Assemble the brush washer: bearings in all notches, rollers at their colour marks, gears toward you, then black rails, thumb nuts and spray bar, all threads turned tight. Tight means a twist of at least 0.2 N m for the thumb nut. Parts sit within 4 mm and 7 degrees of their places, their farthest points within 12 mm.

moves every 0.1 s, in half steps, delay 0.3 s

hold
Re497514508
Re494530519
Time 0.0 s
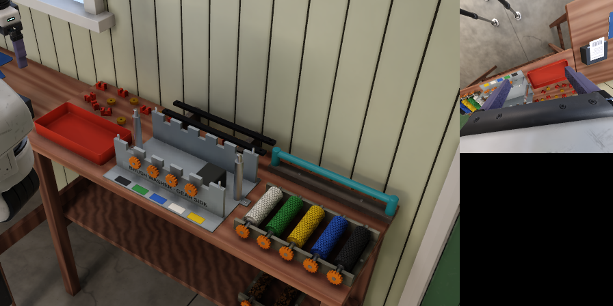C539 R372665536499600500425500566110e323638468

Re494544528
Re497536525
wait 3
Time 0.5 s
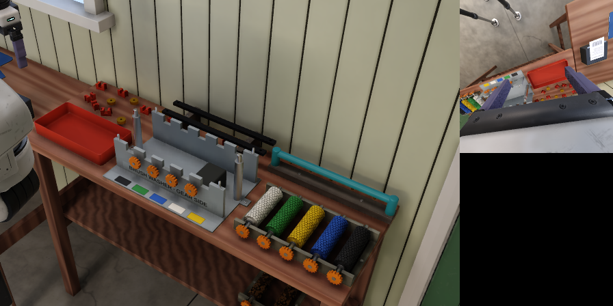C539 R372665536500600500425500566110e322643471

B504502499
B515508495
B529516491
B542523487
B550527485
B552528484
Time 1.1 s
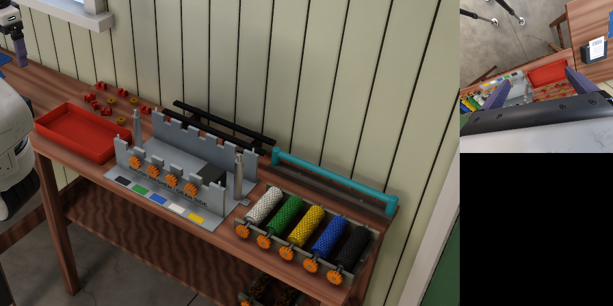C539 R373664537500600500425499566110e323645475

B548526484
B540522487
B528515491
B513507496
hold
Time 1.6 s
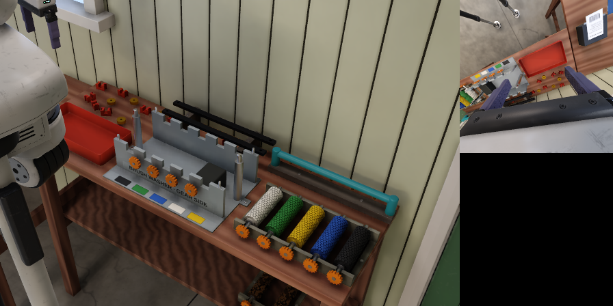C539 R387665564499600500428500570110e334645503

hold
hold
hold
hold
hold
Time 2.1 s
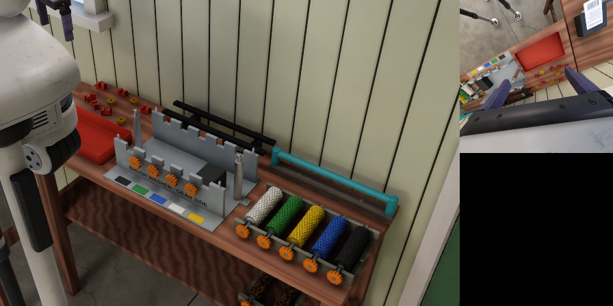C539 R392664571499600500429499571110e337645511

R503506501500506500500e500500500
R509518507500514500492e501494497
R518534513500526500500e503488497
R525546516500536500485e506492504
R531558520500544500500e508494510
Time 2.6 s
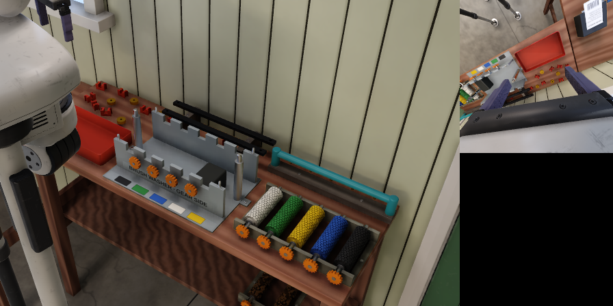C539 R392665571499600500430500572110e337645511

R535566523500550500484e508508521
R535568525500552500500e507526529
R535568525500552500493e508542538
R535568525502552499500e511544539
R535568523501552497492e510546537
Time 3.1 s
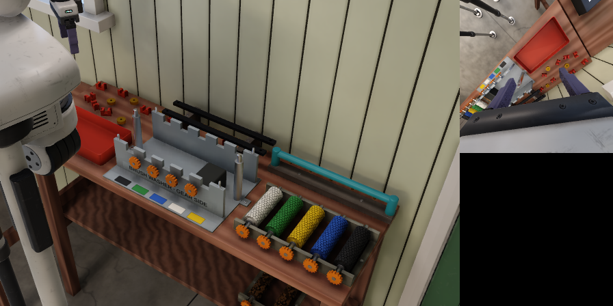C539 R398677575499600500457500590087e339644513

R535568523500552500500e512546536
R535568523500552500493e516544537
R535568525500552500500e517542534
R535566525502552499493e519542533
R535566525502552499500e521540533
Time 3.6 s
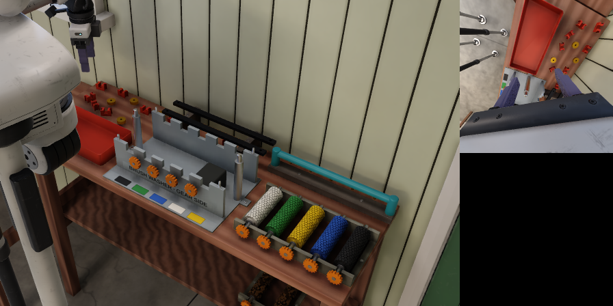C539 R407695581500600500502500600072e342655523

R535568523500552500492e523540532
R535568523500552500500e525540531
R535568523502552499493e523540527
R535566523502552499500e525536527
R535568525500552500493e527530526
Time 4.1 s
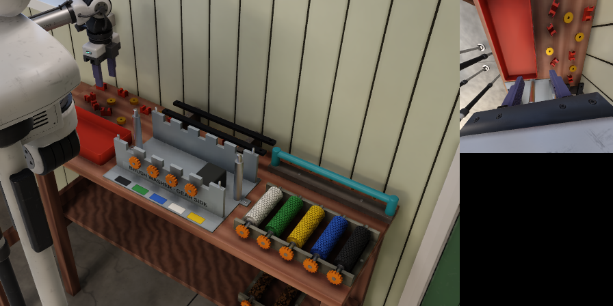C539 R416712588499600500547501588050e347665532

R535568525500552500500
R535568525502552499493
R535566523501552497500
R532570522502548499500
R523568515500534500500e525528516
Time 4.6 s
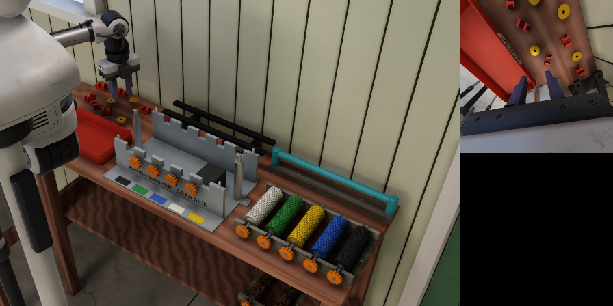C539 R425730594499600500581501558036e355675539

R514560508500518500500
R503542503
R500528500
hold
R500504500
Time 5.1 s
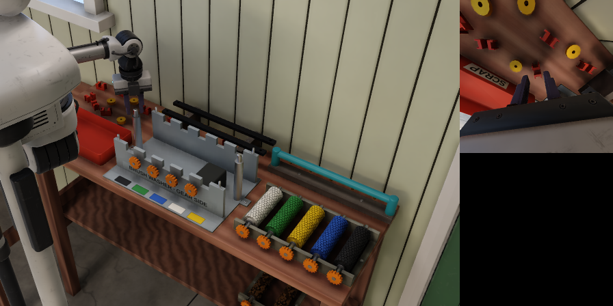C539 R432745598500600499596500528029e361683543

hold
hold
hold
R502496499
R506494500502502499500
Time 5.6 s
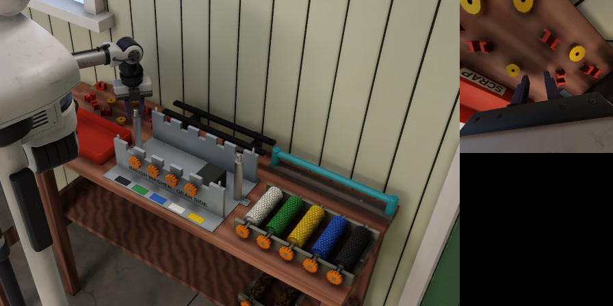C539 R432750598500600500596500527029e362685543

R526492496502504495500
R546492491501506491500
R560496488502508489500
R558502489503508490500
R540506491e511504506
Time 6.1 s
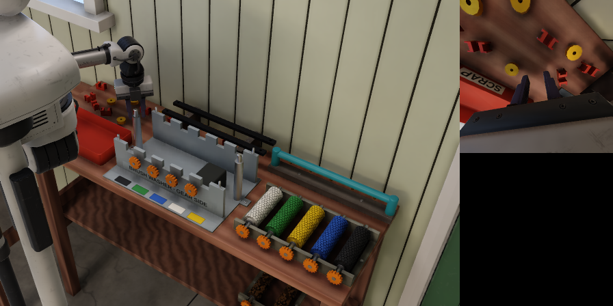C539 R434749598501600501597499526029e362685544

R518504497501502497500
R503502501
hold
hold
hold
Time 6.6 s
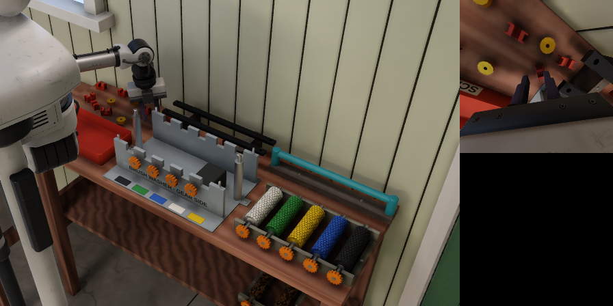C539 R445749596508600502597492521029e366687546

hold
R500498500
R500494500497500499500
R503492501490500497500
R506492504484498498497
R508498505481496496500
R508502505483496496500
R505504502490498497500
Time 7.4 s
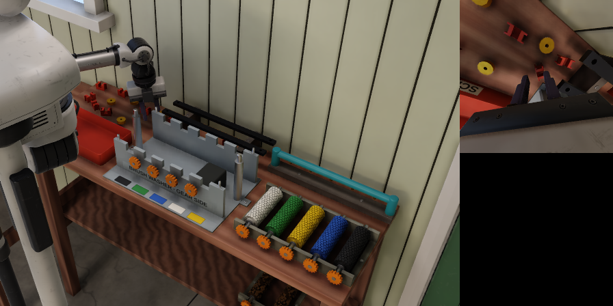C539 R445748596509600499597491521029e366687546

R502504499496500500500
R500504500
hold
hold
hold
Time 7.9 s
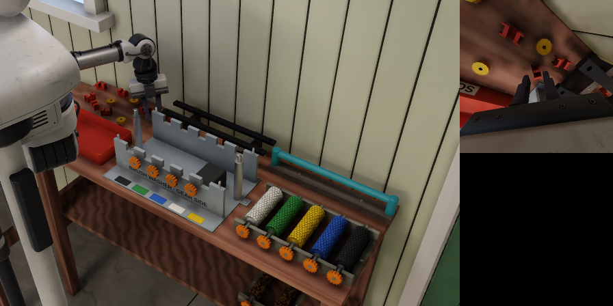C539 R447749597511599488597492524026e370688548

hold
R501508497
R503516497
R505526496
R505530496
R503526497
R502518499
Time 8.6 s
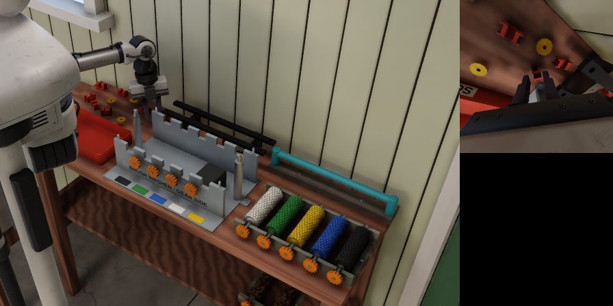C539 R447750596511599488597492524026e370689548

hold
R500504500
Re498494501
R500500500499500498474
R500500500
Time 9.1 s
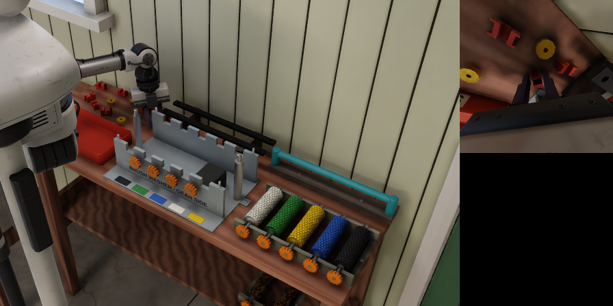C539 R448756596511599488597492524026e371693547

hold
hold
hold
hold
hold
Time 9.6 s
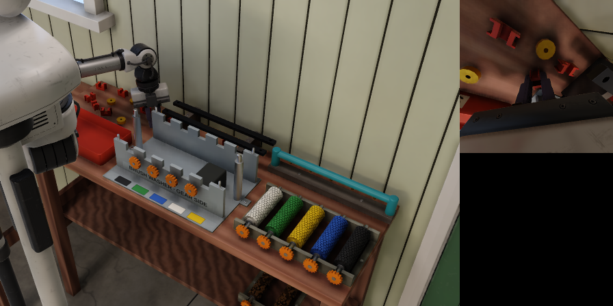C539 R448756596512599488597491524018e371692547

hold
R500490500
R499476503
R495450504
R491430505501498502500e495464504
R496412501501490502500e490450502
R503404490499482503500e495448504
R513402473497470503500e491450499
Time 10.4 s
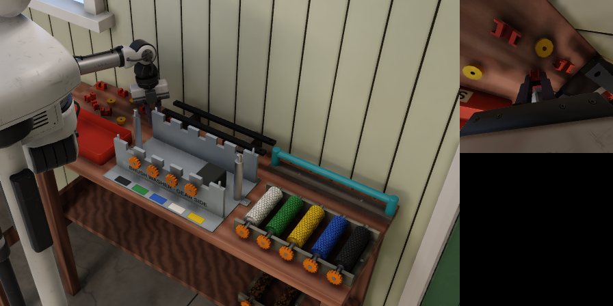C539 R448751596512599488597491524017e370690548

R523408459495460504500e493456498
R529420448495452504500e496458500
R535434441495450504500e497462499
R537448439495448504500e505466502
R537462441495448504500e505472502
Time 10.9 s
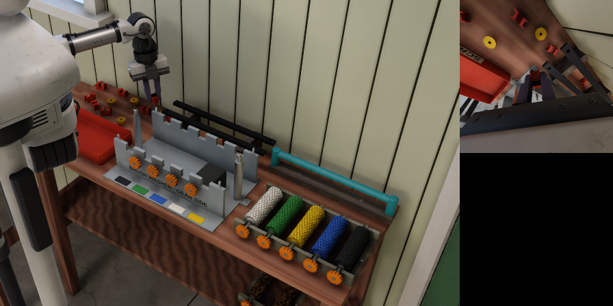C539 R449728592512599490590494543017e368678548

R532488449495454504500e505486502
R526514460497464503500e505496502
R516538475496476501500
R510544486498488501500
R502546495
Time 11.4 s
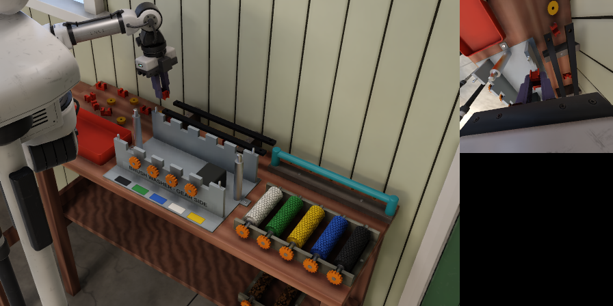C539 R458716577512599492563498577017e369670548

R501540497
R500528500
R500516500
R498506501
hold
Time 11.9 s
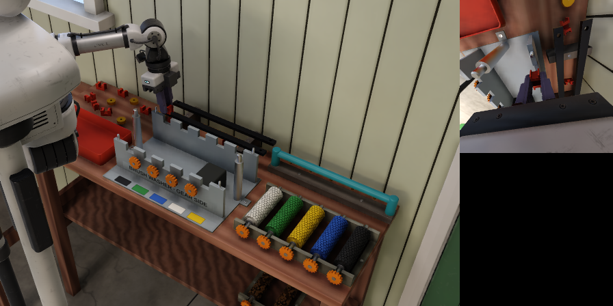C539 R460726574512599492554500584017e369675548

R500500500
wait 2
R500502500500498500500
R501506502498498501500
R501510502
R501512502498500501500
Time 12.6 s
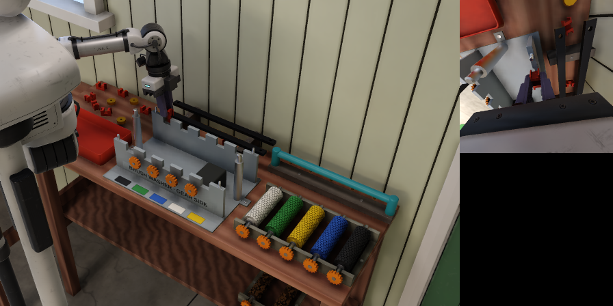C539 R460728574512599492554500584017e369676548

R498512501e497498499
R500510500
R500510500
R500510500
R500512500
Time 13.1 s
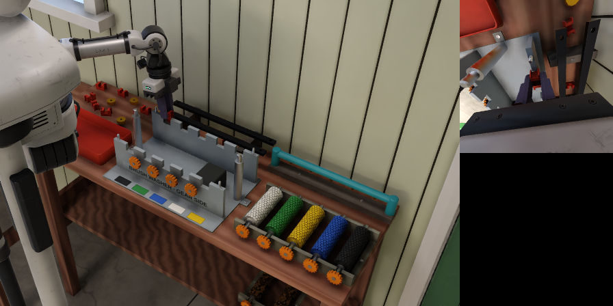C539 R460731574512599491554501584017e369677549

R500510500
R500512500
R500512500
R500512500
R500510500
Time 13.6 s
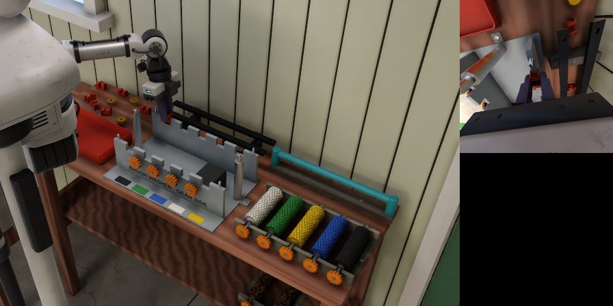C539 R460733574512599491554501584017e369678548

R500508500
hold
hold
R498502501500500500510
R498502501500500500508
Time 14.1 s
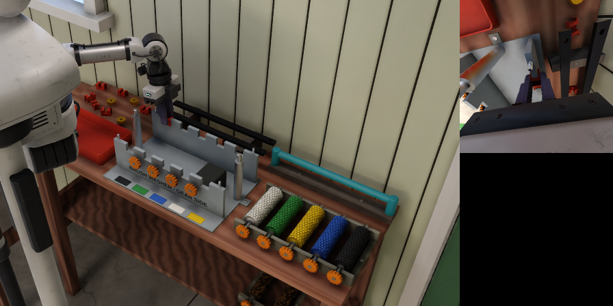C539 R460736574512599491554501584017e369679548

hold
hold
hold
hold
hold
hold
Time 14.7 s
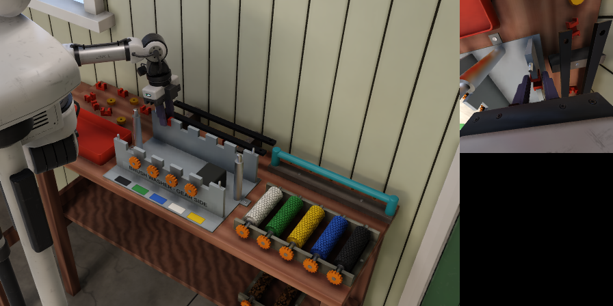C539 R460736574512599491554501584025e369680548

R502490499
R500476500
R499454503
R496438506e501464504
R490434519501500502500e503458501
R481444535501500504500
R468470557504500505500
R458494576505498507500
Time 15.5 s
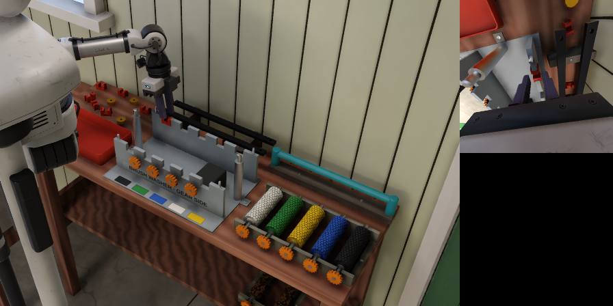C539 R460730574512599491554501584025e369675548

R450516588505498509500e505496502
R448530593505498509503e508498503
R447538595507500508500e508504503
R448540593507500508500e514514508
R453548580507500508500e514520508
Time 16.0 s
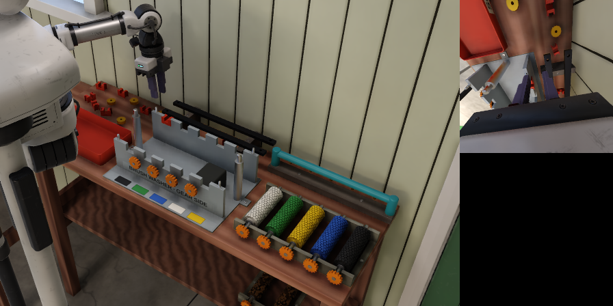C539 R453721587508599493553501585025e370671549

R462560564507498506500e512524508
R474570544e511526506
R485570529503500503500
R493566515
R496556506
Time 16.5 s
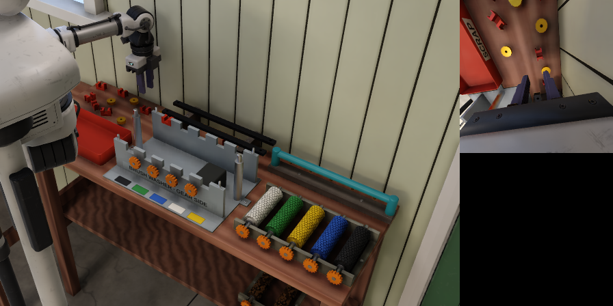C539 R440731609501600498552501585028e373674550

R498540501
R500524500
R500510500
R500504500
hold
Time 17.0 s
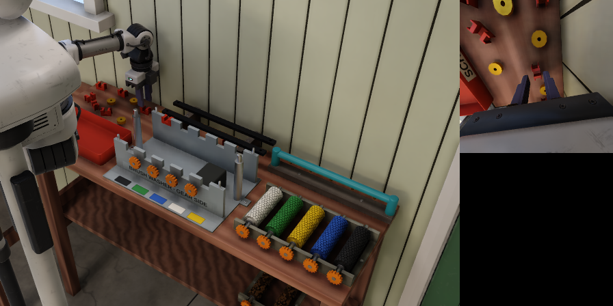C539 R437748615500600500552500585028e375681551

hold
hold
R502506499
R502514499
R502526499
R500530500500498500500
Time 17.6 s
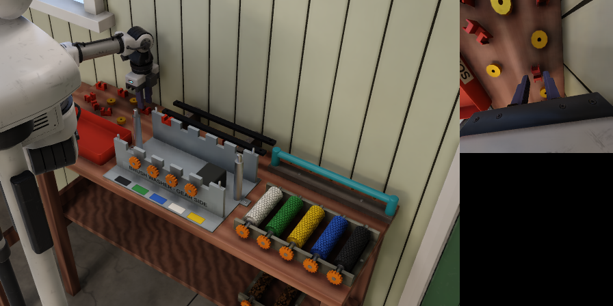C539 R437750615500600500552500585028e375682551

R500526500
R500518500
hold
hold
hold
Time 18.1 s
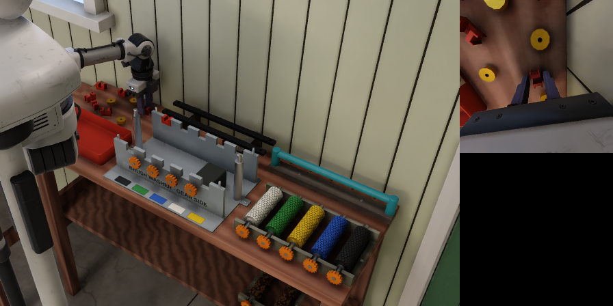C539 R437756615500600500551500586028e375685551

R500500500500500500472
hold
R500502500
hold
hold
hold
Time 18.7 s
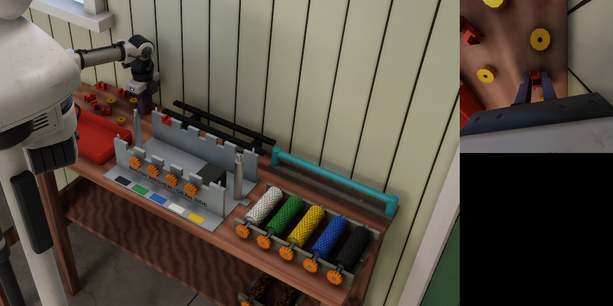C539 R437756615500600500551500586020e375686551

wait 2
R500490500
R500478500
R503452497
R508432488e494464500
R520420473e491456499
R532420456e490454497
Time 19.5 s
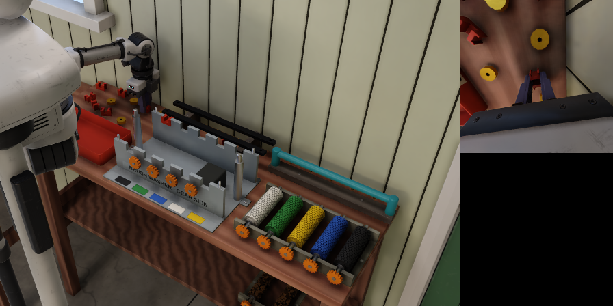C539 R437754615500600500551500586017e375685551

R547430437498502501500
R557442425
R562454416e508476503
R563458414499502498500e510474505
R565458413499502498500e515474505
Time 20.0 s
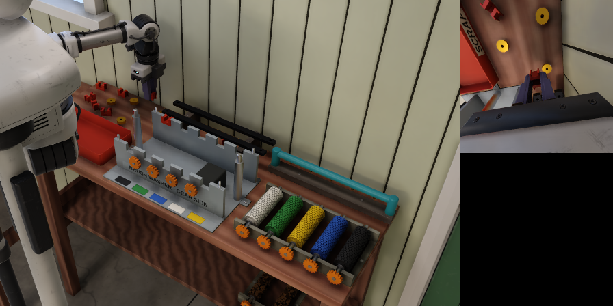C539 R445735604499600500552500585017e373675551

R565460413e523480509
R565460413498502501500e528482511
R564458416e535476512
R556474423e532484511
R549488437e530490510
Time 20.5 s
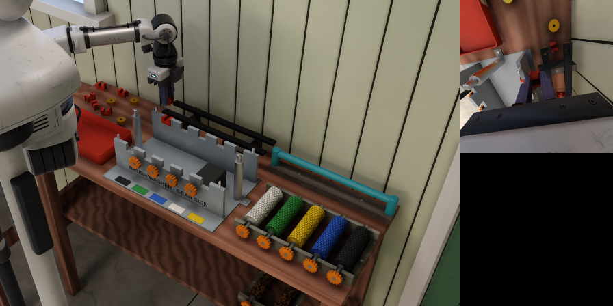C539 R461724582500600500553500585017e376670552

R533514457e523504509
R519534476e513514506
R507542491
R503536497
R500526500
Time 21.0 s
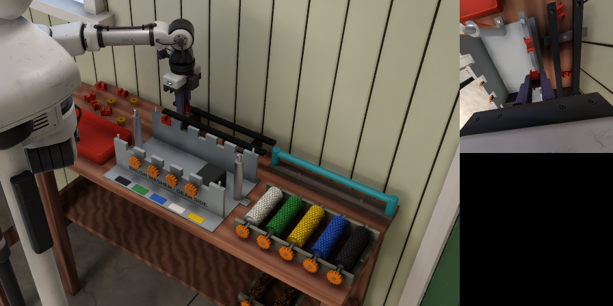C539 R473721566499600500554500584017e384666554

R500516500
R500508500
hold
hold
hold
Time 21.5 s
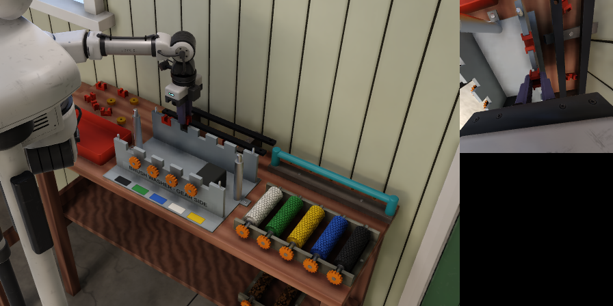C539 R474728566500600500554500584017e385670555

hold
R500502500
R500506500499502498500
R500510500
R500512500
R500510500
R500510500
R500510500
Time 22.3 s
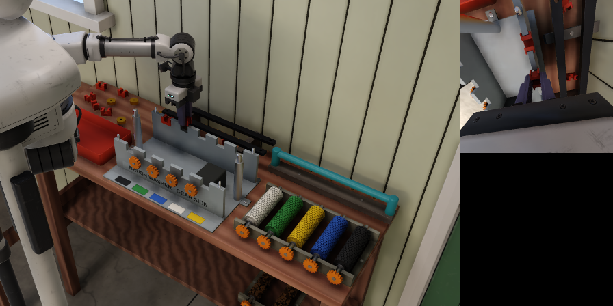C539 R474730566501600500554500584017e384672555

R500512500
R500512500
R500512500
R500510500
R500510500
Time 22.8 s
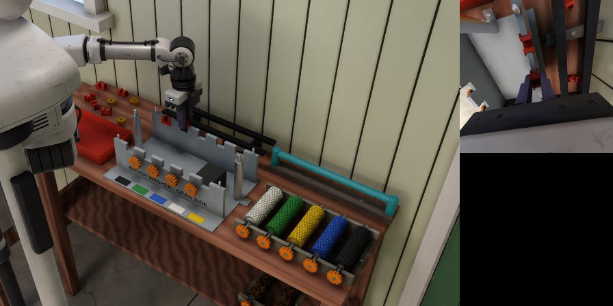C539 R474732566501600500554500584017e384673555

R500510500
R500512500
R500510500
Re500496500
hold
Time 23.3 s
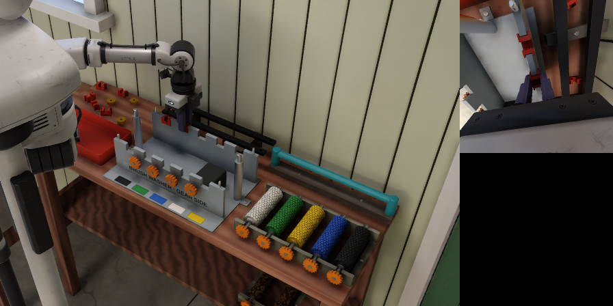C539 R474735566501600500554500584017e384675555

hold
hold
R500500500
hold
hold
hold
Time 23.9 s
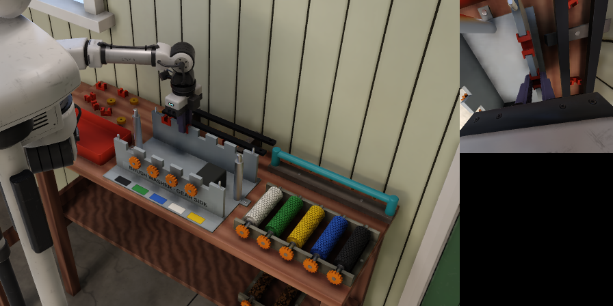C539 R474736566501600500554500584017e384674555

R500500500500500500510
R500500500500500500508
hold
hold
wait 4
R500492500
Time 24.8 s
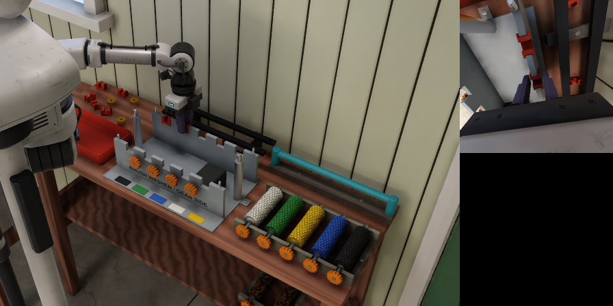C539 R474736566501600500554500584025e384674555

R500480500
R498456501
R494438502500498500500
R483432511500496500500e489462494
R467438521500492500500
R445458536500488500500
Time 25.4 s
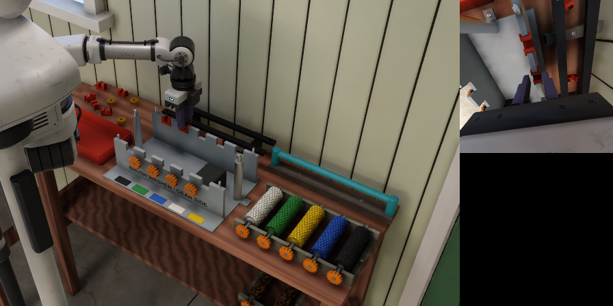C539 R473730566501600500554500584025e384673555

R429482549500484500500
R415504558500480500500e438504472
R410516560501478502500e439504470
R407520559501478502500e443504468
R408522561500478500500e447512469
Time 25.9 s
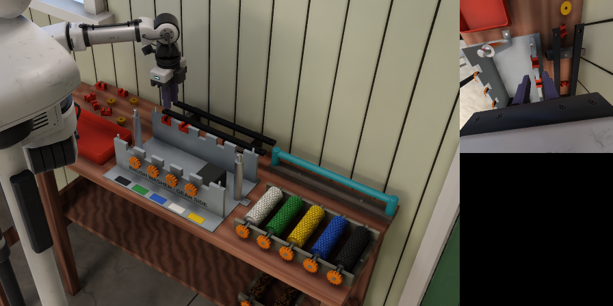C539 R461719574501600500546500589025e376667551

R408520563500478500500e455510472
R406520562500480500503e460514474
R408520561501480502500e468512478
R408522561501478502500e473512480
R410522560501478502500e479510484
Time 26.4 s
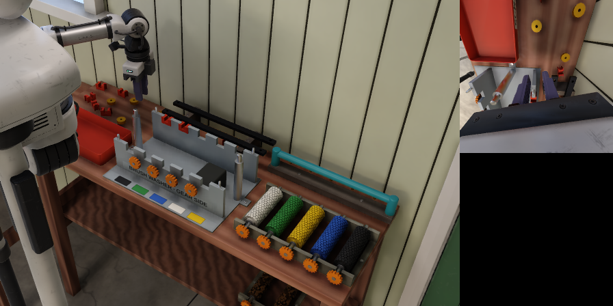C539 R438724590501600500528500596025e362669544

R411524560500480500500e478512483
R421538552500482500500e484516487
R433552543501484502500
R456560530503490501500
R473566519502494499500
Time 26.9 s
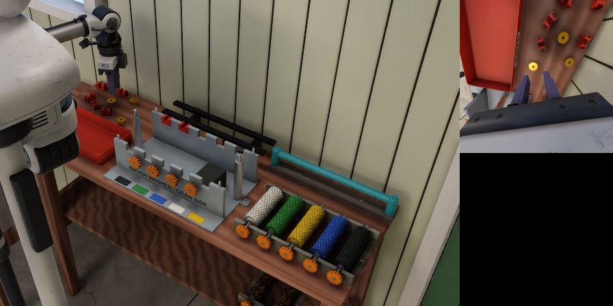C539 R415730605500600500510500600028e355672539

R486564509
R495554504
R500538500501500502500e503512501
R502524499
R500510500
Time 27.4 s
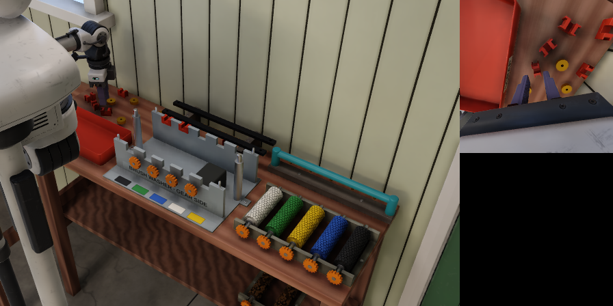C539 R406746611500600500503500600028e354680538

hold
hold
R500500500
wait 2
R500506500
R502514499
R502524499
R502528499
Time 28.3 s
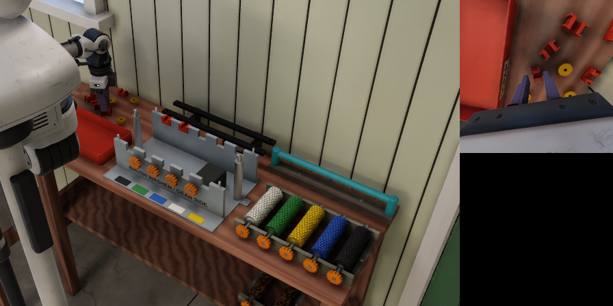C539 R406750611500600500503500600028e354683538

R500526500
R500518500
hold
hold
R500500500500500500472
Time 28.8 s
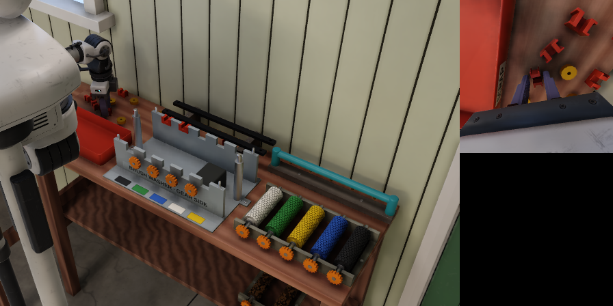C539 R406755611500600500503500600028e354686538

hold
hold
hold
hold
hold
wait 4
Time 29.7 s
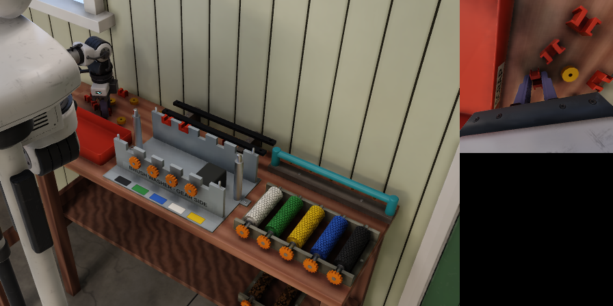C539 R406756611500600500503500600017e355686538

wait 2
R500490500
R500476500
R502452495e492470497
R506434487500502500500
R514420469500506500500
R524420450500512500500
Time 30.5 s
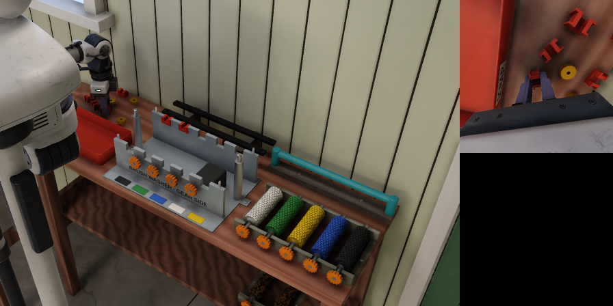C539 R406753611500600500503500600017e354685538

R532430428498516501500e475464480
R541444412497520499500
R545454404497520499500e476474475
R546458401497522499500e481474479
R546458401498522501500e488474485
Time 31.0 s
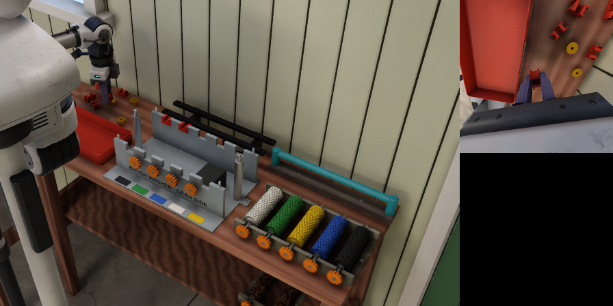C539 R412735599499600501512499599017e350676535

R546460401498522501500e489480487
R548460400499522498500e495482491
R547460399497522499500e499482496
R548460400497522499500e503480501
R546460401497522499500e508476505
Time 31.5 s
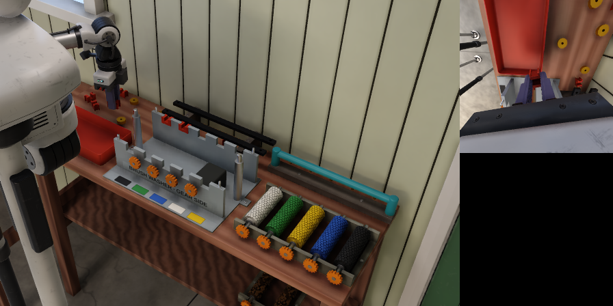C539 R423724574499600501530500595017e345670530

R545470404499522498500e512480508
R541484412500520500500
R534508431498516501500
R525532452498510501500
R515546473497506499500
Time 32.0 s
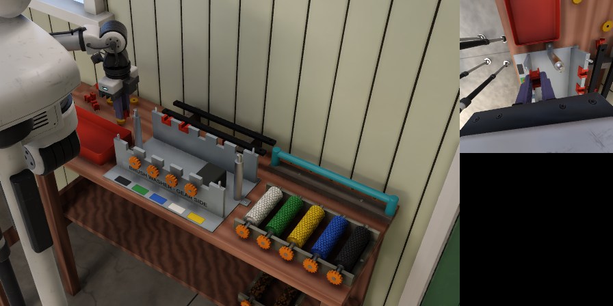C539 R434715549500600501548499588017e346664530

R508548486
R502544495e498518501
R499538498
R500526500
R500516500
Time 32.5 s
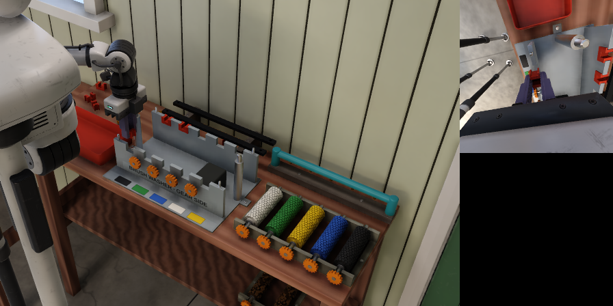C539 R438722540500600499554500584017e349668533

hold
R500502500
hold
hold
hold
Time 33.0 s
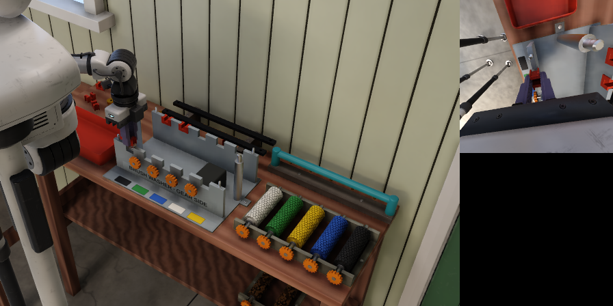C539 R439729540500600500554500584017e349670534

R500502500
R500506500
R500510500
R500510500
R500510500
R500510500
R500512500
R500512500
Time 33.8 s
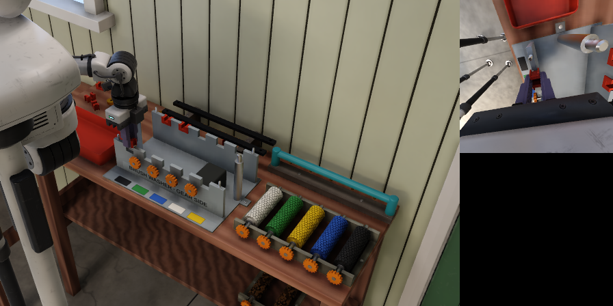C539 R439730540500600499554500584017e349671534

R500512500
R500510500
R500512500
R500512500
R500512500
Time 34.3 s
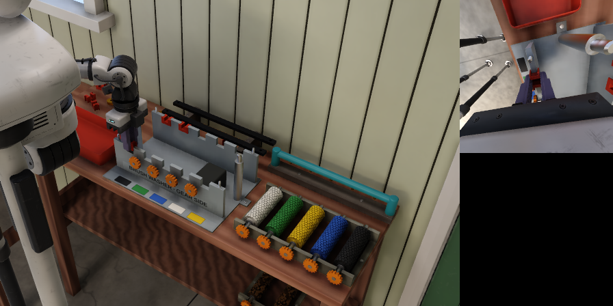C539 R439733540500600499554500584017e349672534

R500510500
R500508500
hold
hold
R500500500
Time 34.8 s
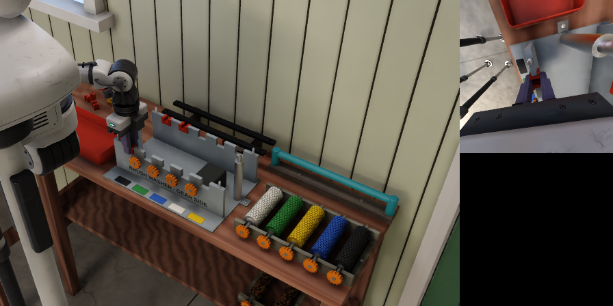C539 R439736540500600499554500584017e349674534

hold
hold
hold
R500500500500500500510
R500500500500500500508
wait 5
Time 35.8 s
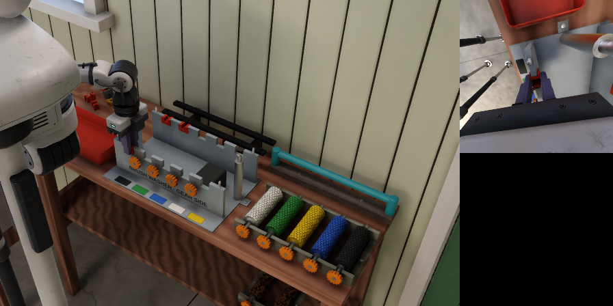C539 R439736540500600499554500584024e349674534

hold
R500490500
R500478500
R499454503
R496436506500502500500
R489430521502504499500
R479438540503508501500
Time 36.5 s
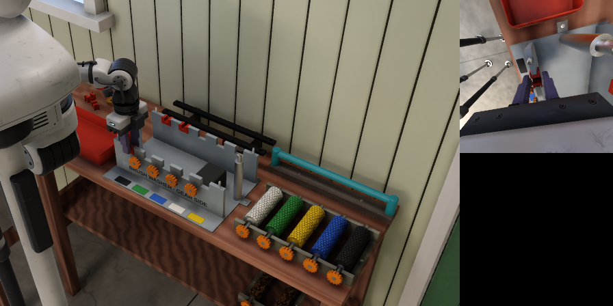C539 R439735540500600499554500584025e349673534

R465462565503512503500e484478480
R456486581506516504500e481490479
R448506595508518505500e482502481
R446516600508518505500e486510486
R443522603507518506500e490514491
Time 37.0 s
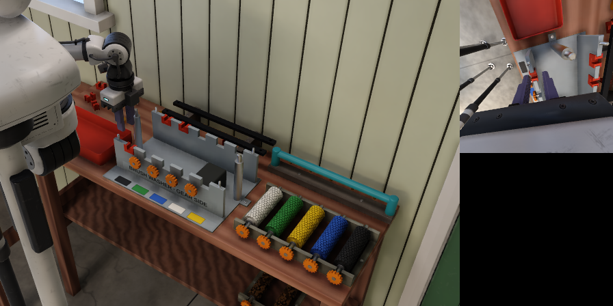C539 R436720545500600501557499582025e347667531

R443522603507518506500e497512497
R443520603507520506500e497510499
R444520605508520505503e501508502
R446522604509520507500e505506507
R446520604509518507500e511502513
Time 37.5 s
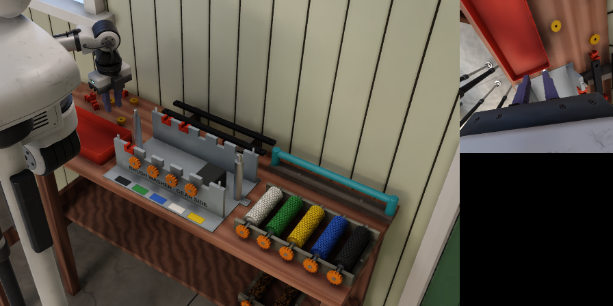C539 R421723572496600507570498571025e343669528

R445522602507518508500
R446524600507518506500
R453536589507516506500
R461548577507514506500e519522521
R471560558e515522518
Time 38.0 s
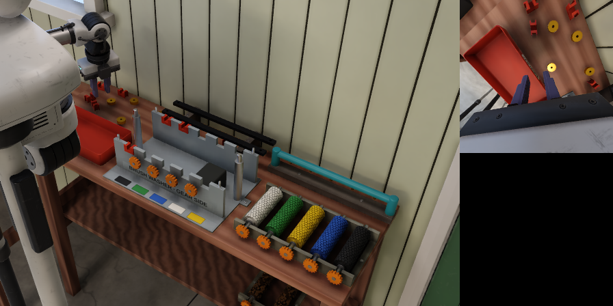C539 R407728599492599513581499558028e345670530

R478566543503506503500
R485564527
R492556518
R497540510
R500526504
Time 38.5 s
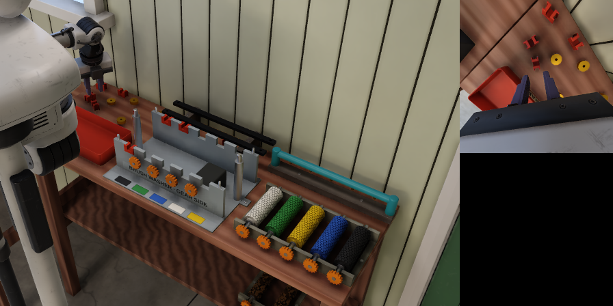C539 R397740616489598517587501550028e349676534

hold
R498504501
R500500500
hold
hold
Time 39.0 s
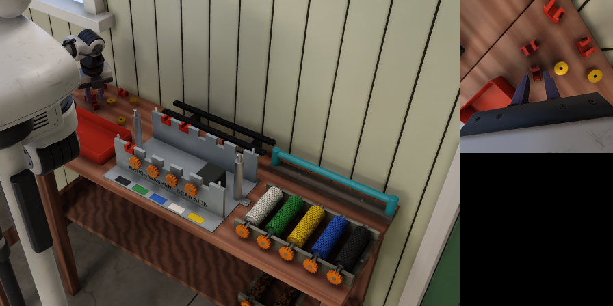C539 R396749619489598518587500549028e351682535

R498506501
R497514503
R497526503
R498530505
R498524505
R497516503
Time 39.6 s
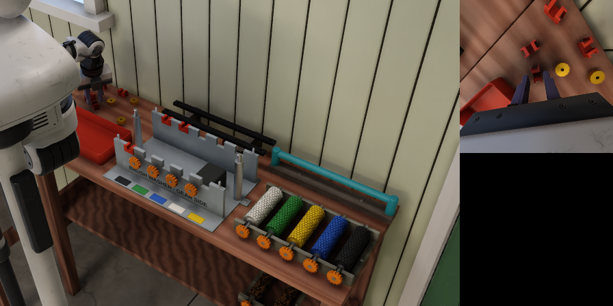C539 R396750619489598518587500549028e351682535

hold
hold
hold
R501500502500500500472
hold
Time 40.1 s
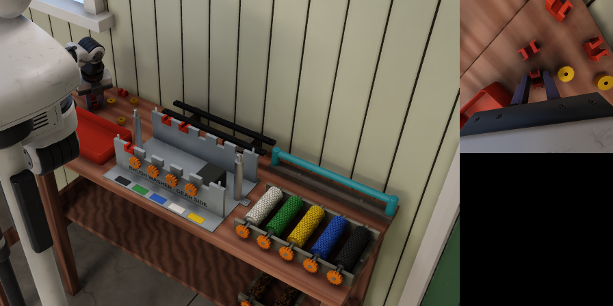C539 R395756620489598518587500549028e352685536

hold
hold
hold
hold
hold
hold
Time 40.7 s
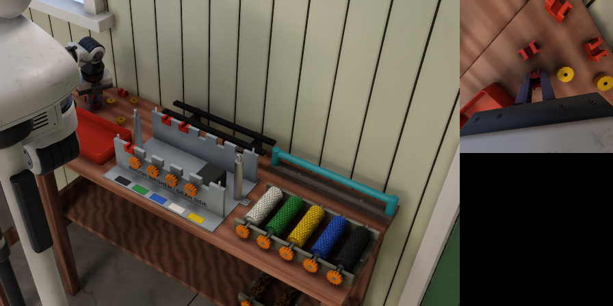C539 R395756620489598518587500549017e352685536

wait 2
R501490497
R502476493e495482498
R507452485e489466494
R512434474500498500500
R523426455500496500500
R531430435500492500500
R538446415497488499500
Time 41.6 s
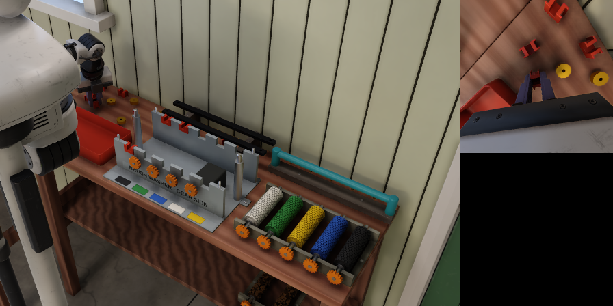C539 R396753619489598518587500549017e351682535

R542460403497486499500
R546470397497486499500e481480477
R549474393498486501500e485478482
R552476395498484501500e492478490
R557476397497484499500
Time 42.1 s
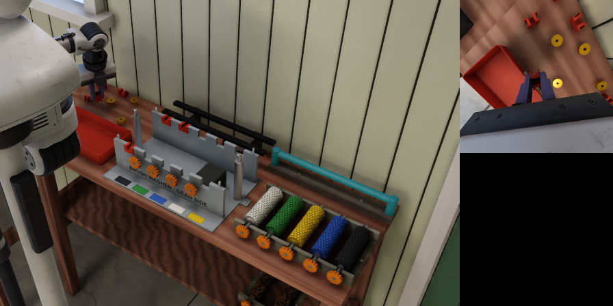C539 R404735601488598518583500556017e345675530

R560476398497484499500
R563474401497484499500
R565474402498484501500e523484527
R568474403498484501500e535476536
R571474406498484501500
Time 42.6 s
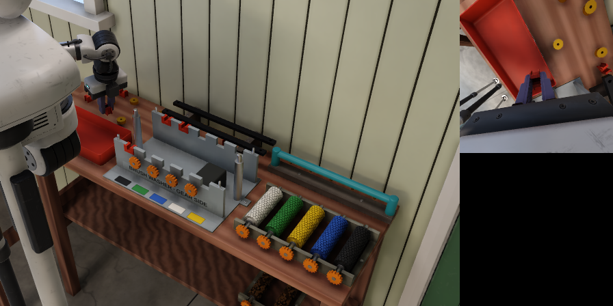C539 R415730577487598516576500565017e343670528

R573472410498482501500e559454548
R575470411499482498500e569434546
R576472413499484498500e582440548
R573482423499486498500e585466549
R563496435498486501500e582482546
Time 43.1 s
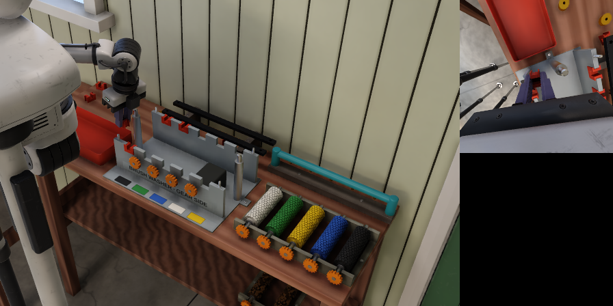C539 R434722551484598513565500576017e353664537

R545518455498490501500
R528536472
R513544489499498498500
R505540496
R500528500
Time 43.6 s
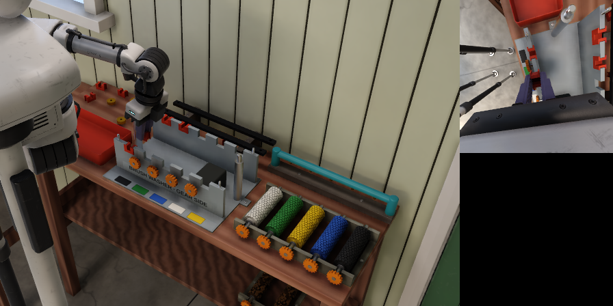C539 R450719533482598512555500583017e373654548

R500516500
hold
hold
hold
hold
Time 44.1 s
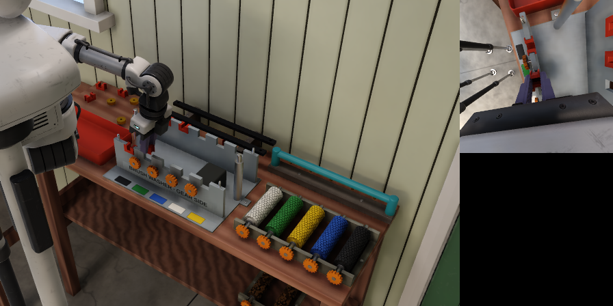C539 R451728531483598511554500584017e375659550

hold
R500502500
R501506502500498500500
R501510502
R500510500
R500510500
R500510500
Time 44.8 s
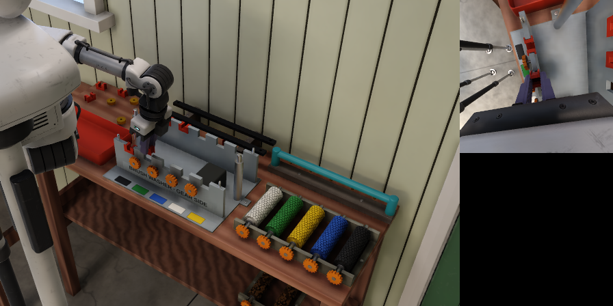C539 R451728532483598511554500584017e376659550

R500512500
R500512500
R500512500
R500510500502500499500
R500510500e504498500
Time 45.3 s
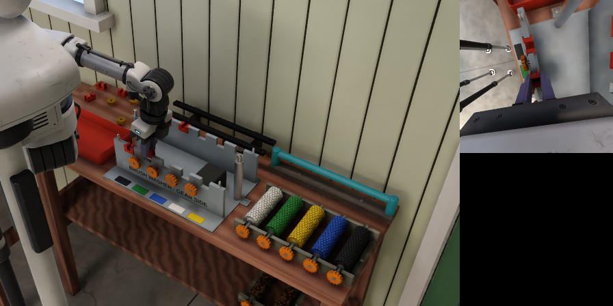C539 R451731532483598511554500584017e376661551

R500510500
R500512500
R500512500
R500508500
hold
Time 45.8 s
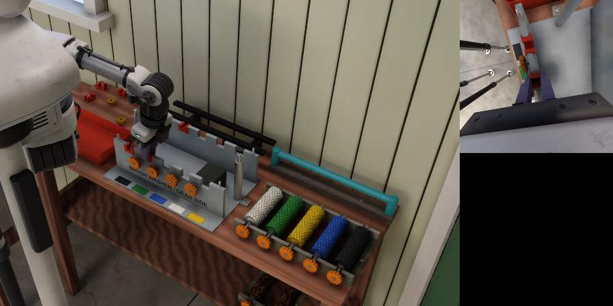C539 R451734532483598512554499584017e376661551

hold
R500502500500500500510
R500502500500500500508
hold
hold
hold
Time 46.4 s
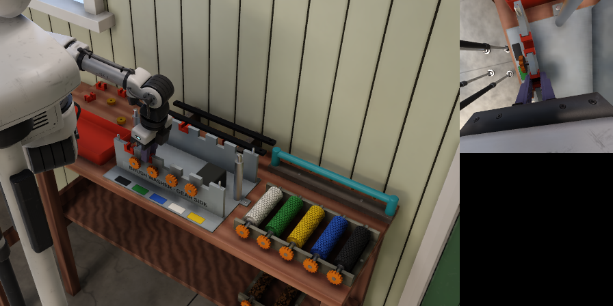C539 R451735532483598512554499584018e377662551

hold
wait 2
R500490500
R500476500
R500450500
R498430501
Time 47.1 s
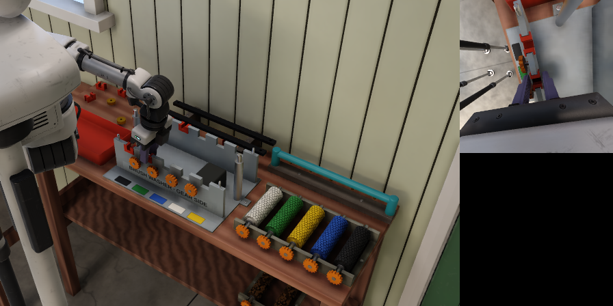C539 R451736532483598512554499584025e377662551

R495416508500496500500e483458483
R486414520499492498500e470456473
R474428540500484496500
R462452557504478494500
R451480579505470492500
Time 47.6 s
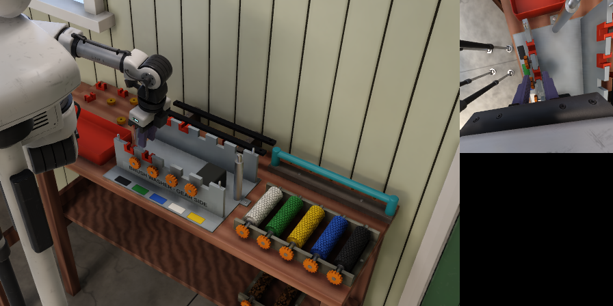C539 R450720533483598512552499585025e374656549

R442504590505464490500e427522455
R437518599505460490500e432526455
R437522599505460490500e444526459
R437522599505460490500e455530466
R439522598505460490500e463528471
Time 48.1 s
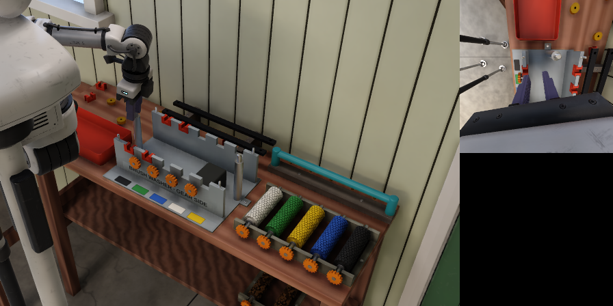C539 R439713550488599511530494595025e359655539

R437522599503460490500e472526478
R439524598502460489500e478524483
R437524599502460489500e485524489
R439524598503462490500e492528497
R439522598503462490500e499526503
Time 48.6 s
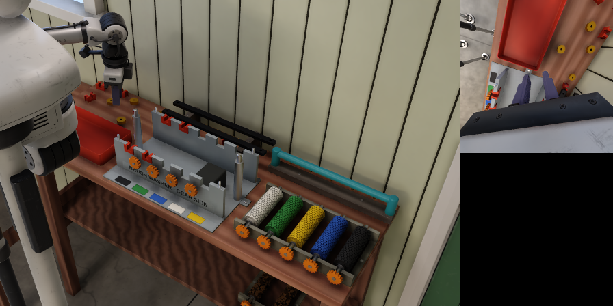C539 R424718576493599509494490599025e347662531

R440522600503460490500e505522509
R440522600500460489500e513524517
R439522598500460489503e519520523
R439522598500460489500e522518524
R441524598501462491500
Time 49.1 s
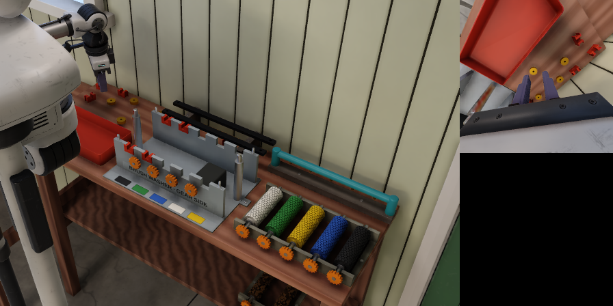C539 R409723598499600509463491593025e346668530

R448534588499466492500
R456548577499470492500
R468560557500476496500
R480570538501484497500e525534520
R493568520e514528510
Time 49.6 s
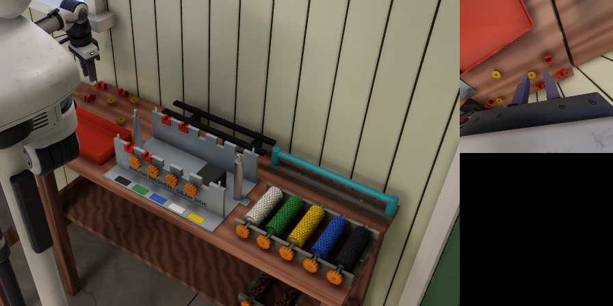C539 R394730622505600508434497575028e352674537

R497560510500498500500
R501544502
R501526502
hold
hold
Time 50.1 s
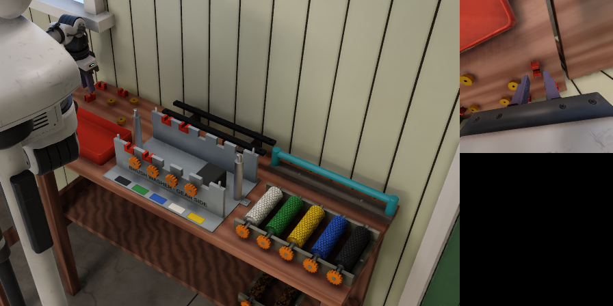C539 R389747631506600507425500566028e358683541

R502500499
hold
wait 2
R500506500
R500514500
R502524499
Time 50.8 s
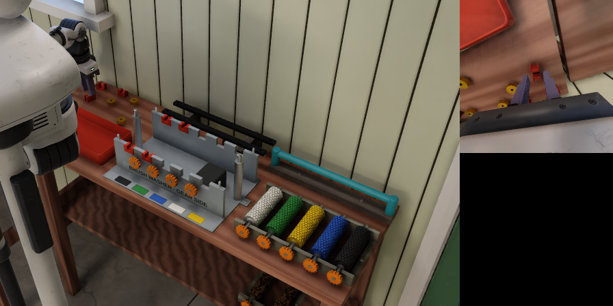C539 R389750631506599508425499566028e358685541

R502528499
R500524500
R500516500
R500508500
hold
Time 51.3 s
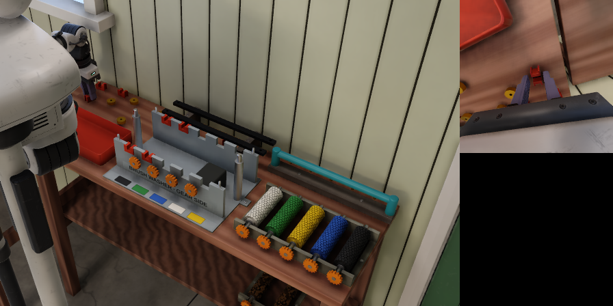C539 R389754631506599508425500566028e359687541

hold
R500500500500502500472
hold
R500502500
hold
hold
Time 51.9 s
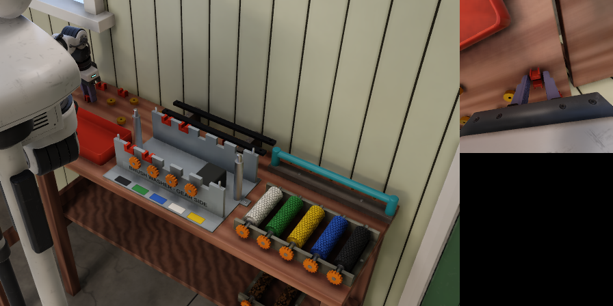C539 R389756631506599508425500567028e359688541

hold
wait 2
R500490500
R500478500
R503454497e493472498
R509436490500504500500e487462494
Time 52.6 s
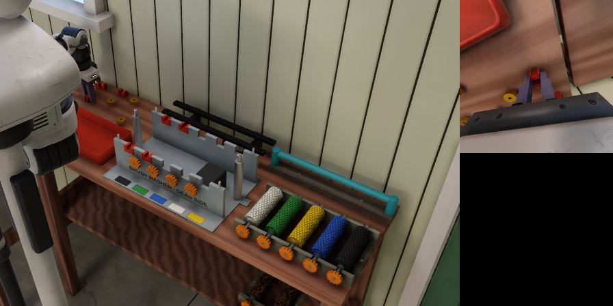C539 R389756631506599508426500567017e359688541

R522422474500510500500e477456485
R535424457500518500500
R550434440498524501500
R559450426498530501500
R569462418498534501500e474478478
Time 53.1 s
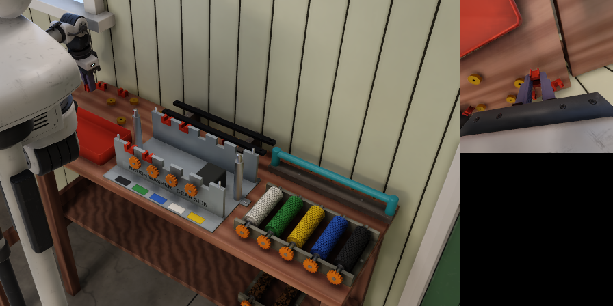C539 R392742628507599508429499570017e356681540

R570468415498534501500e480480482
R571470417496534501500e489480489
R574472418498536501500e493484492
R579474421498536501500
R581474422498536501500
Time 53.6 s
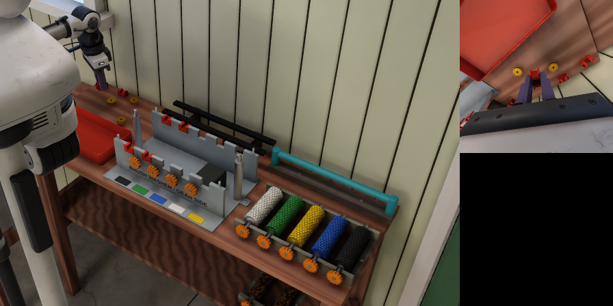C539 R408730608507600506450499587017e349675534

R585478427497536499500e514490514
R587482430497538499500e523488521
R592484433497538499500e530492527
R593488435498538501500e538494533
R597488439500538500500e547494538
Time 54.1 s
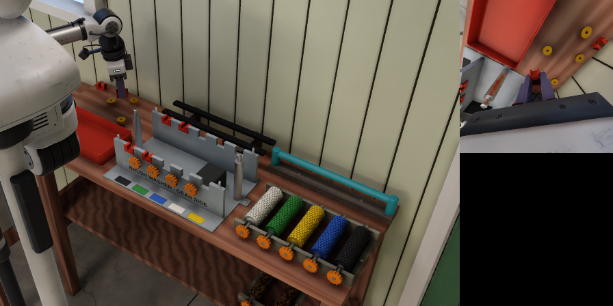C539 R426724590507600503477499597017e350672535

R597490441499538498500e554500541
R600494447499538498500e564502544
R601498451499536498500e570500544
R604500454499536498500e581498544
R605498456499536496500e584500541
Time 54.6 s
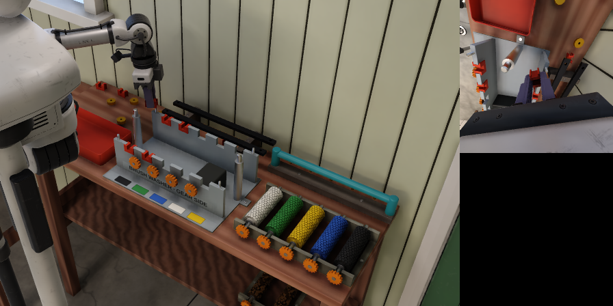C539 R452721573508600499513500599017e361670543

R605502456499538496500e592502538
R600504460501536497500
R576512469501528497500
R547522482501516497500
R521530492499508498500
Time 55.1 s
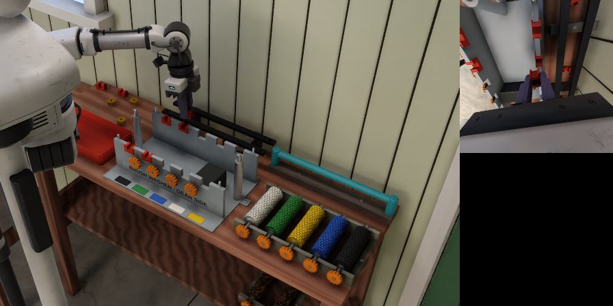C539 R478721561509600495545500589017e382670554

R507532497
R502526499
R500516500
hold
R498502501
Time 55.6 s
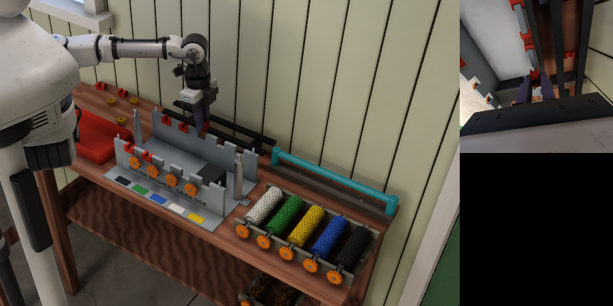C539 R487727557509599494555500584017e392674557

hold
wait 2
R500502500
R500504500500498500500
R498508501
R498510501e498500501
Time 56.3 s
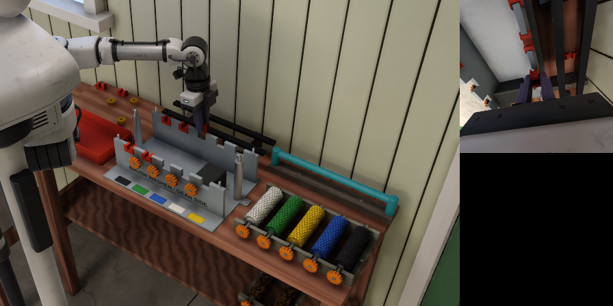C539 R487728557509599495554500584017e392675557

R500512500e498498501
R500510500
R500510500
R500514500
R500512500
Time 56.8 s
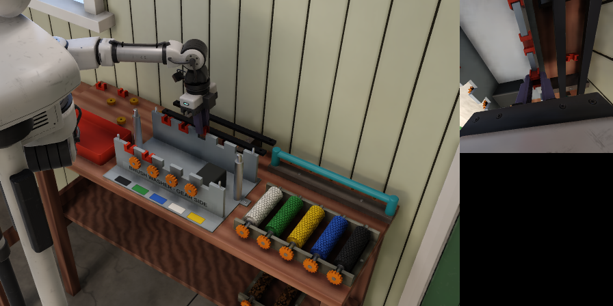C539 R487731557509599495554500584017e392675557

R500510500
R498510501
R498512501
R500512500
R500512500
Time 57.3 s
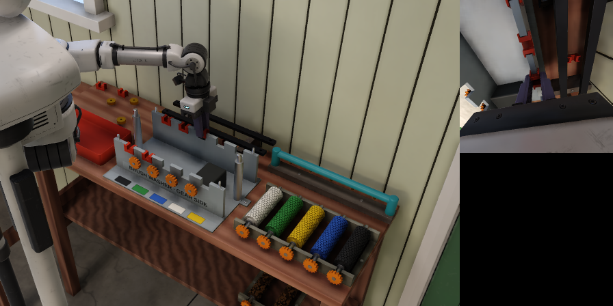C539 R487733557509599495554500584017e392676557

R501508502
hold
hold
R498502501500500500510
R498502501500500500508
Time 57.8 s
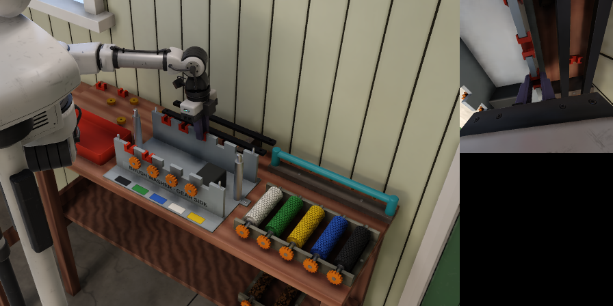C539 R487736557509599495554500584017e392678557

hold
R500502500
hold
hold
hold
hold
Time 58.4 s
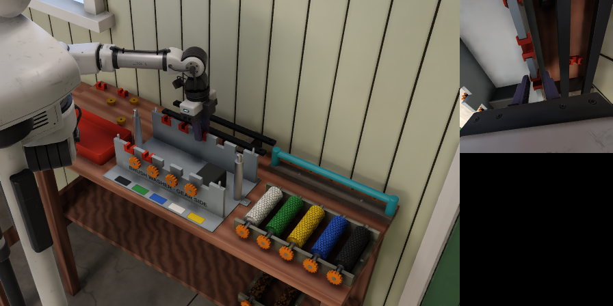C539 R487736557509599495554500584027e392678557

hold
R500490500
R500480500
R498460501
R494446502
R477446507501498497500e474470493
R458458514503496497500e452476486
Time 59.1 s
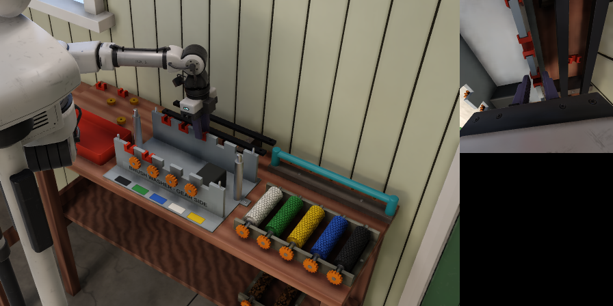C539 R487733557509599494554500584025e392677557

R428478525502492495500e422490474
R408498533503488492500
R395508538503486492500
R393512539503488492500e391522443
R392512541503488492500
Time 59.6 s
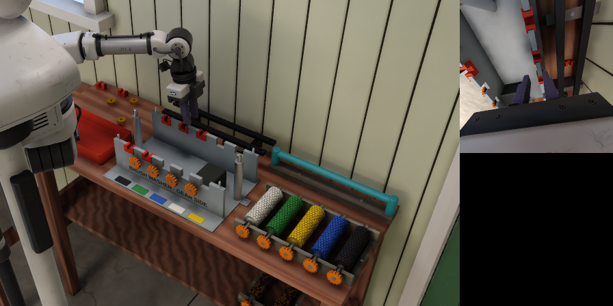C539 R476723561512599497550497586025e383672554

R390514544505488490500
R394512547505488490500e418524431
R396512553503486490500e429520433
R399512560503486492500e442520439
R403514565503486490503e456526446
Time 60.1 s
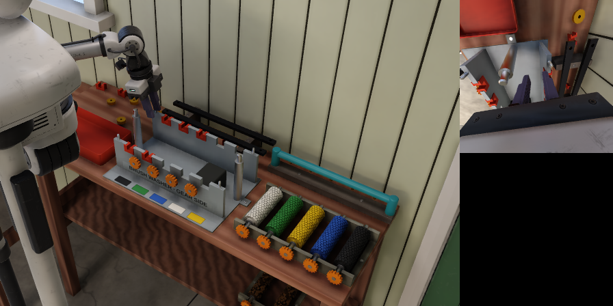C539 R451726570520598501541490591025e356678540

R408514572503488490500e467520457
R412512577503488490504
R417512581503488490500
R422510588503488490504e497516493
R426512592503488490500e507510506
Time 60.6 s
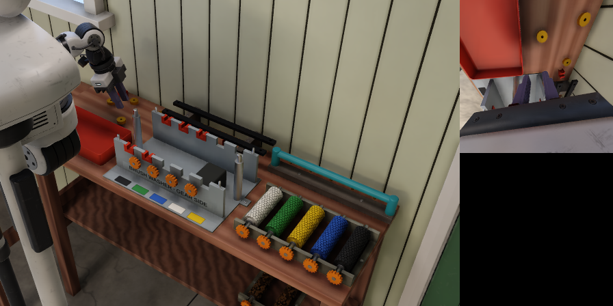C539 R424730588529596507528485595025e341684525

R432512597503488492500e515508518
R437512599503488490500e523508527
R440510602503488490504
R440510602503488490500
R442512601501488491500
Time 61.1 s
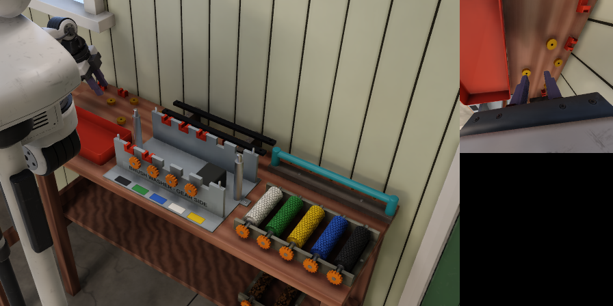C539 R405733611536593512517481597031e341688524

R446512600501488491500
R455516594502490493503e569484563
R474530576502492495500
R494540556503494497500
R511546534
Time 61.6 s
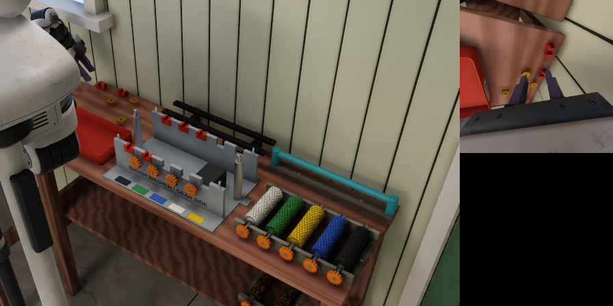C539 R390736636543589516505480598039e353690536

R518542519
R516530509
R510518505500500500500
R506508504
hold
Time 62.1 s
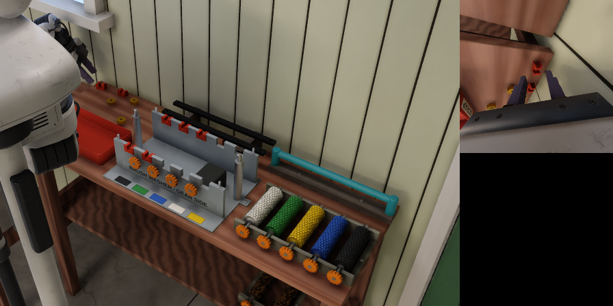C539 R389744647545588518502479598038e367690546

hold
hold
hold
R504506500
R511516502
R517526504500502500500
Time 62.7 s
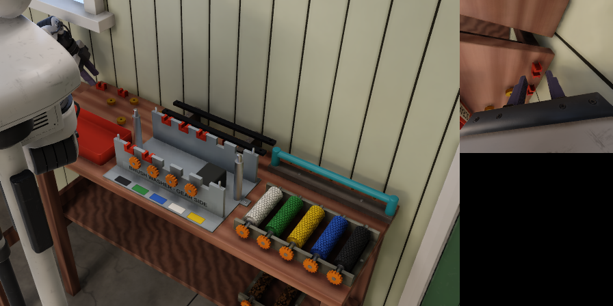C539 R391747647545588518502479598038e369691547

R517532506
R515528507
R510520505
R503508503
hold
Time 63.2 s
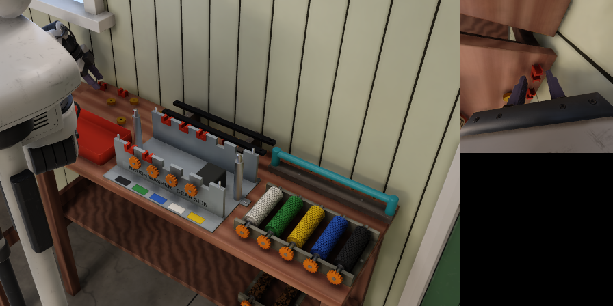C539 R394751648545588518503479598038e372693548

R500500500
R500500500500500500462
hold
hold
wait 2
R500502500
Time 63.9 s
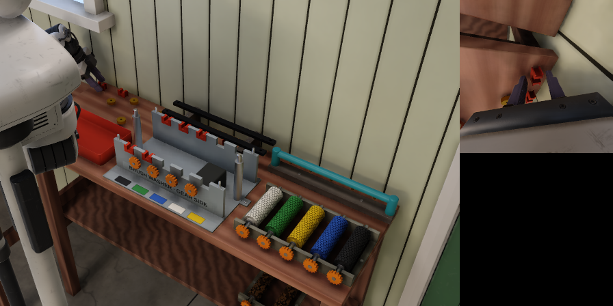C539 R395754649545588518503479598038e374694549

hold
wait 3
R495492498
R492482495
R490472485
R495470470498502501500
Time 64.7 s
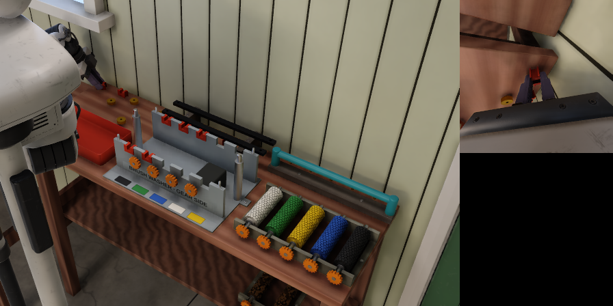C539 R395754649545588518503479598017e374694549

R508470441498506501500e421498451
R522472412496508501500e409504434
R530474392496510501500e409510425
R534474386494510502500e425512428
R534474386494512502500e436504434
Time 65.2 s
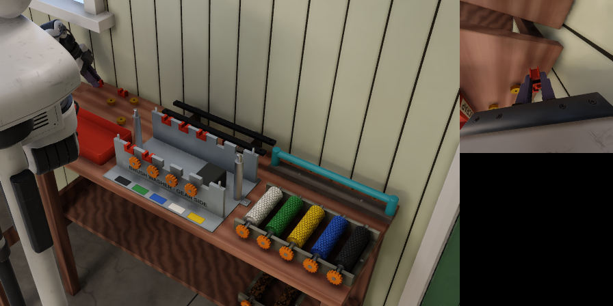C539 R395747640544588516505479598017e363694543

R533472385494512502500
R533472385494512502500
R533472385494512502500e459500443
R534472386494512502500e462492446
R536470388494512502500e470492454
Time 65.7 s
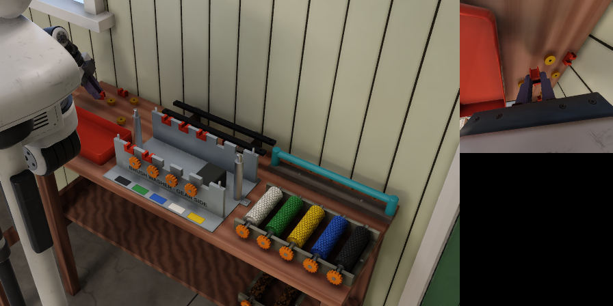C539 R402741612543590510514483598017e344695525

R541470390494512500500e474490459
R547468392494512500500
R552468395494512500500
R558466399494514502500
R564466403494514502500e496484500
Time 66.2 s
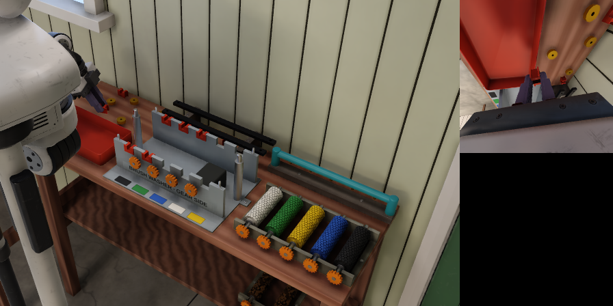C539 R410734586542591503523486596017e334694512

R567466406494514500500e499476509
R572464408492514501500
R576462413494514500500
R582462417494514500500e526478552
R583464421493514498500e533474558
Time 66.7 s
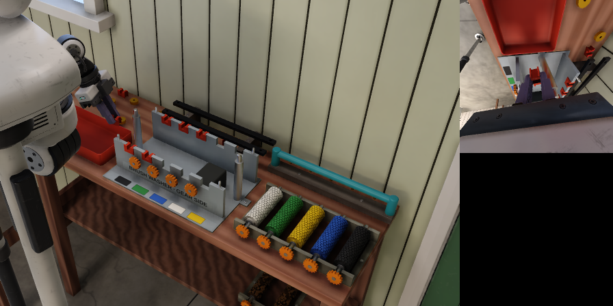C539 R426725558540591494534491594017e332691509

R587464424493514498500e543472569
R588464428493514498500e553474576
R586470429494514500500e560474580
R580480435496514500500e566476573
R565504447495510498500e555494554
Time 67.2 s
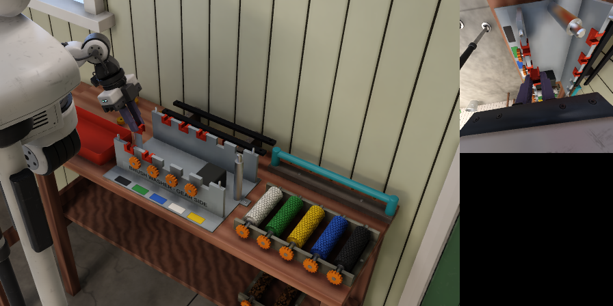C539 R447716537538591485545496589017e339684522

R547530461495506498500e536508533
R529548476497504499500
R515548490
R505546496
R500540500
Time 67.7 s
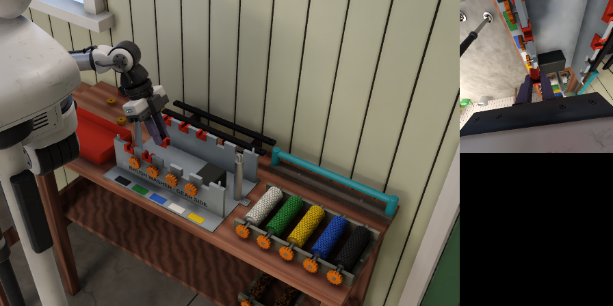C539 R464716523537590477553500585017e353681538

R500528500
R500518500
hold
hold
hold
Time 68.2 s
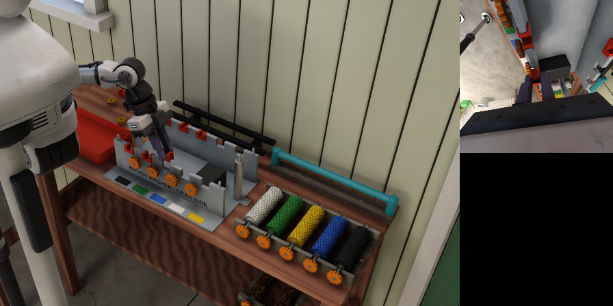C539 R465726523537590477554500584017e355686538

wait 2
R500502500
R500506500500502500500
R500510500
R501510502
R501510502
R500512500
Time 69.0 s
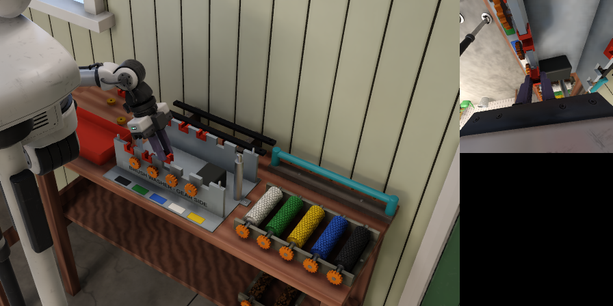C539 R465727523537590477554499584017e354687538

R500512500
R500512500
R500510500
R500510500
R500510500
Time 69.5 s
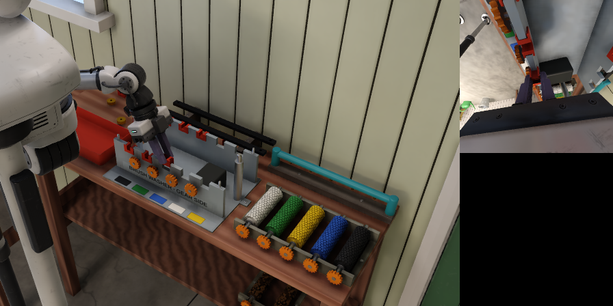C539 R465730523537590477554499584017e354689538

R500512500
R500512500e495502498
R500510500e497500499
R500508500e497500499
Re500500500
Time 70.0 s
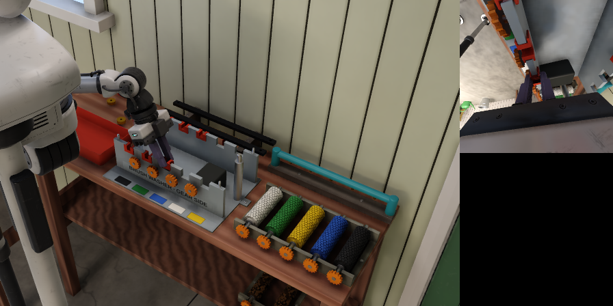C539 R465733523537590477554500584017e354690537

hold
hold
R500500500
hold
hold
hold
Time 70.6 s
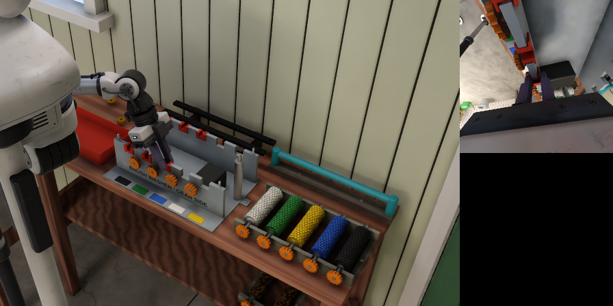C539 R465734523537590477554499584017e354690537

R500500500500500500510
R500500500500500500508
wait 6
R500492500
R500480500
R499456503
R497436508503500501500
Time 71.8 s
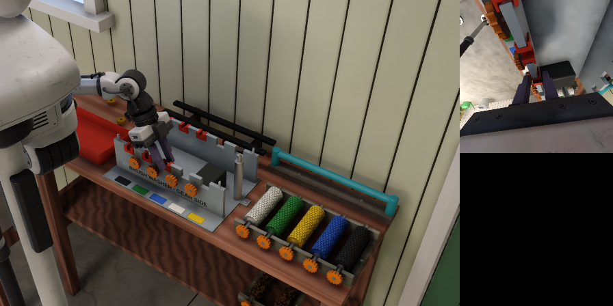C539 R465734523537590477554499584025e354690537

R491426523508502503500
R484428542512502508500e506436510
R473444568519502516500
R461462590528502522503
R456478604531502525500e500436500
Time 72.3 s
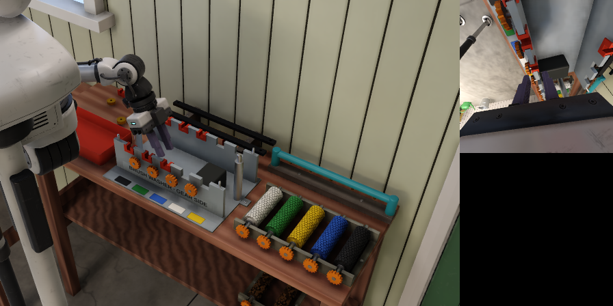C539 R464722525536591479555498584025e355684539

R455488611533502526500e504438499
R454492614534502528500e509444501
R454492614534504528500e511448500
R452490617532504528500e513450501
R452490617534502528500e513452499
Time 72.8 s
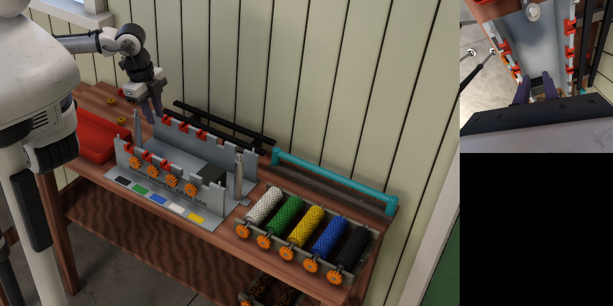C539 R455713547518598500557489581028e356667539

R452488615534502528500
R452488615534502528503
R453492612532502528500
R456496609530502527500e522472507
R459506601526502524500e518482508
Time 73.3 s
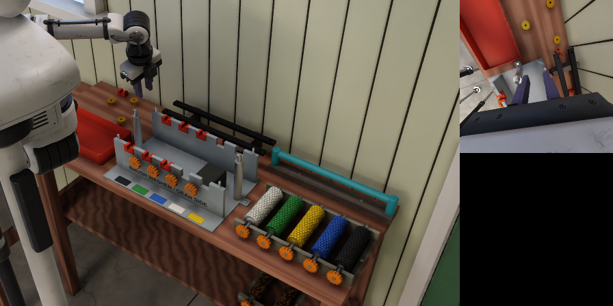C539 R444710577495596528563481575028e359655539

R460518592522502519500e514496508
R465534577516502513500e508512510
R470542567510502509500
R474548555507500506500
R477552547
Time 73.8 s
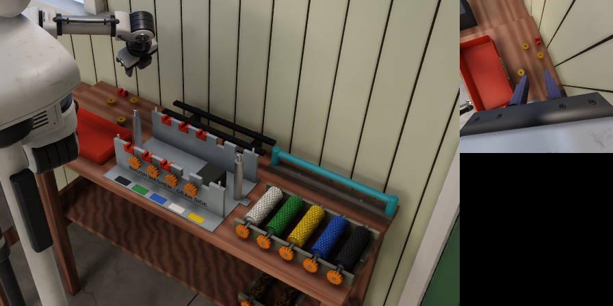C539 R433710603476583550569478569031e363651541

R481554539503500501500
R482552537
R483552534
R481552535
R481552535e505526507
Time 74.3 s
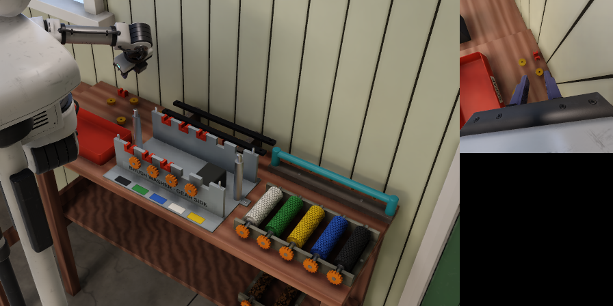C539 R426721617472579554570478568031e364657544

R481552535
R483550534
R483550534
R484548532
R485540529
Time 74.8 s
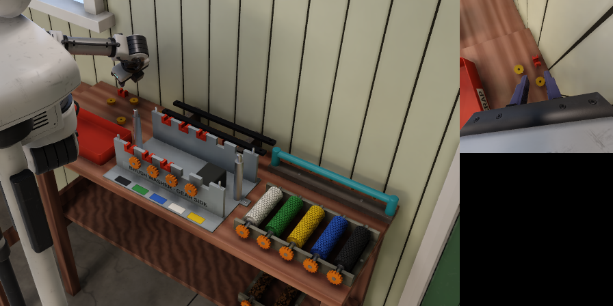C539 R421735626472579554570478568031e366665546

R491530521
R492518514
R498508505
hold
hold
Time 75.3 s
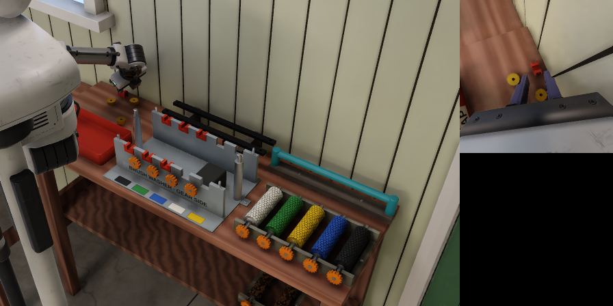C539 R418746634472579554570478568031e367673548

R500500500
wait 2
R498508505
R494516511
R489526517
R488530520
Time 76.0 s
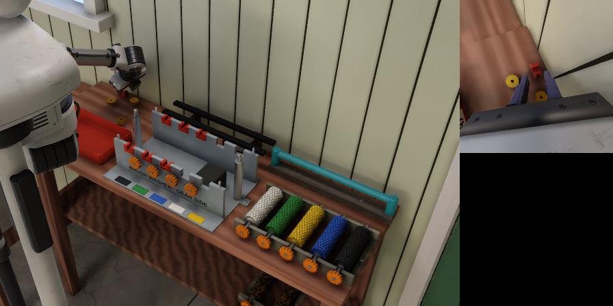C539 R417747635473579554570478568031e368673548

R492526518
R494518513e505506502
R496508506e503498501
hold
hold
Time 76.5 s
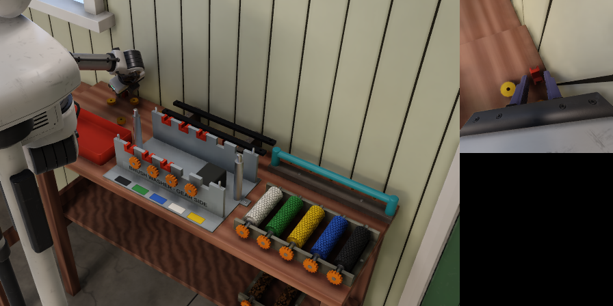C539 R415753638473579554570478568031e369677549

R500502500500500500469
R501502502
hold
hold
hold
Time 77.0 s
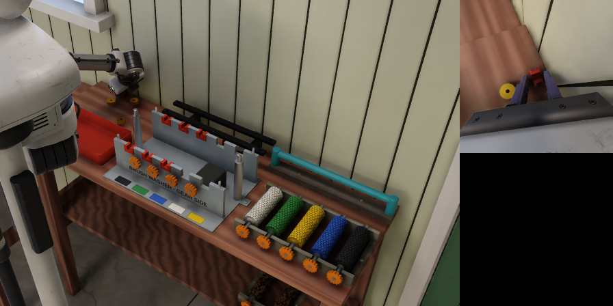C539 R415754639473579554570478568031e370677549

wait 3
R502492495
R506482487
R515464473
R527450458
R541444444498498501500
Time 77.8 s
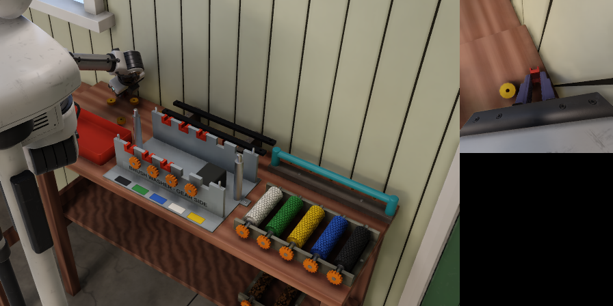C539 R415753639473579554570478568017e370677549

R550446434497496503500
R564456426495496504500e521466509
R573466423495494504500e531468514
R579474421494494502500
R581480420494494502500
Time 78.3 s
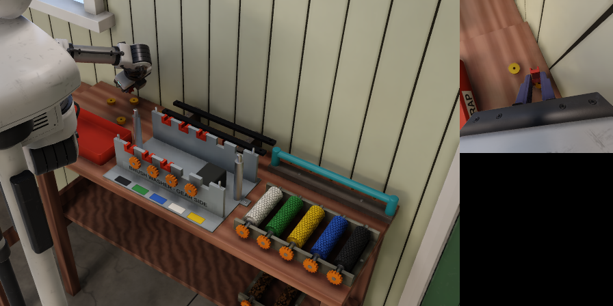C539 R424740626471579554569479569017e368670548

R581480420493492505500
R581480420493492505500e563492525
R583480419493494505500e571488524
R581478420495494504500e577488522
R582480417495494504500e584472517
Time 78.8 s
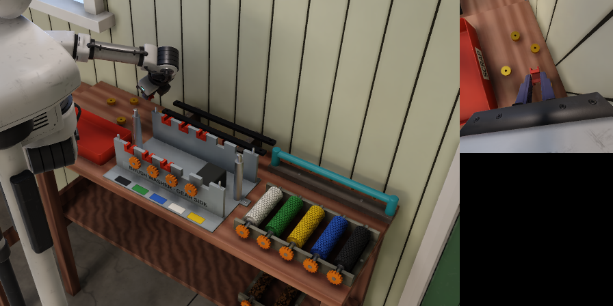C539 R444734605466581548566484574017e378666552

R581480420495492504500e590450511
R581478420493492505500e598448505
R581478420493494505500e598454499
R581480420495494504500e599462494
R581480420495494504500e598480493
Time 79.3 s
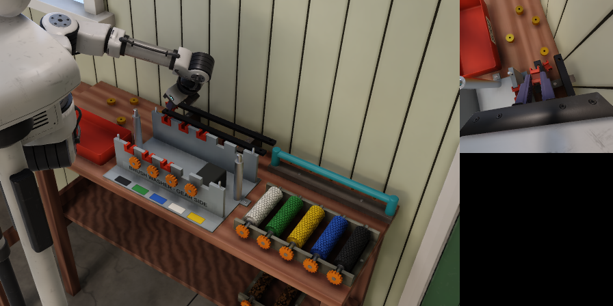C539 R464729585460581543562489578017e399659557

R581478420495492504500e595490490
R580480418495494504500e597478480
R581478420495494504500e600480475
R578480423495494504500e591490474
R560496439495494504500
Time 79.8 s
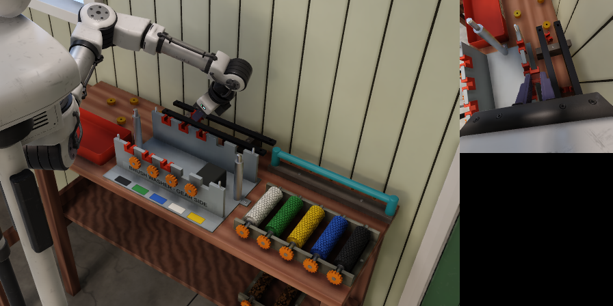C539 R485723564455581537558495582017e423651555

R539512462
R519524482e527506492
R507530495e518492491
R500524500e508488493
R500518500e504500499
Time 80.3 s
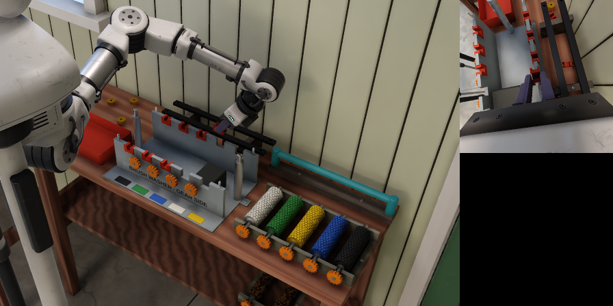C539 R500722549451581532554499584017e444650549

Re500502500
hold
hold
hold
hold
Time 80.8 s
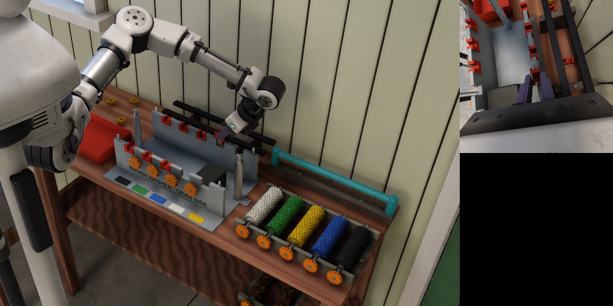C539 R500727548451581533554499584017e446650548

hold
R500502500498498501500
R500506500496496500500
R500508500
R501510502
R500510500
R500512500
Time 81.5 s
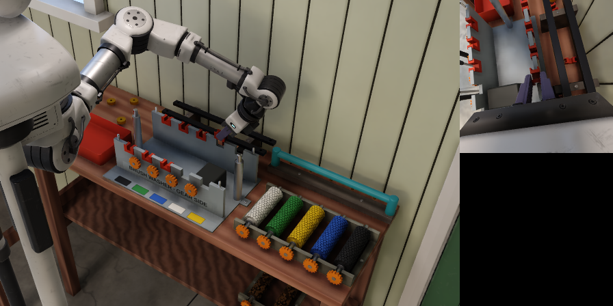C539 R500727548451582530553501585017e446650548

R500512500
R500512500
R500510500
R500510500
R500512500
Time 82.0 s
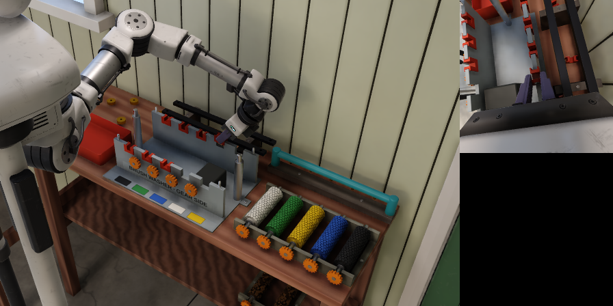C539 R500730549451582530553501585017e446652549

R500512500
R500512500
R500510500
hold
hold
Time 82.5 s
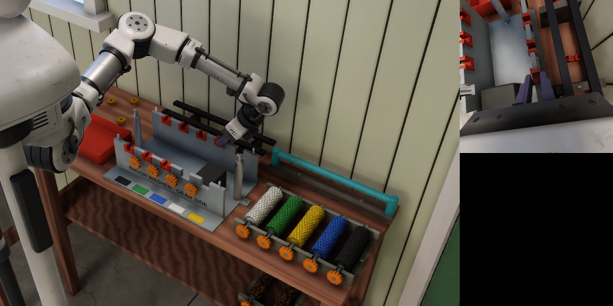C539 R500733548451582530553501585017e447654549

R500502500498500501510
R500502500498500501508
hold
hold
hold
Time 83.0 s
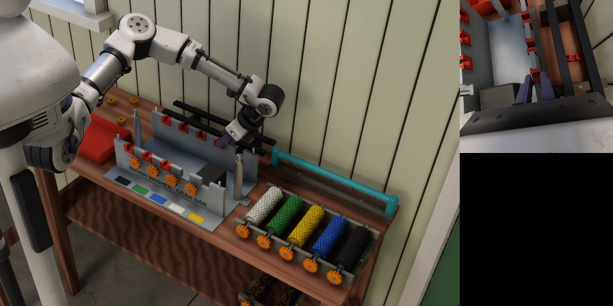C539 R500734548450581530553501585017e447655549

hold
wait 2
R500490500
R500478500e499482496
R499458503499500498500e490468495
R498448507499500496500
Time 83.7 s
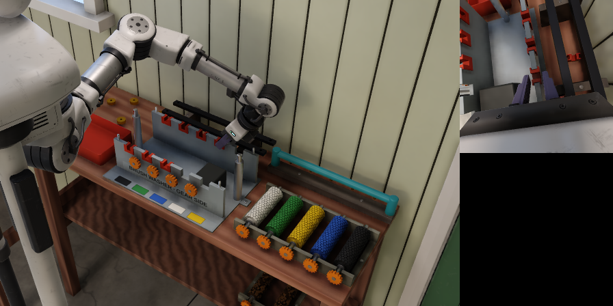C539 R500734548450582530553502585025e447655549

R493452520493500488500
R489468532488500479503
R483492549482500469500
R480512559477500462504
R477522564475500458500e384526527
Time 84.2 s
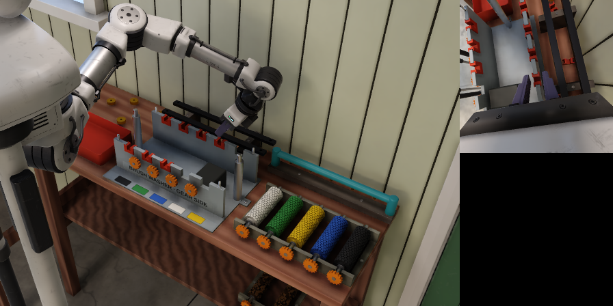C539 R500724550454584528553501585025e443649549

R479524564475502458506e386534520
R482524558479502461500
R484530549481500467500
R491536531488500479500
R495540515494500490500
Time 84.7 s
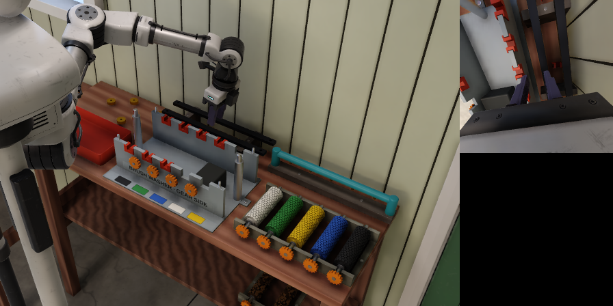C539 R495727566487599508554500584031e417653556

R501534504
R500524500
hold
hold
hold
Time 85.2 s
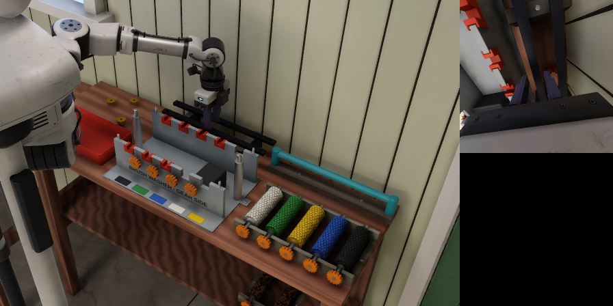C539 R493735572500600500554500584031e405663558

R500500500
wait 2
R500506500
R502512499e504500500
R502520499e504500500
R502524499e503508501
R500522500
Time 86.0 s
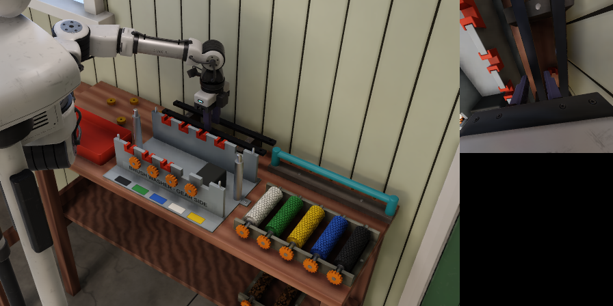C539 R493737572500600500554500584031e405664558

R500514500
hold
hold
R500500500500500500477
hold
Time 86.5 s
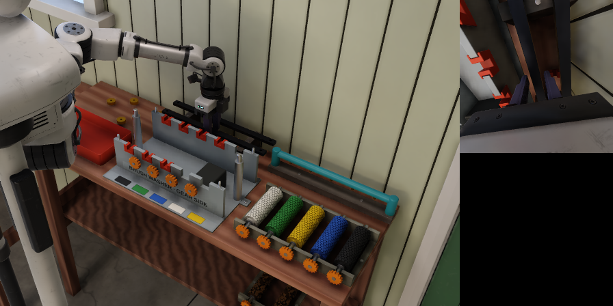C539 R493742572500600500554500584031e406666558

R500502500
hold
hold
R500500500
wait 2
R500488500
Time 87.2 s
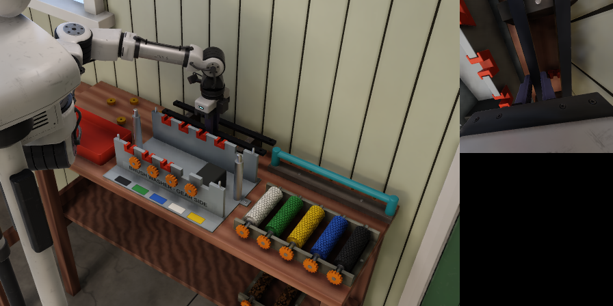C539 R493742571500600500554500584018e406666558

R500474500
R500448500
R496426500e493460494
R483410500e477450490
R465410503e463450486
R438424505e440460482
R416442504e421468477
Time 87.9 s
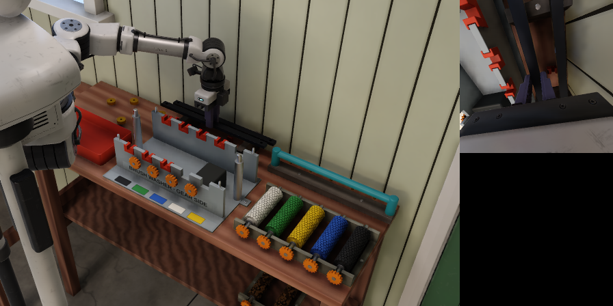C539 R493733571500600500554500584018e405662558

R395464506e403480471
R387480507e397486465
R381490507e394494459
R381490507e399496453
R381490507e403498447
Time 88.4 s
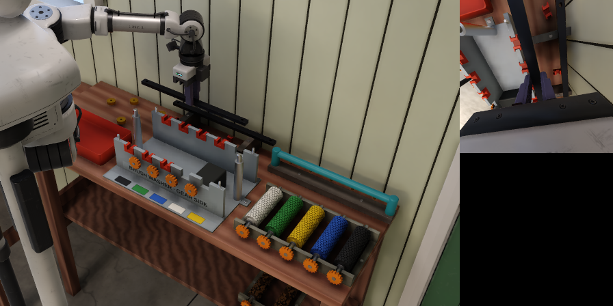C539 R479716572500600501554499584018e388652553

R381490507e407500441
R381492507e412502437
R381492507e417504433
R381490507e424504430
R381490507e430506428
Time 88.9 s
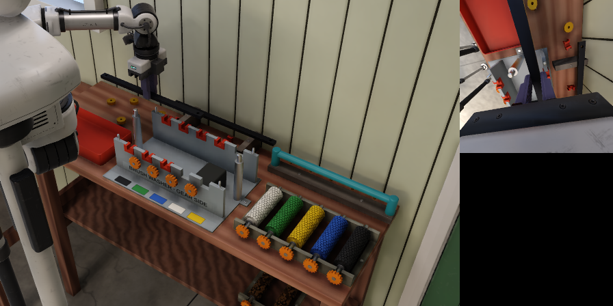C539 R446713575500600500554500584018e362651541

R383496508e439508431
R390502508e447510435
R404520507e458516445
R422536504e467522457
R448552503e477528474
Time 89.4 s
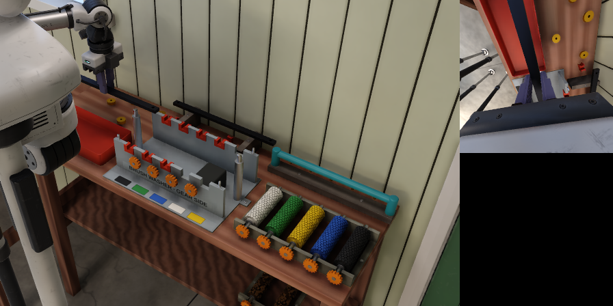C539 R415712577500600500554500584018e343653523

R469556503e484530485
R485556501e492528497
R494552500e496524501
R497550499e496524501
R500548500e496524501
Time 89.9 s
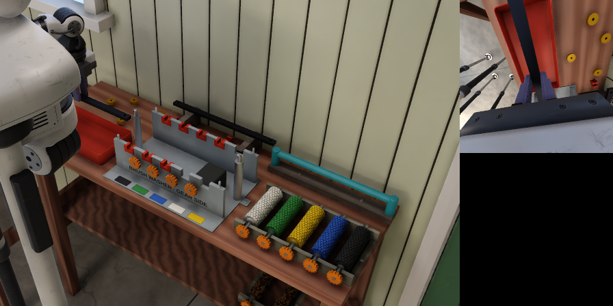C539 R398721578500600500554500584018e335659514

R500548500e500524504
R500546500e500524504
R500544500e499522503
R500538500e502522506
R500528500e501516504
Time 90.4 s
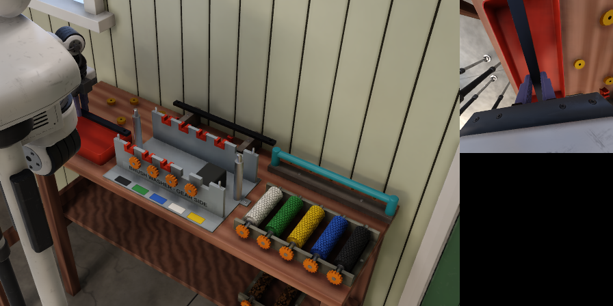C539 R397733578500600500554500584018e334666515

R500516500e501508502
R500508500e500500500
hold
hold
hold
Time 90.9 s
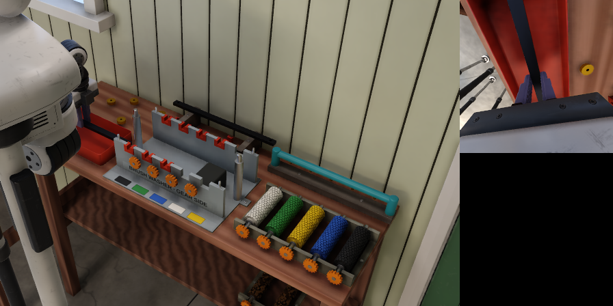C539 R397743578500600500554500584018e334670515

hold
R500502500
R500504500
R500508500
R500508500
R499508498
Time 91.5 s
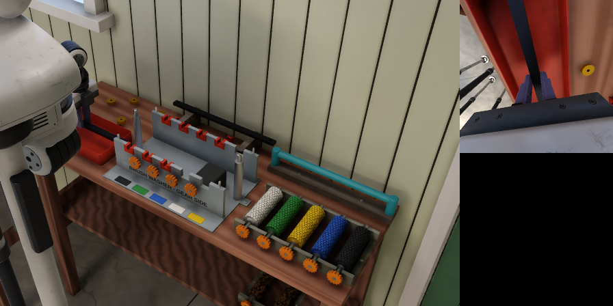C539 R397744578500600500554500584018e334670515

R499508498
hold
R500498500
hold
hold
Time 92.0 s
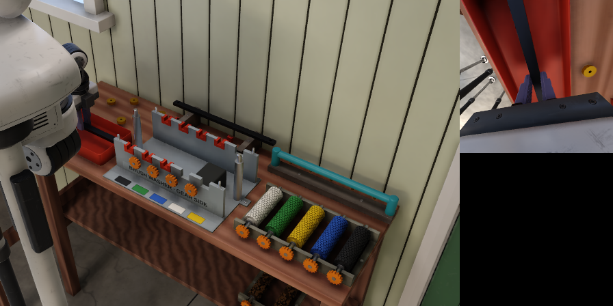C539 R397746578500600500554500584018e334671515

hold
hold
hold
R500500500500500500511
hold
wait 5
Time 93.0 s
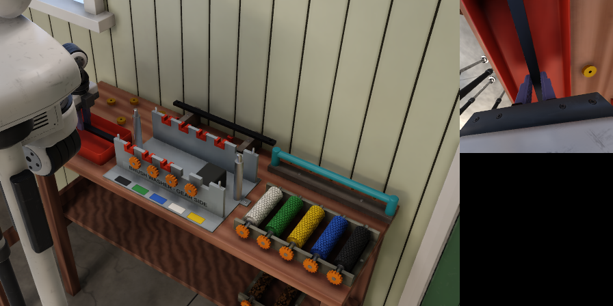C539 R397746578500600500554500584018e334671516

hold
R499492498
R500482500
R505470502499500498500
R515464507499498496500
R539470519497496493500
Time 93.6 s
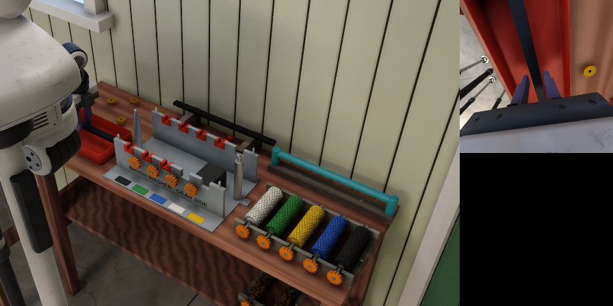C539 R397745578500600500554500584029e334671515

R564480533495492487500e528508545
R587486544493488481500e540518560
R598486548492486479500e548518565
R602488549491486478500e553526565
R603486551491488478500e554526563
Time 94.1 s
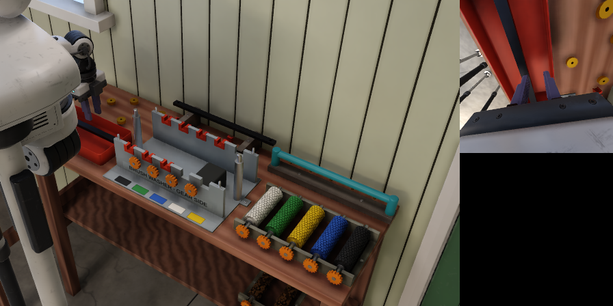C539 R404738581505600498552499586029e337670520

R601486551491488478500e559526559
R601488551490486478500e562524556
R600488549490486478500e565522552
R596494543490488480500e562524545
R580510531494492485500e555528537
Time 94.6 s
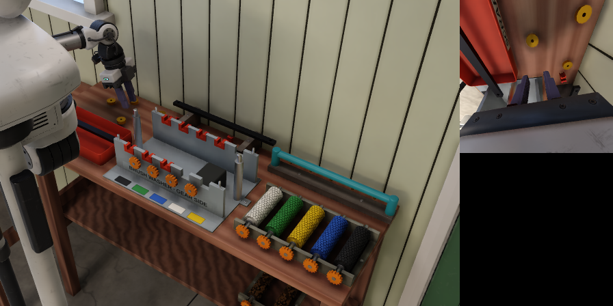C539 R432734595526596491540498592029e351676536

R565530520496494489500e542530525
R546540508498496494500e530526516
R530542499e518522508
R516532496e507518502
R509522496e505510502
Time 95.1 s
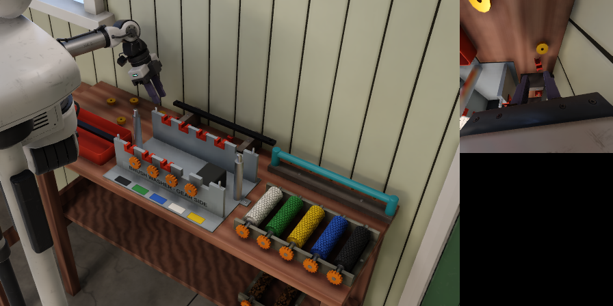C539 R453737603539591487532500595029e366682547

hold
hold
hold
R500500500
hold
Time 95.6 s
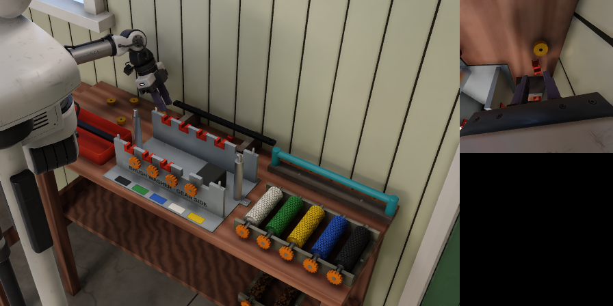C539 R456743603540591487532500595029e369686548

hold
R504510499
R508520499
R512530498
R516536496
R518540495497500499500
R518538495
R513532495500500500500e510512503
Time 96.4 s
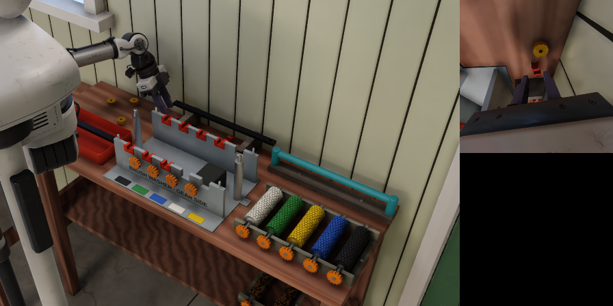C539 R458746603540591487532500595029e370688548

R509522496e505502502
hold
hold
hold
R500500500500500500471
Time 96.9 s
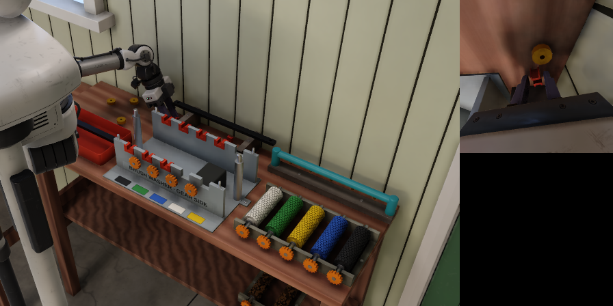C539 R461754601540591486532500595029e373692549

hold
R500502500
hold
hold
hold
hold
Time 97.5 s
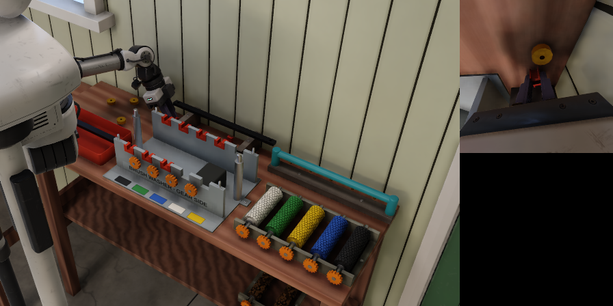C539 R462755601540591487532500595017e373692549

hold
R496492501
R491480504
R481458507
R473440508
R469424510e479458495
R470420505
R483430496500502500500
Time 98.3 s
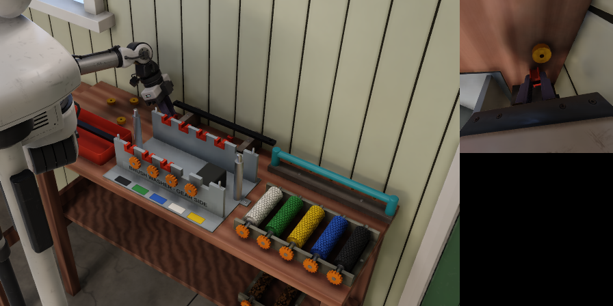C539 R460751602540591486532500595017e371690548

R506448481
R535466457500506500500e501482502
R559476437500508500500e506482504
R576480424498510501500e520486512
R581482420498508501500e522488513
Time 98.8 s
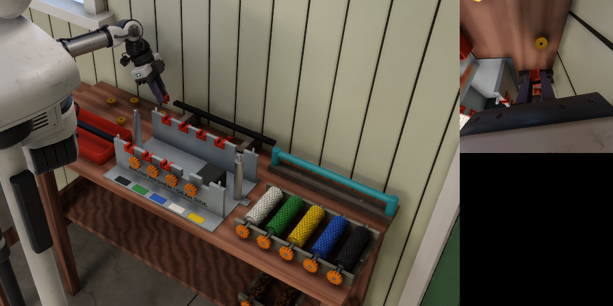C539 R455734602540591487532500595017e367682547

R580482418500510500500e530490516
R580482418499510498500e530486516
R580482418499510498500
R580484418498508501500
R580482418500508500500e551486521
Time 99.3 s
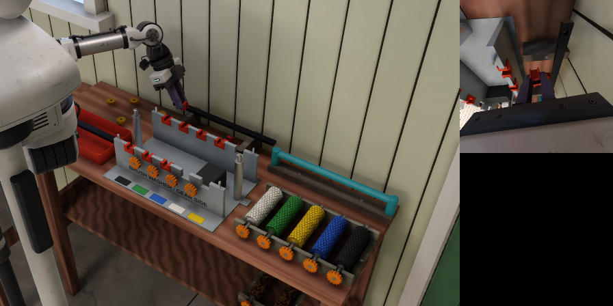C539 R472729583538591484539500592017e371678550

R580482418499510498500e557484521
R578482419499510498500e557484519
R578484419498508501500e567486519
R580482418500508500500e571488518
R577484421499510498500e574488515
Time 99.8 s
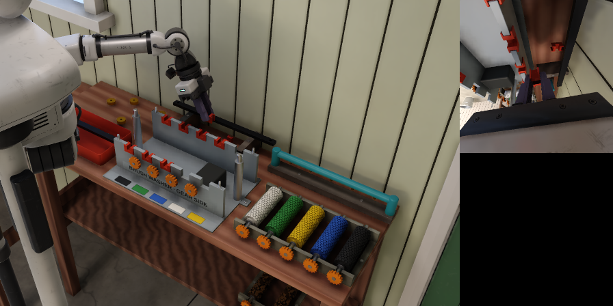C539 R493724562537591480547500588017e383674555

R558498439499508498500
R537514462
R517524483
R507530495
R500526500
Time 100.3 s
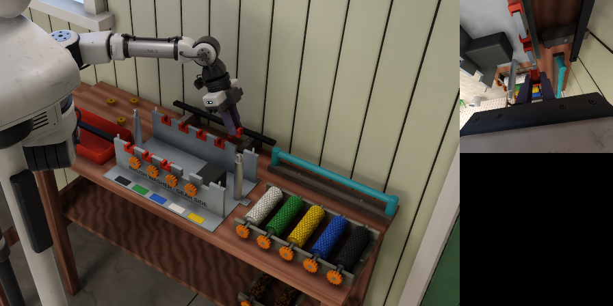C539 R510720544536591477553500585017e401671558

R500516500
R498508501
hold
hold
hold
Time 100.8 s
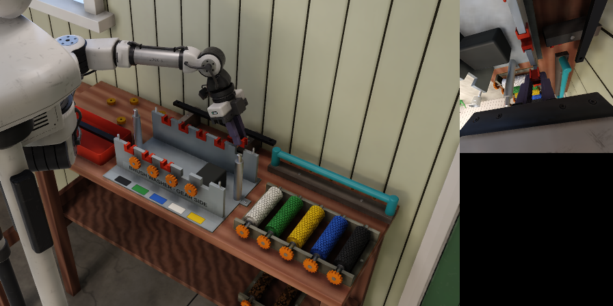C539 R514727540536590477554500584017e403675559

hold
R500502500
R501506497500502500500
R501510497
R500512500e503500501
R500512500
R500510500
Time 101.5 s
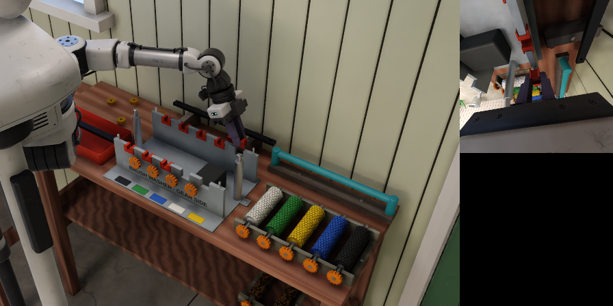C539 R514727540536590477554500584017e403675559

R500512500
R500512500
R500512500
R500510500
R500510500
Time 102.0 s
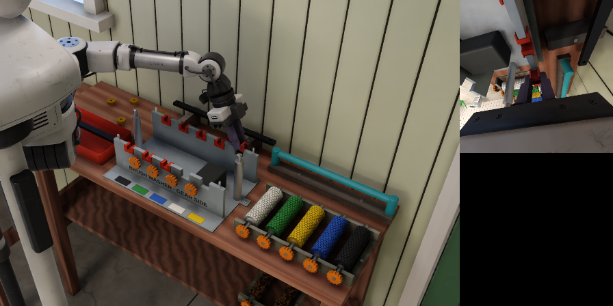C539 R514730540536590477554500584017e403676559

R500510500
R500512500
R500512500
R500510500
R500506500
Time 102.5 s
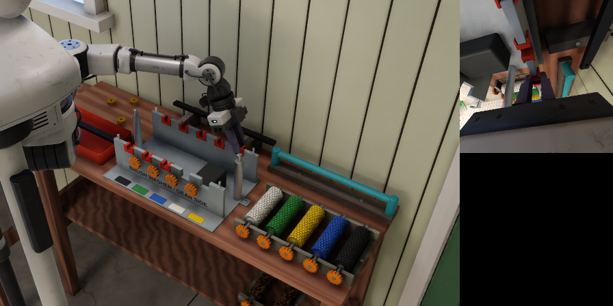C539 R514733540536590477554500584017e403678559

hold
hold
R500502500501500502510
R500502500501500502508
hold
hold
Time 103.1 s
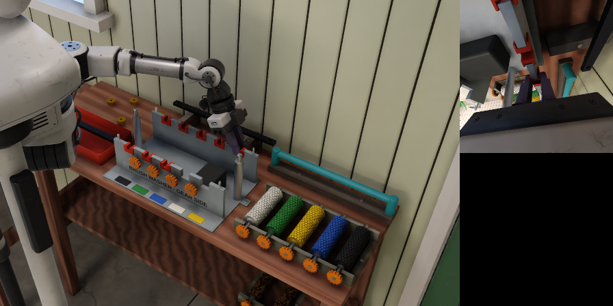C539 R514735540536590477554500584017e403679559

hold
hold
hold
hold
R500492500
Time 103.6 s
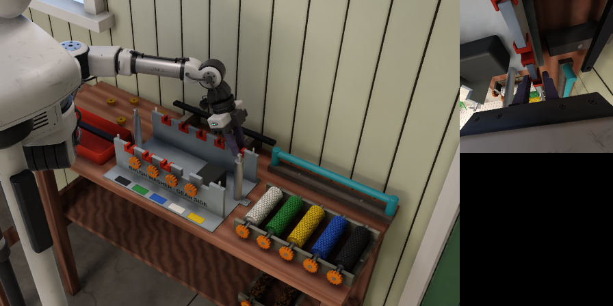C539 R514735540535591477554500584025e403679559

R500478500
R499456503502502499500e496472501
R496438506506508498500
R492438514518520495500
R489452521526534494500
R487472527533540496500e490468497
R485488529533542496500e490476497
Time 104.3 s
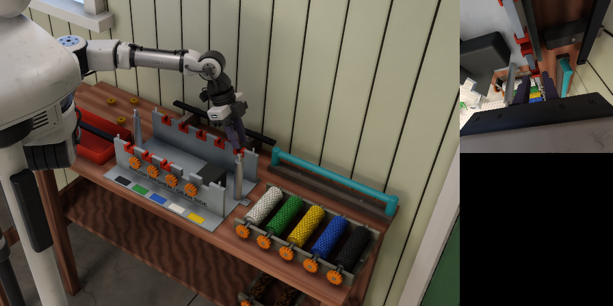C539 R513729540535591477555499583025e403674559

R484500530533542498500e490484497
R484504530532542499500e489492498
R485510527532542501500e489492498
R485512527530542501500e490488497
R485514529531542503500
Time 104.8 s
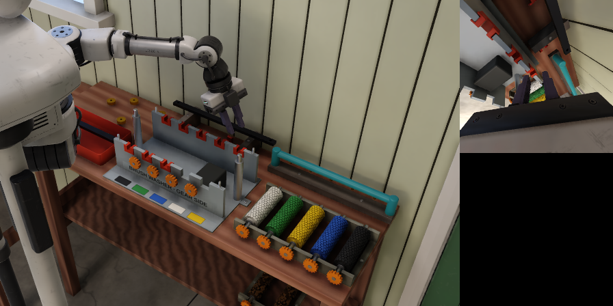C539 R510720547534594491579477557025e401668558

R485514529532542505500
R485516529532542505500
R485518529531542508500
R485518529531542508500e490488497
R485520529531542509503e497484497
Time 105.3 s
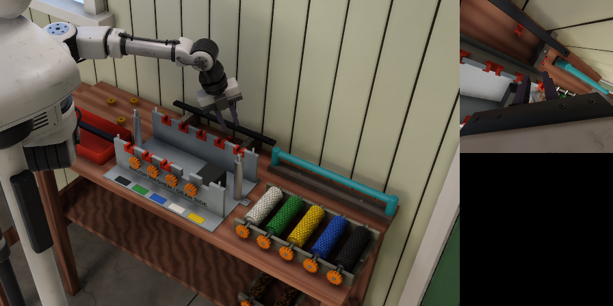C539 R506723554531595505594469516025e398666558

R486524531530542510500e495488498
R487528533528542513500e497492499
R490534536529542515500e500494500
R493542539529540515500e509496501
R500552539527536513500
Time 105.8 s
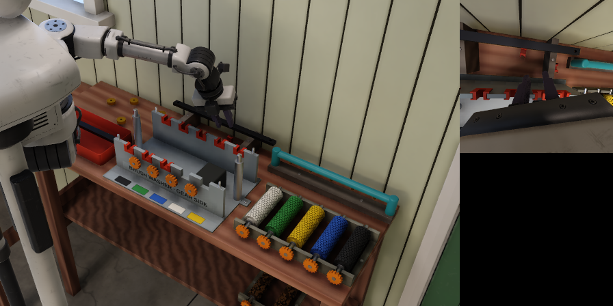C539 R503728562529594519593477472025e397663557

R504560537521528511500
R507558529511516506500
R509550522505506502500
R509534514
R507522506
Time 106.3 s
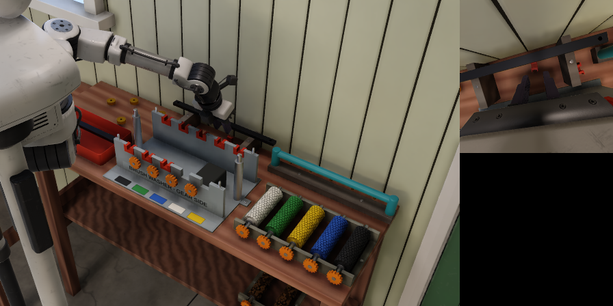C539 R502740572526591532580498440028e399664557

R502508506500500500500
R501502502
hold
hold
hold
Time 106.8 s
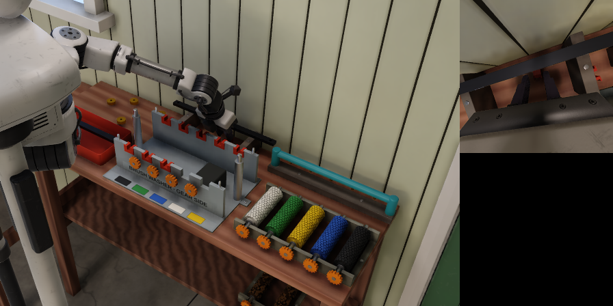C539 R503748575526591533578500438028e402669558

R503506501
R504514505
R507524508
R508528510
R505524509
R502514506
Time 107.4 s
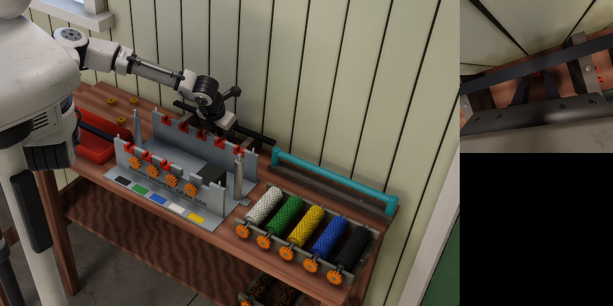C539 R504749575526591533578500438028e403670558

R501506502
hold
hold
R500500500501500502472
hold
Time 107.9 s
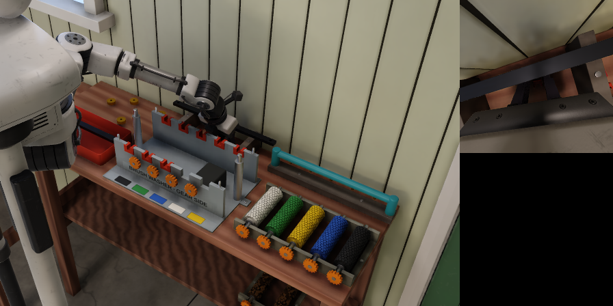C539 R505754577526591533578500438028e404673559

hold
R501502502
hold
hold
hold
hold
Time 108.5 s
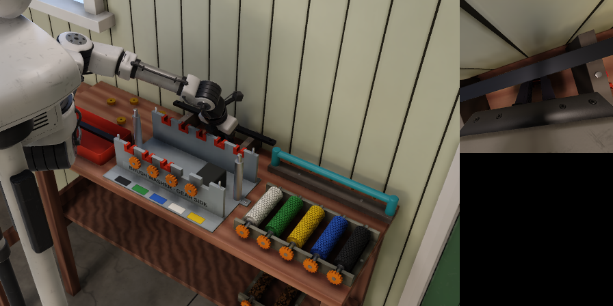C539 R505754577525591533578501438017e405673559

R499498498
R497494497
R490474491
R483452483e477464496
R477430474499498498500e469448492
R475418467498494501500
R473412457494486502500
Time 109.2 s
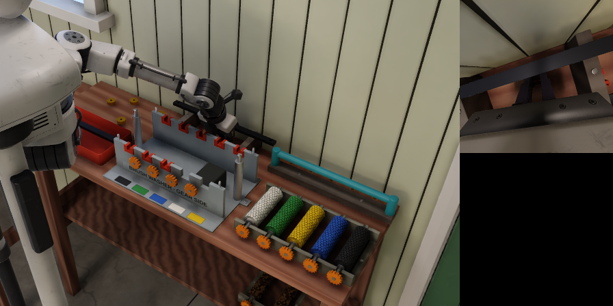C539 R504751576526591533578501438017e404672559

R474412448492478501500
R472422442490466502500
R472434438489456504500e507450491
R476446438487450505500e521454492
R480456441489448504500e526464494
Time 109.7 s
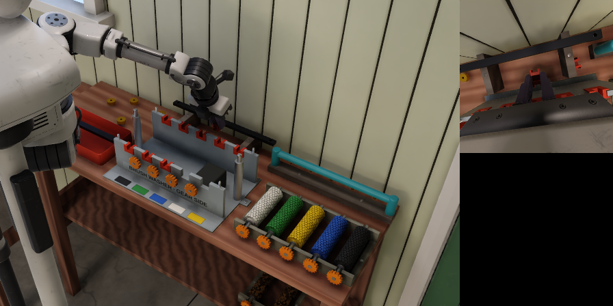C539 R497730566522592533585498447017e397659556

R482462443491448504500e528466494
R480466443493448505500e528488500
R480468443495450504500e529504504
R480472443496450506500e532504505
R480476443498448505500e533482498
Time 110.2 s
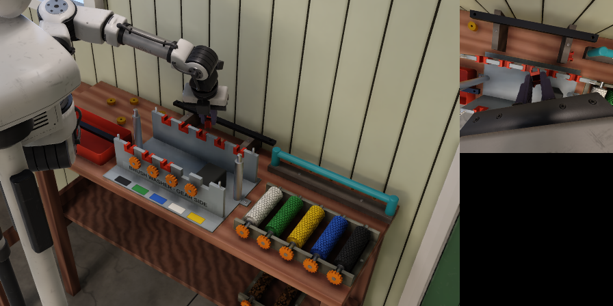C539 R491717551505595530599498489017e401648554

R480478441500448506500
R478480442502448506500
R479484444504450505500
R479488444506450504500e535468486
R480492441507450506500
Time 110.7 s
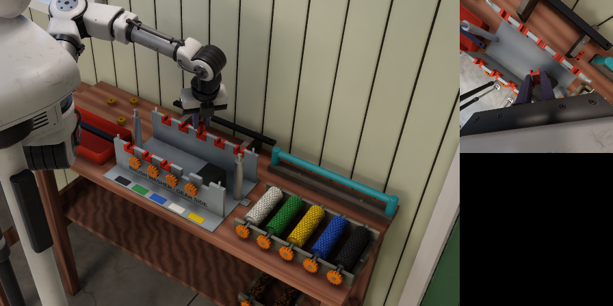C539 R486711536488595528594502533017e409645554

R480498441509448507500
R481510445509450507500e546500497
R482532453508458505500e543530507
R486550463508468503500e538538511
R491556476505480502500e531532508
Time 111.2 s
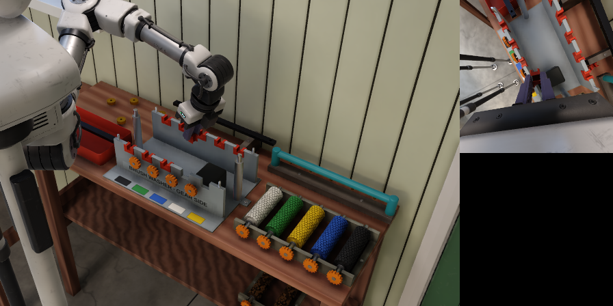C539 R480709521472593525571502571017e418638551

R497554486503488501500e525520503
R499548496e515522505
R500538500
R500526500
R500516500
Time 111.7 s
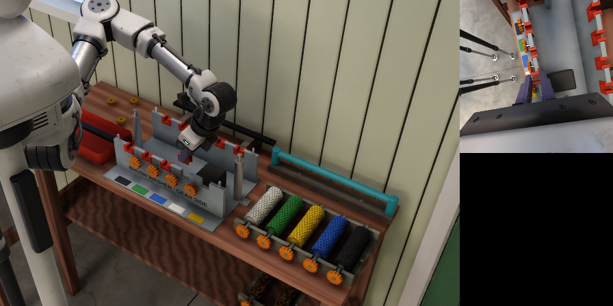C539 R478721515465591523554499584017e428645552

R500508500
hold
hold
hold
hold
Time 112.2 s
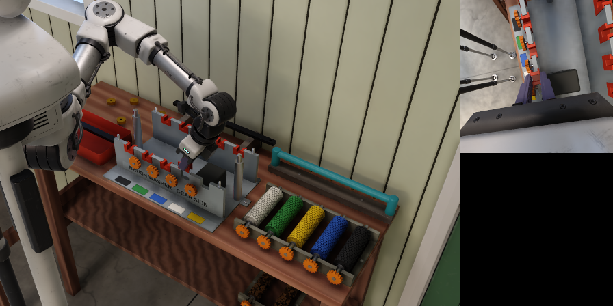C539 R478726515465591523554499584017e429648553

R502502499
R503508501
R503512501
R502512499
R500510500
R500510500
R500512500
R500512500
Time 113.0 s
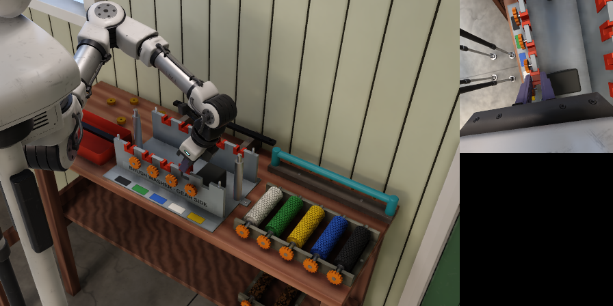C539 R478728515465591523554500584017e430650553

R500510500
R500510500
R500512500
R500512500
R500510500
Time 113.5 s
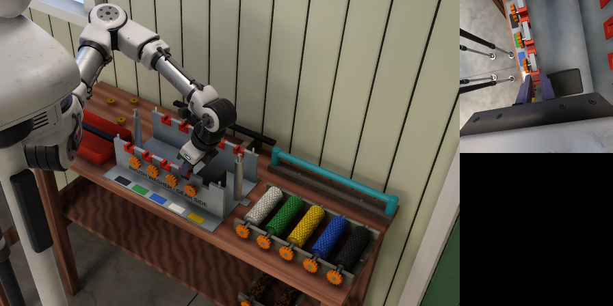C539 R478731515465591523554500584017e431651554

R500510500
R500508500
hold
R500504500
hold
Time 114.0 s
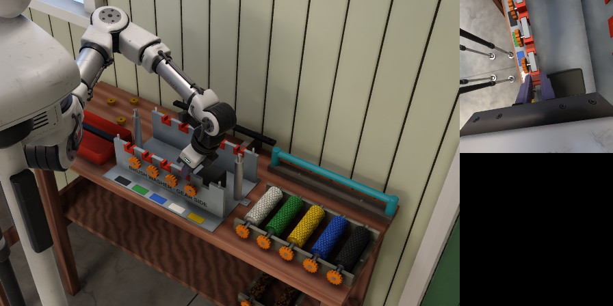C539 R478733515465591523554500584017e431653554

hold
R500500500
hold
hold
hold
R500500500500500500510
R500500500500500500508
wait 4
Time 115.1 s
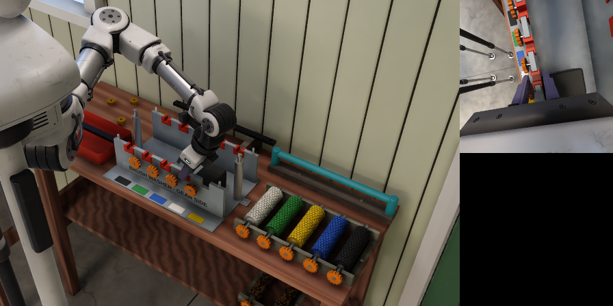C539 R478734515465591523554499584027e431653554

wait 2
R500492500
R500482500
R503466501
R508458505500500500503
R530462516497498499500
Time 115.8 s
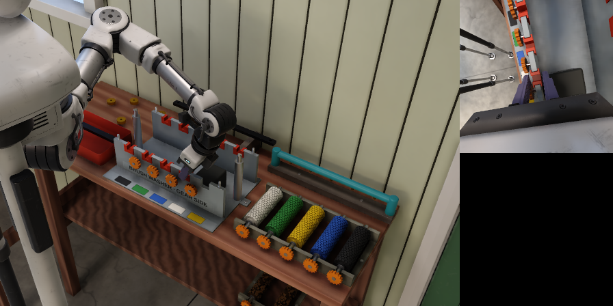C539 R478733515465591523554500584025e431653554

R553474531497496499506e515492494
R575484544499496498500e531498492
R588488552499494496503e541504491
R596488555499492496500e546510491
R597488557499492496503e551510487
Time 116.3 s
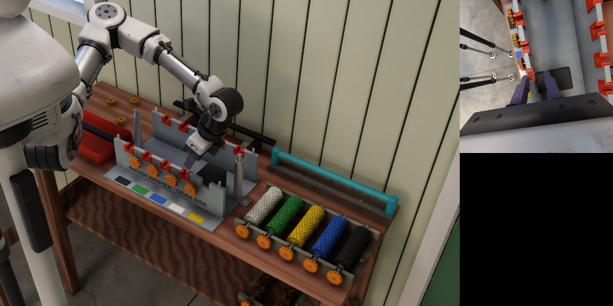C539 R482725517465591522553500585031e431650553

R595490558500494496500e554514486
R595490558500494496504e557514482
R595490558500494496500e561516479
R594494556499494496500e563518474
R580508553499494496500e557524476
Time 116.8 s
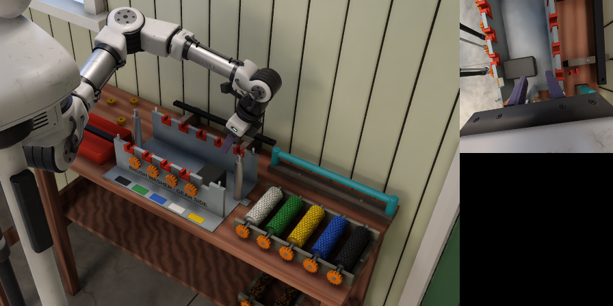C539 R507722531466592518548500588037e443652550

R564526550500494496503e548528480
R540546543500496496500e528530489
R518560531
R499566524501498497500
R487564516
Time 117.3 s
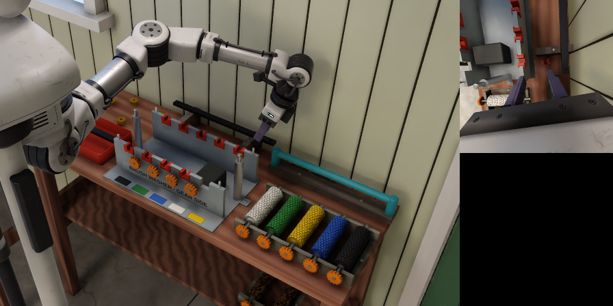C539 R528722545468593515543500590044e458657544

R483558511
R485550506
R490536506
R493522505
R496510501
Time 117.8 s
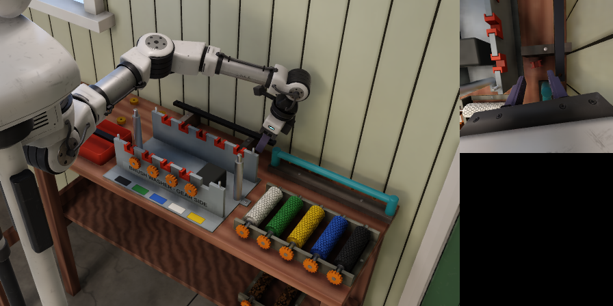C539 R529737551469594515541499591044e458666545

hold
hold
hold
hold
R498506501e502496499
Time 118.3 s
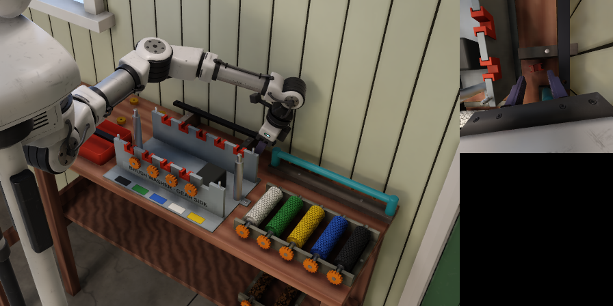C539 R527743551469594515541499591044e457669546

R497512503
R493518505
R491524504
R491526504
R493526503
R491524504
R491524504
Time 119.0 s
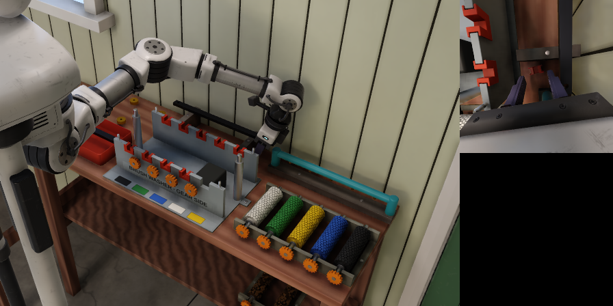C539 R526745552469594515541499591044e457670547

R491524505
R493524505
R494520502
R496512501
R498506501
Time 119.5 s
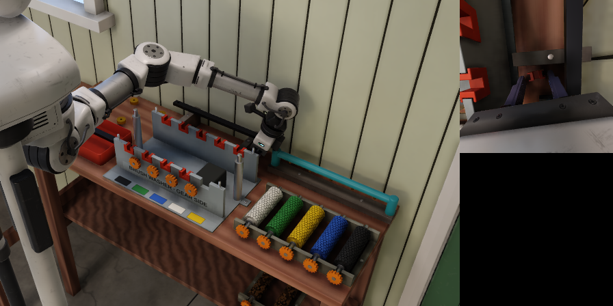C539 R524753553469594515541499591044e455673548

hold
hold
R500500500500500500480
hold
hold
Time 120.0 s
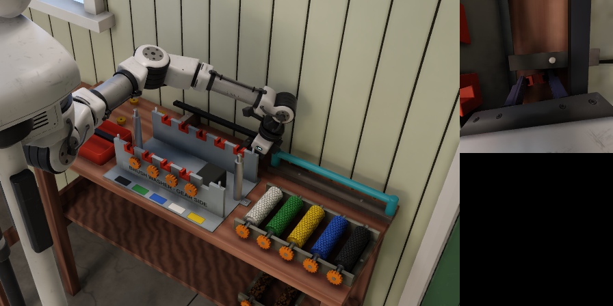C539 R523756553469594515541499591044e455675548

hold
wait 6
R504492499
R507480495
R512458493e510470494
R516438492
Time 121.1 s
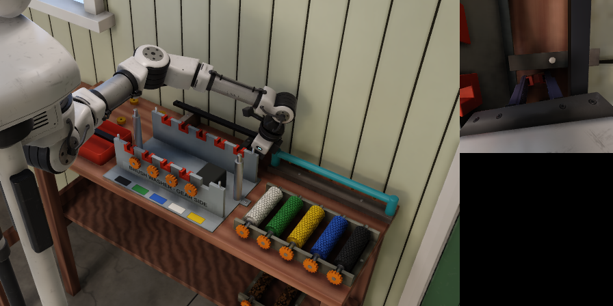C539 R523756553469594515541499591034e455675548

R512422498
R500420504
R477434517
R453452529499500503500e453464518
R428474542e431470526
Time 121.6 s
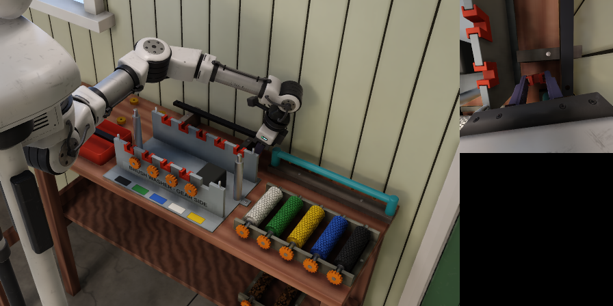C539 R526744552469594515541499591034e456668547

R410490551e415478530
R401500555e404488530
R399502556e404486524
R401502555e408486518
R402502557e406488512
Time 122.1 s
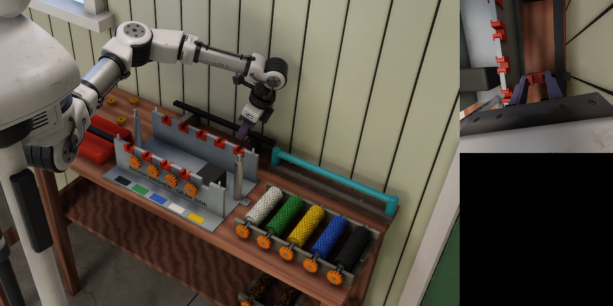C539 R515733559469594515541500591034e443661552

R402502557e409488507
R401502555e409490503
R401502555e414490499
R399502556e414492494
R402502557e419492490
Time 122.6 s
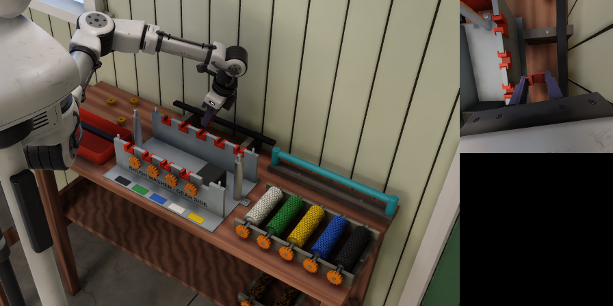C539 R490734573469594514541500591034e419657557

R402502557e420496488
R402502557e426494485
R401504555e432494483
R408510550e438500483
R417522547e447510486
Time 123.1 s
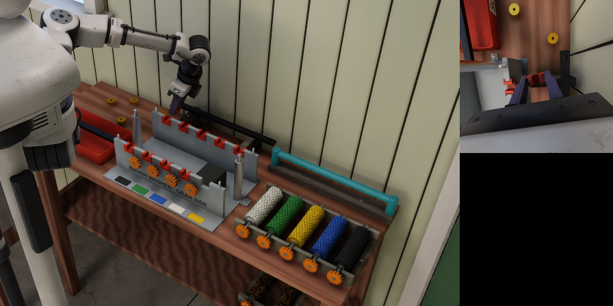C539 R462734589468594514541500591034e397656556

R435538538e463522493
R454550526e478526498
R473554514e490528502
R486554508e497528503
R495548504e501524504
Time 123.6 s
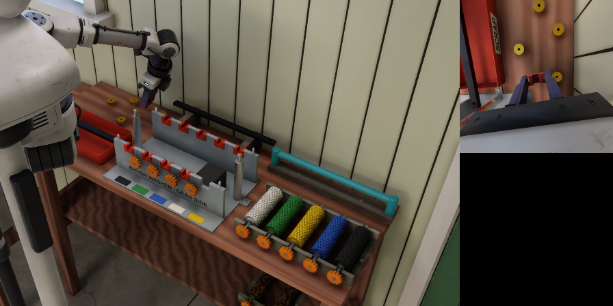C539 R440739602468594514541500591034e383657553

R498540501
R500526500
R500516500
R502508499
hold
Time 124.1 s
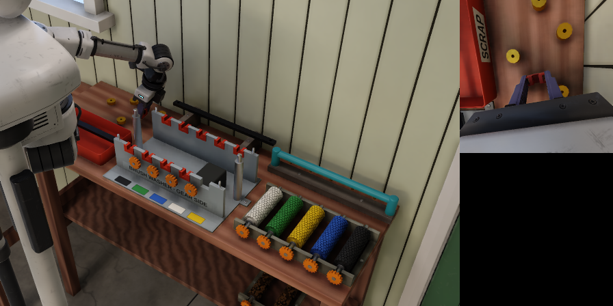C539 R436750604468594514541500591034e382664553

hold
hold
R500500500
R500504500
R500508500
R500510500
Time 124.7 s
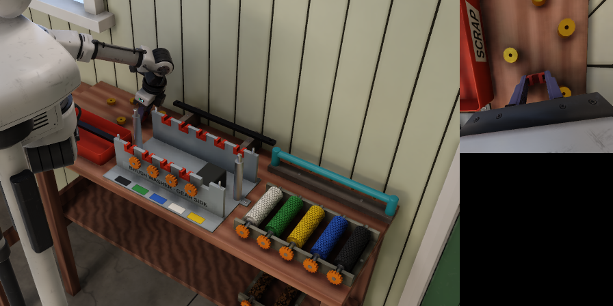C539 R436753604468594514541500591034e382665554

R500510500
R500510500
hold
R500506500
R500500500
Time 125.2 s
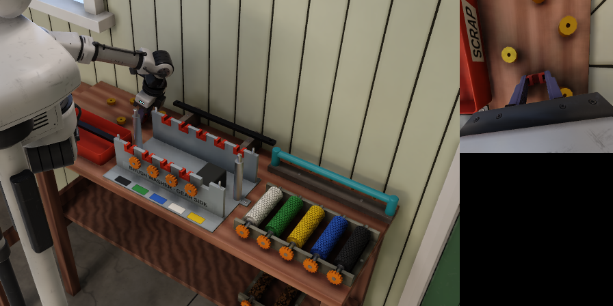C539 R436755604468594514541500591034e383666554

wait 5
R500500500500500500511
hold
hold
hold
hold
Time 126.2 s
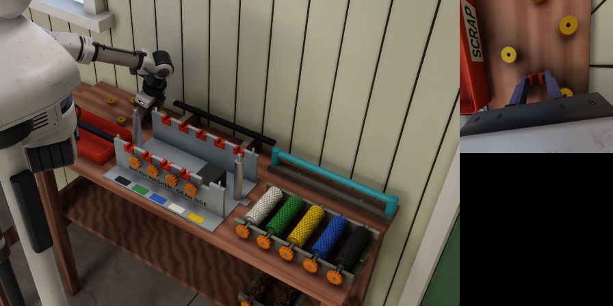C539 R436756604468594514541500591034e383667554

hold
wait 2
R500500500503492497500
R500500500503480492500
R500500500508462486500
R500500500510444481500
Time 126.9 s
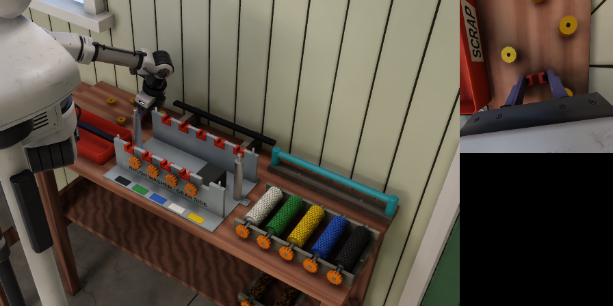C539 R436756604468594514541500591045e383667554

R500500500512428476500e476516492
R500500500512418474500
R500500500510414475500e475516490
R500502500508414476500
R501500502504414477500
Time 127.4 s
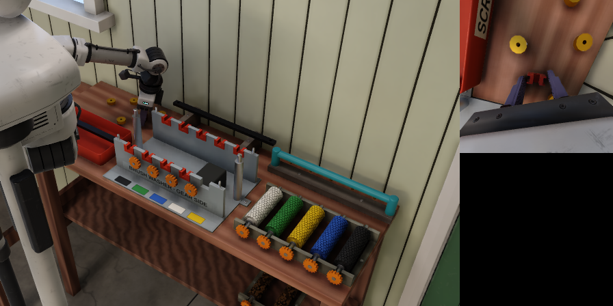C539 R436756604476597510504490599045e378670553

R502500499500414478500e477518490
R502498499499420481500
R502500499499430485500
R500500500498448490500
R500500500497468493500
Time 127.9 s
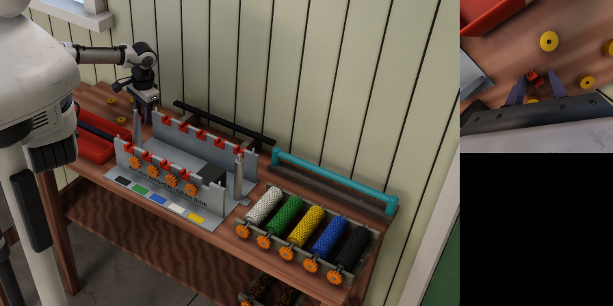C539 R437755604493600503427493568045e372675550

R500500500499484496500e497496499
R500500500
hold
hold
hold
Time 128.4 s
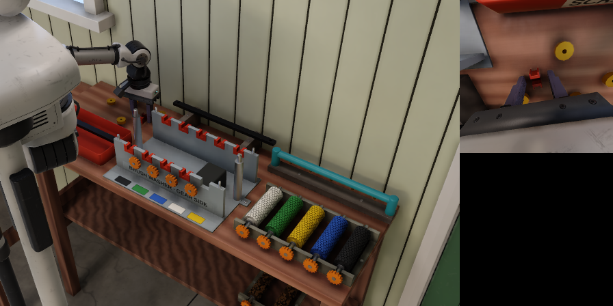C539 R437755604500600500408500540045e369677548

hold
R500502500
R500504500
R500504500498502501460
R500504500498502501460
R499502498500500500460
hold
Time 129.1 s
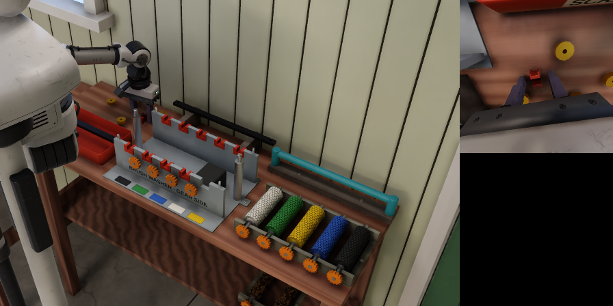C539 R437756604500600500409500540045e369676548

R500500500500500500466
hold
hold
hold
hold
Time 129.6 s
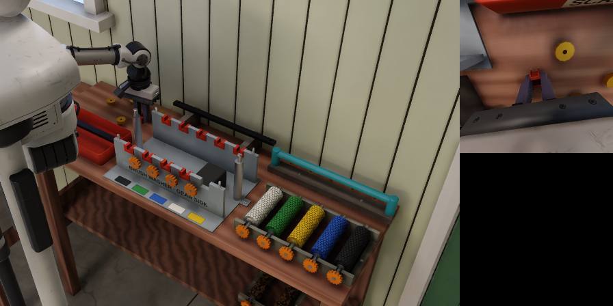C539 R436756603499600500409500541017e369677548

hold
R500490500
R500476500
R500452500
R502432499
R501416497e493454494
R504410494500504500500e495450493
R512408480500510500500e495450491
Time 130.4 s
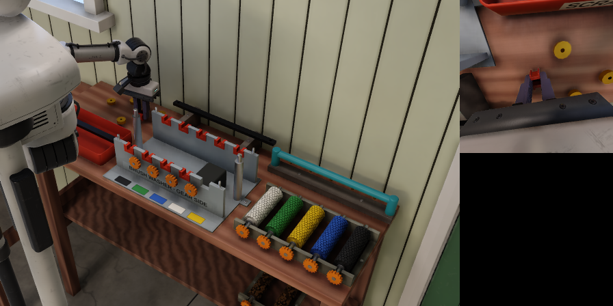C539 R437752603499600500409500541017e368675548

R521412466500518500500e494452490
R532428443500528500500e494458490
R542446424498538501500e497470493
R551466410497546499500e501484497
R555478404497550499500e504488500
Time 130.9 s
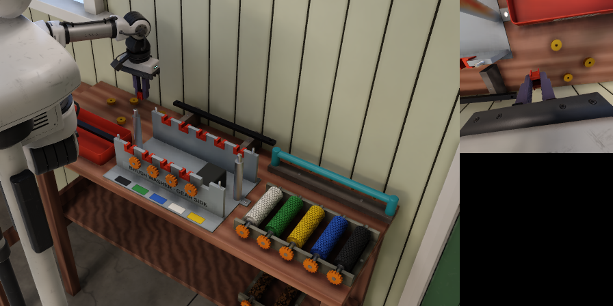C539 R438731601500600500411500545017e367663546

R556484399499552498500e510490503
R558486399500552500500e515490507
R558486399500550500500e524494512
R556486399498550501500e527496515
R556484399497550499500e539494517
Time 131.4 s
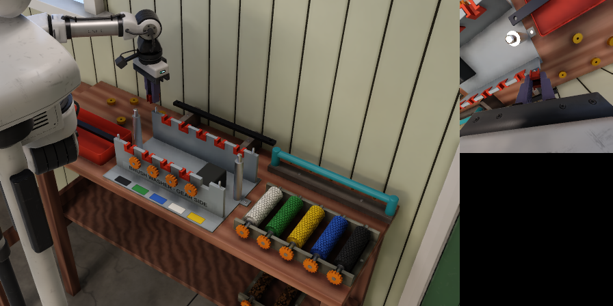C539 R451720577500600500437500577017e367657545

R557484401497552499500e544492520
R557484401500552500500e554492522
R556486399500550500500e561494524
R556486399499550498500e568490521
R556486399497550499500
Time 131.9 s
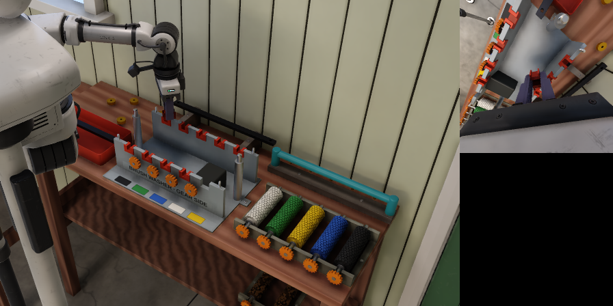C539 R465716552500600500477500597017e376655549

R556486399498550501500
R555486402500550500500
R552496407499548498500e592494512
R548510418499542498500
R536530437500532500500
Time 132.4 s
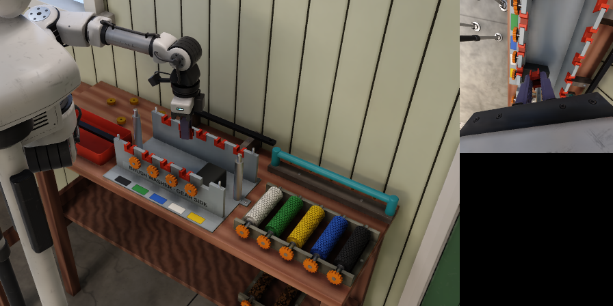C539 R479713526500600500521500598017e394653555

R524546457500522500500
R514552475497514499500
R506550487
R503544497e507514502
R502536499502500499500e505510502
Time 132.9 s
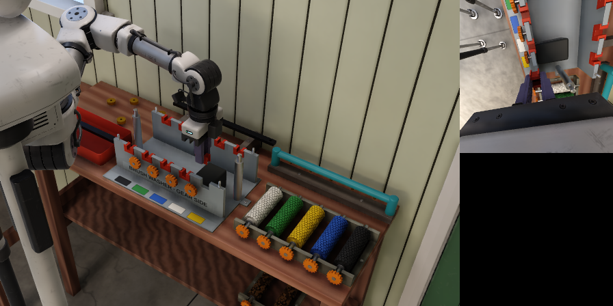C539 R490717507500600500552500586017e415655557

R500524500e506506500
R500516500
hold
R500502500
hold
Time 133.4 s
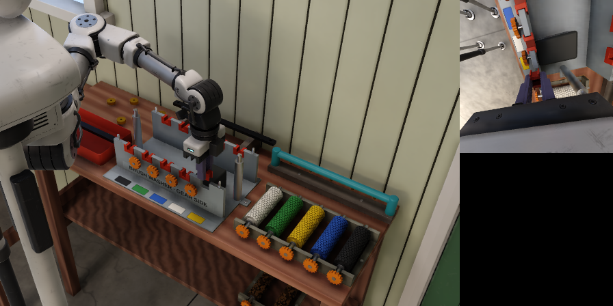C539 R491727506500600500554500584017e417659557

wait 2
R501502502
R501506502
R501508502
R502510499
R500510500
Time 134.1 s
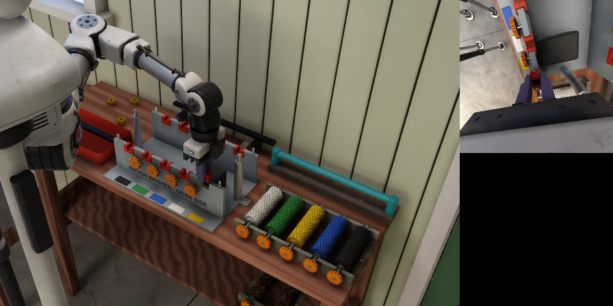C539 R491728506500600500554500584017e417660557

R500512500
R500510500
R500512500
R499516498498500501500
R499516498
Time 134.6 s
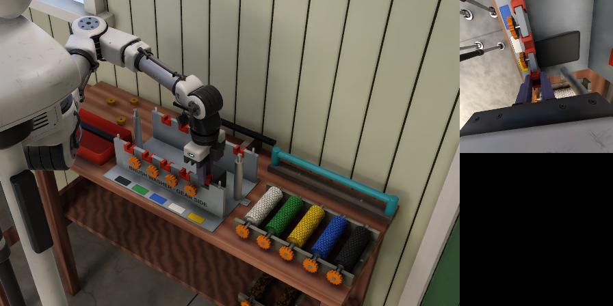C539 R491731506500600500554500584017e418661558

R497512499
R499510498
R497512499
R497512499
R497510499
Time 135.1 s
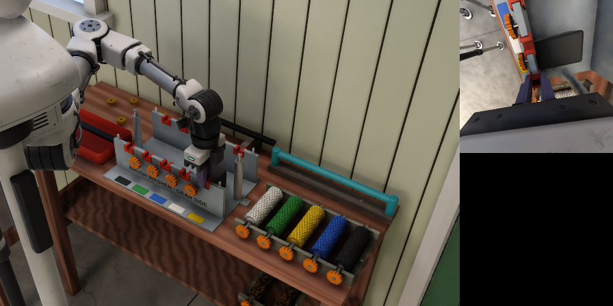C539 R491734506501600500554500584017e418663558

hold
hold
hold
R500500500500500500500
hold
hold
hold
R500500500500500500510
R500500500500500500508
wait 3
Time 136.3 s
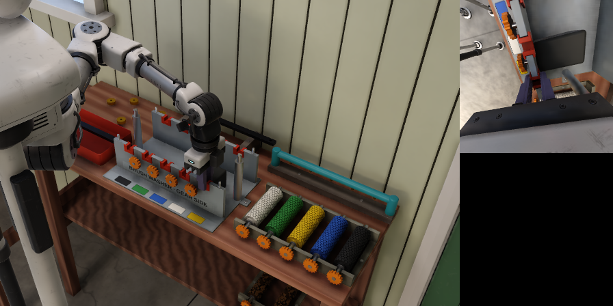C539 R491736506501600500554500584017e418664558

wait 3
R500490500
R499476498
R502450499500496500500
R507432497500490500504
R519436495501474502500e517462494
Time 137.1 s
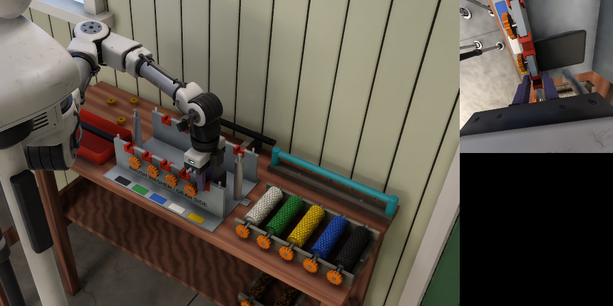C539 R491736506501600500554500584025e418664558

R533454492499458503507e534462489
R541476491499448503500
R541492491500446500503
R541506489500446500500
R541514489500446500504
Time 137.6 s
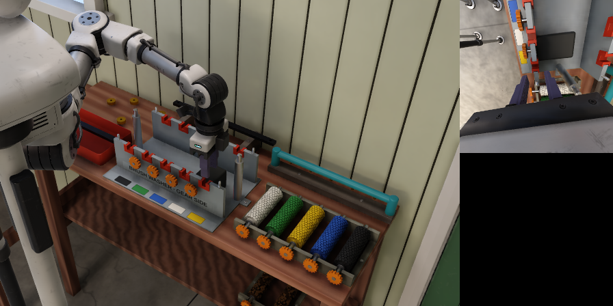C539 R493723505500600500543500590032e421656556

R541518491500446500500e545494489
R541520491500446500503e543492488
R541520489500446500500
R541520489500446500503
R541518491502446499500
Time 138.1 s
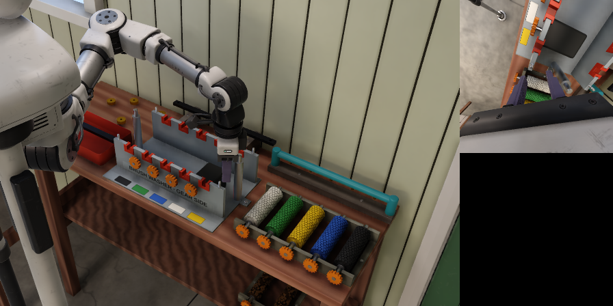C539 R504722502500600499497501600039e432654554

R541520489500446500504
R543522488500446500500e542504486
R541526491500446500503e543504484
R541538491502448499500e543508484
R537552490500452500500
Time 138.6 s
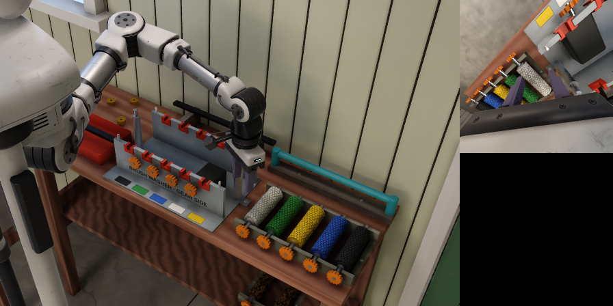C539 R514727500500600500451500587049e443655551

R525558493500468500500
R512556498500484500500
R504542499
R500528500
R500512500
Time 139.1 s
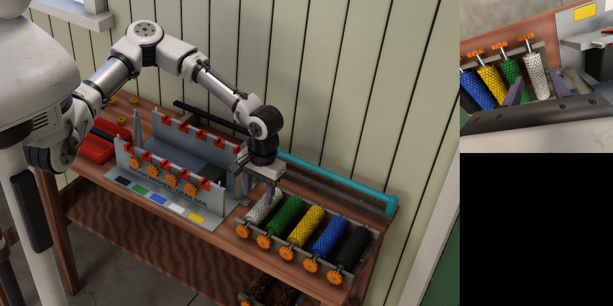C539 R524737497499600500418499558052e454659547

hold
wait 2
R500500500
hold
hold
R500508500
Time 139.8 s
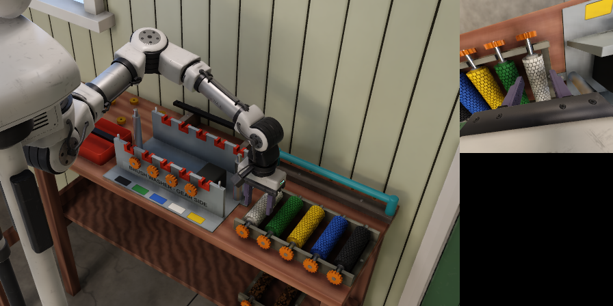C539 R525745497500600500416500555052e455663547

R501518502500498500500e502502499
R501530502
R501534502
R500530500
R500520500501500497500
R500508500
hold
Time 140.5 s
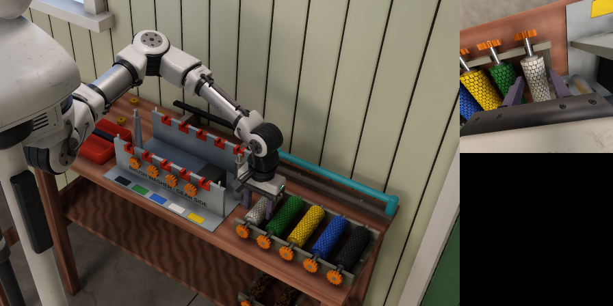C539 R525750497500600500416500554052e456665547

hold
R500500500500500500478
R500502500
hold
hold
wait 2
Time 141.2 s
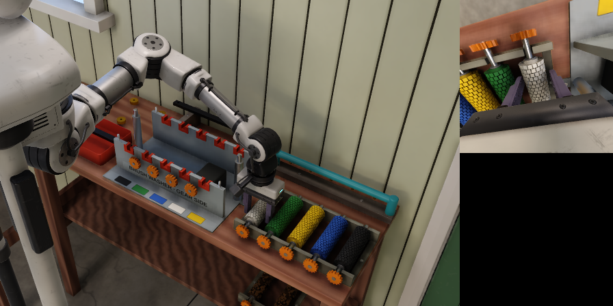C539 R525753497501600501416500554052e456666547

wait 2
R500490500
R500476500
R502452499500500500500
R502430499e489458500
R500410500e487450499
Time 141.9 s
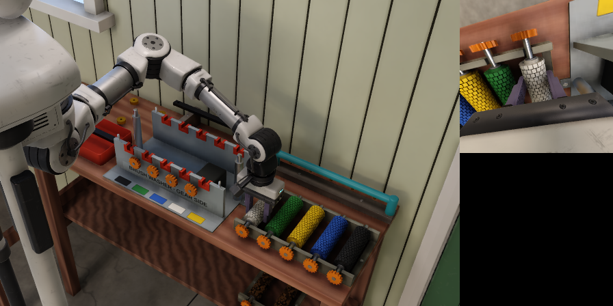C539 R525752497500600500416500554041e456666547

R500402500e486448497
R498402501e485450495
R496404501e481452496
R486406509e472454500
R473412519e457454506
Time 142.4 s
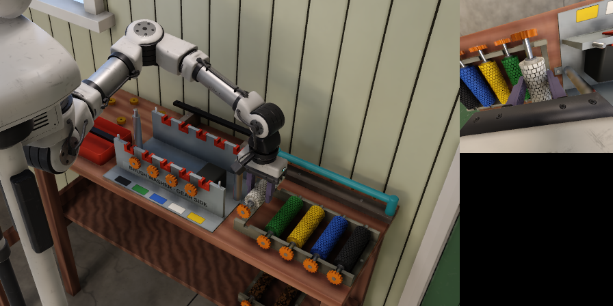C539 R525733497500600500416500554041e453657547

R451428534e437482520
R432446545e420506531
R417470557
R411486564
R407494565e384508523
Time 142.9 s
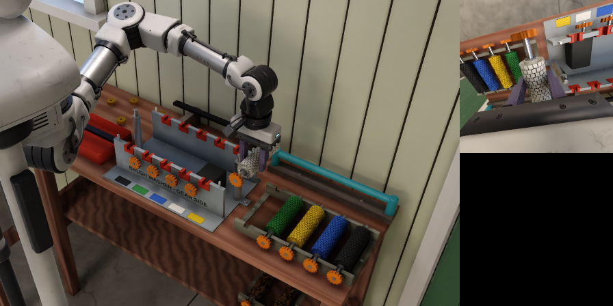C539 R518712502501600500416500554041e444647548

R408498563e384508515
R415510558e391510507
R428524551e409516503
R446540538e432522502
R464550524e454524503
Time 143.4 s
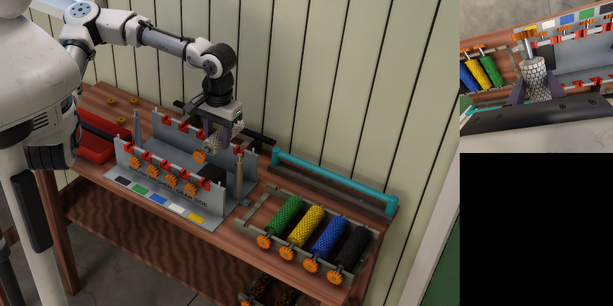C539 R496710518501600500416500554041e417650555

R481552512e480526503
R491548505e491526505
R499542503e498520505
R501536502501500497500e501514502
R500524500
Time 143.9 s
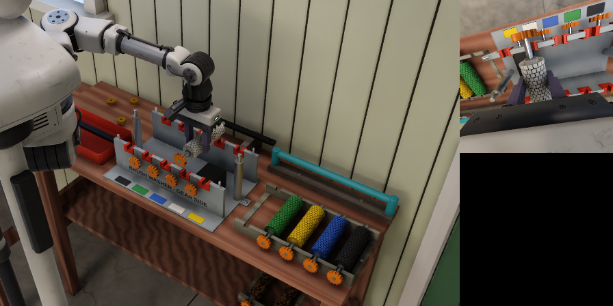C539 R485720525500600500416500554041e401656556

R500512500
R500504500
hold
hold
hold
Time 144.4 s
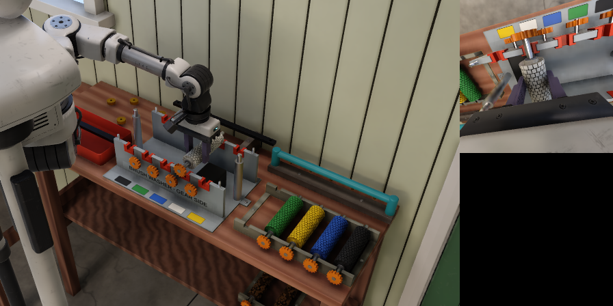C539 R485729526501600500416501554041e401661557

hold
R500498500
R500504500502498499500
R500508500
R500508500
R500506500
R500508500
R500508500
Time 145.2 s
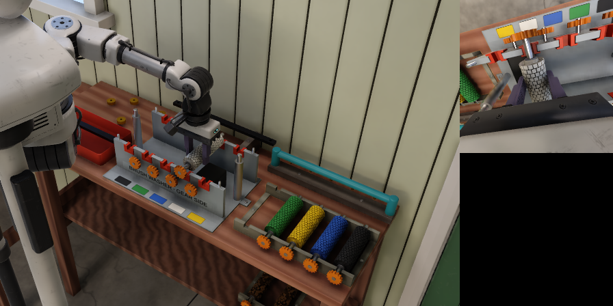C539 R485731526501600501415500553041e401661557

R500508500
R500506500
R500506500
R500506500
R500508500
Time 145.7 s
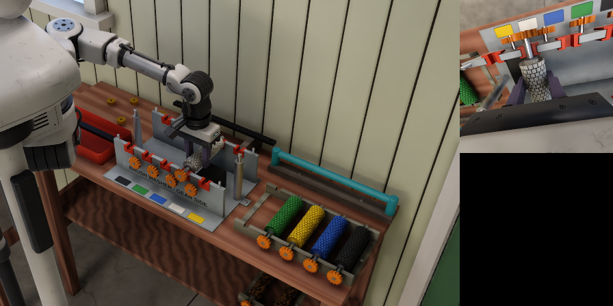C539 R485734526501600501415500553041e402663558

R500506500
hold
hold
R500502500500500500510
hold
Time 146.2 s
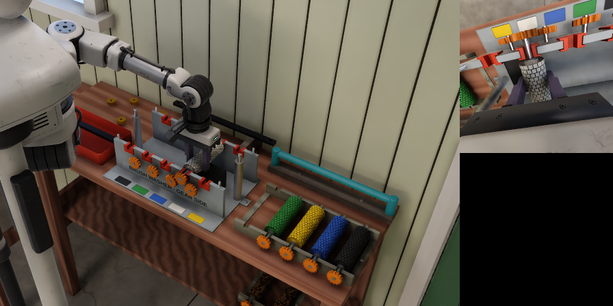C539 R485736526501600501415500553041e402664558

hold
hold
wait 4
R500488500
R500474500
R499452498e498468494
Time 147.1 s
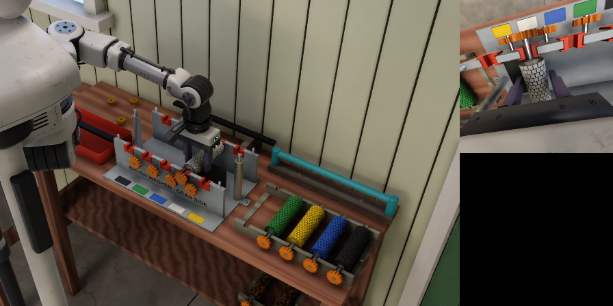C539 R485736526501600501415501553051e402665558

R505434496
R517424487
R534428476
R558448461
R577470449e599478496
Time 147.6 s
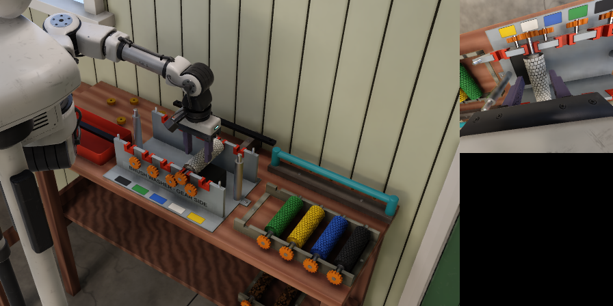C539 R486725525501600501415500553051e402659557

R589490440e616482490
R593502436e620490484
R597508433500502500500e621502480
R597508435e618506472
R597508435e614504463
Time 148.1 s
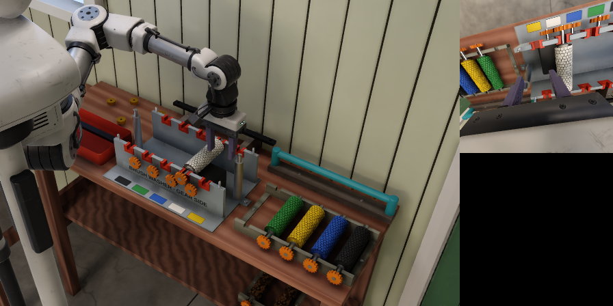C539 R503716513501600501415500553051e420653556

R593510436500500500500e610506456
R587524441e597514457
R575540450
R557556463
R538566475
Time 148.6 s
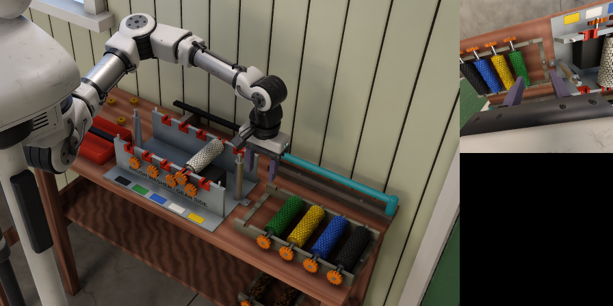C539 R527718496500600501416499554051e450654547

R520570486
R510570494e514536497
R504564499e506528500
R500556500e503522501
R500540500
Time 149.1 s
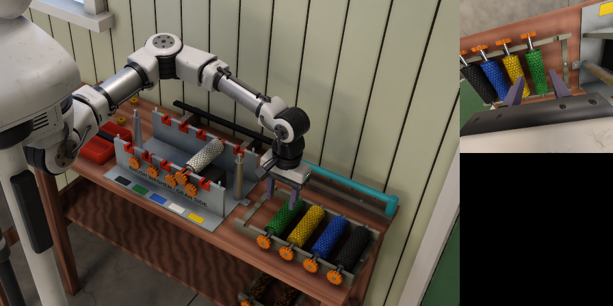C539 R538734489500600501416499554051e465662540

R500526500
hold
hold
R500500500
hold
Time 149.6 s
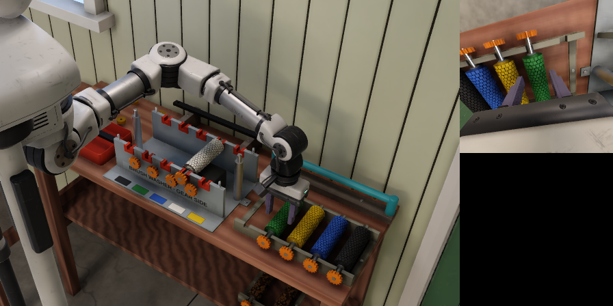C539 R539744489500600501416500554051e467668540

hold
R501508502
R501518502
R500530500
R500534500
R500530500
R500520500
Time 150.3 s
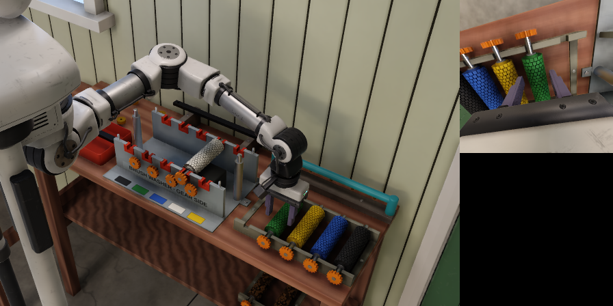C539 R539747489500600501416500554051e467669540

R500510500
hold
hold
R500500500500500500479
hold
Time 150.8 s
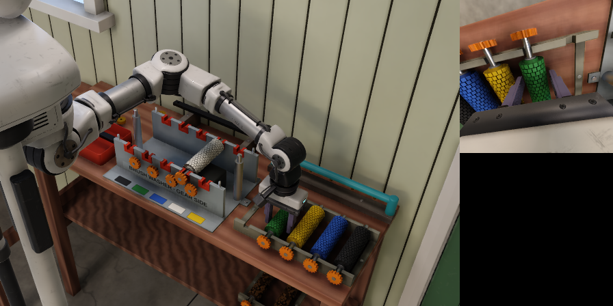C539 R539753489500600501416500554051e468673540

R500502500
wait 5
R500490500
R500476500e498482501
R500448500e494466502
R500424500e491458504
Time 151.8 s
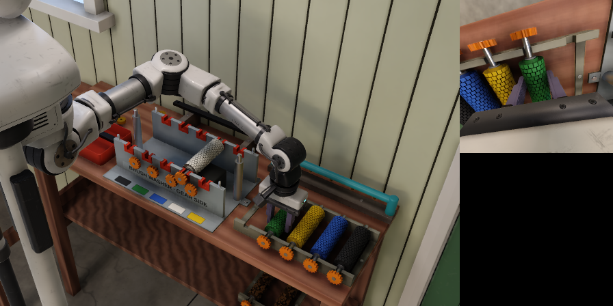C539 R539753489500600501416500554041e468673540

R500404500e490452502
R498398501500500500500e491448499
R490398506e481448505
R476402516e468450512
R452414531e445456525
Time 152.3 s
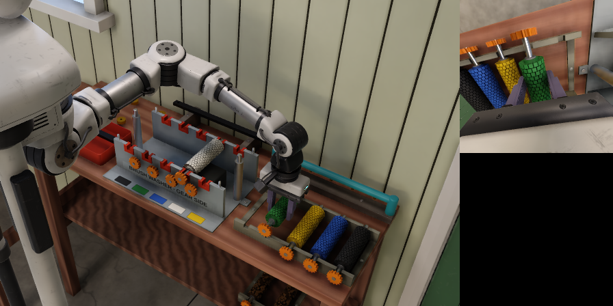C539 R538740489500600501416500554041e466666540

R434428545e427458532
R416448556e406466540
R408464563e396480542
R401476566e386488539
R402482568e384490532
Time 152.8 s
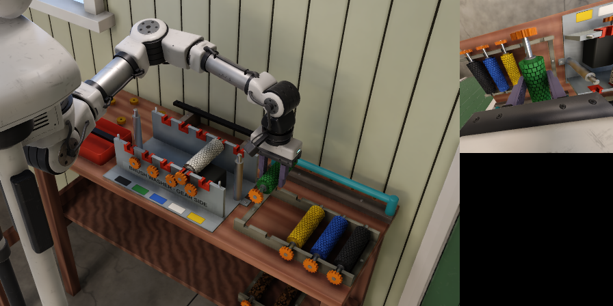C539 R532719493500600500416500554041e455654545

R400486568e379494525
R402490568e377502519
R399496566e376508511
R399500566e373512504
R399504566e374518495
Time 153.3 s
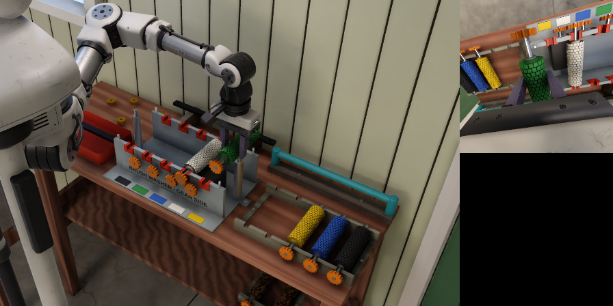C539 R508711510500600500416500554041e427651554

R401508566e375518486
R401512566e377520476
R403516565e383522470
R413524559e398528468
R427534549e418526469
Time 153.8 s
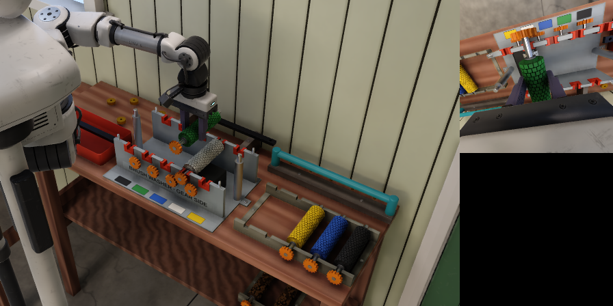C539 R480712528500600500416500554041e394654555

R450546532
R472552517
R490548506
R499540503
R500526500
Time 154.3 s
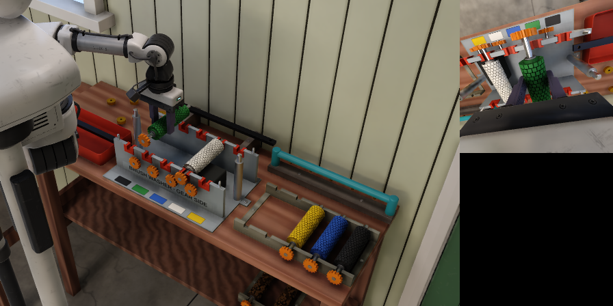C539 R461718541500600500416500554041e371661548

R500516500
hold
hold
R500498500502500499500
hold
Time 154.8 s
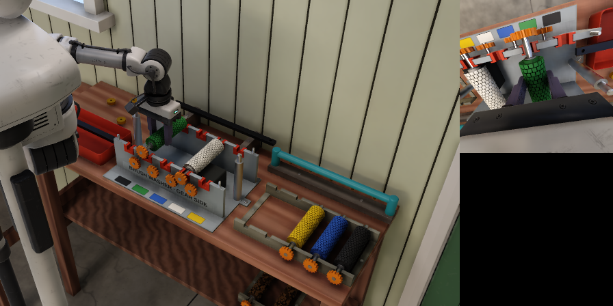C539 R459729543500600500416500554041e369667548

hold
hold
R502498499
R502502499
R500506500
R500508500
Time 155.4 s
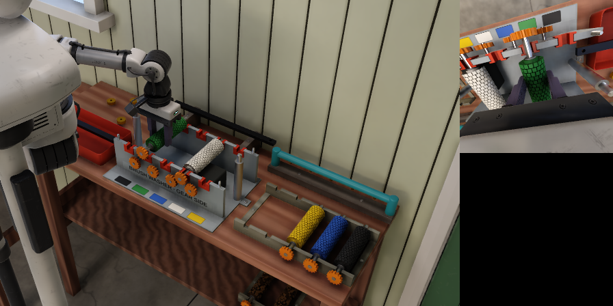C539 R459730543500600501416499554041e369667548

R500508500
R500508500
R500508500
R500508500
R500508500
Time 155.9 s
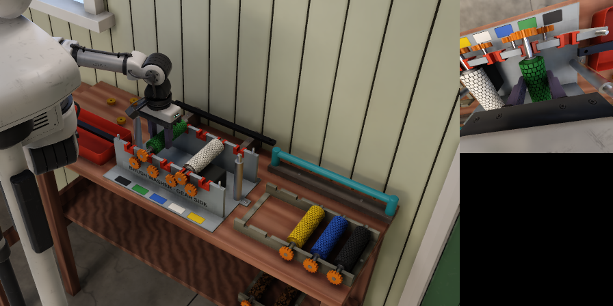C539 R459732543500600501416500554041e370668548

R500508500e500498500
R500508500e500498500
R500506500e500498500
R500504500
hold
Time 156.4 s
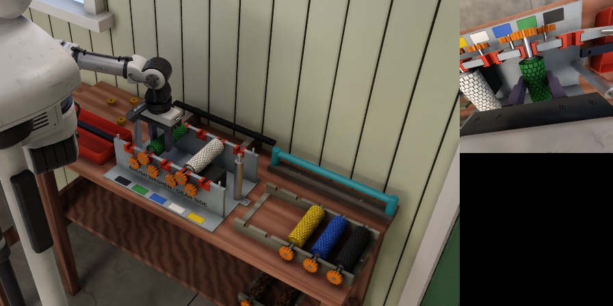C539 R459735543500600501416500554041e370669549

hold
R500502500500500500510
hold
hold
hold
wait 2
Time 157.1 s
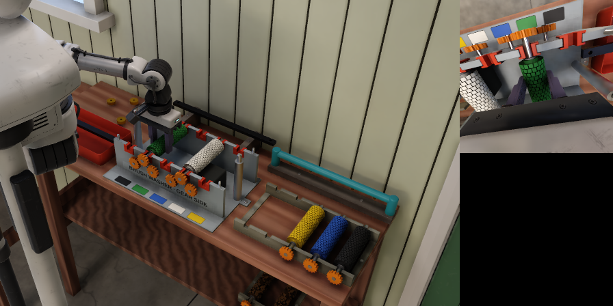C539 R459736543500600501416500554041e370670549

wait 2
R500490500
R499476498
R501454497
R505440496
R520438486
R538450475e542468516
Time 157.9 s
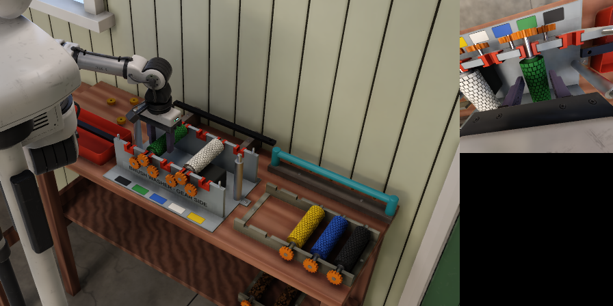C539 R459734543500600501416500554051e370669549

R562470459e573474528
R581486448e595480535
R592496439e610486535
R596498438e620488529
R595498436e626492521
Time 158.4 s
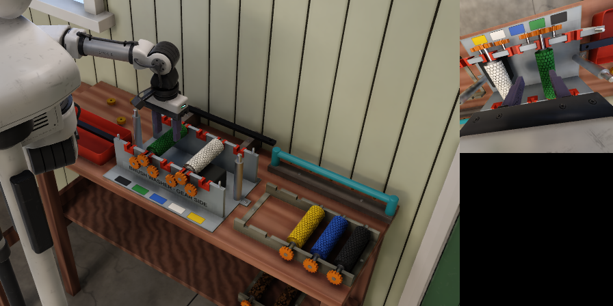C539 R466721538500600501416499554051e378662551

R595498436e625494512
R596498438e621492503
R596496438e620492495
R596496438e619496487
R595498436e616498479
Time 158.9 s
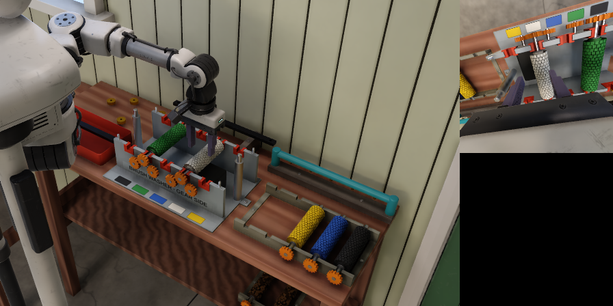C539 R488720523500600501416499554051e408659557

R595498436e613500472
R595496436e611498464
R596496438e605504460
R596498438e602504453
R594500438e599504445
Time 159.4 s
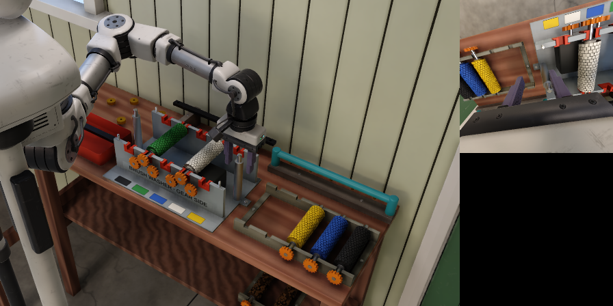C539 R514720505500600501416499554051e439657553

R592502439e591506442
R586516444499500498500e581514443
R574534453e570522448
R556554466e551532461
R536566478e537538473
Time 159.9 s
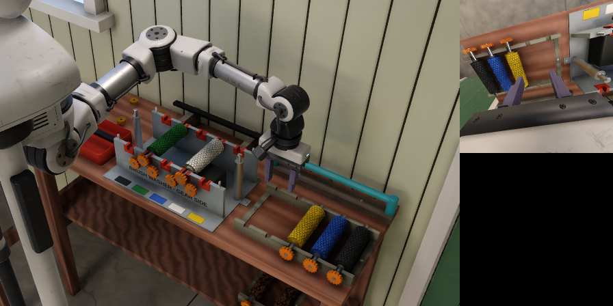C539 R536719491499600501416499554051e465658540

R521570488e517538489
R509568495e507534497
R502562499e506530498
R501554502
R501540502
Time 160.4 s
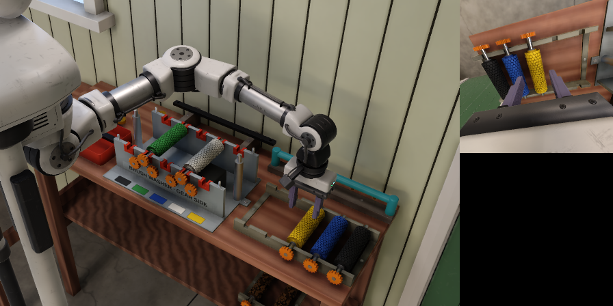C539 R551732481500600501416499554051e477666530

R500524500
hold
hold
hold
hold
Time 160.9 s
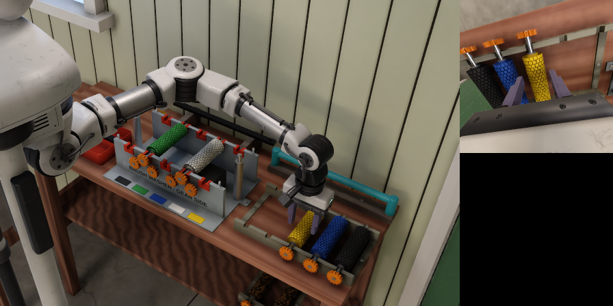C539 R552744481500600501416500554051e478672530

hold
R500508500
R500518500
R500530500
R501536502
R501532502
R500522500
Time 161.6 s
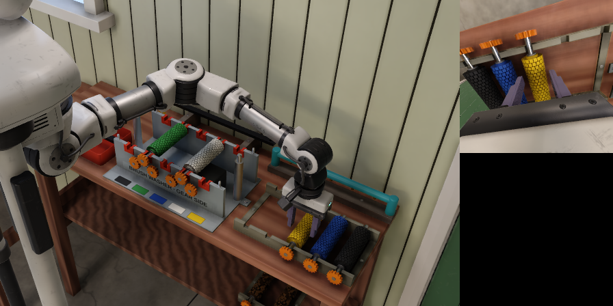C539 R552747481500600501416500554051e478673530

hold
hold
hold
R500500500500500500479
hold
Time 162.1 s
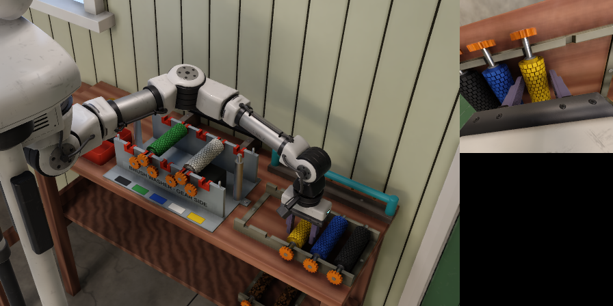C539 R552753481500600501416500554051e478677529

R500502500
hold
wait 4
R500490500e502486499
R500478500
R498452501
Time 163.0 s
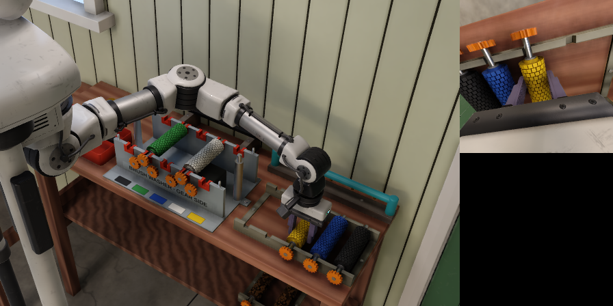C539 R552753481500600501416500554041e478677529

R495430504
R487410511e482454515
R473406519e471448524
R454412530e452448538
R437424541e437456548
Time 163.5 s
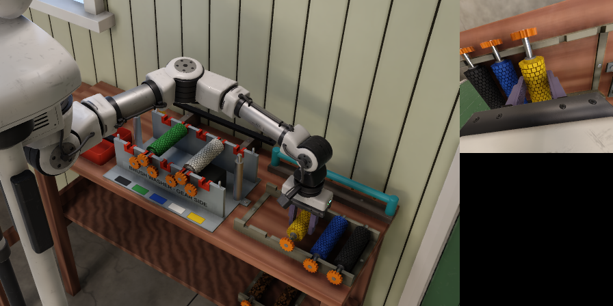C539 R551743481500600500416500554041e478673530

R424438553e426462552
R419444557e417464551
R415448558e410470549
R415448558e406472545
R415448558e404472539
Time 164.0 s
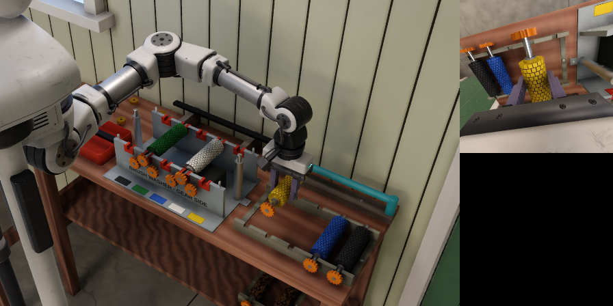C539 R537724491501600500416500554041e465661540

R415450558e401470531
R415452558e399474526
R416458556e401484521
R428476551e410494517
R437502543
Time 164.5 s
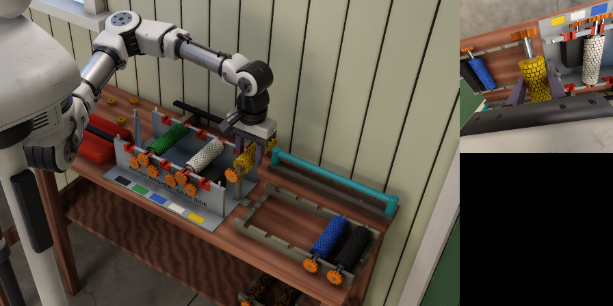C539 R516712506500600500416500554041e441654551

R456528532
R471544520
R485550510
R493548505
R499544503e500520504
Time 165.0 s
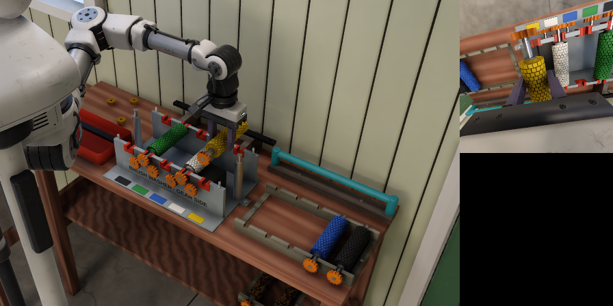C539 R500712517500600500416500554041e420654556

R500542500e503512501
R500538500
R500534500
R500522500
R500512500
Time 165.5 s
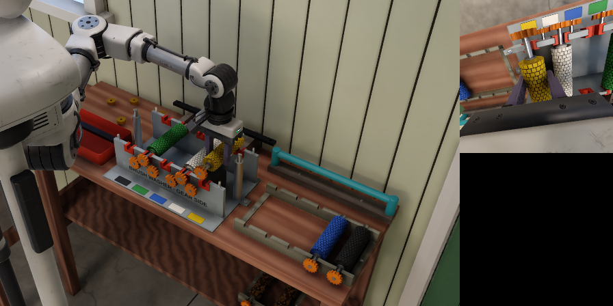C539 R499723518500600500416500554041e418660558

R500504500
hold
hold
hold
hold
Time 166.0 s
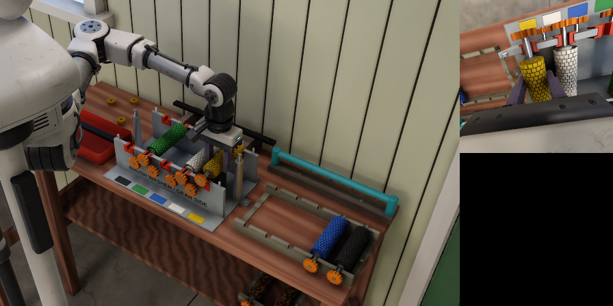C539 R499730518500600500416500554041e419663558

R500498500
R500502500
R500506500
R500508500
R500506500
R500506500
R498508501
R497508499
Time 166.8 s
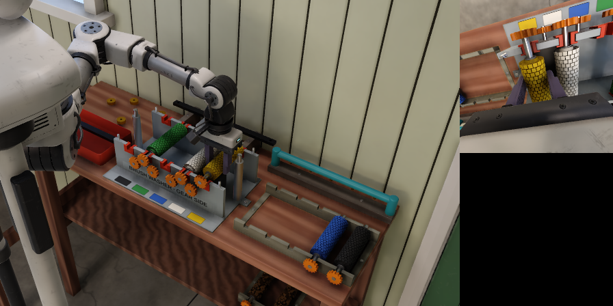C539 R499731518500600500416500554041e419664558

R499508498
R500506500
R500508500
R500508500
R500504500
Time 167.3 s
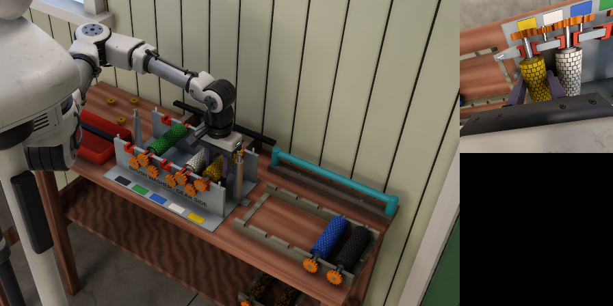C539 R499734517500600500416500554041e419666558

R500500500
hold
hold
R500502500500500500510
hold
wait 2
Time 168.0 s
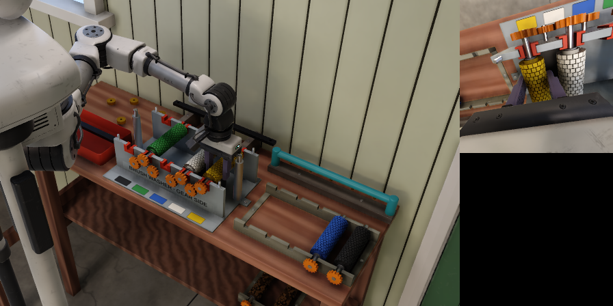C539 R499736518500600501416500554041e419667558

hold
hold
R500490500
R500478500
R500456500e499470496
R503436497
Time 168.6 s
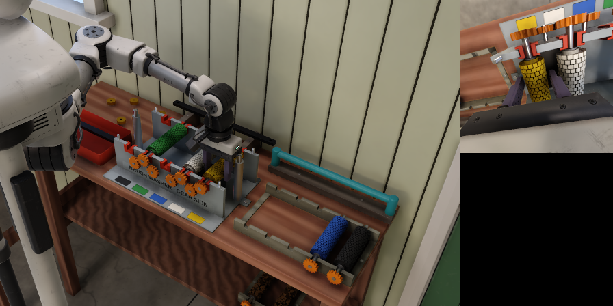C539 R499736518500600500416500554051e419667558

R513426489
R529428480
R549444466
R566462455e583476481
R582484445e600482475
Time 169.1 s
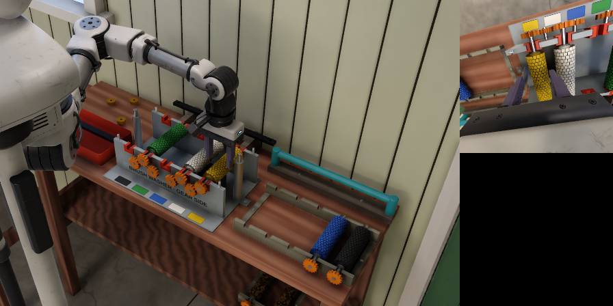C539 R500722516500600501416500554051e420661557

R589498440e604494471
R592506437e608502463
R593506436e602506459
R593506436e601506451
R592504437e595508447
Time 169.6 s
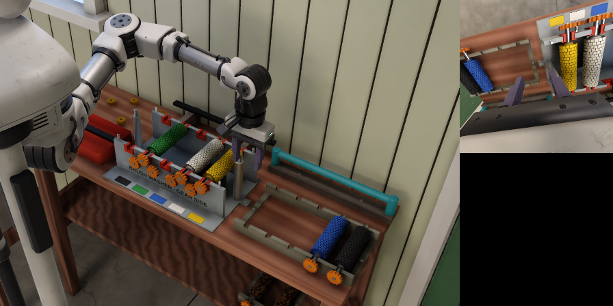C539 R519716503500600501416500554051e440656552

R592506439e592506439
R592506439e588510434
R592508439e582510430
R587514441
R579528448
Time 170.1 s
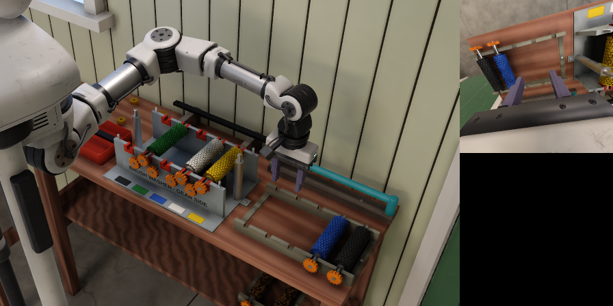C539 R542717487500600501416499554051e466657539

R565546458
R549560471
R531566482e525530471
R516568492
R507566497
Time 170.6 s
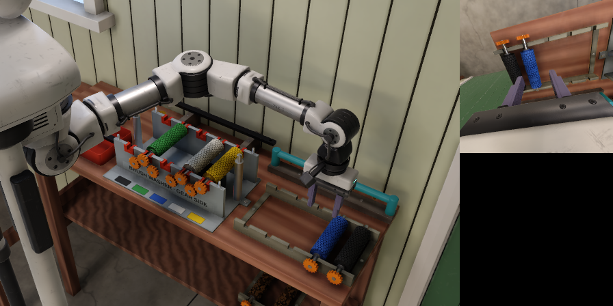C539 R562724474500600501416499554051e484663521

R502560499
R500552500
R500538500
R500524500
R500510500
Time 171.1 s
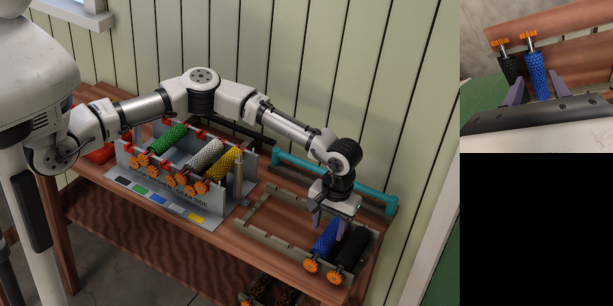C539 R565741472500600501416500554051e488671517

hold
hold
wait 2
R500508500
R500518500
R500530500e503506497
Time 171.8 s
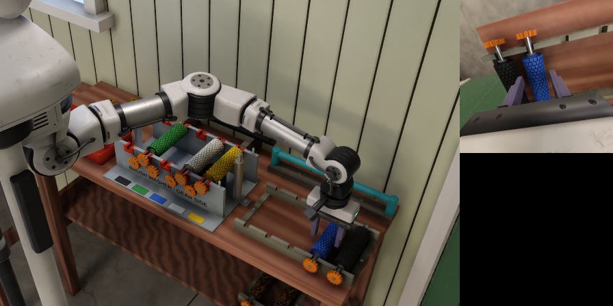C539 R565745472500600501416500554051e488675517

R501534502e501510497
R501528502
R500520500
R500510500
hold
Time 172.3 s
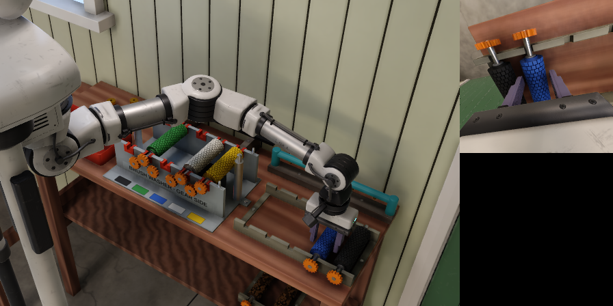C539 R565751472500600501416500554051e488676516

hold
R500500500500500500479
hold
hold
hold
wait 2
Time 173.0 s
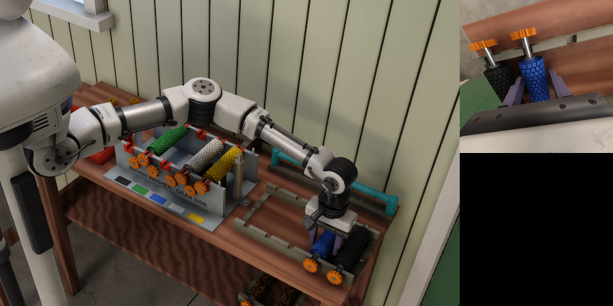C539 R565753472500600501416500554051e488678516

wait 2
R500490500
R500478500
R502450499
R500428500
R493408505e495450508
R484404508e487442516
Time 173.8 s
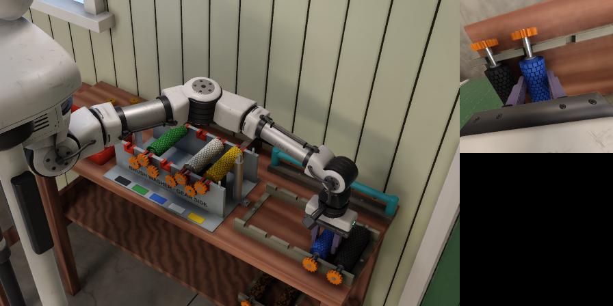C539 R565751472500600500416500554041e488678516

R467406521e474442532
R448418533e458454548
R431436548e443460563
R416452556e427470573
R408466561e419474574
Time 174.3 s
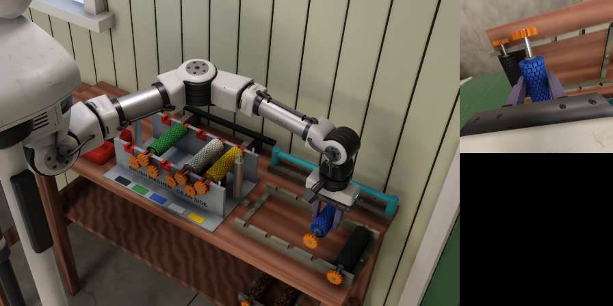C539 R563733473500600500416500554041e485666520

R404472562e413478570
R404474562e407482565
R405474564e404482558
R405474564e400478551
R402474563e396484546
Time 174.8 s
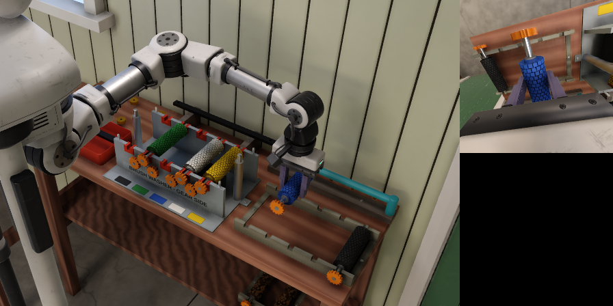C539 R542719488501600501416500554041e467658538

R404474562e392490541
R405474564e389490534
R405474564e386490526
R405474564e383492519
R404474562e382494511
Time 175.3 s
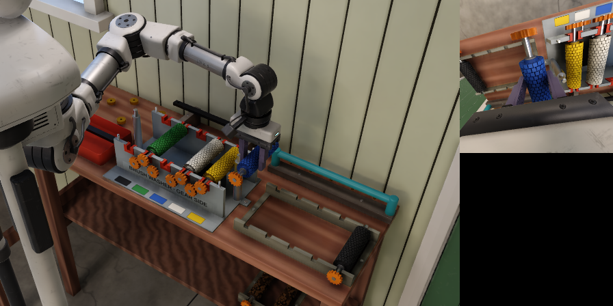C539 R518713504501600501416500554041e441655551

R404474562e382502504
R407476564e382506498
R408482561e383508491
R418500555e399516487
R431520548e416524487
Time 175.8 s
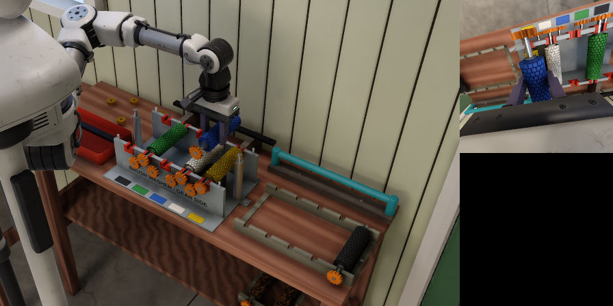C539 R494707520500600501416500554041e412653556

R451540534e441530491
R467550521e464532495
R485552510e480528499
R494550507e492524501
R497546503502500499500e496522501
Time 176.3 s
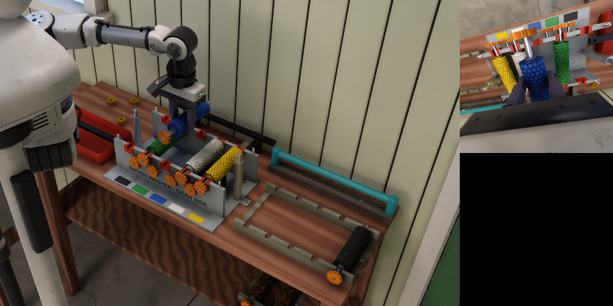C539 R475710533500600500416500554041e388659554

R498544501e501522502
R500540500e501518502
R500536500e503518501
R500526500e498510501
R500514500e500504500
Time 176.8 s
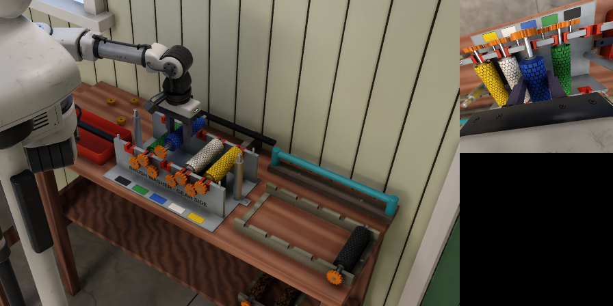C539 R472723535500600501416499554041e385666554

hold
R500498500
hold
hold
hold
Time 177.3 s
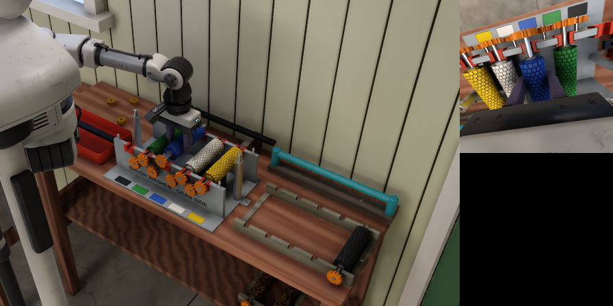C539 R472729535500600501416500554041e385668555

R500500500
R500502500
R500506500
R500506500
R497508499
R500508500
R500508500
R500508500
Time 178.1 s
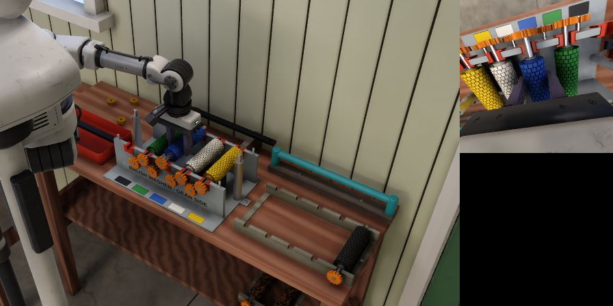C539 R472731535500600501416500554041e385669555

R500508500
R500508500
R500506500
R500506500
R500506500
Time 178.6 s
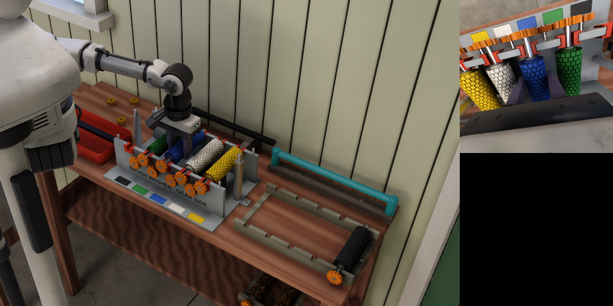C539 R472734535500600501416500554041e385671555

R500502500
hold
hold
R500500500500500500510
hold
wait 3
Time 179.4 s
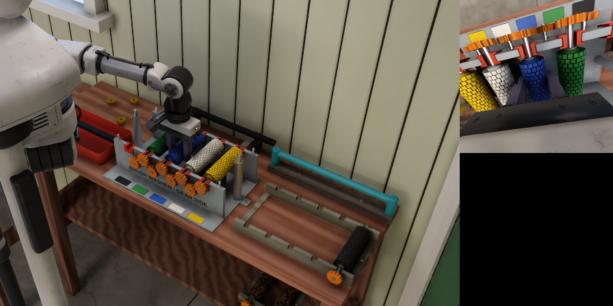C539 R472736535500600501416500554041e385672555

hold
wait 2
R500488500
R500474500
R501450497
R505432496e504460499
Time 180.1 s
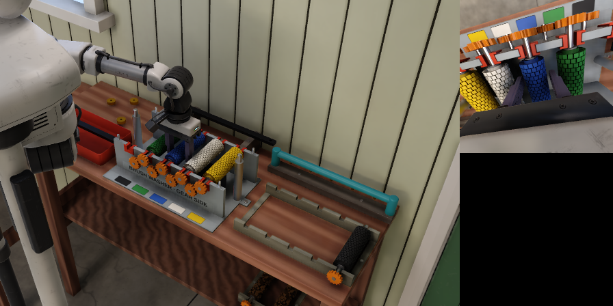C539 R472736535500600501416500554051e385672555

R518422487
R536426476
R560448460
R579472448
R592490439e618480513
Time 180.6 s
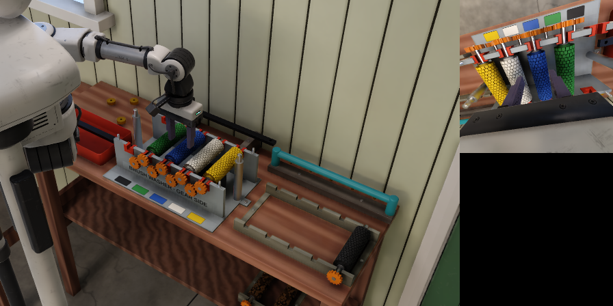C539 R475721533500600501416500554051e386665555

R597500435e624484506
R599504434e625488497
R599504434e624494489
R599504434e620498482
R599504434e617500475
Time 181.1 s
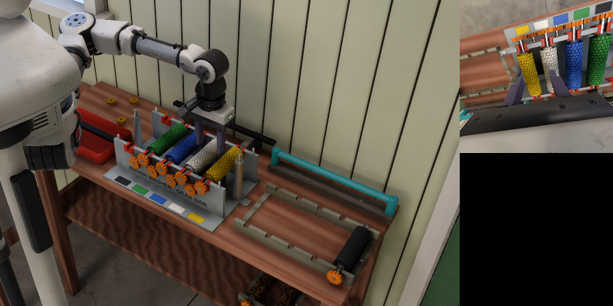C539 R496716519500600501416499554051e412659558

R599506434e615498465
R599504434
R599504434
R597504435
R598504437e597506439
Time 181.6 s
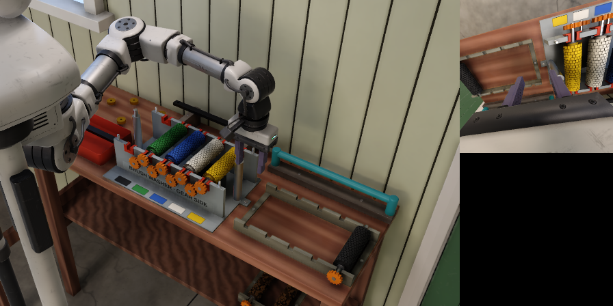C539 R521717502500600501416499554051e443658551

R600504436e592504433
R599504434e589506425
R599504434e586510418
R600504436e580510412
R598508437e575512405
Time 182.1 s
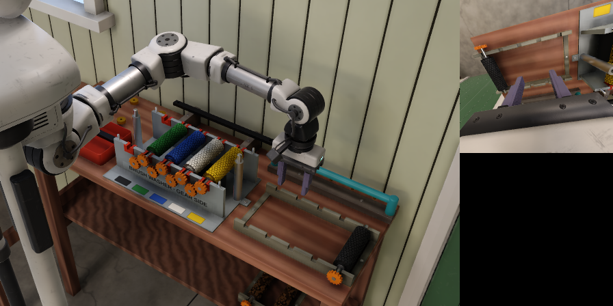C539 R546718485500600501416499554051e469659536

R591520442e565522407
R580536450e558526410
R561556464
R542566475
R524572489
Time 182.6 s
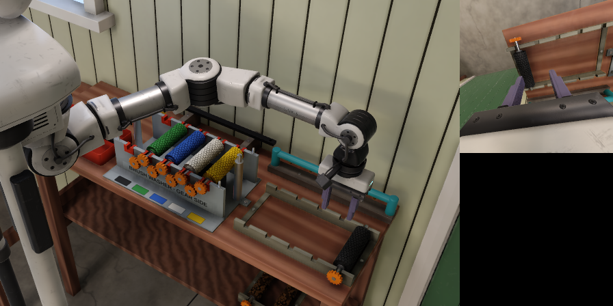C539 R570721468499600501416499554051e489663513

R514570497
R504566500
R501558502e501524502
R500542500
R500526500
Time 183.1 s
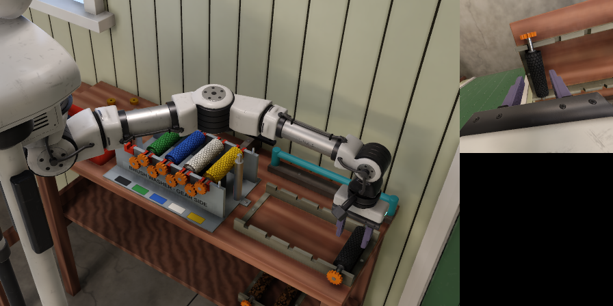C539 R578737463500600501416499554051e496673500

R500512500
hold
R500500500
hold
hold
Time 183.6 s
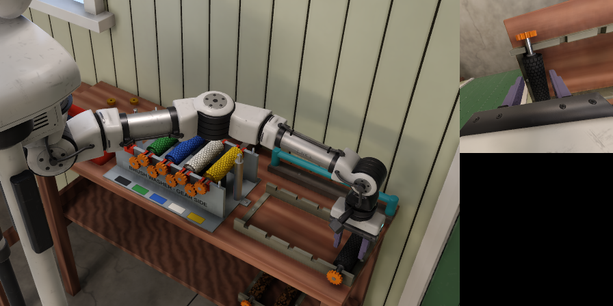C539 R578745464500600501416500554051e496677500

hold
R500508500
R502518499500502500500
R502530499
R502534499
R500530500
R500520500
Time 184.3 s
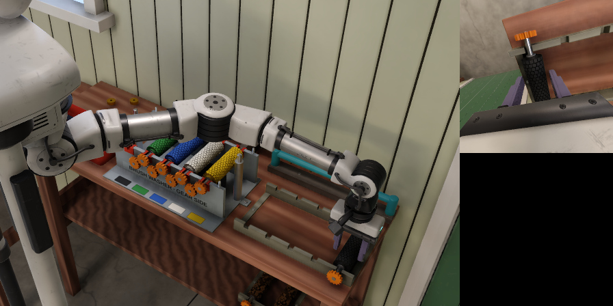C539 R578748463500600501416500555051e496678500

R501508502
hold
R500500500
R500500500500500500479
R500502500
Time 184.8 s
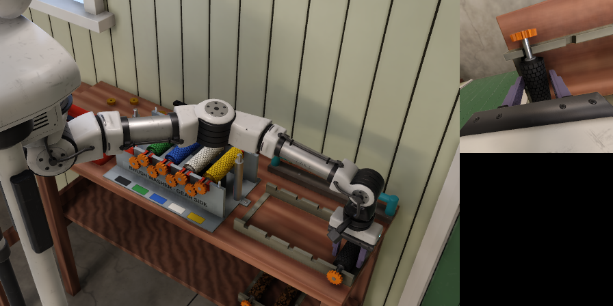C539 R578753464500600501416500555051e496682499

hold
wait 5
R500490500
R500474500
R500446500e498470507
R498424501e497456510
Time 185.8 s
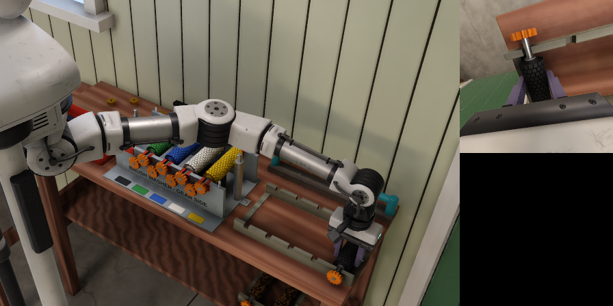C539 R578753464500600501416500555041e496682499

R491406504e494450517
R481400512e487444528
R462406525e471448554
R444418538e461452571
R423438551e444460590
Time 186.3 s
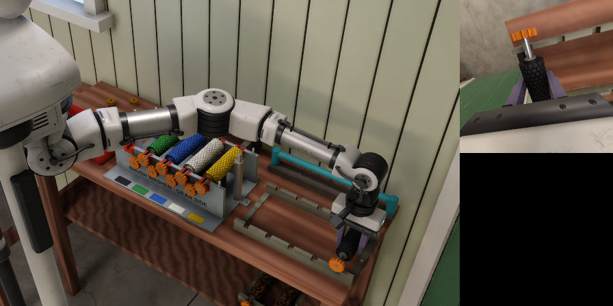C539 R577740464500600501416500555041e496674501

R411454560e432468597
R403466565e425472595
R401470566e418476589
R400472564e412476583
R401472566e409478575
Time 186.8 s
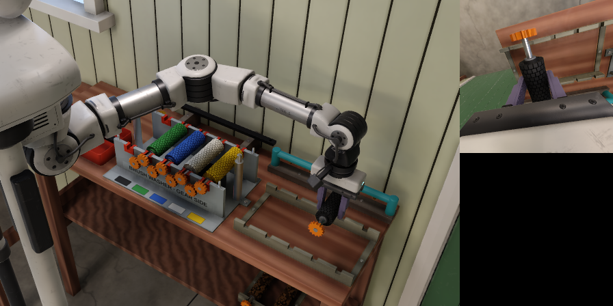C539 R562721474501600501416500555041e485663520

R401472566e404480569
R401474566e403484561
R401478566e397488556
R399480566e393488550
R399482566e387496545
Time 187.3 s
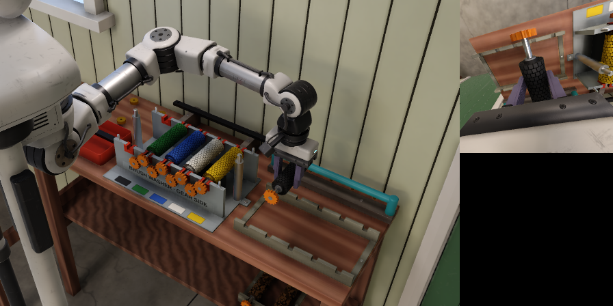C539 R538714491501600501416500555041e463657541

R399484566e382500539
R399486566e380498529
R399488566e377502521
R399492566e373506514
R399494566e374510505
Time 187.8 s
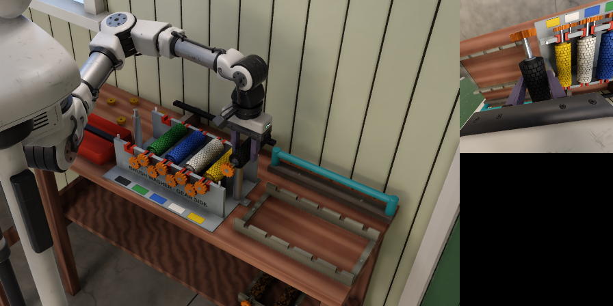C539 R512710507500600501416500555041e435656554

R399496566e373514497
R398498565e372520489
R399500566e373522480
R399502566e380522471
R399502566e383524463
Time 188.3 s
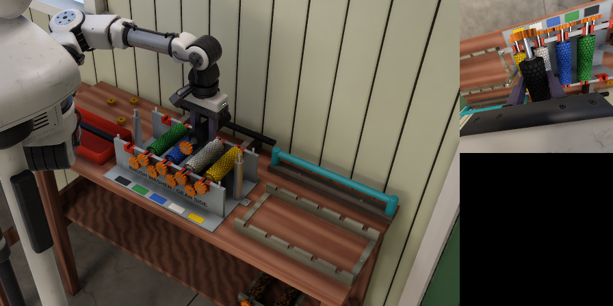C539 R487708524500600501416500555041e403657557

R400502564e391520456
R406510562e399526453
R416522556503500501500e415530456
R437540543e440534465
R458552529e456532474
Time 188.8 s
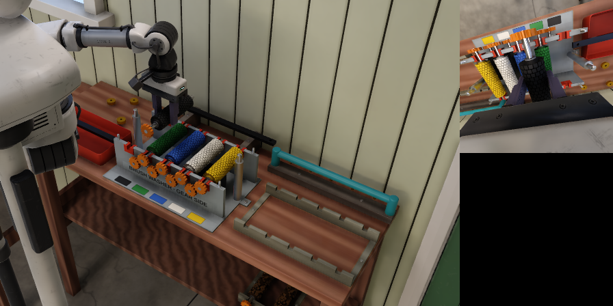C539 R464709540500600500416500555041e373664549

R476556516e477532485
R488552509e484530491
R495548504e492526497
R498540501e495518498
R500528500
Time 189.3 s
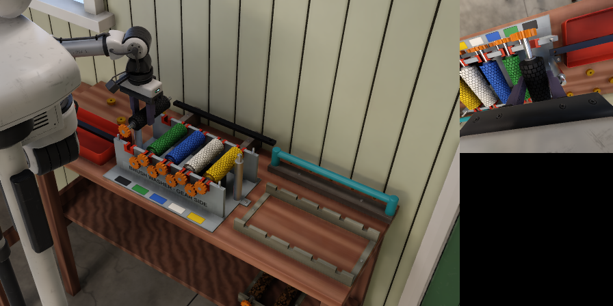C539 R446720551500600501416499555041e358672541

R500516500
hold
hold
hold
hold
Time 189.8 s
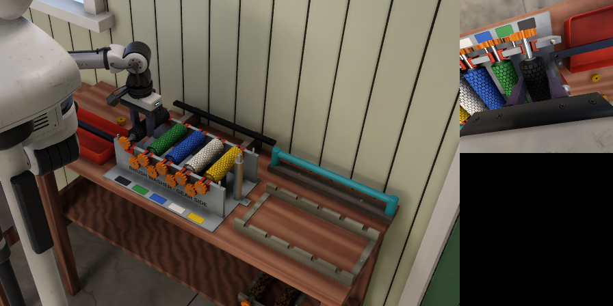C539 R446729552499600501416499555041e357677541

hold
R500500500
R501504497
R501506497
R499508498499500498500
R499508498
R500508500
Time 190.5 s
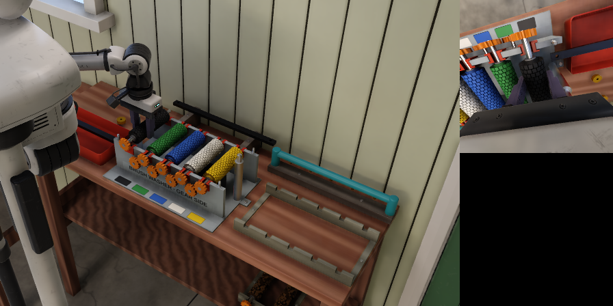C539 R446730551499600501416499555041e357677541

R500508500
R500510500
R500508500
R500508500
R500508500
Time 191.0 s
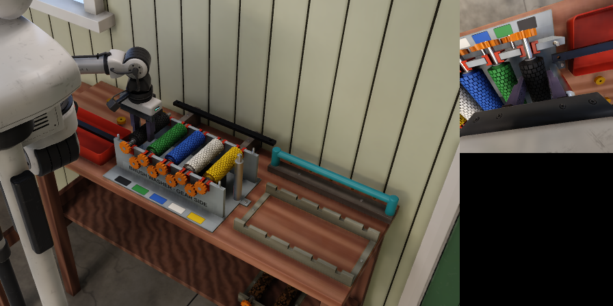C539 R446733551500600500416500555041e357679541

R500508500
R498506501
hold
hold
hold
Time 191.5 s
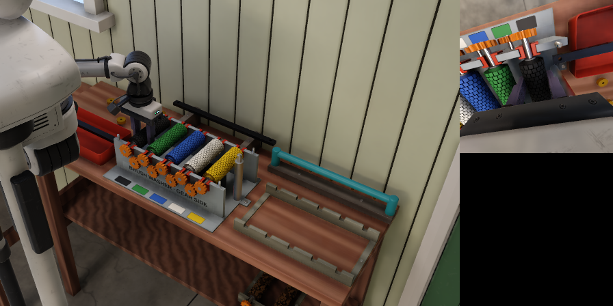C539 R446736551500600500416500555041e357681540

R502500499500500500510
hold
hold
hold
hold
hold
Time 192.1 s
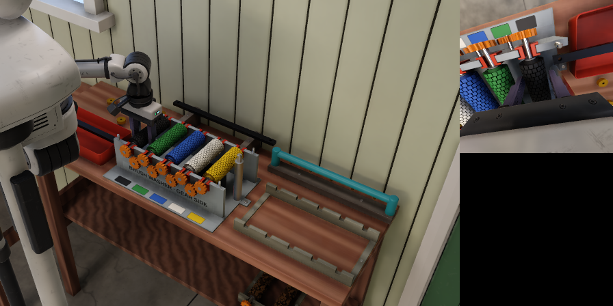C539 R446736551500600500416500555051e357681540

R500490500
R500476500
R500454500500502500500
R503436503500504500497e505462507
R517426511504516499500
R529432521506530498500
R541454529507542497500
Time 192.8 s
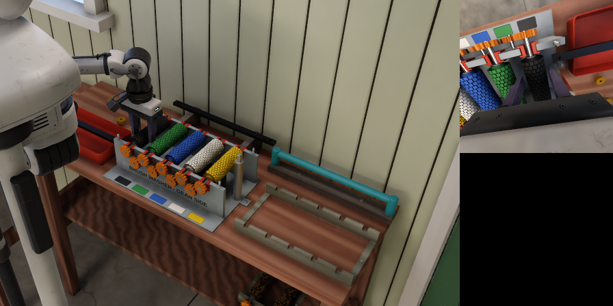C539 R446731551500600500417500555051e357679541

R548476535507548497496
R553496538510550498500e542494527
R553504538512550498500
R553510538512550498500
R552512536510552498496
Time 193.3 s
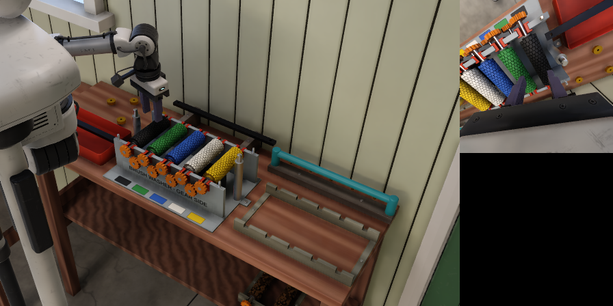C539 R454718557503600505434498576044e364672545

R550512536513552499500
R551510538513550501497e537500518
R551510538513550501500e536494516
R552512536513550501500
R552512536514550503500
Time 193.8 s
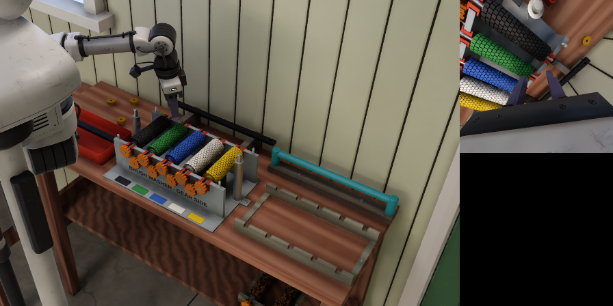C539 R467720566507599512474491596040e374674551

R552510536514550503496
R551512538517550504500
R551516538517548504500e538496511
R551530538515544505500
R547544538512538504500
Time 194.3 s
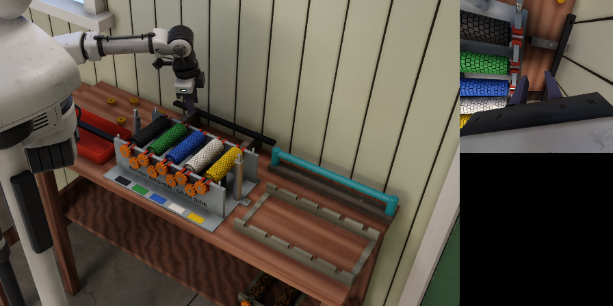C539 R479722574511598518514481597033e385673555

R533552530508526503500
R519550523504512500497
R509538512502504499497
R505524507502500499497
hold
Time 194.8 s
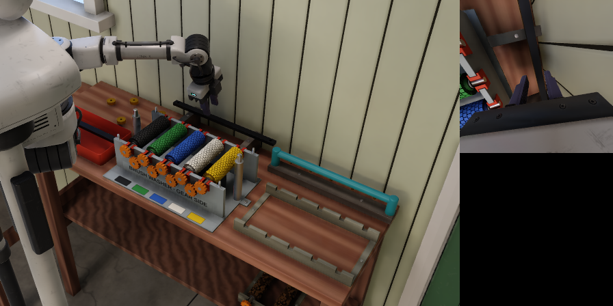C539 R492731585515596525551471581033e394676557

R500504500
hold
hold
hold
R501504502
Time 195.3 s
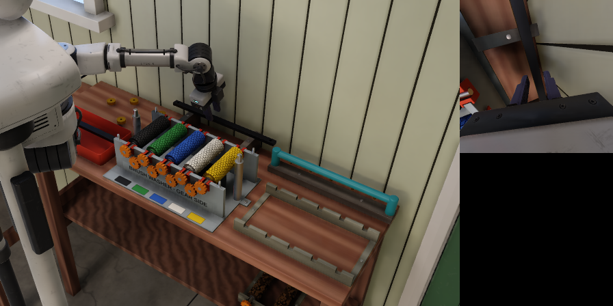C539 R494737586516595525552470580030e396679558

R501510504
R502520506
R502524506e504504500
R502520506
R501512504
hold
R500502500
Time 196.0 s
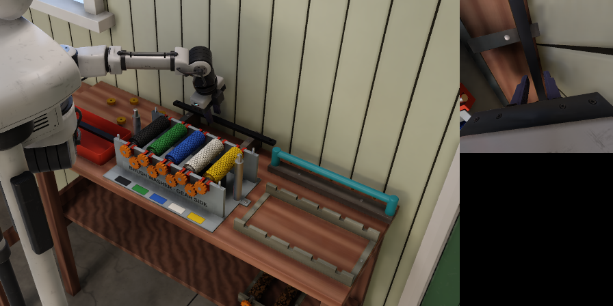C539 R494740587516595525552470580030e396681558

R500500500500498500478
hold
hold
hold
hold
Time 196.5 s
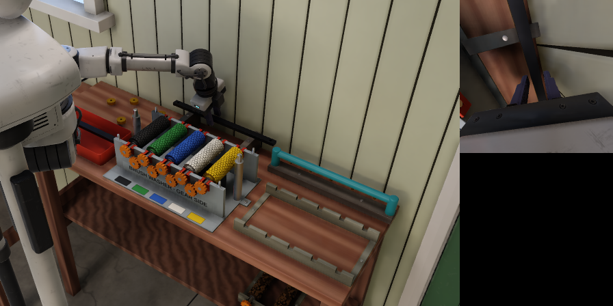C539 R494742588516595525552470580030e396681558

hold
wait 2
R499492498
R496480495
R492458486
R487438477
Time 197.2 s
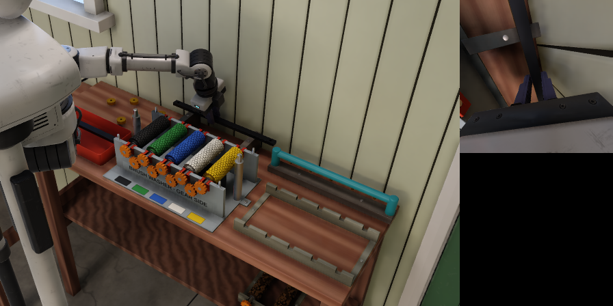C539 R494742588516595525551470580020e397681558

R478424465
R472420455e465458492
R465424441e462454489
R460430430e456462487
R455438421e453466484
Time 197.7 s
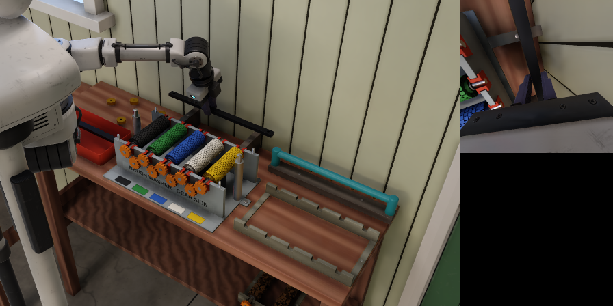C539 R491729582516595526551470580020e393676557

R453442417e452466482
R450444414
R450444414
R450444414
R453444415e464468479
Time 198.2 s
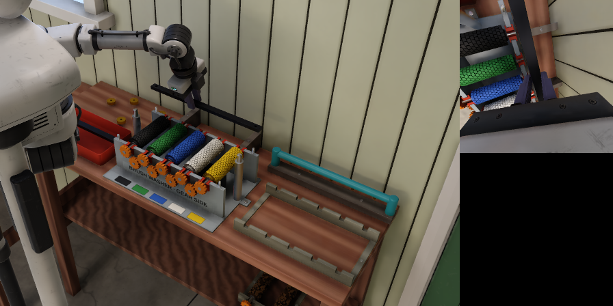C539 R481713566516595526551469580020e382666554

R453444415e466466479
R453444415e468466478
R451446416e472468477
R455450421
R467472442
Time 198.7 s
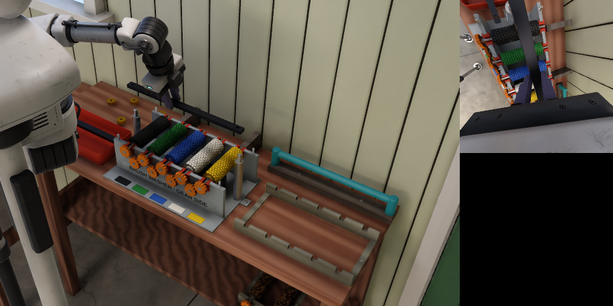C539 R467698542516595526551469580020e373659549

R481494467
R492508486
R498510494
R499508498
hold
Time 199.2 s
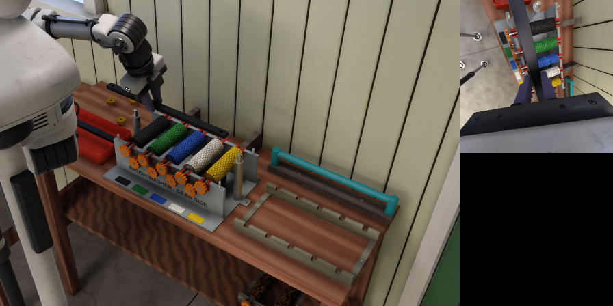C539 R459691528516595526551470580020e367653544

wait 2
R500502500
R500512500e499512498
R500526500e499526498
R500540500e499540498
R500550500e498548501
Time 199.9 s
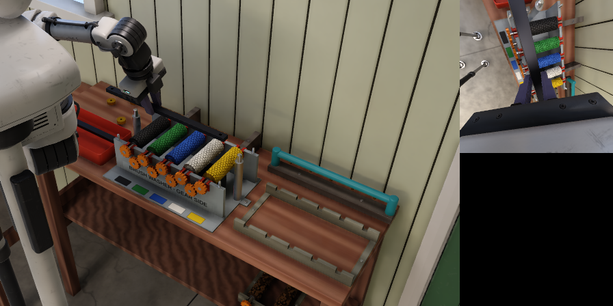C539 R458692527516595526551470580020e367654545

R500552500e498550501
R500550500e500548500
R499546498e500546500
R499542498e500544500
R500540500e500542500
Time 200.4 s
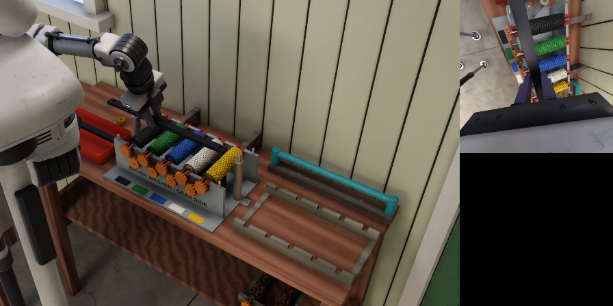C539 R458703527516595526551470580020e367664544

R500540500e500542500
R500540500e500542500
R500540500e500542500
R500538500e500540500
R500536500e499538498
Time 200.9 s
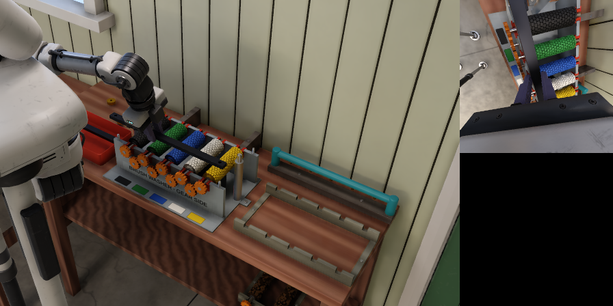C539 R458713527516595526551470580020e367675545

R500528500e499536498
R500516500e499524498
hold
hold
hold
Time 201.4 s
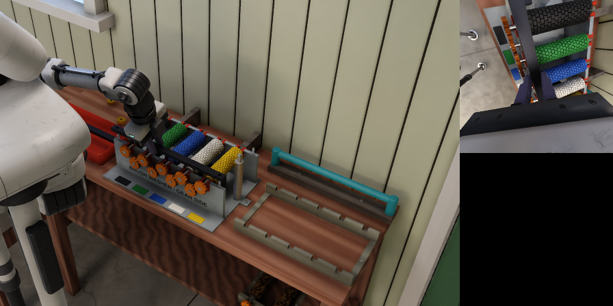C539 R458724527516595526551470580020e367685544

hold
R502500499496500501500
R502502499494500502500
R500502500495500504500
R499502498495500504500
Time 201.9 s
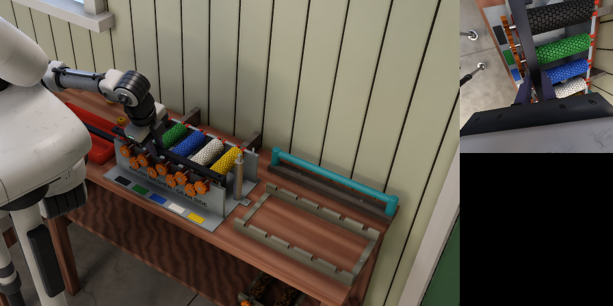C539 R458724527516595526551470580020e367686544

hold
hold
hold
R500500500
hold
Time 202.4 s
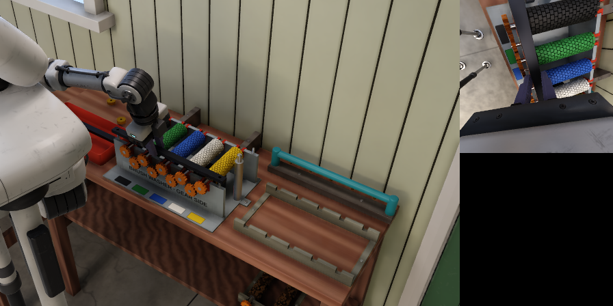C539 R458725527513597522552475582020e368686545

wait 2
R500500500
R500502500
R500506500
R500508500
R500510500
R500510500
R500510500
R500510500499500498500
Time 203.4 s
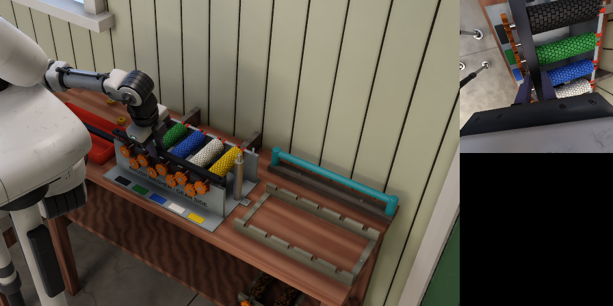C539 R459726527513597522552475582020e368687545

R499510498
R499510498
R499508498
R500510500
R500508500
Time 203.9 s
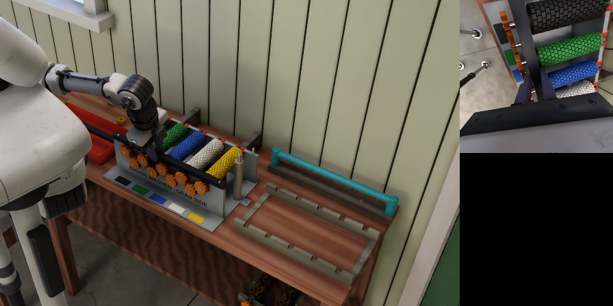C539 R458729527513597522552475582020e368689545

hold
R500498500
hold
hold
hold
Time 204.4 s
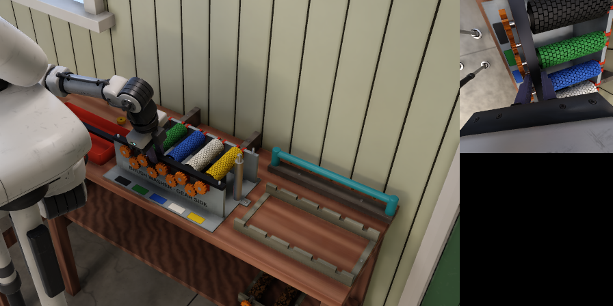C539 R458731527514597522552474582020e368690546

R500500500
hold
R500500500500500500510
R500500500500500500508
hold
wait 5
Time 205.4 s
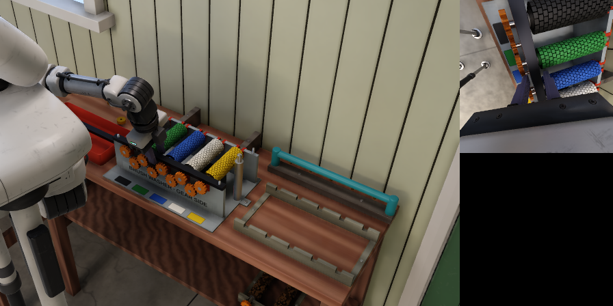C539 R458731527513597521552475582028e368690546

R499490496
R496478495
R490462495
R481452501498500501500e484482485
R466454513497500503500e457470465
R451468529495500504500e437484453
R436484550493500505500e419498439
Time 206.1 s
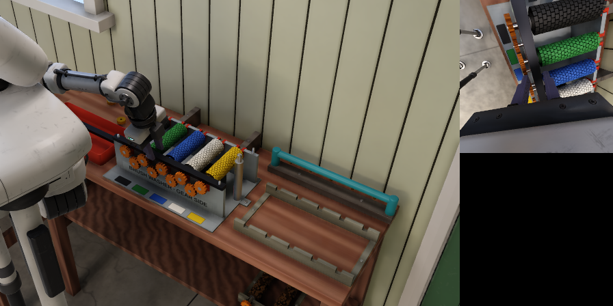C539 R457725526513597521552475582028e367689545

R422498566493500503500e419518433
R416502573493500505500e420510426
R415502573493500505500e434506429
R415502573494500507500e447506439
R415504573493500505500e458496441
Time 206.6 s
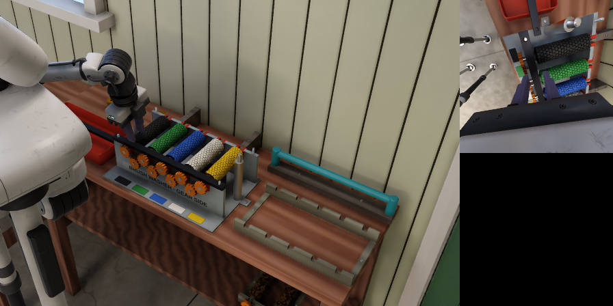C539 R442720538511598516553481583028e351687533

R415504573491500505500e469494452
R415502573492500507503e476488460
R415502573494500507500e484490470
R415504573494500507500e490472469
R415504573493500505500e497476480
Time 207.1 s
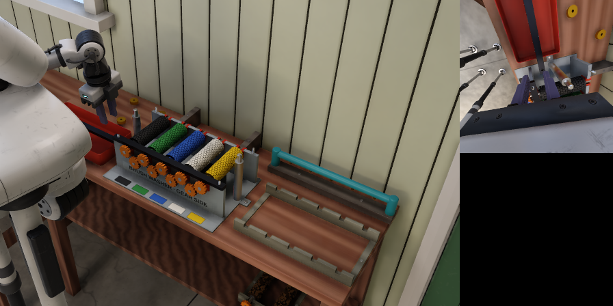C539 R420721556506599509554489584028e338687517

R418506572493500505500e500490494
R424520565495500504500e500512506
R435536555496500506500e500520511
R455554539e497528510
R473564525499500503500e497530508
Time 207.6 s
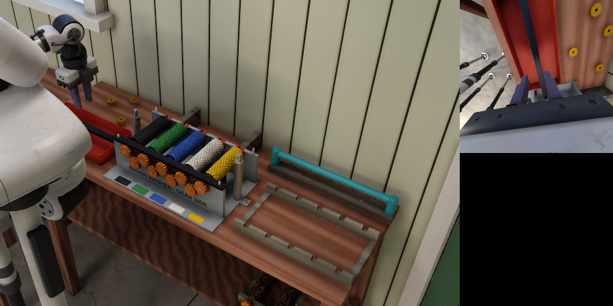C539 R399722575502600502554497584031e336684512

R488564513
R496554506
R500538500
R500524500
hold
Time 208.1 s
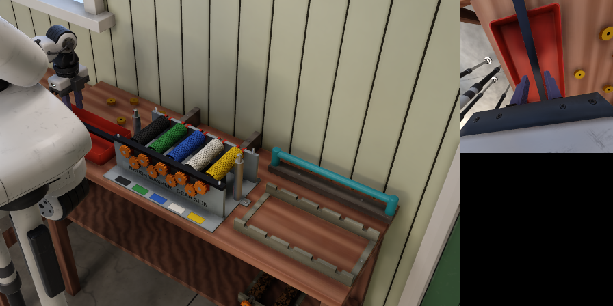C539 R390736583500600500554500584031e335690513

R500504500
hold
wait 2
R501510497498500501500
R501520497
R501524497499500503500
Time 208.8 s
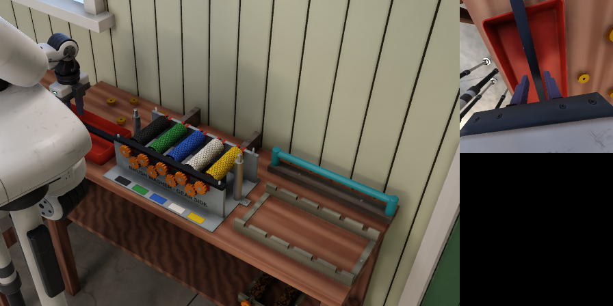C539 R390740583500600500554500584031e334694513

R500520500499500503500e501502502
R502514499e501500502
Re500498500
hold
R500498500500500500477
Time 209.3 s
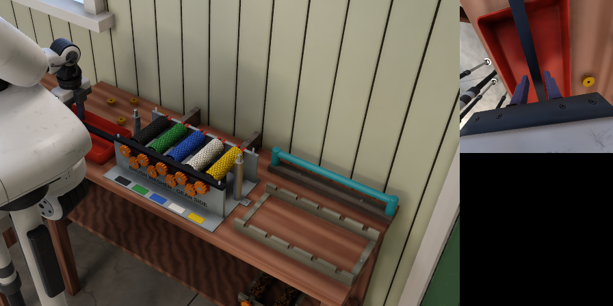C539 R390745582498600499554502584031e334695514

R500500500
hold
hold
hold
hold
hold
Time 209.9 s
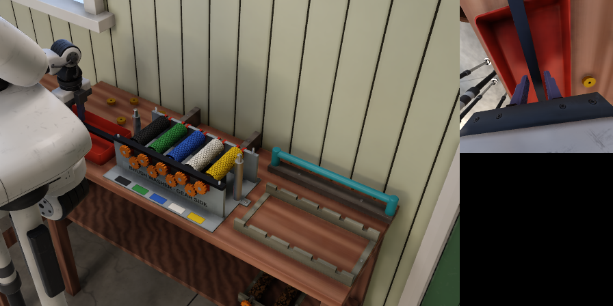C539 R390745582498600499554502584027e334695514

hold
R500490500
R500478500
R500454500
R500434500
R503416501e511456502
R506410500e514450503
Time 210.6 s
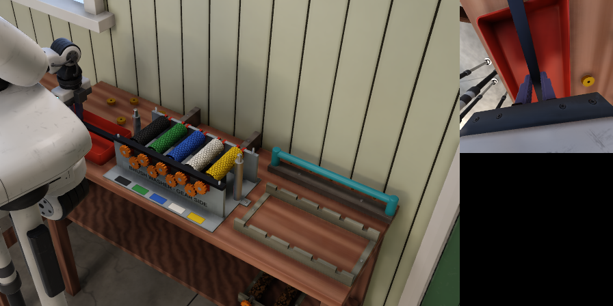C539 R390744582498600499554502584018e334694514

R520408497e518452508
R536414493e522454513
R560432488e529456521
R579450483e532464528
R597474478499500498500e537474535
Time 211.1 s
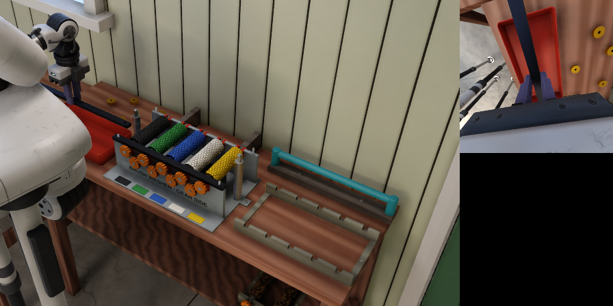C539 R392724582498600499554502584018e337684515

R607488476e538478537
R610498475e544480543
R610498475e549478543
R610498473e556480545
R610498473e560480546
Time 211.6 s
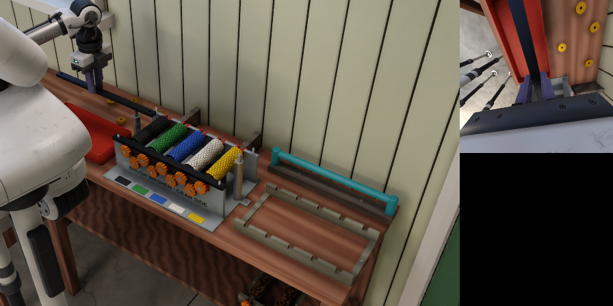C539 R412713577498600499554502584018e346676522

R610498475502502499500e564480544
R610498475
R610498473e575508557
R610498475e582514557
R610498475499500498500e586502546
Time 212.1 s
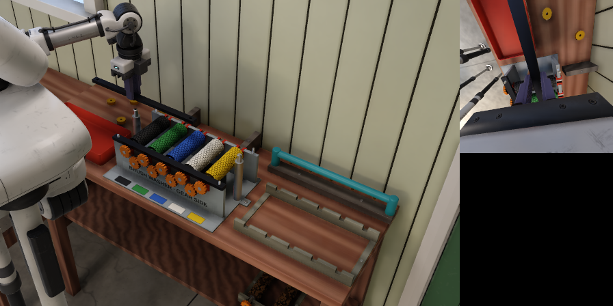C539 R440713571498600500554501584018e361670534

R607498476e588488533
R594506477e576492526
R576520482e562516528
R550534490e539540530
R528544494
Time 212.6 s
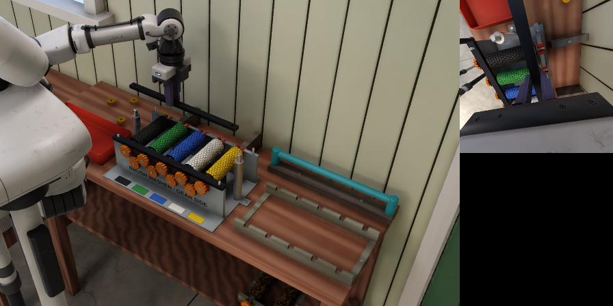C539 R468712564499600500554501584018e383670545

R510544498
R502534499
R500522500
R498514501
hold
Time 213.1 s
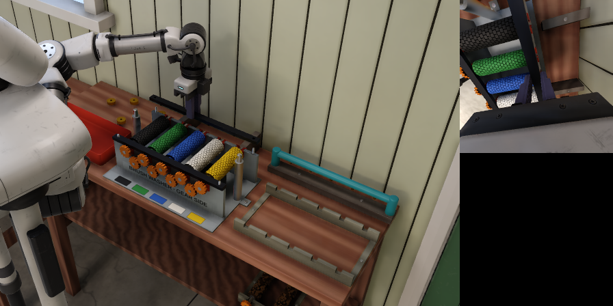C539 R480721561499600500554501584018e393676551

hold
hold
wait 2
R502500499
R502504499
R502508499
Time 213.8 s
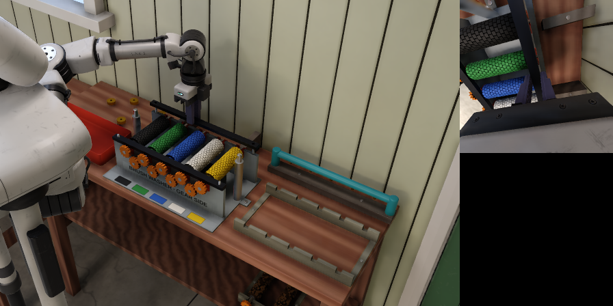C539 R480725561499600500554500584018e392678552

R500508500
R500508500
R500508500
R500510500
R500510500
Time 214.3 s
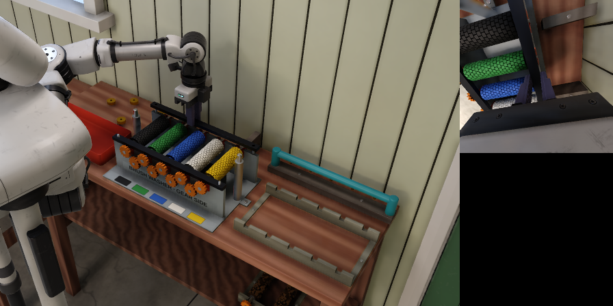C539 R480726561499600500554501584018e392679552

R500510500
R501508502
R501508502
R500510500
R500508500
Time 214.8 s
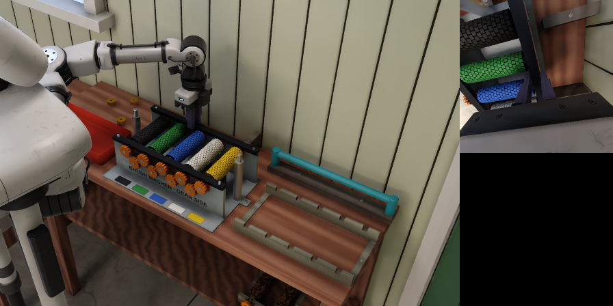C539 R480729561499600500554500584018e392680553

R500504500
hold
hold
R500500500
hold
hold
hold
R500498500
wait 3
R500500500500500500510
hold
hold
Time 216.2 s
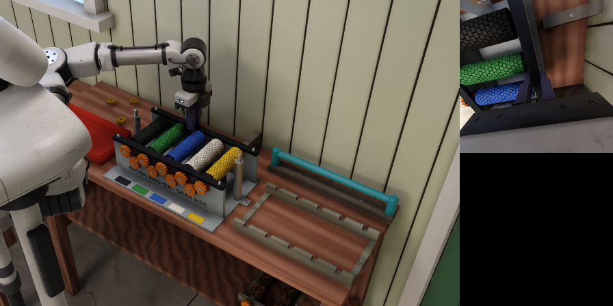C539 R480730561499600500554501584018e392681553

hold
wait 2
R500492500
R500482500
R496458501502498499500
R492440507502494499500
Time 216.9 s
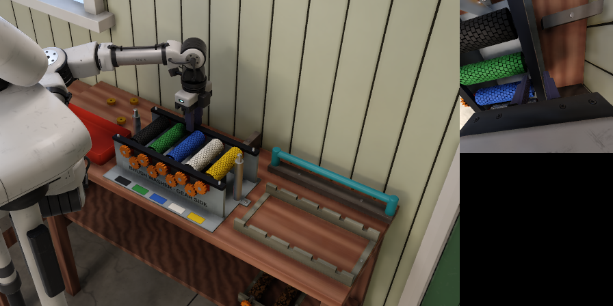C539 R480730561499600500554501584028e392681553

R479436519501486502500e490466485
R465448533501478502503e480468482
R444472549503466503500e463480482
R429494561503458503500e452492482
R420512571503452503500e448498481
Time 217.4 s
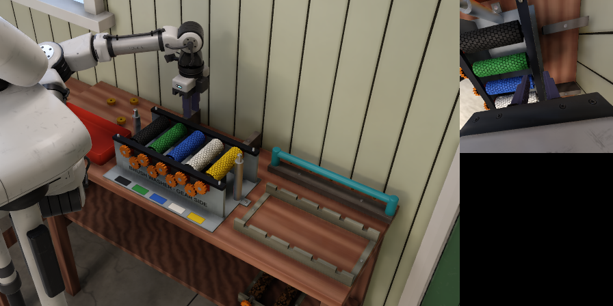C539 R478718564499600501549500587028e391677551

R419520574503450503500e450502481
R417522574505448502500e455504483
R415524573505448502504e457506482
R415522573507450502500e462506485
R416522573507450502500e469506486
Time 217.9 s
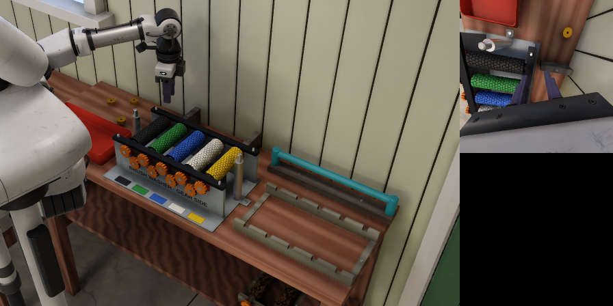C539 R461718579496600502516498599031e380674547

R417522574507450502500e474506488
R417522574507450502503e480508493
R416522573507450502500e483510496
R416522573507450502500e485510495
R416526573507450502500e491514499
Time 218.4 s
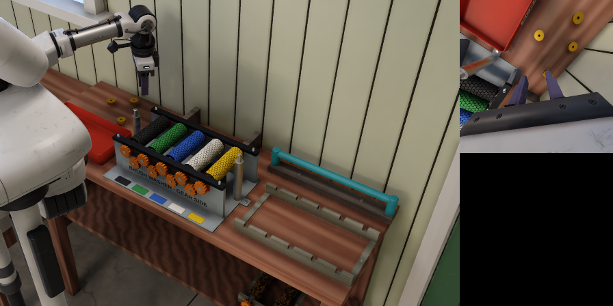C539 R438724599493600505467493594038e371676543

R421528569508452499503e495514504
R431540561506460500500
R443550552506468500500
R459562537504478500500
R471564526504486500500
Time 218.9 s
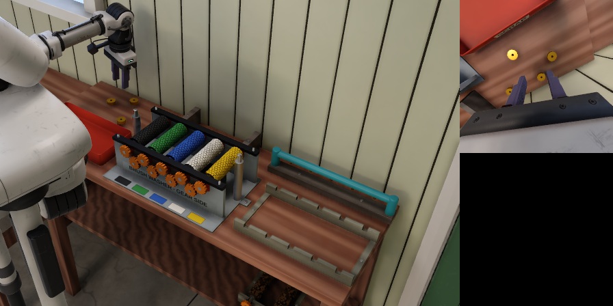C539 R419730616490599507433488574041e368679543

R482560513503492501500e496524506
R488552509
R495538504
R499524503
R498510501
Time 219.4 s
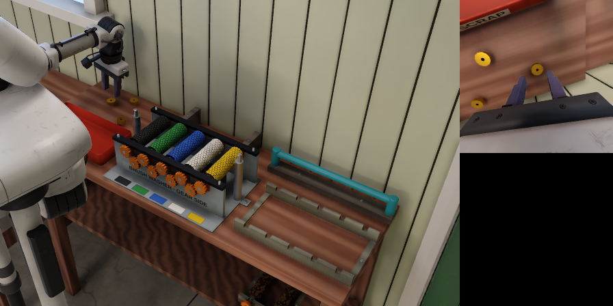C539 R408746625488599508421486559041e367687545

hold
R500500500
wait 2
R498506501
R498512501
R496520501
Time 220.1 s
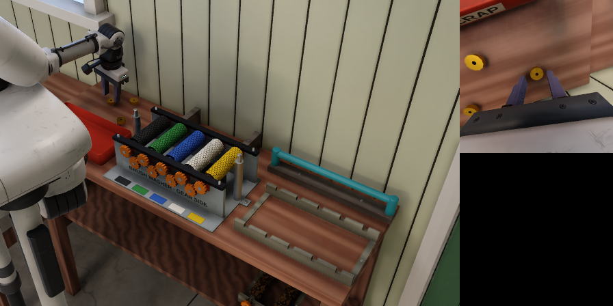C539 R408750626488599509421486559041e366690545

R496524501
R496520501
R498514501
hold
hold
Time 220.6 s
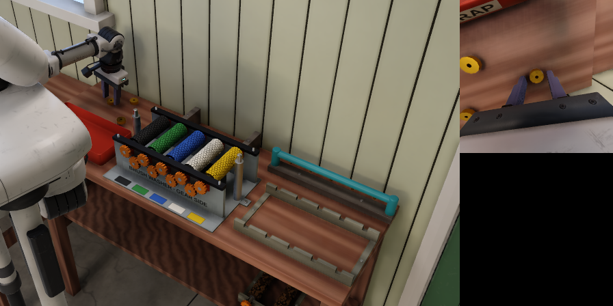C539 R408753626488599509421485559041e366692545

hold
R500500500500500500475
hold
hold
hold
hold
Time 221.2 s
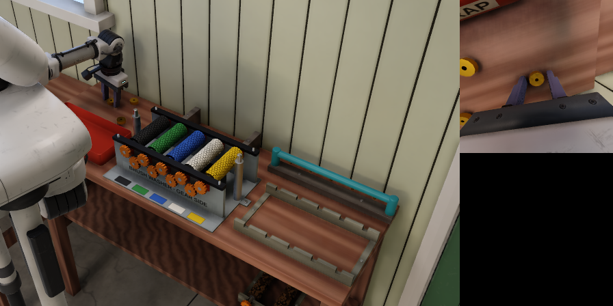C539 R407756626488599509421486559041e366693545

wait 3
R502490499
R503478497
R510462492500492500500e506474498
R519454482501480497500e502468493
R536452465500460496500e501466491
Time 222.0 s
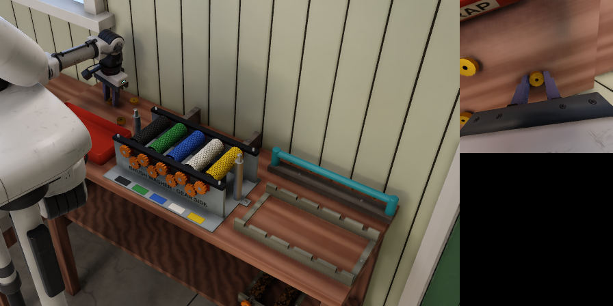C539 R407755626488599509421486559029e366693545

R547454450502442493500e498468490
R555454443501432491500e500466489
R556456440501430491500e500468489
R557456442500428494500e505466490
R557456442500428494500e510462492
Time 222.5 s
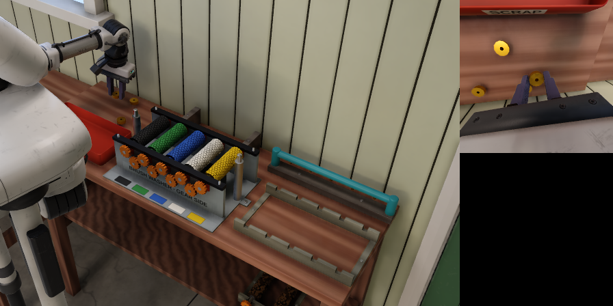C539 R415743618490599507406488531029e366685544

R557456442500428494500e507478495
R556456440500428494500e504490499
R557456442498428494500
R557456442499428496500
R557456442499428496500e516484502
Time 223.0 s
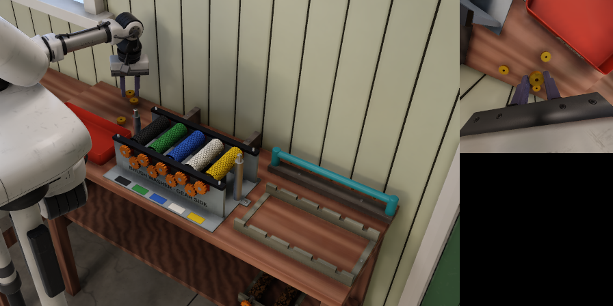C539 R428733604492600503403493476029e367677541

R556456440497428497500e516486502
R557456442497428497500e520480501
R553460443497432499500e522488507
R541480456497446499500e514500508
R526504473497466499500e507506508
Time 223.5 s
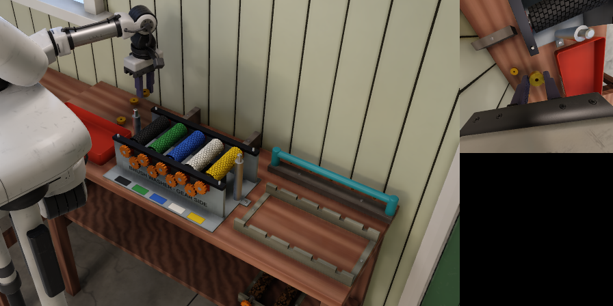C539 R444721588496600498441496420029e370673541

R511522489498484501500e501506504
R503528497500494500500
R500524500
R500514500
hold
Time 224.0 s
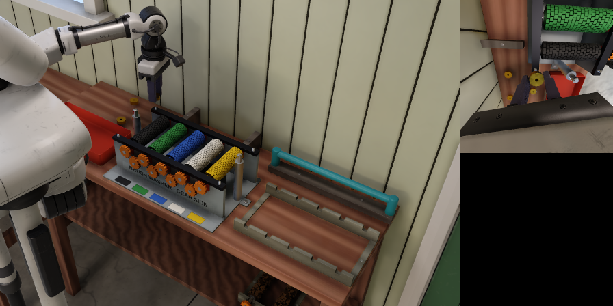C539 R451719580497600496471495405029e373672542

hold
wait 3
R500502500494498502500
R500504500491498504500
R502504499486496503500
R502502499488498502500
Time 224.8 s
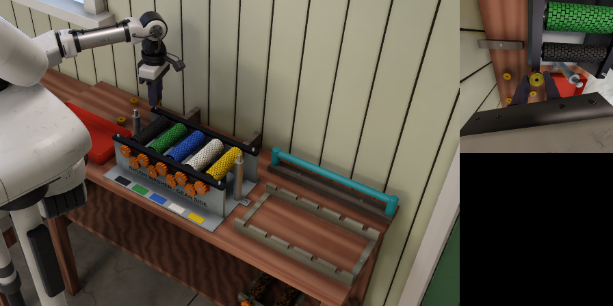C539 R451722580498600496471495404029e373673543

R502500499493498503500
hold
hold
R500500500
hold
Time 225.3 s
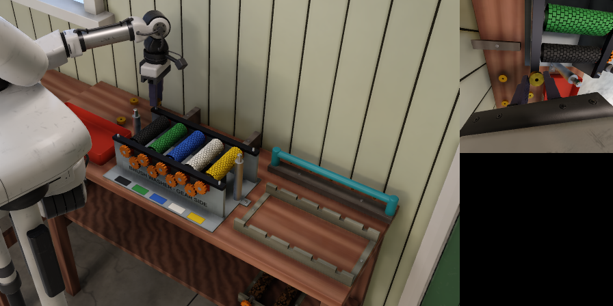C539 R452723580495599487473486405029e376675545

hold
R500502500
hold
R498506501
R498508501
R500508500
R500508500
R500508500
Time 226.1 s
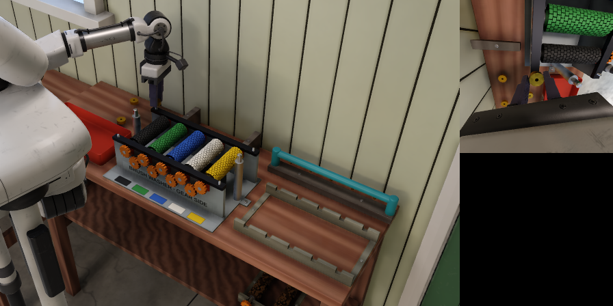C539 R452724580495599487474486405029e376675545

R500508500
R500506500
hold
hold
R500500500
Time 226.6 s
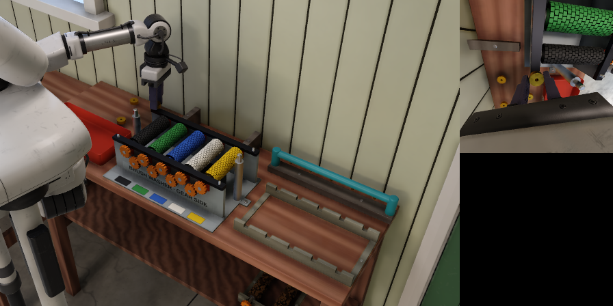C539 R452726579495599487474486405029e376676545

hold
hold
hold
R500500500500500500510
R500500500500500500508
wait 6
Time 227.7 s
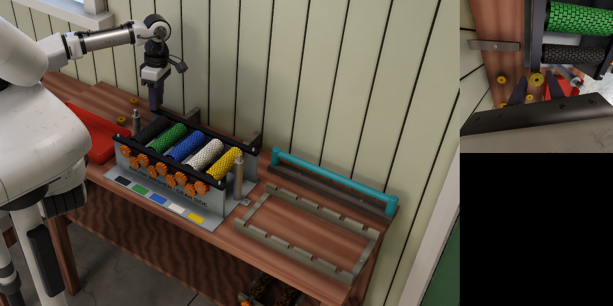C539 R452726579495599487474486405038e376676545

R501504502509474501500
R501506502515450501484
R498504501519438499500
R498500501518442497500e479468474
R498500501514462497500
R500498500
hold
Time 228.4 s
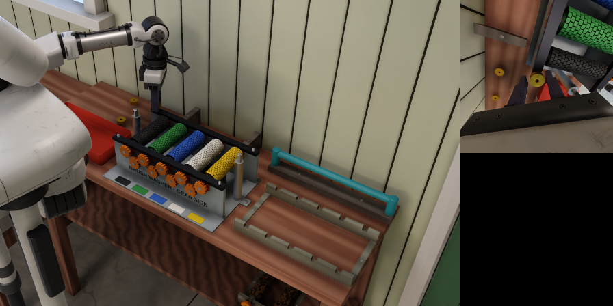C539 R452727580497600494501494400037e373673543

hold
hold
hold
R501500502500520500500
R501500502500558500500
R500502500500590500500
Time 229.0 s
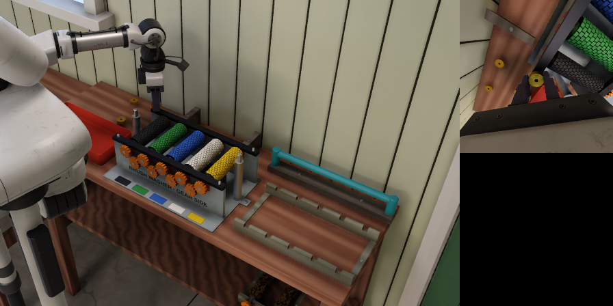C539 R451727580499600500517500402027e371670540

R500502500500602500500
R498502501498604501500
R498502501498602501500
R499502503500602500500
R501502502498602501500
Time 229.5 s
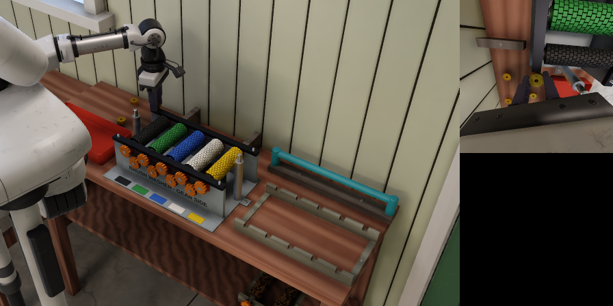C539 R452727580499600500474500403027e370676543

R501502502498604501500
R499502503498604501500
R499502503500602500500
R499502503500602500500
R501502502498602501500
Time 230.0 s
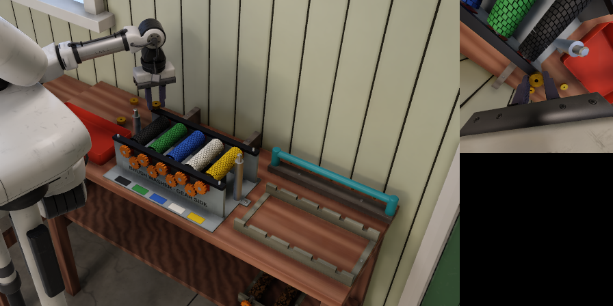C539 R452727580499600500405499468027e371686546

R501502502498602501500
R501502502500602500500
R501502502499604498500
R501502502499604498500
R501502502499602498500
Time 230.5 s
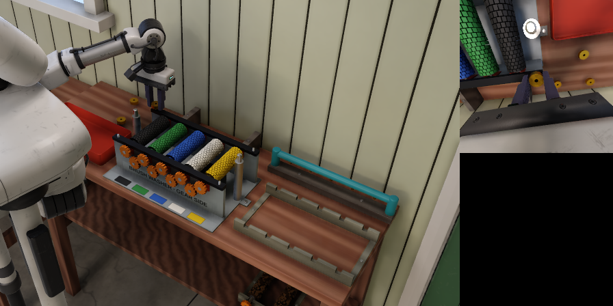C539 R451727580499600500411499546027e372694549

R501500502500602500500
R501502502499602498500
R501502502497604499500
R500502500498604501500
R500502500500602500500
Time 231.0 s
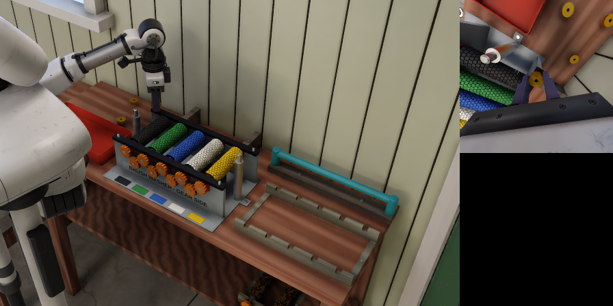C539 R451727580499600500490500599027e374701550

R500502500497602499500
R500502500498602501500
R500502500498602501500
R500502500498602501500
R500502500498604501500
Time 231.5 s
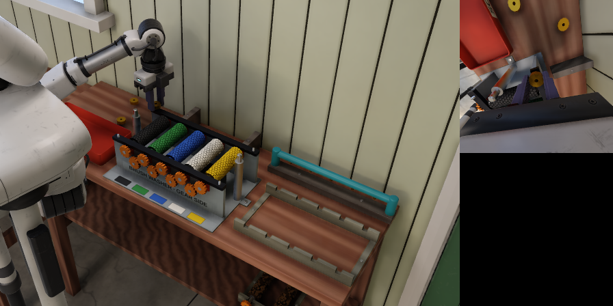C539 R451727580499600500565500576027e375706552

R500502500497604499500
R500502500498602501500
R500502500498584501500
R500502500500560500500
R500502500500542500500
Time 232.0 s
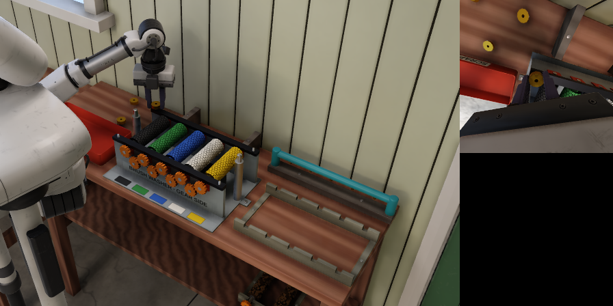C539 R452727580499600500600501496027e376708552

R498502501498534501500
R498502501500532500500
R500500500500532500500
R500502500498534501510
R500502500500534500500
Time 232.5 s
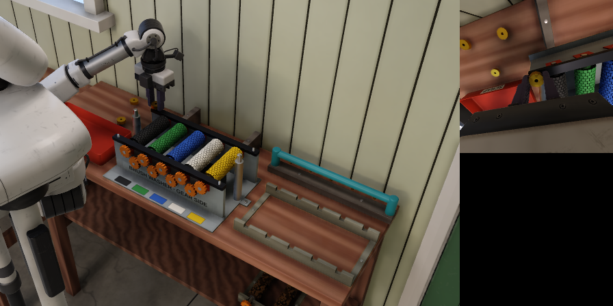C539 R452727580499600500579501439027e377708552

R498502501500536500500
R498500501500528500500
R500500500500514500500
R500500500500504500500
R500500500
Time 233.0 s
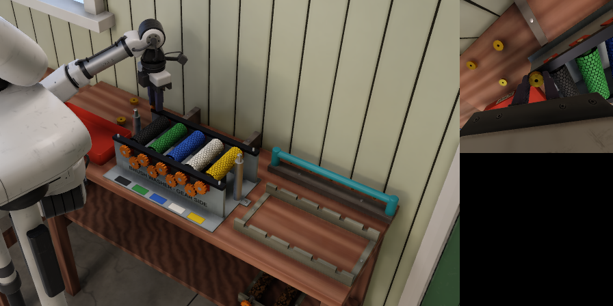C539 R452727580499600500560501420027e376708552

hold
hold
R502498499500450500500e478438487
R502498499500402500500e463370469
R498496501500374500500e465354460
R498496501500372500500e484402470
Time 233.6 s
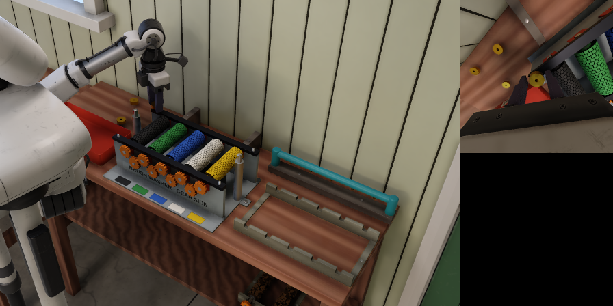C539 R451727580499600500552501414037e376708552

R500498500500372500500
R500500500502374499500e497464486
R500498500502374499500
R500496500501372502500
R502498499500372500500
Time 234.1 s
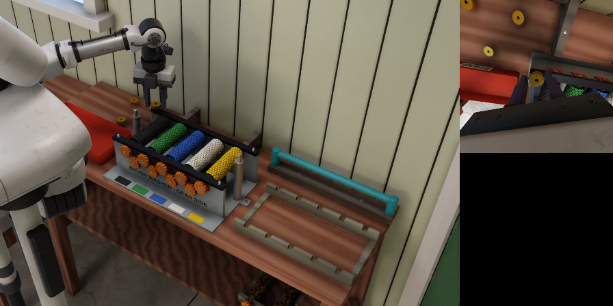C539 R451727580499600500599501485037e371683546

R502500499500374500500
R499500498500374500500e499492496
R500500500501374502500
R500500500501372502500e500500500
R500500500501372502500
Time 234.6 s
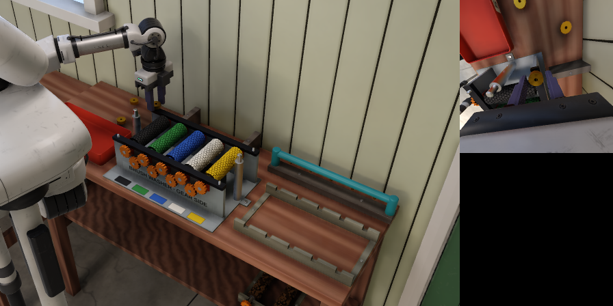C539 R452726580499600500557501582037e371676543

R500500500500374500500e499508503
R500500500502374499500
R500500500502374499500e499498498
R500500500501372502500e502496499
R500500500500372500500e501508504
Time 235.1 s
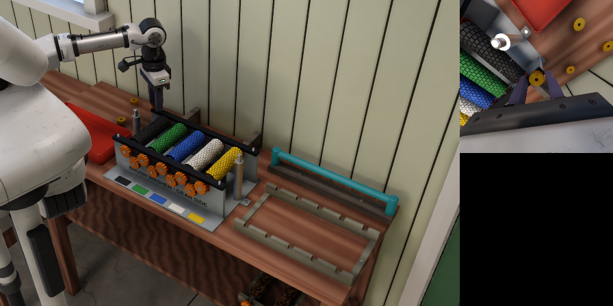C539 R451726580499600500443500582037e371675543

R500500500500372500500
R500500500500374500500e498504501
R500500500500374500500
R500500500500374500500e500510504
R500500500501372502484
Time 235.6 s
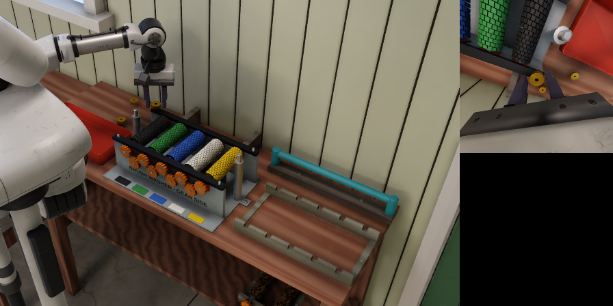C539 R452726580499600500400499496037e371675542

R500500500500372500500
R500500500500382500500
R499500498500422500500
R500500500
hold
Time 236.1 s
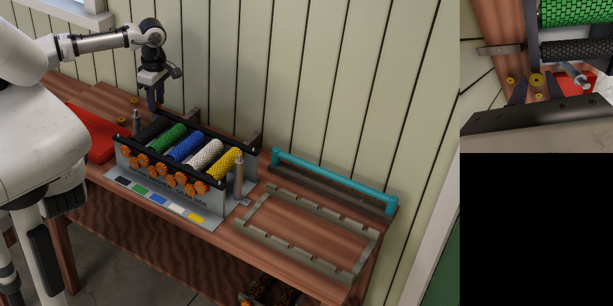C539 R452726580499600500470499405037e371674542

hold
hold
hold
R500500500500544500500e500508504
R500500500500590500500
R502500499500614500500e497534514
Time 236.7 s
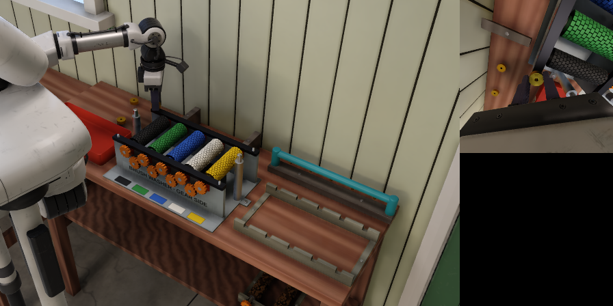C539 R452726580499600500504500400027e371672541

R502500499499614498500
R502500499499614498500e501532513
R502500499498614501500
R502500499498616501500e502532512
R502500499497616499500
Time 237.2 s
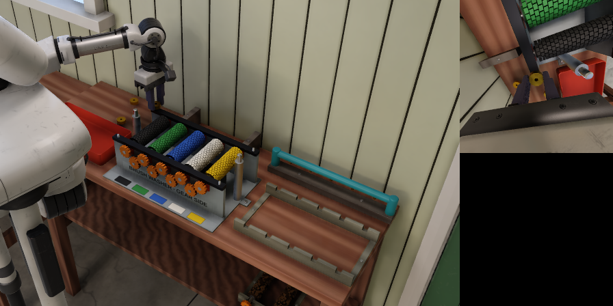C539 R451726580499600500431499427027e370678544

R500500500497616499500e502530510
R502500499497614499500e500500500
R502500499499614498500e499494498
R502500499500616500500e501506502
R502500499500616500500e499494498
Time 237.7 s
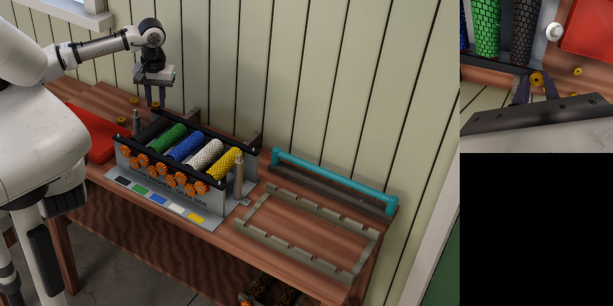C539 R451726580499600500402499520027e371686546

R502500499499616498500e499496498
R502500499499614498500e501510504
R502500499497614499500e500498500
R502500499497616499500e499494498
R502500499497616499500
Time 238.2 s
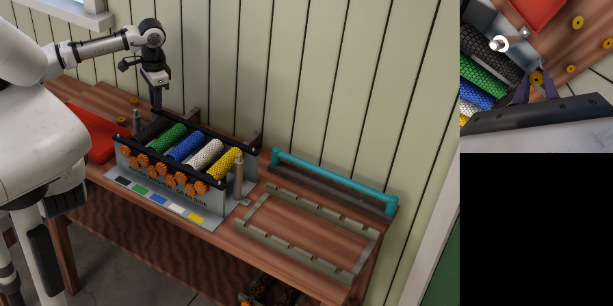C539 R451726580499600500464499593027e371685546

R502500499497616499500e500500500
R502500499497614499500e499494498
R502500499497614499500e501504502
R502500499497616499500e500500500
R501500497497616499500e499496498
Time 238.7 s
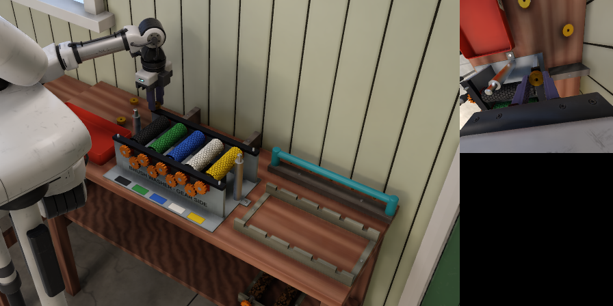C539 R451726580499600500552501586027e371686546

R501500497497616499500e501508502
R502500499497616499500e500500500
R502500499497616499500e500498500
R502500499500614500500e499510503
R502500499500610500510e503522507
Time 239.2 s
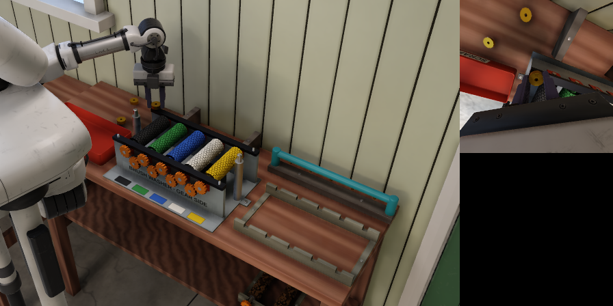C539 R451726580499600500600501502027e371686546

R501500497497586499500
R501500497497556499500
R500500500500528500500
hold
hold
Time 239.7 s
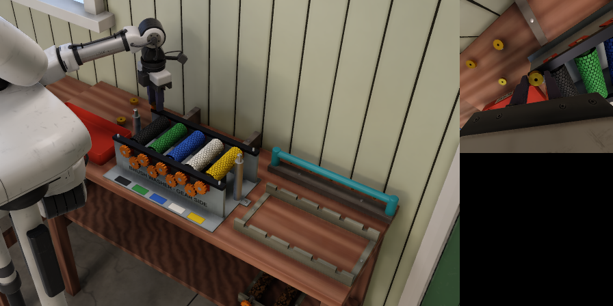C539 R452726579499600500557500418037e371688547

hold
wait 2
R500500500500454500500e498482494
R500500500500408500500
R500500500500382500500e496472491
R500500500500382500500e498468490
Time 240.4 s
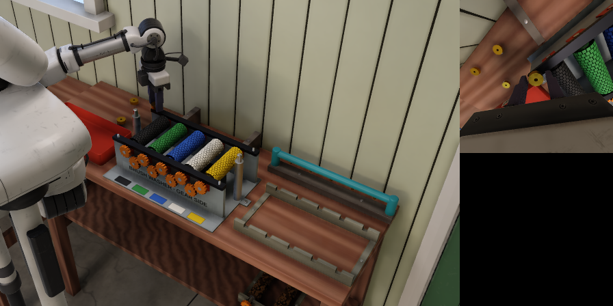C539 R452726579499600500551501414037e371690548

R498500501501382502500
R500500500501382502500e499466487
R500500500500380500500
R500500500502380499500e501464487
R500500500500382500500
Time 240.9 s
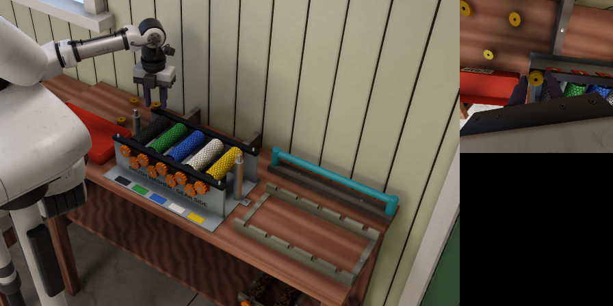C539 R452726579499600500599501488037e371682545

R500500500501382502500e501490497
R500500500500382500500
R500500500500382500500e499508503
R498500501500382500500
R500500500501380502500e501504502
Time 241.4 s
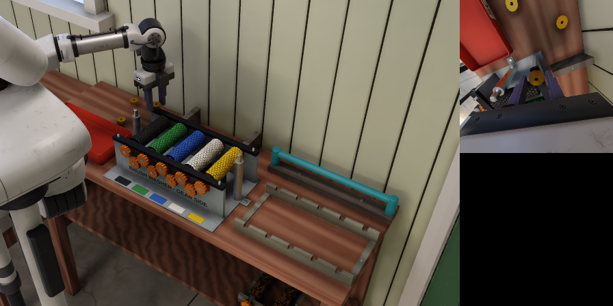C539 R452726579499600500560501580037e371676543

R500500500501380502500
R500500500500382500500e502496499
R501500502500382500500e501504502
R500500500500382500500
R500500500501382502500e501504502
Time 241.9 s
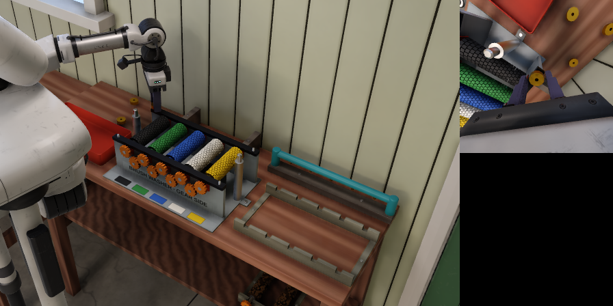C539 R452726579499600500461500592037e371676543

R498500501501382502500
R500500500500380500500e501504502
R500500500500380500500e498502501
R500500500500382500500
R500500500501382502500e501504502
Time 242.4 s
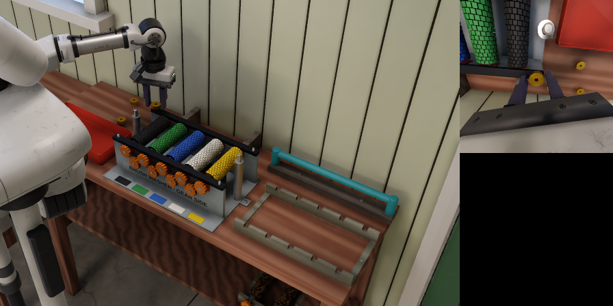C539 R451726580499600500401499514037e371676543

R500500500501382502500
R500500500500382500484
R500500500502380499500e499494496
R500500500500388500500
R500500500500428500500
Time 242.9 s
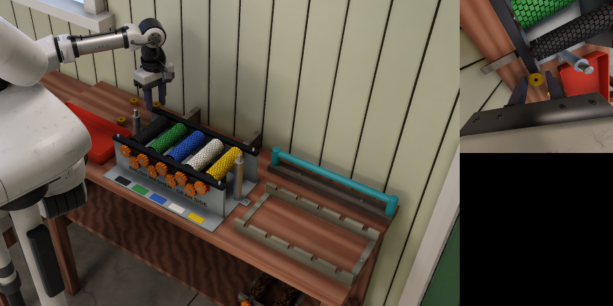C539 R451727580499600499438499422037e371676543

R500500500500470500500
hold
hold
hold
hold
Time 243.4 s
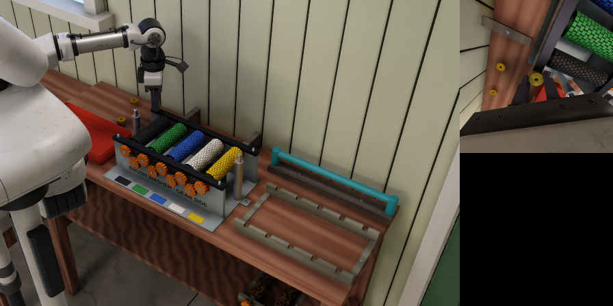C539 R451726580499600500507500400027e371674542

R500500500500546500500
R500500500500592500500e498528511
R500500500500614500500
R500500500500614500500e499534513
R500500500499616498500
R500500500499616498500e500532511
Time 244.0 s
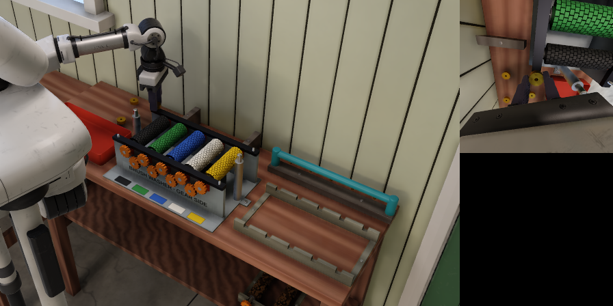C539 R451726580499600500468499405027e370677543

R500500500498616501500
R500500500500616500500e502516506
R500500500499616498500e499496498
R500502500500616500500e499496498
R500502500500616500500e501504502
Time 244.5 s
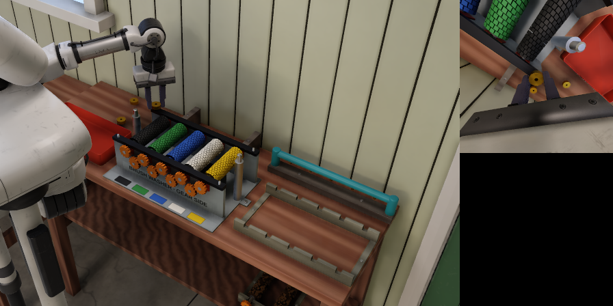C539 R451726580499600500403499477027e371685546

R500502500498616501500e499496498
R500502500498616501500e500500500
R498502501497616499500e498506501
R498502501499616498500e497498499
R498502501499616498500e497500499
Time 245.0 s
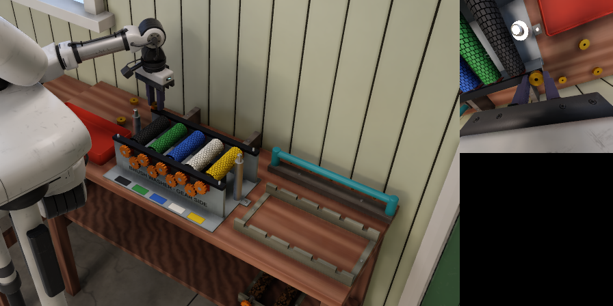C539 R452726580499600500429499571027e371685546

R500502500500616500500e501506502
R500502500500616500500e502496499
R500502500500616500500e500500500
R500502500500616500500e501506502
R500502500500616500500e499496498
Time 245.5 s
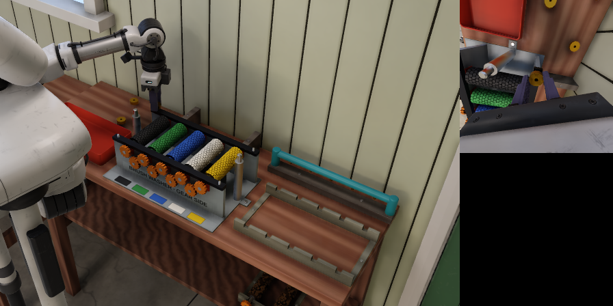C539 R451727580499600500523500597027e371686546

R500502500497616499500e500500500
R500502500497616499500e501506502
R500502500499618498500e500500500
R500502500499618498500e497500499
R500502500499616498500
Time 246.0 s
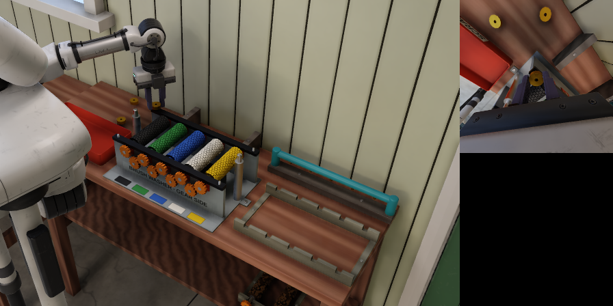C539 R451727580499600500595501532027e371685546

R500502500499616498500e501528508
R500502500499610498510
R500502500497586499500e502520506
R500502500498556501500
R498502501500528500500
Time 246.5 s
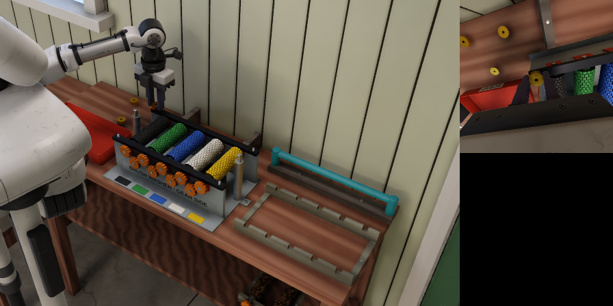C539 R452727580499600500577501436027e371688547

hold
R499498498499502498500
hold
hold
hold
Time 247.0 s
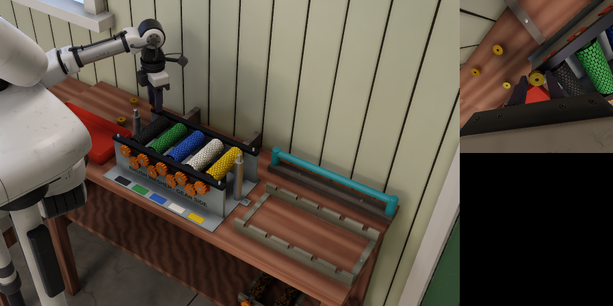C539 R451727580499600500550501413037e371691548

R500500500500454500500e499486496
R501500502501406502500
R500500500501382502500e500474494
R500500500500382500500e496472491
R500500500500382500500
R500498500500380500500e498470490
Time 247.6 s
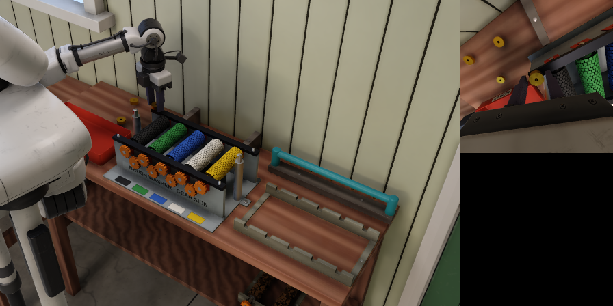C539 R451727580499600500573501432037e371689547

R500500500501380502500e499464487
R500500500501380502500
R500500500503382501500e501464487
R500500500502382499500
R500498500500382500500e500486496
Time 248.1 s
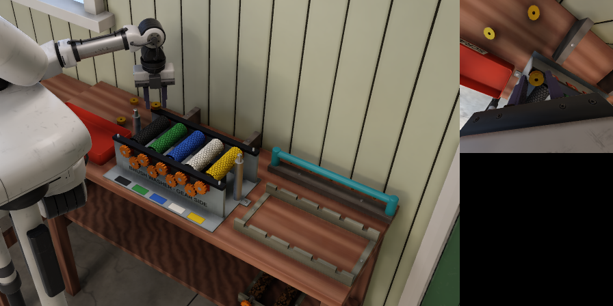C539 R451727580499600499596501529037e370681545

R500500500500380500500
R501500502501380502500e503500501
R500500500501382502500e500502500
R502500499500382500500
R500500500500382500500e499506503
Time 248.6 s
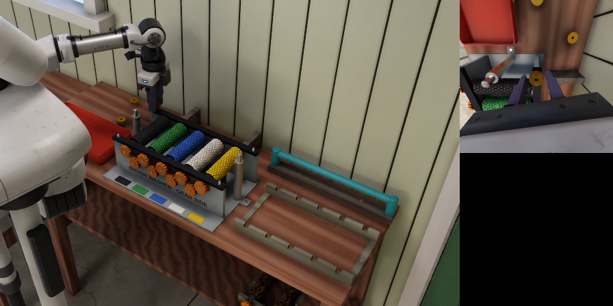C539 R451727580499600500523501597037e371676543

R500500500501380502500
R500500500501380502500e500510504
R500500500503382501500
R500500500502382499500e498504501
R500500500500380500500
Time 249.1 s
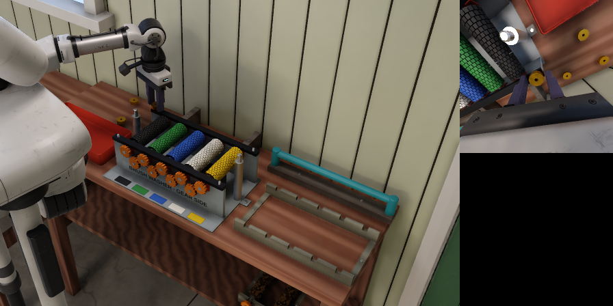C539 R451727580499600499428499569037e371676543

R502502499500380500500e502498499
R500500500500382500500e501506502
R500500500500382500500
R500500500501382502500e500498500
R500500500501380502484e500498500
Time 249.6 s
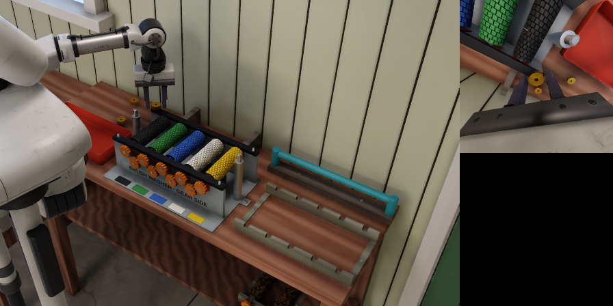C539 R452727580499600500404499472037e371675543

R500500500503380501500
R500500500502388499500
R500498500500428500500
R500500500500470500500
hold
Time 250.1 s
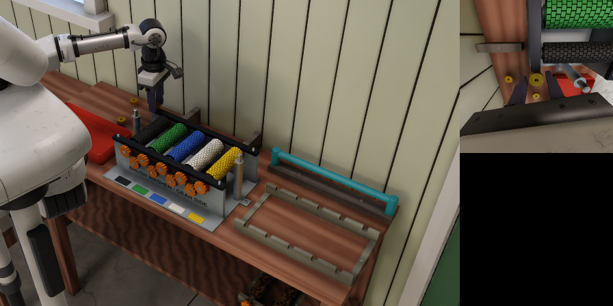C539 R452727580499600500476499403037e371675543

hold
hold
hold
R500500500500546500500e500510504
R500500500500592500500
R500500500499614498500e499532513
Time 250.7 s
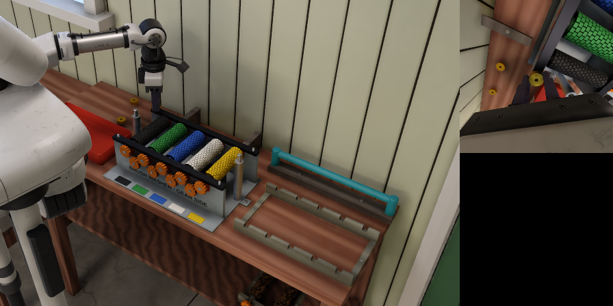C539 R452727580499600500508500400027e371673542

R500500500499614498500
R500500500497616499500
R500500500498616501500e502532512
R500500500498616501500
R500500500498616501500e504524509
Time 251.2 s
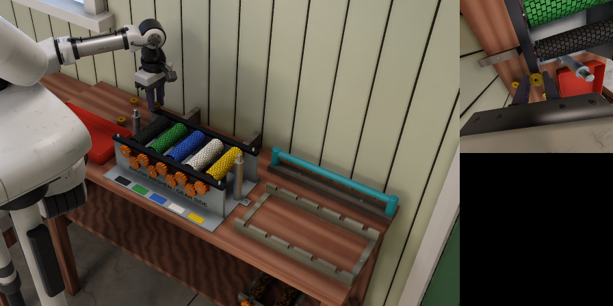C539 R452727580499600500434499425027e370679544

R500500500498616501500e503518507
R500500500498616501500e500498500
R500500500498616501500e503498501
R500500500498616501500e503504503
R500500500498616501500e502494499
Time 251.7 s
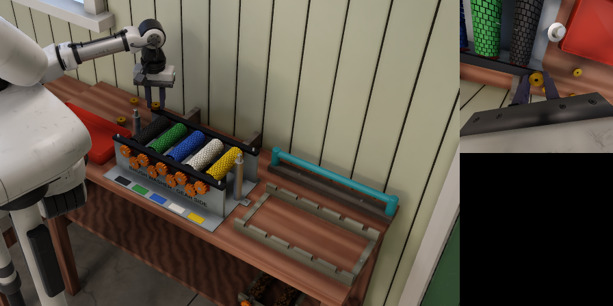C539 R451727580499600500401499517027e371686546

R500500500498616501500e502496499
R502500499497616499500e503500501
R502500499497616499500e502496499
R502500499497616499500e500500500
R502500499497616499500e499510503
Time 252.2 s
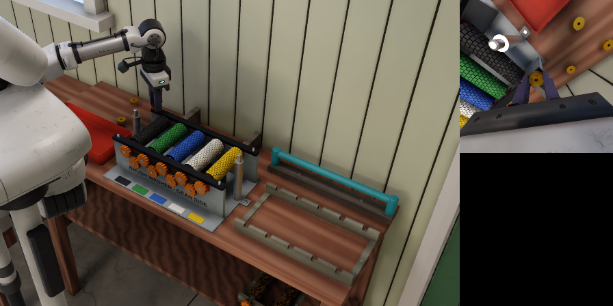C539 R451727580499600500463499593027e371685546

R502500499497618499500e500498500
R502500499497618499500e500500500
R502500499497616499500e501506502
R502500499497616499500e499496498
R502500499497616499500e503498501
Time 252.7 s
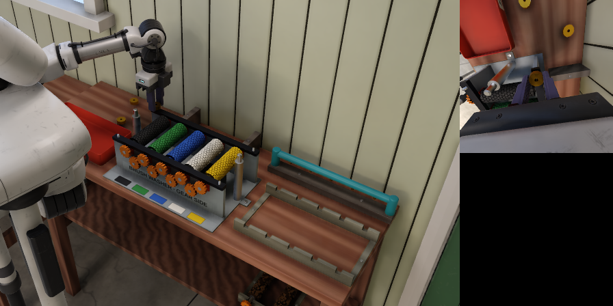C539 R451727580498600501560501580027e371685546

R502500499498616501500e501504502
R502500499498616501500e503498501
R500500500498616501500e503500501
R500500500498616501500e504512505
R500500500498612501510
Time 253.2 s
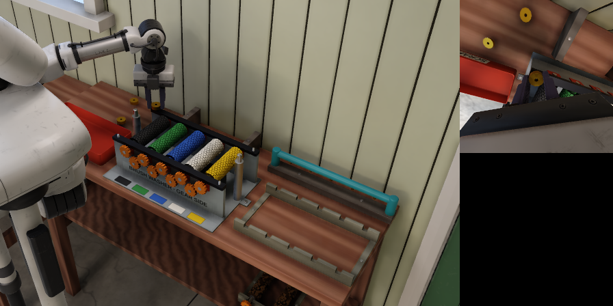C539 R451727580499600501600501492027e371686546

R502500499498586501500e505520509
R502500499498556501500
R500500500498528501500
hold
R500500500
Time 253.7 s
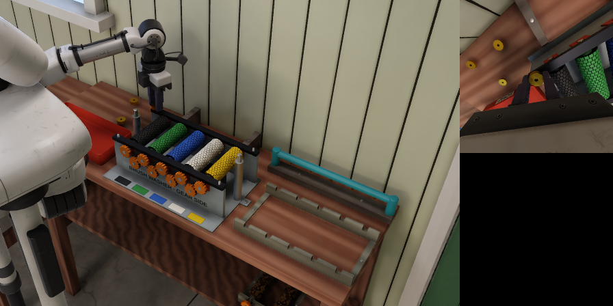C539 R452727580499600500557501418027e371689547

hold
R500500500500500500500
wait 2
R500500500500454500500e499488496
R500500500500408500500e495478491
R500500500502382499500e496468489
R500500500503380501500
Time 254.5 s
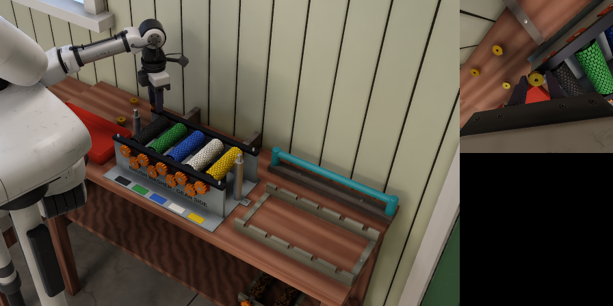C539 R452727580499600500550501413037e371690548

R500500500501380502500e498468490
R500498500500382500500
R498498501500382500500e499466487
R500500500502382499500
R500500500502380499500e501462485
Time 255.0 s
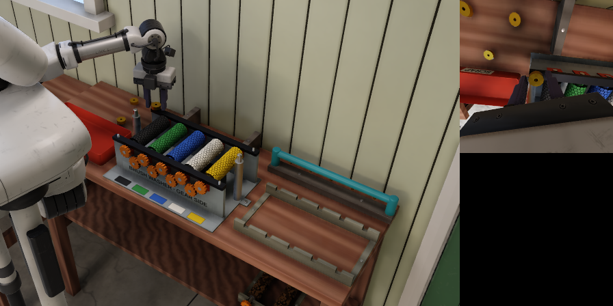C539 R452727580499600500599501488037e371683546

R499500498500382500500e500488496
R500498500500382500500
R500502500500382500500e501506502
R500500500501380502500e500500500
R500500500501380502500
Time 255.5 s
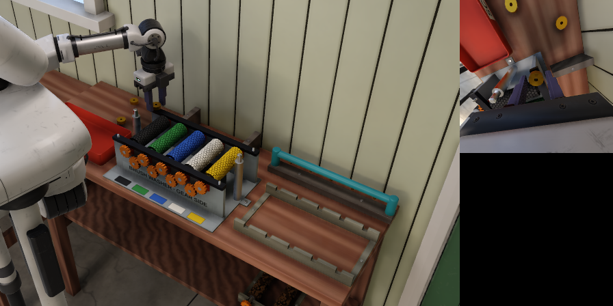C539 R451727580499600500561500579037e370676543

R500500500500382500500e501502502
R500500500500382500500
R500500500500382500500e499508503
R500500500501380502500
R500500500500380500500e499506503
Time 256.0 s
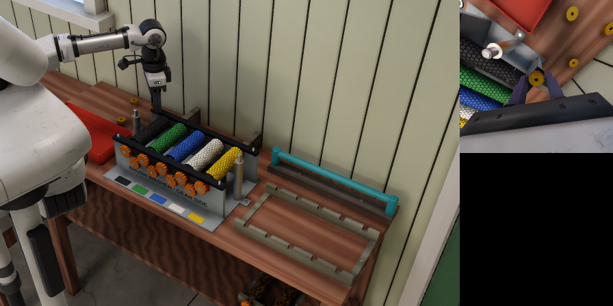C539 R452727580499600500472500596037e371676543

R500500500502382499500e498504501
R500500500502382499500
R500500500500382500500e500500500
R500498500500380500500
R500500500500380500500e501504502
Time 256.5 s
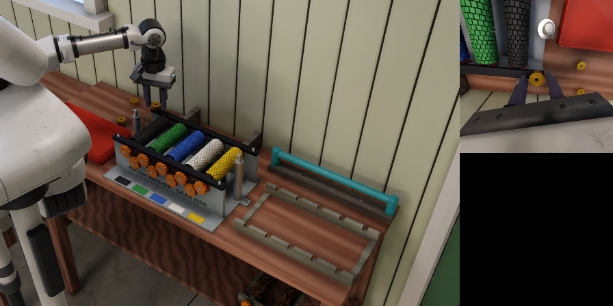C539 R451727580499600500401499514037e370676543

R498500501500382500500e500502500
R500500500500382500484
R500500500500380500500
R499500498500388500500e500490496
R500500500500428500500e499508503
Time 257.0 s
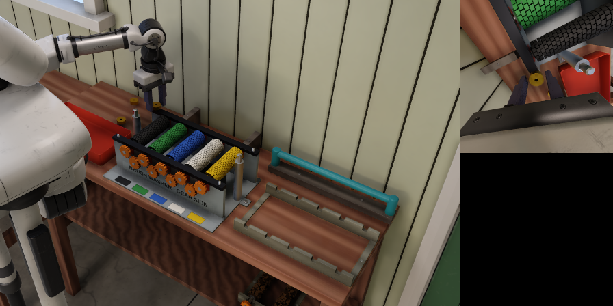C539 R451727580499600500438500422037e370676543

R500500500500470500500
hold
hold
hold
R500500500500502500504
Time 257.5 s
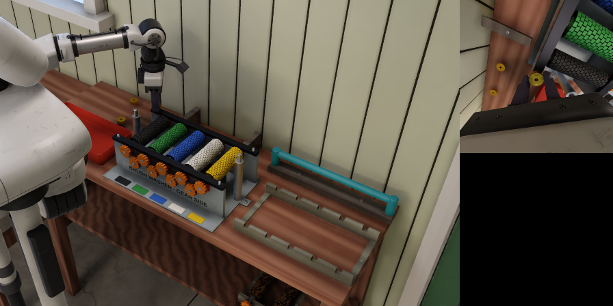C539 R451727580499600500507500400028e371675542

hold
R500500500500500500500
hold
R500500500500506500490
R500500500500540500500
R500502500500576500500
R500502500500596500500e498528511
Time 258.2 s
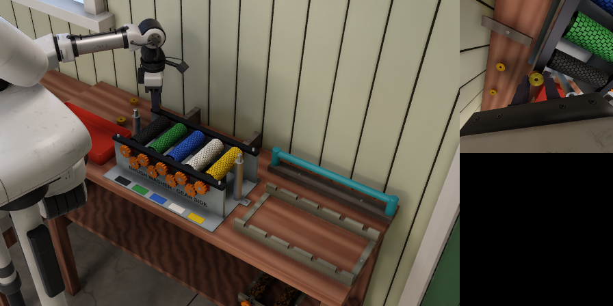C539 R451727580499600500507500400028e371675542

R500502500500600500500
R500502500500600500500
R500502500500600500500e499528509
R500502500500590500500
R500502500500578500500
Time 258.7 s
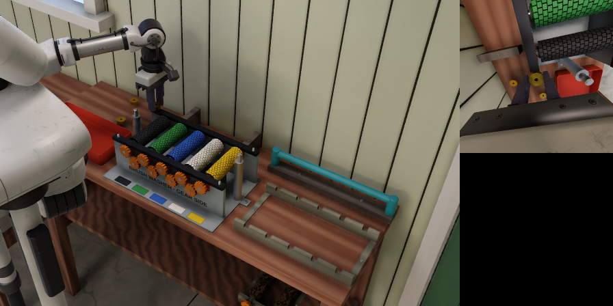C539 R451727580499600500441500419028e370680544

R500502500498572501500e502516506
R500502500498572501500
R500502500500572500500e498486494
R500502500500572500500
R500502500500570500500e499496498
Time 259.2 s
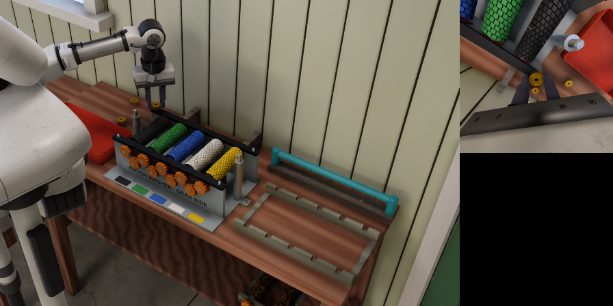C539 R451727580499600500402499479028e370686546

R500502500498570501500
R500500500498572501500e501508504
R500500500500572500500e499488496
R500500500500572500500e498486494
R500500500500572500500
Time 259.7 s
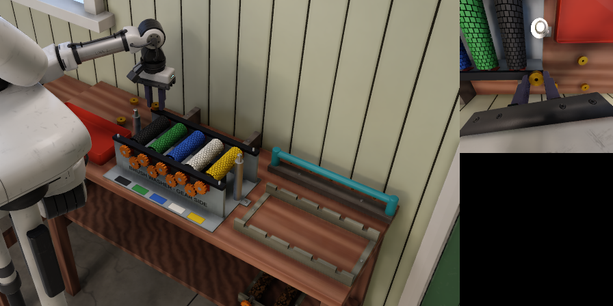C539 R451727580499600500409499540028e370686546

R500500500500572500500e500516504
R500500500500570500500e499510503
R500500500500570500500e499488496
R500500500500572500500e498486494
R500500500500572500500
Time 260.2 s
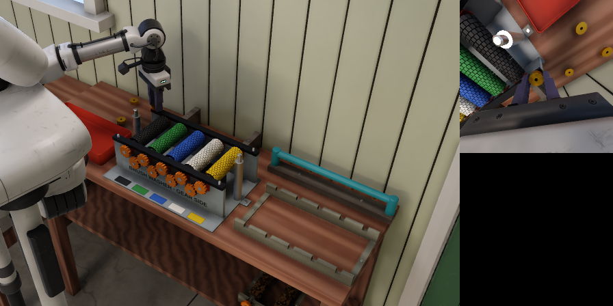C539 R451727580499600500450499587027e370686546

R500500500500570500500e500516504
R500500500498570501500e501510504
R500500500498572501500e499486496
R500500500500572500500e498484494
R500500500500572500500
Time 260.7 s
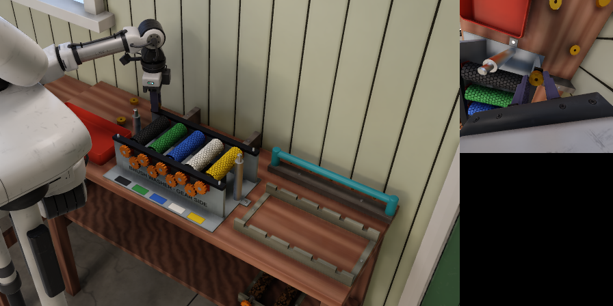C539 R451727580499600500510500599027e370687546

R500500500498570501500e500516504
R500500500498570501500e501510504
R500500500498572501500e499488496
R500500500498572501500e498486494
R500500500498572501500
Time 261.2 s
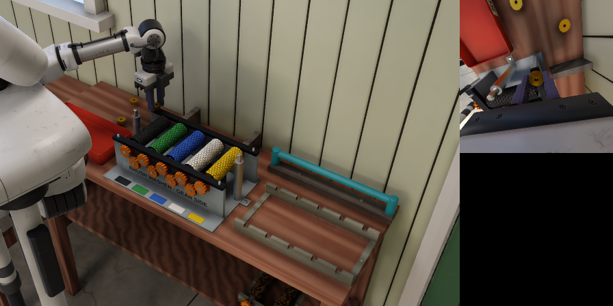C539 R451727580499600501567500575027e370686546

R500500500498570501500e502516506
R500500500498570501500e501510504
R500500500500572500500e498484494
R500500500500572500500e498484494
R500500500500572500500
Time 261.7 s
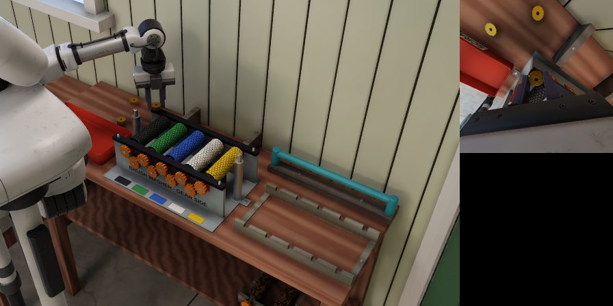C539 R451727580499600500598501521027e370687546

R500500500500572500500e502516506
R500500500498572501500
R500500500498570501500e502516506
R500500500500570500500
R500500500500572500500e499514503
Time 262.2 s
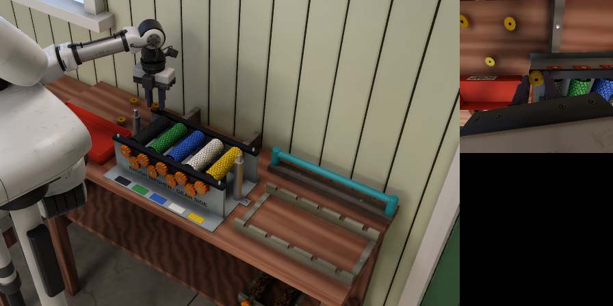C539 R451727580499600500591501459027e370687546

R500500500500570500500
R500500500500478500500e499494498
hold
hold
hold
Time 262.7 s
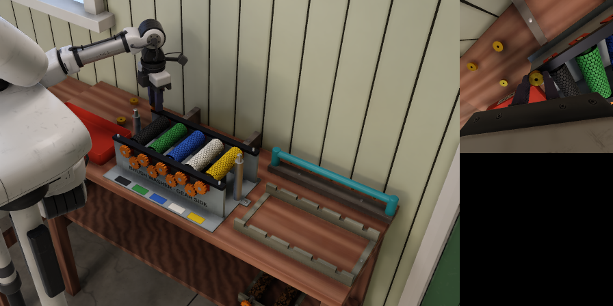C539 R451727580499600500558501418027e371690548

hold
R500500500500514500500e498480494
R500500500500530500500e497476493
R500500500500528500500
hold
hold
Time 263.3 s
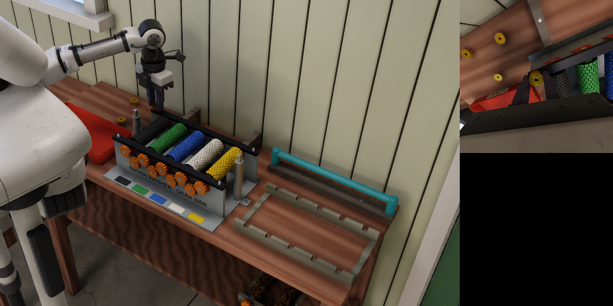C539 R452727580499600500572501431026e371688547

R500500500500504500512
hold
hold
hold
hold
hold
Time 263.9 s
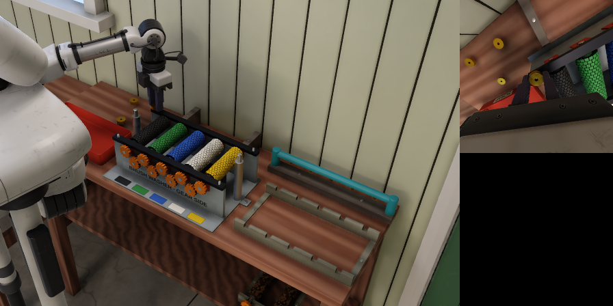C539 R452727580499600500563501423026e371686546

hold
hold
R500490500
R498478501500498500500
R498462505500488500500
R494456513500474500500e506470493
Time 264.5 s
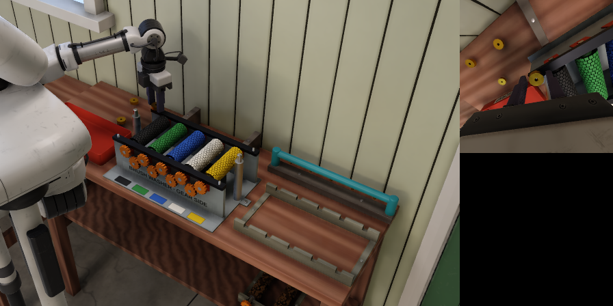C539 R452727580499600500562501422038e371686546

R489468521502454499500e503466490
R484488530502438499500e496478491
R481506535502432499500e493492494
R481514535501430497500e493494494
R481518535501430497500e493494494
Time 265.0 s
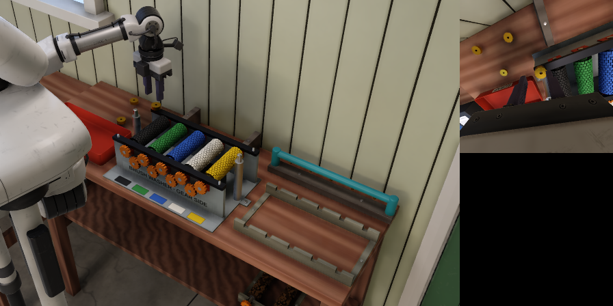C539 R450719583499600501579501438038e371681545

R482518532501428497500e494496496
R483520534502430499500e497498497
R483520534502430499500e497498497
R481520535501430497500e497498497
R481520535501428497500e497498497
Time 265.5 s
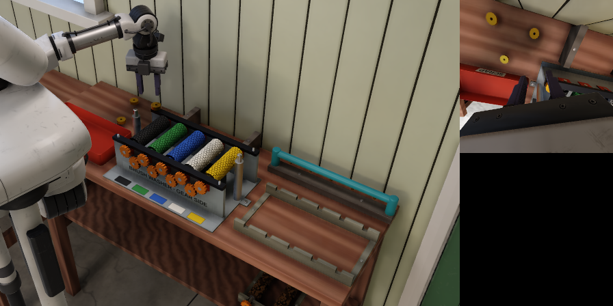C539 R445723591501600501600499496038e370679544

R481522533501428497500e497500499
R483520534501430497500
R483520534500430496500e500500500
R481520535500430496500e503500501
R481520533500430496500e500502500
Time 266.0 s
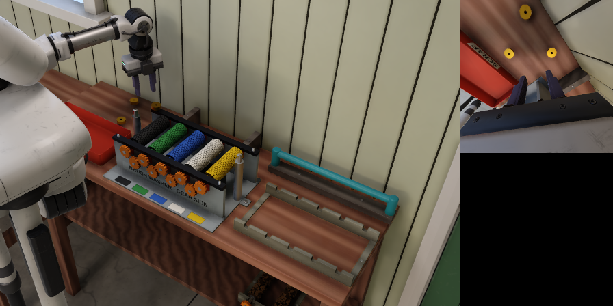C539 R441728600501600503583497555038e370679544

R482520532500430496503e503502503
R483520534500428496500e506500504
R483518534500428496500e506502504
R481518535500430496500e506504504
R481520533499430496500e507506506
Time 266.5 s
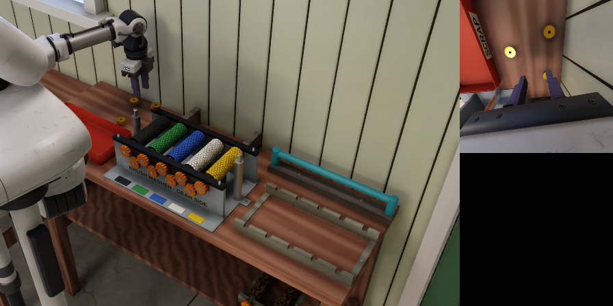C539 R437733608503600504541495591038e370679544

R481520533499430496500e506504504
R483520534500430494500e507506506
R483520534500430494500e507508506
R483520534498430494500e509508507
R481524533498430494500e509508507
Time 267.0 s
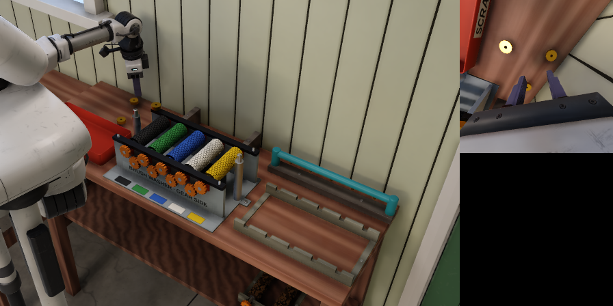C539 R431738618503600506474495596042e372680545

R482528532499432496500
R488536526500450496500
R496542517501472497500
R497538508
R500526504500496500500
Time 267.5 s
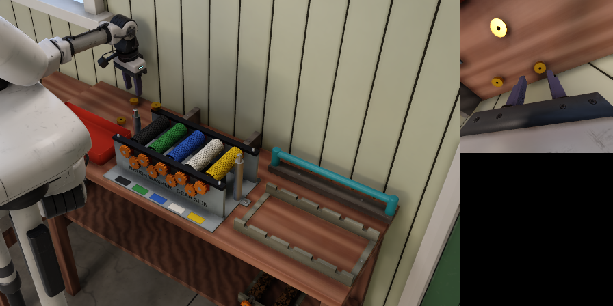C539 R427744626504600507423499564042e374683547

hold
R502504499
hold
hold
hold
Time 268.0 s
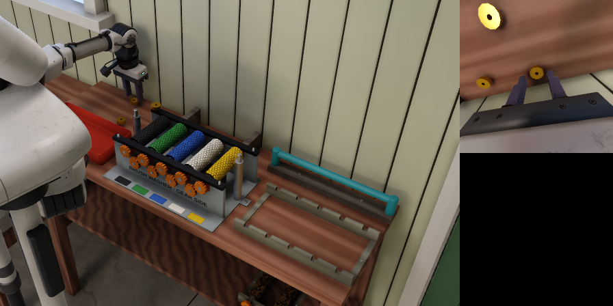C539 R427751628505600508418499557041e375687549

R498504501
R497510499
R496520500500498500500
R497524499e498504501
R497520499
R500512500
hold
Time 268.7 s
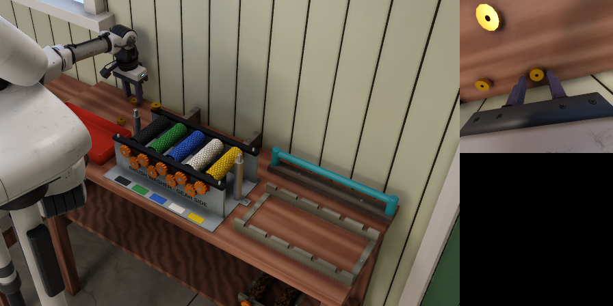C539 R426753628504600508418499557041e374688549

hold
hold
R500500500500500500475
hold
hold
hold
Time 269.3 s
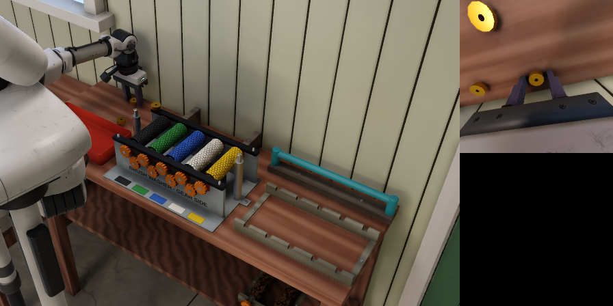C539 R426756628504600508418499557041e374689549

hold
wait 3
R499490498
R499478496500498500500
R499462487498492501500
R499456475498482501500
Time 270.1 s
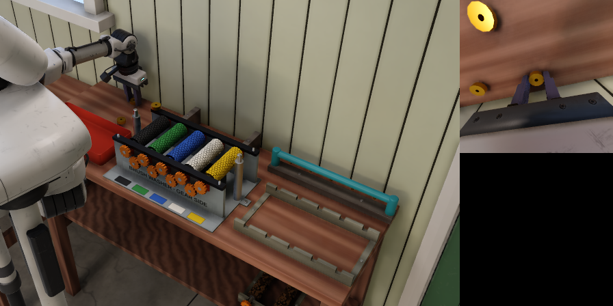C539 R426756628504600508418499557028e374689549

R502456448497462499500e475456473
R503458424496442500500e463458465
R504460409494430500500e459470464
R503462407494426500500e455486466
R503462407494426500500e456496468
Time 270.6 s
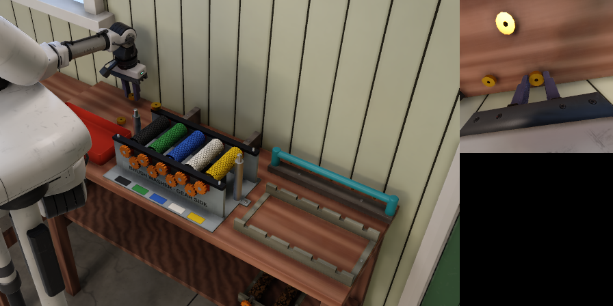C539 R426748622503600508411500545028e371683546

R505460406496426500500e458500469
R505460406496426500500e463502471
R504460404496426501500e467494470
R504462404496426501500e473496474
R505460406497424503500e479482472
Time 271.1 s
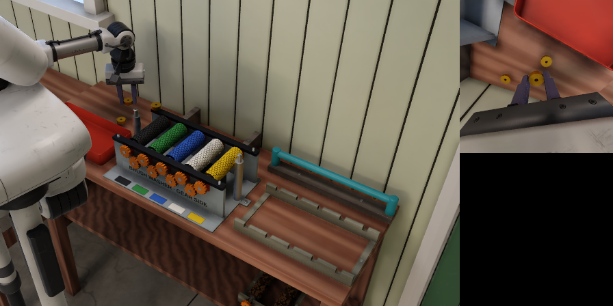C539 R427739601500600505400500490028e360678537

R505462406499424503500e481484473
R505460406499426503500e483482472
R504460404499426503500e485470467
R505460406500426504500e489470470
R505460406501426504500e491480476
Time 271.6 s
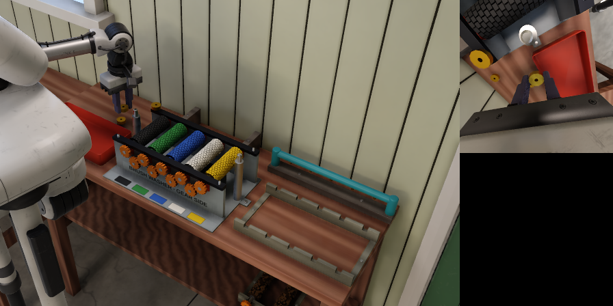C539 R428728575495600503432499427028e353675529

R504464411501428504500e490496485
R503482428501444504500e492498490
R501502452499464503500e495504498
R502520478498482501500e496506500
R501526491e497504499
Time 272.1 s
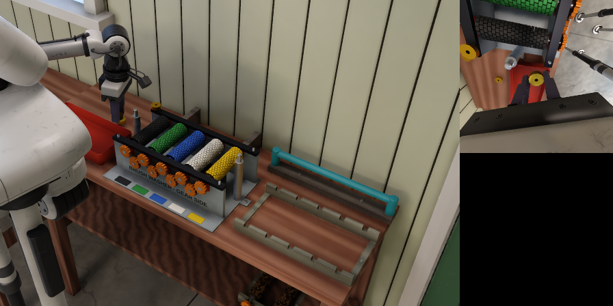C539 R429719554492600501483499401028e349670522

R499524498500498500500e499502498
R500514500e499500498
R501508502
hold
hold
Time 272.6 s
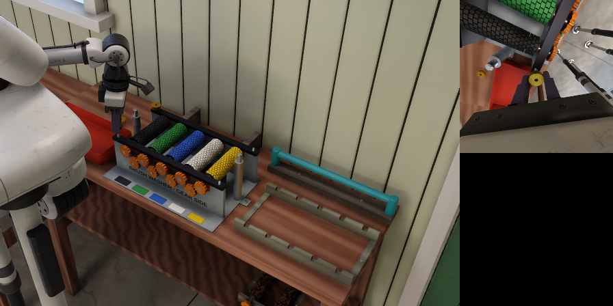C539 R429722545490600499506499400028e348671522

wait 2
R499502498
R499506498502500499500e500492494
R501510497e500490494
R502508499e500492496
R500508500
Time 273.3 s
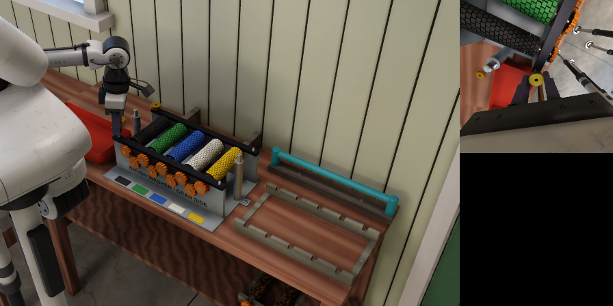C539 R429723545490600499506500400028e348671522

R498508501
R500510500
R500510500
R500500500
hold
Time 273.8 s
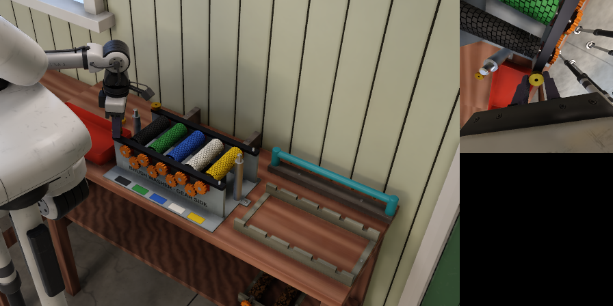C539 R429725545491600500506500400028e348670521

hold
hold
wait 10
R502500499500506500500
R502498499500514500500
R502498499501524502500
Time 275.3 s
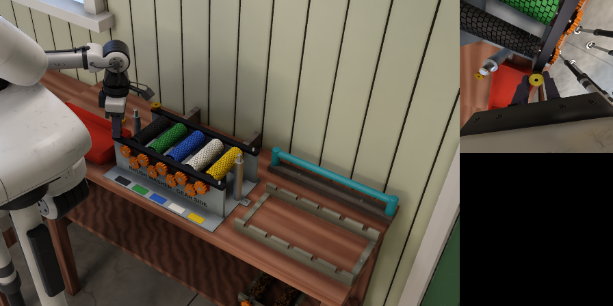C539 R429725545491600500506500400028e348670521

R502496499501530502500
R502498499501528502500
R500498500500520500500
R500498500500510500500
hold
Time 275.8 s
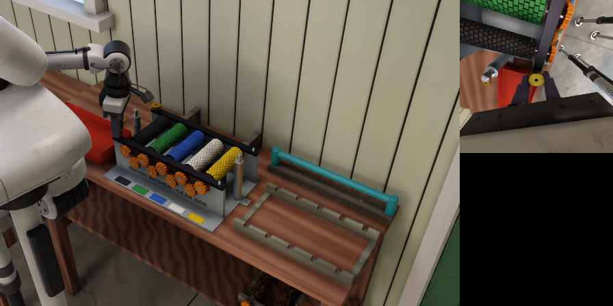C539 R429725545490599501492501400028e348672522

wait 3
R500502500
R500504500500502500500
R498504501
R498506501
R500508500
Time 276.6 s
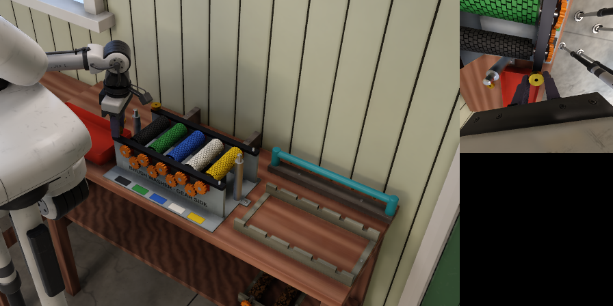C539 R429725545490599502482501402028e348673523

R500508500
R500506500
hold
hold
R500500500
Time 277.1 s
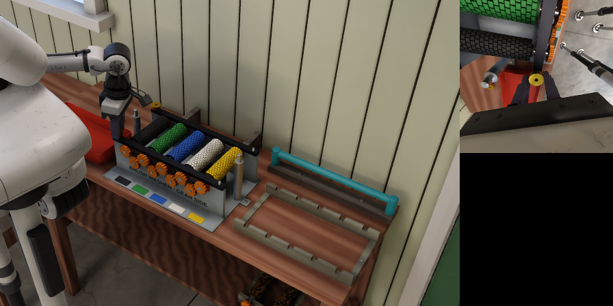C539 R429726545490599502482500402028e348674523

hold
hold
hold
hold
hold
R500500500500500500510
R500500500500500500509
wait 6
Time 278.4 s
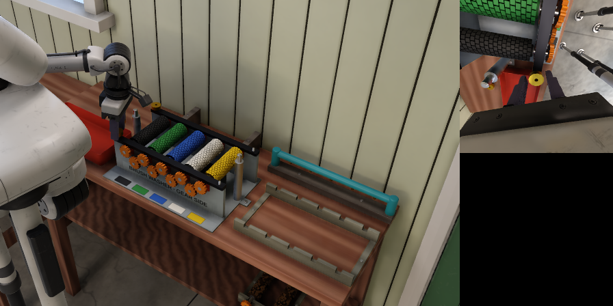C539 R429726545490599502482501402037e348674523

R500500500500494494500
R502498499498486490484
R502498499499482485500
R502498499499482487500
R500500500499488492500
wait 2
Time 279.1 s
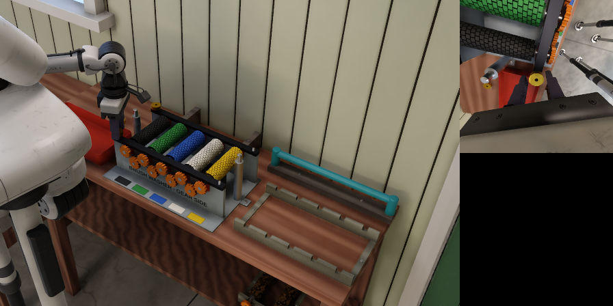C539 R430726545497600501491501400033e345676522

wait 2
R500500500500522500500
R500500500500560500500
R500502500498590501500
R500502500498600501500
R500502500498600501500
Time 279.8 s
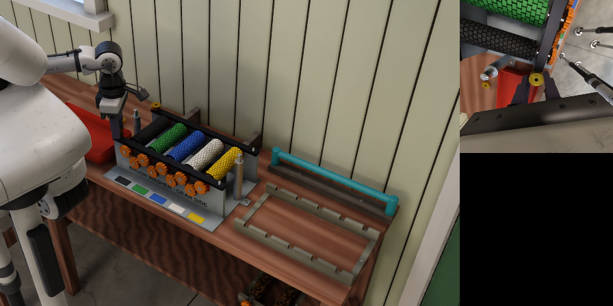C539 R430726545499600501490501401028e344677521

R500502500498600501500
R500502500500600500500
R500502500500602500500
R500500500499602503500
R500502500499602503500
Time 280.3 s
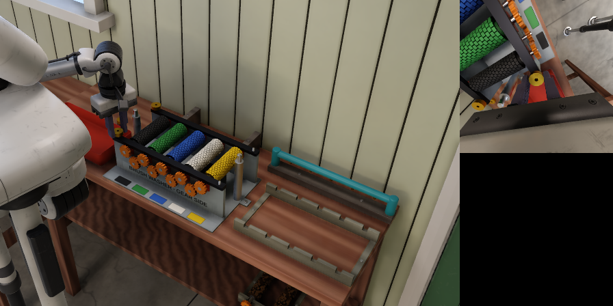C539 R430726545500600501419500441028e345691528

R500502500500600500500
R500502500500600500500
R500500500501602502500
R500502500500602500500
R500500500500600500500
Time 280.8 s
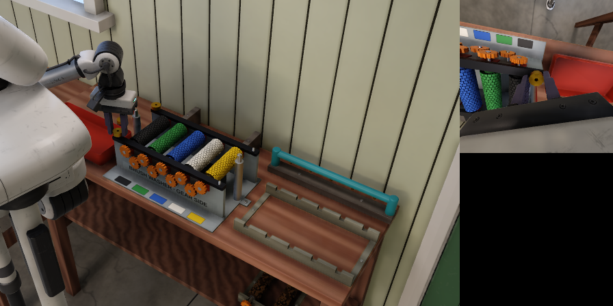C539 R430726545500600501403500525028e349705534

R500502500501600502500
R500502500501602502500
R500502500501602502500
R500500500501602502500
R500500500500602500500
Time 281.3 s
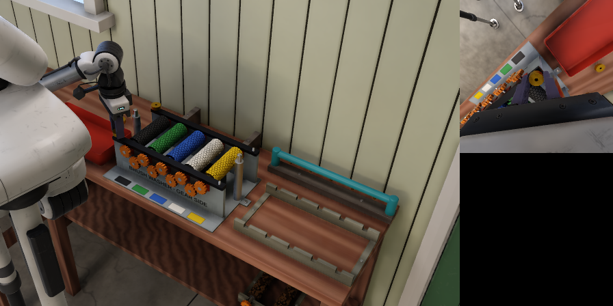C539 R430726545500600501458499591028e351710536

R500502500500600500500
R500502500500600500500
R500502500500602500500
R500500500500602500500
R500500500501602502500
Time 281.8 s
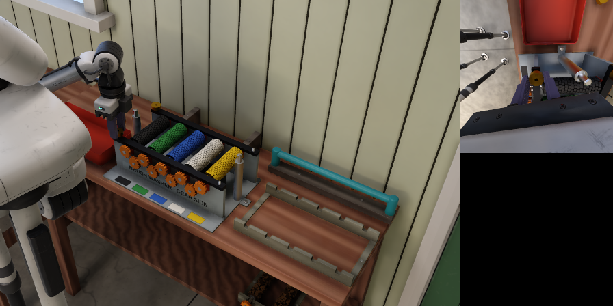C539 R430726545500600501544500590028e351710536

R500502500501600502500
R500502500500600500500
R500502500498602501500
R500502500498602501500
R500502500500600500500
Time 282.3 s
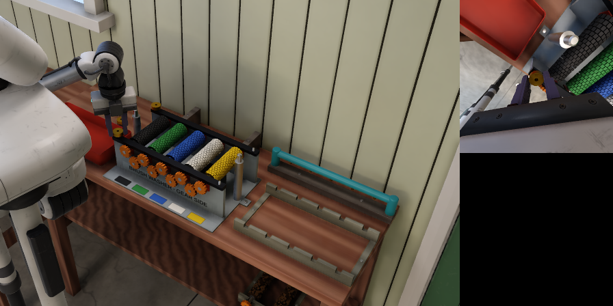C539 R430726545499600501598500522028e351710536

R500502500500584500500
R500502500501560502500
R500500500501540502500
R500500500500534500500
R500502500500532500500
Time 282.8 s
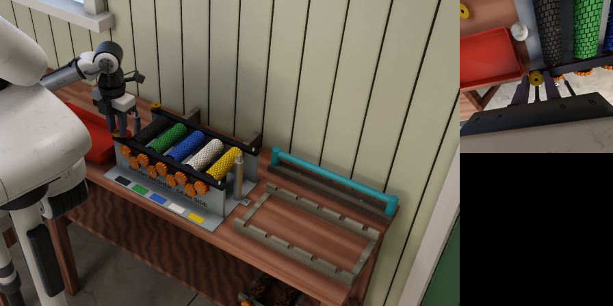C539 R430726545500600501585501447028e351710536

R500502500500534500500
R500502500500534500510
R500500500500534500508
R500500500501536502500
R500500500500528500500
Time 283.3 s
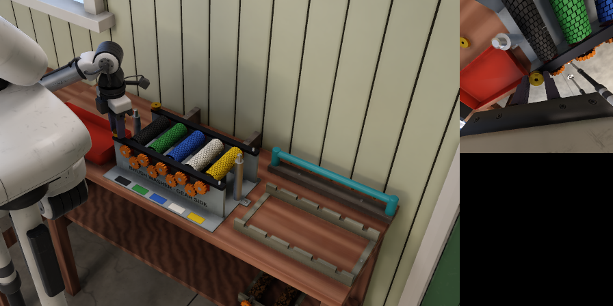C539 R430726545500600501558501419028e351710536

R500500500500514500500
hold
hold
hold
hold
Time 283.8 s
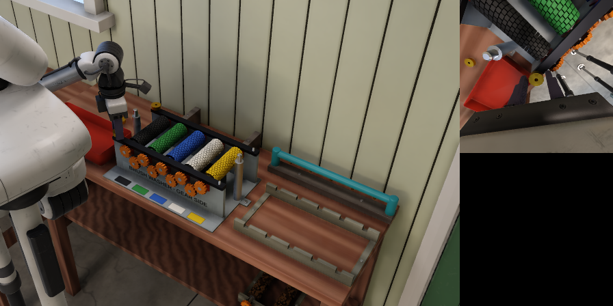C539 R430726545500600501536501407036e351710536

R500500500500454500500e465406460
R500500500500408500500e456366442
R497498499500378500500e469384446
R500500500499376498500e486428463
R501502502500374500500
R500500500502374499500e496438467
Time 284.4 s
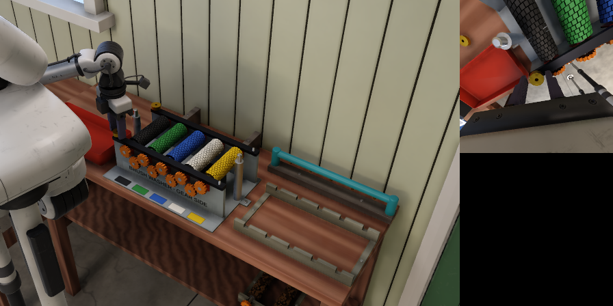C539 R430726545499600501562501421036e346695530

R499500498502374499500e497450471
R500498500502374499500
R500500500499374498500e499468481
R500500500499376498500e502478489
R500500500500376500500e500490496
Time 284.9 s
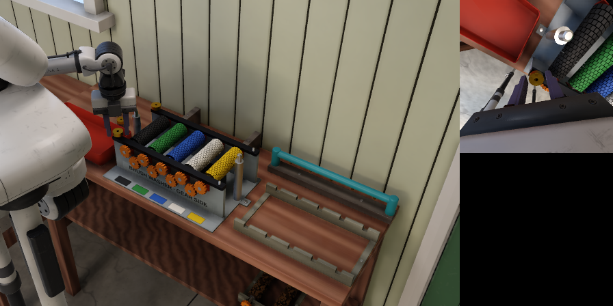C539 R430726545499600501598501519036e344679522

R500500500500374500500e502496499
R500500500500374500500e499506503
R500500500502374499500e499506503
R500500500502374499500e499500498
R500500500500374500500e501502502
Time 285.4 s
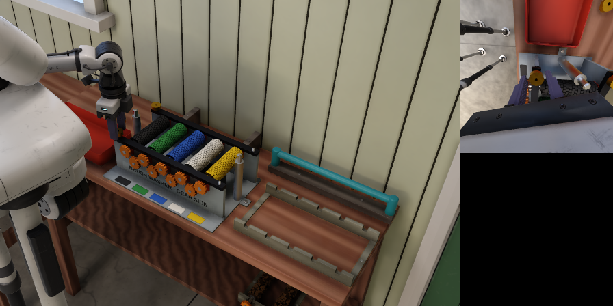C539 R430726545499600500517500599036e344674519

R500500500500374500500e500506504
R501500502500376500500e501500502
R500500500500376500500e500498500
R500500500500374500500e499504503
R500500500500374500500e498502501
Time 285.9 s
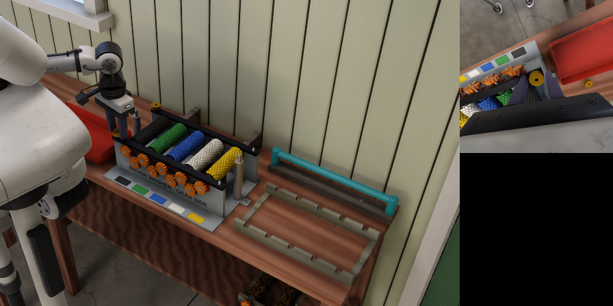C539 R430726545499600501420499559036e344675519

R500500500502374499500e499498498
R500500500502374499500e499496496
R500500500502374499485e500494496
R500500500499374498500e499498498
R500500500499380498500
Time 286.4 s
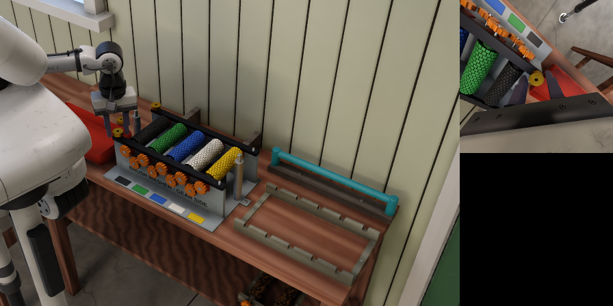C539 R430726545499600501411499455036e344675519

R500500500500418500500
hold
R500500500500494500500
R500500500500500500493
R500500500500500500504
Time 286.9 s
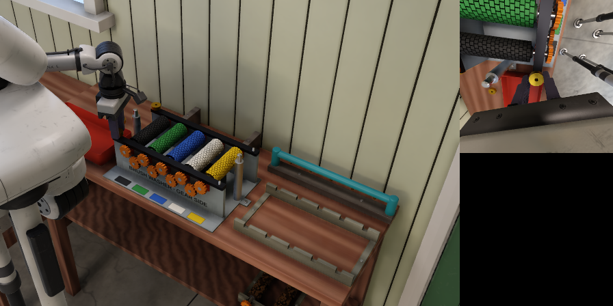C539 R430726545499600501478500402028e345671517

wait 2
R500500500500544500500
R500500500500588500500
R500500500500612500500
R500500500500612500500e499560530
R500500500498612501500e502542523
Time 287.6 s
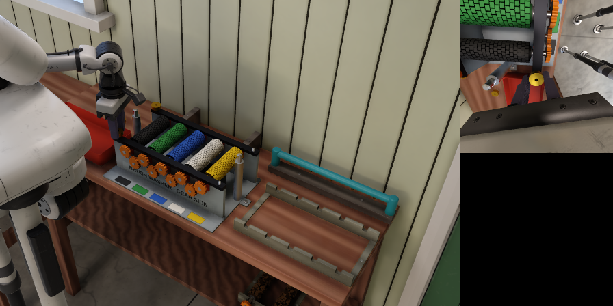C539 R430726545499600501463500407028e344672518

R500500500498612501500e500522511
R500500500500614500500e500502500
R500500500500614500500e500500500
R500500500500614500500e500492496
R500500500498612501500e500498500
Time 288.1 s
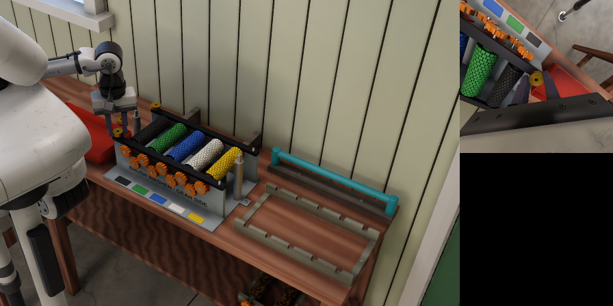C539 R430726545499600501402499480028e344685525

R500500500501612502500e502496499
R500500500501614502500e502494499
R500500500500614500500e501504502
R500500500498612501500e501502502
R500500500501612502500e501504504
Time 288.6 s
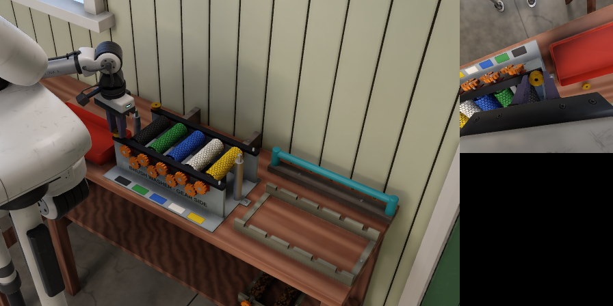C539 R430726545499600501423499564028e344684524

R500500500500614500500e499496498
R500500500500614500500e500500500
R500502500500612500500e499496496
R500502500500612500500e501496497
R500502500500614500500e503502501
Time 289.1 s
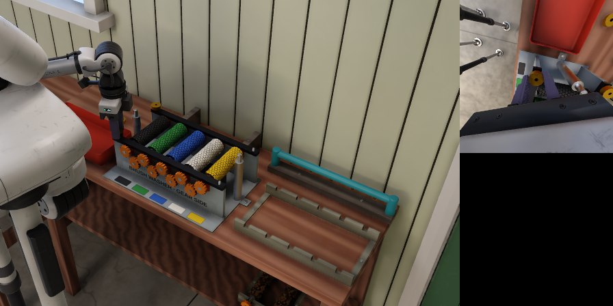C539 R430726545499600501521500598028e344684524

R500502500498614501500e501504504
R500502500498614501500e502508506
R500502500500612500500e502498499
R500502500500612500500e500502500
R500502500500612500500e502498499
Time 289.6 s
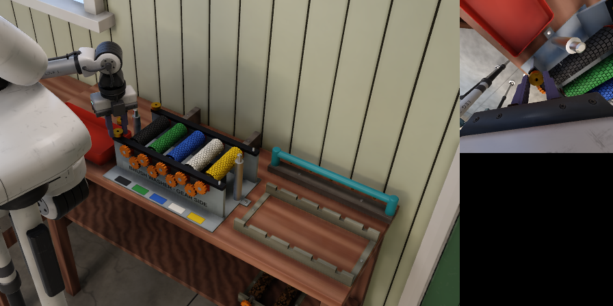C539 R430726545499600501589500545028e344684524

R500502500500614500500e501508504
R500502500500614500500e500502500
R500502500501608502510e504516509
R500502500501584502509
R500502500500556500500
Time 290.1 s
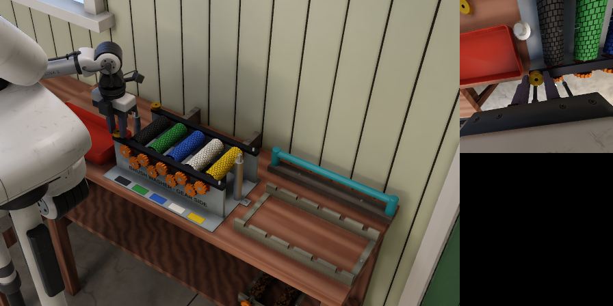C539 R430726545499600501581501442028e344685524

R500500500498528501500e500512506
hold
hold
hold
hold
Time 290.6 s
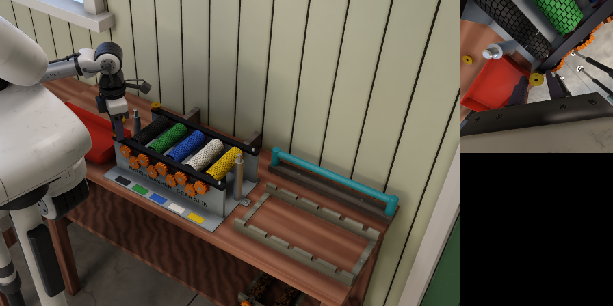C539 R429727545499600501539501408037e345690527

hold
R500500500502454499500
R500500500502408499500e495454476
R500500500502384499500e497438469
R500500500500382500500e498434467
R502500499499382498500
R500498500501382497500e501476485
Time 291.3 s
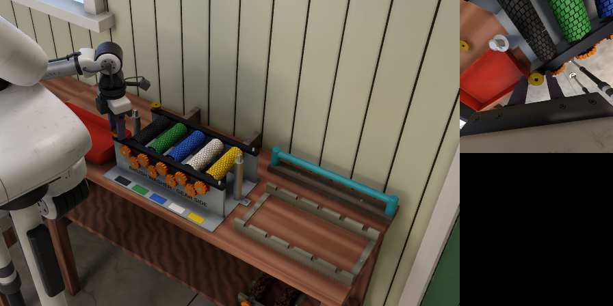C539 R430727545499600501565501424037e344685525

R500498500502382499500e499496496
R500500500500382500500e501494497
R500500500500382500500e500498500
R500500500502382499500e500494496
R501500502502384499500e499498498
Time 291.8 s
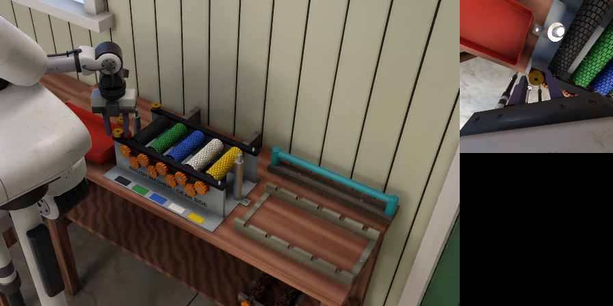C539 R430726545499600501600501507037e344675520

R500500500500382500500e500506504
R500500500499382498500e499504503
R500500500499382498500e499500498
R500500500500382500500e499498498
R500500500500382500500e501502502
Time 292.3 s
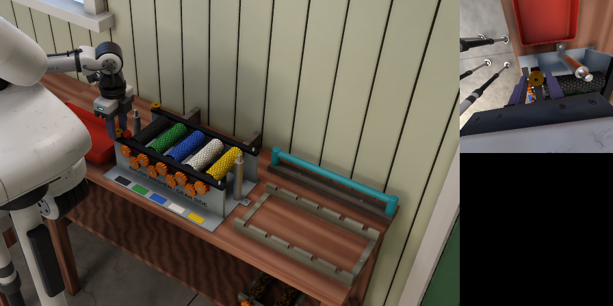C539 R430726545499600501546499589037e344675519

R500500500502382499500e501502502
R500500500502382499500e499504503
R500500500500382500500e501494497
R500500500499382498500e499500498
R500500500499382498500e499508503
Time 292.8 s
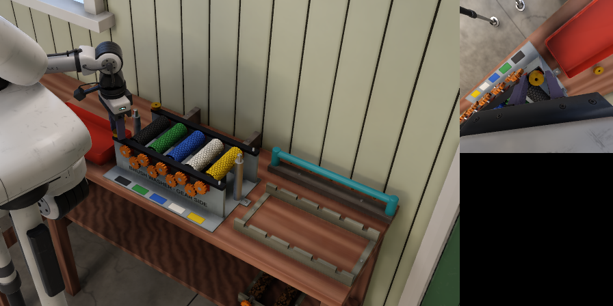C539 R430726545499600501438499579037e344675519

R500500500499382498500e500502500
R500500500500382500500e501500502
R500500500500382500500e501494497
R500500500502382499500e499498498
R500500500500382500485e500490494
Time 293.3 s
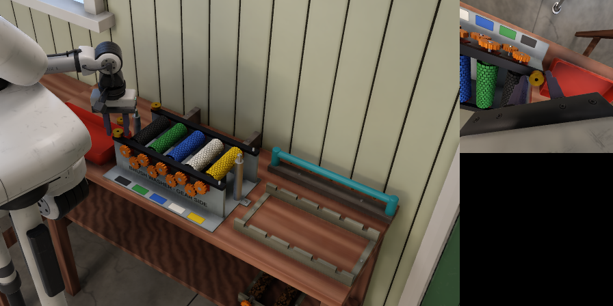C539 R430726545500600501401500487037e344675519

R500500500499382498500
R500500500499390498500e501486491
R500500500502428499500e499504503
R500500500500470500500
hold
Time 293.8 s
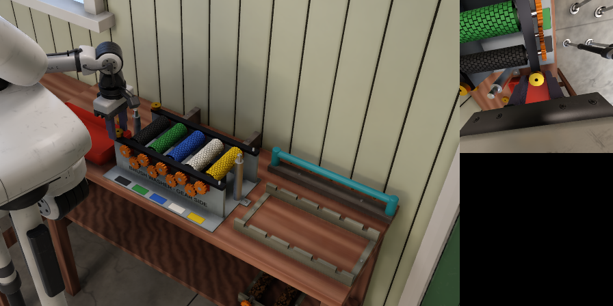C539 R430726545499600501460500408037e344672518

R500500500500500500494
hold
hold
R500500500500546500500
R500500500500590500500
R500500500500614500500e499562532
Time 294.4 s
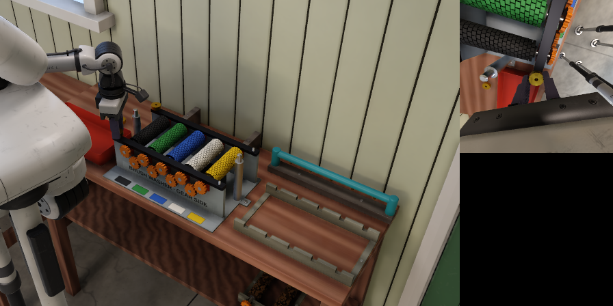C539 R429726545499600501492501400027e344673518

R500500500501616502500
R500500500501616502500e501526515
R500500500500616500500e501508504
R500500500500614500500e499496496
R500500500501616502500e502496499
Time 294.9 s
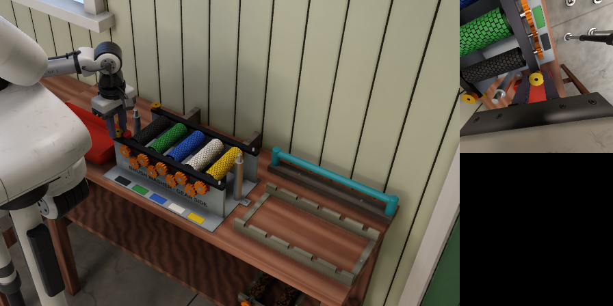C539 R430726545499600501429500429027e344684524

R500500500501616502500e501500502
R500500500501616502500e502494499
R500500500499614503500e503496501
R500500500501614502500e502496499
R500500500501616502500e502508506
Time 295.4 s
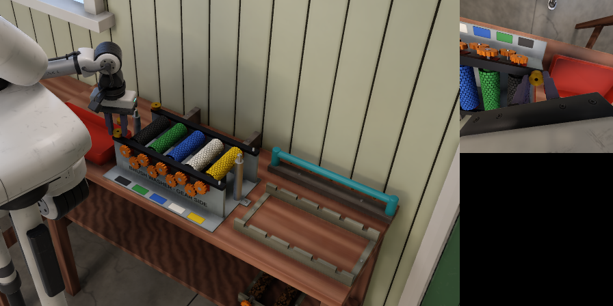C539 R430726545500600501403500522027e344685524

R500500500501616502500e501502504
R500500500501616502500e502494499
R500500500501616502500e503496501
R500500500501616502500e499494498
R500500500503616501500e500500500
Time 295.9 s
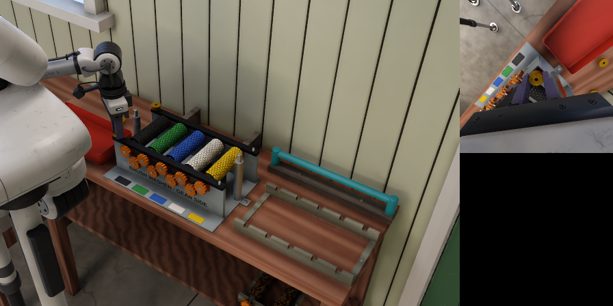C539 R430726545500600501458499591027e344686525

R500500500503616501500e499496498
R500500500503616501500e499494496
R500500500501614502500e501500502
R500500500500614500500e499498498
R500500500500616500500e499508503
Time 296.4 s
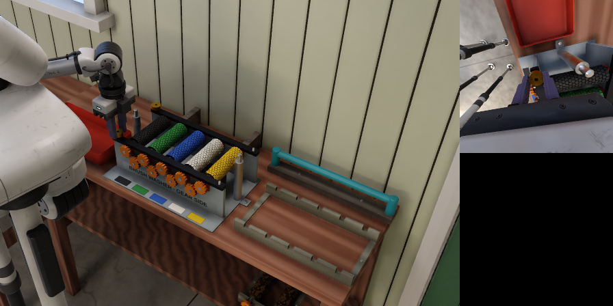C539 R430726545500600500563500578027e344685524

R500500500500616500500e500502500
R500502500500616500500e501506502
R500502500501616502500e499496498
R500502500501616502500e501516508
R500502500501610502510
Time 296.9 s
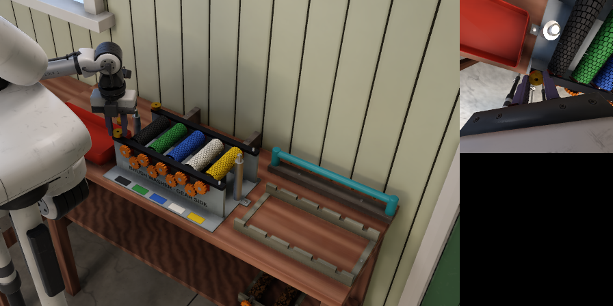C539 R430727545500600501599501488027e344685525

R500502500501586502500e506540521
R500502500501556502500
R500500500501528502500
hold
hold
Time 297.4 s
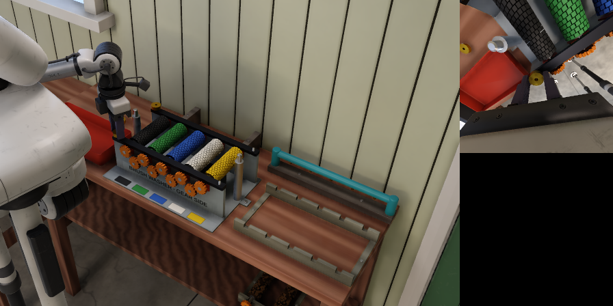C539 R430727545500600501549501413035e344691527

hold
hold
hold
R500500500499454498500e497474486
R500500500499406498500
R500498500500380500500e495436470
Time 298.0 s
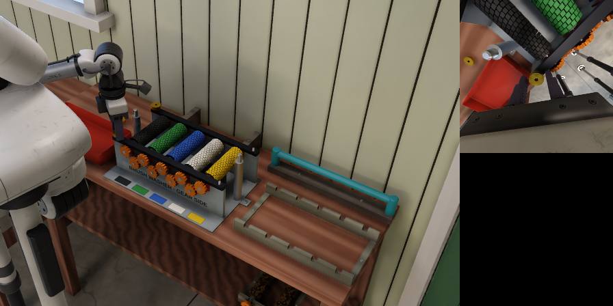C539 R430727545499600501538502408037e345692528

R502500499500378500500
R500500500500378500500e500434466
R500500500501378497500
R498498501502378499500e499470481
R500500500499378498500e498502501
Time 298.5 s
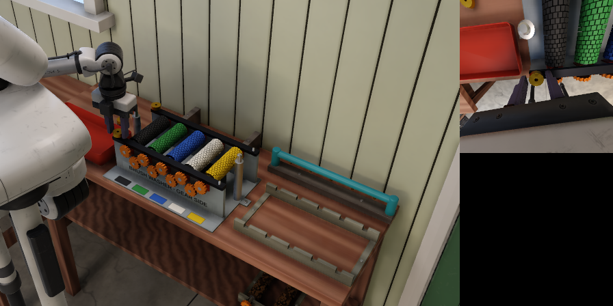C539 R430727545499600501590501457037e344682523

R500500500499380498500e500510506
R500500500500380500500e500498500
R500500500500378500500e502498499
R500500500500378500500e502498499
R500500500500378500500e500500500
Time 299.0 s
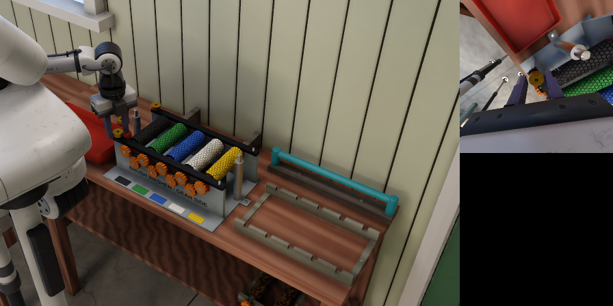C539 R429727545500600501575500566037e344676519

R500500500500378500500e500506504
R500500500500378500500e500498500
R500500500500378500500e499496498
R500500500500378500500e500500500
R500500500500378500484e499504503
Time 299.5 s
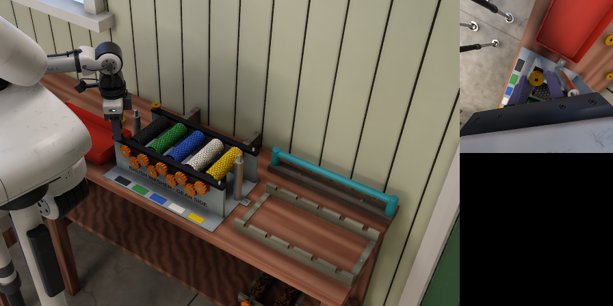C539 R430727545499600501478499598037e344675519

R500500500500378500500e501502502
R500500500500386500500e501494497
R502500499500426500500
hold
hold
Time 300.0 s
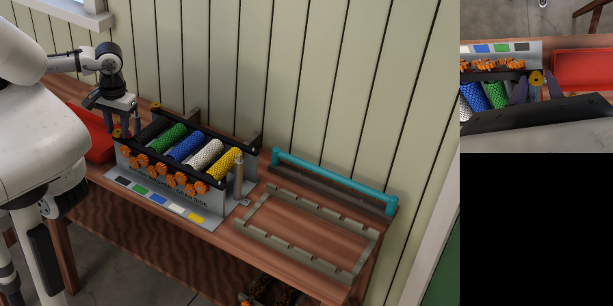C539 R429727545499600500404499528036e344675520

R500500500500500500500
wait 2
R500500500500546500500
R500500500500592500500
R500500500500616500500e498568535
R500500500500618500500e502540521
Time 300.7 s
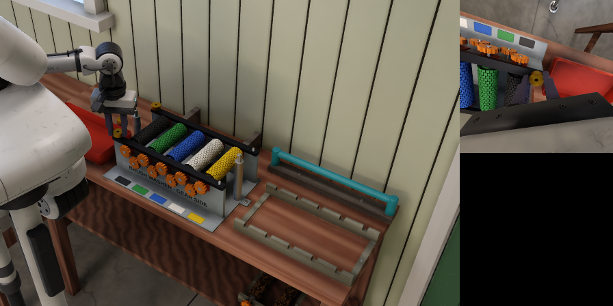C539 R430727545499600500400499506027e344674519

R500500500500618500500e502520510
R500500500500618500500e499500498
R500500500500618500500e500502500
R502500499498618501500e500498500
R502500499498618501500e500496500
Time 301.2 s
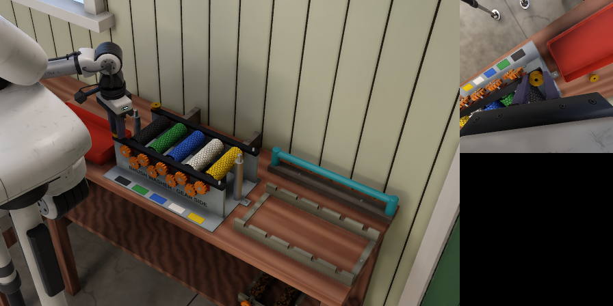C539 R429727545499600501436499577027e344685524

R502500499500618500500e501502502
R502500499500618500500e499496498
R502500499500618500500e500500500
R502500499500618500500e500500500
R502500499498618501500e498500501
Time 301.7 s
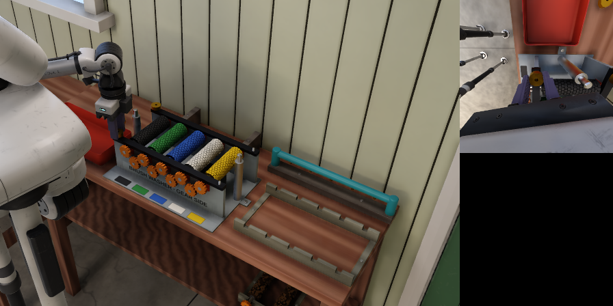C539 R429727545499600501542500591027e344685524

R502500499498618501500e499504503
R499500498498618501500e499498498
R499500498498618501500e501502502
R499500498498618501500e500498500
R499500498498618501500e502518510
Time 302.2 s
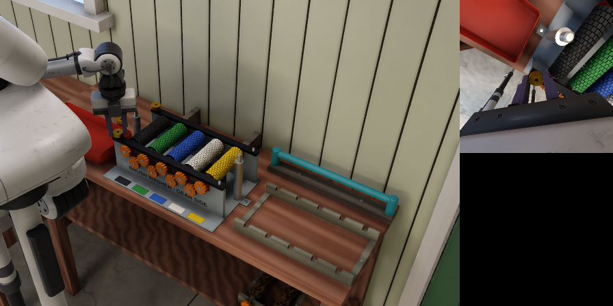C539 R430727545499600501599500510027e344685524

R499500498500612500510
R499500498501588502500e506540521
R499500498501558502500
R499500498498528501500
hold
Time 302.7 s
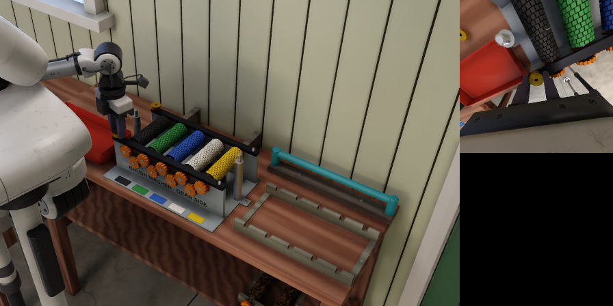C539 R430727545500600501561501421027e344689526

hold
hold
hold
hold
R501500502501452502500e496472489
R501500502503406501500e493448477
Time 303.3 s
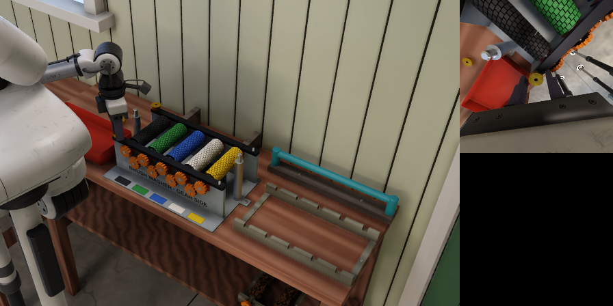C539 R430727545500600500538500407037e345693528

R500498500502380499500e494436468
R499498498501378497500e498438467
R500500500500378500500e498438467
R500500500500378500500e502456478
R501500502500378500500e501474487
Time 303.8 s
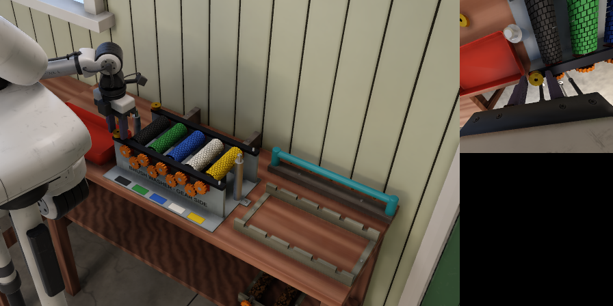C539 R430727545499600501579501438037e344684524

R500500500502378499500e499494496
R500500500502378499500e500502500
R500500500502378499500e500500500
R500500500499378498500e501504502
R500498500499378498500e499496498
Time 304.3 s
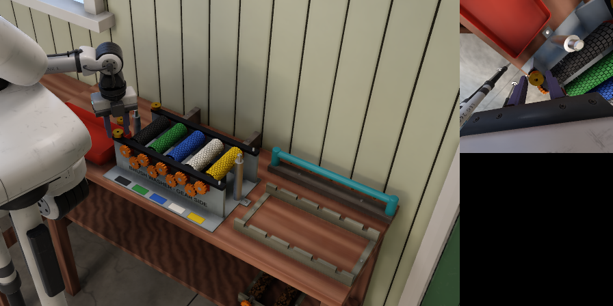C539 R430727545499600501592501540037e344675519

R500500500500378500500e499496498
R501500502500378500500e501502502
R500500500502378499500e500510504
R500500500502378499500e500500500
R500500500500378500500e502494499
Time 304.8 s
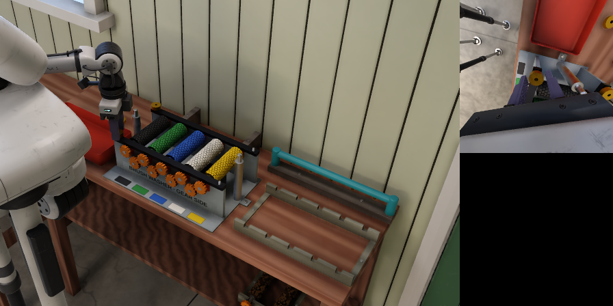C539 R430727545499600501498499600037e344674519

R500500500499378498484e501496497
R500500500501378497500e502500499
R500500500502384499500e498512507
R500500500500424500500
Re500510506
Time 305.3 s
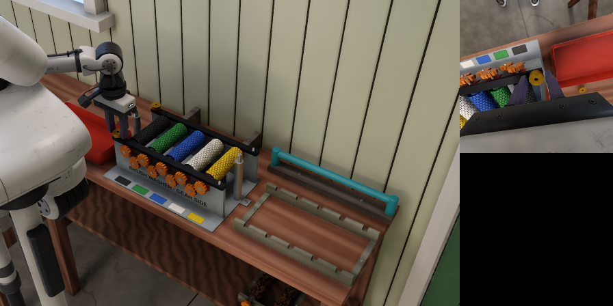C539 R430727545499600501412499547037e344675519

hold
R500500500500500500500
hold
hold
R500500500500546500500
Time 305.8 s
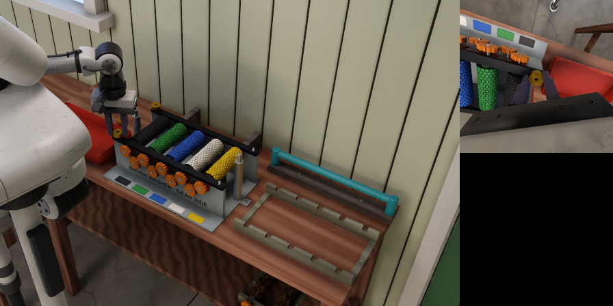C539 R430727545499600501400499504027e344676520

R500500500500592500500e499552526
R500500500498618501500e502550527
R500500500499618503500e501522513
R500500500499618503500e501500502
R500500500501618502500e501502502
R498502501501620502500e501494497
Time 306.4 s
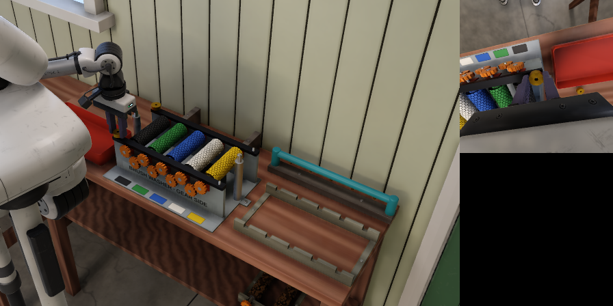C539 R430727545499600501421499561027e344684524

R498502501501620502500e503500501
R499502503501618502500e502496499
R499502503501618502500e502494499
R499502503501618502500e503498501
R499502503501620504500e503496501
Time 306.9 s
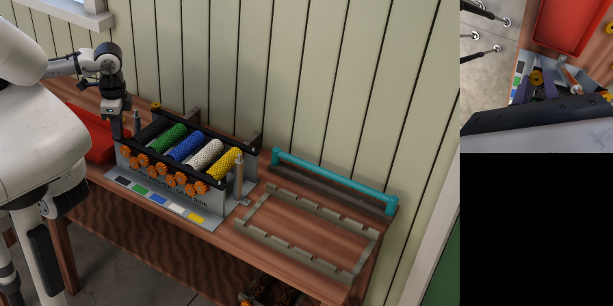C539 R430727545500600501513499599027e344685524

R499502503501620502500e503500501
R499502503501618502500e502496499
R499502503501618502500e499496498
R499502503501618502500e501502502
R499502503501618502500e501506504
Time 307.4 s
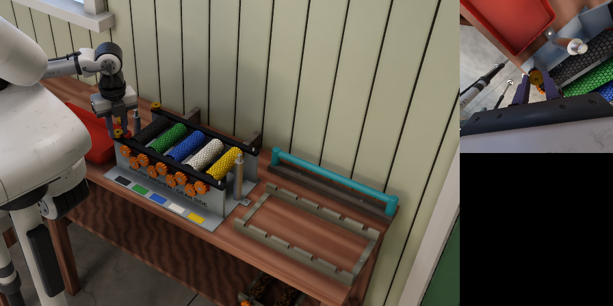C539 R430727545499600501592500539027e344684524

R501502502501620502500e503510507
R501502502501620502500e506524515
R501502502501614502510
R501502502501588502500e508538521
R501502502501558502500
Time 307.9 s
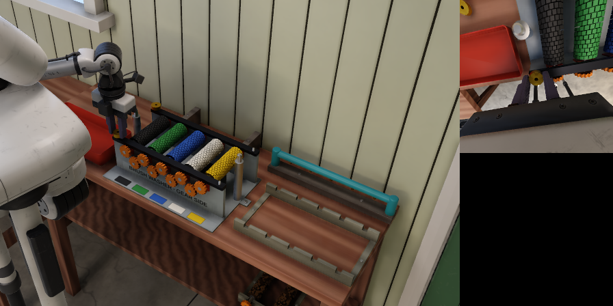C539 R429727545500600501586501449027e344686525

R501502502501528502500
hold
hold
hold
hold
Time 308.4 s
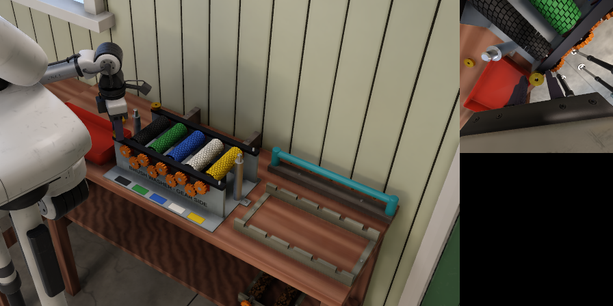C539 R430727545499600501536501407037e345694529

hold
R500500500500452500500e496476489
R500498500502404499500
R500498500502380499500e493438471
R500498500501378497500
R500500500499378498500e498436467
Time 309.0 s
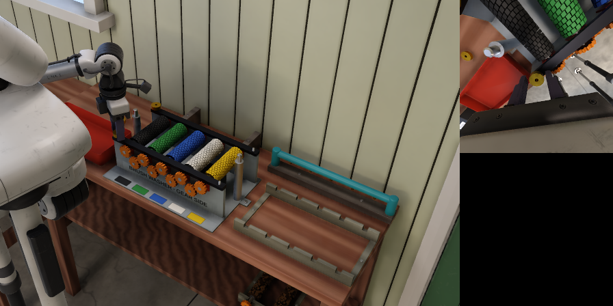C539 R430727545499600501545501411037e345692528

R500500500499378498500
R500500500500378500500e502464482
R500498500502378499500e501482491
R500500500502378499500e500492496
R500500500502376499500e498504501
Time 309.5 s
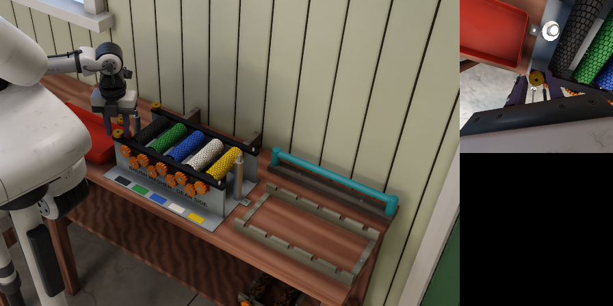C539 R430727545499600501600501496037e344677520

R500500500499376498500e500510504
R500500500499378498500e500500500
R499500498500378500500e497498499
R499500498502378499500e501496497
R500500500502378499500e500500500
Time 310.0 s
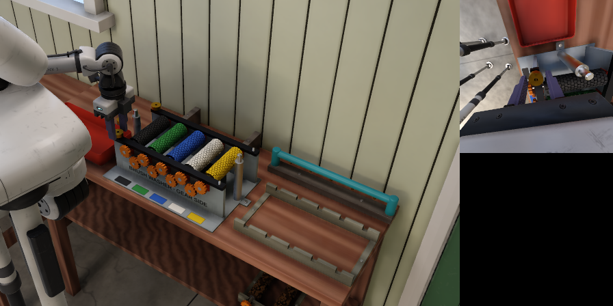C539 R430727546499600501541500591037e344676520

R500500500502378499500e500506504
R502500499499378498500e502498499
R502500499499378498484e501496497
R500500500499378498500e500502500
R500500500500384500500e500496500
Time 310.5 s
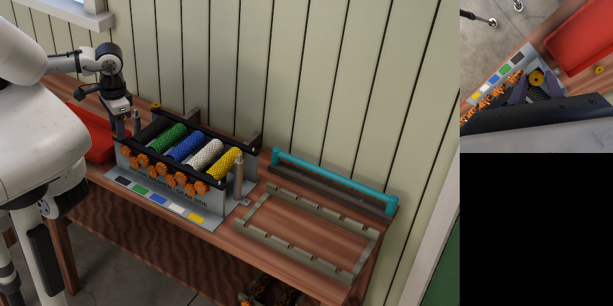C539 R430727545499600502440498580037e344675520

R500500500500424500500
R500500500
hold
R500500500500500500500
R500500500500500500504
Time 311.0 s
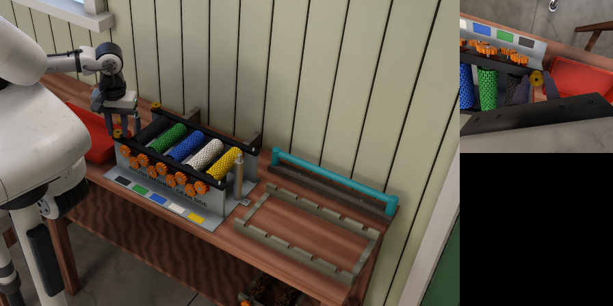C539 R430727545499600501400499506028e344674519

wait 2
R500500500500540500490
R500500500500582500500
R500500500500604500500e498556529
R500500500500604500500
R500500500500604500500e501518508
R500500500499604503500e500510506
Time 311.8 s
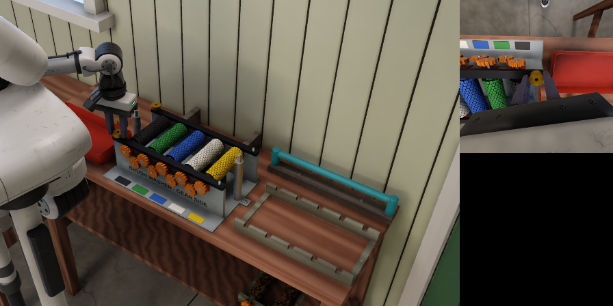C539 R430727545499600501408499540028e344679521

R500500500501604502500e504492499
R500500500501604502500e501506504
R500500500500604500500e501494497
R500500500501604502500e501506504
R500500500501604502500e500496500
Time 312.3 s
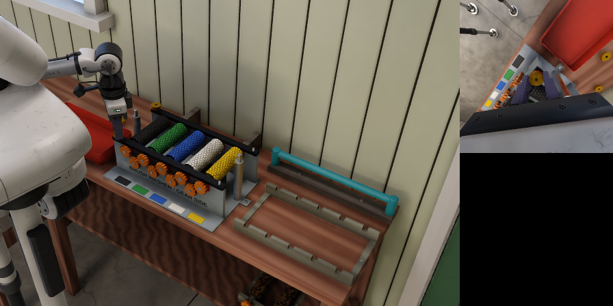C539 R430727545499600501476499597028e344685524

R500500500501604502500e501502502
R500500500500594500500e500488494
R500500500500582500500e499500498
R500500500500574500500e501508504
R500500500498574501500e501500502
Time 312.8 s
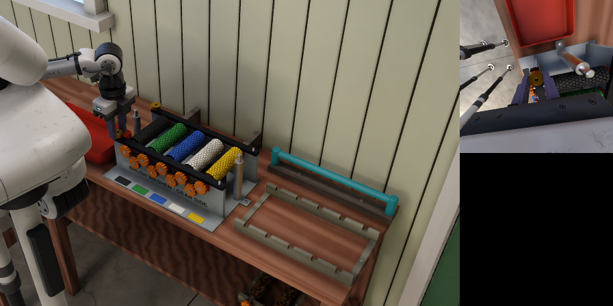C539 R430727545499600501561500579028e344685524

R500500500499574503500e501498502
R500500500501574502500e502494499
R500500500501574502500e502496499
R500500500498574501500e501506504
R500500500498574501500e501506504
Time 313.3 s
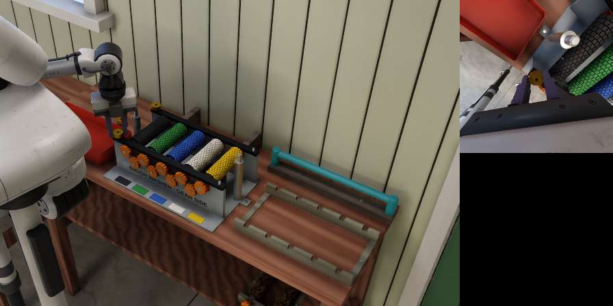C539 R430727545499600501597500524028e344685524

R500500500499574503500e501496502
R500500500501572502500e501498502
R500500500500574500500e500492496
R500500500500574500500e499500498
R500500500500572500500
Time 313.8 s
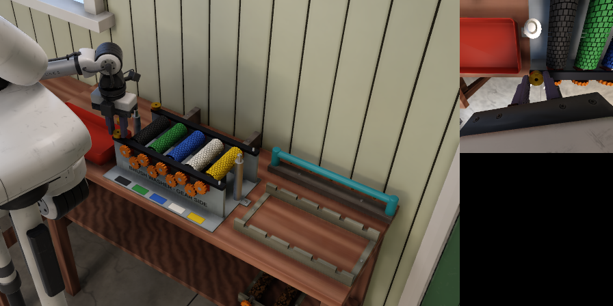C539 R430727545499600501592501461027e344685525

R500500500500484500500
hold
hold
hold
hold
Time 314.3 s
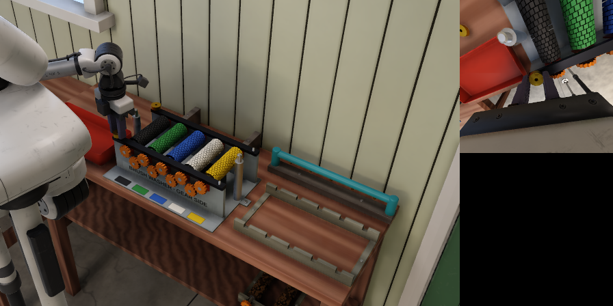C539 R430727545499600501571501430027e344686525

R500500500500514500500e501502502
R500500500500530500500
R500500500500528500500
hold
hold
R500500500500504500512
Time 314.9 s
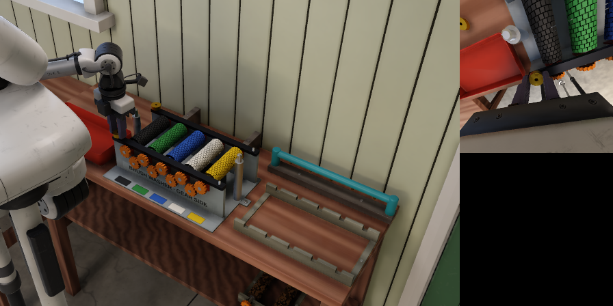C539 R430727545499600501574501433027e344686525

hold
hold
hold
hold
hold
hold
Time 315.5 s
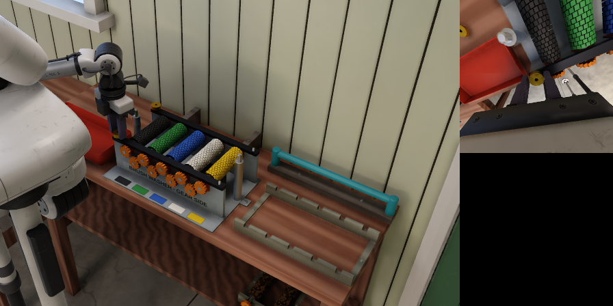C539 R430727545500600501571501429037e344687525

hold
R500490500
R500478500
R500456504500496500500e507472495
R498442511500490500500e508462493
R495444527500476500500e510460494
R493460543500460500500e511466496
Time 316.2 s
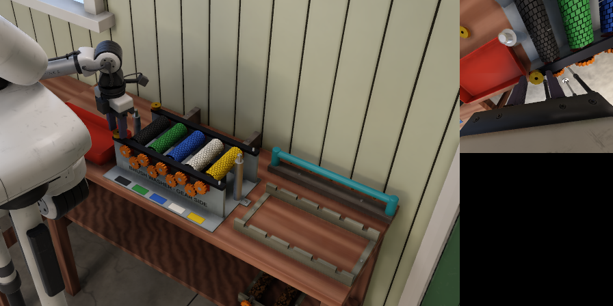C539 R430725545500600501570501429039e344686525

R491486561500446500500e510474498
R489508573500436500500e511478500
R487524578500432500500e512482504
R487530578500430500500e511488506
R487534578500430500500e515492511
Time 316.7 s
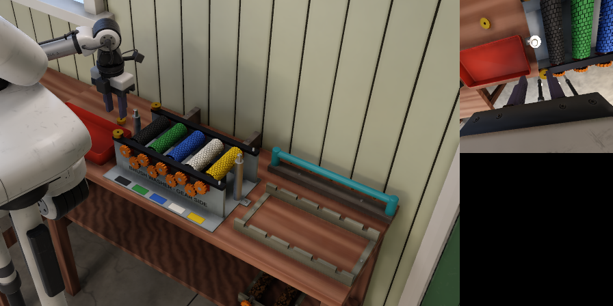C539 R428714554499600501586501449039e347678524

R488534580502430499500e516494515
R488534580502430499500e520496518
R487532578502432499503e521498522
R487536578501432502500e523508527
R487540578501432502500e521534537
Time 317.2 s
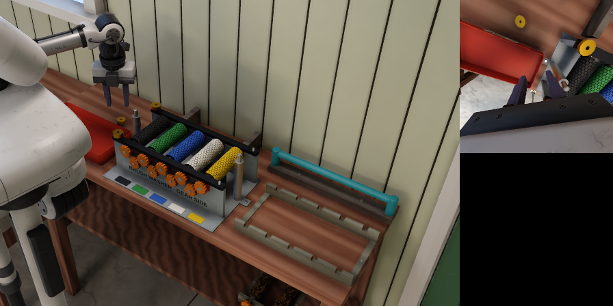C539 R425721574499600500600501508039e350675526

R488552571500438500500e516546537
R491564559502446499500e513540529
R493570543502460499500e510532522
R495570527502474499500e504534516
R497564514500488500500e500530511
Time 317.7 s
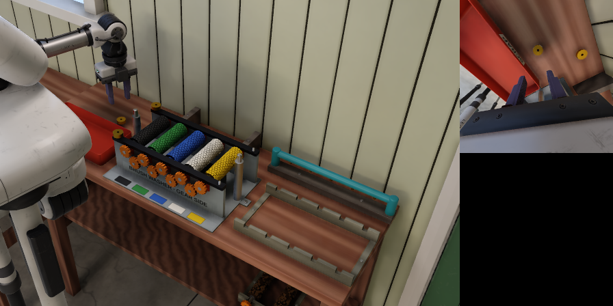C539 R422731593499600499578501563042e356680534

R498556505e498524505
R501538502
R500524500
R500510500
hold
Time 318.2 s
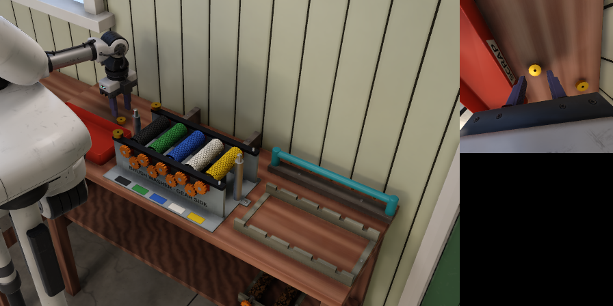C539 R421748600499600499563501578042e357687538

hold
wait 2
R498504501500498500500
R496510500500496500500
R496518500502496499500
R495522498
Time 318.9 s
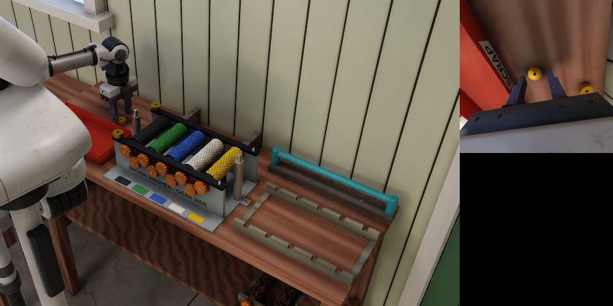C539 R421751600499600500563501578042e357689538

R496520500500498500500
R497512499
R500506500
hold
hold
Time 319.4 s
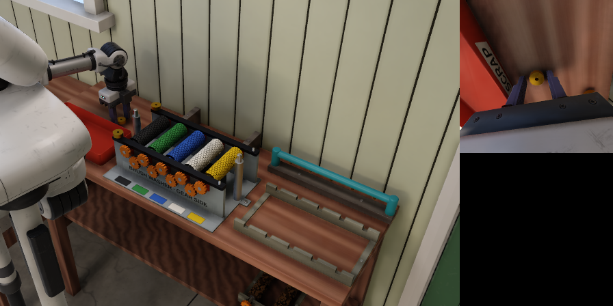C539 R420756600499600500561500579042e355691538

R500500500500500500475
hold
hold
hold
hold
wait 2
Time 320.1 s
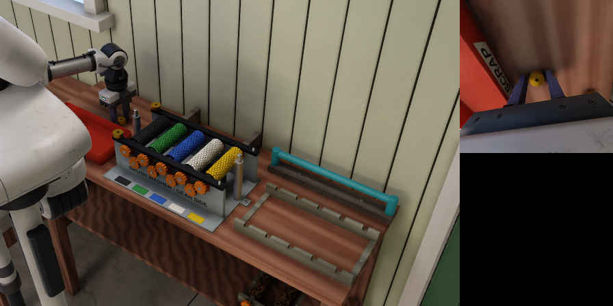C539 R420756600499600500561500579031e355692538

hold
R500490500
R500476500
R500452500e502472495
R500432500e506458493
R502414499
R505406496500496500500
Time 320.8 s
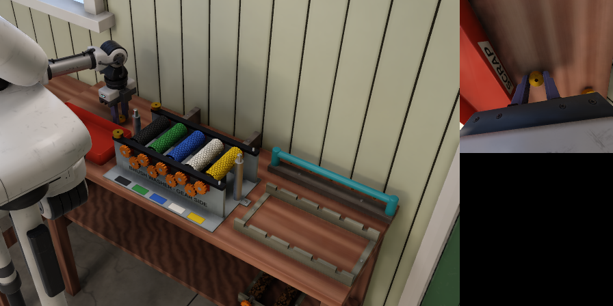C539 R420753600500600500561500579028e355691538

R514404486500488500500e511450489
R523408472500478500500
R540420453500464500500
R553434437500450500500e508472493
R563450423498438501500e510480498
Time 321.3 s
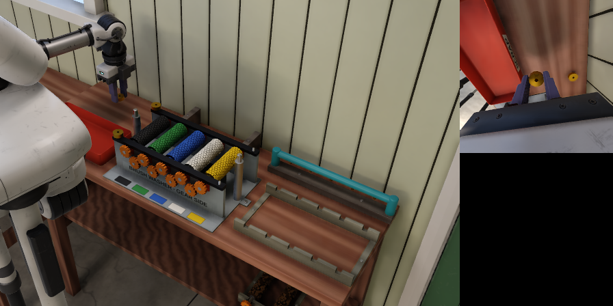C539 R422731598499600500556500583028e357680536

R569464416497432499500e510492505
R572472413497428499500e517484504
R573474412500428500500e521490511
R573476410500428500500e529496519
R575478409499428498500e533492519
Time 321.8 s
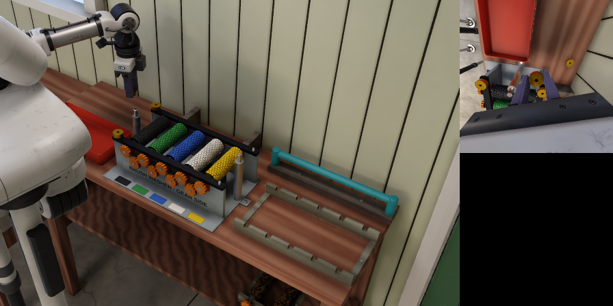C539 R436717580500600501511500599028e360672534

R573482412497426499500e539484519
R573484412498426501500e549494528
R573486412498426501500e554498531
R573490412499428498500e561496530
R573492410499428498500e566492528
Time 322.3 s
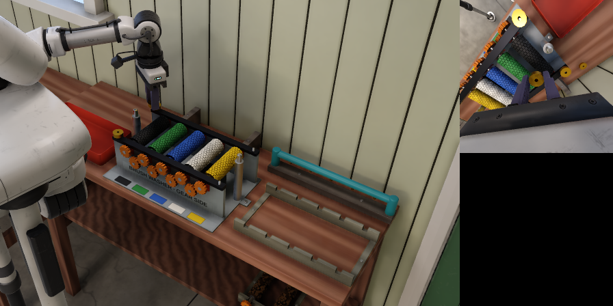C539 R454711557499600501449499586028e367669537

R573494410500426500500e577498533
R573498412500426500500e588506535
R573500412500426500500e592500527
R573504412499426498500e596500521
R573504412499426498500e604506520
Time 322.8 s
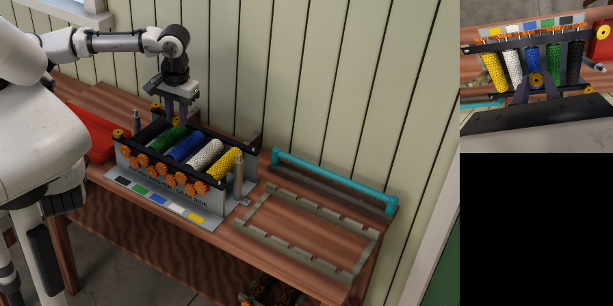C539 R471709537499600501411499545028e384667545

R573506412499428498500e611510515
R572510415500428500500e604490499
R561518425500438500500e590494494
R548528441499450498500e571500494
R531540464499468498500e543510501
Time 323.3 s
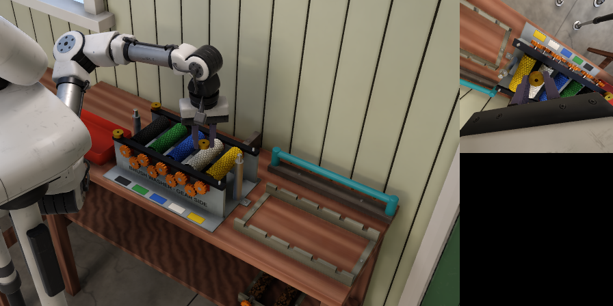C539 R491710512499600501403500477028e410668550

R516546481499482498500
R506542493
R500534500
R501522502
R500514500
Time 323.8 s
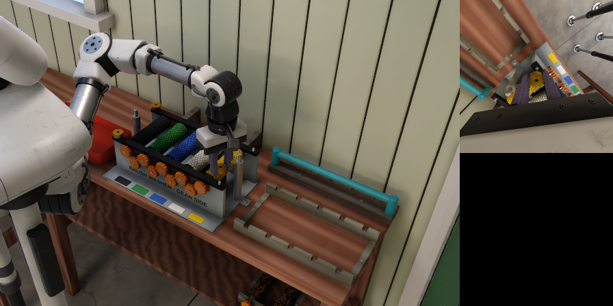C539 R501719501500600501415500447028e426668549

hold
hold
hold
hold
hold
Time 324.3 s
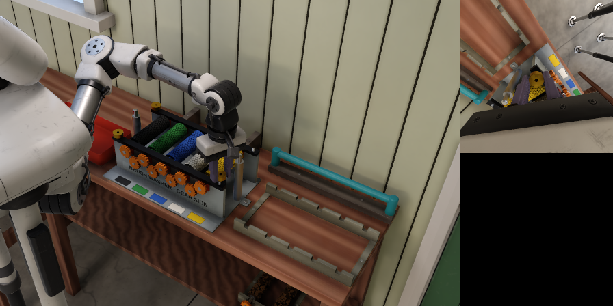C539 R501723501500600501415500447028e426670550

R498502501
R498506501
R498508501
R500508500
R500508500
R500508500
R500508500
R500512500
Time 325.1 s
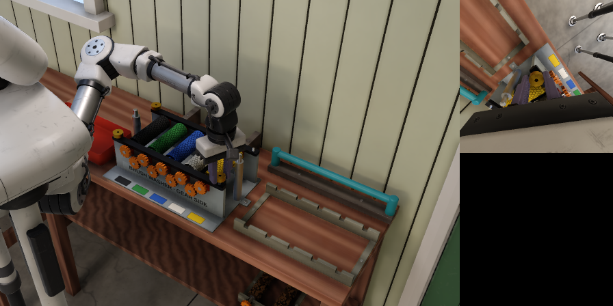C539 R500725501500600501415500447028e426671550

R500500500
hold
hold
hold
hold
hold
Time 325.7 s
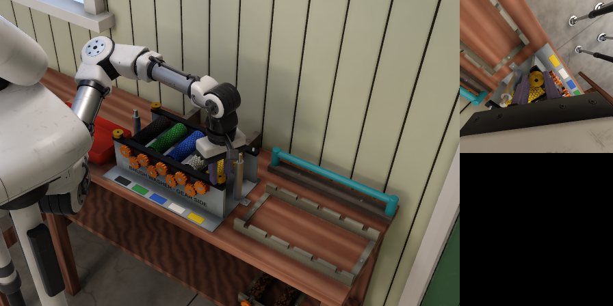C539 R500725501500600501415500447028e426671550

hold
R499496498
R499494498
R499496498
R500504500
R500508500
R500508500
R500508500
R500508500
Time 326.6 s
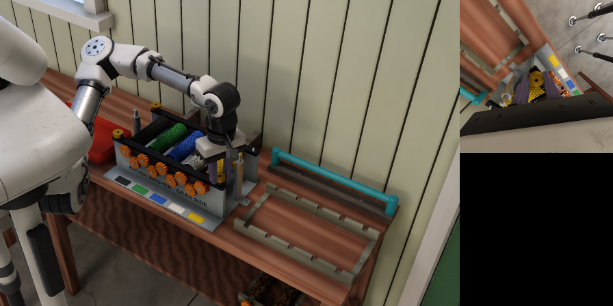C539 R500725500500600501415500447028e426671550

hold
hold
R500500500
hold
hold
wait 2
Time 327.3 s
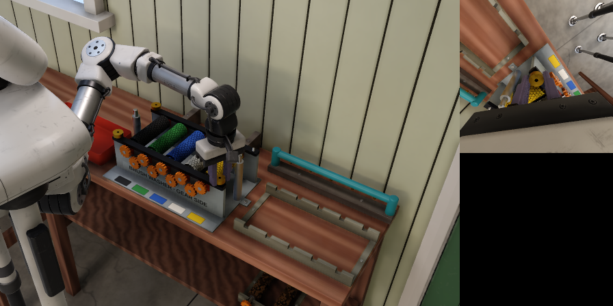C539 R500726500500600501415500447028e426672550

R500500500500514500504
R500502500500550500500
R500502500500582500500
R500502500500598500500
R500500500500600500500
R500500500500600500500
R500502500500600500500
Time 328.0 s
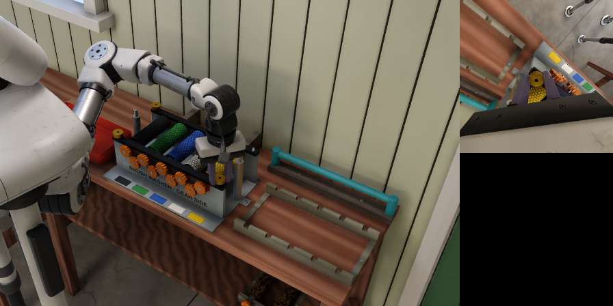C539 R500726500500600501403500475028e427676552

R500500500500600500500
R500502500500600500500
R500502500500600500500
R500502500500600500500
R500500500500600500500
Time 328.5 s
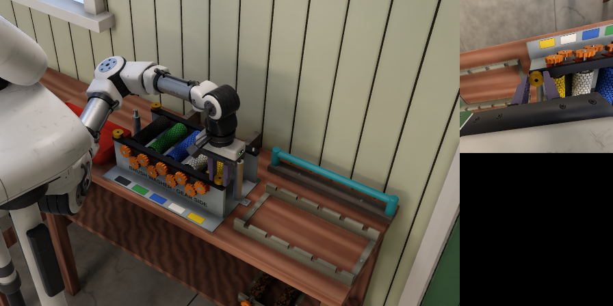C539 R500726500500600501419500558028e432689555

R500500500500600500500
R502502499502600499500
R502502499502600499500
R502502499500600500500
R500502500500600500500
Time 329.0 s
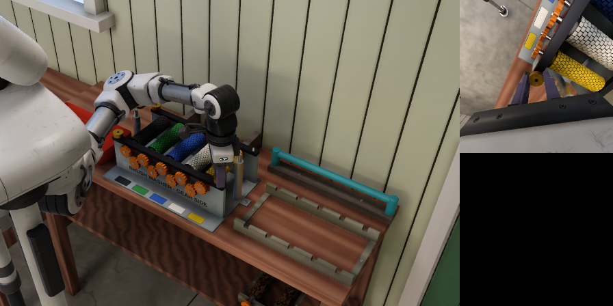C539 R500726500500600500493500600028e436699555

R500500500500600500500
R501500502500502500500
hold
hold
hold
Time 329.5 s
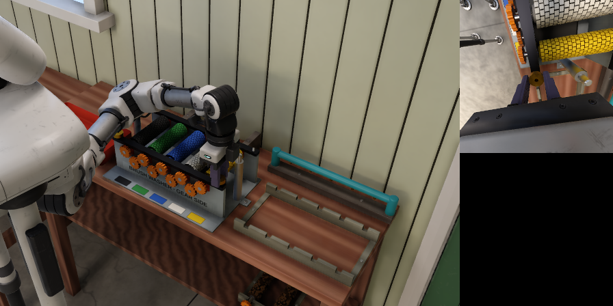C539 R500726500501600501548499588028e439705555

hold
R503502501
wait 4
Re494482500
Re480458503
Re471436503
Re470428499
Re469428497
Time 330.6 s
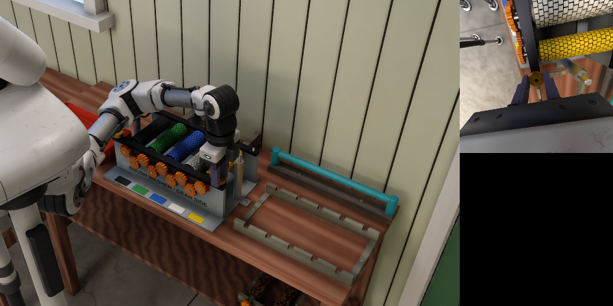C539 R500726500500600501549499587028e438704555

Re478442493
hold
hold
hold
R500500500500500500500
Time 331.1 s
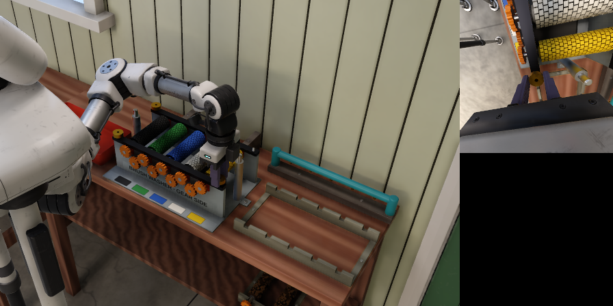C539 R500726501500600501549499587028e432688555

hold
hold
hold
R500500500500500500512
hold
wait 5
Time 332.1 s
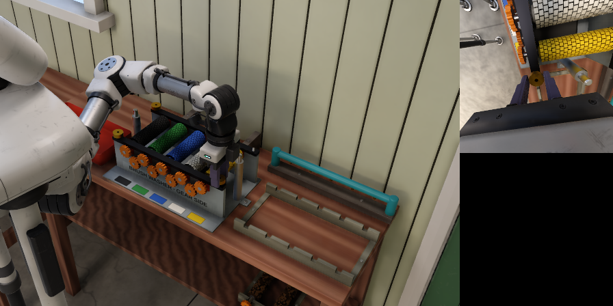C539 R500726501500600501550499587038e431687555

hold
R500502500
hold
Re498496501
Re499492503
Re499488503
R500502500e500486504
Re498486505
R502502499e498482505
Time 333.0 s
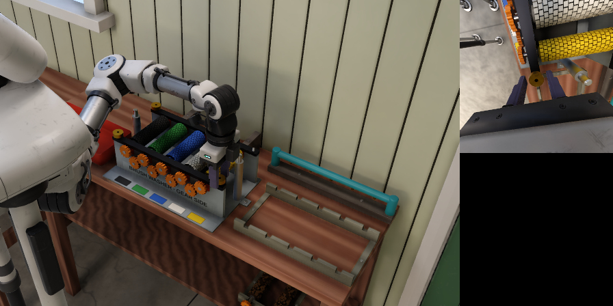C539 R500726501500600501550499587040e431686555

Re498482505
Re498478505
Re498476505
Re498476505
Re498478505
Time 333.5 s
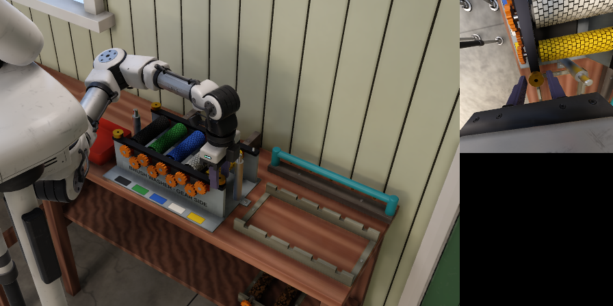C539 R500727501500600501550499587040e431682556

Re497478503
Re497480503
Re499482503
R501498502e499482503
Re498484501
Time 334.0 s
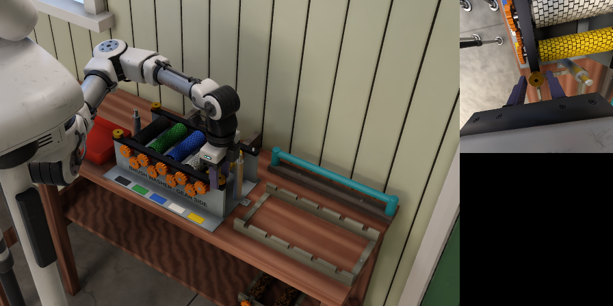C539 R500727500500600501550499587040e431676556

Re500486500
R500498500
Re500490500
Re500496500
hold
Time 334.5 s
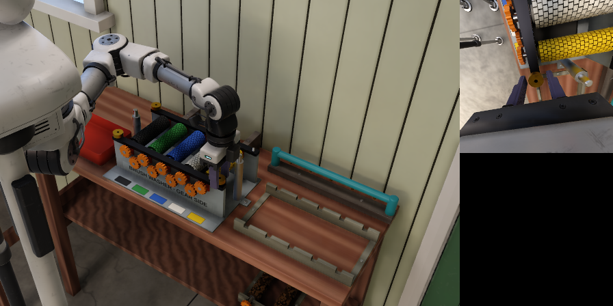C539 R500727501500600501550499587040e430672557

hold
hold
hold
R500498500500456500497
R500498500499412498500
R499498498499390498500e499488498
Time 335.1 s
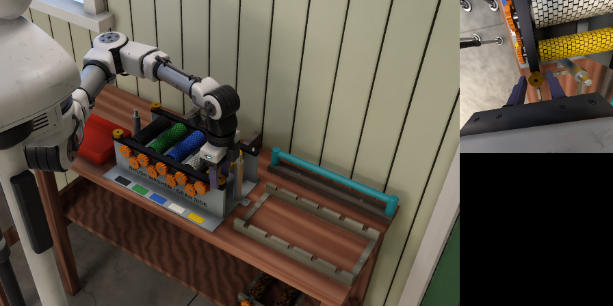C539 R500727501500600501550499587040e430671557

R499498498500390500500
R500498500500388500500
R500498500500388500500e500488500
R500500500499388498500
R500500500499388498500e499484498
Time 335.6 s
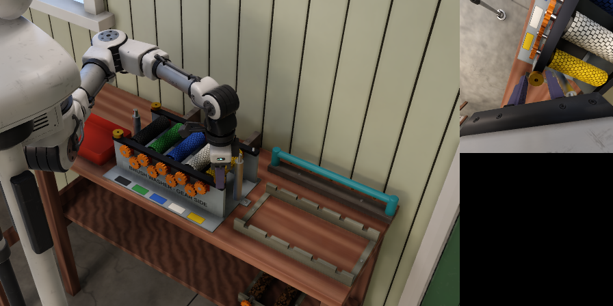C539 R500726500501600501484499599037e430669557

R500500500497388499500
R500500500498388501484
R500500500500388500500e498486501
R500500500500396500500
R499498498499432498500
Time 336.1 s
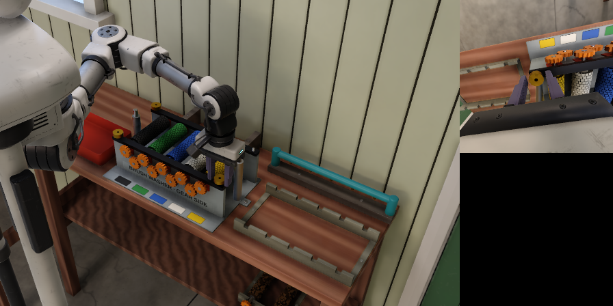C539 R500726500501600501414500551037e430666557

hold
R500500500500496500500
hold
hold
hold
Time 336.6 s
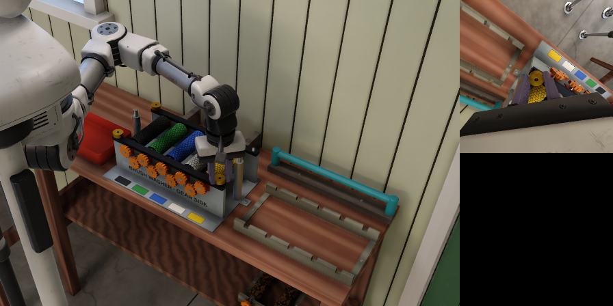C539 R500726500501600501403501474028e430664556

R499500498500544500500e498500501
R499500498500586500500
R500500500500610500500
R500500500501610502500e501510502
R500500500501612502500
R500500500503610501500
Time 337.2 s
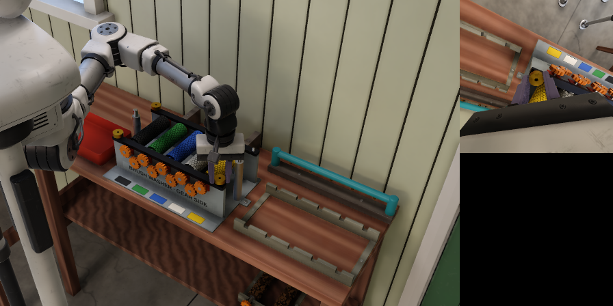C539 R500726500501600501400501502027e430665556

R499500498500610500500e502512499
R499500498501610502500
R500500500501612502500e501508502
R500500500500612500500
R502500499500612500500
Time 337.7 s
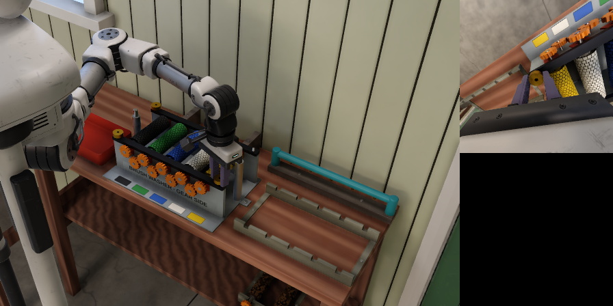C539 R500726500501600501445500583027e430668557

R502500499502610499500e502506499
R502500499502610499500
R502500499502610499500
R501500497502612499500e504504499
R501500497502612499500
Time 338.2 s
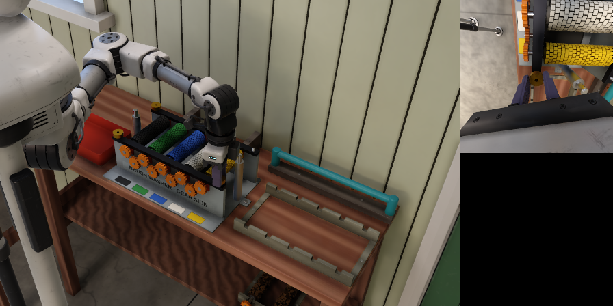C539 R500726500501600501538499592027e430671557

R501500497502612499500
R499500498502610499500e500506500
R499500498502610499500
R499500498503612501500
R499500498503612501500e501506502
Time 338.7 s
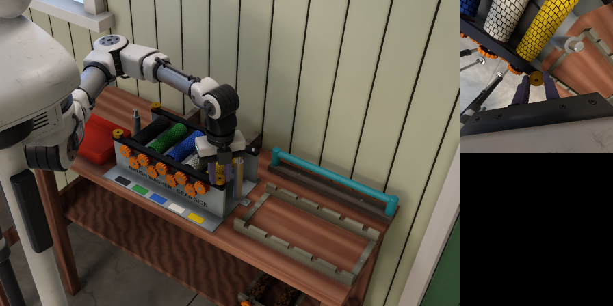C539 R500726501501600501598499521027e430673557

R499500496500612500500
R499500496501610502500e501504502
R499500498501610502500
R497502499501612502500e501502502
R497502499501612502500
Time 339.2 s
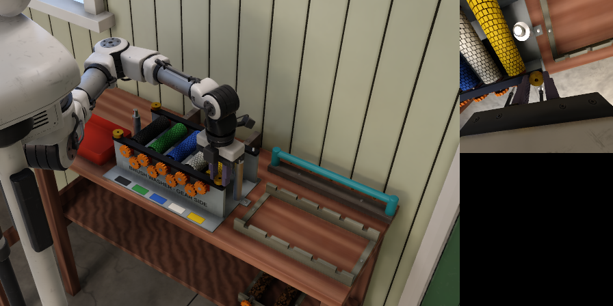C539 R500726501501600501572500431027e431675557

R497502499503612501500
R497502499503606501510e504502499
R497500499503584501500
R497500499501556502500
R498500501501528502500
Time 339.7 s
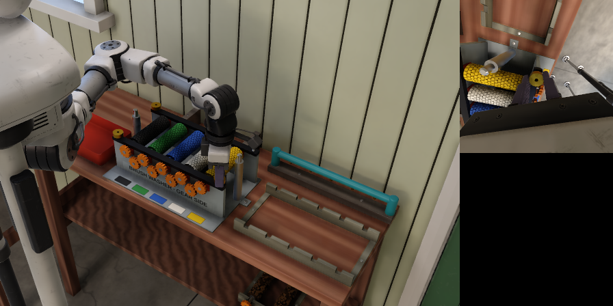C539 R500726500501600501493501400027e431677557

hold
hold
hold
hold
hold
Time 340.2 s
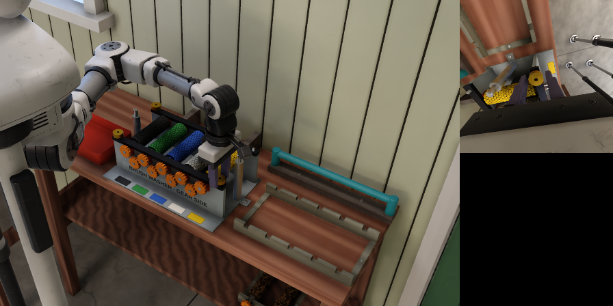C539 R500726500501600501443501418037e431677557

R500500500500452500500
R500500500500404500500e502492499
R500500500499380498500
R500500500499380498500e498490501
R500500500499378498500
R500500500500378500500e502490499
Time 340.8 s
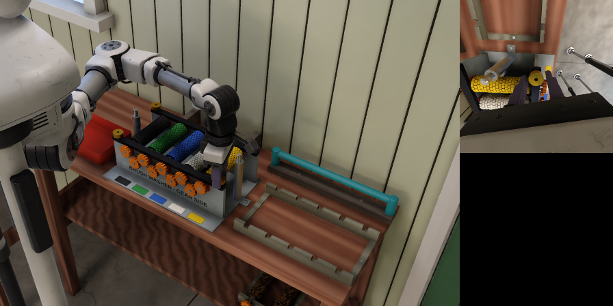C539 R500726500500600501481501402037e431677557

R500502500500378500500
R500500500500378500500e502490499
R500500500497378499500
R500500500497378499500e499492498
R500500500499378498500
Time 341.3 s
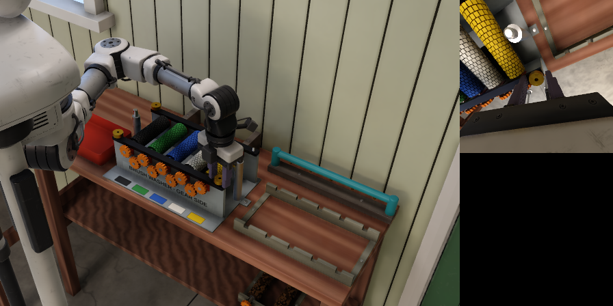C539 R500726500501600502577500436037e431675557

R500500500500378500500
R500500500500378500500e501490502
R500502500498378501500
R500502500500378500500e502490499
R500502500500378500500
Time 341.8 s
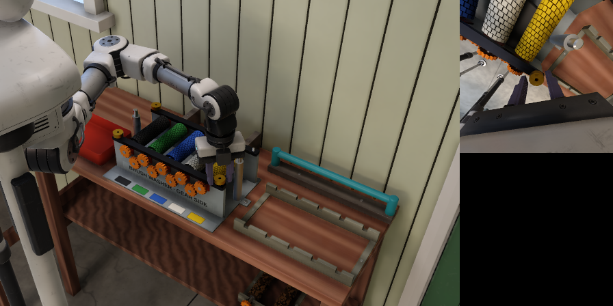C539 R500726500501600501596499526037e431673557

R500498500499380498500e499486498
R500498500499380498500
R500500500499378498500e499484498
R500500500500378500500
R500500500498378501500
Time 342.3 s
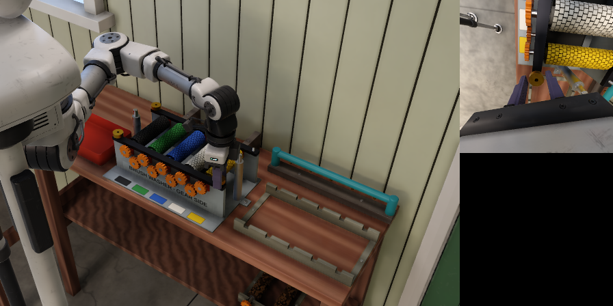C539 R500727500501600501513499599037e431671557

R500500500497378499500e499490498
R500500500499378498500
R500500500500378500484
R500502500500378500500e498486501
R500502500499386498500
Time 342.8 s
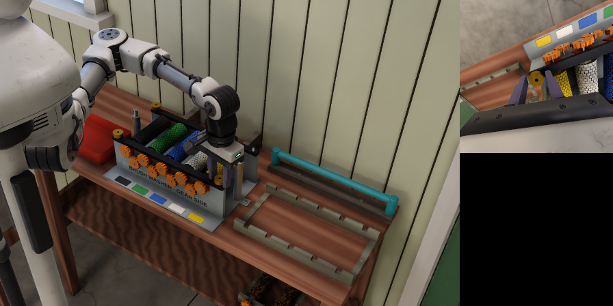C539 R500727500500600501426500568037e430668557

R500500500499426498500
R500500500500470500500
hold
R498500501500500500500
hold
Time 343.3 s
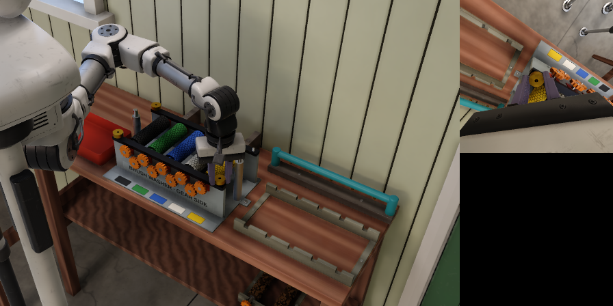C539 R500727500501600501402501478028e430665556

R498500501500500500504
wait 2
R500500500500546500500e498500501
R498500501501592502500
R498500501501618502500
R500500500501620502500e503512501
R500500500501618502500
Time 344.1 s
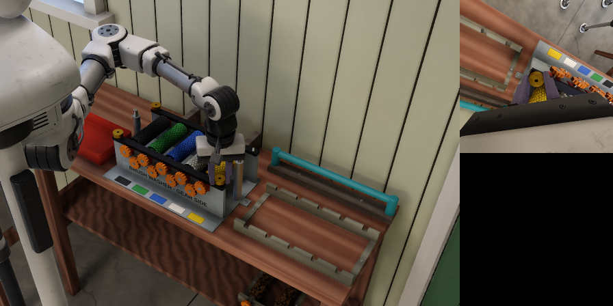C539 R500727500501600501400501497028e430665556

R500500500501618502500e501508502
R500500500503618501500
R500500500502620499500e502508499
R500500500500620500500
R500500500501620502500e504504499
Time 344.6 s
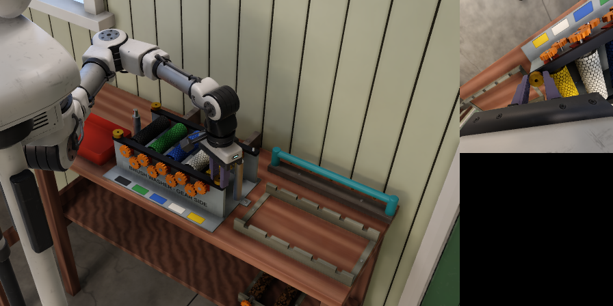C539 R500727500500600501446500584028e430669557

R500500500503618501500
R500500500500618500500
R500500500500618500500e502508499
R499500498500620500500
R499500498500620500500e500504500
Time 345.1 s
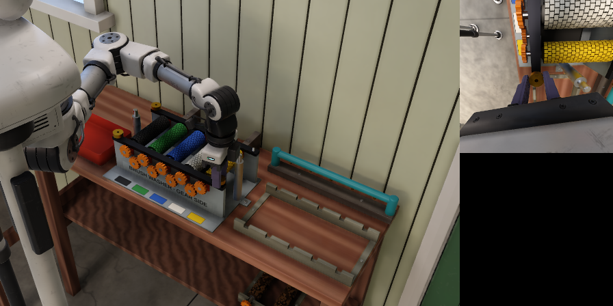C539 R500727500500600501546499589028e431671557

R499500498500620500500
R499500498500618500500e500508500
R499500498501614502500
R499500498501588502500
R499500498500560500500e498500501
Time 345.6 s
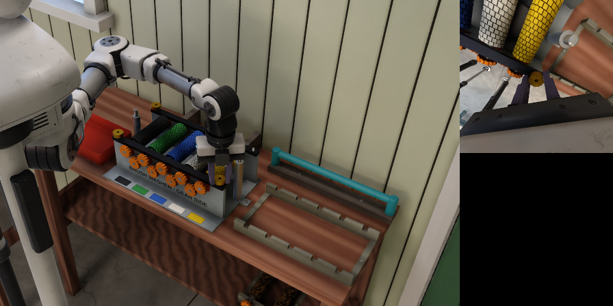C539 R500727501501600501600499505027e431673557

R499500498500544500500
R499500498500540500500
R499500498500538500500
R499500498501544502500
R499500498501570502500e503504501
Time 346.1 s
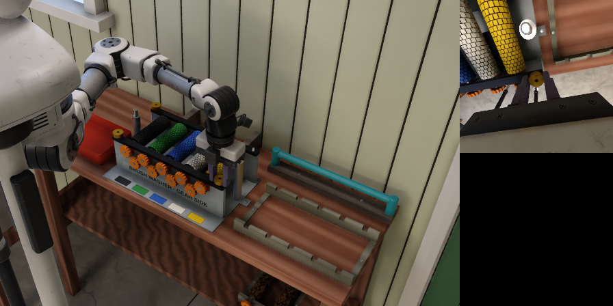C539 R500727501501600501583500445027e431674557

R499500498501598502500
R497500499500614500500e500502500
R497500499501618502500
R497500499501620502500e502502499
R497500499501614502510
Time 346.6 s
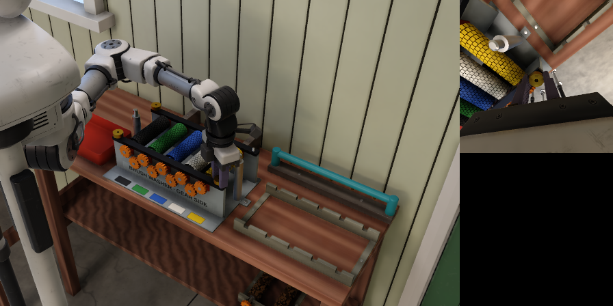C539 R500727500501600501537501407027e431676557

R497500499500588500500
R497500499500558500500e503500501
R498500501501528502500
R500500500
R500500500500500500500
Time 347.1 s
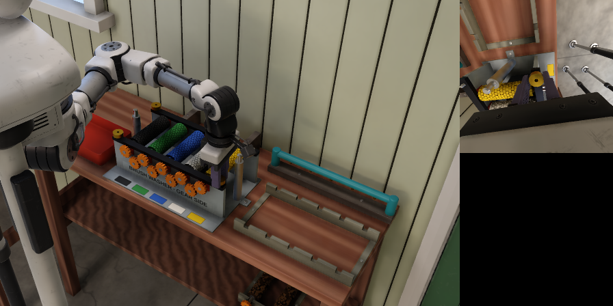C539 R500727500501600501449501414028e431677557

R500500500
hold
hold
R500500500500452500500
R500500500500406500500e502496499
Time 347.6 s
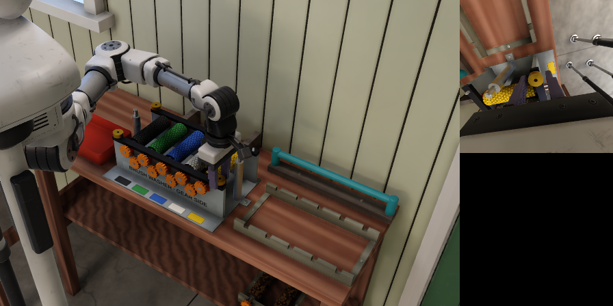C539 R500727500501600501443501418037e431677557

R500498500500382500500
R500498500499380498500e498490501
R500500500499378498500
R501500502500378500500
R500500500500378500500e502492499
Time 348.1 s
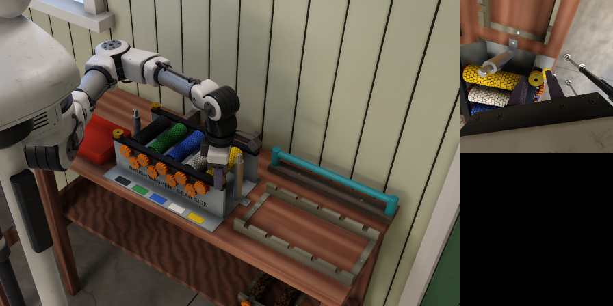C539 R500727500500600501501501400037e431676557

R500498500500380500500
R500498500499380498500e496490501
R500500500499378498500
R500502500500378500500e500490500
R500502500498380501500
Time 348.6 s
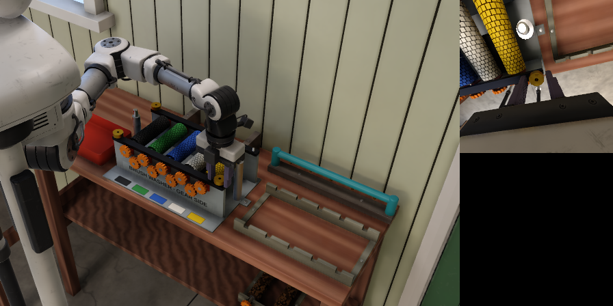C539 R500727500500600501588500452037e431674557

R502498499500380500500e502486499
R500498500499378498500
R500500500500378500500
R500500500500378500500e500488500
R500500500500380500500
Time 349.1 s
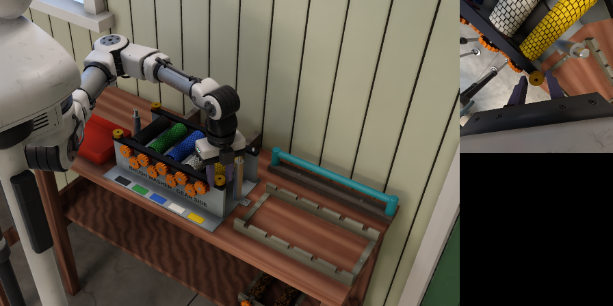C539 R500727500500600501584499554037e431672557

R500500500499380498500
R500500500499380498500e499488498
R500500500500378500500
R500500500500378500500
R500500500499378498500e499486498
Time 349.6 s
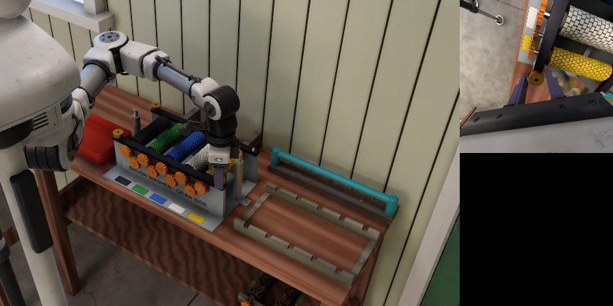C539 R500727500501600501494499600037e431670557

R501500502499380498500
R500500500498380501484
R500500500498378501500e501486497
R500500500499386498500
R500500500499426498500
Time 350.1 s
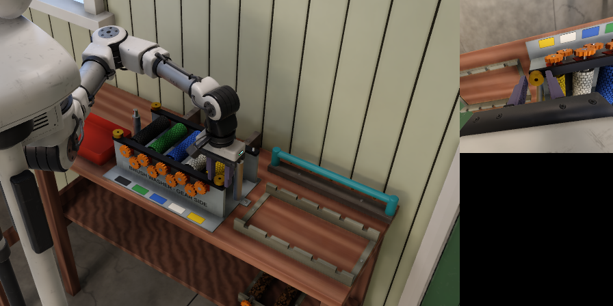C539 R500727500501600502415500553037e430667557

R500500500500470500500
hold
hold
R500500500500500500493
R500500500500500500504
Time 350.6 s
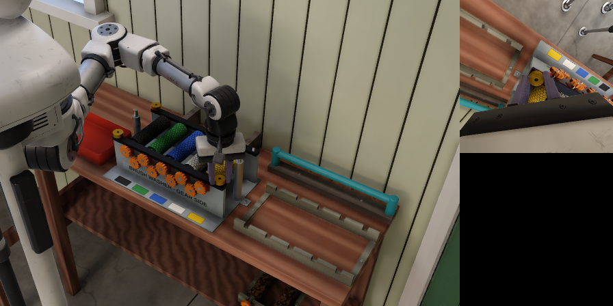C539 R500727500500600501402500480028e430664556

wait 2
R500500500500546500500
R500500500500592500500e499512503
R500500500500616500500
R500500500500618500500e502508499
R500500500501618502500
R500500500501618502500
R500500500501618502500e503510501
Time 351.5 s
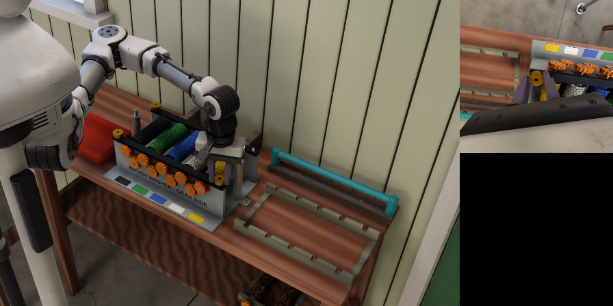C539 R500727500500600501402500520028e430667557

R500500500502618499500
R500500500502618499500e502504499
R500500500501618502500
R500500500501618502500e501506502
R500500500502618499500
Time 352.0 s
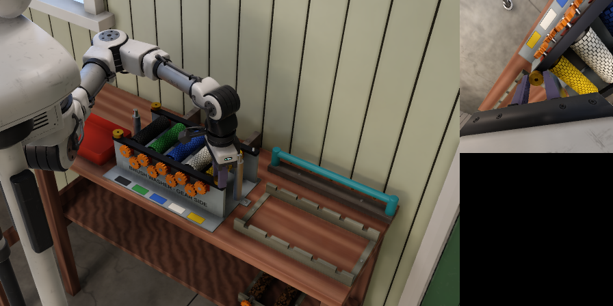C539 R500727500500600501477500597028e430670557

R500500500500618500500
R500500500500618500500e500510500
R501500502500618500500
R501500502500618500500e498506501
R501500502500618500500
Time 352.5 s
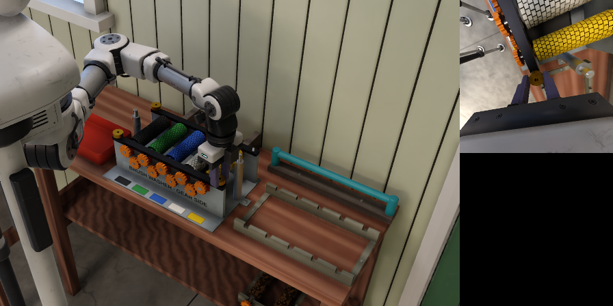C539 R500727500500600501572499570028e431672557

R501500502502618499500e500504500
R501500502502618499500
R501500502500618500500e502504499
R501500502501618502500
R501500502503618501500e503504501
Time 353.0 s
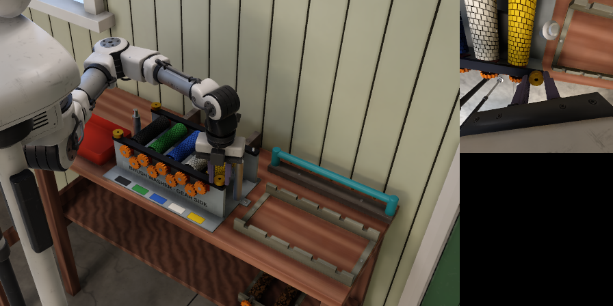C539 R500727500500600501597500474028e431674557

R501500502502618499500e502502499
R501500502502618499500
R501500502500618500500e500500500
R501500502500612500510
R501500502502588499509
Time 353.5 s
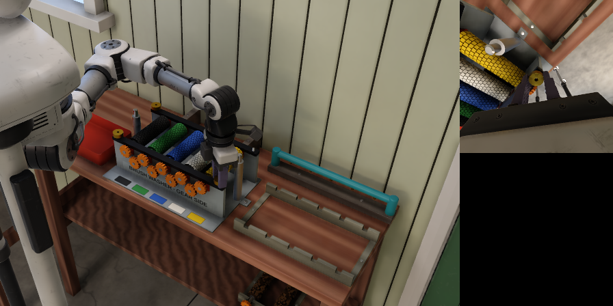C539 R500727500500600501537501407028e431676557

R500500500502558499500
R500500500500528500500
hold
hold
hold
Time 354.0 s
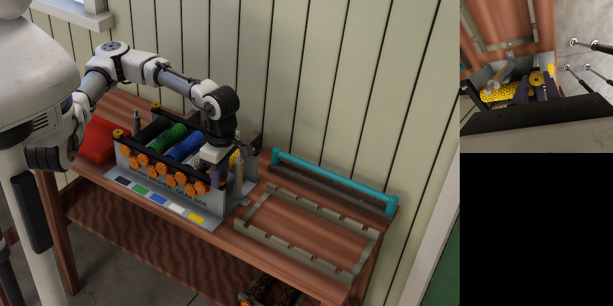C539 R500727501501600501447501415036e431677557

hold
hold
R500500500500454500500e500492500
R500500500500406500500
R500500500500382500500
R500500500500380500500e502492499
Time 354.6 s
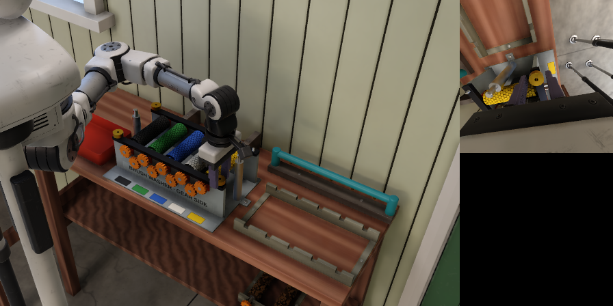C539 R500727500500600501445501416037e431677557

R502500499500380500500
R500500500500380500500e501492502
R500502500500380500500
R500500500500380500500e498490501
R500500500500380500500
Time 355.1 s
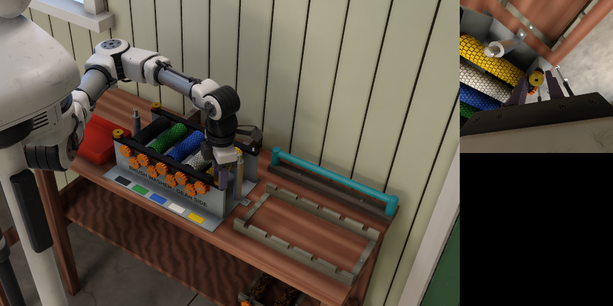C539 R500727500500600501542501409037e431675557

R500500500500380500500
R500500500500378500500e498488501
R500500500499378498500
R500500500502380499500
R500500500500380500500e500494500
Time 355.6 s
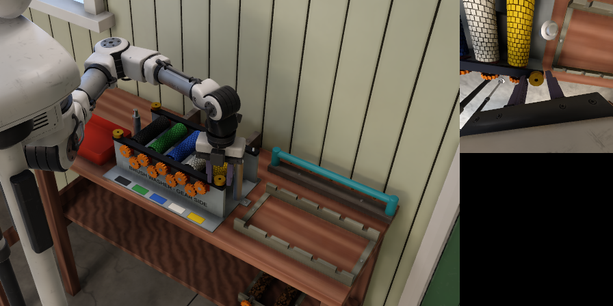C539 R500727500500600501600500492037e431674557

R500500500500380500500
R500500500499380498500e499488498
R499500498500380500500
R500500500500380500500
R500498500500380500500e500488500
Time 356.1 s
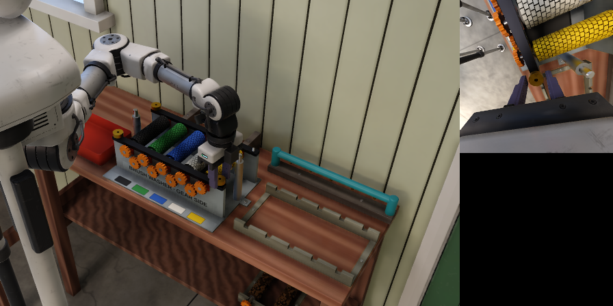C539 R500727501500600501564499577037e431672557

R500500500499380498500
R500500500499380498500
R500502500500380500500e498490501
R502500499500380500500
R499500498500380500484e501480497
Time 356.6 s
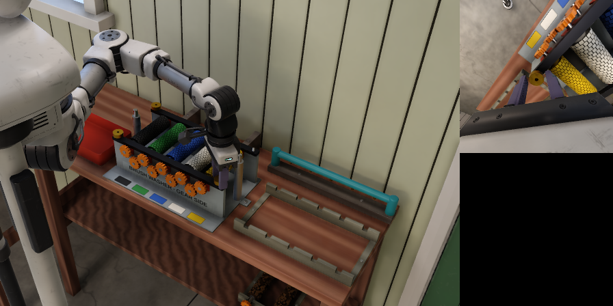C539 R500727500500600501456499590037e431669557

R499500498499380498500
R500500500499386498500
R500498500499426498500
R501498502500470500500
hold
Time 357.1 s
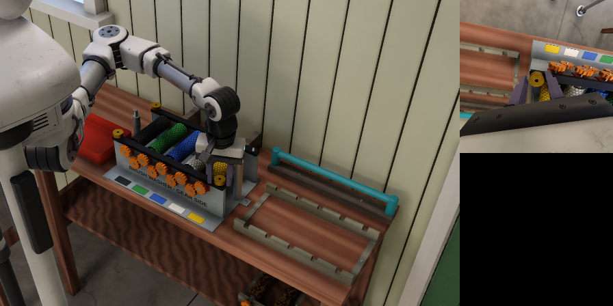C539 R500727500500600501400500506029e431666556

hold
R500498500500500500500
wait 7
R500498500500546500500e500498500
R500498500500592500500
R500498500500616500500
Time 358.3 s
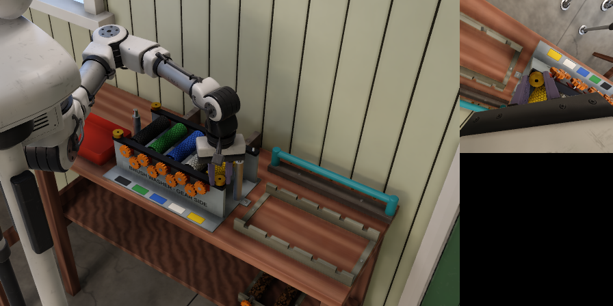C539 R500727500500600501401500483028e431666556

R501498502500616500500e502512499
R503498501501616502500
R503498501501618502500e501506502
R503498501500618500500
R502498499500618500500e504504499
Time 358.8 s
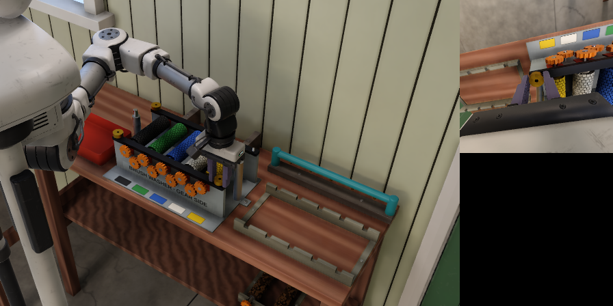C539 R500727500500600501414500552028e430668557

R502498499500618500500
R504498499500618500500
R504498499500616500500e506508498
R504498499500616500500
R503498497500618500500e501504502
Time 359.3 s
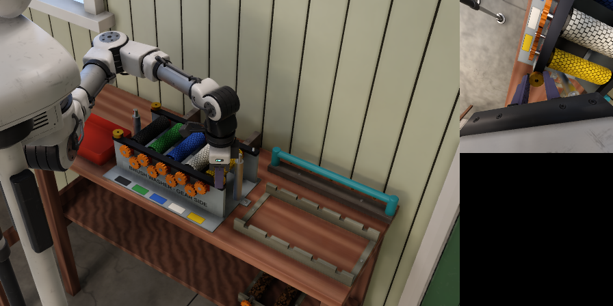C539 R500727500500600501510499599028e431670557

R503498497500618500500
R503498497500618500500
R503498497500618500500
R502498495500618500500e502506499
R500498496498618501500
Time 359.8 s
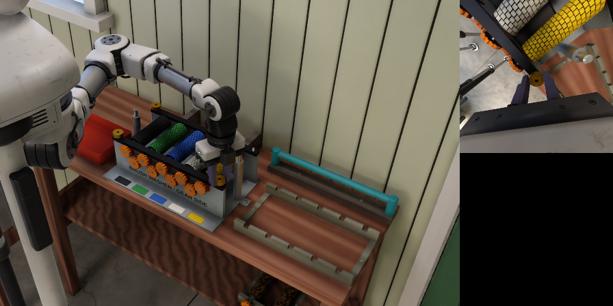C539 R500727501500600502590500543028e431672557

R500498496498618501500e500504500
R500498496499618503500
R500498496501618502500e506502498
R499498496501618502500
R499498496501618502500e503500501
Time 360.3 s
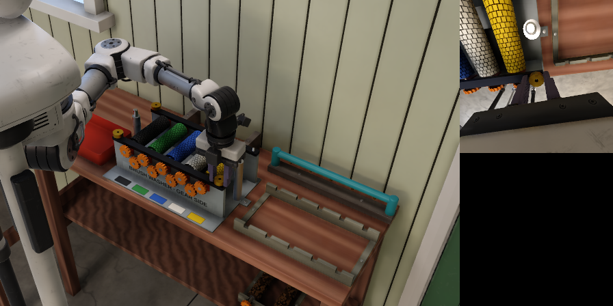C539 R500727501501600501583500445028e431675557

R499498496501618502500
R499498496501618502500e506500498
R499498498501612502510
R497498499501588502508
R497498499501558502500
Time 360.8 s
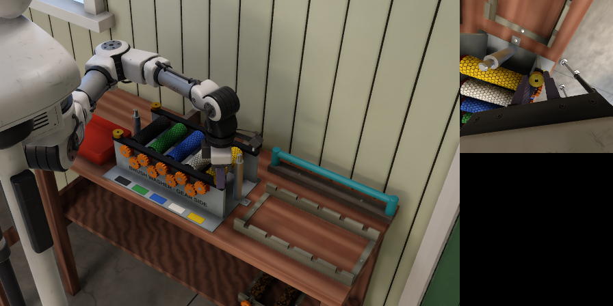C539 R501727500501600501496501400028e431676557

R497498499501528502500
hold
hold
hold
hold
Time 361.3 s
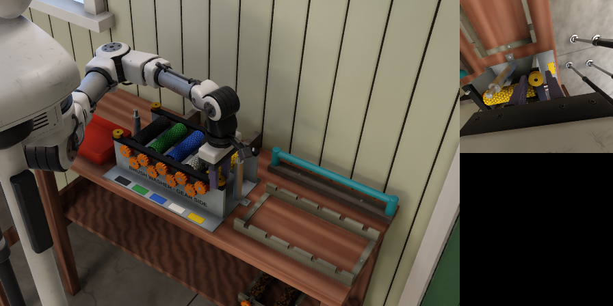C539 R500727500500600501443501418036e431678557

hold
hold
R502502499
hold
R500502500
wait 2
R500500500500454500500e500490500
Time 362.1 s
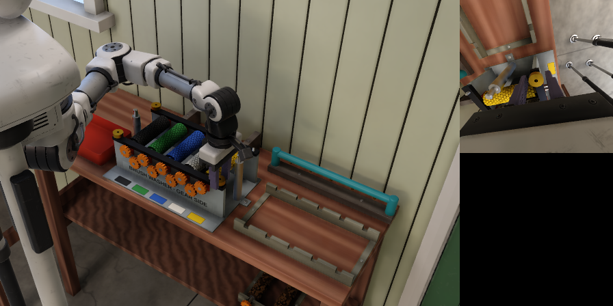C539 R500727500500600501443501418036e432678557

R500498500500408500500
R500498500499384498500
R500500500499384498500e498492501
R500500500500382500500
R500498500500382500500
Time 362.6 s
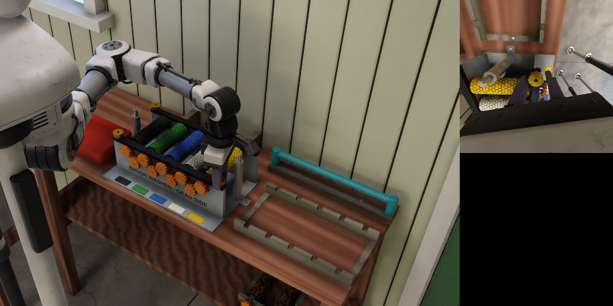C539 R500727500500600501470501405036e432676557

R500498500500382500500e500494500
R498500501500382500500
R500500500500380500500
R500500500499382498500e496494501
R500500500499382498500
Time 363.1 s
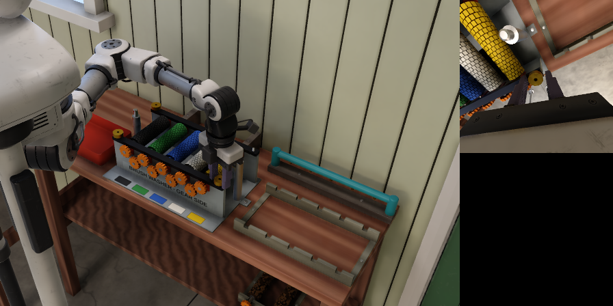C539 R500727500500600501574501432036e431675557

R498500501500382500500e497486499
R500502500500382500500
R501498502500382500500
R500496500500382500500
R500500500500382500500e502488499
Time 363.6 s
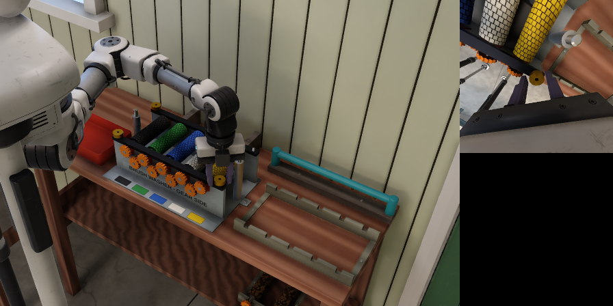C539 R500727500501600501598499519036e431674557

R500502500500382500500
R500500500499380498500
R500500500499380498500e496494501
R500500500499382498500
R500500500500382500500e498484501
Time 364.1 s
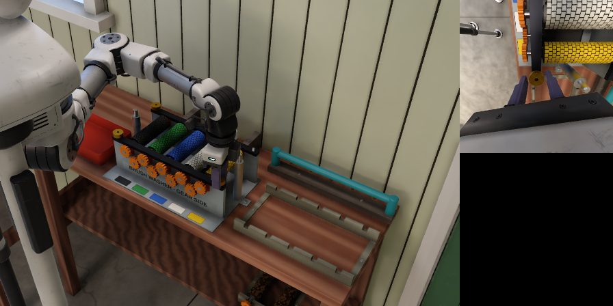C539 R500727500500600501524499597036e431671557

R500502500500382500500
R501500502500382500500e501484497
R500500500499382498485
R500500500499382498500
R500498500499390498500e499486498
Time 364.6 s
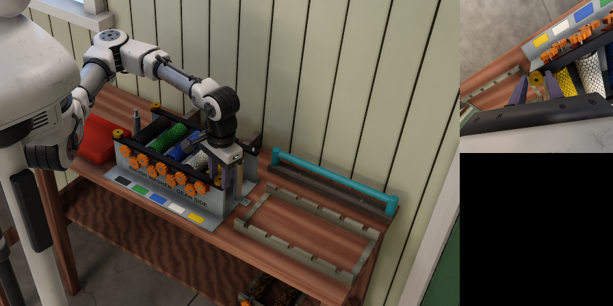C539 R500727500500600502428499570036e431669557

R500500500498428501500
R500500500500470500500
hold
R500500500500500500504
hold
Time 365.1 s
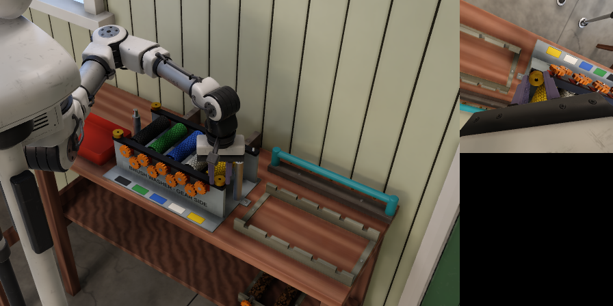C539 R500727500500600501400500494028e431666556

hold
R500500500500544500490
R500500500500590500500
R500500500500614500500e497512503
R500500500500614500500
R500500500500614500500
R500500500501614502500e502506499
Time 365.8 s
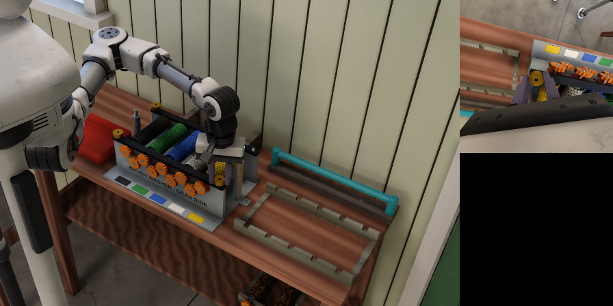C539 R500727500500600501402500522028e430668557

R500500500501616502500
R500500500501616502500
R500500500503614501500e503506501
R500500500502614499500
R500500500502614499500e500500500
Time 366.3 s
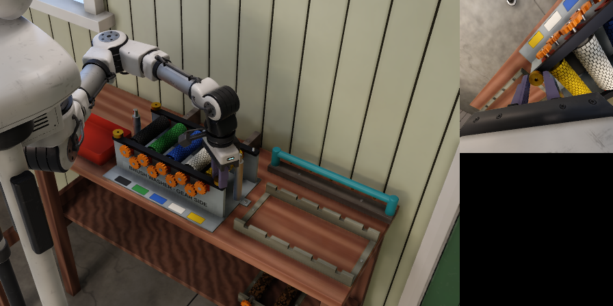C539 R500727500500600501466500594028e430670557

R500500500502616499500
R500500500502616499500
R500500500502616499500e502506499
R500500500502614499500
R500500500502612499500
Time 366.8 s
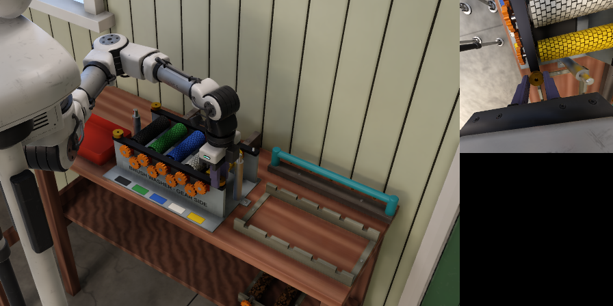C539 R500727500500600500561499579028e430672557

R500500500502596499500e500504500
R500500500500580500500
R500500500500570500500
R500500500500570500500e498502501
R500500500500570500500
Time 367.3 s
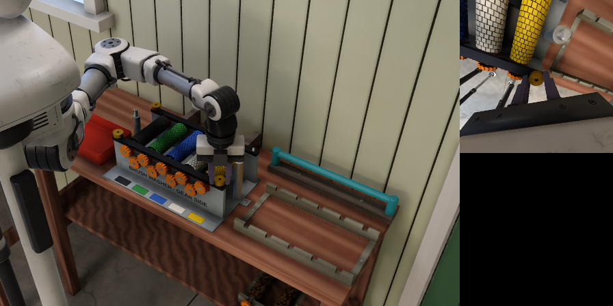C539 R500727500500600501600500495028e431675557

R500500500500568500500
R500500500500568500500
R500500500500568500500e502498499
R500500500502570499500
R498500501502568499500
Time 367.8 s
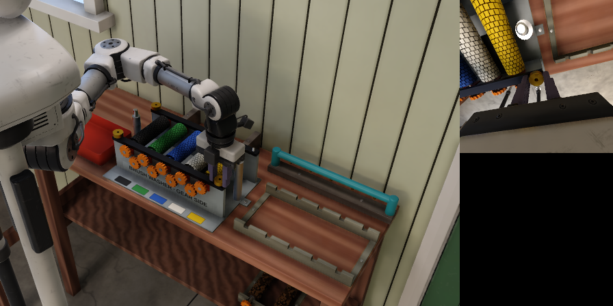C539 R500727500501600501579500438028e431676557

R500500500500482500500
hold
hold
hold
hold
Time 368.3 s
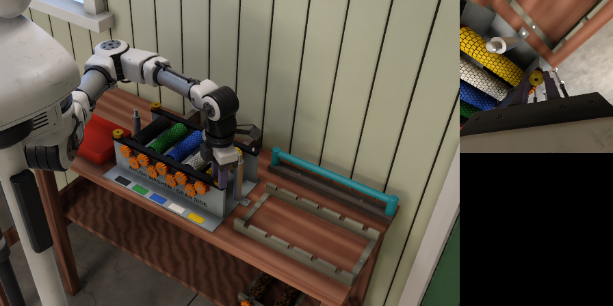C539 R500727500501600501548500412029e431676557

R500500500500516500500e500494500
R500500500500530500500
R500500500500528500500
hold
hold
R500500500500506500511
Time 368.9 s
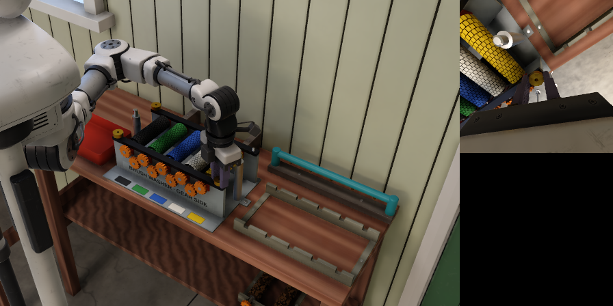C539 R500727500501600501552500415028e431676557

hold
hold
hold
hold
hold
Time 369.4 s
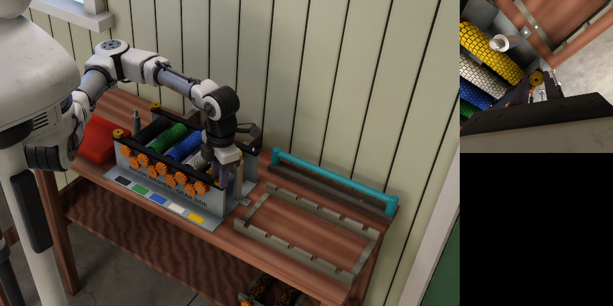C539 R500727500501600501547500412028e431676557

hold
hold
R500490500
R498476501500498500500
R497458508500492500500
R492450518500484500500
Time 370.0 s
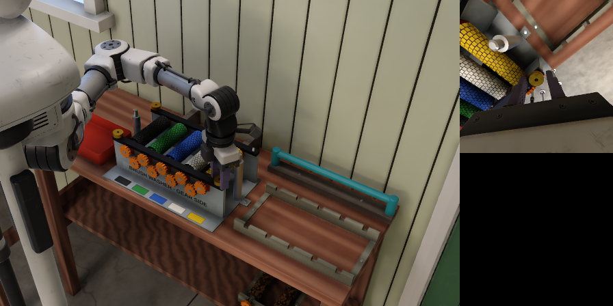C539 R500727500501600501546500411039e431676557

R485458538501468502500e467470504
R475476559501450502500e445474506
R468492574503436501500e432486507
R465502582503430501500e426498507
R464508584504428500500e424498503
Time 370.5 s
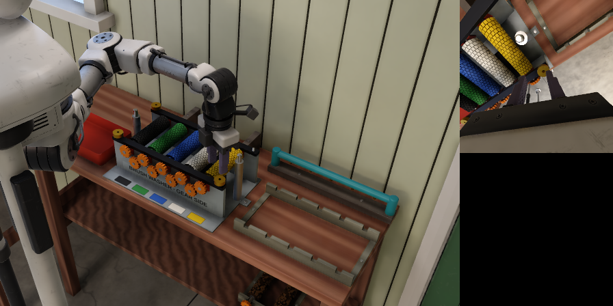C539 R499718504500600501556501417039e427671558

R464508584504428500500e427498500
R464508584504428500500e430498497
R466504584504428499500
R464508584504428499500
R464506584504430499500
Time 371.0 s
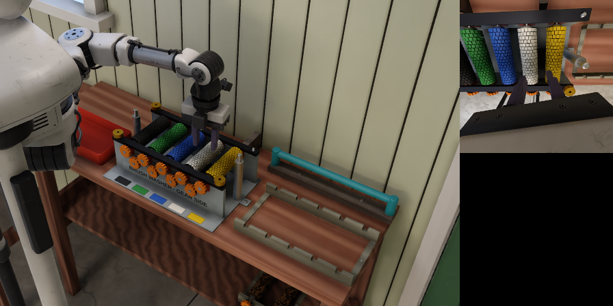C539 R490718524499600503593502464039e409670559

R464508584504430500500e450492491
R466508584506428500500
R466506584506428498500
R464508584506428498500
R464506584506428498500
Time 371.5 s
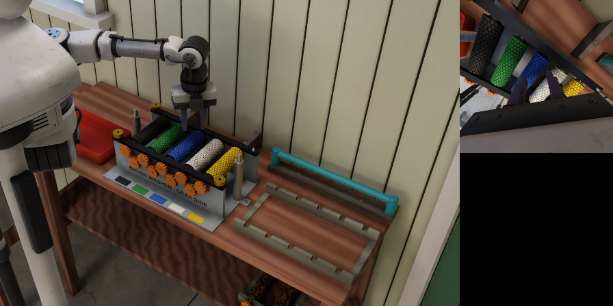C539 R480720548497600505595501532039e394670557

R464506584507428497500e469496491
R464506584507428495500e473494491
R464506584507430495500
R466508584507430495500
R466508584507428495500
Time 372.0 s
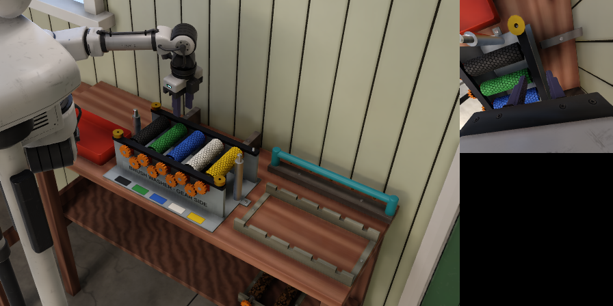C539 R472721568496600508561497579039e386670555

R464510584507428495500e495500498
R462512585509430495503
R465524582509434495500
R467540577507438495500
R472556562505452496500
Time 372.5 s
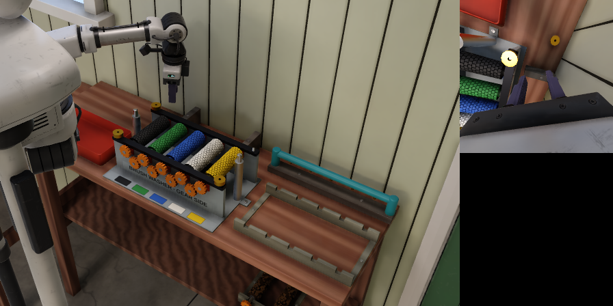C539 R463723589494599510503490600039e382670554

R479564546506468498500
R485568529504482499500e505530502
R492568518502492499500e502528499
R494562513e504526500
R497556508500500500500
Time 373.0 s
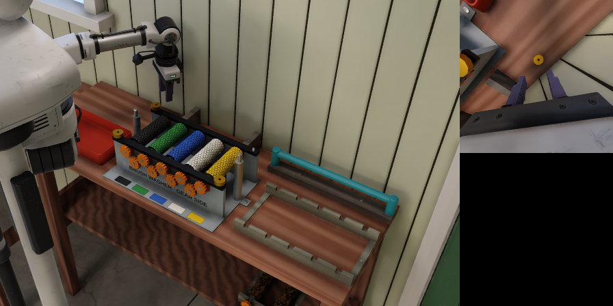C539 R455736607493599512455486588042e382677554

R498542505
R499526503
R500510500
hold
hold
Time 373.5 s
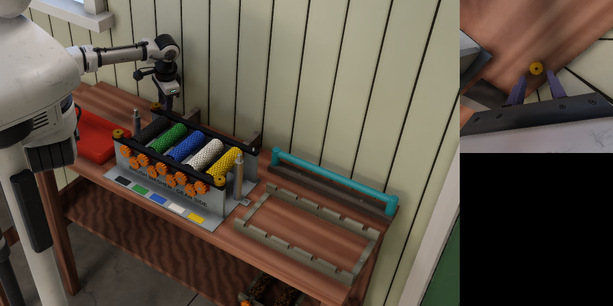C539 R454749610493599512453486587042e383684554

R500500500
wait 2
R496504500500498500500
R489510498
R484518498502496499500
R485524499501496497500
R490522502
R496514501
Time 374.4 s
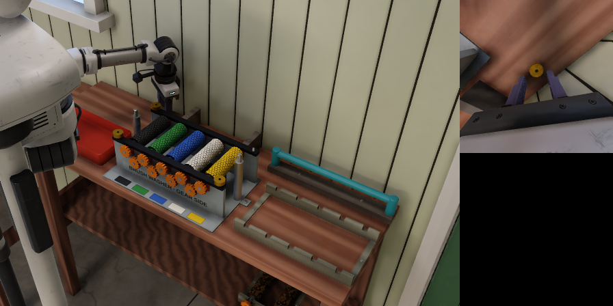C539 R453751610492599512452486587042e383685554

R500506500
R500502500
R500500500500500500474
R500502500
hold
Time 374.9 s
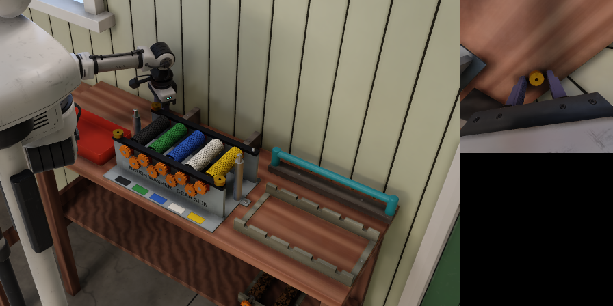C539 R451756610493599513450486586042e381688553

hold
hold
hold
hold
hold
R502490499
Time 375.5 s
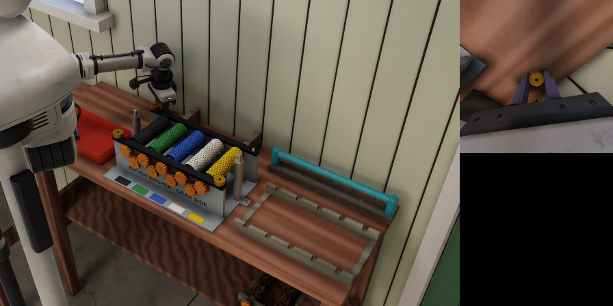C539 R451756610493599513450486586029e381688553

R503476497
R505454492500498500500e500468504
R511434485500494500500e500460504
R525424469499484498500
R540426455499472496500
R558440439499460496500
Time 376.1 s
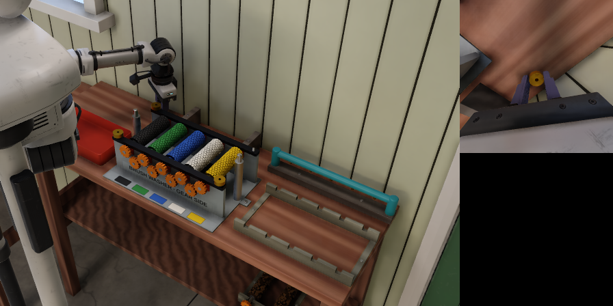C539 R452750609493599513450486585029e380685553

R569454429498450494500e535486512
R577468421498444494500e539490513
R578472419500442494500e544492513
R580476418498440494500e553500514
R579474421498440494500e556500513
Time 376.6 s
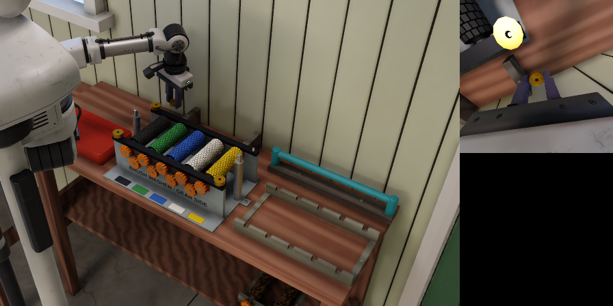C539 R463735597493599510428488569029e384679555

R578476419498440494500e563500512
R578476419498438494500e564498510
R578476419499438496500e567496508
R581472420499440496500e573488506
R580476418497440497500e577488505
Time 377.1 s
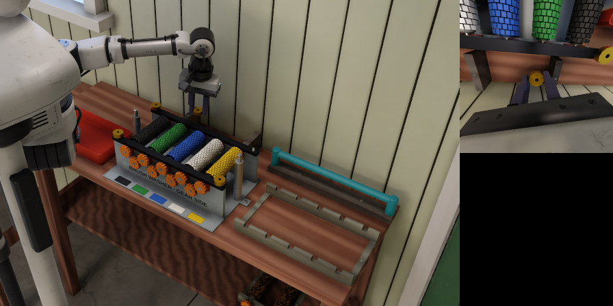C539 R484728574494600506402493519029e398677558

R581474420497440497500
R579474421497440497500
R578476419497440499500e580458491
R577476421497440499500e579452487
R572478425497444499500e575468484
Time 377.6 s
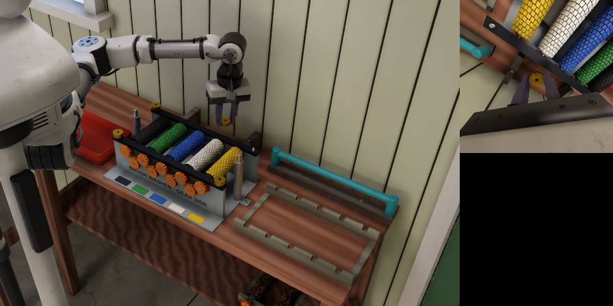C539 R505721553495600502406496467029e417675559

R552498446497458499500e557498487
R531514469500474500500e533506492
R512526487e512514498
R504528494e498512501
R500522500499500498500
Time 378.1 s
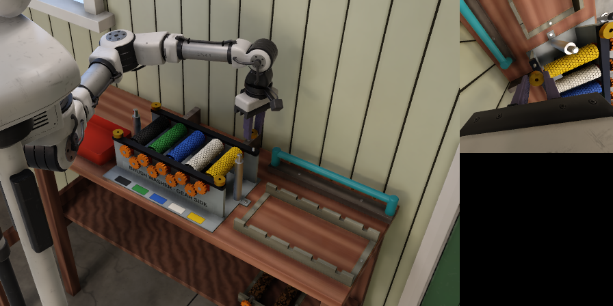C539 R521718536495600498429495429029e436668555

R499514503
hold
hold
R500500500
hold
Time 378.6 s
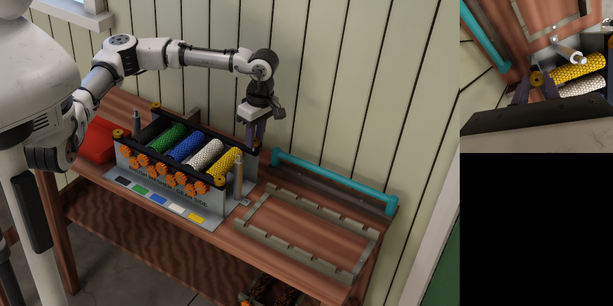C539 R522723535496600498431496427029e437671555

hold
R500500500498502505500
R499500498493504509500
R499502498491504510500
R498502501493504509500
R500500500496502506500
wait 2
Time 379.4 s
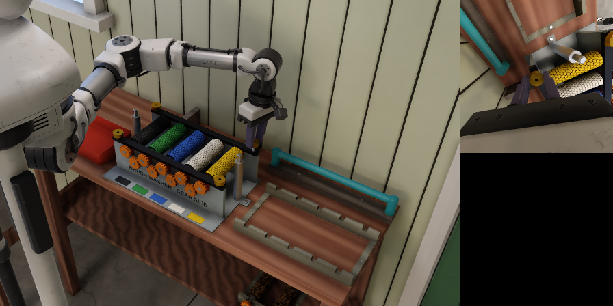C539 R522723535492600495430491429029e439672555

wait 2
R500502500
hold
R500504500
R500506500
R500510500
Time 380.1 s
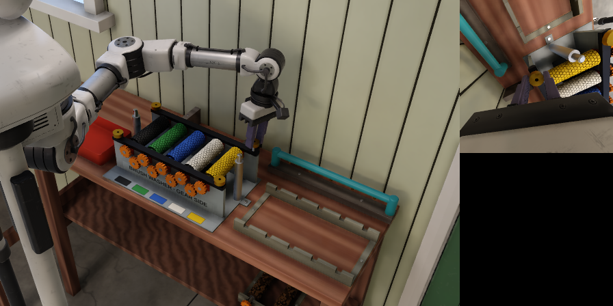C539 R522724535489599492430487430029e440672554

R500510500
R500508500
R500508500
R500506500
hold
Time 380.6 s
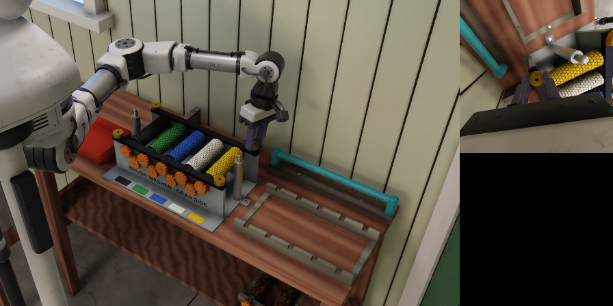C539 R522725535489599492430487430029e440673554

hold
R500500500
hold
hold
hold
R500502500500500500510
R500502500500500500508
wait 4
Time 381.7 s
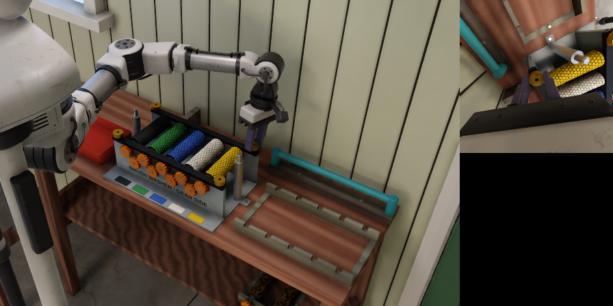C539 R522726535489599492430487430032e440674554

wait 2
R500500500505484496500
R500500500512468491485
R500500500515458488500
R502500499512460487500
R503500501507474491500
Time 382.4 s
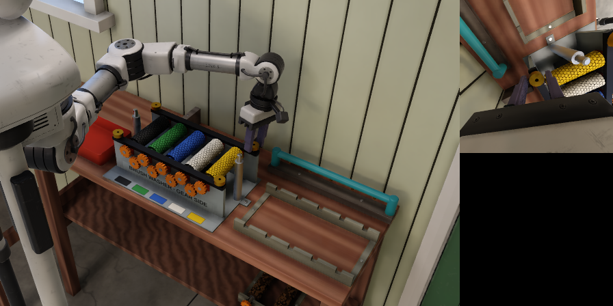C539 R522726535490599493432488427036e440674555

hold
R500500500
hold
hold
hold
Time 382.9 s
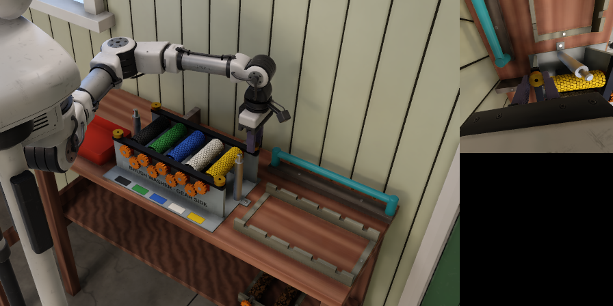C539 R522726535499600500452500412027e436673556

R500500500500520500500
R500500500500556500500
R500502500500586500500
R500502500498596501500
R500504500498598501500
R500502500498598501500
R500502500497598499500
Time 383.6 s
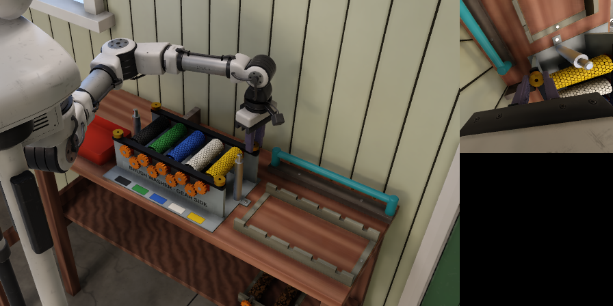C539 R522726535499600500432500426027e436675556

R500504500497598499500
R500502500498600501500
R500502500500600500500
R500502500500598500500
R502502499498598501500
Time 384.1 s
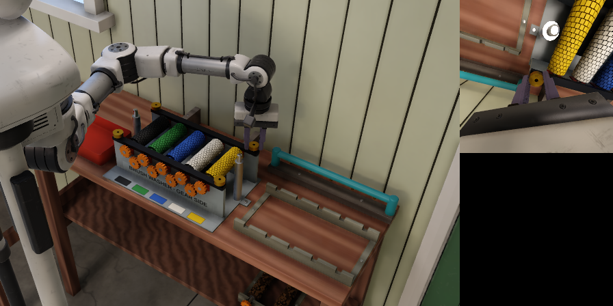C539 R522726535499600500401499512027e436677556

R502502499498598501500
R502502499497598499500
R502502499499598498500
R502502499499600498500
R502502499497600499500
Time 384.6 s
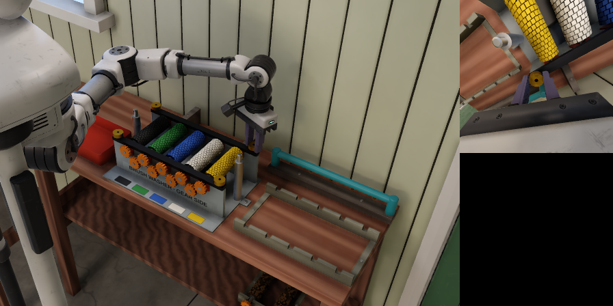C539 R522726535499600500445499583027e436679556

R502500499497598499500
R502502499497598499500
R502502499497598499500
R502502499497598499500
R502502499497598499500
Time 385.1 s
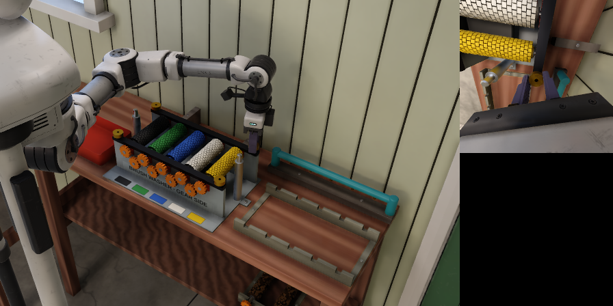C539 R522726535499600501527500596027e436681555

R502502499497600499500
R501502497497600499500
R501502497498598501500
R501502497498598501500
R501502497498598501500
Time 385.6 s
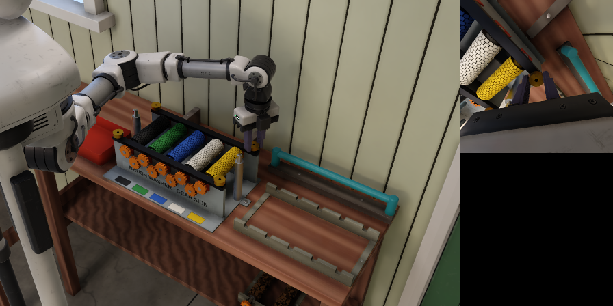C539 R522726535499600501591501542027e436682555

R501502497498600501500
R499502498496600501500
R499502498496598501500
R499502498498598501500
R499502498498598501500
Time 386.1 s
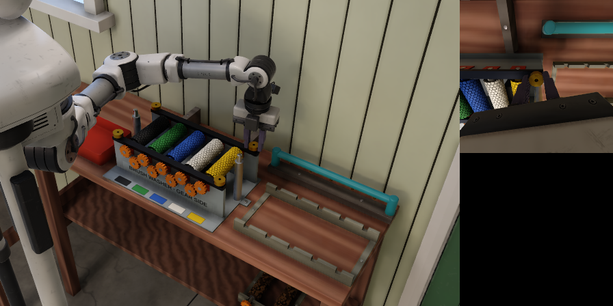C539 R522726535499600501594501466027e437683555

R499500498498598501500
R499500498497596499510
R499500498497578499500
R500500500498556501500
R500500500498530501500
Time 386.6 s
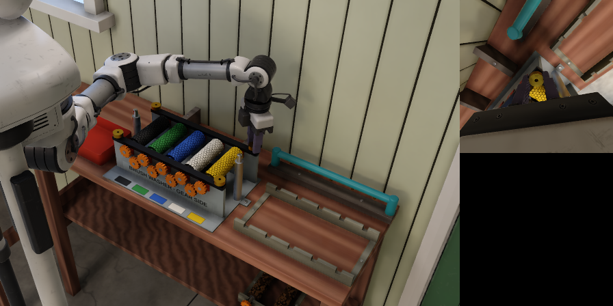C539 R522727535499600501527501404027e437684555

hold
hold
hold
hold
hold
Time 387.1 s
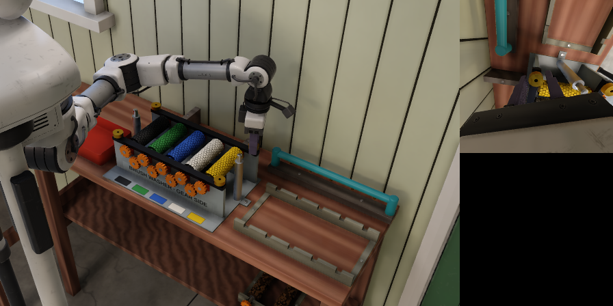C539 R522727535499600500484499401037e437684555

R500500500502454499500e499472503
R500500500503406501500e499470503
R500498500503382501500e496484501
R500500500500380500500e500500500
R500500500500380500500
R500500500500380500500e498502501
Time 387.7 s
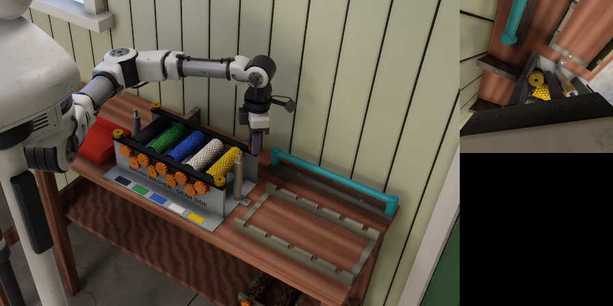C539 R522726535499600500525501403037e436681555

R500498500502380499500
R500498500503380501500
R500500500501380502500e502504499
R500500500500380500500
R500500500500378500500e500502500
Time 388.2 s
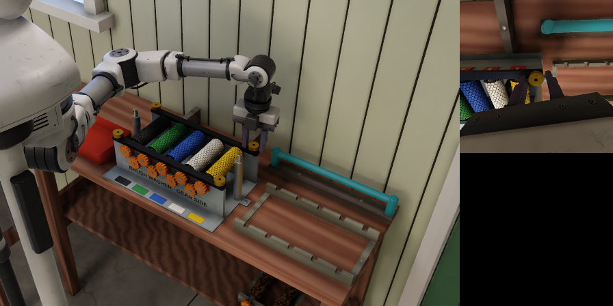C539 R522726535499600500593501464037e436681555

R500498500501380502500
R500500500501380502500
R500500500503380501500e502502499
R500500500502380499500e496488501
R500500500502380499500e495468504
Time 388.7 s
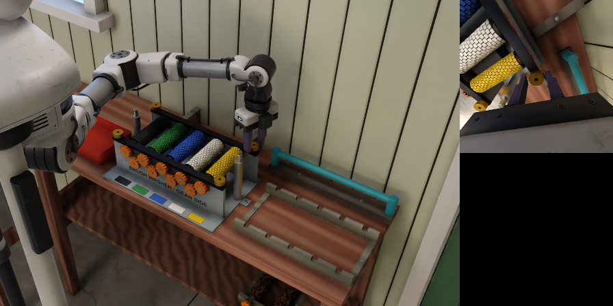C539 R522726535499600500577501563037e437682555

R500500500500380500500
R500500500500380500500e498494501
R500498500500380500500
R500500500501380502500e502498499
R500502500501378502500
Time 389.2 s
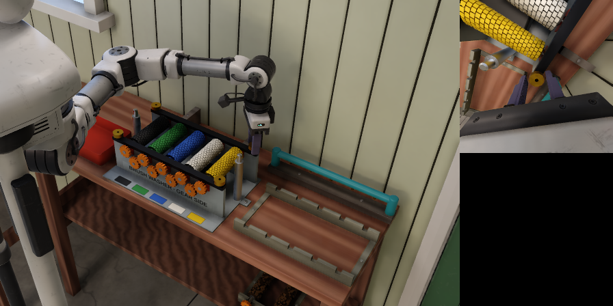C539 R522727535499600501483499599037e436679556

R501500502502380499500e500500500
R500500500502380499500
R500500500502380499500e500500500
R500500500500380500500
R500500500500380500484e500502500
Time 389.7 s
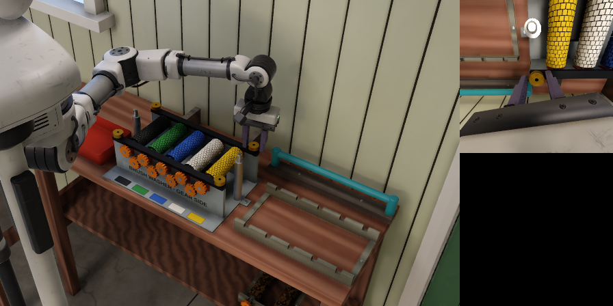C539 R522726535499600500406499534037e436680555

R500500500500380500500
R500500500502388499500e500502500
R500500500502426499500
R500500500
R500500500500494500500
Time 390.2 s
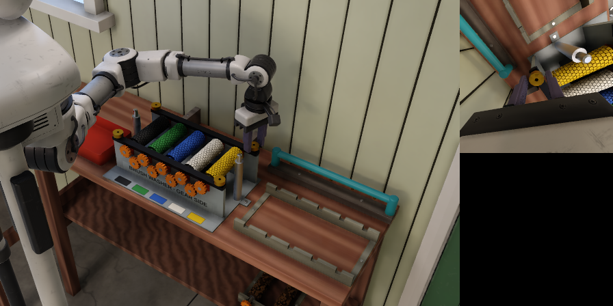C539 R522726535499600500424499435037e436681555

hold
hold
hold
R500500500500546500500
R500500500500592500500e498494501
R500500500498616501500
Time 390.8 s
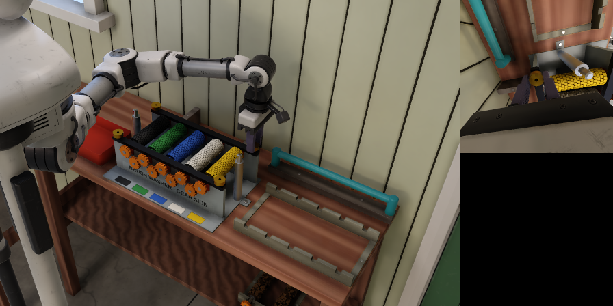C539 R522726535499600501449500414027e436681555

R500500500498616501500e498494501
R500500500498618501500
R500500500498618501500e498494501
R500500500498618501500
R500500500498618501500e500496500
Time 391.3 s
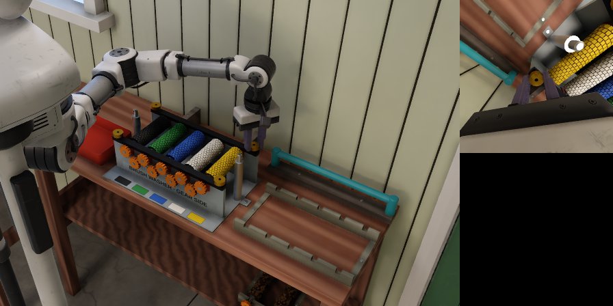C539 R522726535499600501405500468027e436680555

R500500500498618501500
R500500500498618501500e500496500
R500500500500618500500
R502500499500618500500e500496500
R502500499500616500500
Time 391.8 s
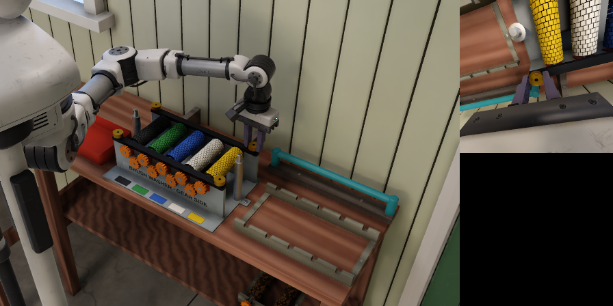C539 R522726535500600501424499565027e436680556

R502500499500616500500e503492501
R502500499498618501500
R502500499500618500500e500498500
R502500499500618500500
R502500499498618501500e500492500
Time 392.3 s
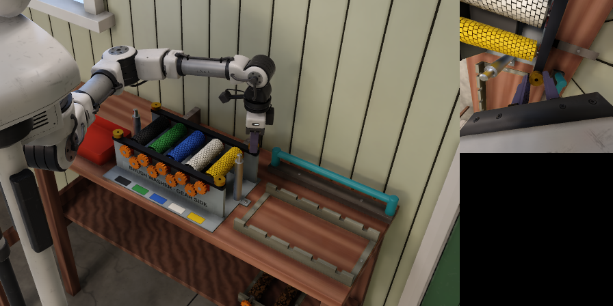C539 R522726535500600501516499599027e436679556

R502500499498618501500
R502500499498618501500
R502500499498618501500e500498500
R502500499498618501500
R502502499498618501500e500496500
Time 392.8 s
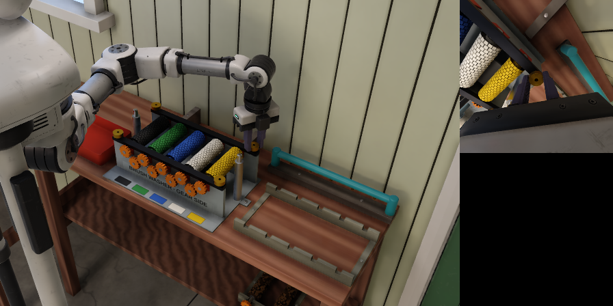C539 R522726535499600501593500537027e436678556

R500502500498618501500
R500502500498618501500e498494501
R500502500498618501500
R500502500498618501500
R500502500500612500510e500500500
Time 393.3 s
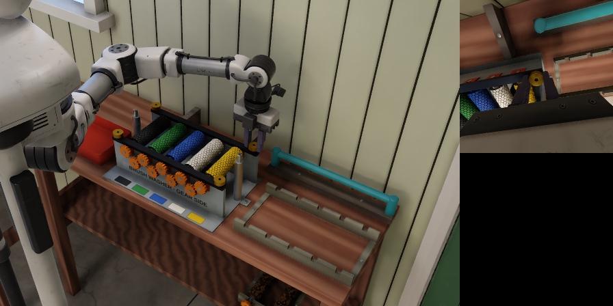C539 R522726535499600501585501447027e436678556

R500502500500586500500
R500502500498556501500
R500500500499528503500
hold
R500500500500502500500
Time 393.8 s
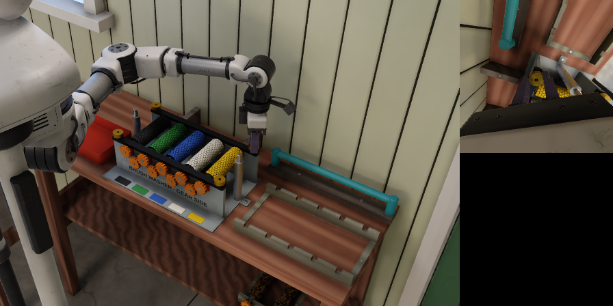C539 R522726535500600501496501400027e436677556

hold
hold
hold
R500500500500452500500
R500500500500406500500e500500500
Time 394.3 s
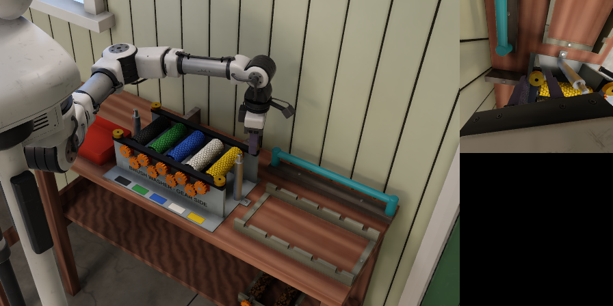C539 R522726535499600501483500401037e436678556

R500500500500382500500
R500500500502380499500e498494501
R500500500502380499500
R500498500500380500500
R500498500500380500500e500500500
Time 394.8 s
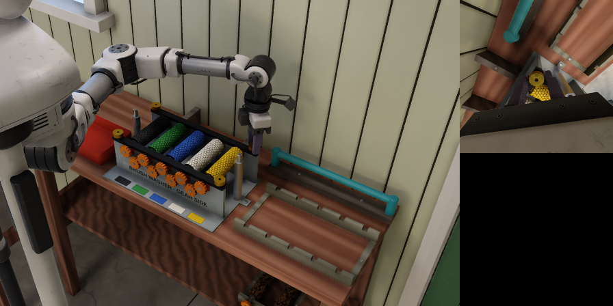C539 R522726535499600500534500406037e436678556

R500500500501380502500
R500500500501380502500e500496500
R500500500500380500500
R500500500502380499500
R499500498502380499500e500502500
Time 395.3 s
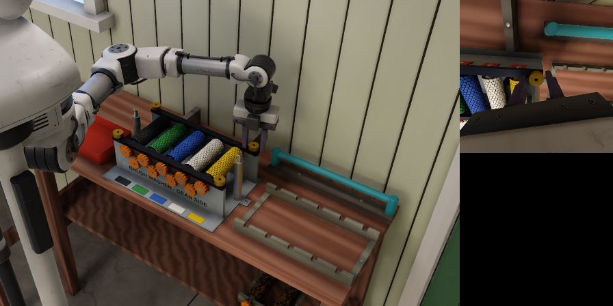C539 R522726535499600501599501483037e436678556

R502500499500378500500
R500500500500378500500e498494501
R500500500500380500500
R500500500503380501500
R500500500500380500500e502506499
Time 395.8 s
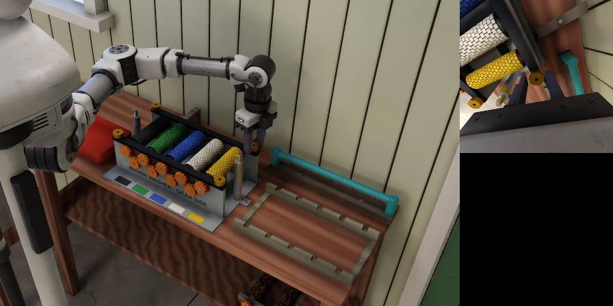C539 R522726535499600501563500577037e436679556

R500500500500380500500
R500500500500380500500e500500500
R500500500500380500500
R500500500502380499500e500502500
R500500500500380500500
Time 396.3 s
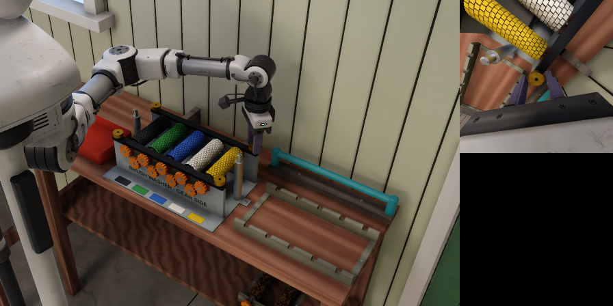C539 R522726535499600500464499593037e436679556

R500500500500380500500e498498501
R500500500500380500500
R500500500501380502500
R500500500500380500484e502504499
R500500500502378499500
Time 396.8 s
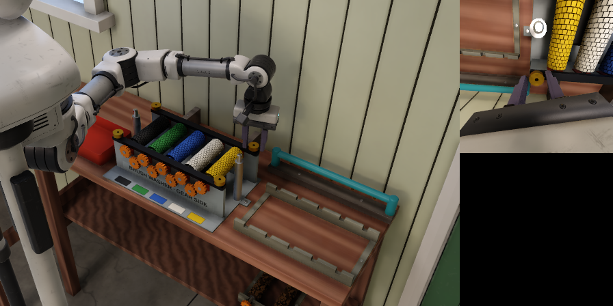C539 R522726535499600500403499525037e436680556

R500500500502386499500e500500500
R500500500500426500500
hold
hold
R500500500500500500500
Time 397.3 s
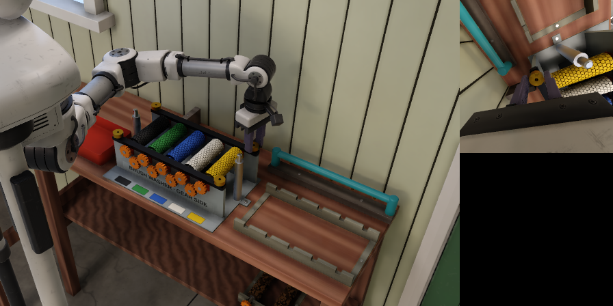C539 R522726535499600501437500422028e436681555

R500500500500500500504
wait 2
R500500500500546500500
R500500500500592500500e498494501
R500500500498616501500
R500502500498616501500
R500502500498616501500e498496501
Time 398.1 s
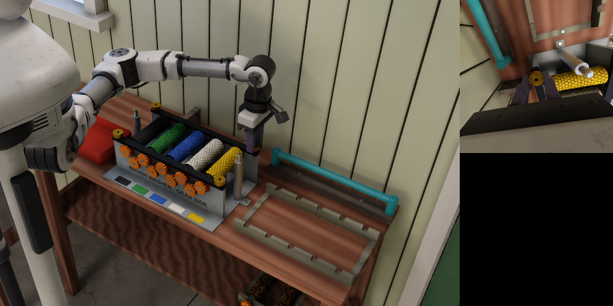C539 R522726535499600501440500420028e436681555

R500502500500618500500
R500502500500618500500
R500502500500618500500e500498500
R500502500498618501500
R500502500498618501500e498494501
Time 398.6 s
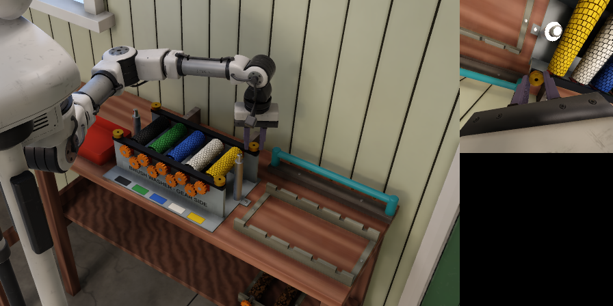C539 R522726535500600501400500509028e436680556

R502502499500618500500
R502502499500616500500e498494501
R502502499500616500500
R502502499500618500500
R502502499498618501500e500498500
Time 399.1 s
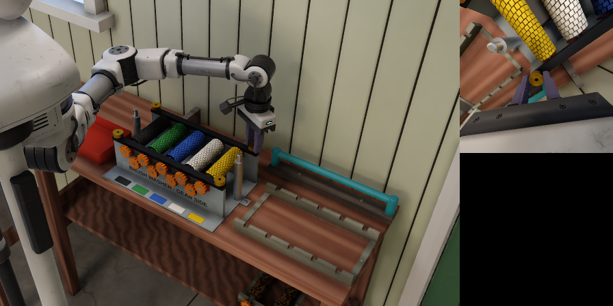C539 R522726535499600500448499585028e436679556

R502502499498618501500
R502502499498618501500e500498500
R502502499499618498500
R502502499497618499500e500500500
R502502499497618499500
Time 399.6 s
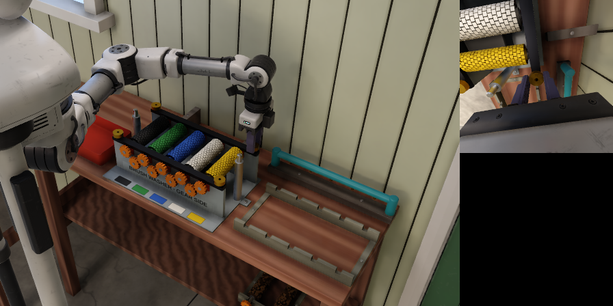C539 R522726535499600501546500589028e436678556

R502502499500618500500e498492501
R500502500500618500500
R500502500500618500500
R500502500498616501500e500502500
R502502499498616501500
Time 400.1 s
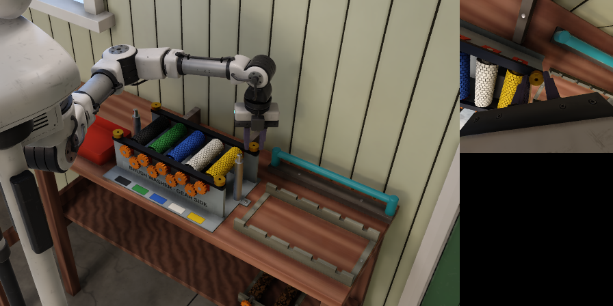C539 R522726535499600501600501496028e436678556

R502502499498618501500e500498500
R500502500498618501500
R500502500499612498510e498496501
R500502500499588498509
R500502500500558500500
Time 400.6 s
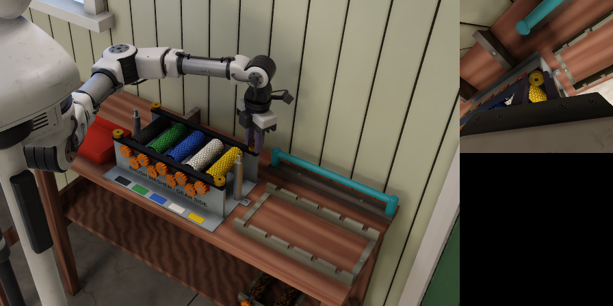C539 R522726535499600501548501412028e436678556

R500502500498528501500
hold
R500498500
hold
hold
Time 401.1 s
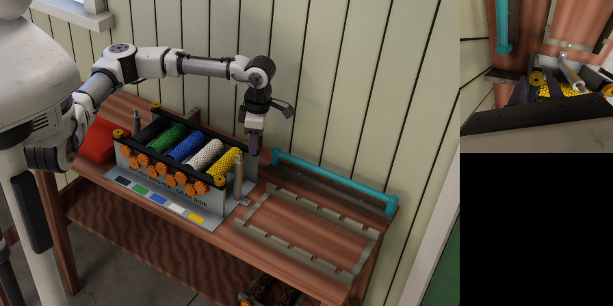C539 R522727535499600501484501401037e436678556

hold
R500500500500454500500
R500500500502406499500e498494501
R500500500503382501500
R500500500501380502500
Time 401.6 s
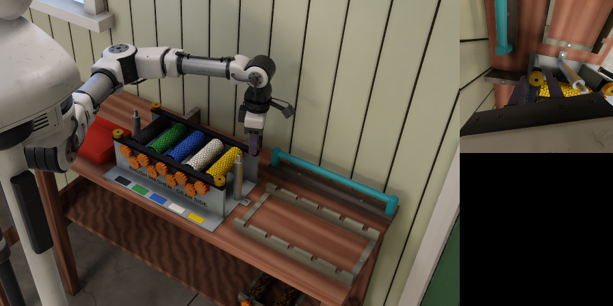C539 R522727535499600500485500401037e436678556

R500500500500380500500e500502500
R500500500500380500500
R500500500502380499500
R500500500502380499500e500500500
R500500500500380500500
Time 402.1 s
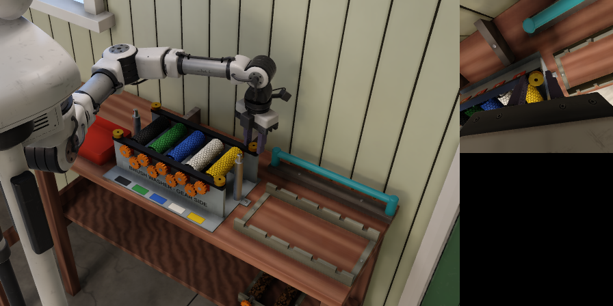C539 R522727535499600500570501428037e436678556

R500500500500378500500e498494501
R500500500500378500500
R500500500503380501500
R500500500500380500500e500500500
R500500500500380500500
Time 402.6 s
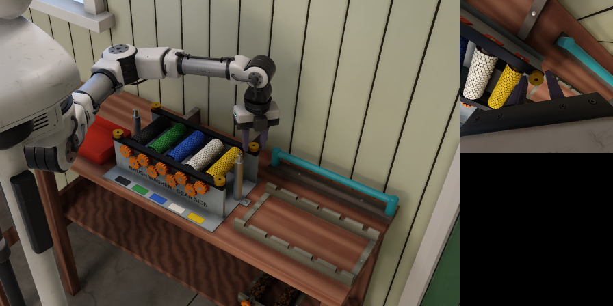C539 R522727535499600500594500535037e436678556

R500500500500380500500
R500500500500380500500e502506499
R500500500500380500500
R500500500503380501500e500498500
R500500500503380501500
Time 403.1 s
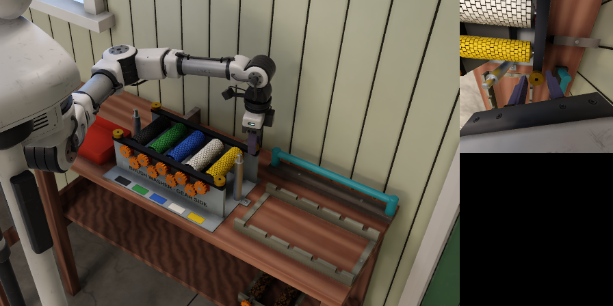C539 R522726535499600500526500597037e436679556

R500500500500380500500e498496501
R500500500500380500500
R500500500500380500500
R502500499502380499500e502506499
R500500500502380499500
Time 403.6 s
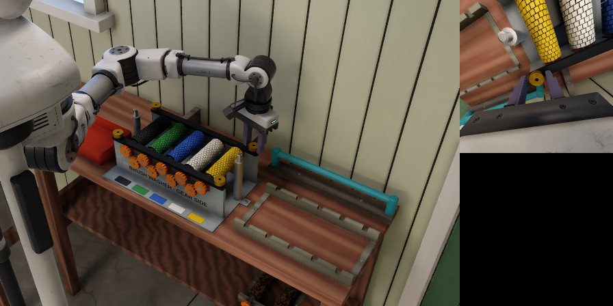C539 R522727535499600500422499563037e436679556

R500500500502380499500e500502500
R500500500500378500484
R500500500500378500500e500502500
R500500500500388500500
R500500500500428500500
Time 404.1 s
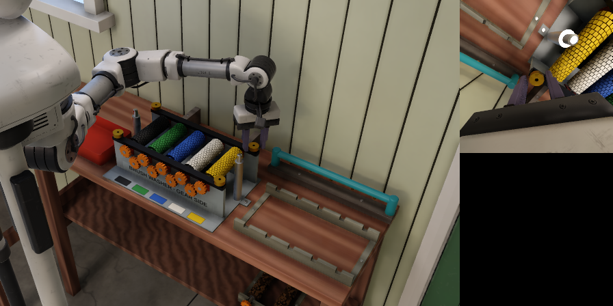C539 R522727535499600501407500463037e436680555

R500500500500470500500
hold
hold
hold
hold
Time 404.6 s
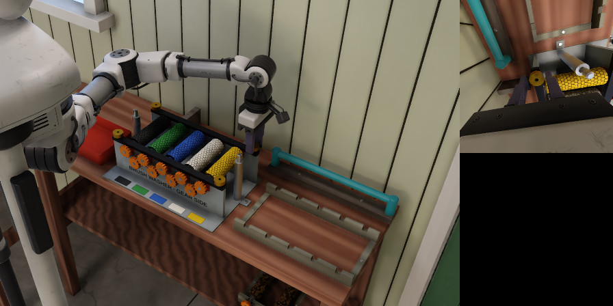C539 R522727535499600500448500415029e437681555

R500500500500546500500e496490501
R500500500500592500500
R500500500500616500500
R500500500500616500500e498496501
R500500500498616501500
R500500500498616501500e498494501
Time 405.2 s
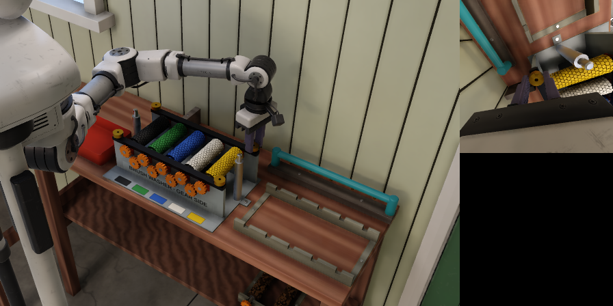C539 R522727535499600501432500427028e436680555

R500500500498618501500
R500500500498618501500e498494501
R500500500498618501500
R500500500500618500500
R502500499500618500500e500498500
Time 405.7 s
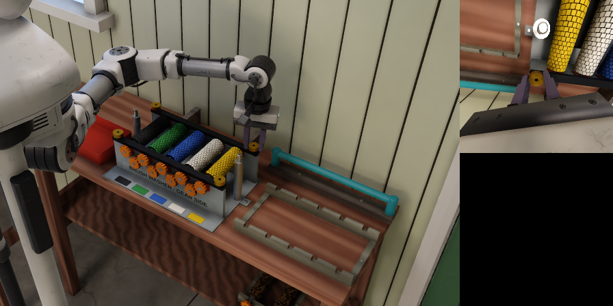C539 R522727535499600501404499530028e436680556

R502500499498618501500
R502500499498616501500e498492501
R502500499498616501500
R502500499497618499500e498496501
R502500499497618499500
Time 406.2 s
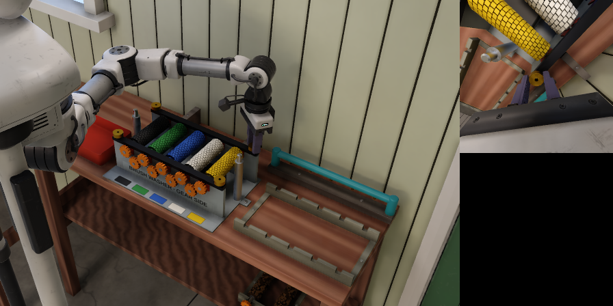C539 R522727535499600501466499594028e436679556

R502500499498618501500e500498500
R502500499498618501500
R502500499498618501500e500498500
R502500499498616501500
R502500499498616501500e500498500
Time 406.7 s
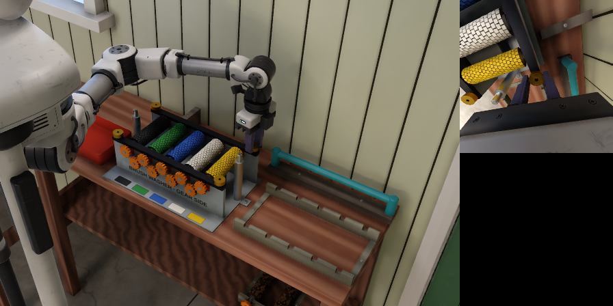C539 R522727535499600501563500578028e436678556

R502500499498618501500
R500500500498618501500e498494501
R500502500498618501500
R500502500498618501500e500496500
R500502500498618501500
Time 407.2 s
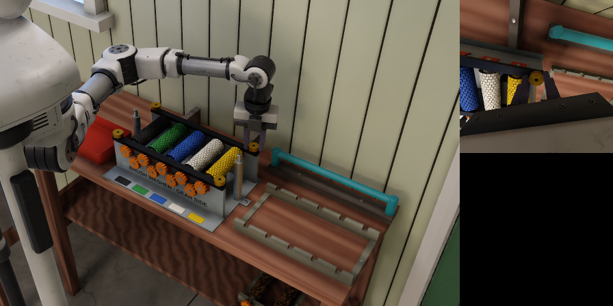C539 R522727535499600501599501486028e436678556

R500502500498618501500e500498500
R500502500498612501510
R500502500498586501509
R500500500500556500500
R500500500500528500500
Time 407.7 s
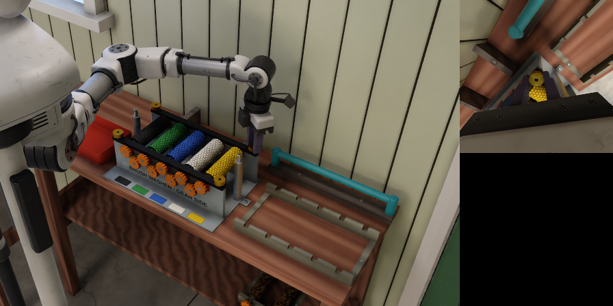C539 R522727535499600501539501408028e436678556

Re498494501
hold
R500500500
hold
hold
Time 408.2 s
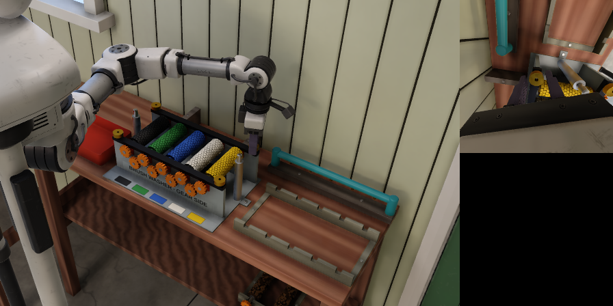C539 R522727535499600501484501401037e436678556

R500500500500454500500
R500500500500406500500e500502500
R500500500500382500500
R500500500500380500500e500500500
R500500500500380500500
R500500500502380499500e498494501
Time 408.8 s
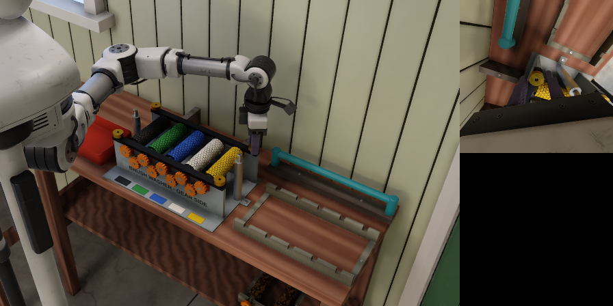C539 R522727535499600501514501401037e436678556

R500500500502380499500
R500500500500380500500
R500500500500380500500e500502500
R500500500501380502500
R500500500501380502500e500498500
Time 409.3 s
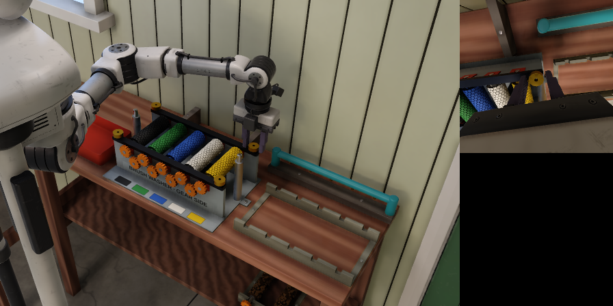C539 R522727535499600501589501454037e436678556

R499500498500380500500
R500500500502380499500e500502500
R500500500502380499500
R500500500500380500500e500500500
R500500500500380500500
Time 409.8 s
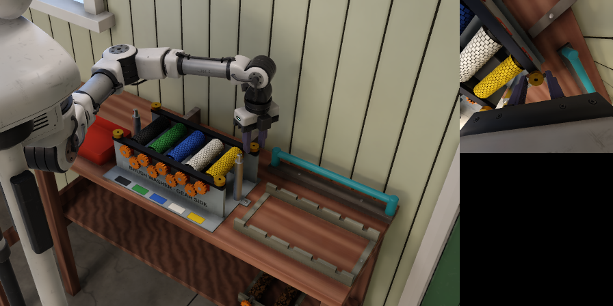C539 R522727535499600500578501563037e436679556

R500500500501380502500e500498500
R500500500500380500500
R500500500500380500500e500500500
R500500500500380500500
R500500500501380502500e500500500
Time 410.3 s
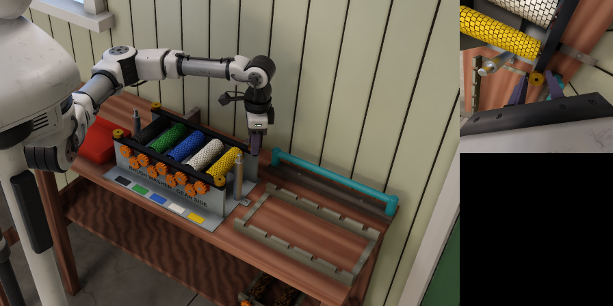C539 R522727535499600500484500599037e436679556

R500500500500380500500
R500500500500380500500e498498501
R500500500500380500500
R500500500501380502500
R502500499501380502484e502504499
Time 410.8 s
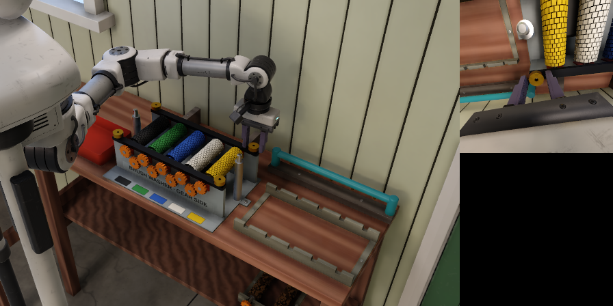C539 R522727535499600500406499535037e436680556

R500500500500380500500
R500500500502386499500e500500500
R500500500500426500500
R500500500500470500500
hold
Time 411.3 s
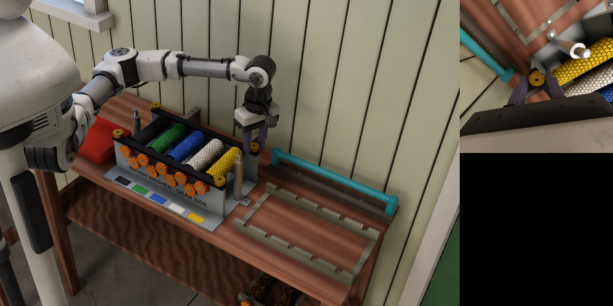C539 R522727535499600500417499445037e436681555

hold
hold
hold
R500500500500542500490
R500500500500584500500e500496500
R500500500500608500500
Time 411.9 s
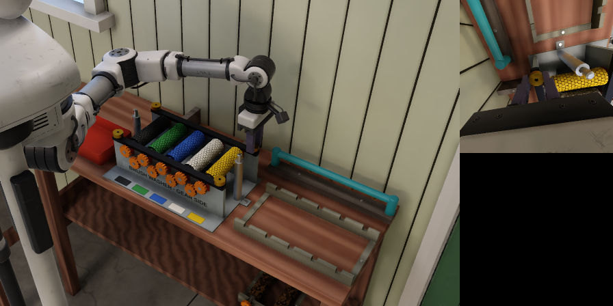C539 R522727535500600500448500415028e436681556

R500500500500610500500e498494501
R500500500500610500500
R500500500500608500500e498496501
R500500500497608499500
R500500500497610499500e498496501
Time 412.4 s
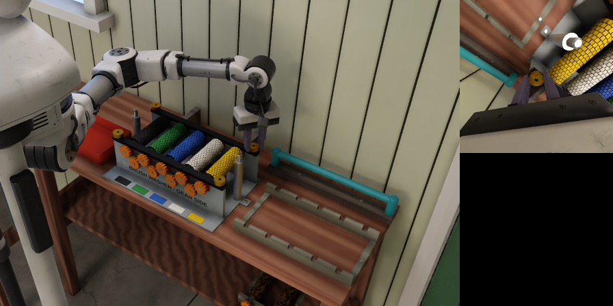C539 R522727535499600500403499474027e436680555

R500500500499610498500
R502500499499610498500e498496501
R502500499499608498500
R502500499499608498500e498498501
R502500499497610499500
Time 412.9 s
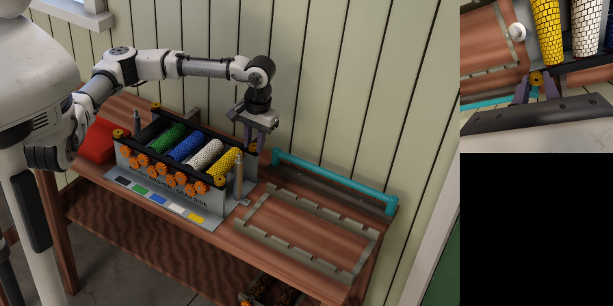C539 R522727535499600500423499564027e436680556

R502500499498610501500e500498500
R502500499497610499500
R502500499497610499500e498494501
R502500499499610498500
R502500499500608500500
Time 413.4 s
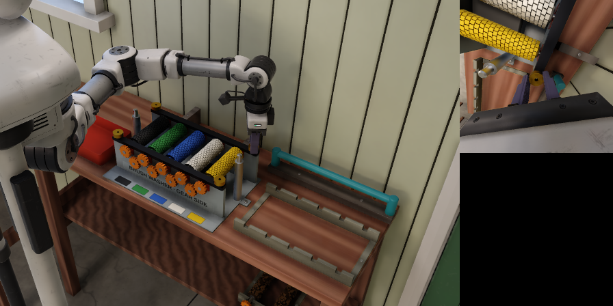C539 R522727535499600500508500600027e436679556

R502500499500608500500e500498500
R502500499497610499500
R502500499497610499500e498494501
R502500499497606499500
R502500499500594500500
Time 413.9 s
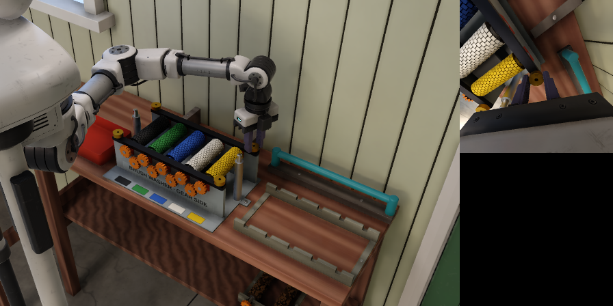C539 R522727535499600501586500551027e436679556

R502500499499580498500e500500500
R502500499499570498500
R502500499499568498500
R502500499499568498500e500500500
R502500499499568498500
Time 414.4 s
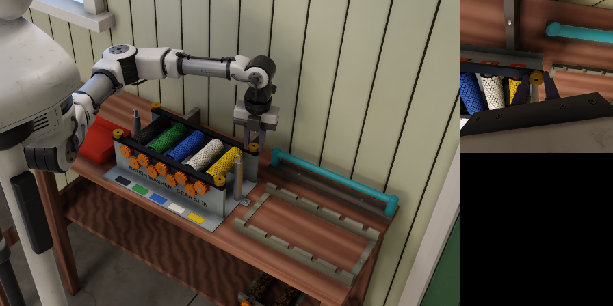C539 R522727535499600500596501472027e436678556

R500500500499568498500
R500500500499570498500e498496501
R500500500497570499500
R500500500500498500500
hold
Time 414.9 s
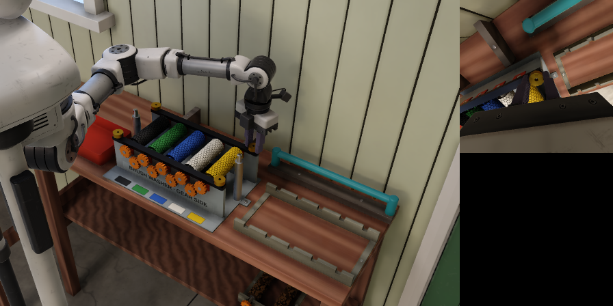C539 R522727535499600501564501423027e436678556

hold
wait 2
R500500500500514500500
R500500500500528500500
R500500500500528500500
hold
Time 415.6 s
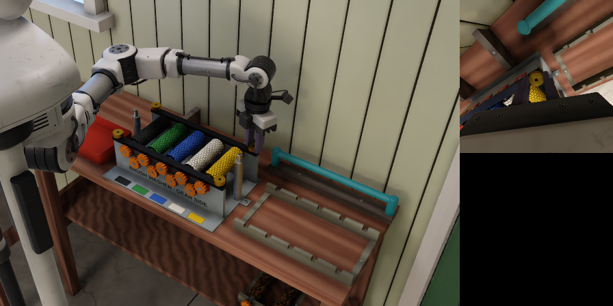C539 R522727535499600501559501419026e436678556

hold
hold
R497500499500506500512
hold
hold
hold
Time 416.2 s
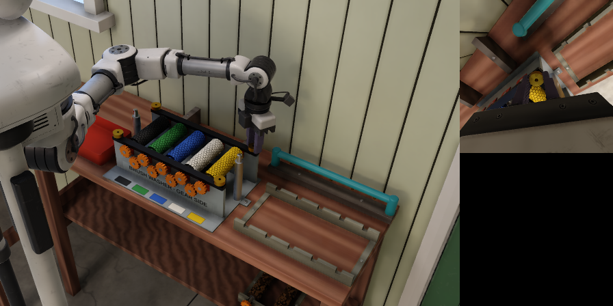C539 R522727535499600501549501413027e436679556

hold
hold
R501500502
hold
hold
hold
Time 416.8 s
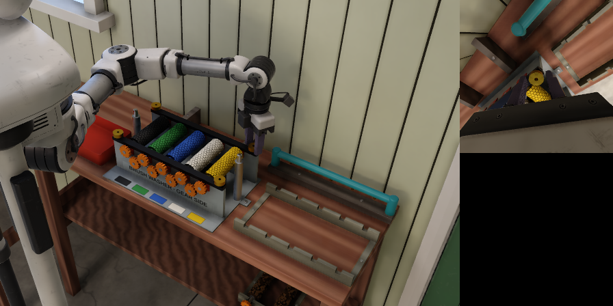C539 R522727535499600501547501412039e436679556

R500490500
R502480499500498500500
R506468493500490500500
R511466489500480500500
R519472482500466500500
R524482478500456500500
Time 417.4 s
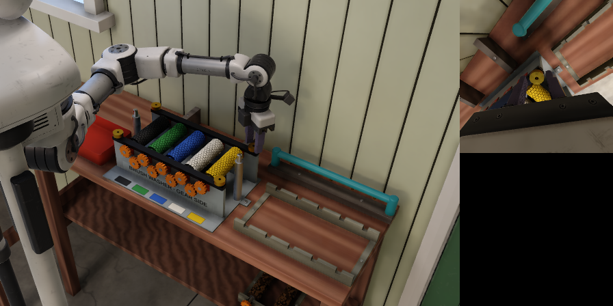C539 R522725535499600501547501412039e436678556

R527490477500450500500
R530494478500450500500
R531496480500450500500e532480488
R532498483500450500500
R533498485500450500500
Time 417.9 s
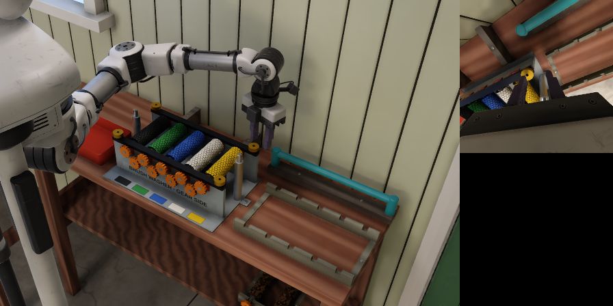C539 R527719530499600500571501430039e442675554

R536502488500448500500
R537504490502448499500
R538506492502450499500
R538506494500450500500e536496482
R541508495500450500500e535492480
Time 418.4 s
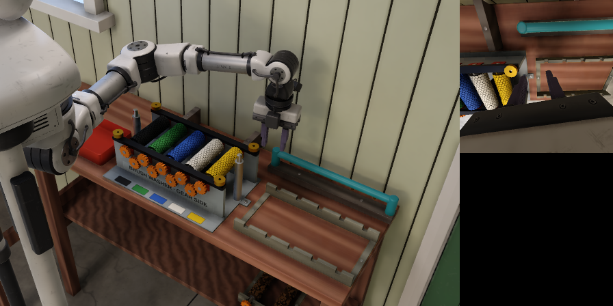C539 R535718526499600500595501468039e450673550

R542510499500450500500
R543512501500450500500
R546512504502450499500
R546514504502450499500
R547516506501450497500
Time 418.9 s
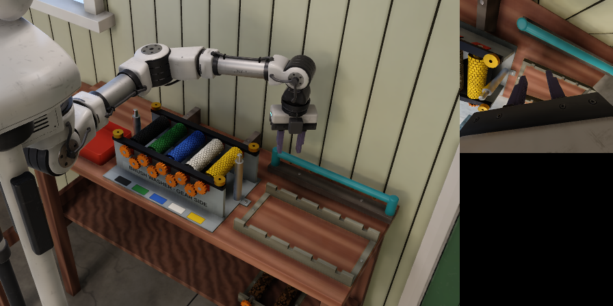C539 R544720525499600500600501508039e459672545

R549518509499450498500e539502472
R551520510500450500500
R552522512502450499500
R550530513502452499500
R546530514501456497500
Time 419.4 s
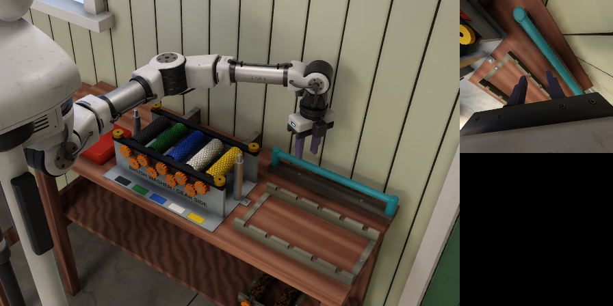C539 R556724526499600501587500550039e469674538

R531536509499472498500
R515542505500486500500
R505536502
R502522499
R500510500
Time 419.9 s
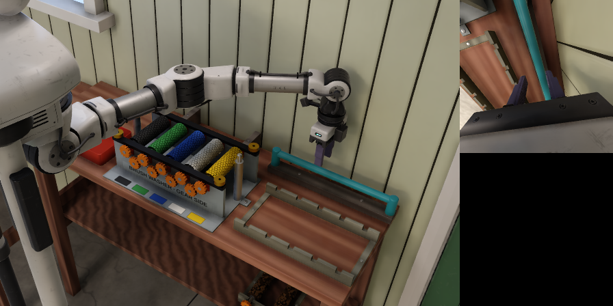C539 R569731529500600500558500582039e479677529

hold
hold
hold
hold
R501506504499498498500
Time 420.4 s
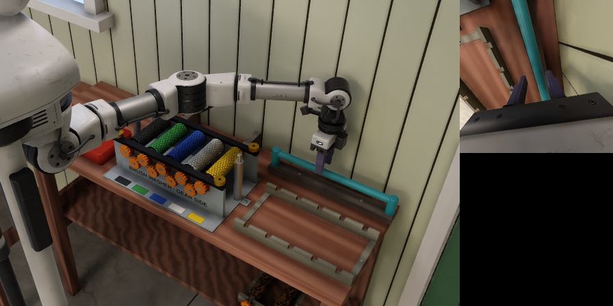C539 R569737529499600500556500583039e480680528

R502514506499496498500
R501526508
R502532506502496499500
R501528504
R500520500
hold
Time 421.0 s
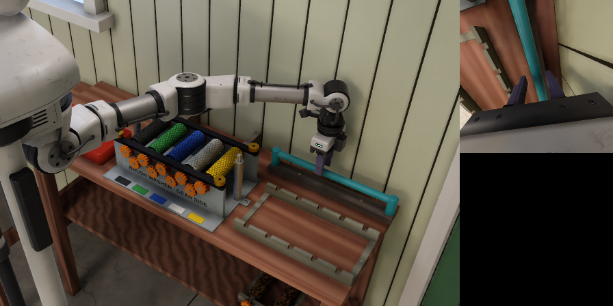C539 R570739530500600500555500584039e480681528

hold
hold
R500500500500500500470
hold
hold
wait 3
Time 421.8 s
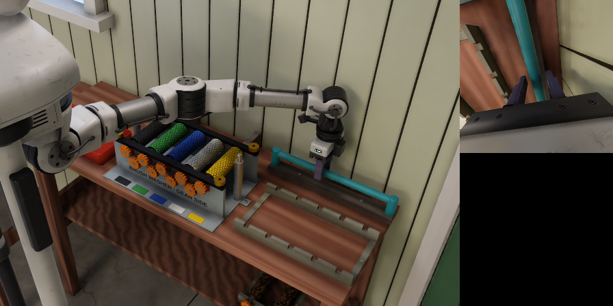C539 R570744530500600501554499584039e479683528

hold
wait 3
R500490500
R500478500
R498452501
R492430501
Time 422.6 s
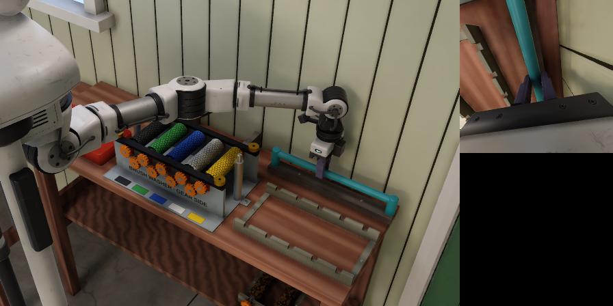C539 R570744530500600501554499584020e479683528

R472414504e472462532
R451416506e453458550
R423432510
R404450511498500501500
R392462514
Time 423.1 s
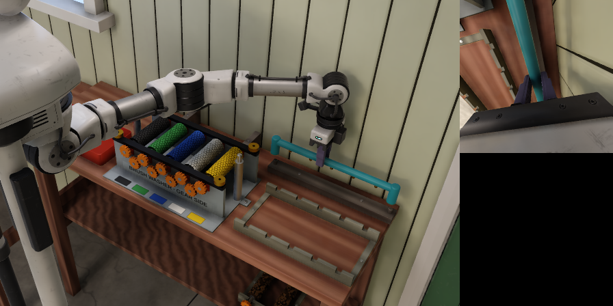C539 R568731531500600501554499584020e477678530

R388468515
R387472513e400498553
R387472513e396492546
R388472515e391474540
R386472516e388464532
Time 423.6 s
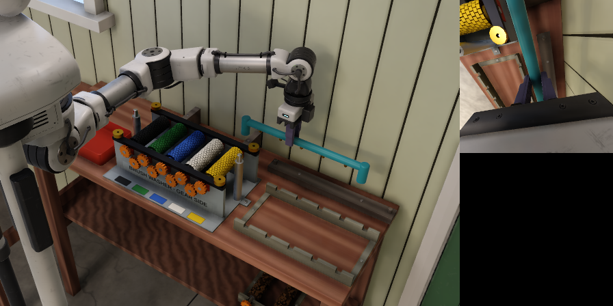C539 R547719534501600501554499584020e456674547

R387472513e390472525
R387472513e391482518
R387472513e386466509
R388472515e379460501
R387472513e380472494
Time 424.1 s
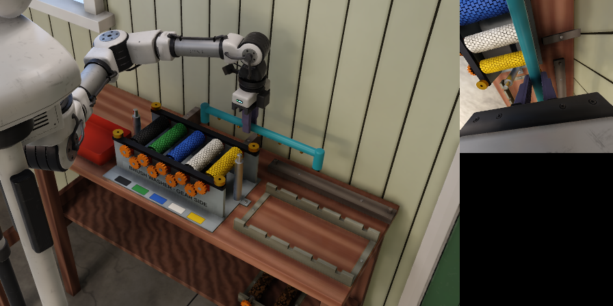C539 R516712538501600501554499584020e429669557

R387472513
R388472515e383478478
R394474515e381464468
R418488510e412476472
R446506505e442502482
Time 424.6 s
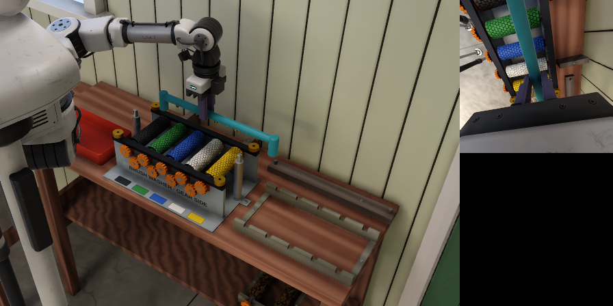C539 R490706541501600501554499584020e400663558

R475524503e472518494
R493530503e487516499
R500522500
R500514500
hold
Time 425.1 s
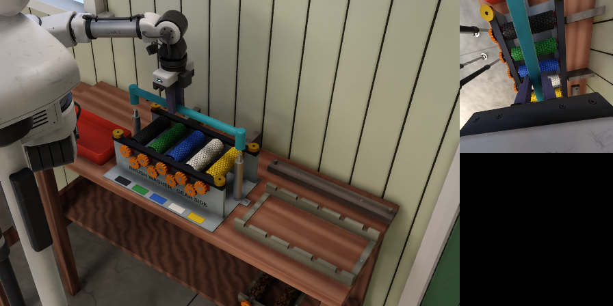C539 R470704544500600501554499584020e381660552

hold
R502498499501500497500
hold
R500498500
hold
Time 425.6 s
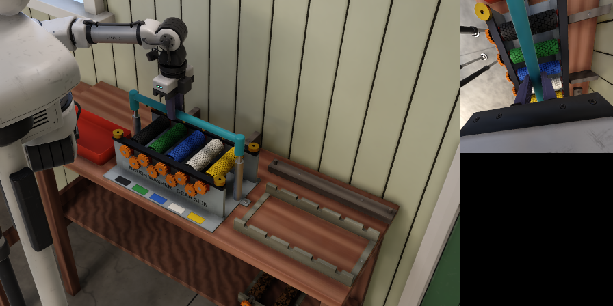C539 R469708544500600501554500584020e381662553

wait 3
R500500500
R502504499498500501500
R502508499
R500510500
R500510500
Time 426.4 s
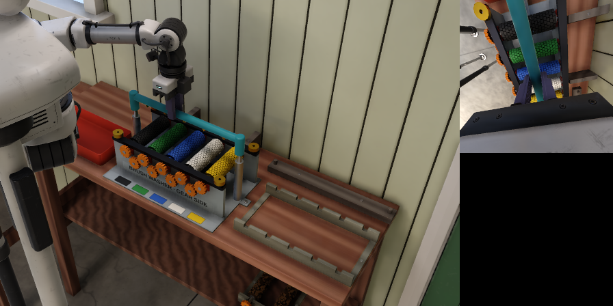C539 R469709544501600501554499584020e380662553

R500510500499500498500
R500512500
R500512500
R500512500
R500512500
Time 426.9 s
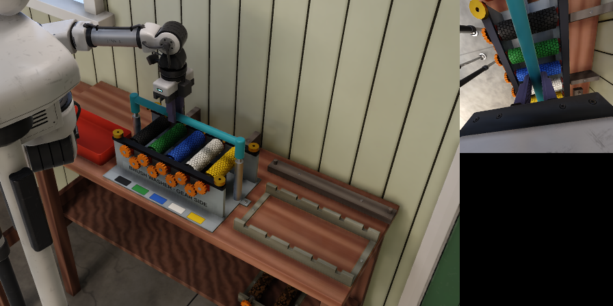C539 R470711544501600500554499584020e380663553

R500512500
R500512500
R500512500
R500510500
hold
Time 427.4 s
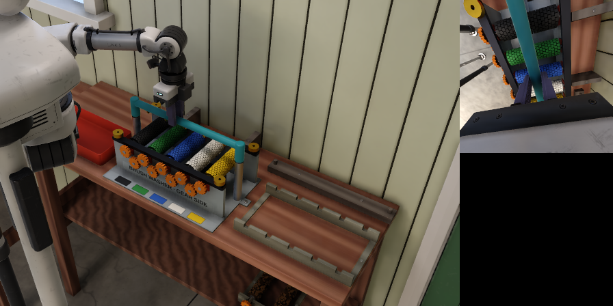C539 R470714544501600500554499584020e380665553

hold
R500498500
hold
hold
hold
R500500500500500500516
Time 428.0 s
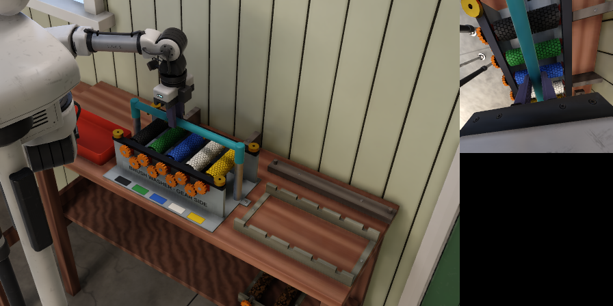C539 R470715544501600500554499584020e380666553

hold
hold
hold
hold
hold
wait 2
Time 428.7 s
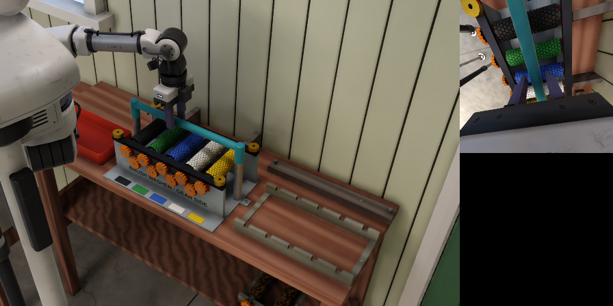C539 R470715544501600500554499584036e380666553

R500496500
R500486500501500502508
R500468500
R499448498500500500516
R499432498
R497424499500500500522e506454493
R500426500e502436489
R500436500e498432484
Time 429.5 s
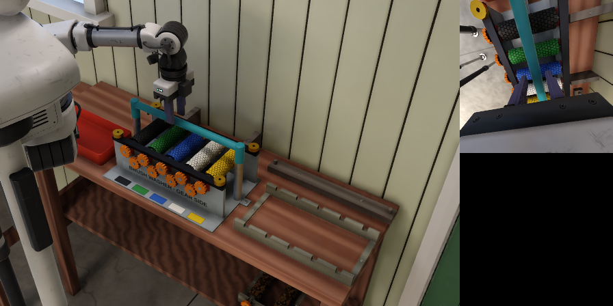C539 R470709544501600501554499584036e381663553

R500454500e497450486
R500472500
R501488502
R500496500500500500503
R500500500
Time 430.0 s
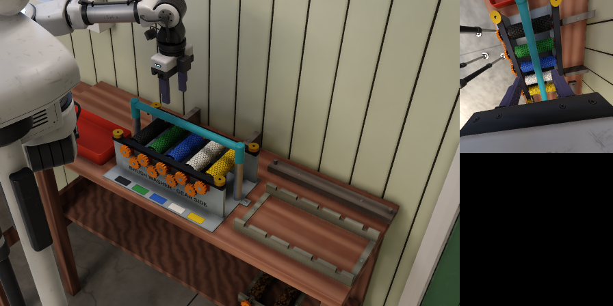C539 R469692544501600501554499584058e381650550

hold
hold
hold
hold
hold
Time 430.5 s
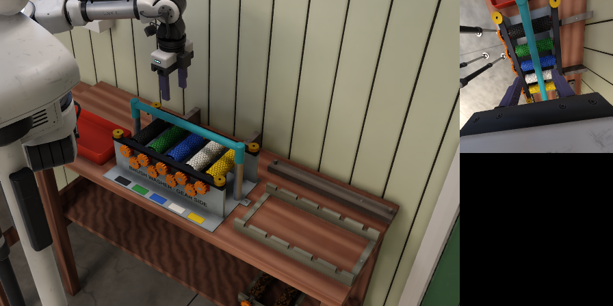C539 R469691544501600501554499584059e381649550

hold
hold
hold
hold
hold
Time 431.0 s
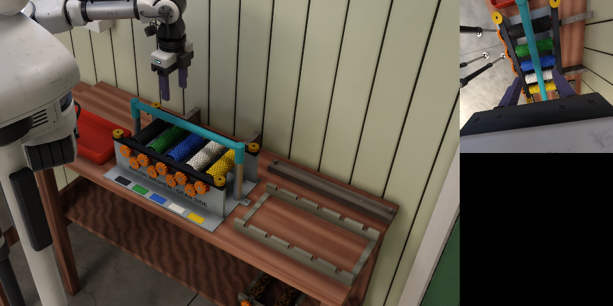C539 R469691544501600501554499584061e381649550

hold
hold
hold
hold
hold
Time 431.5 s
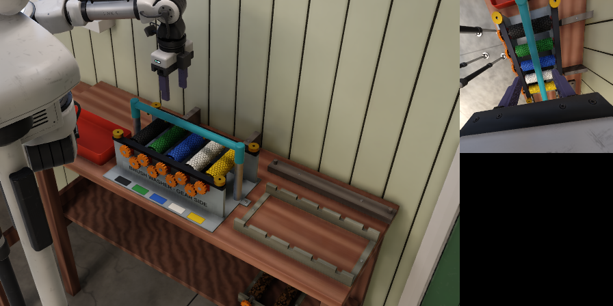C539 R469691544501600501554499584061e381649550

done
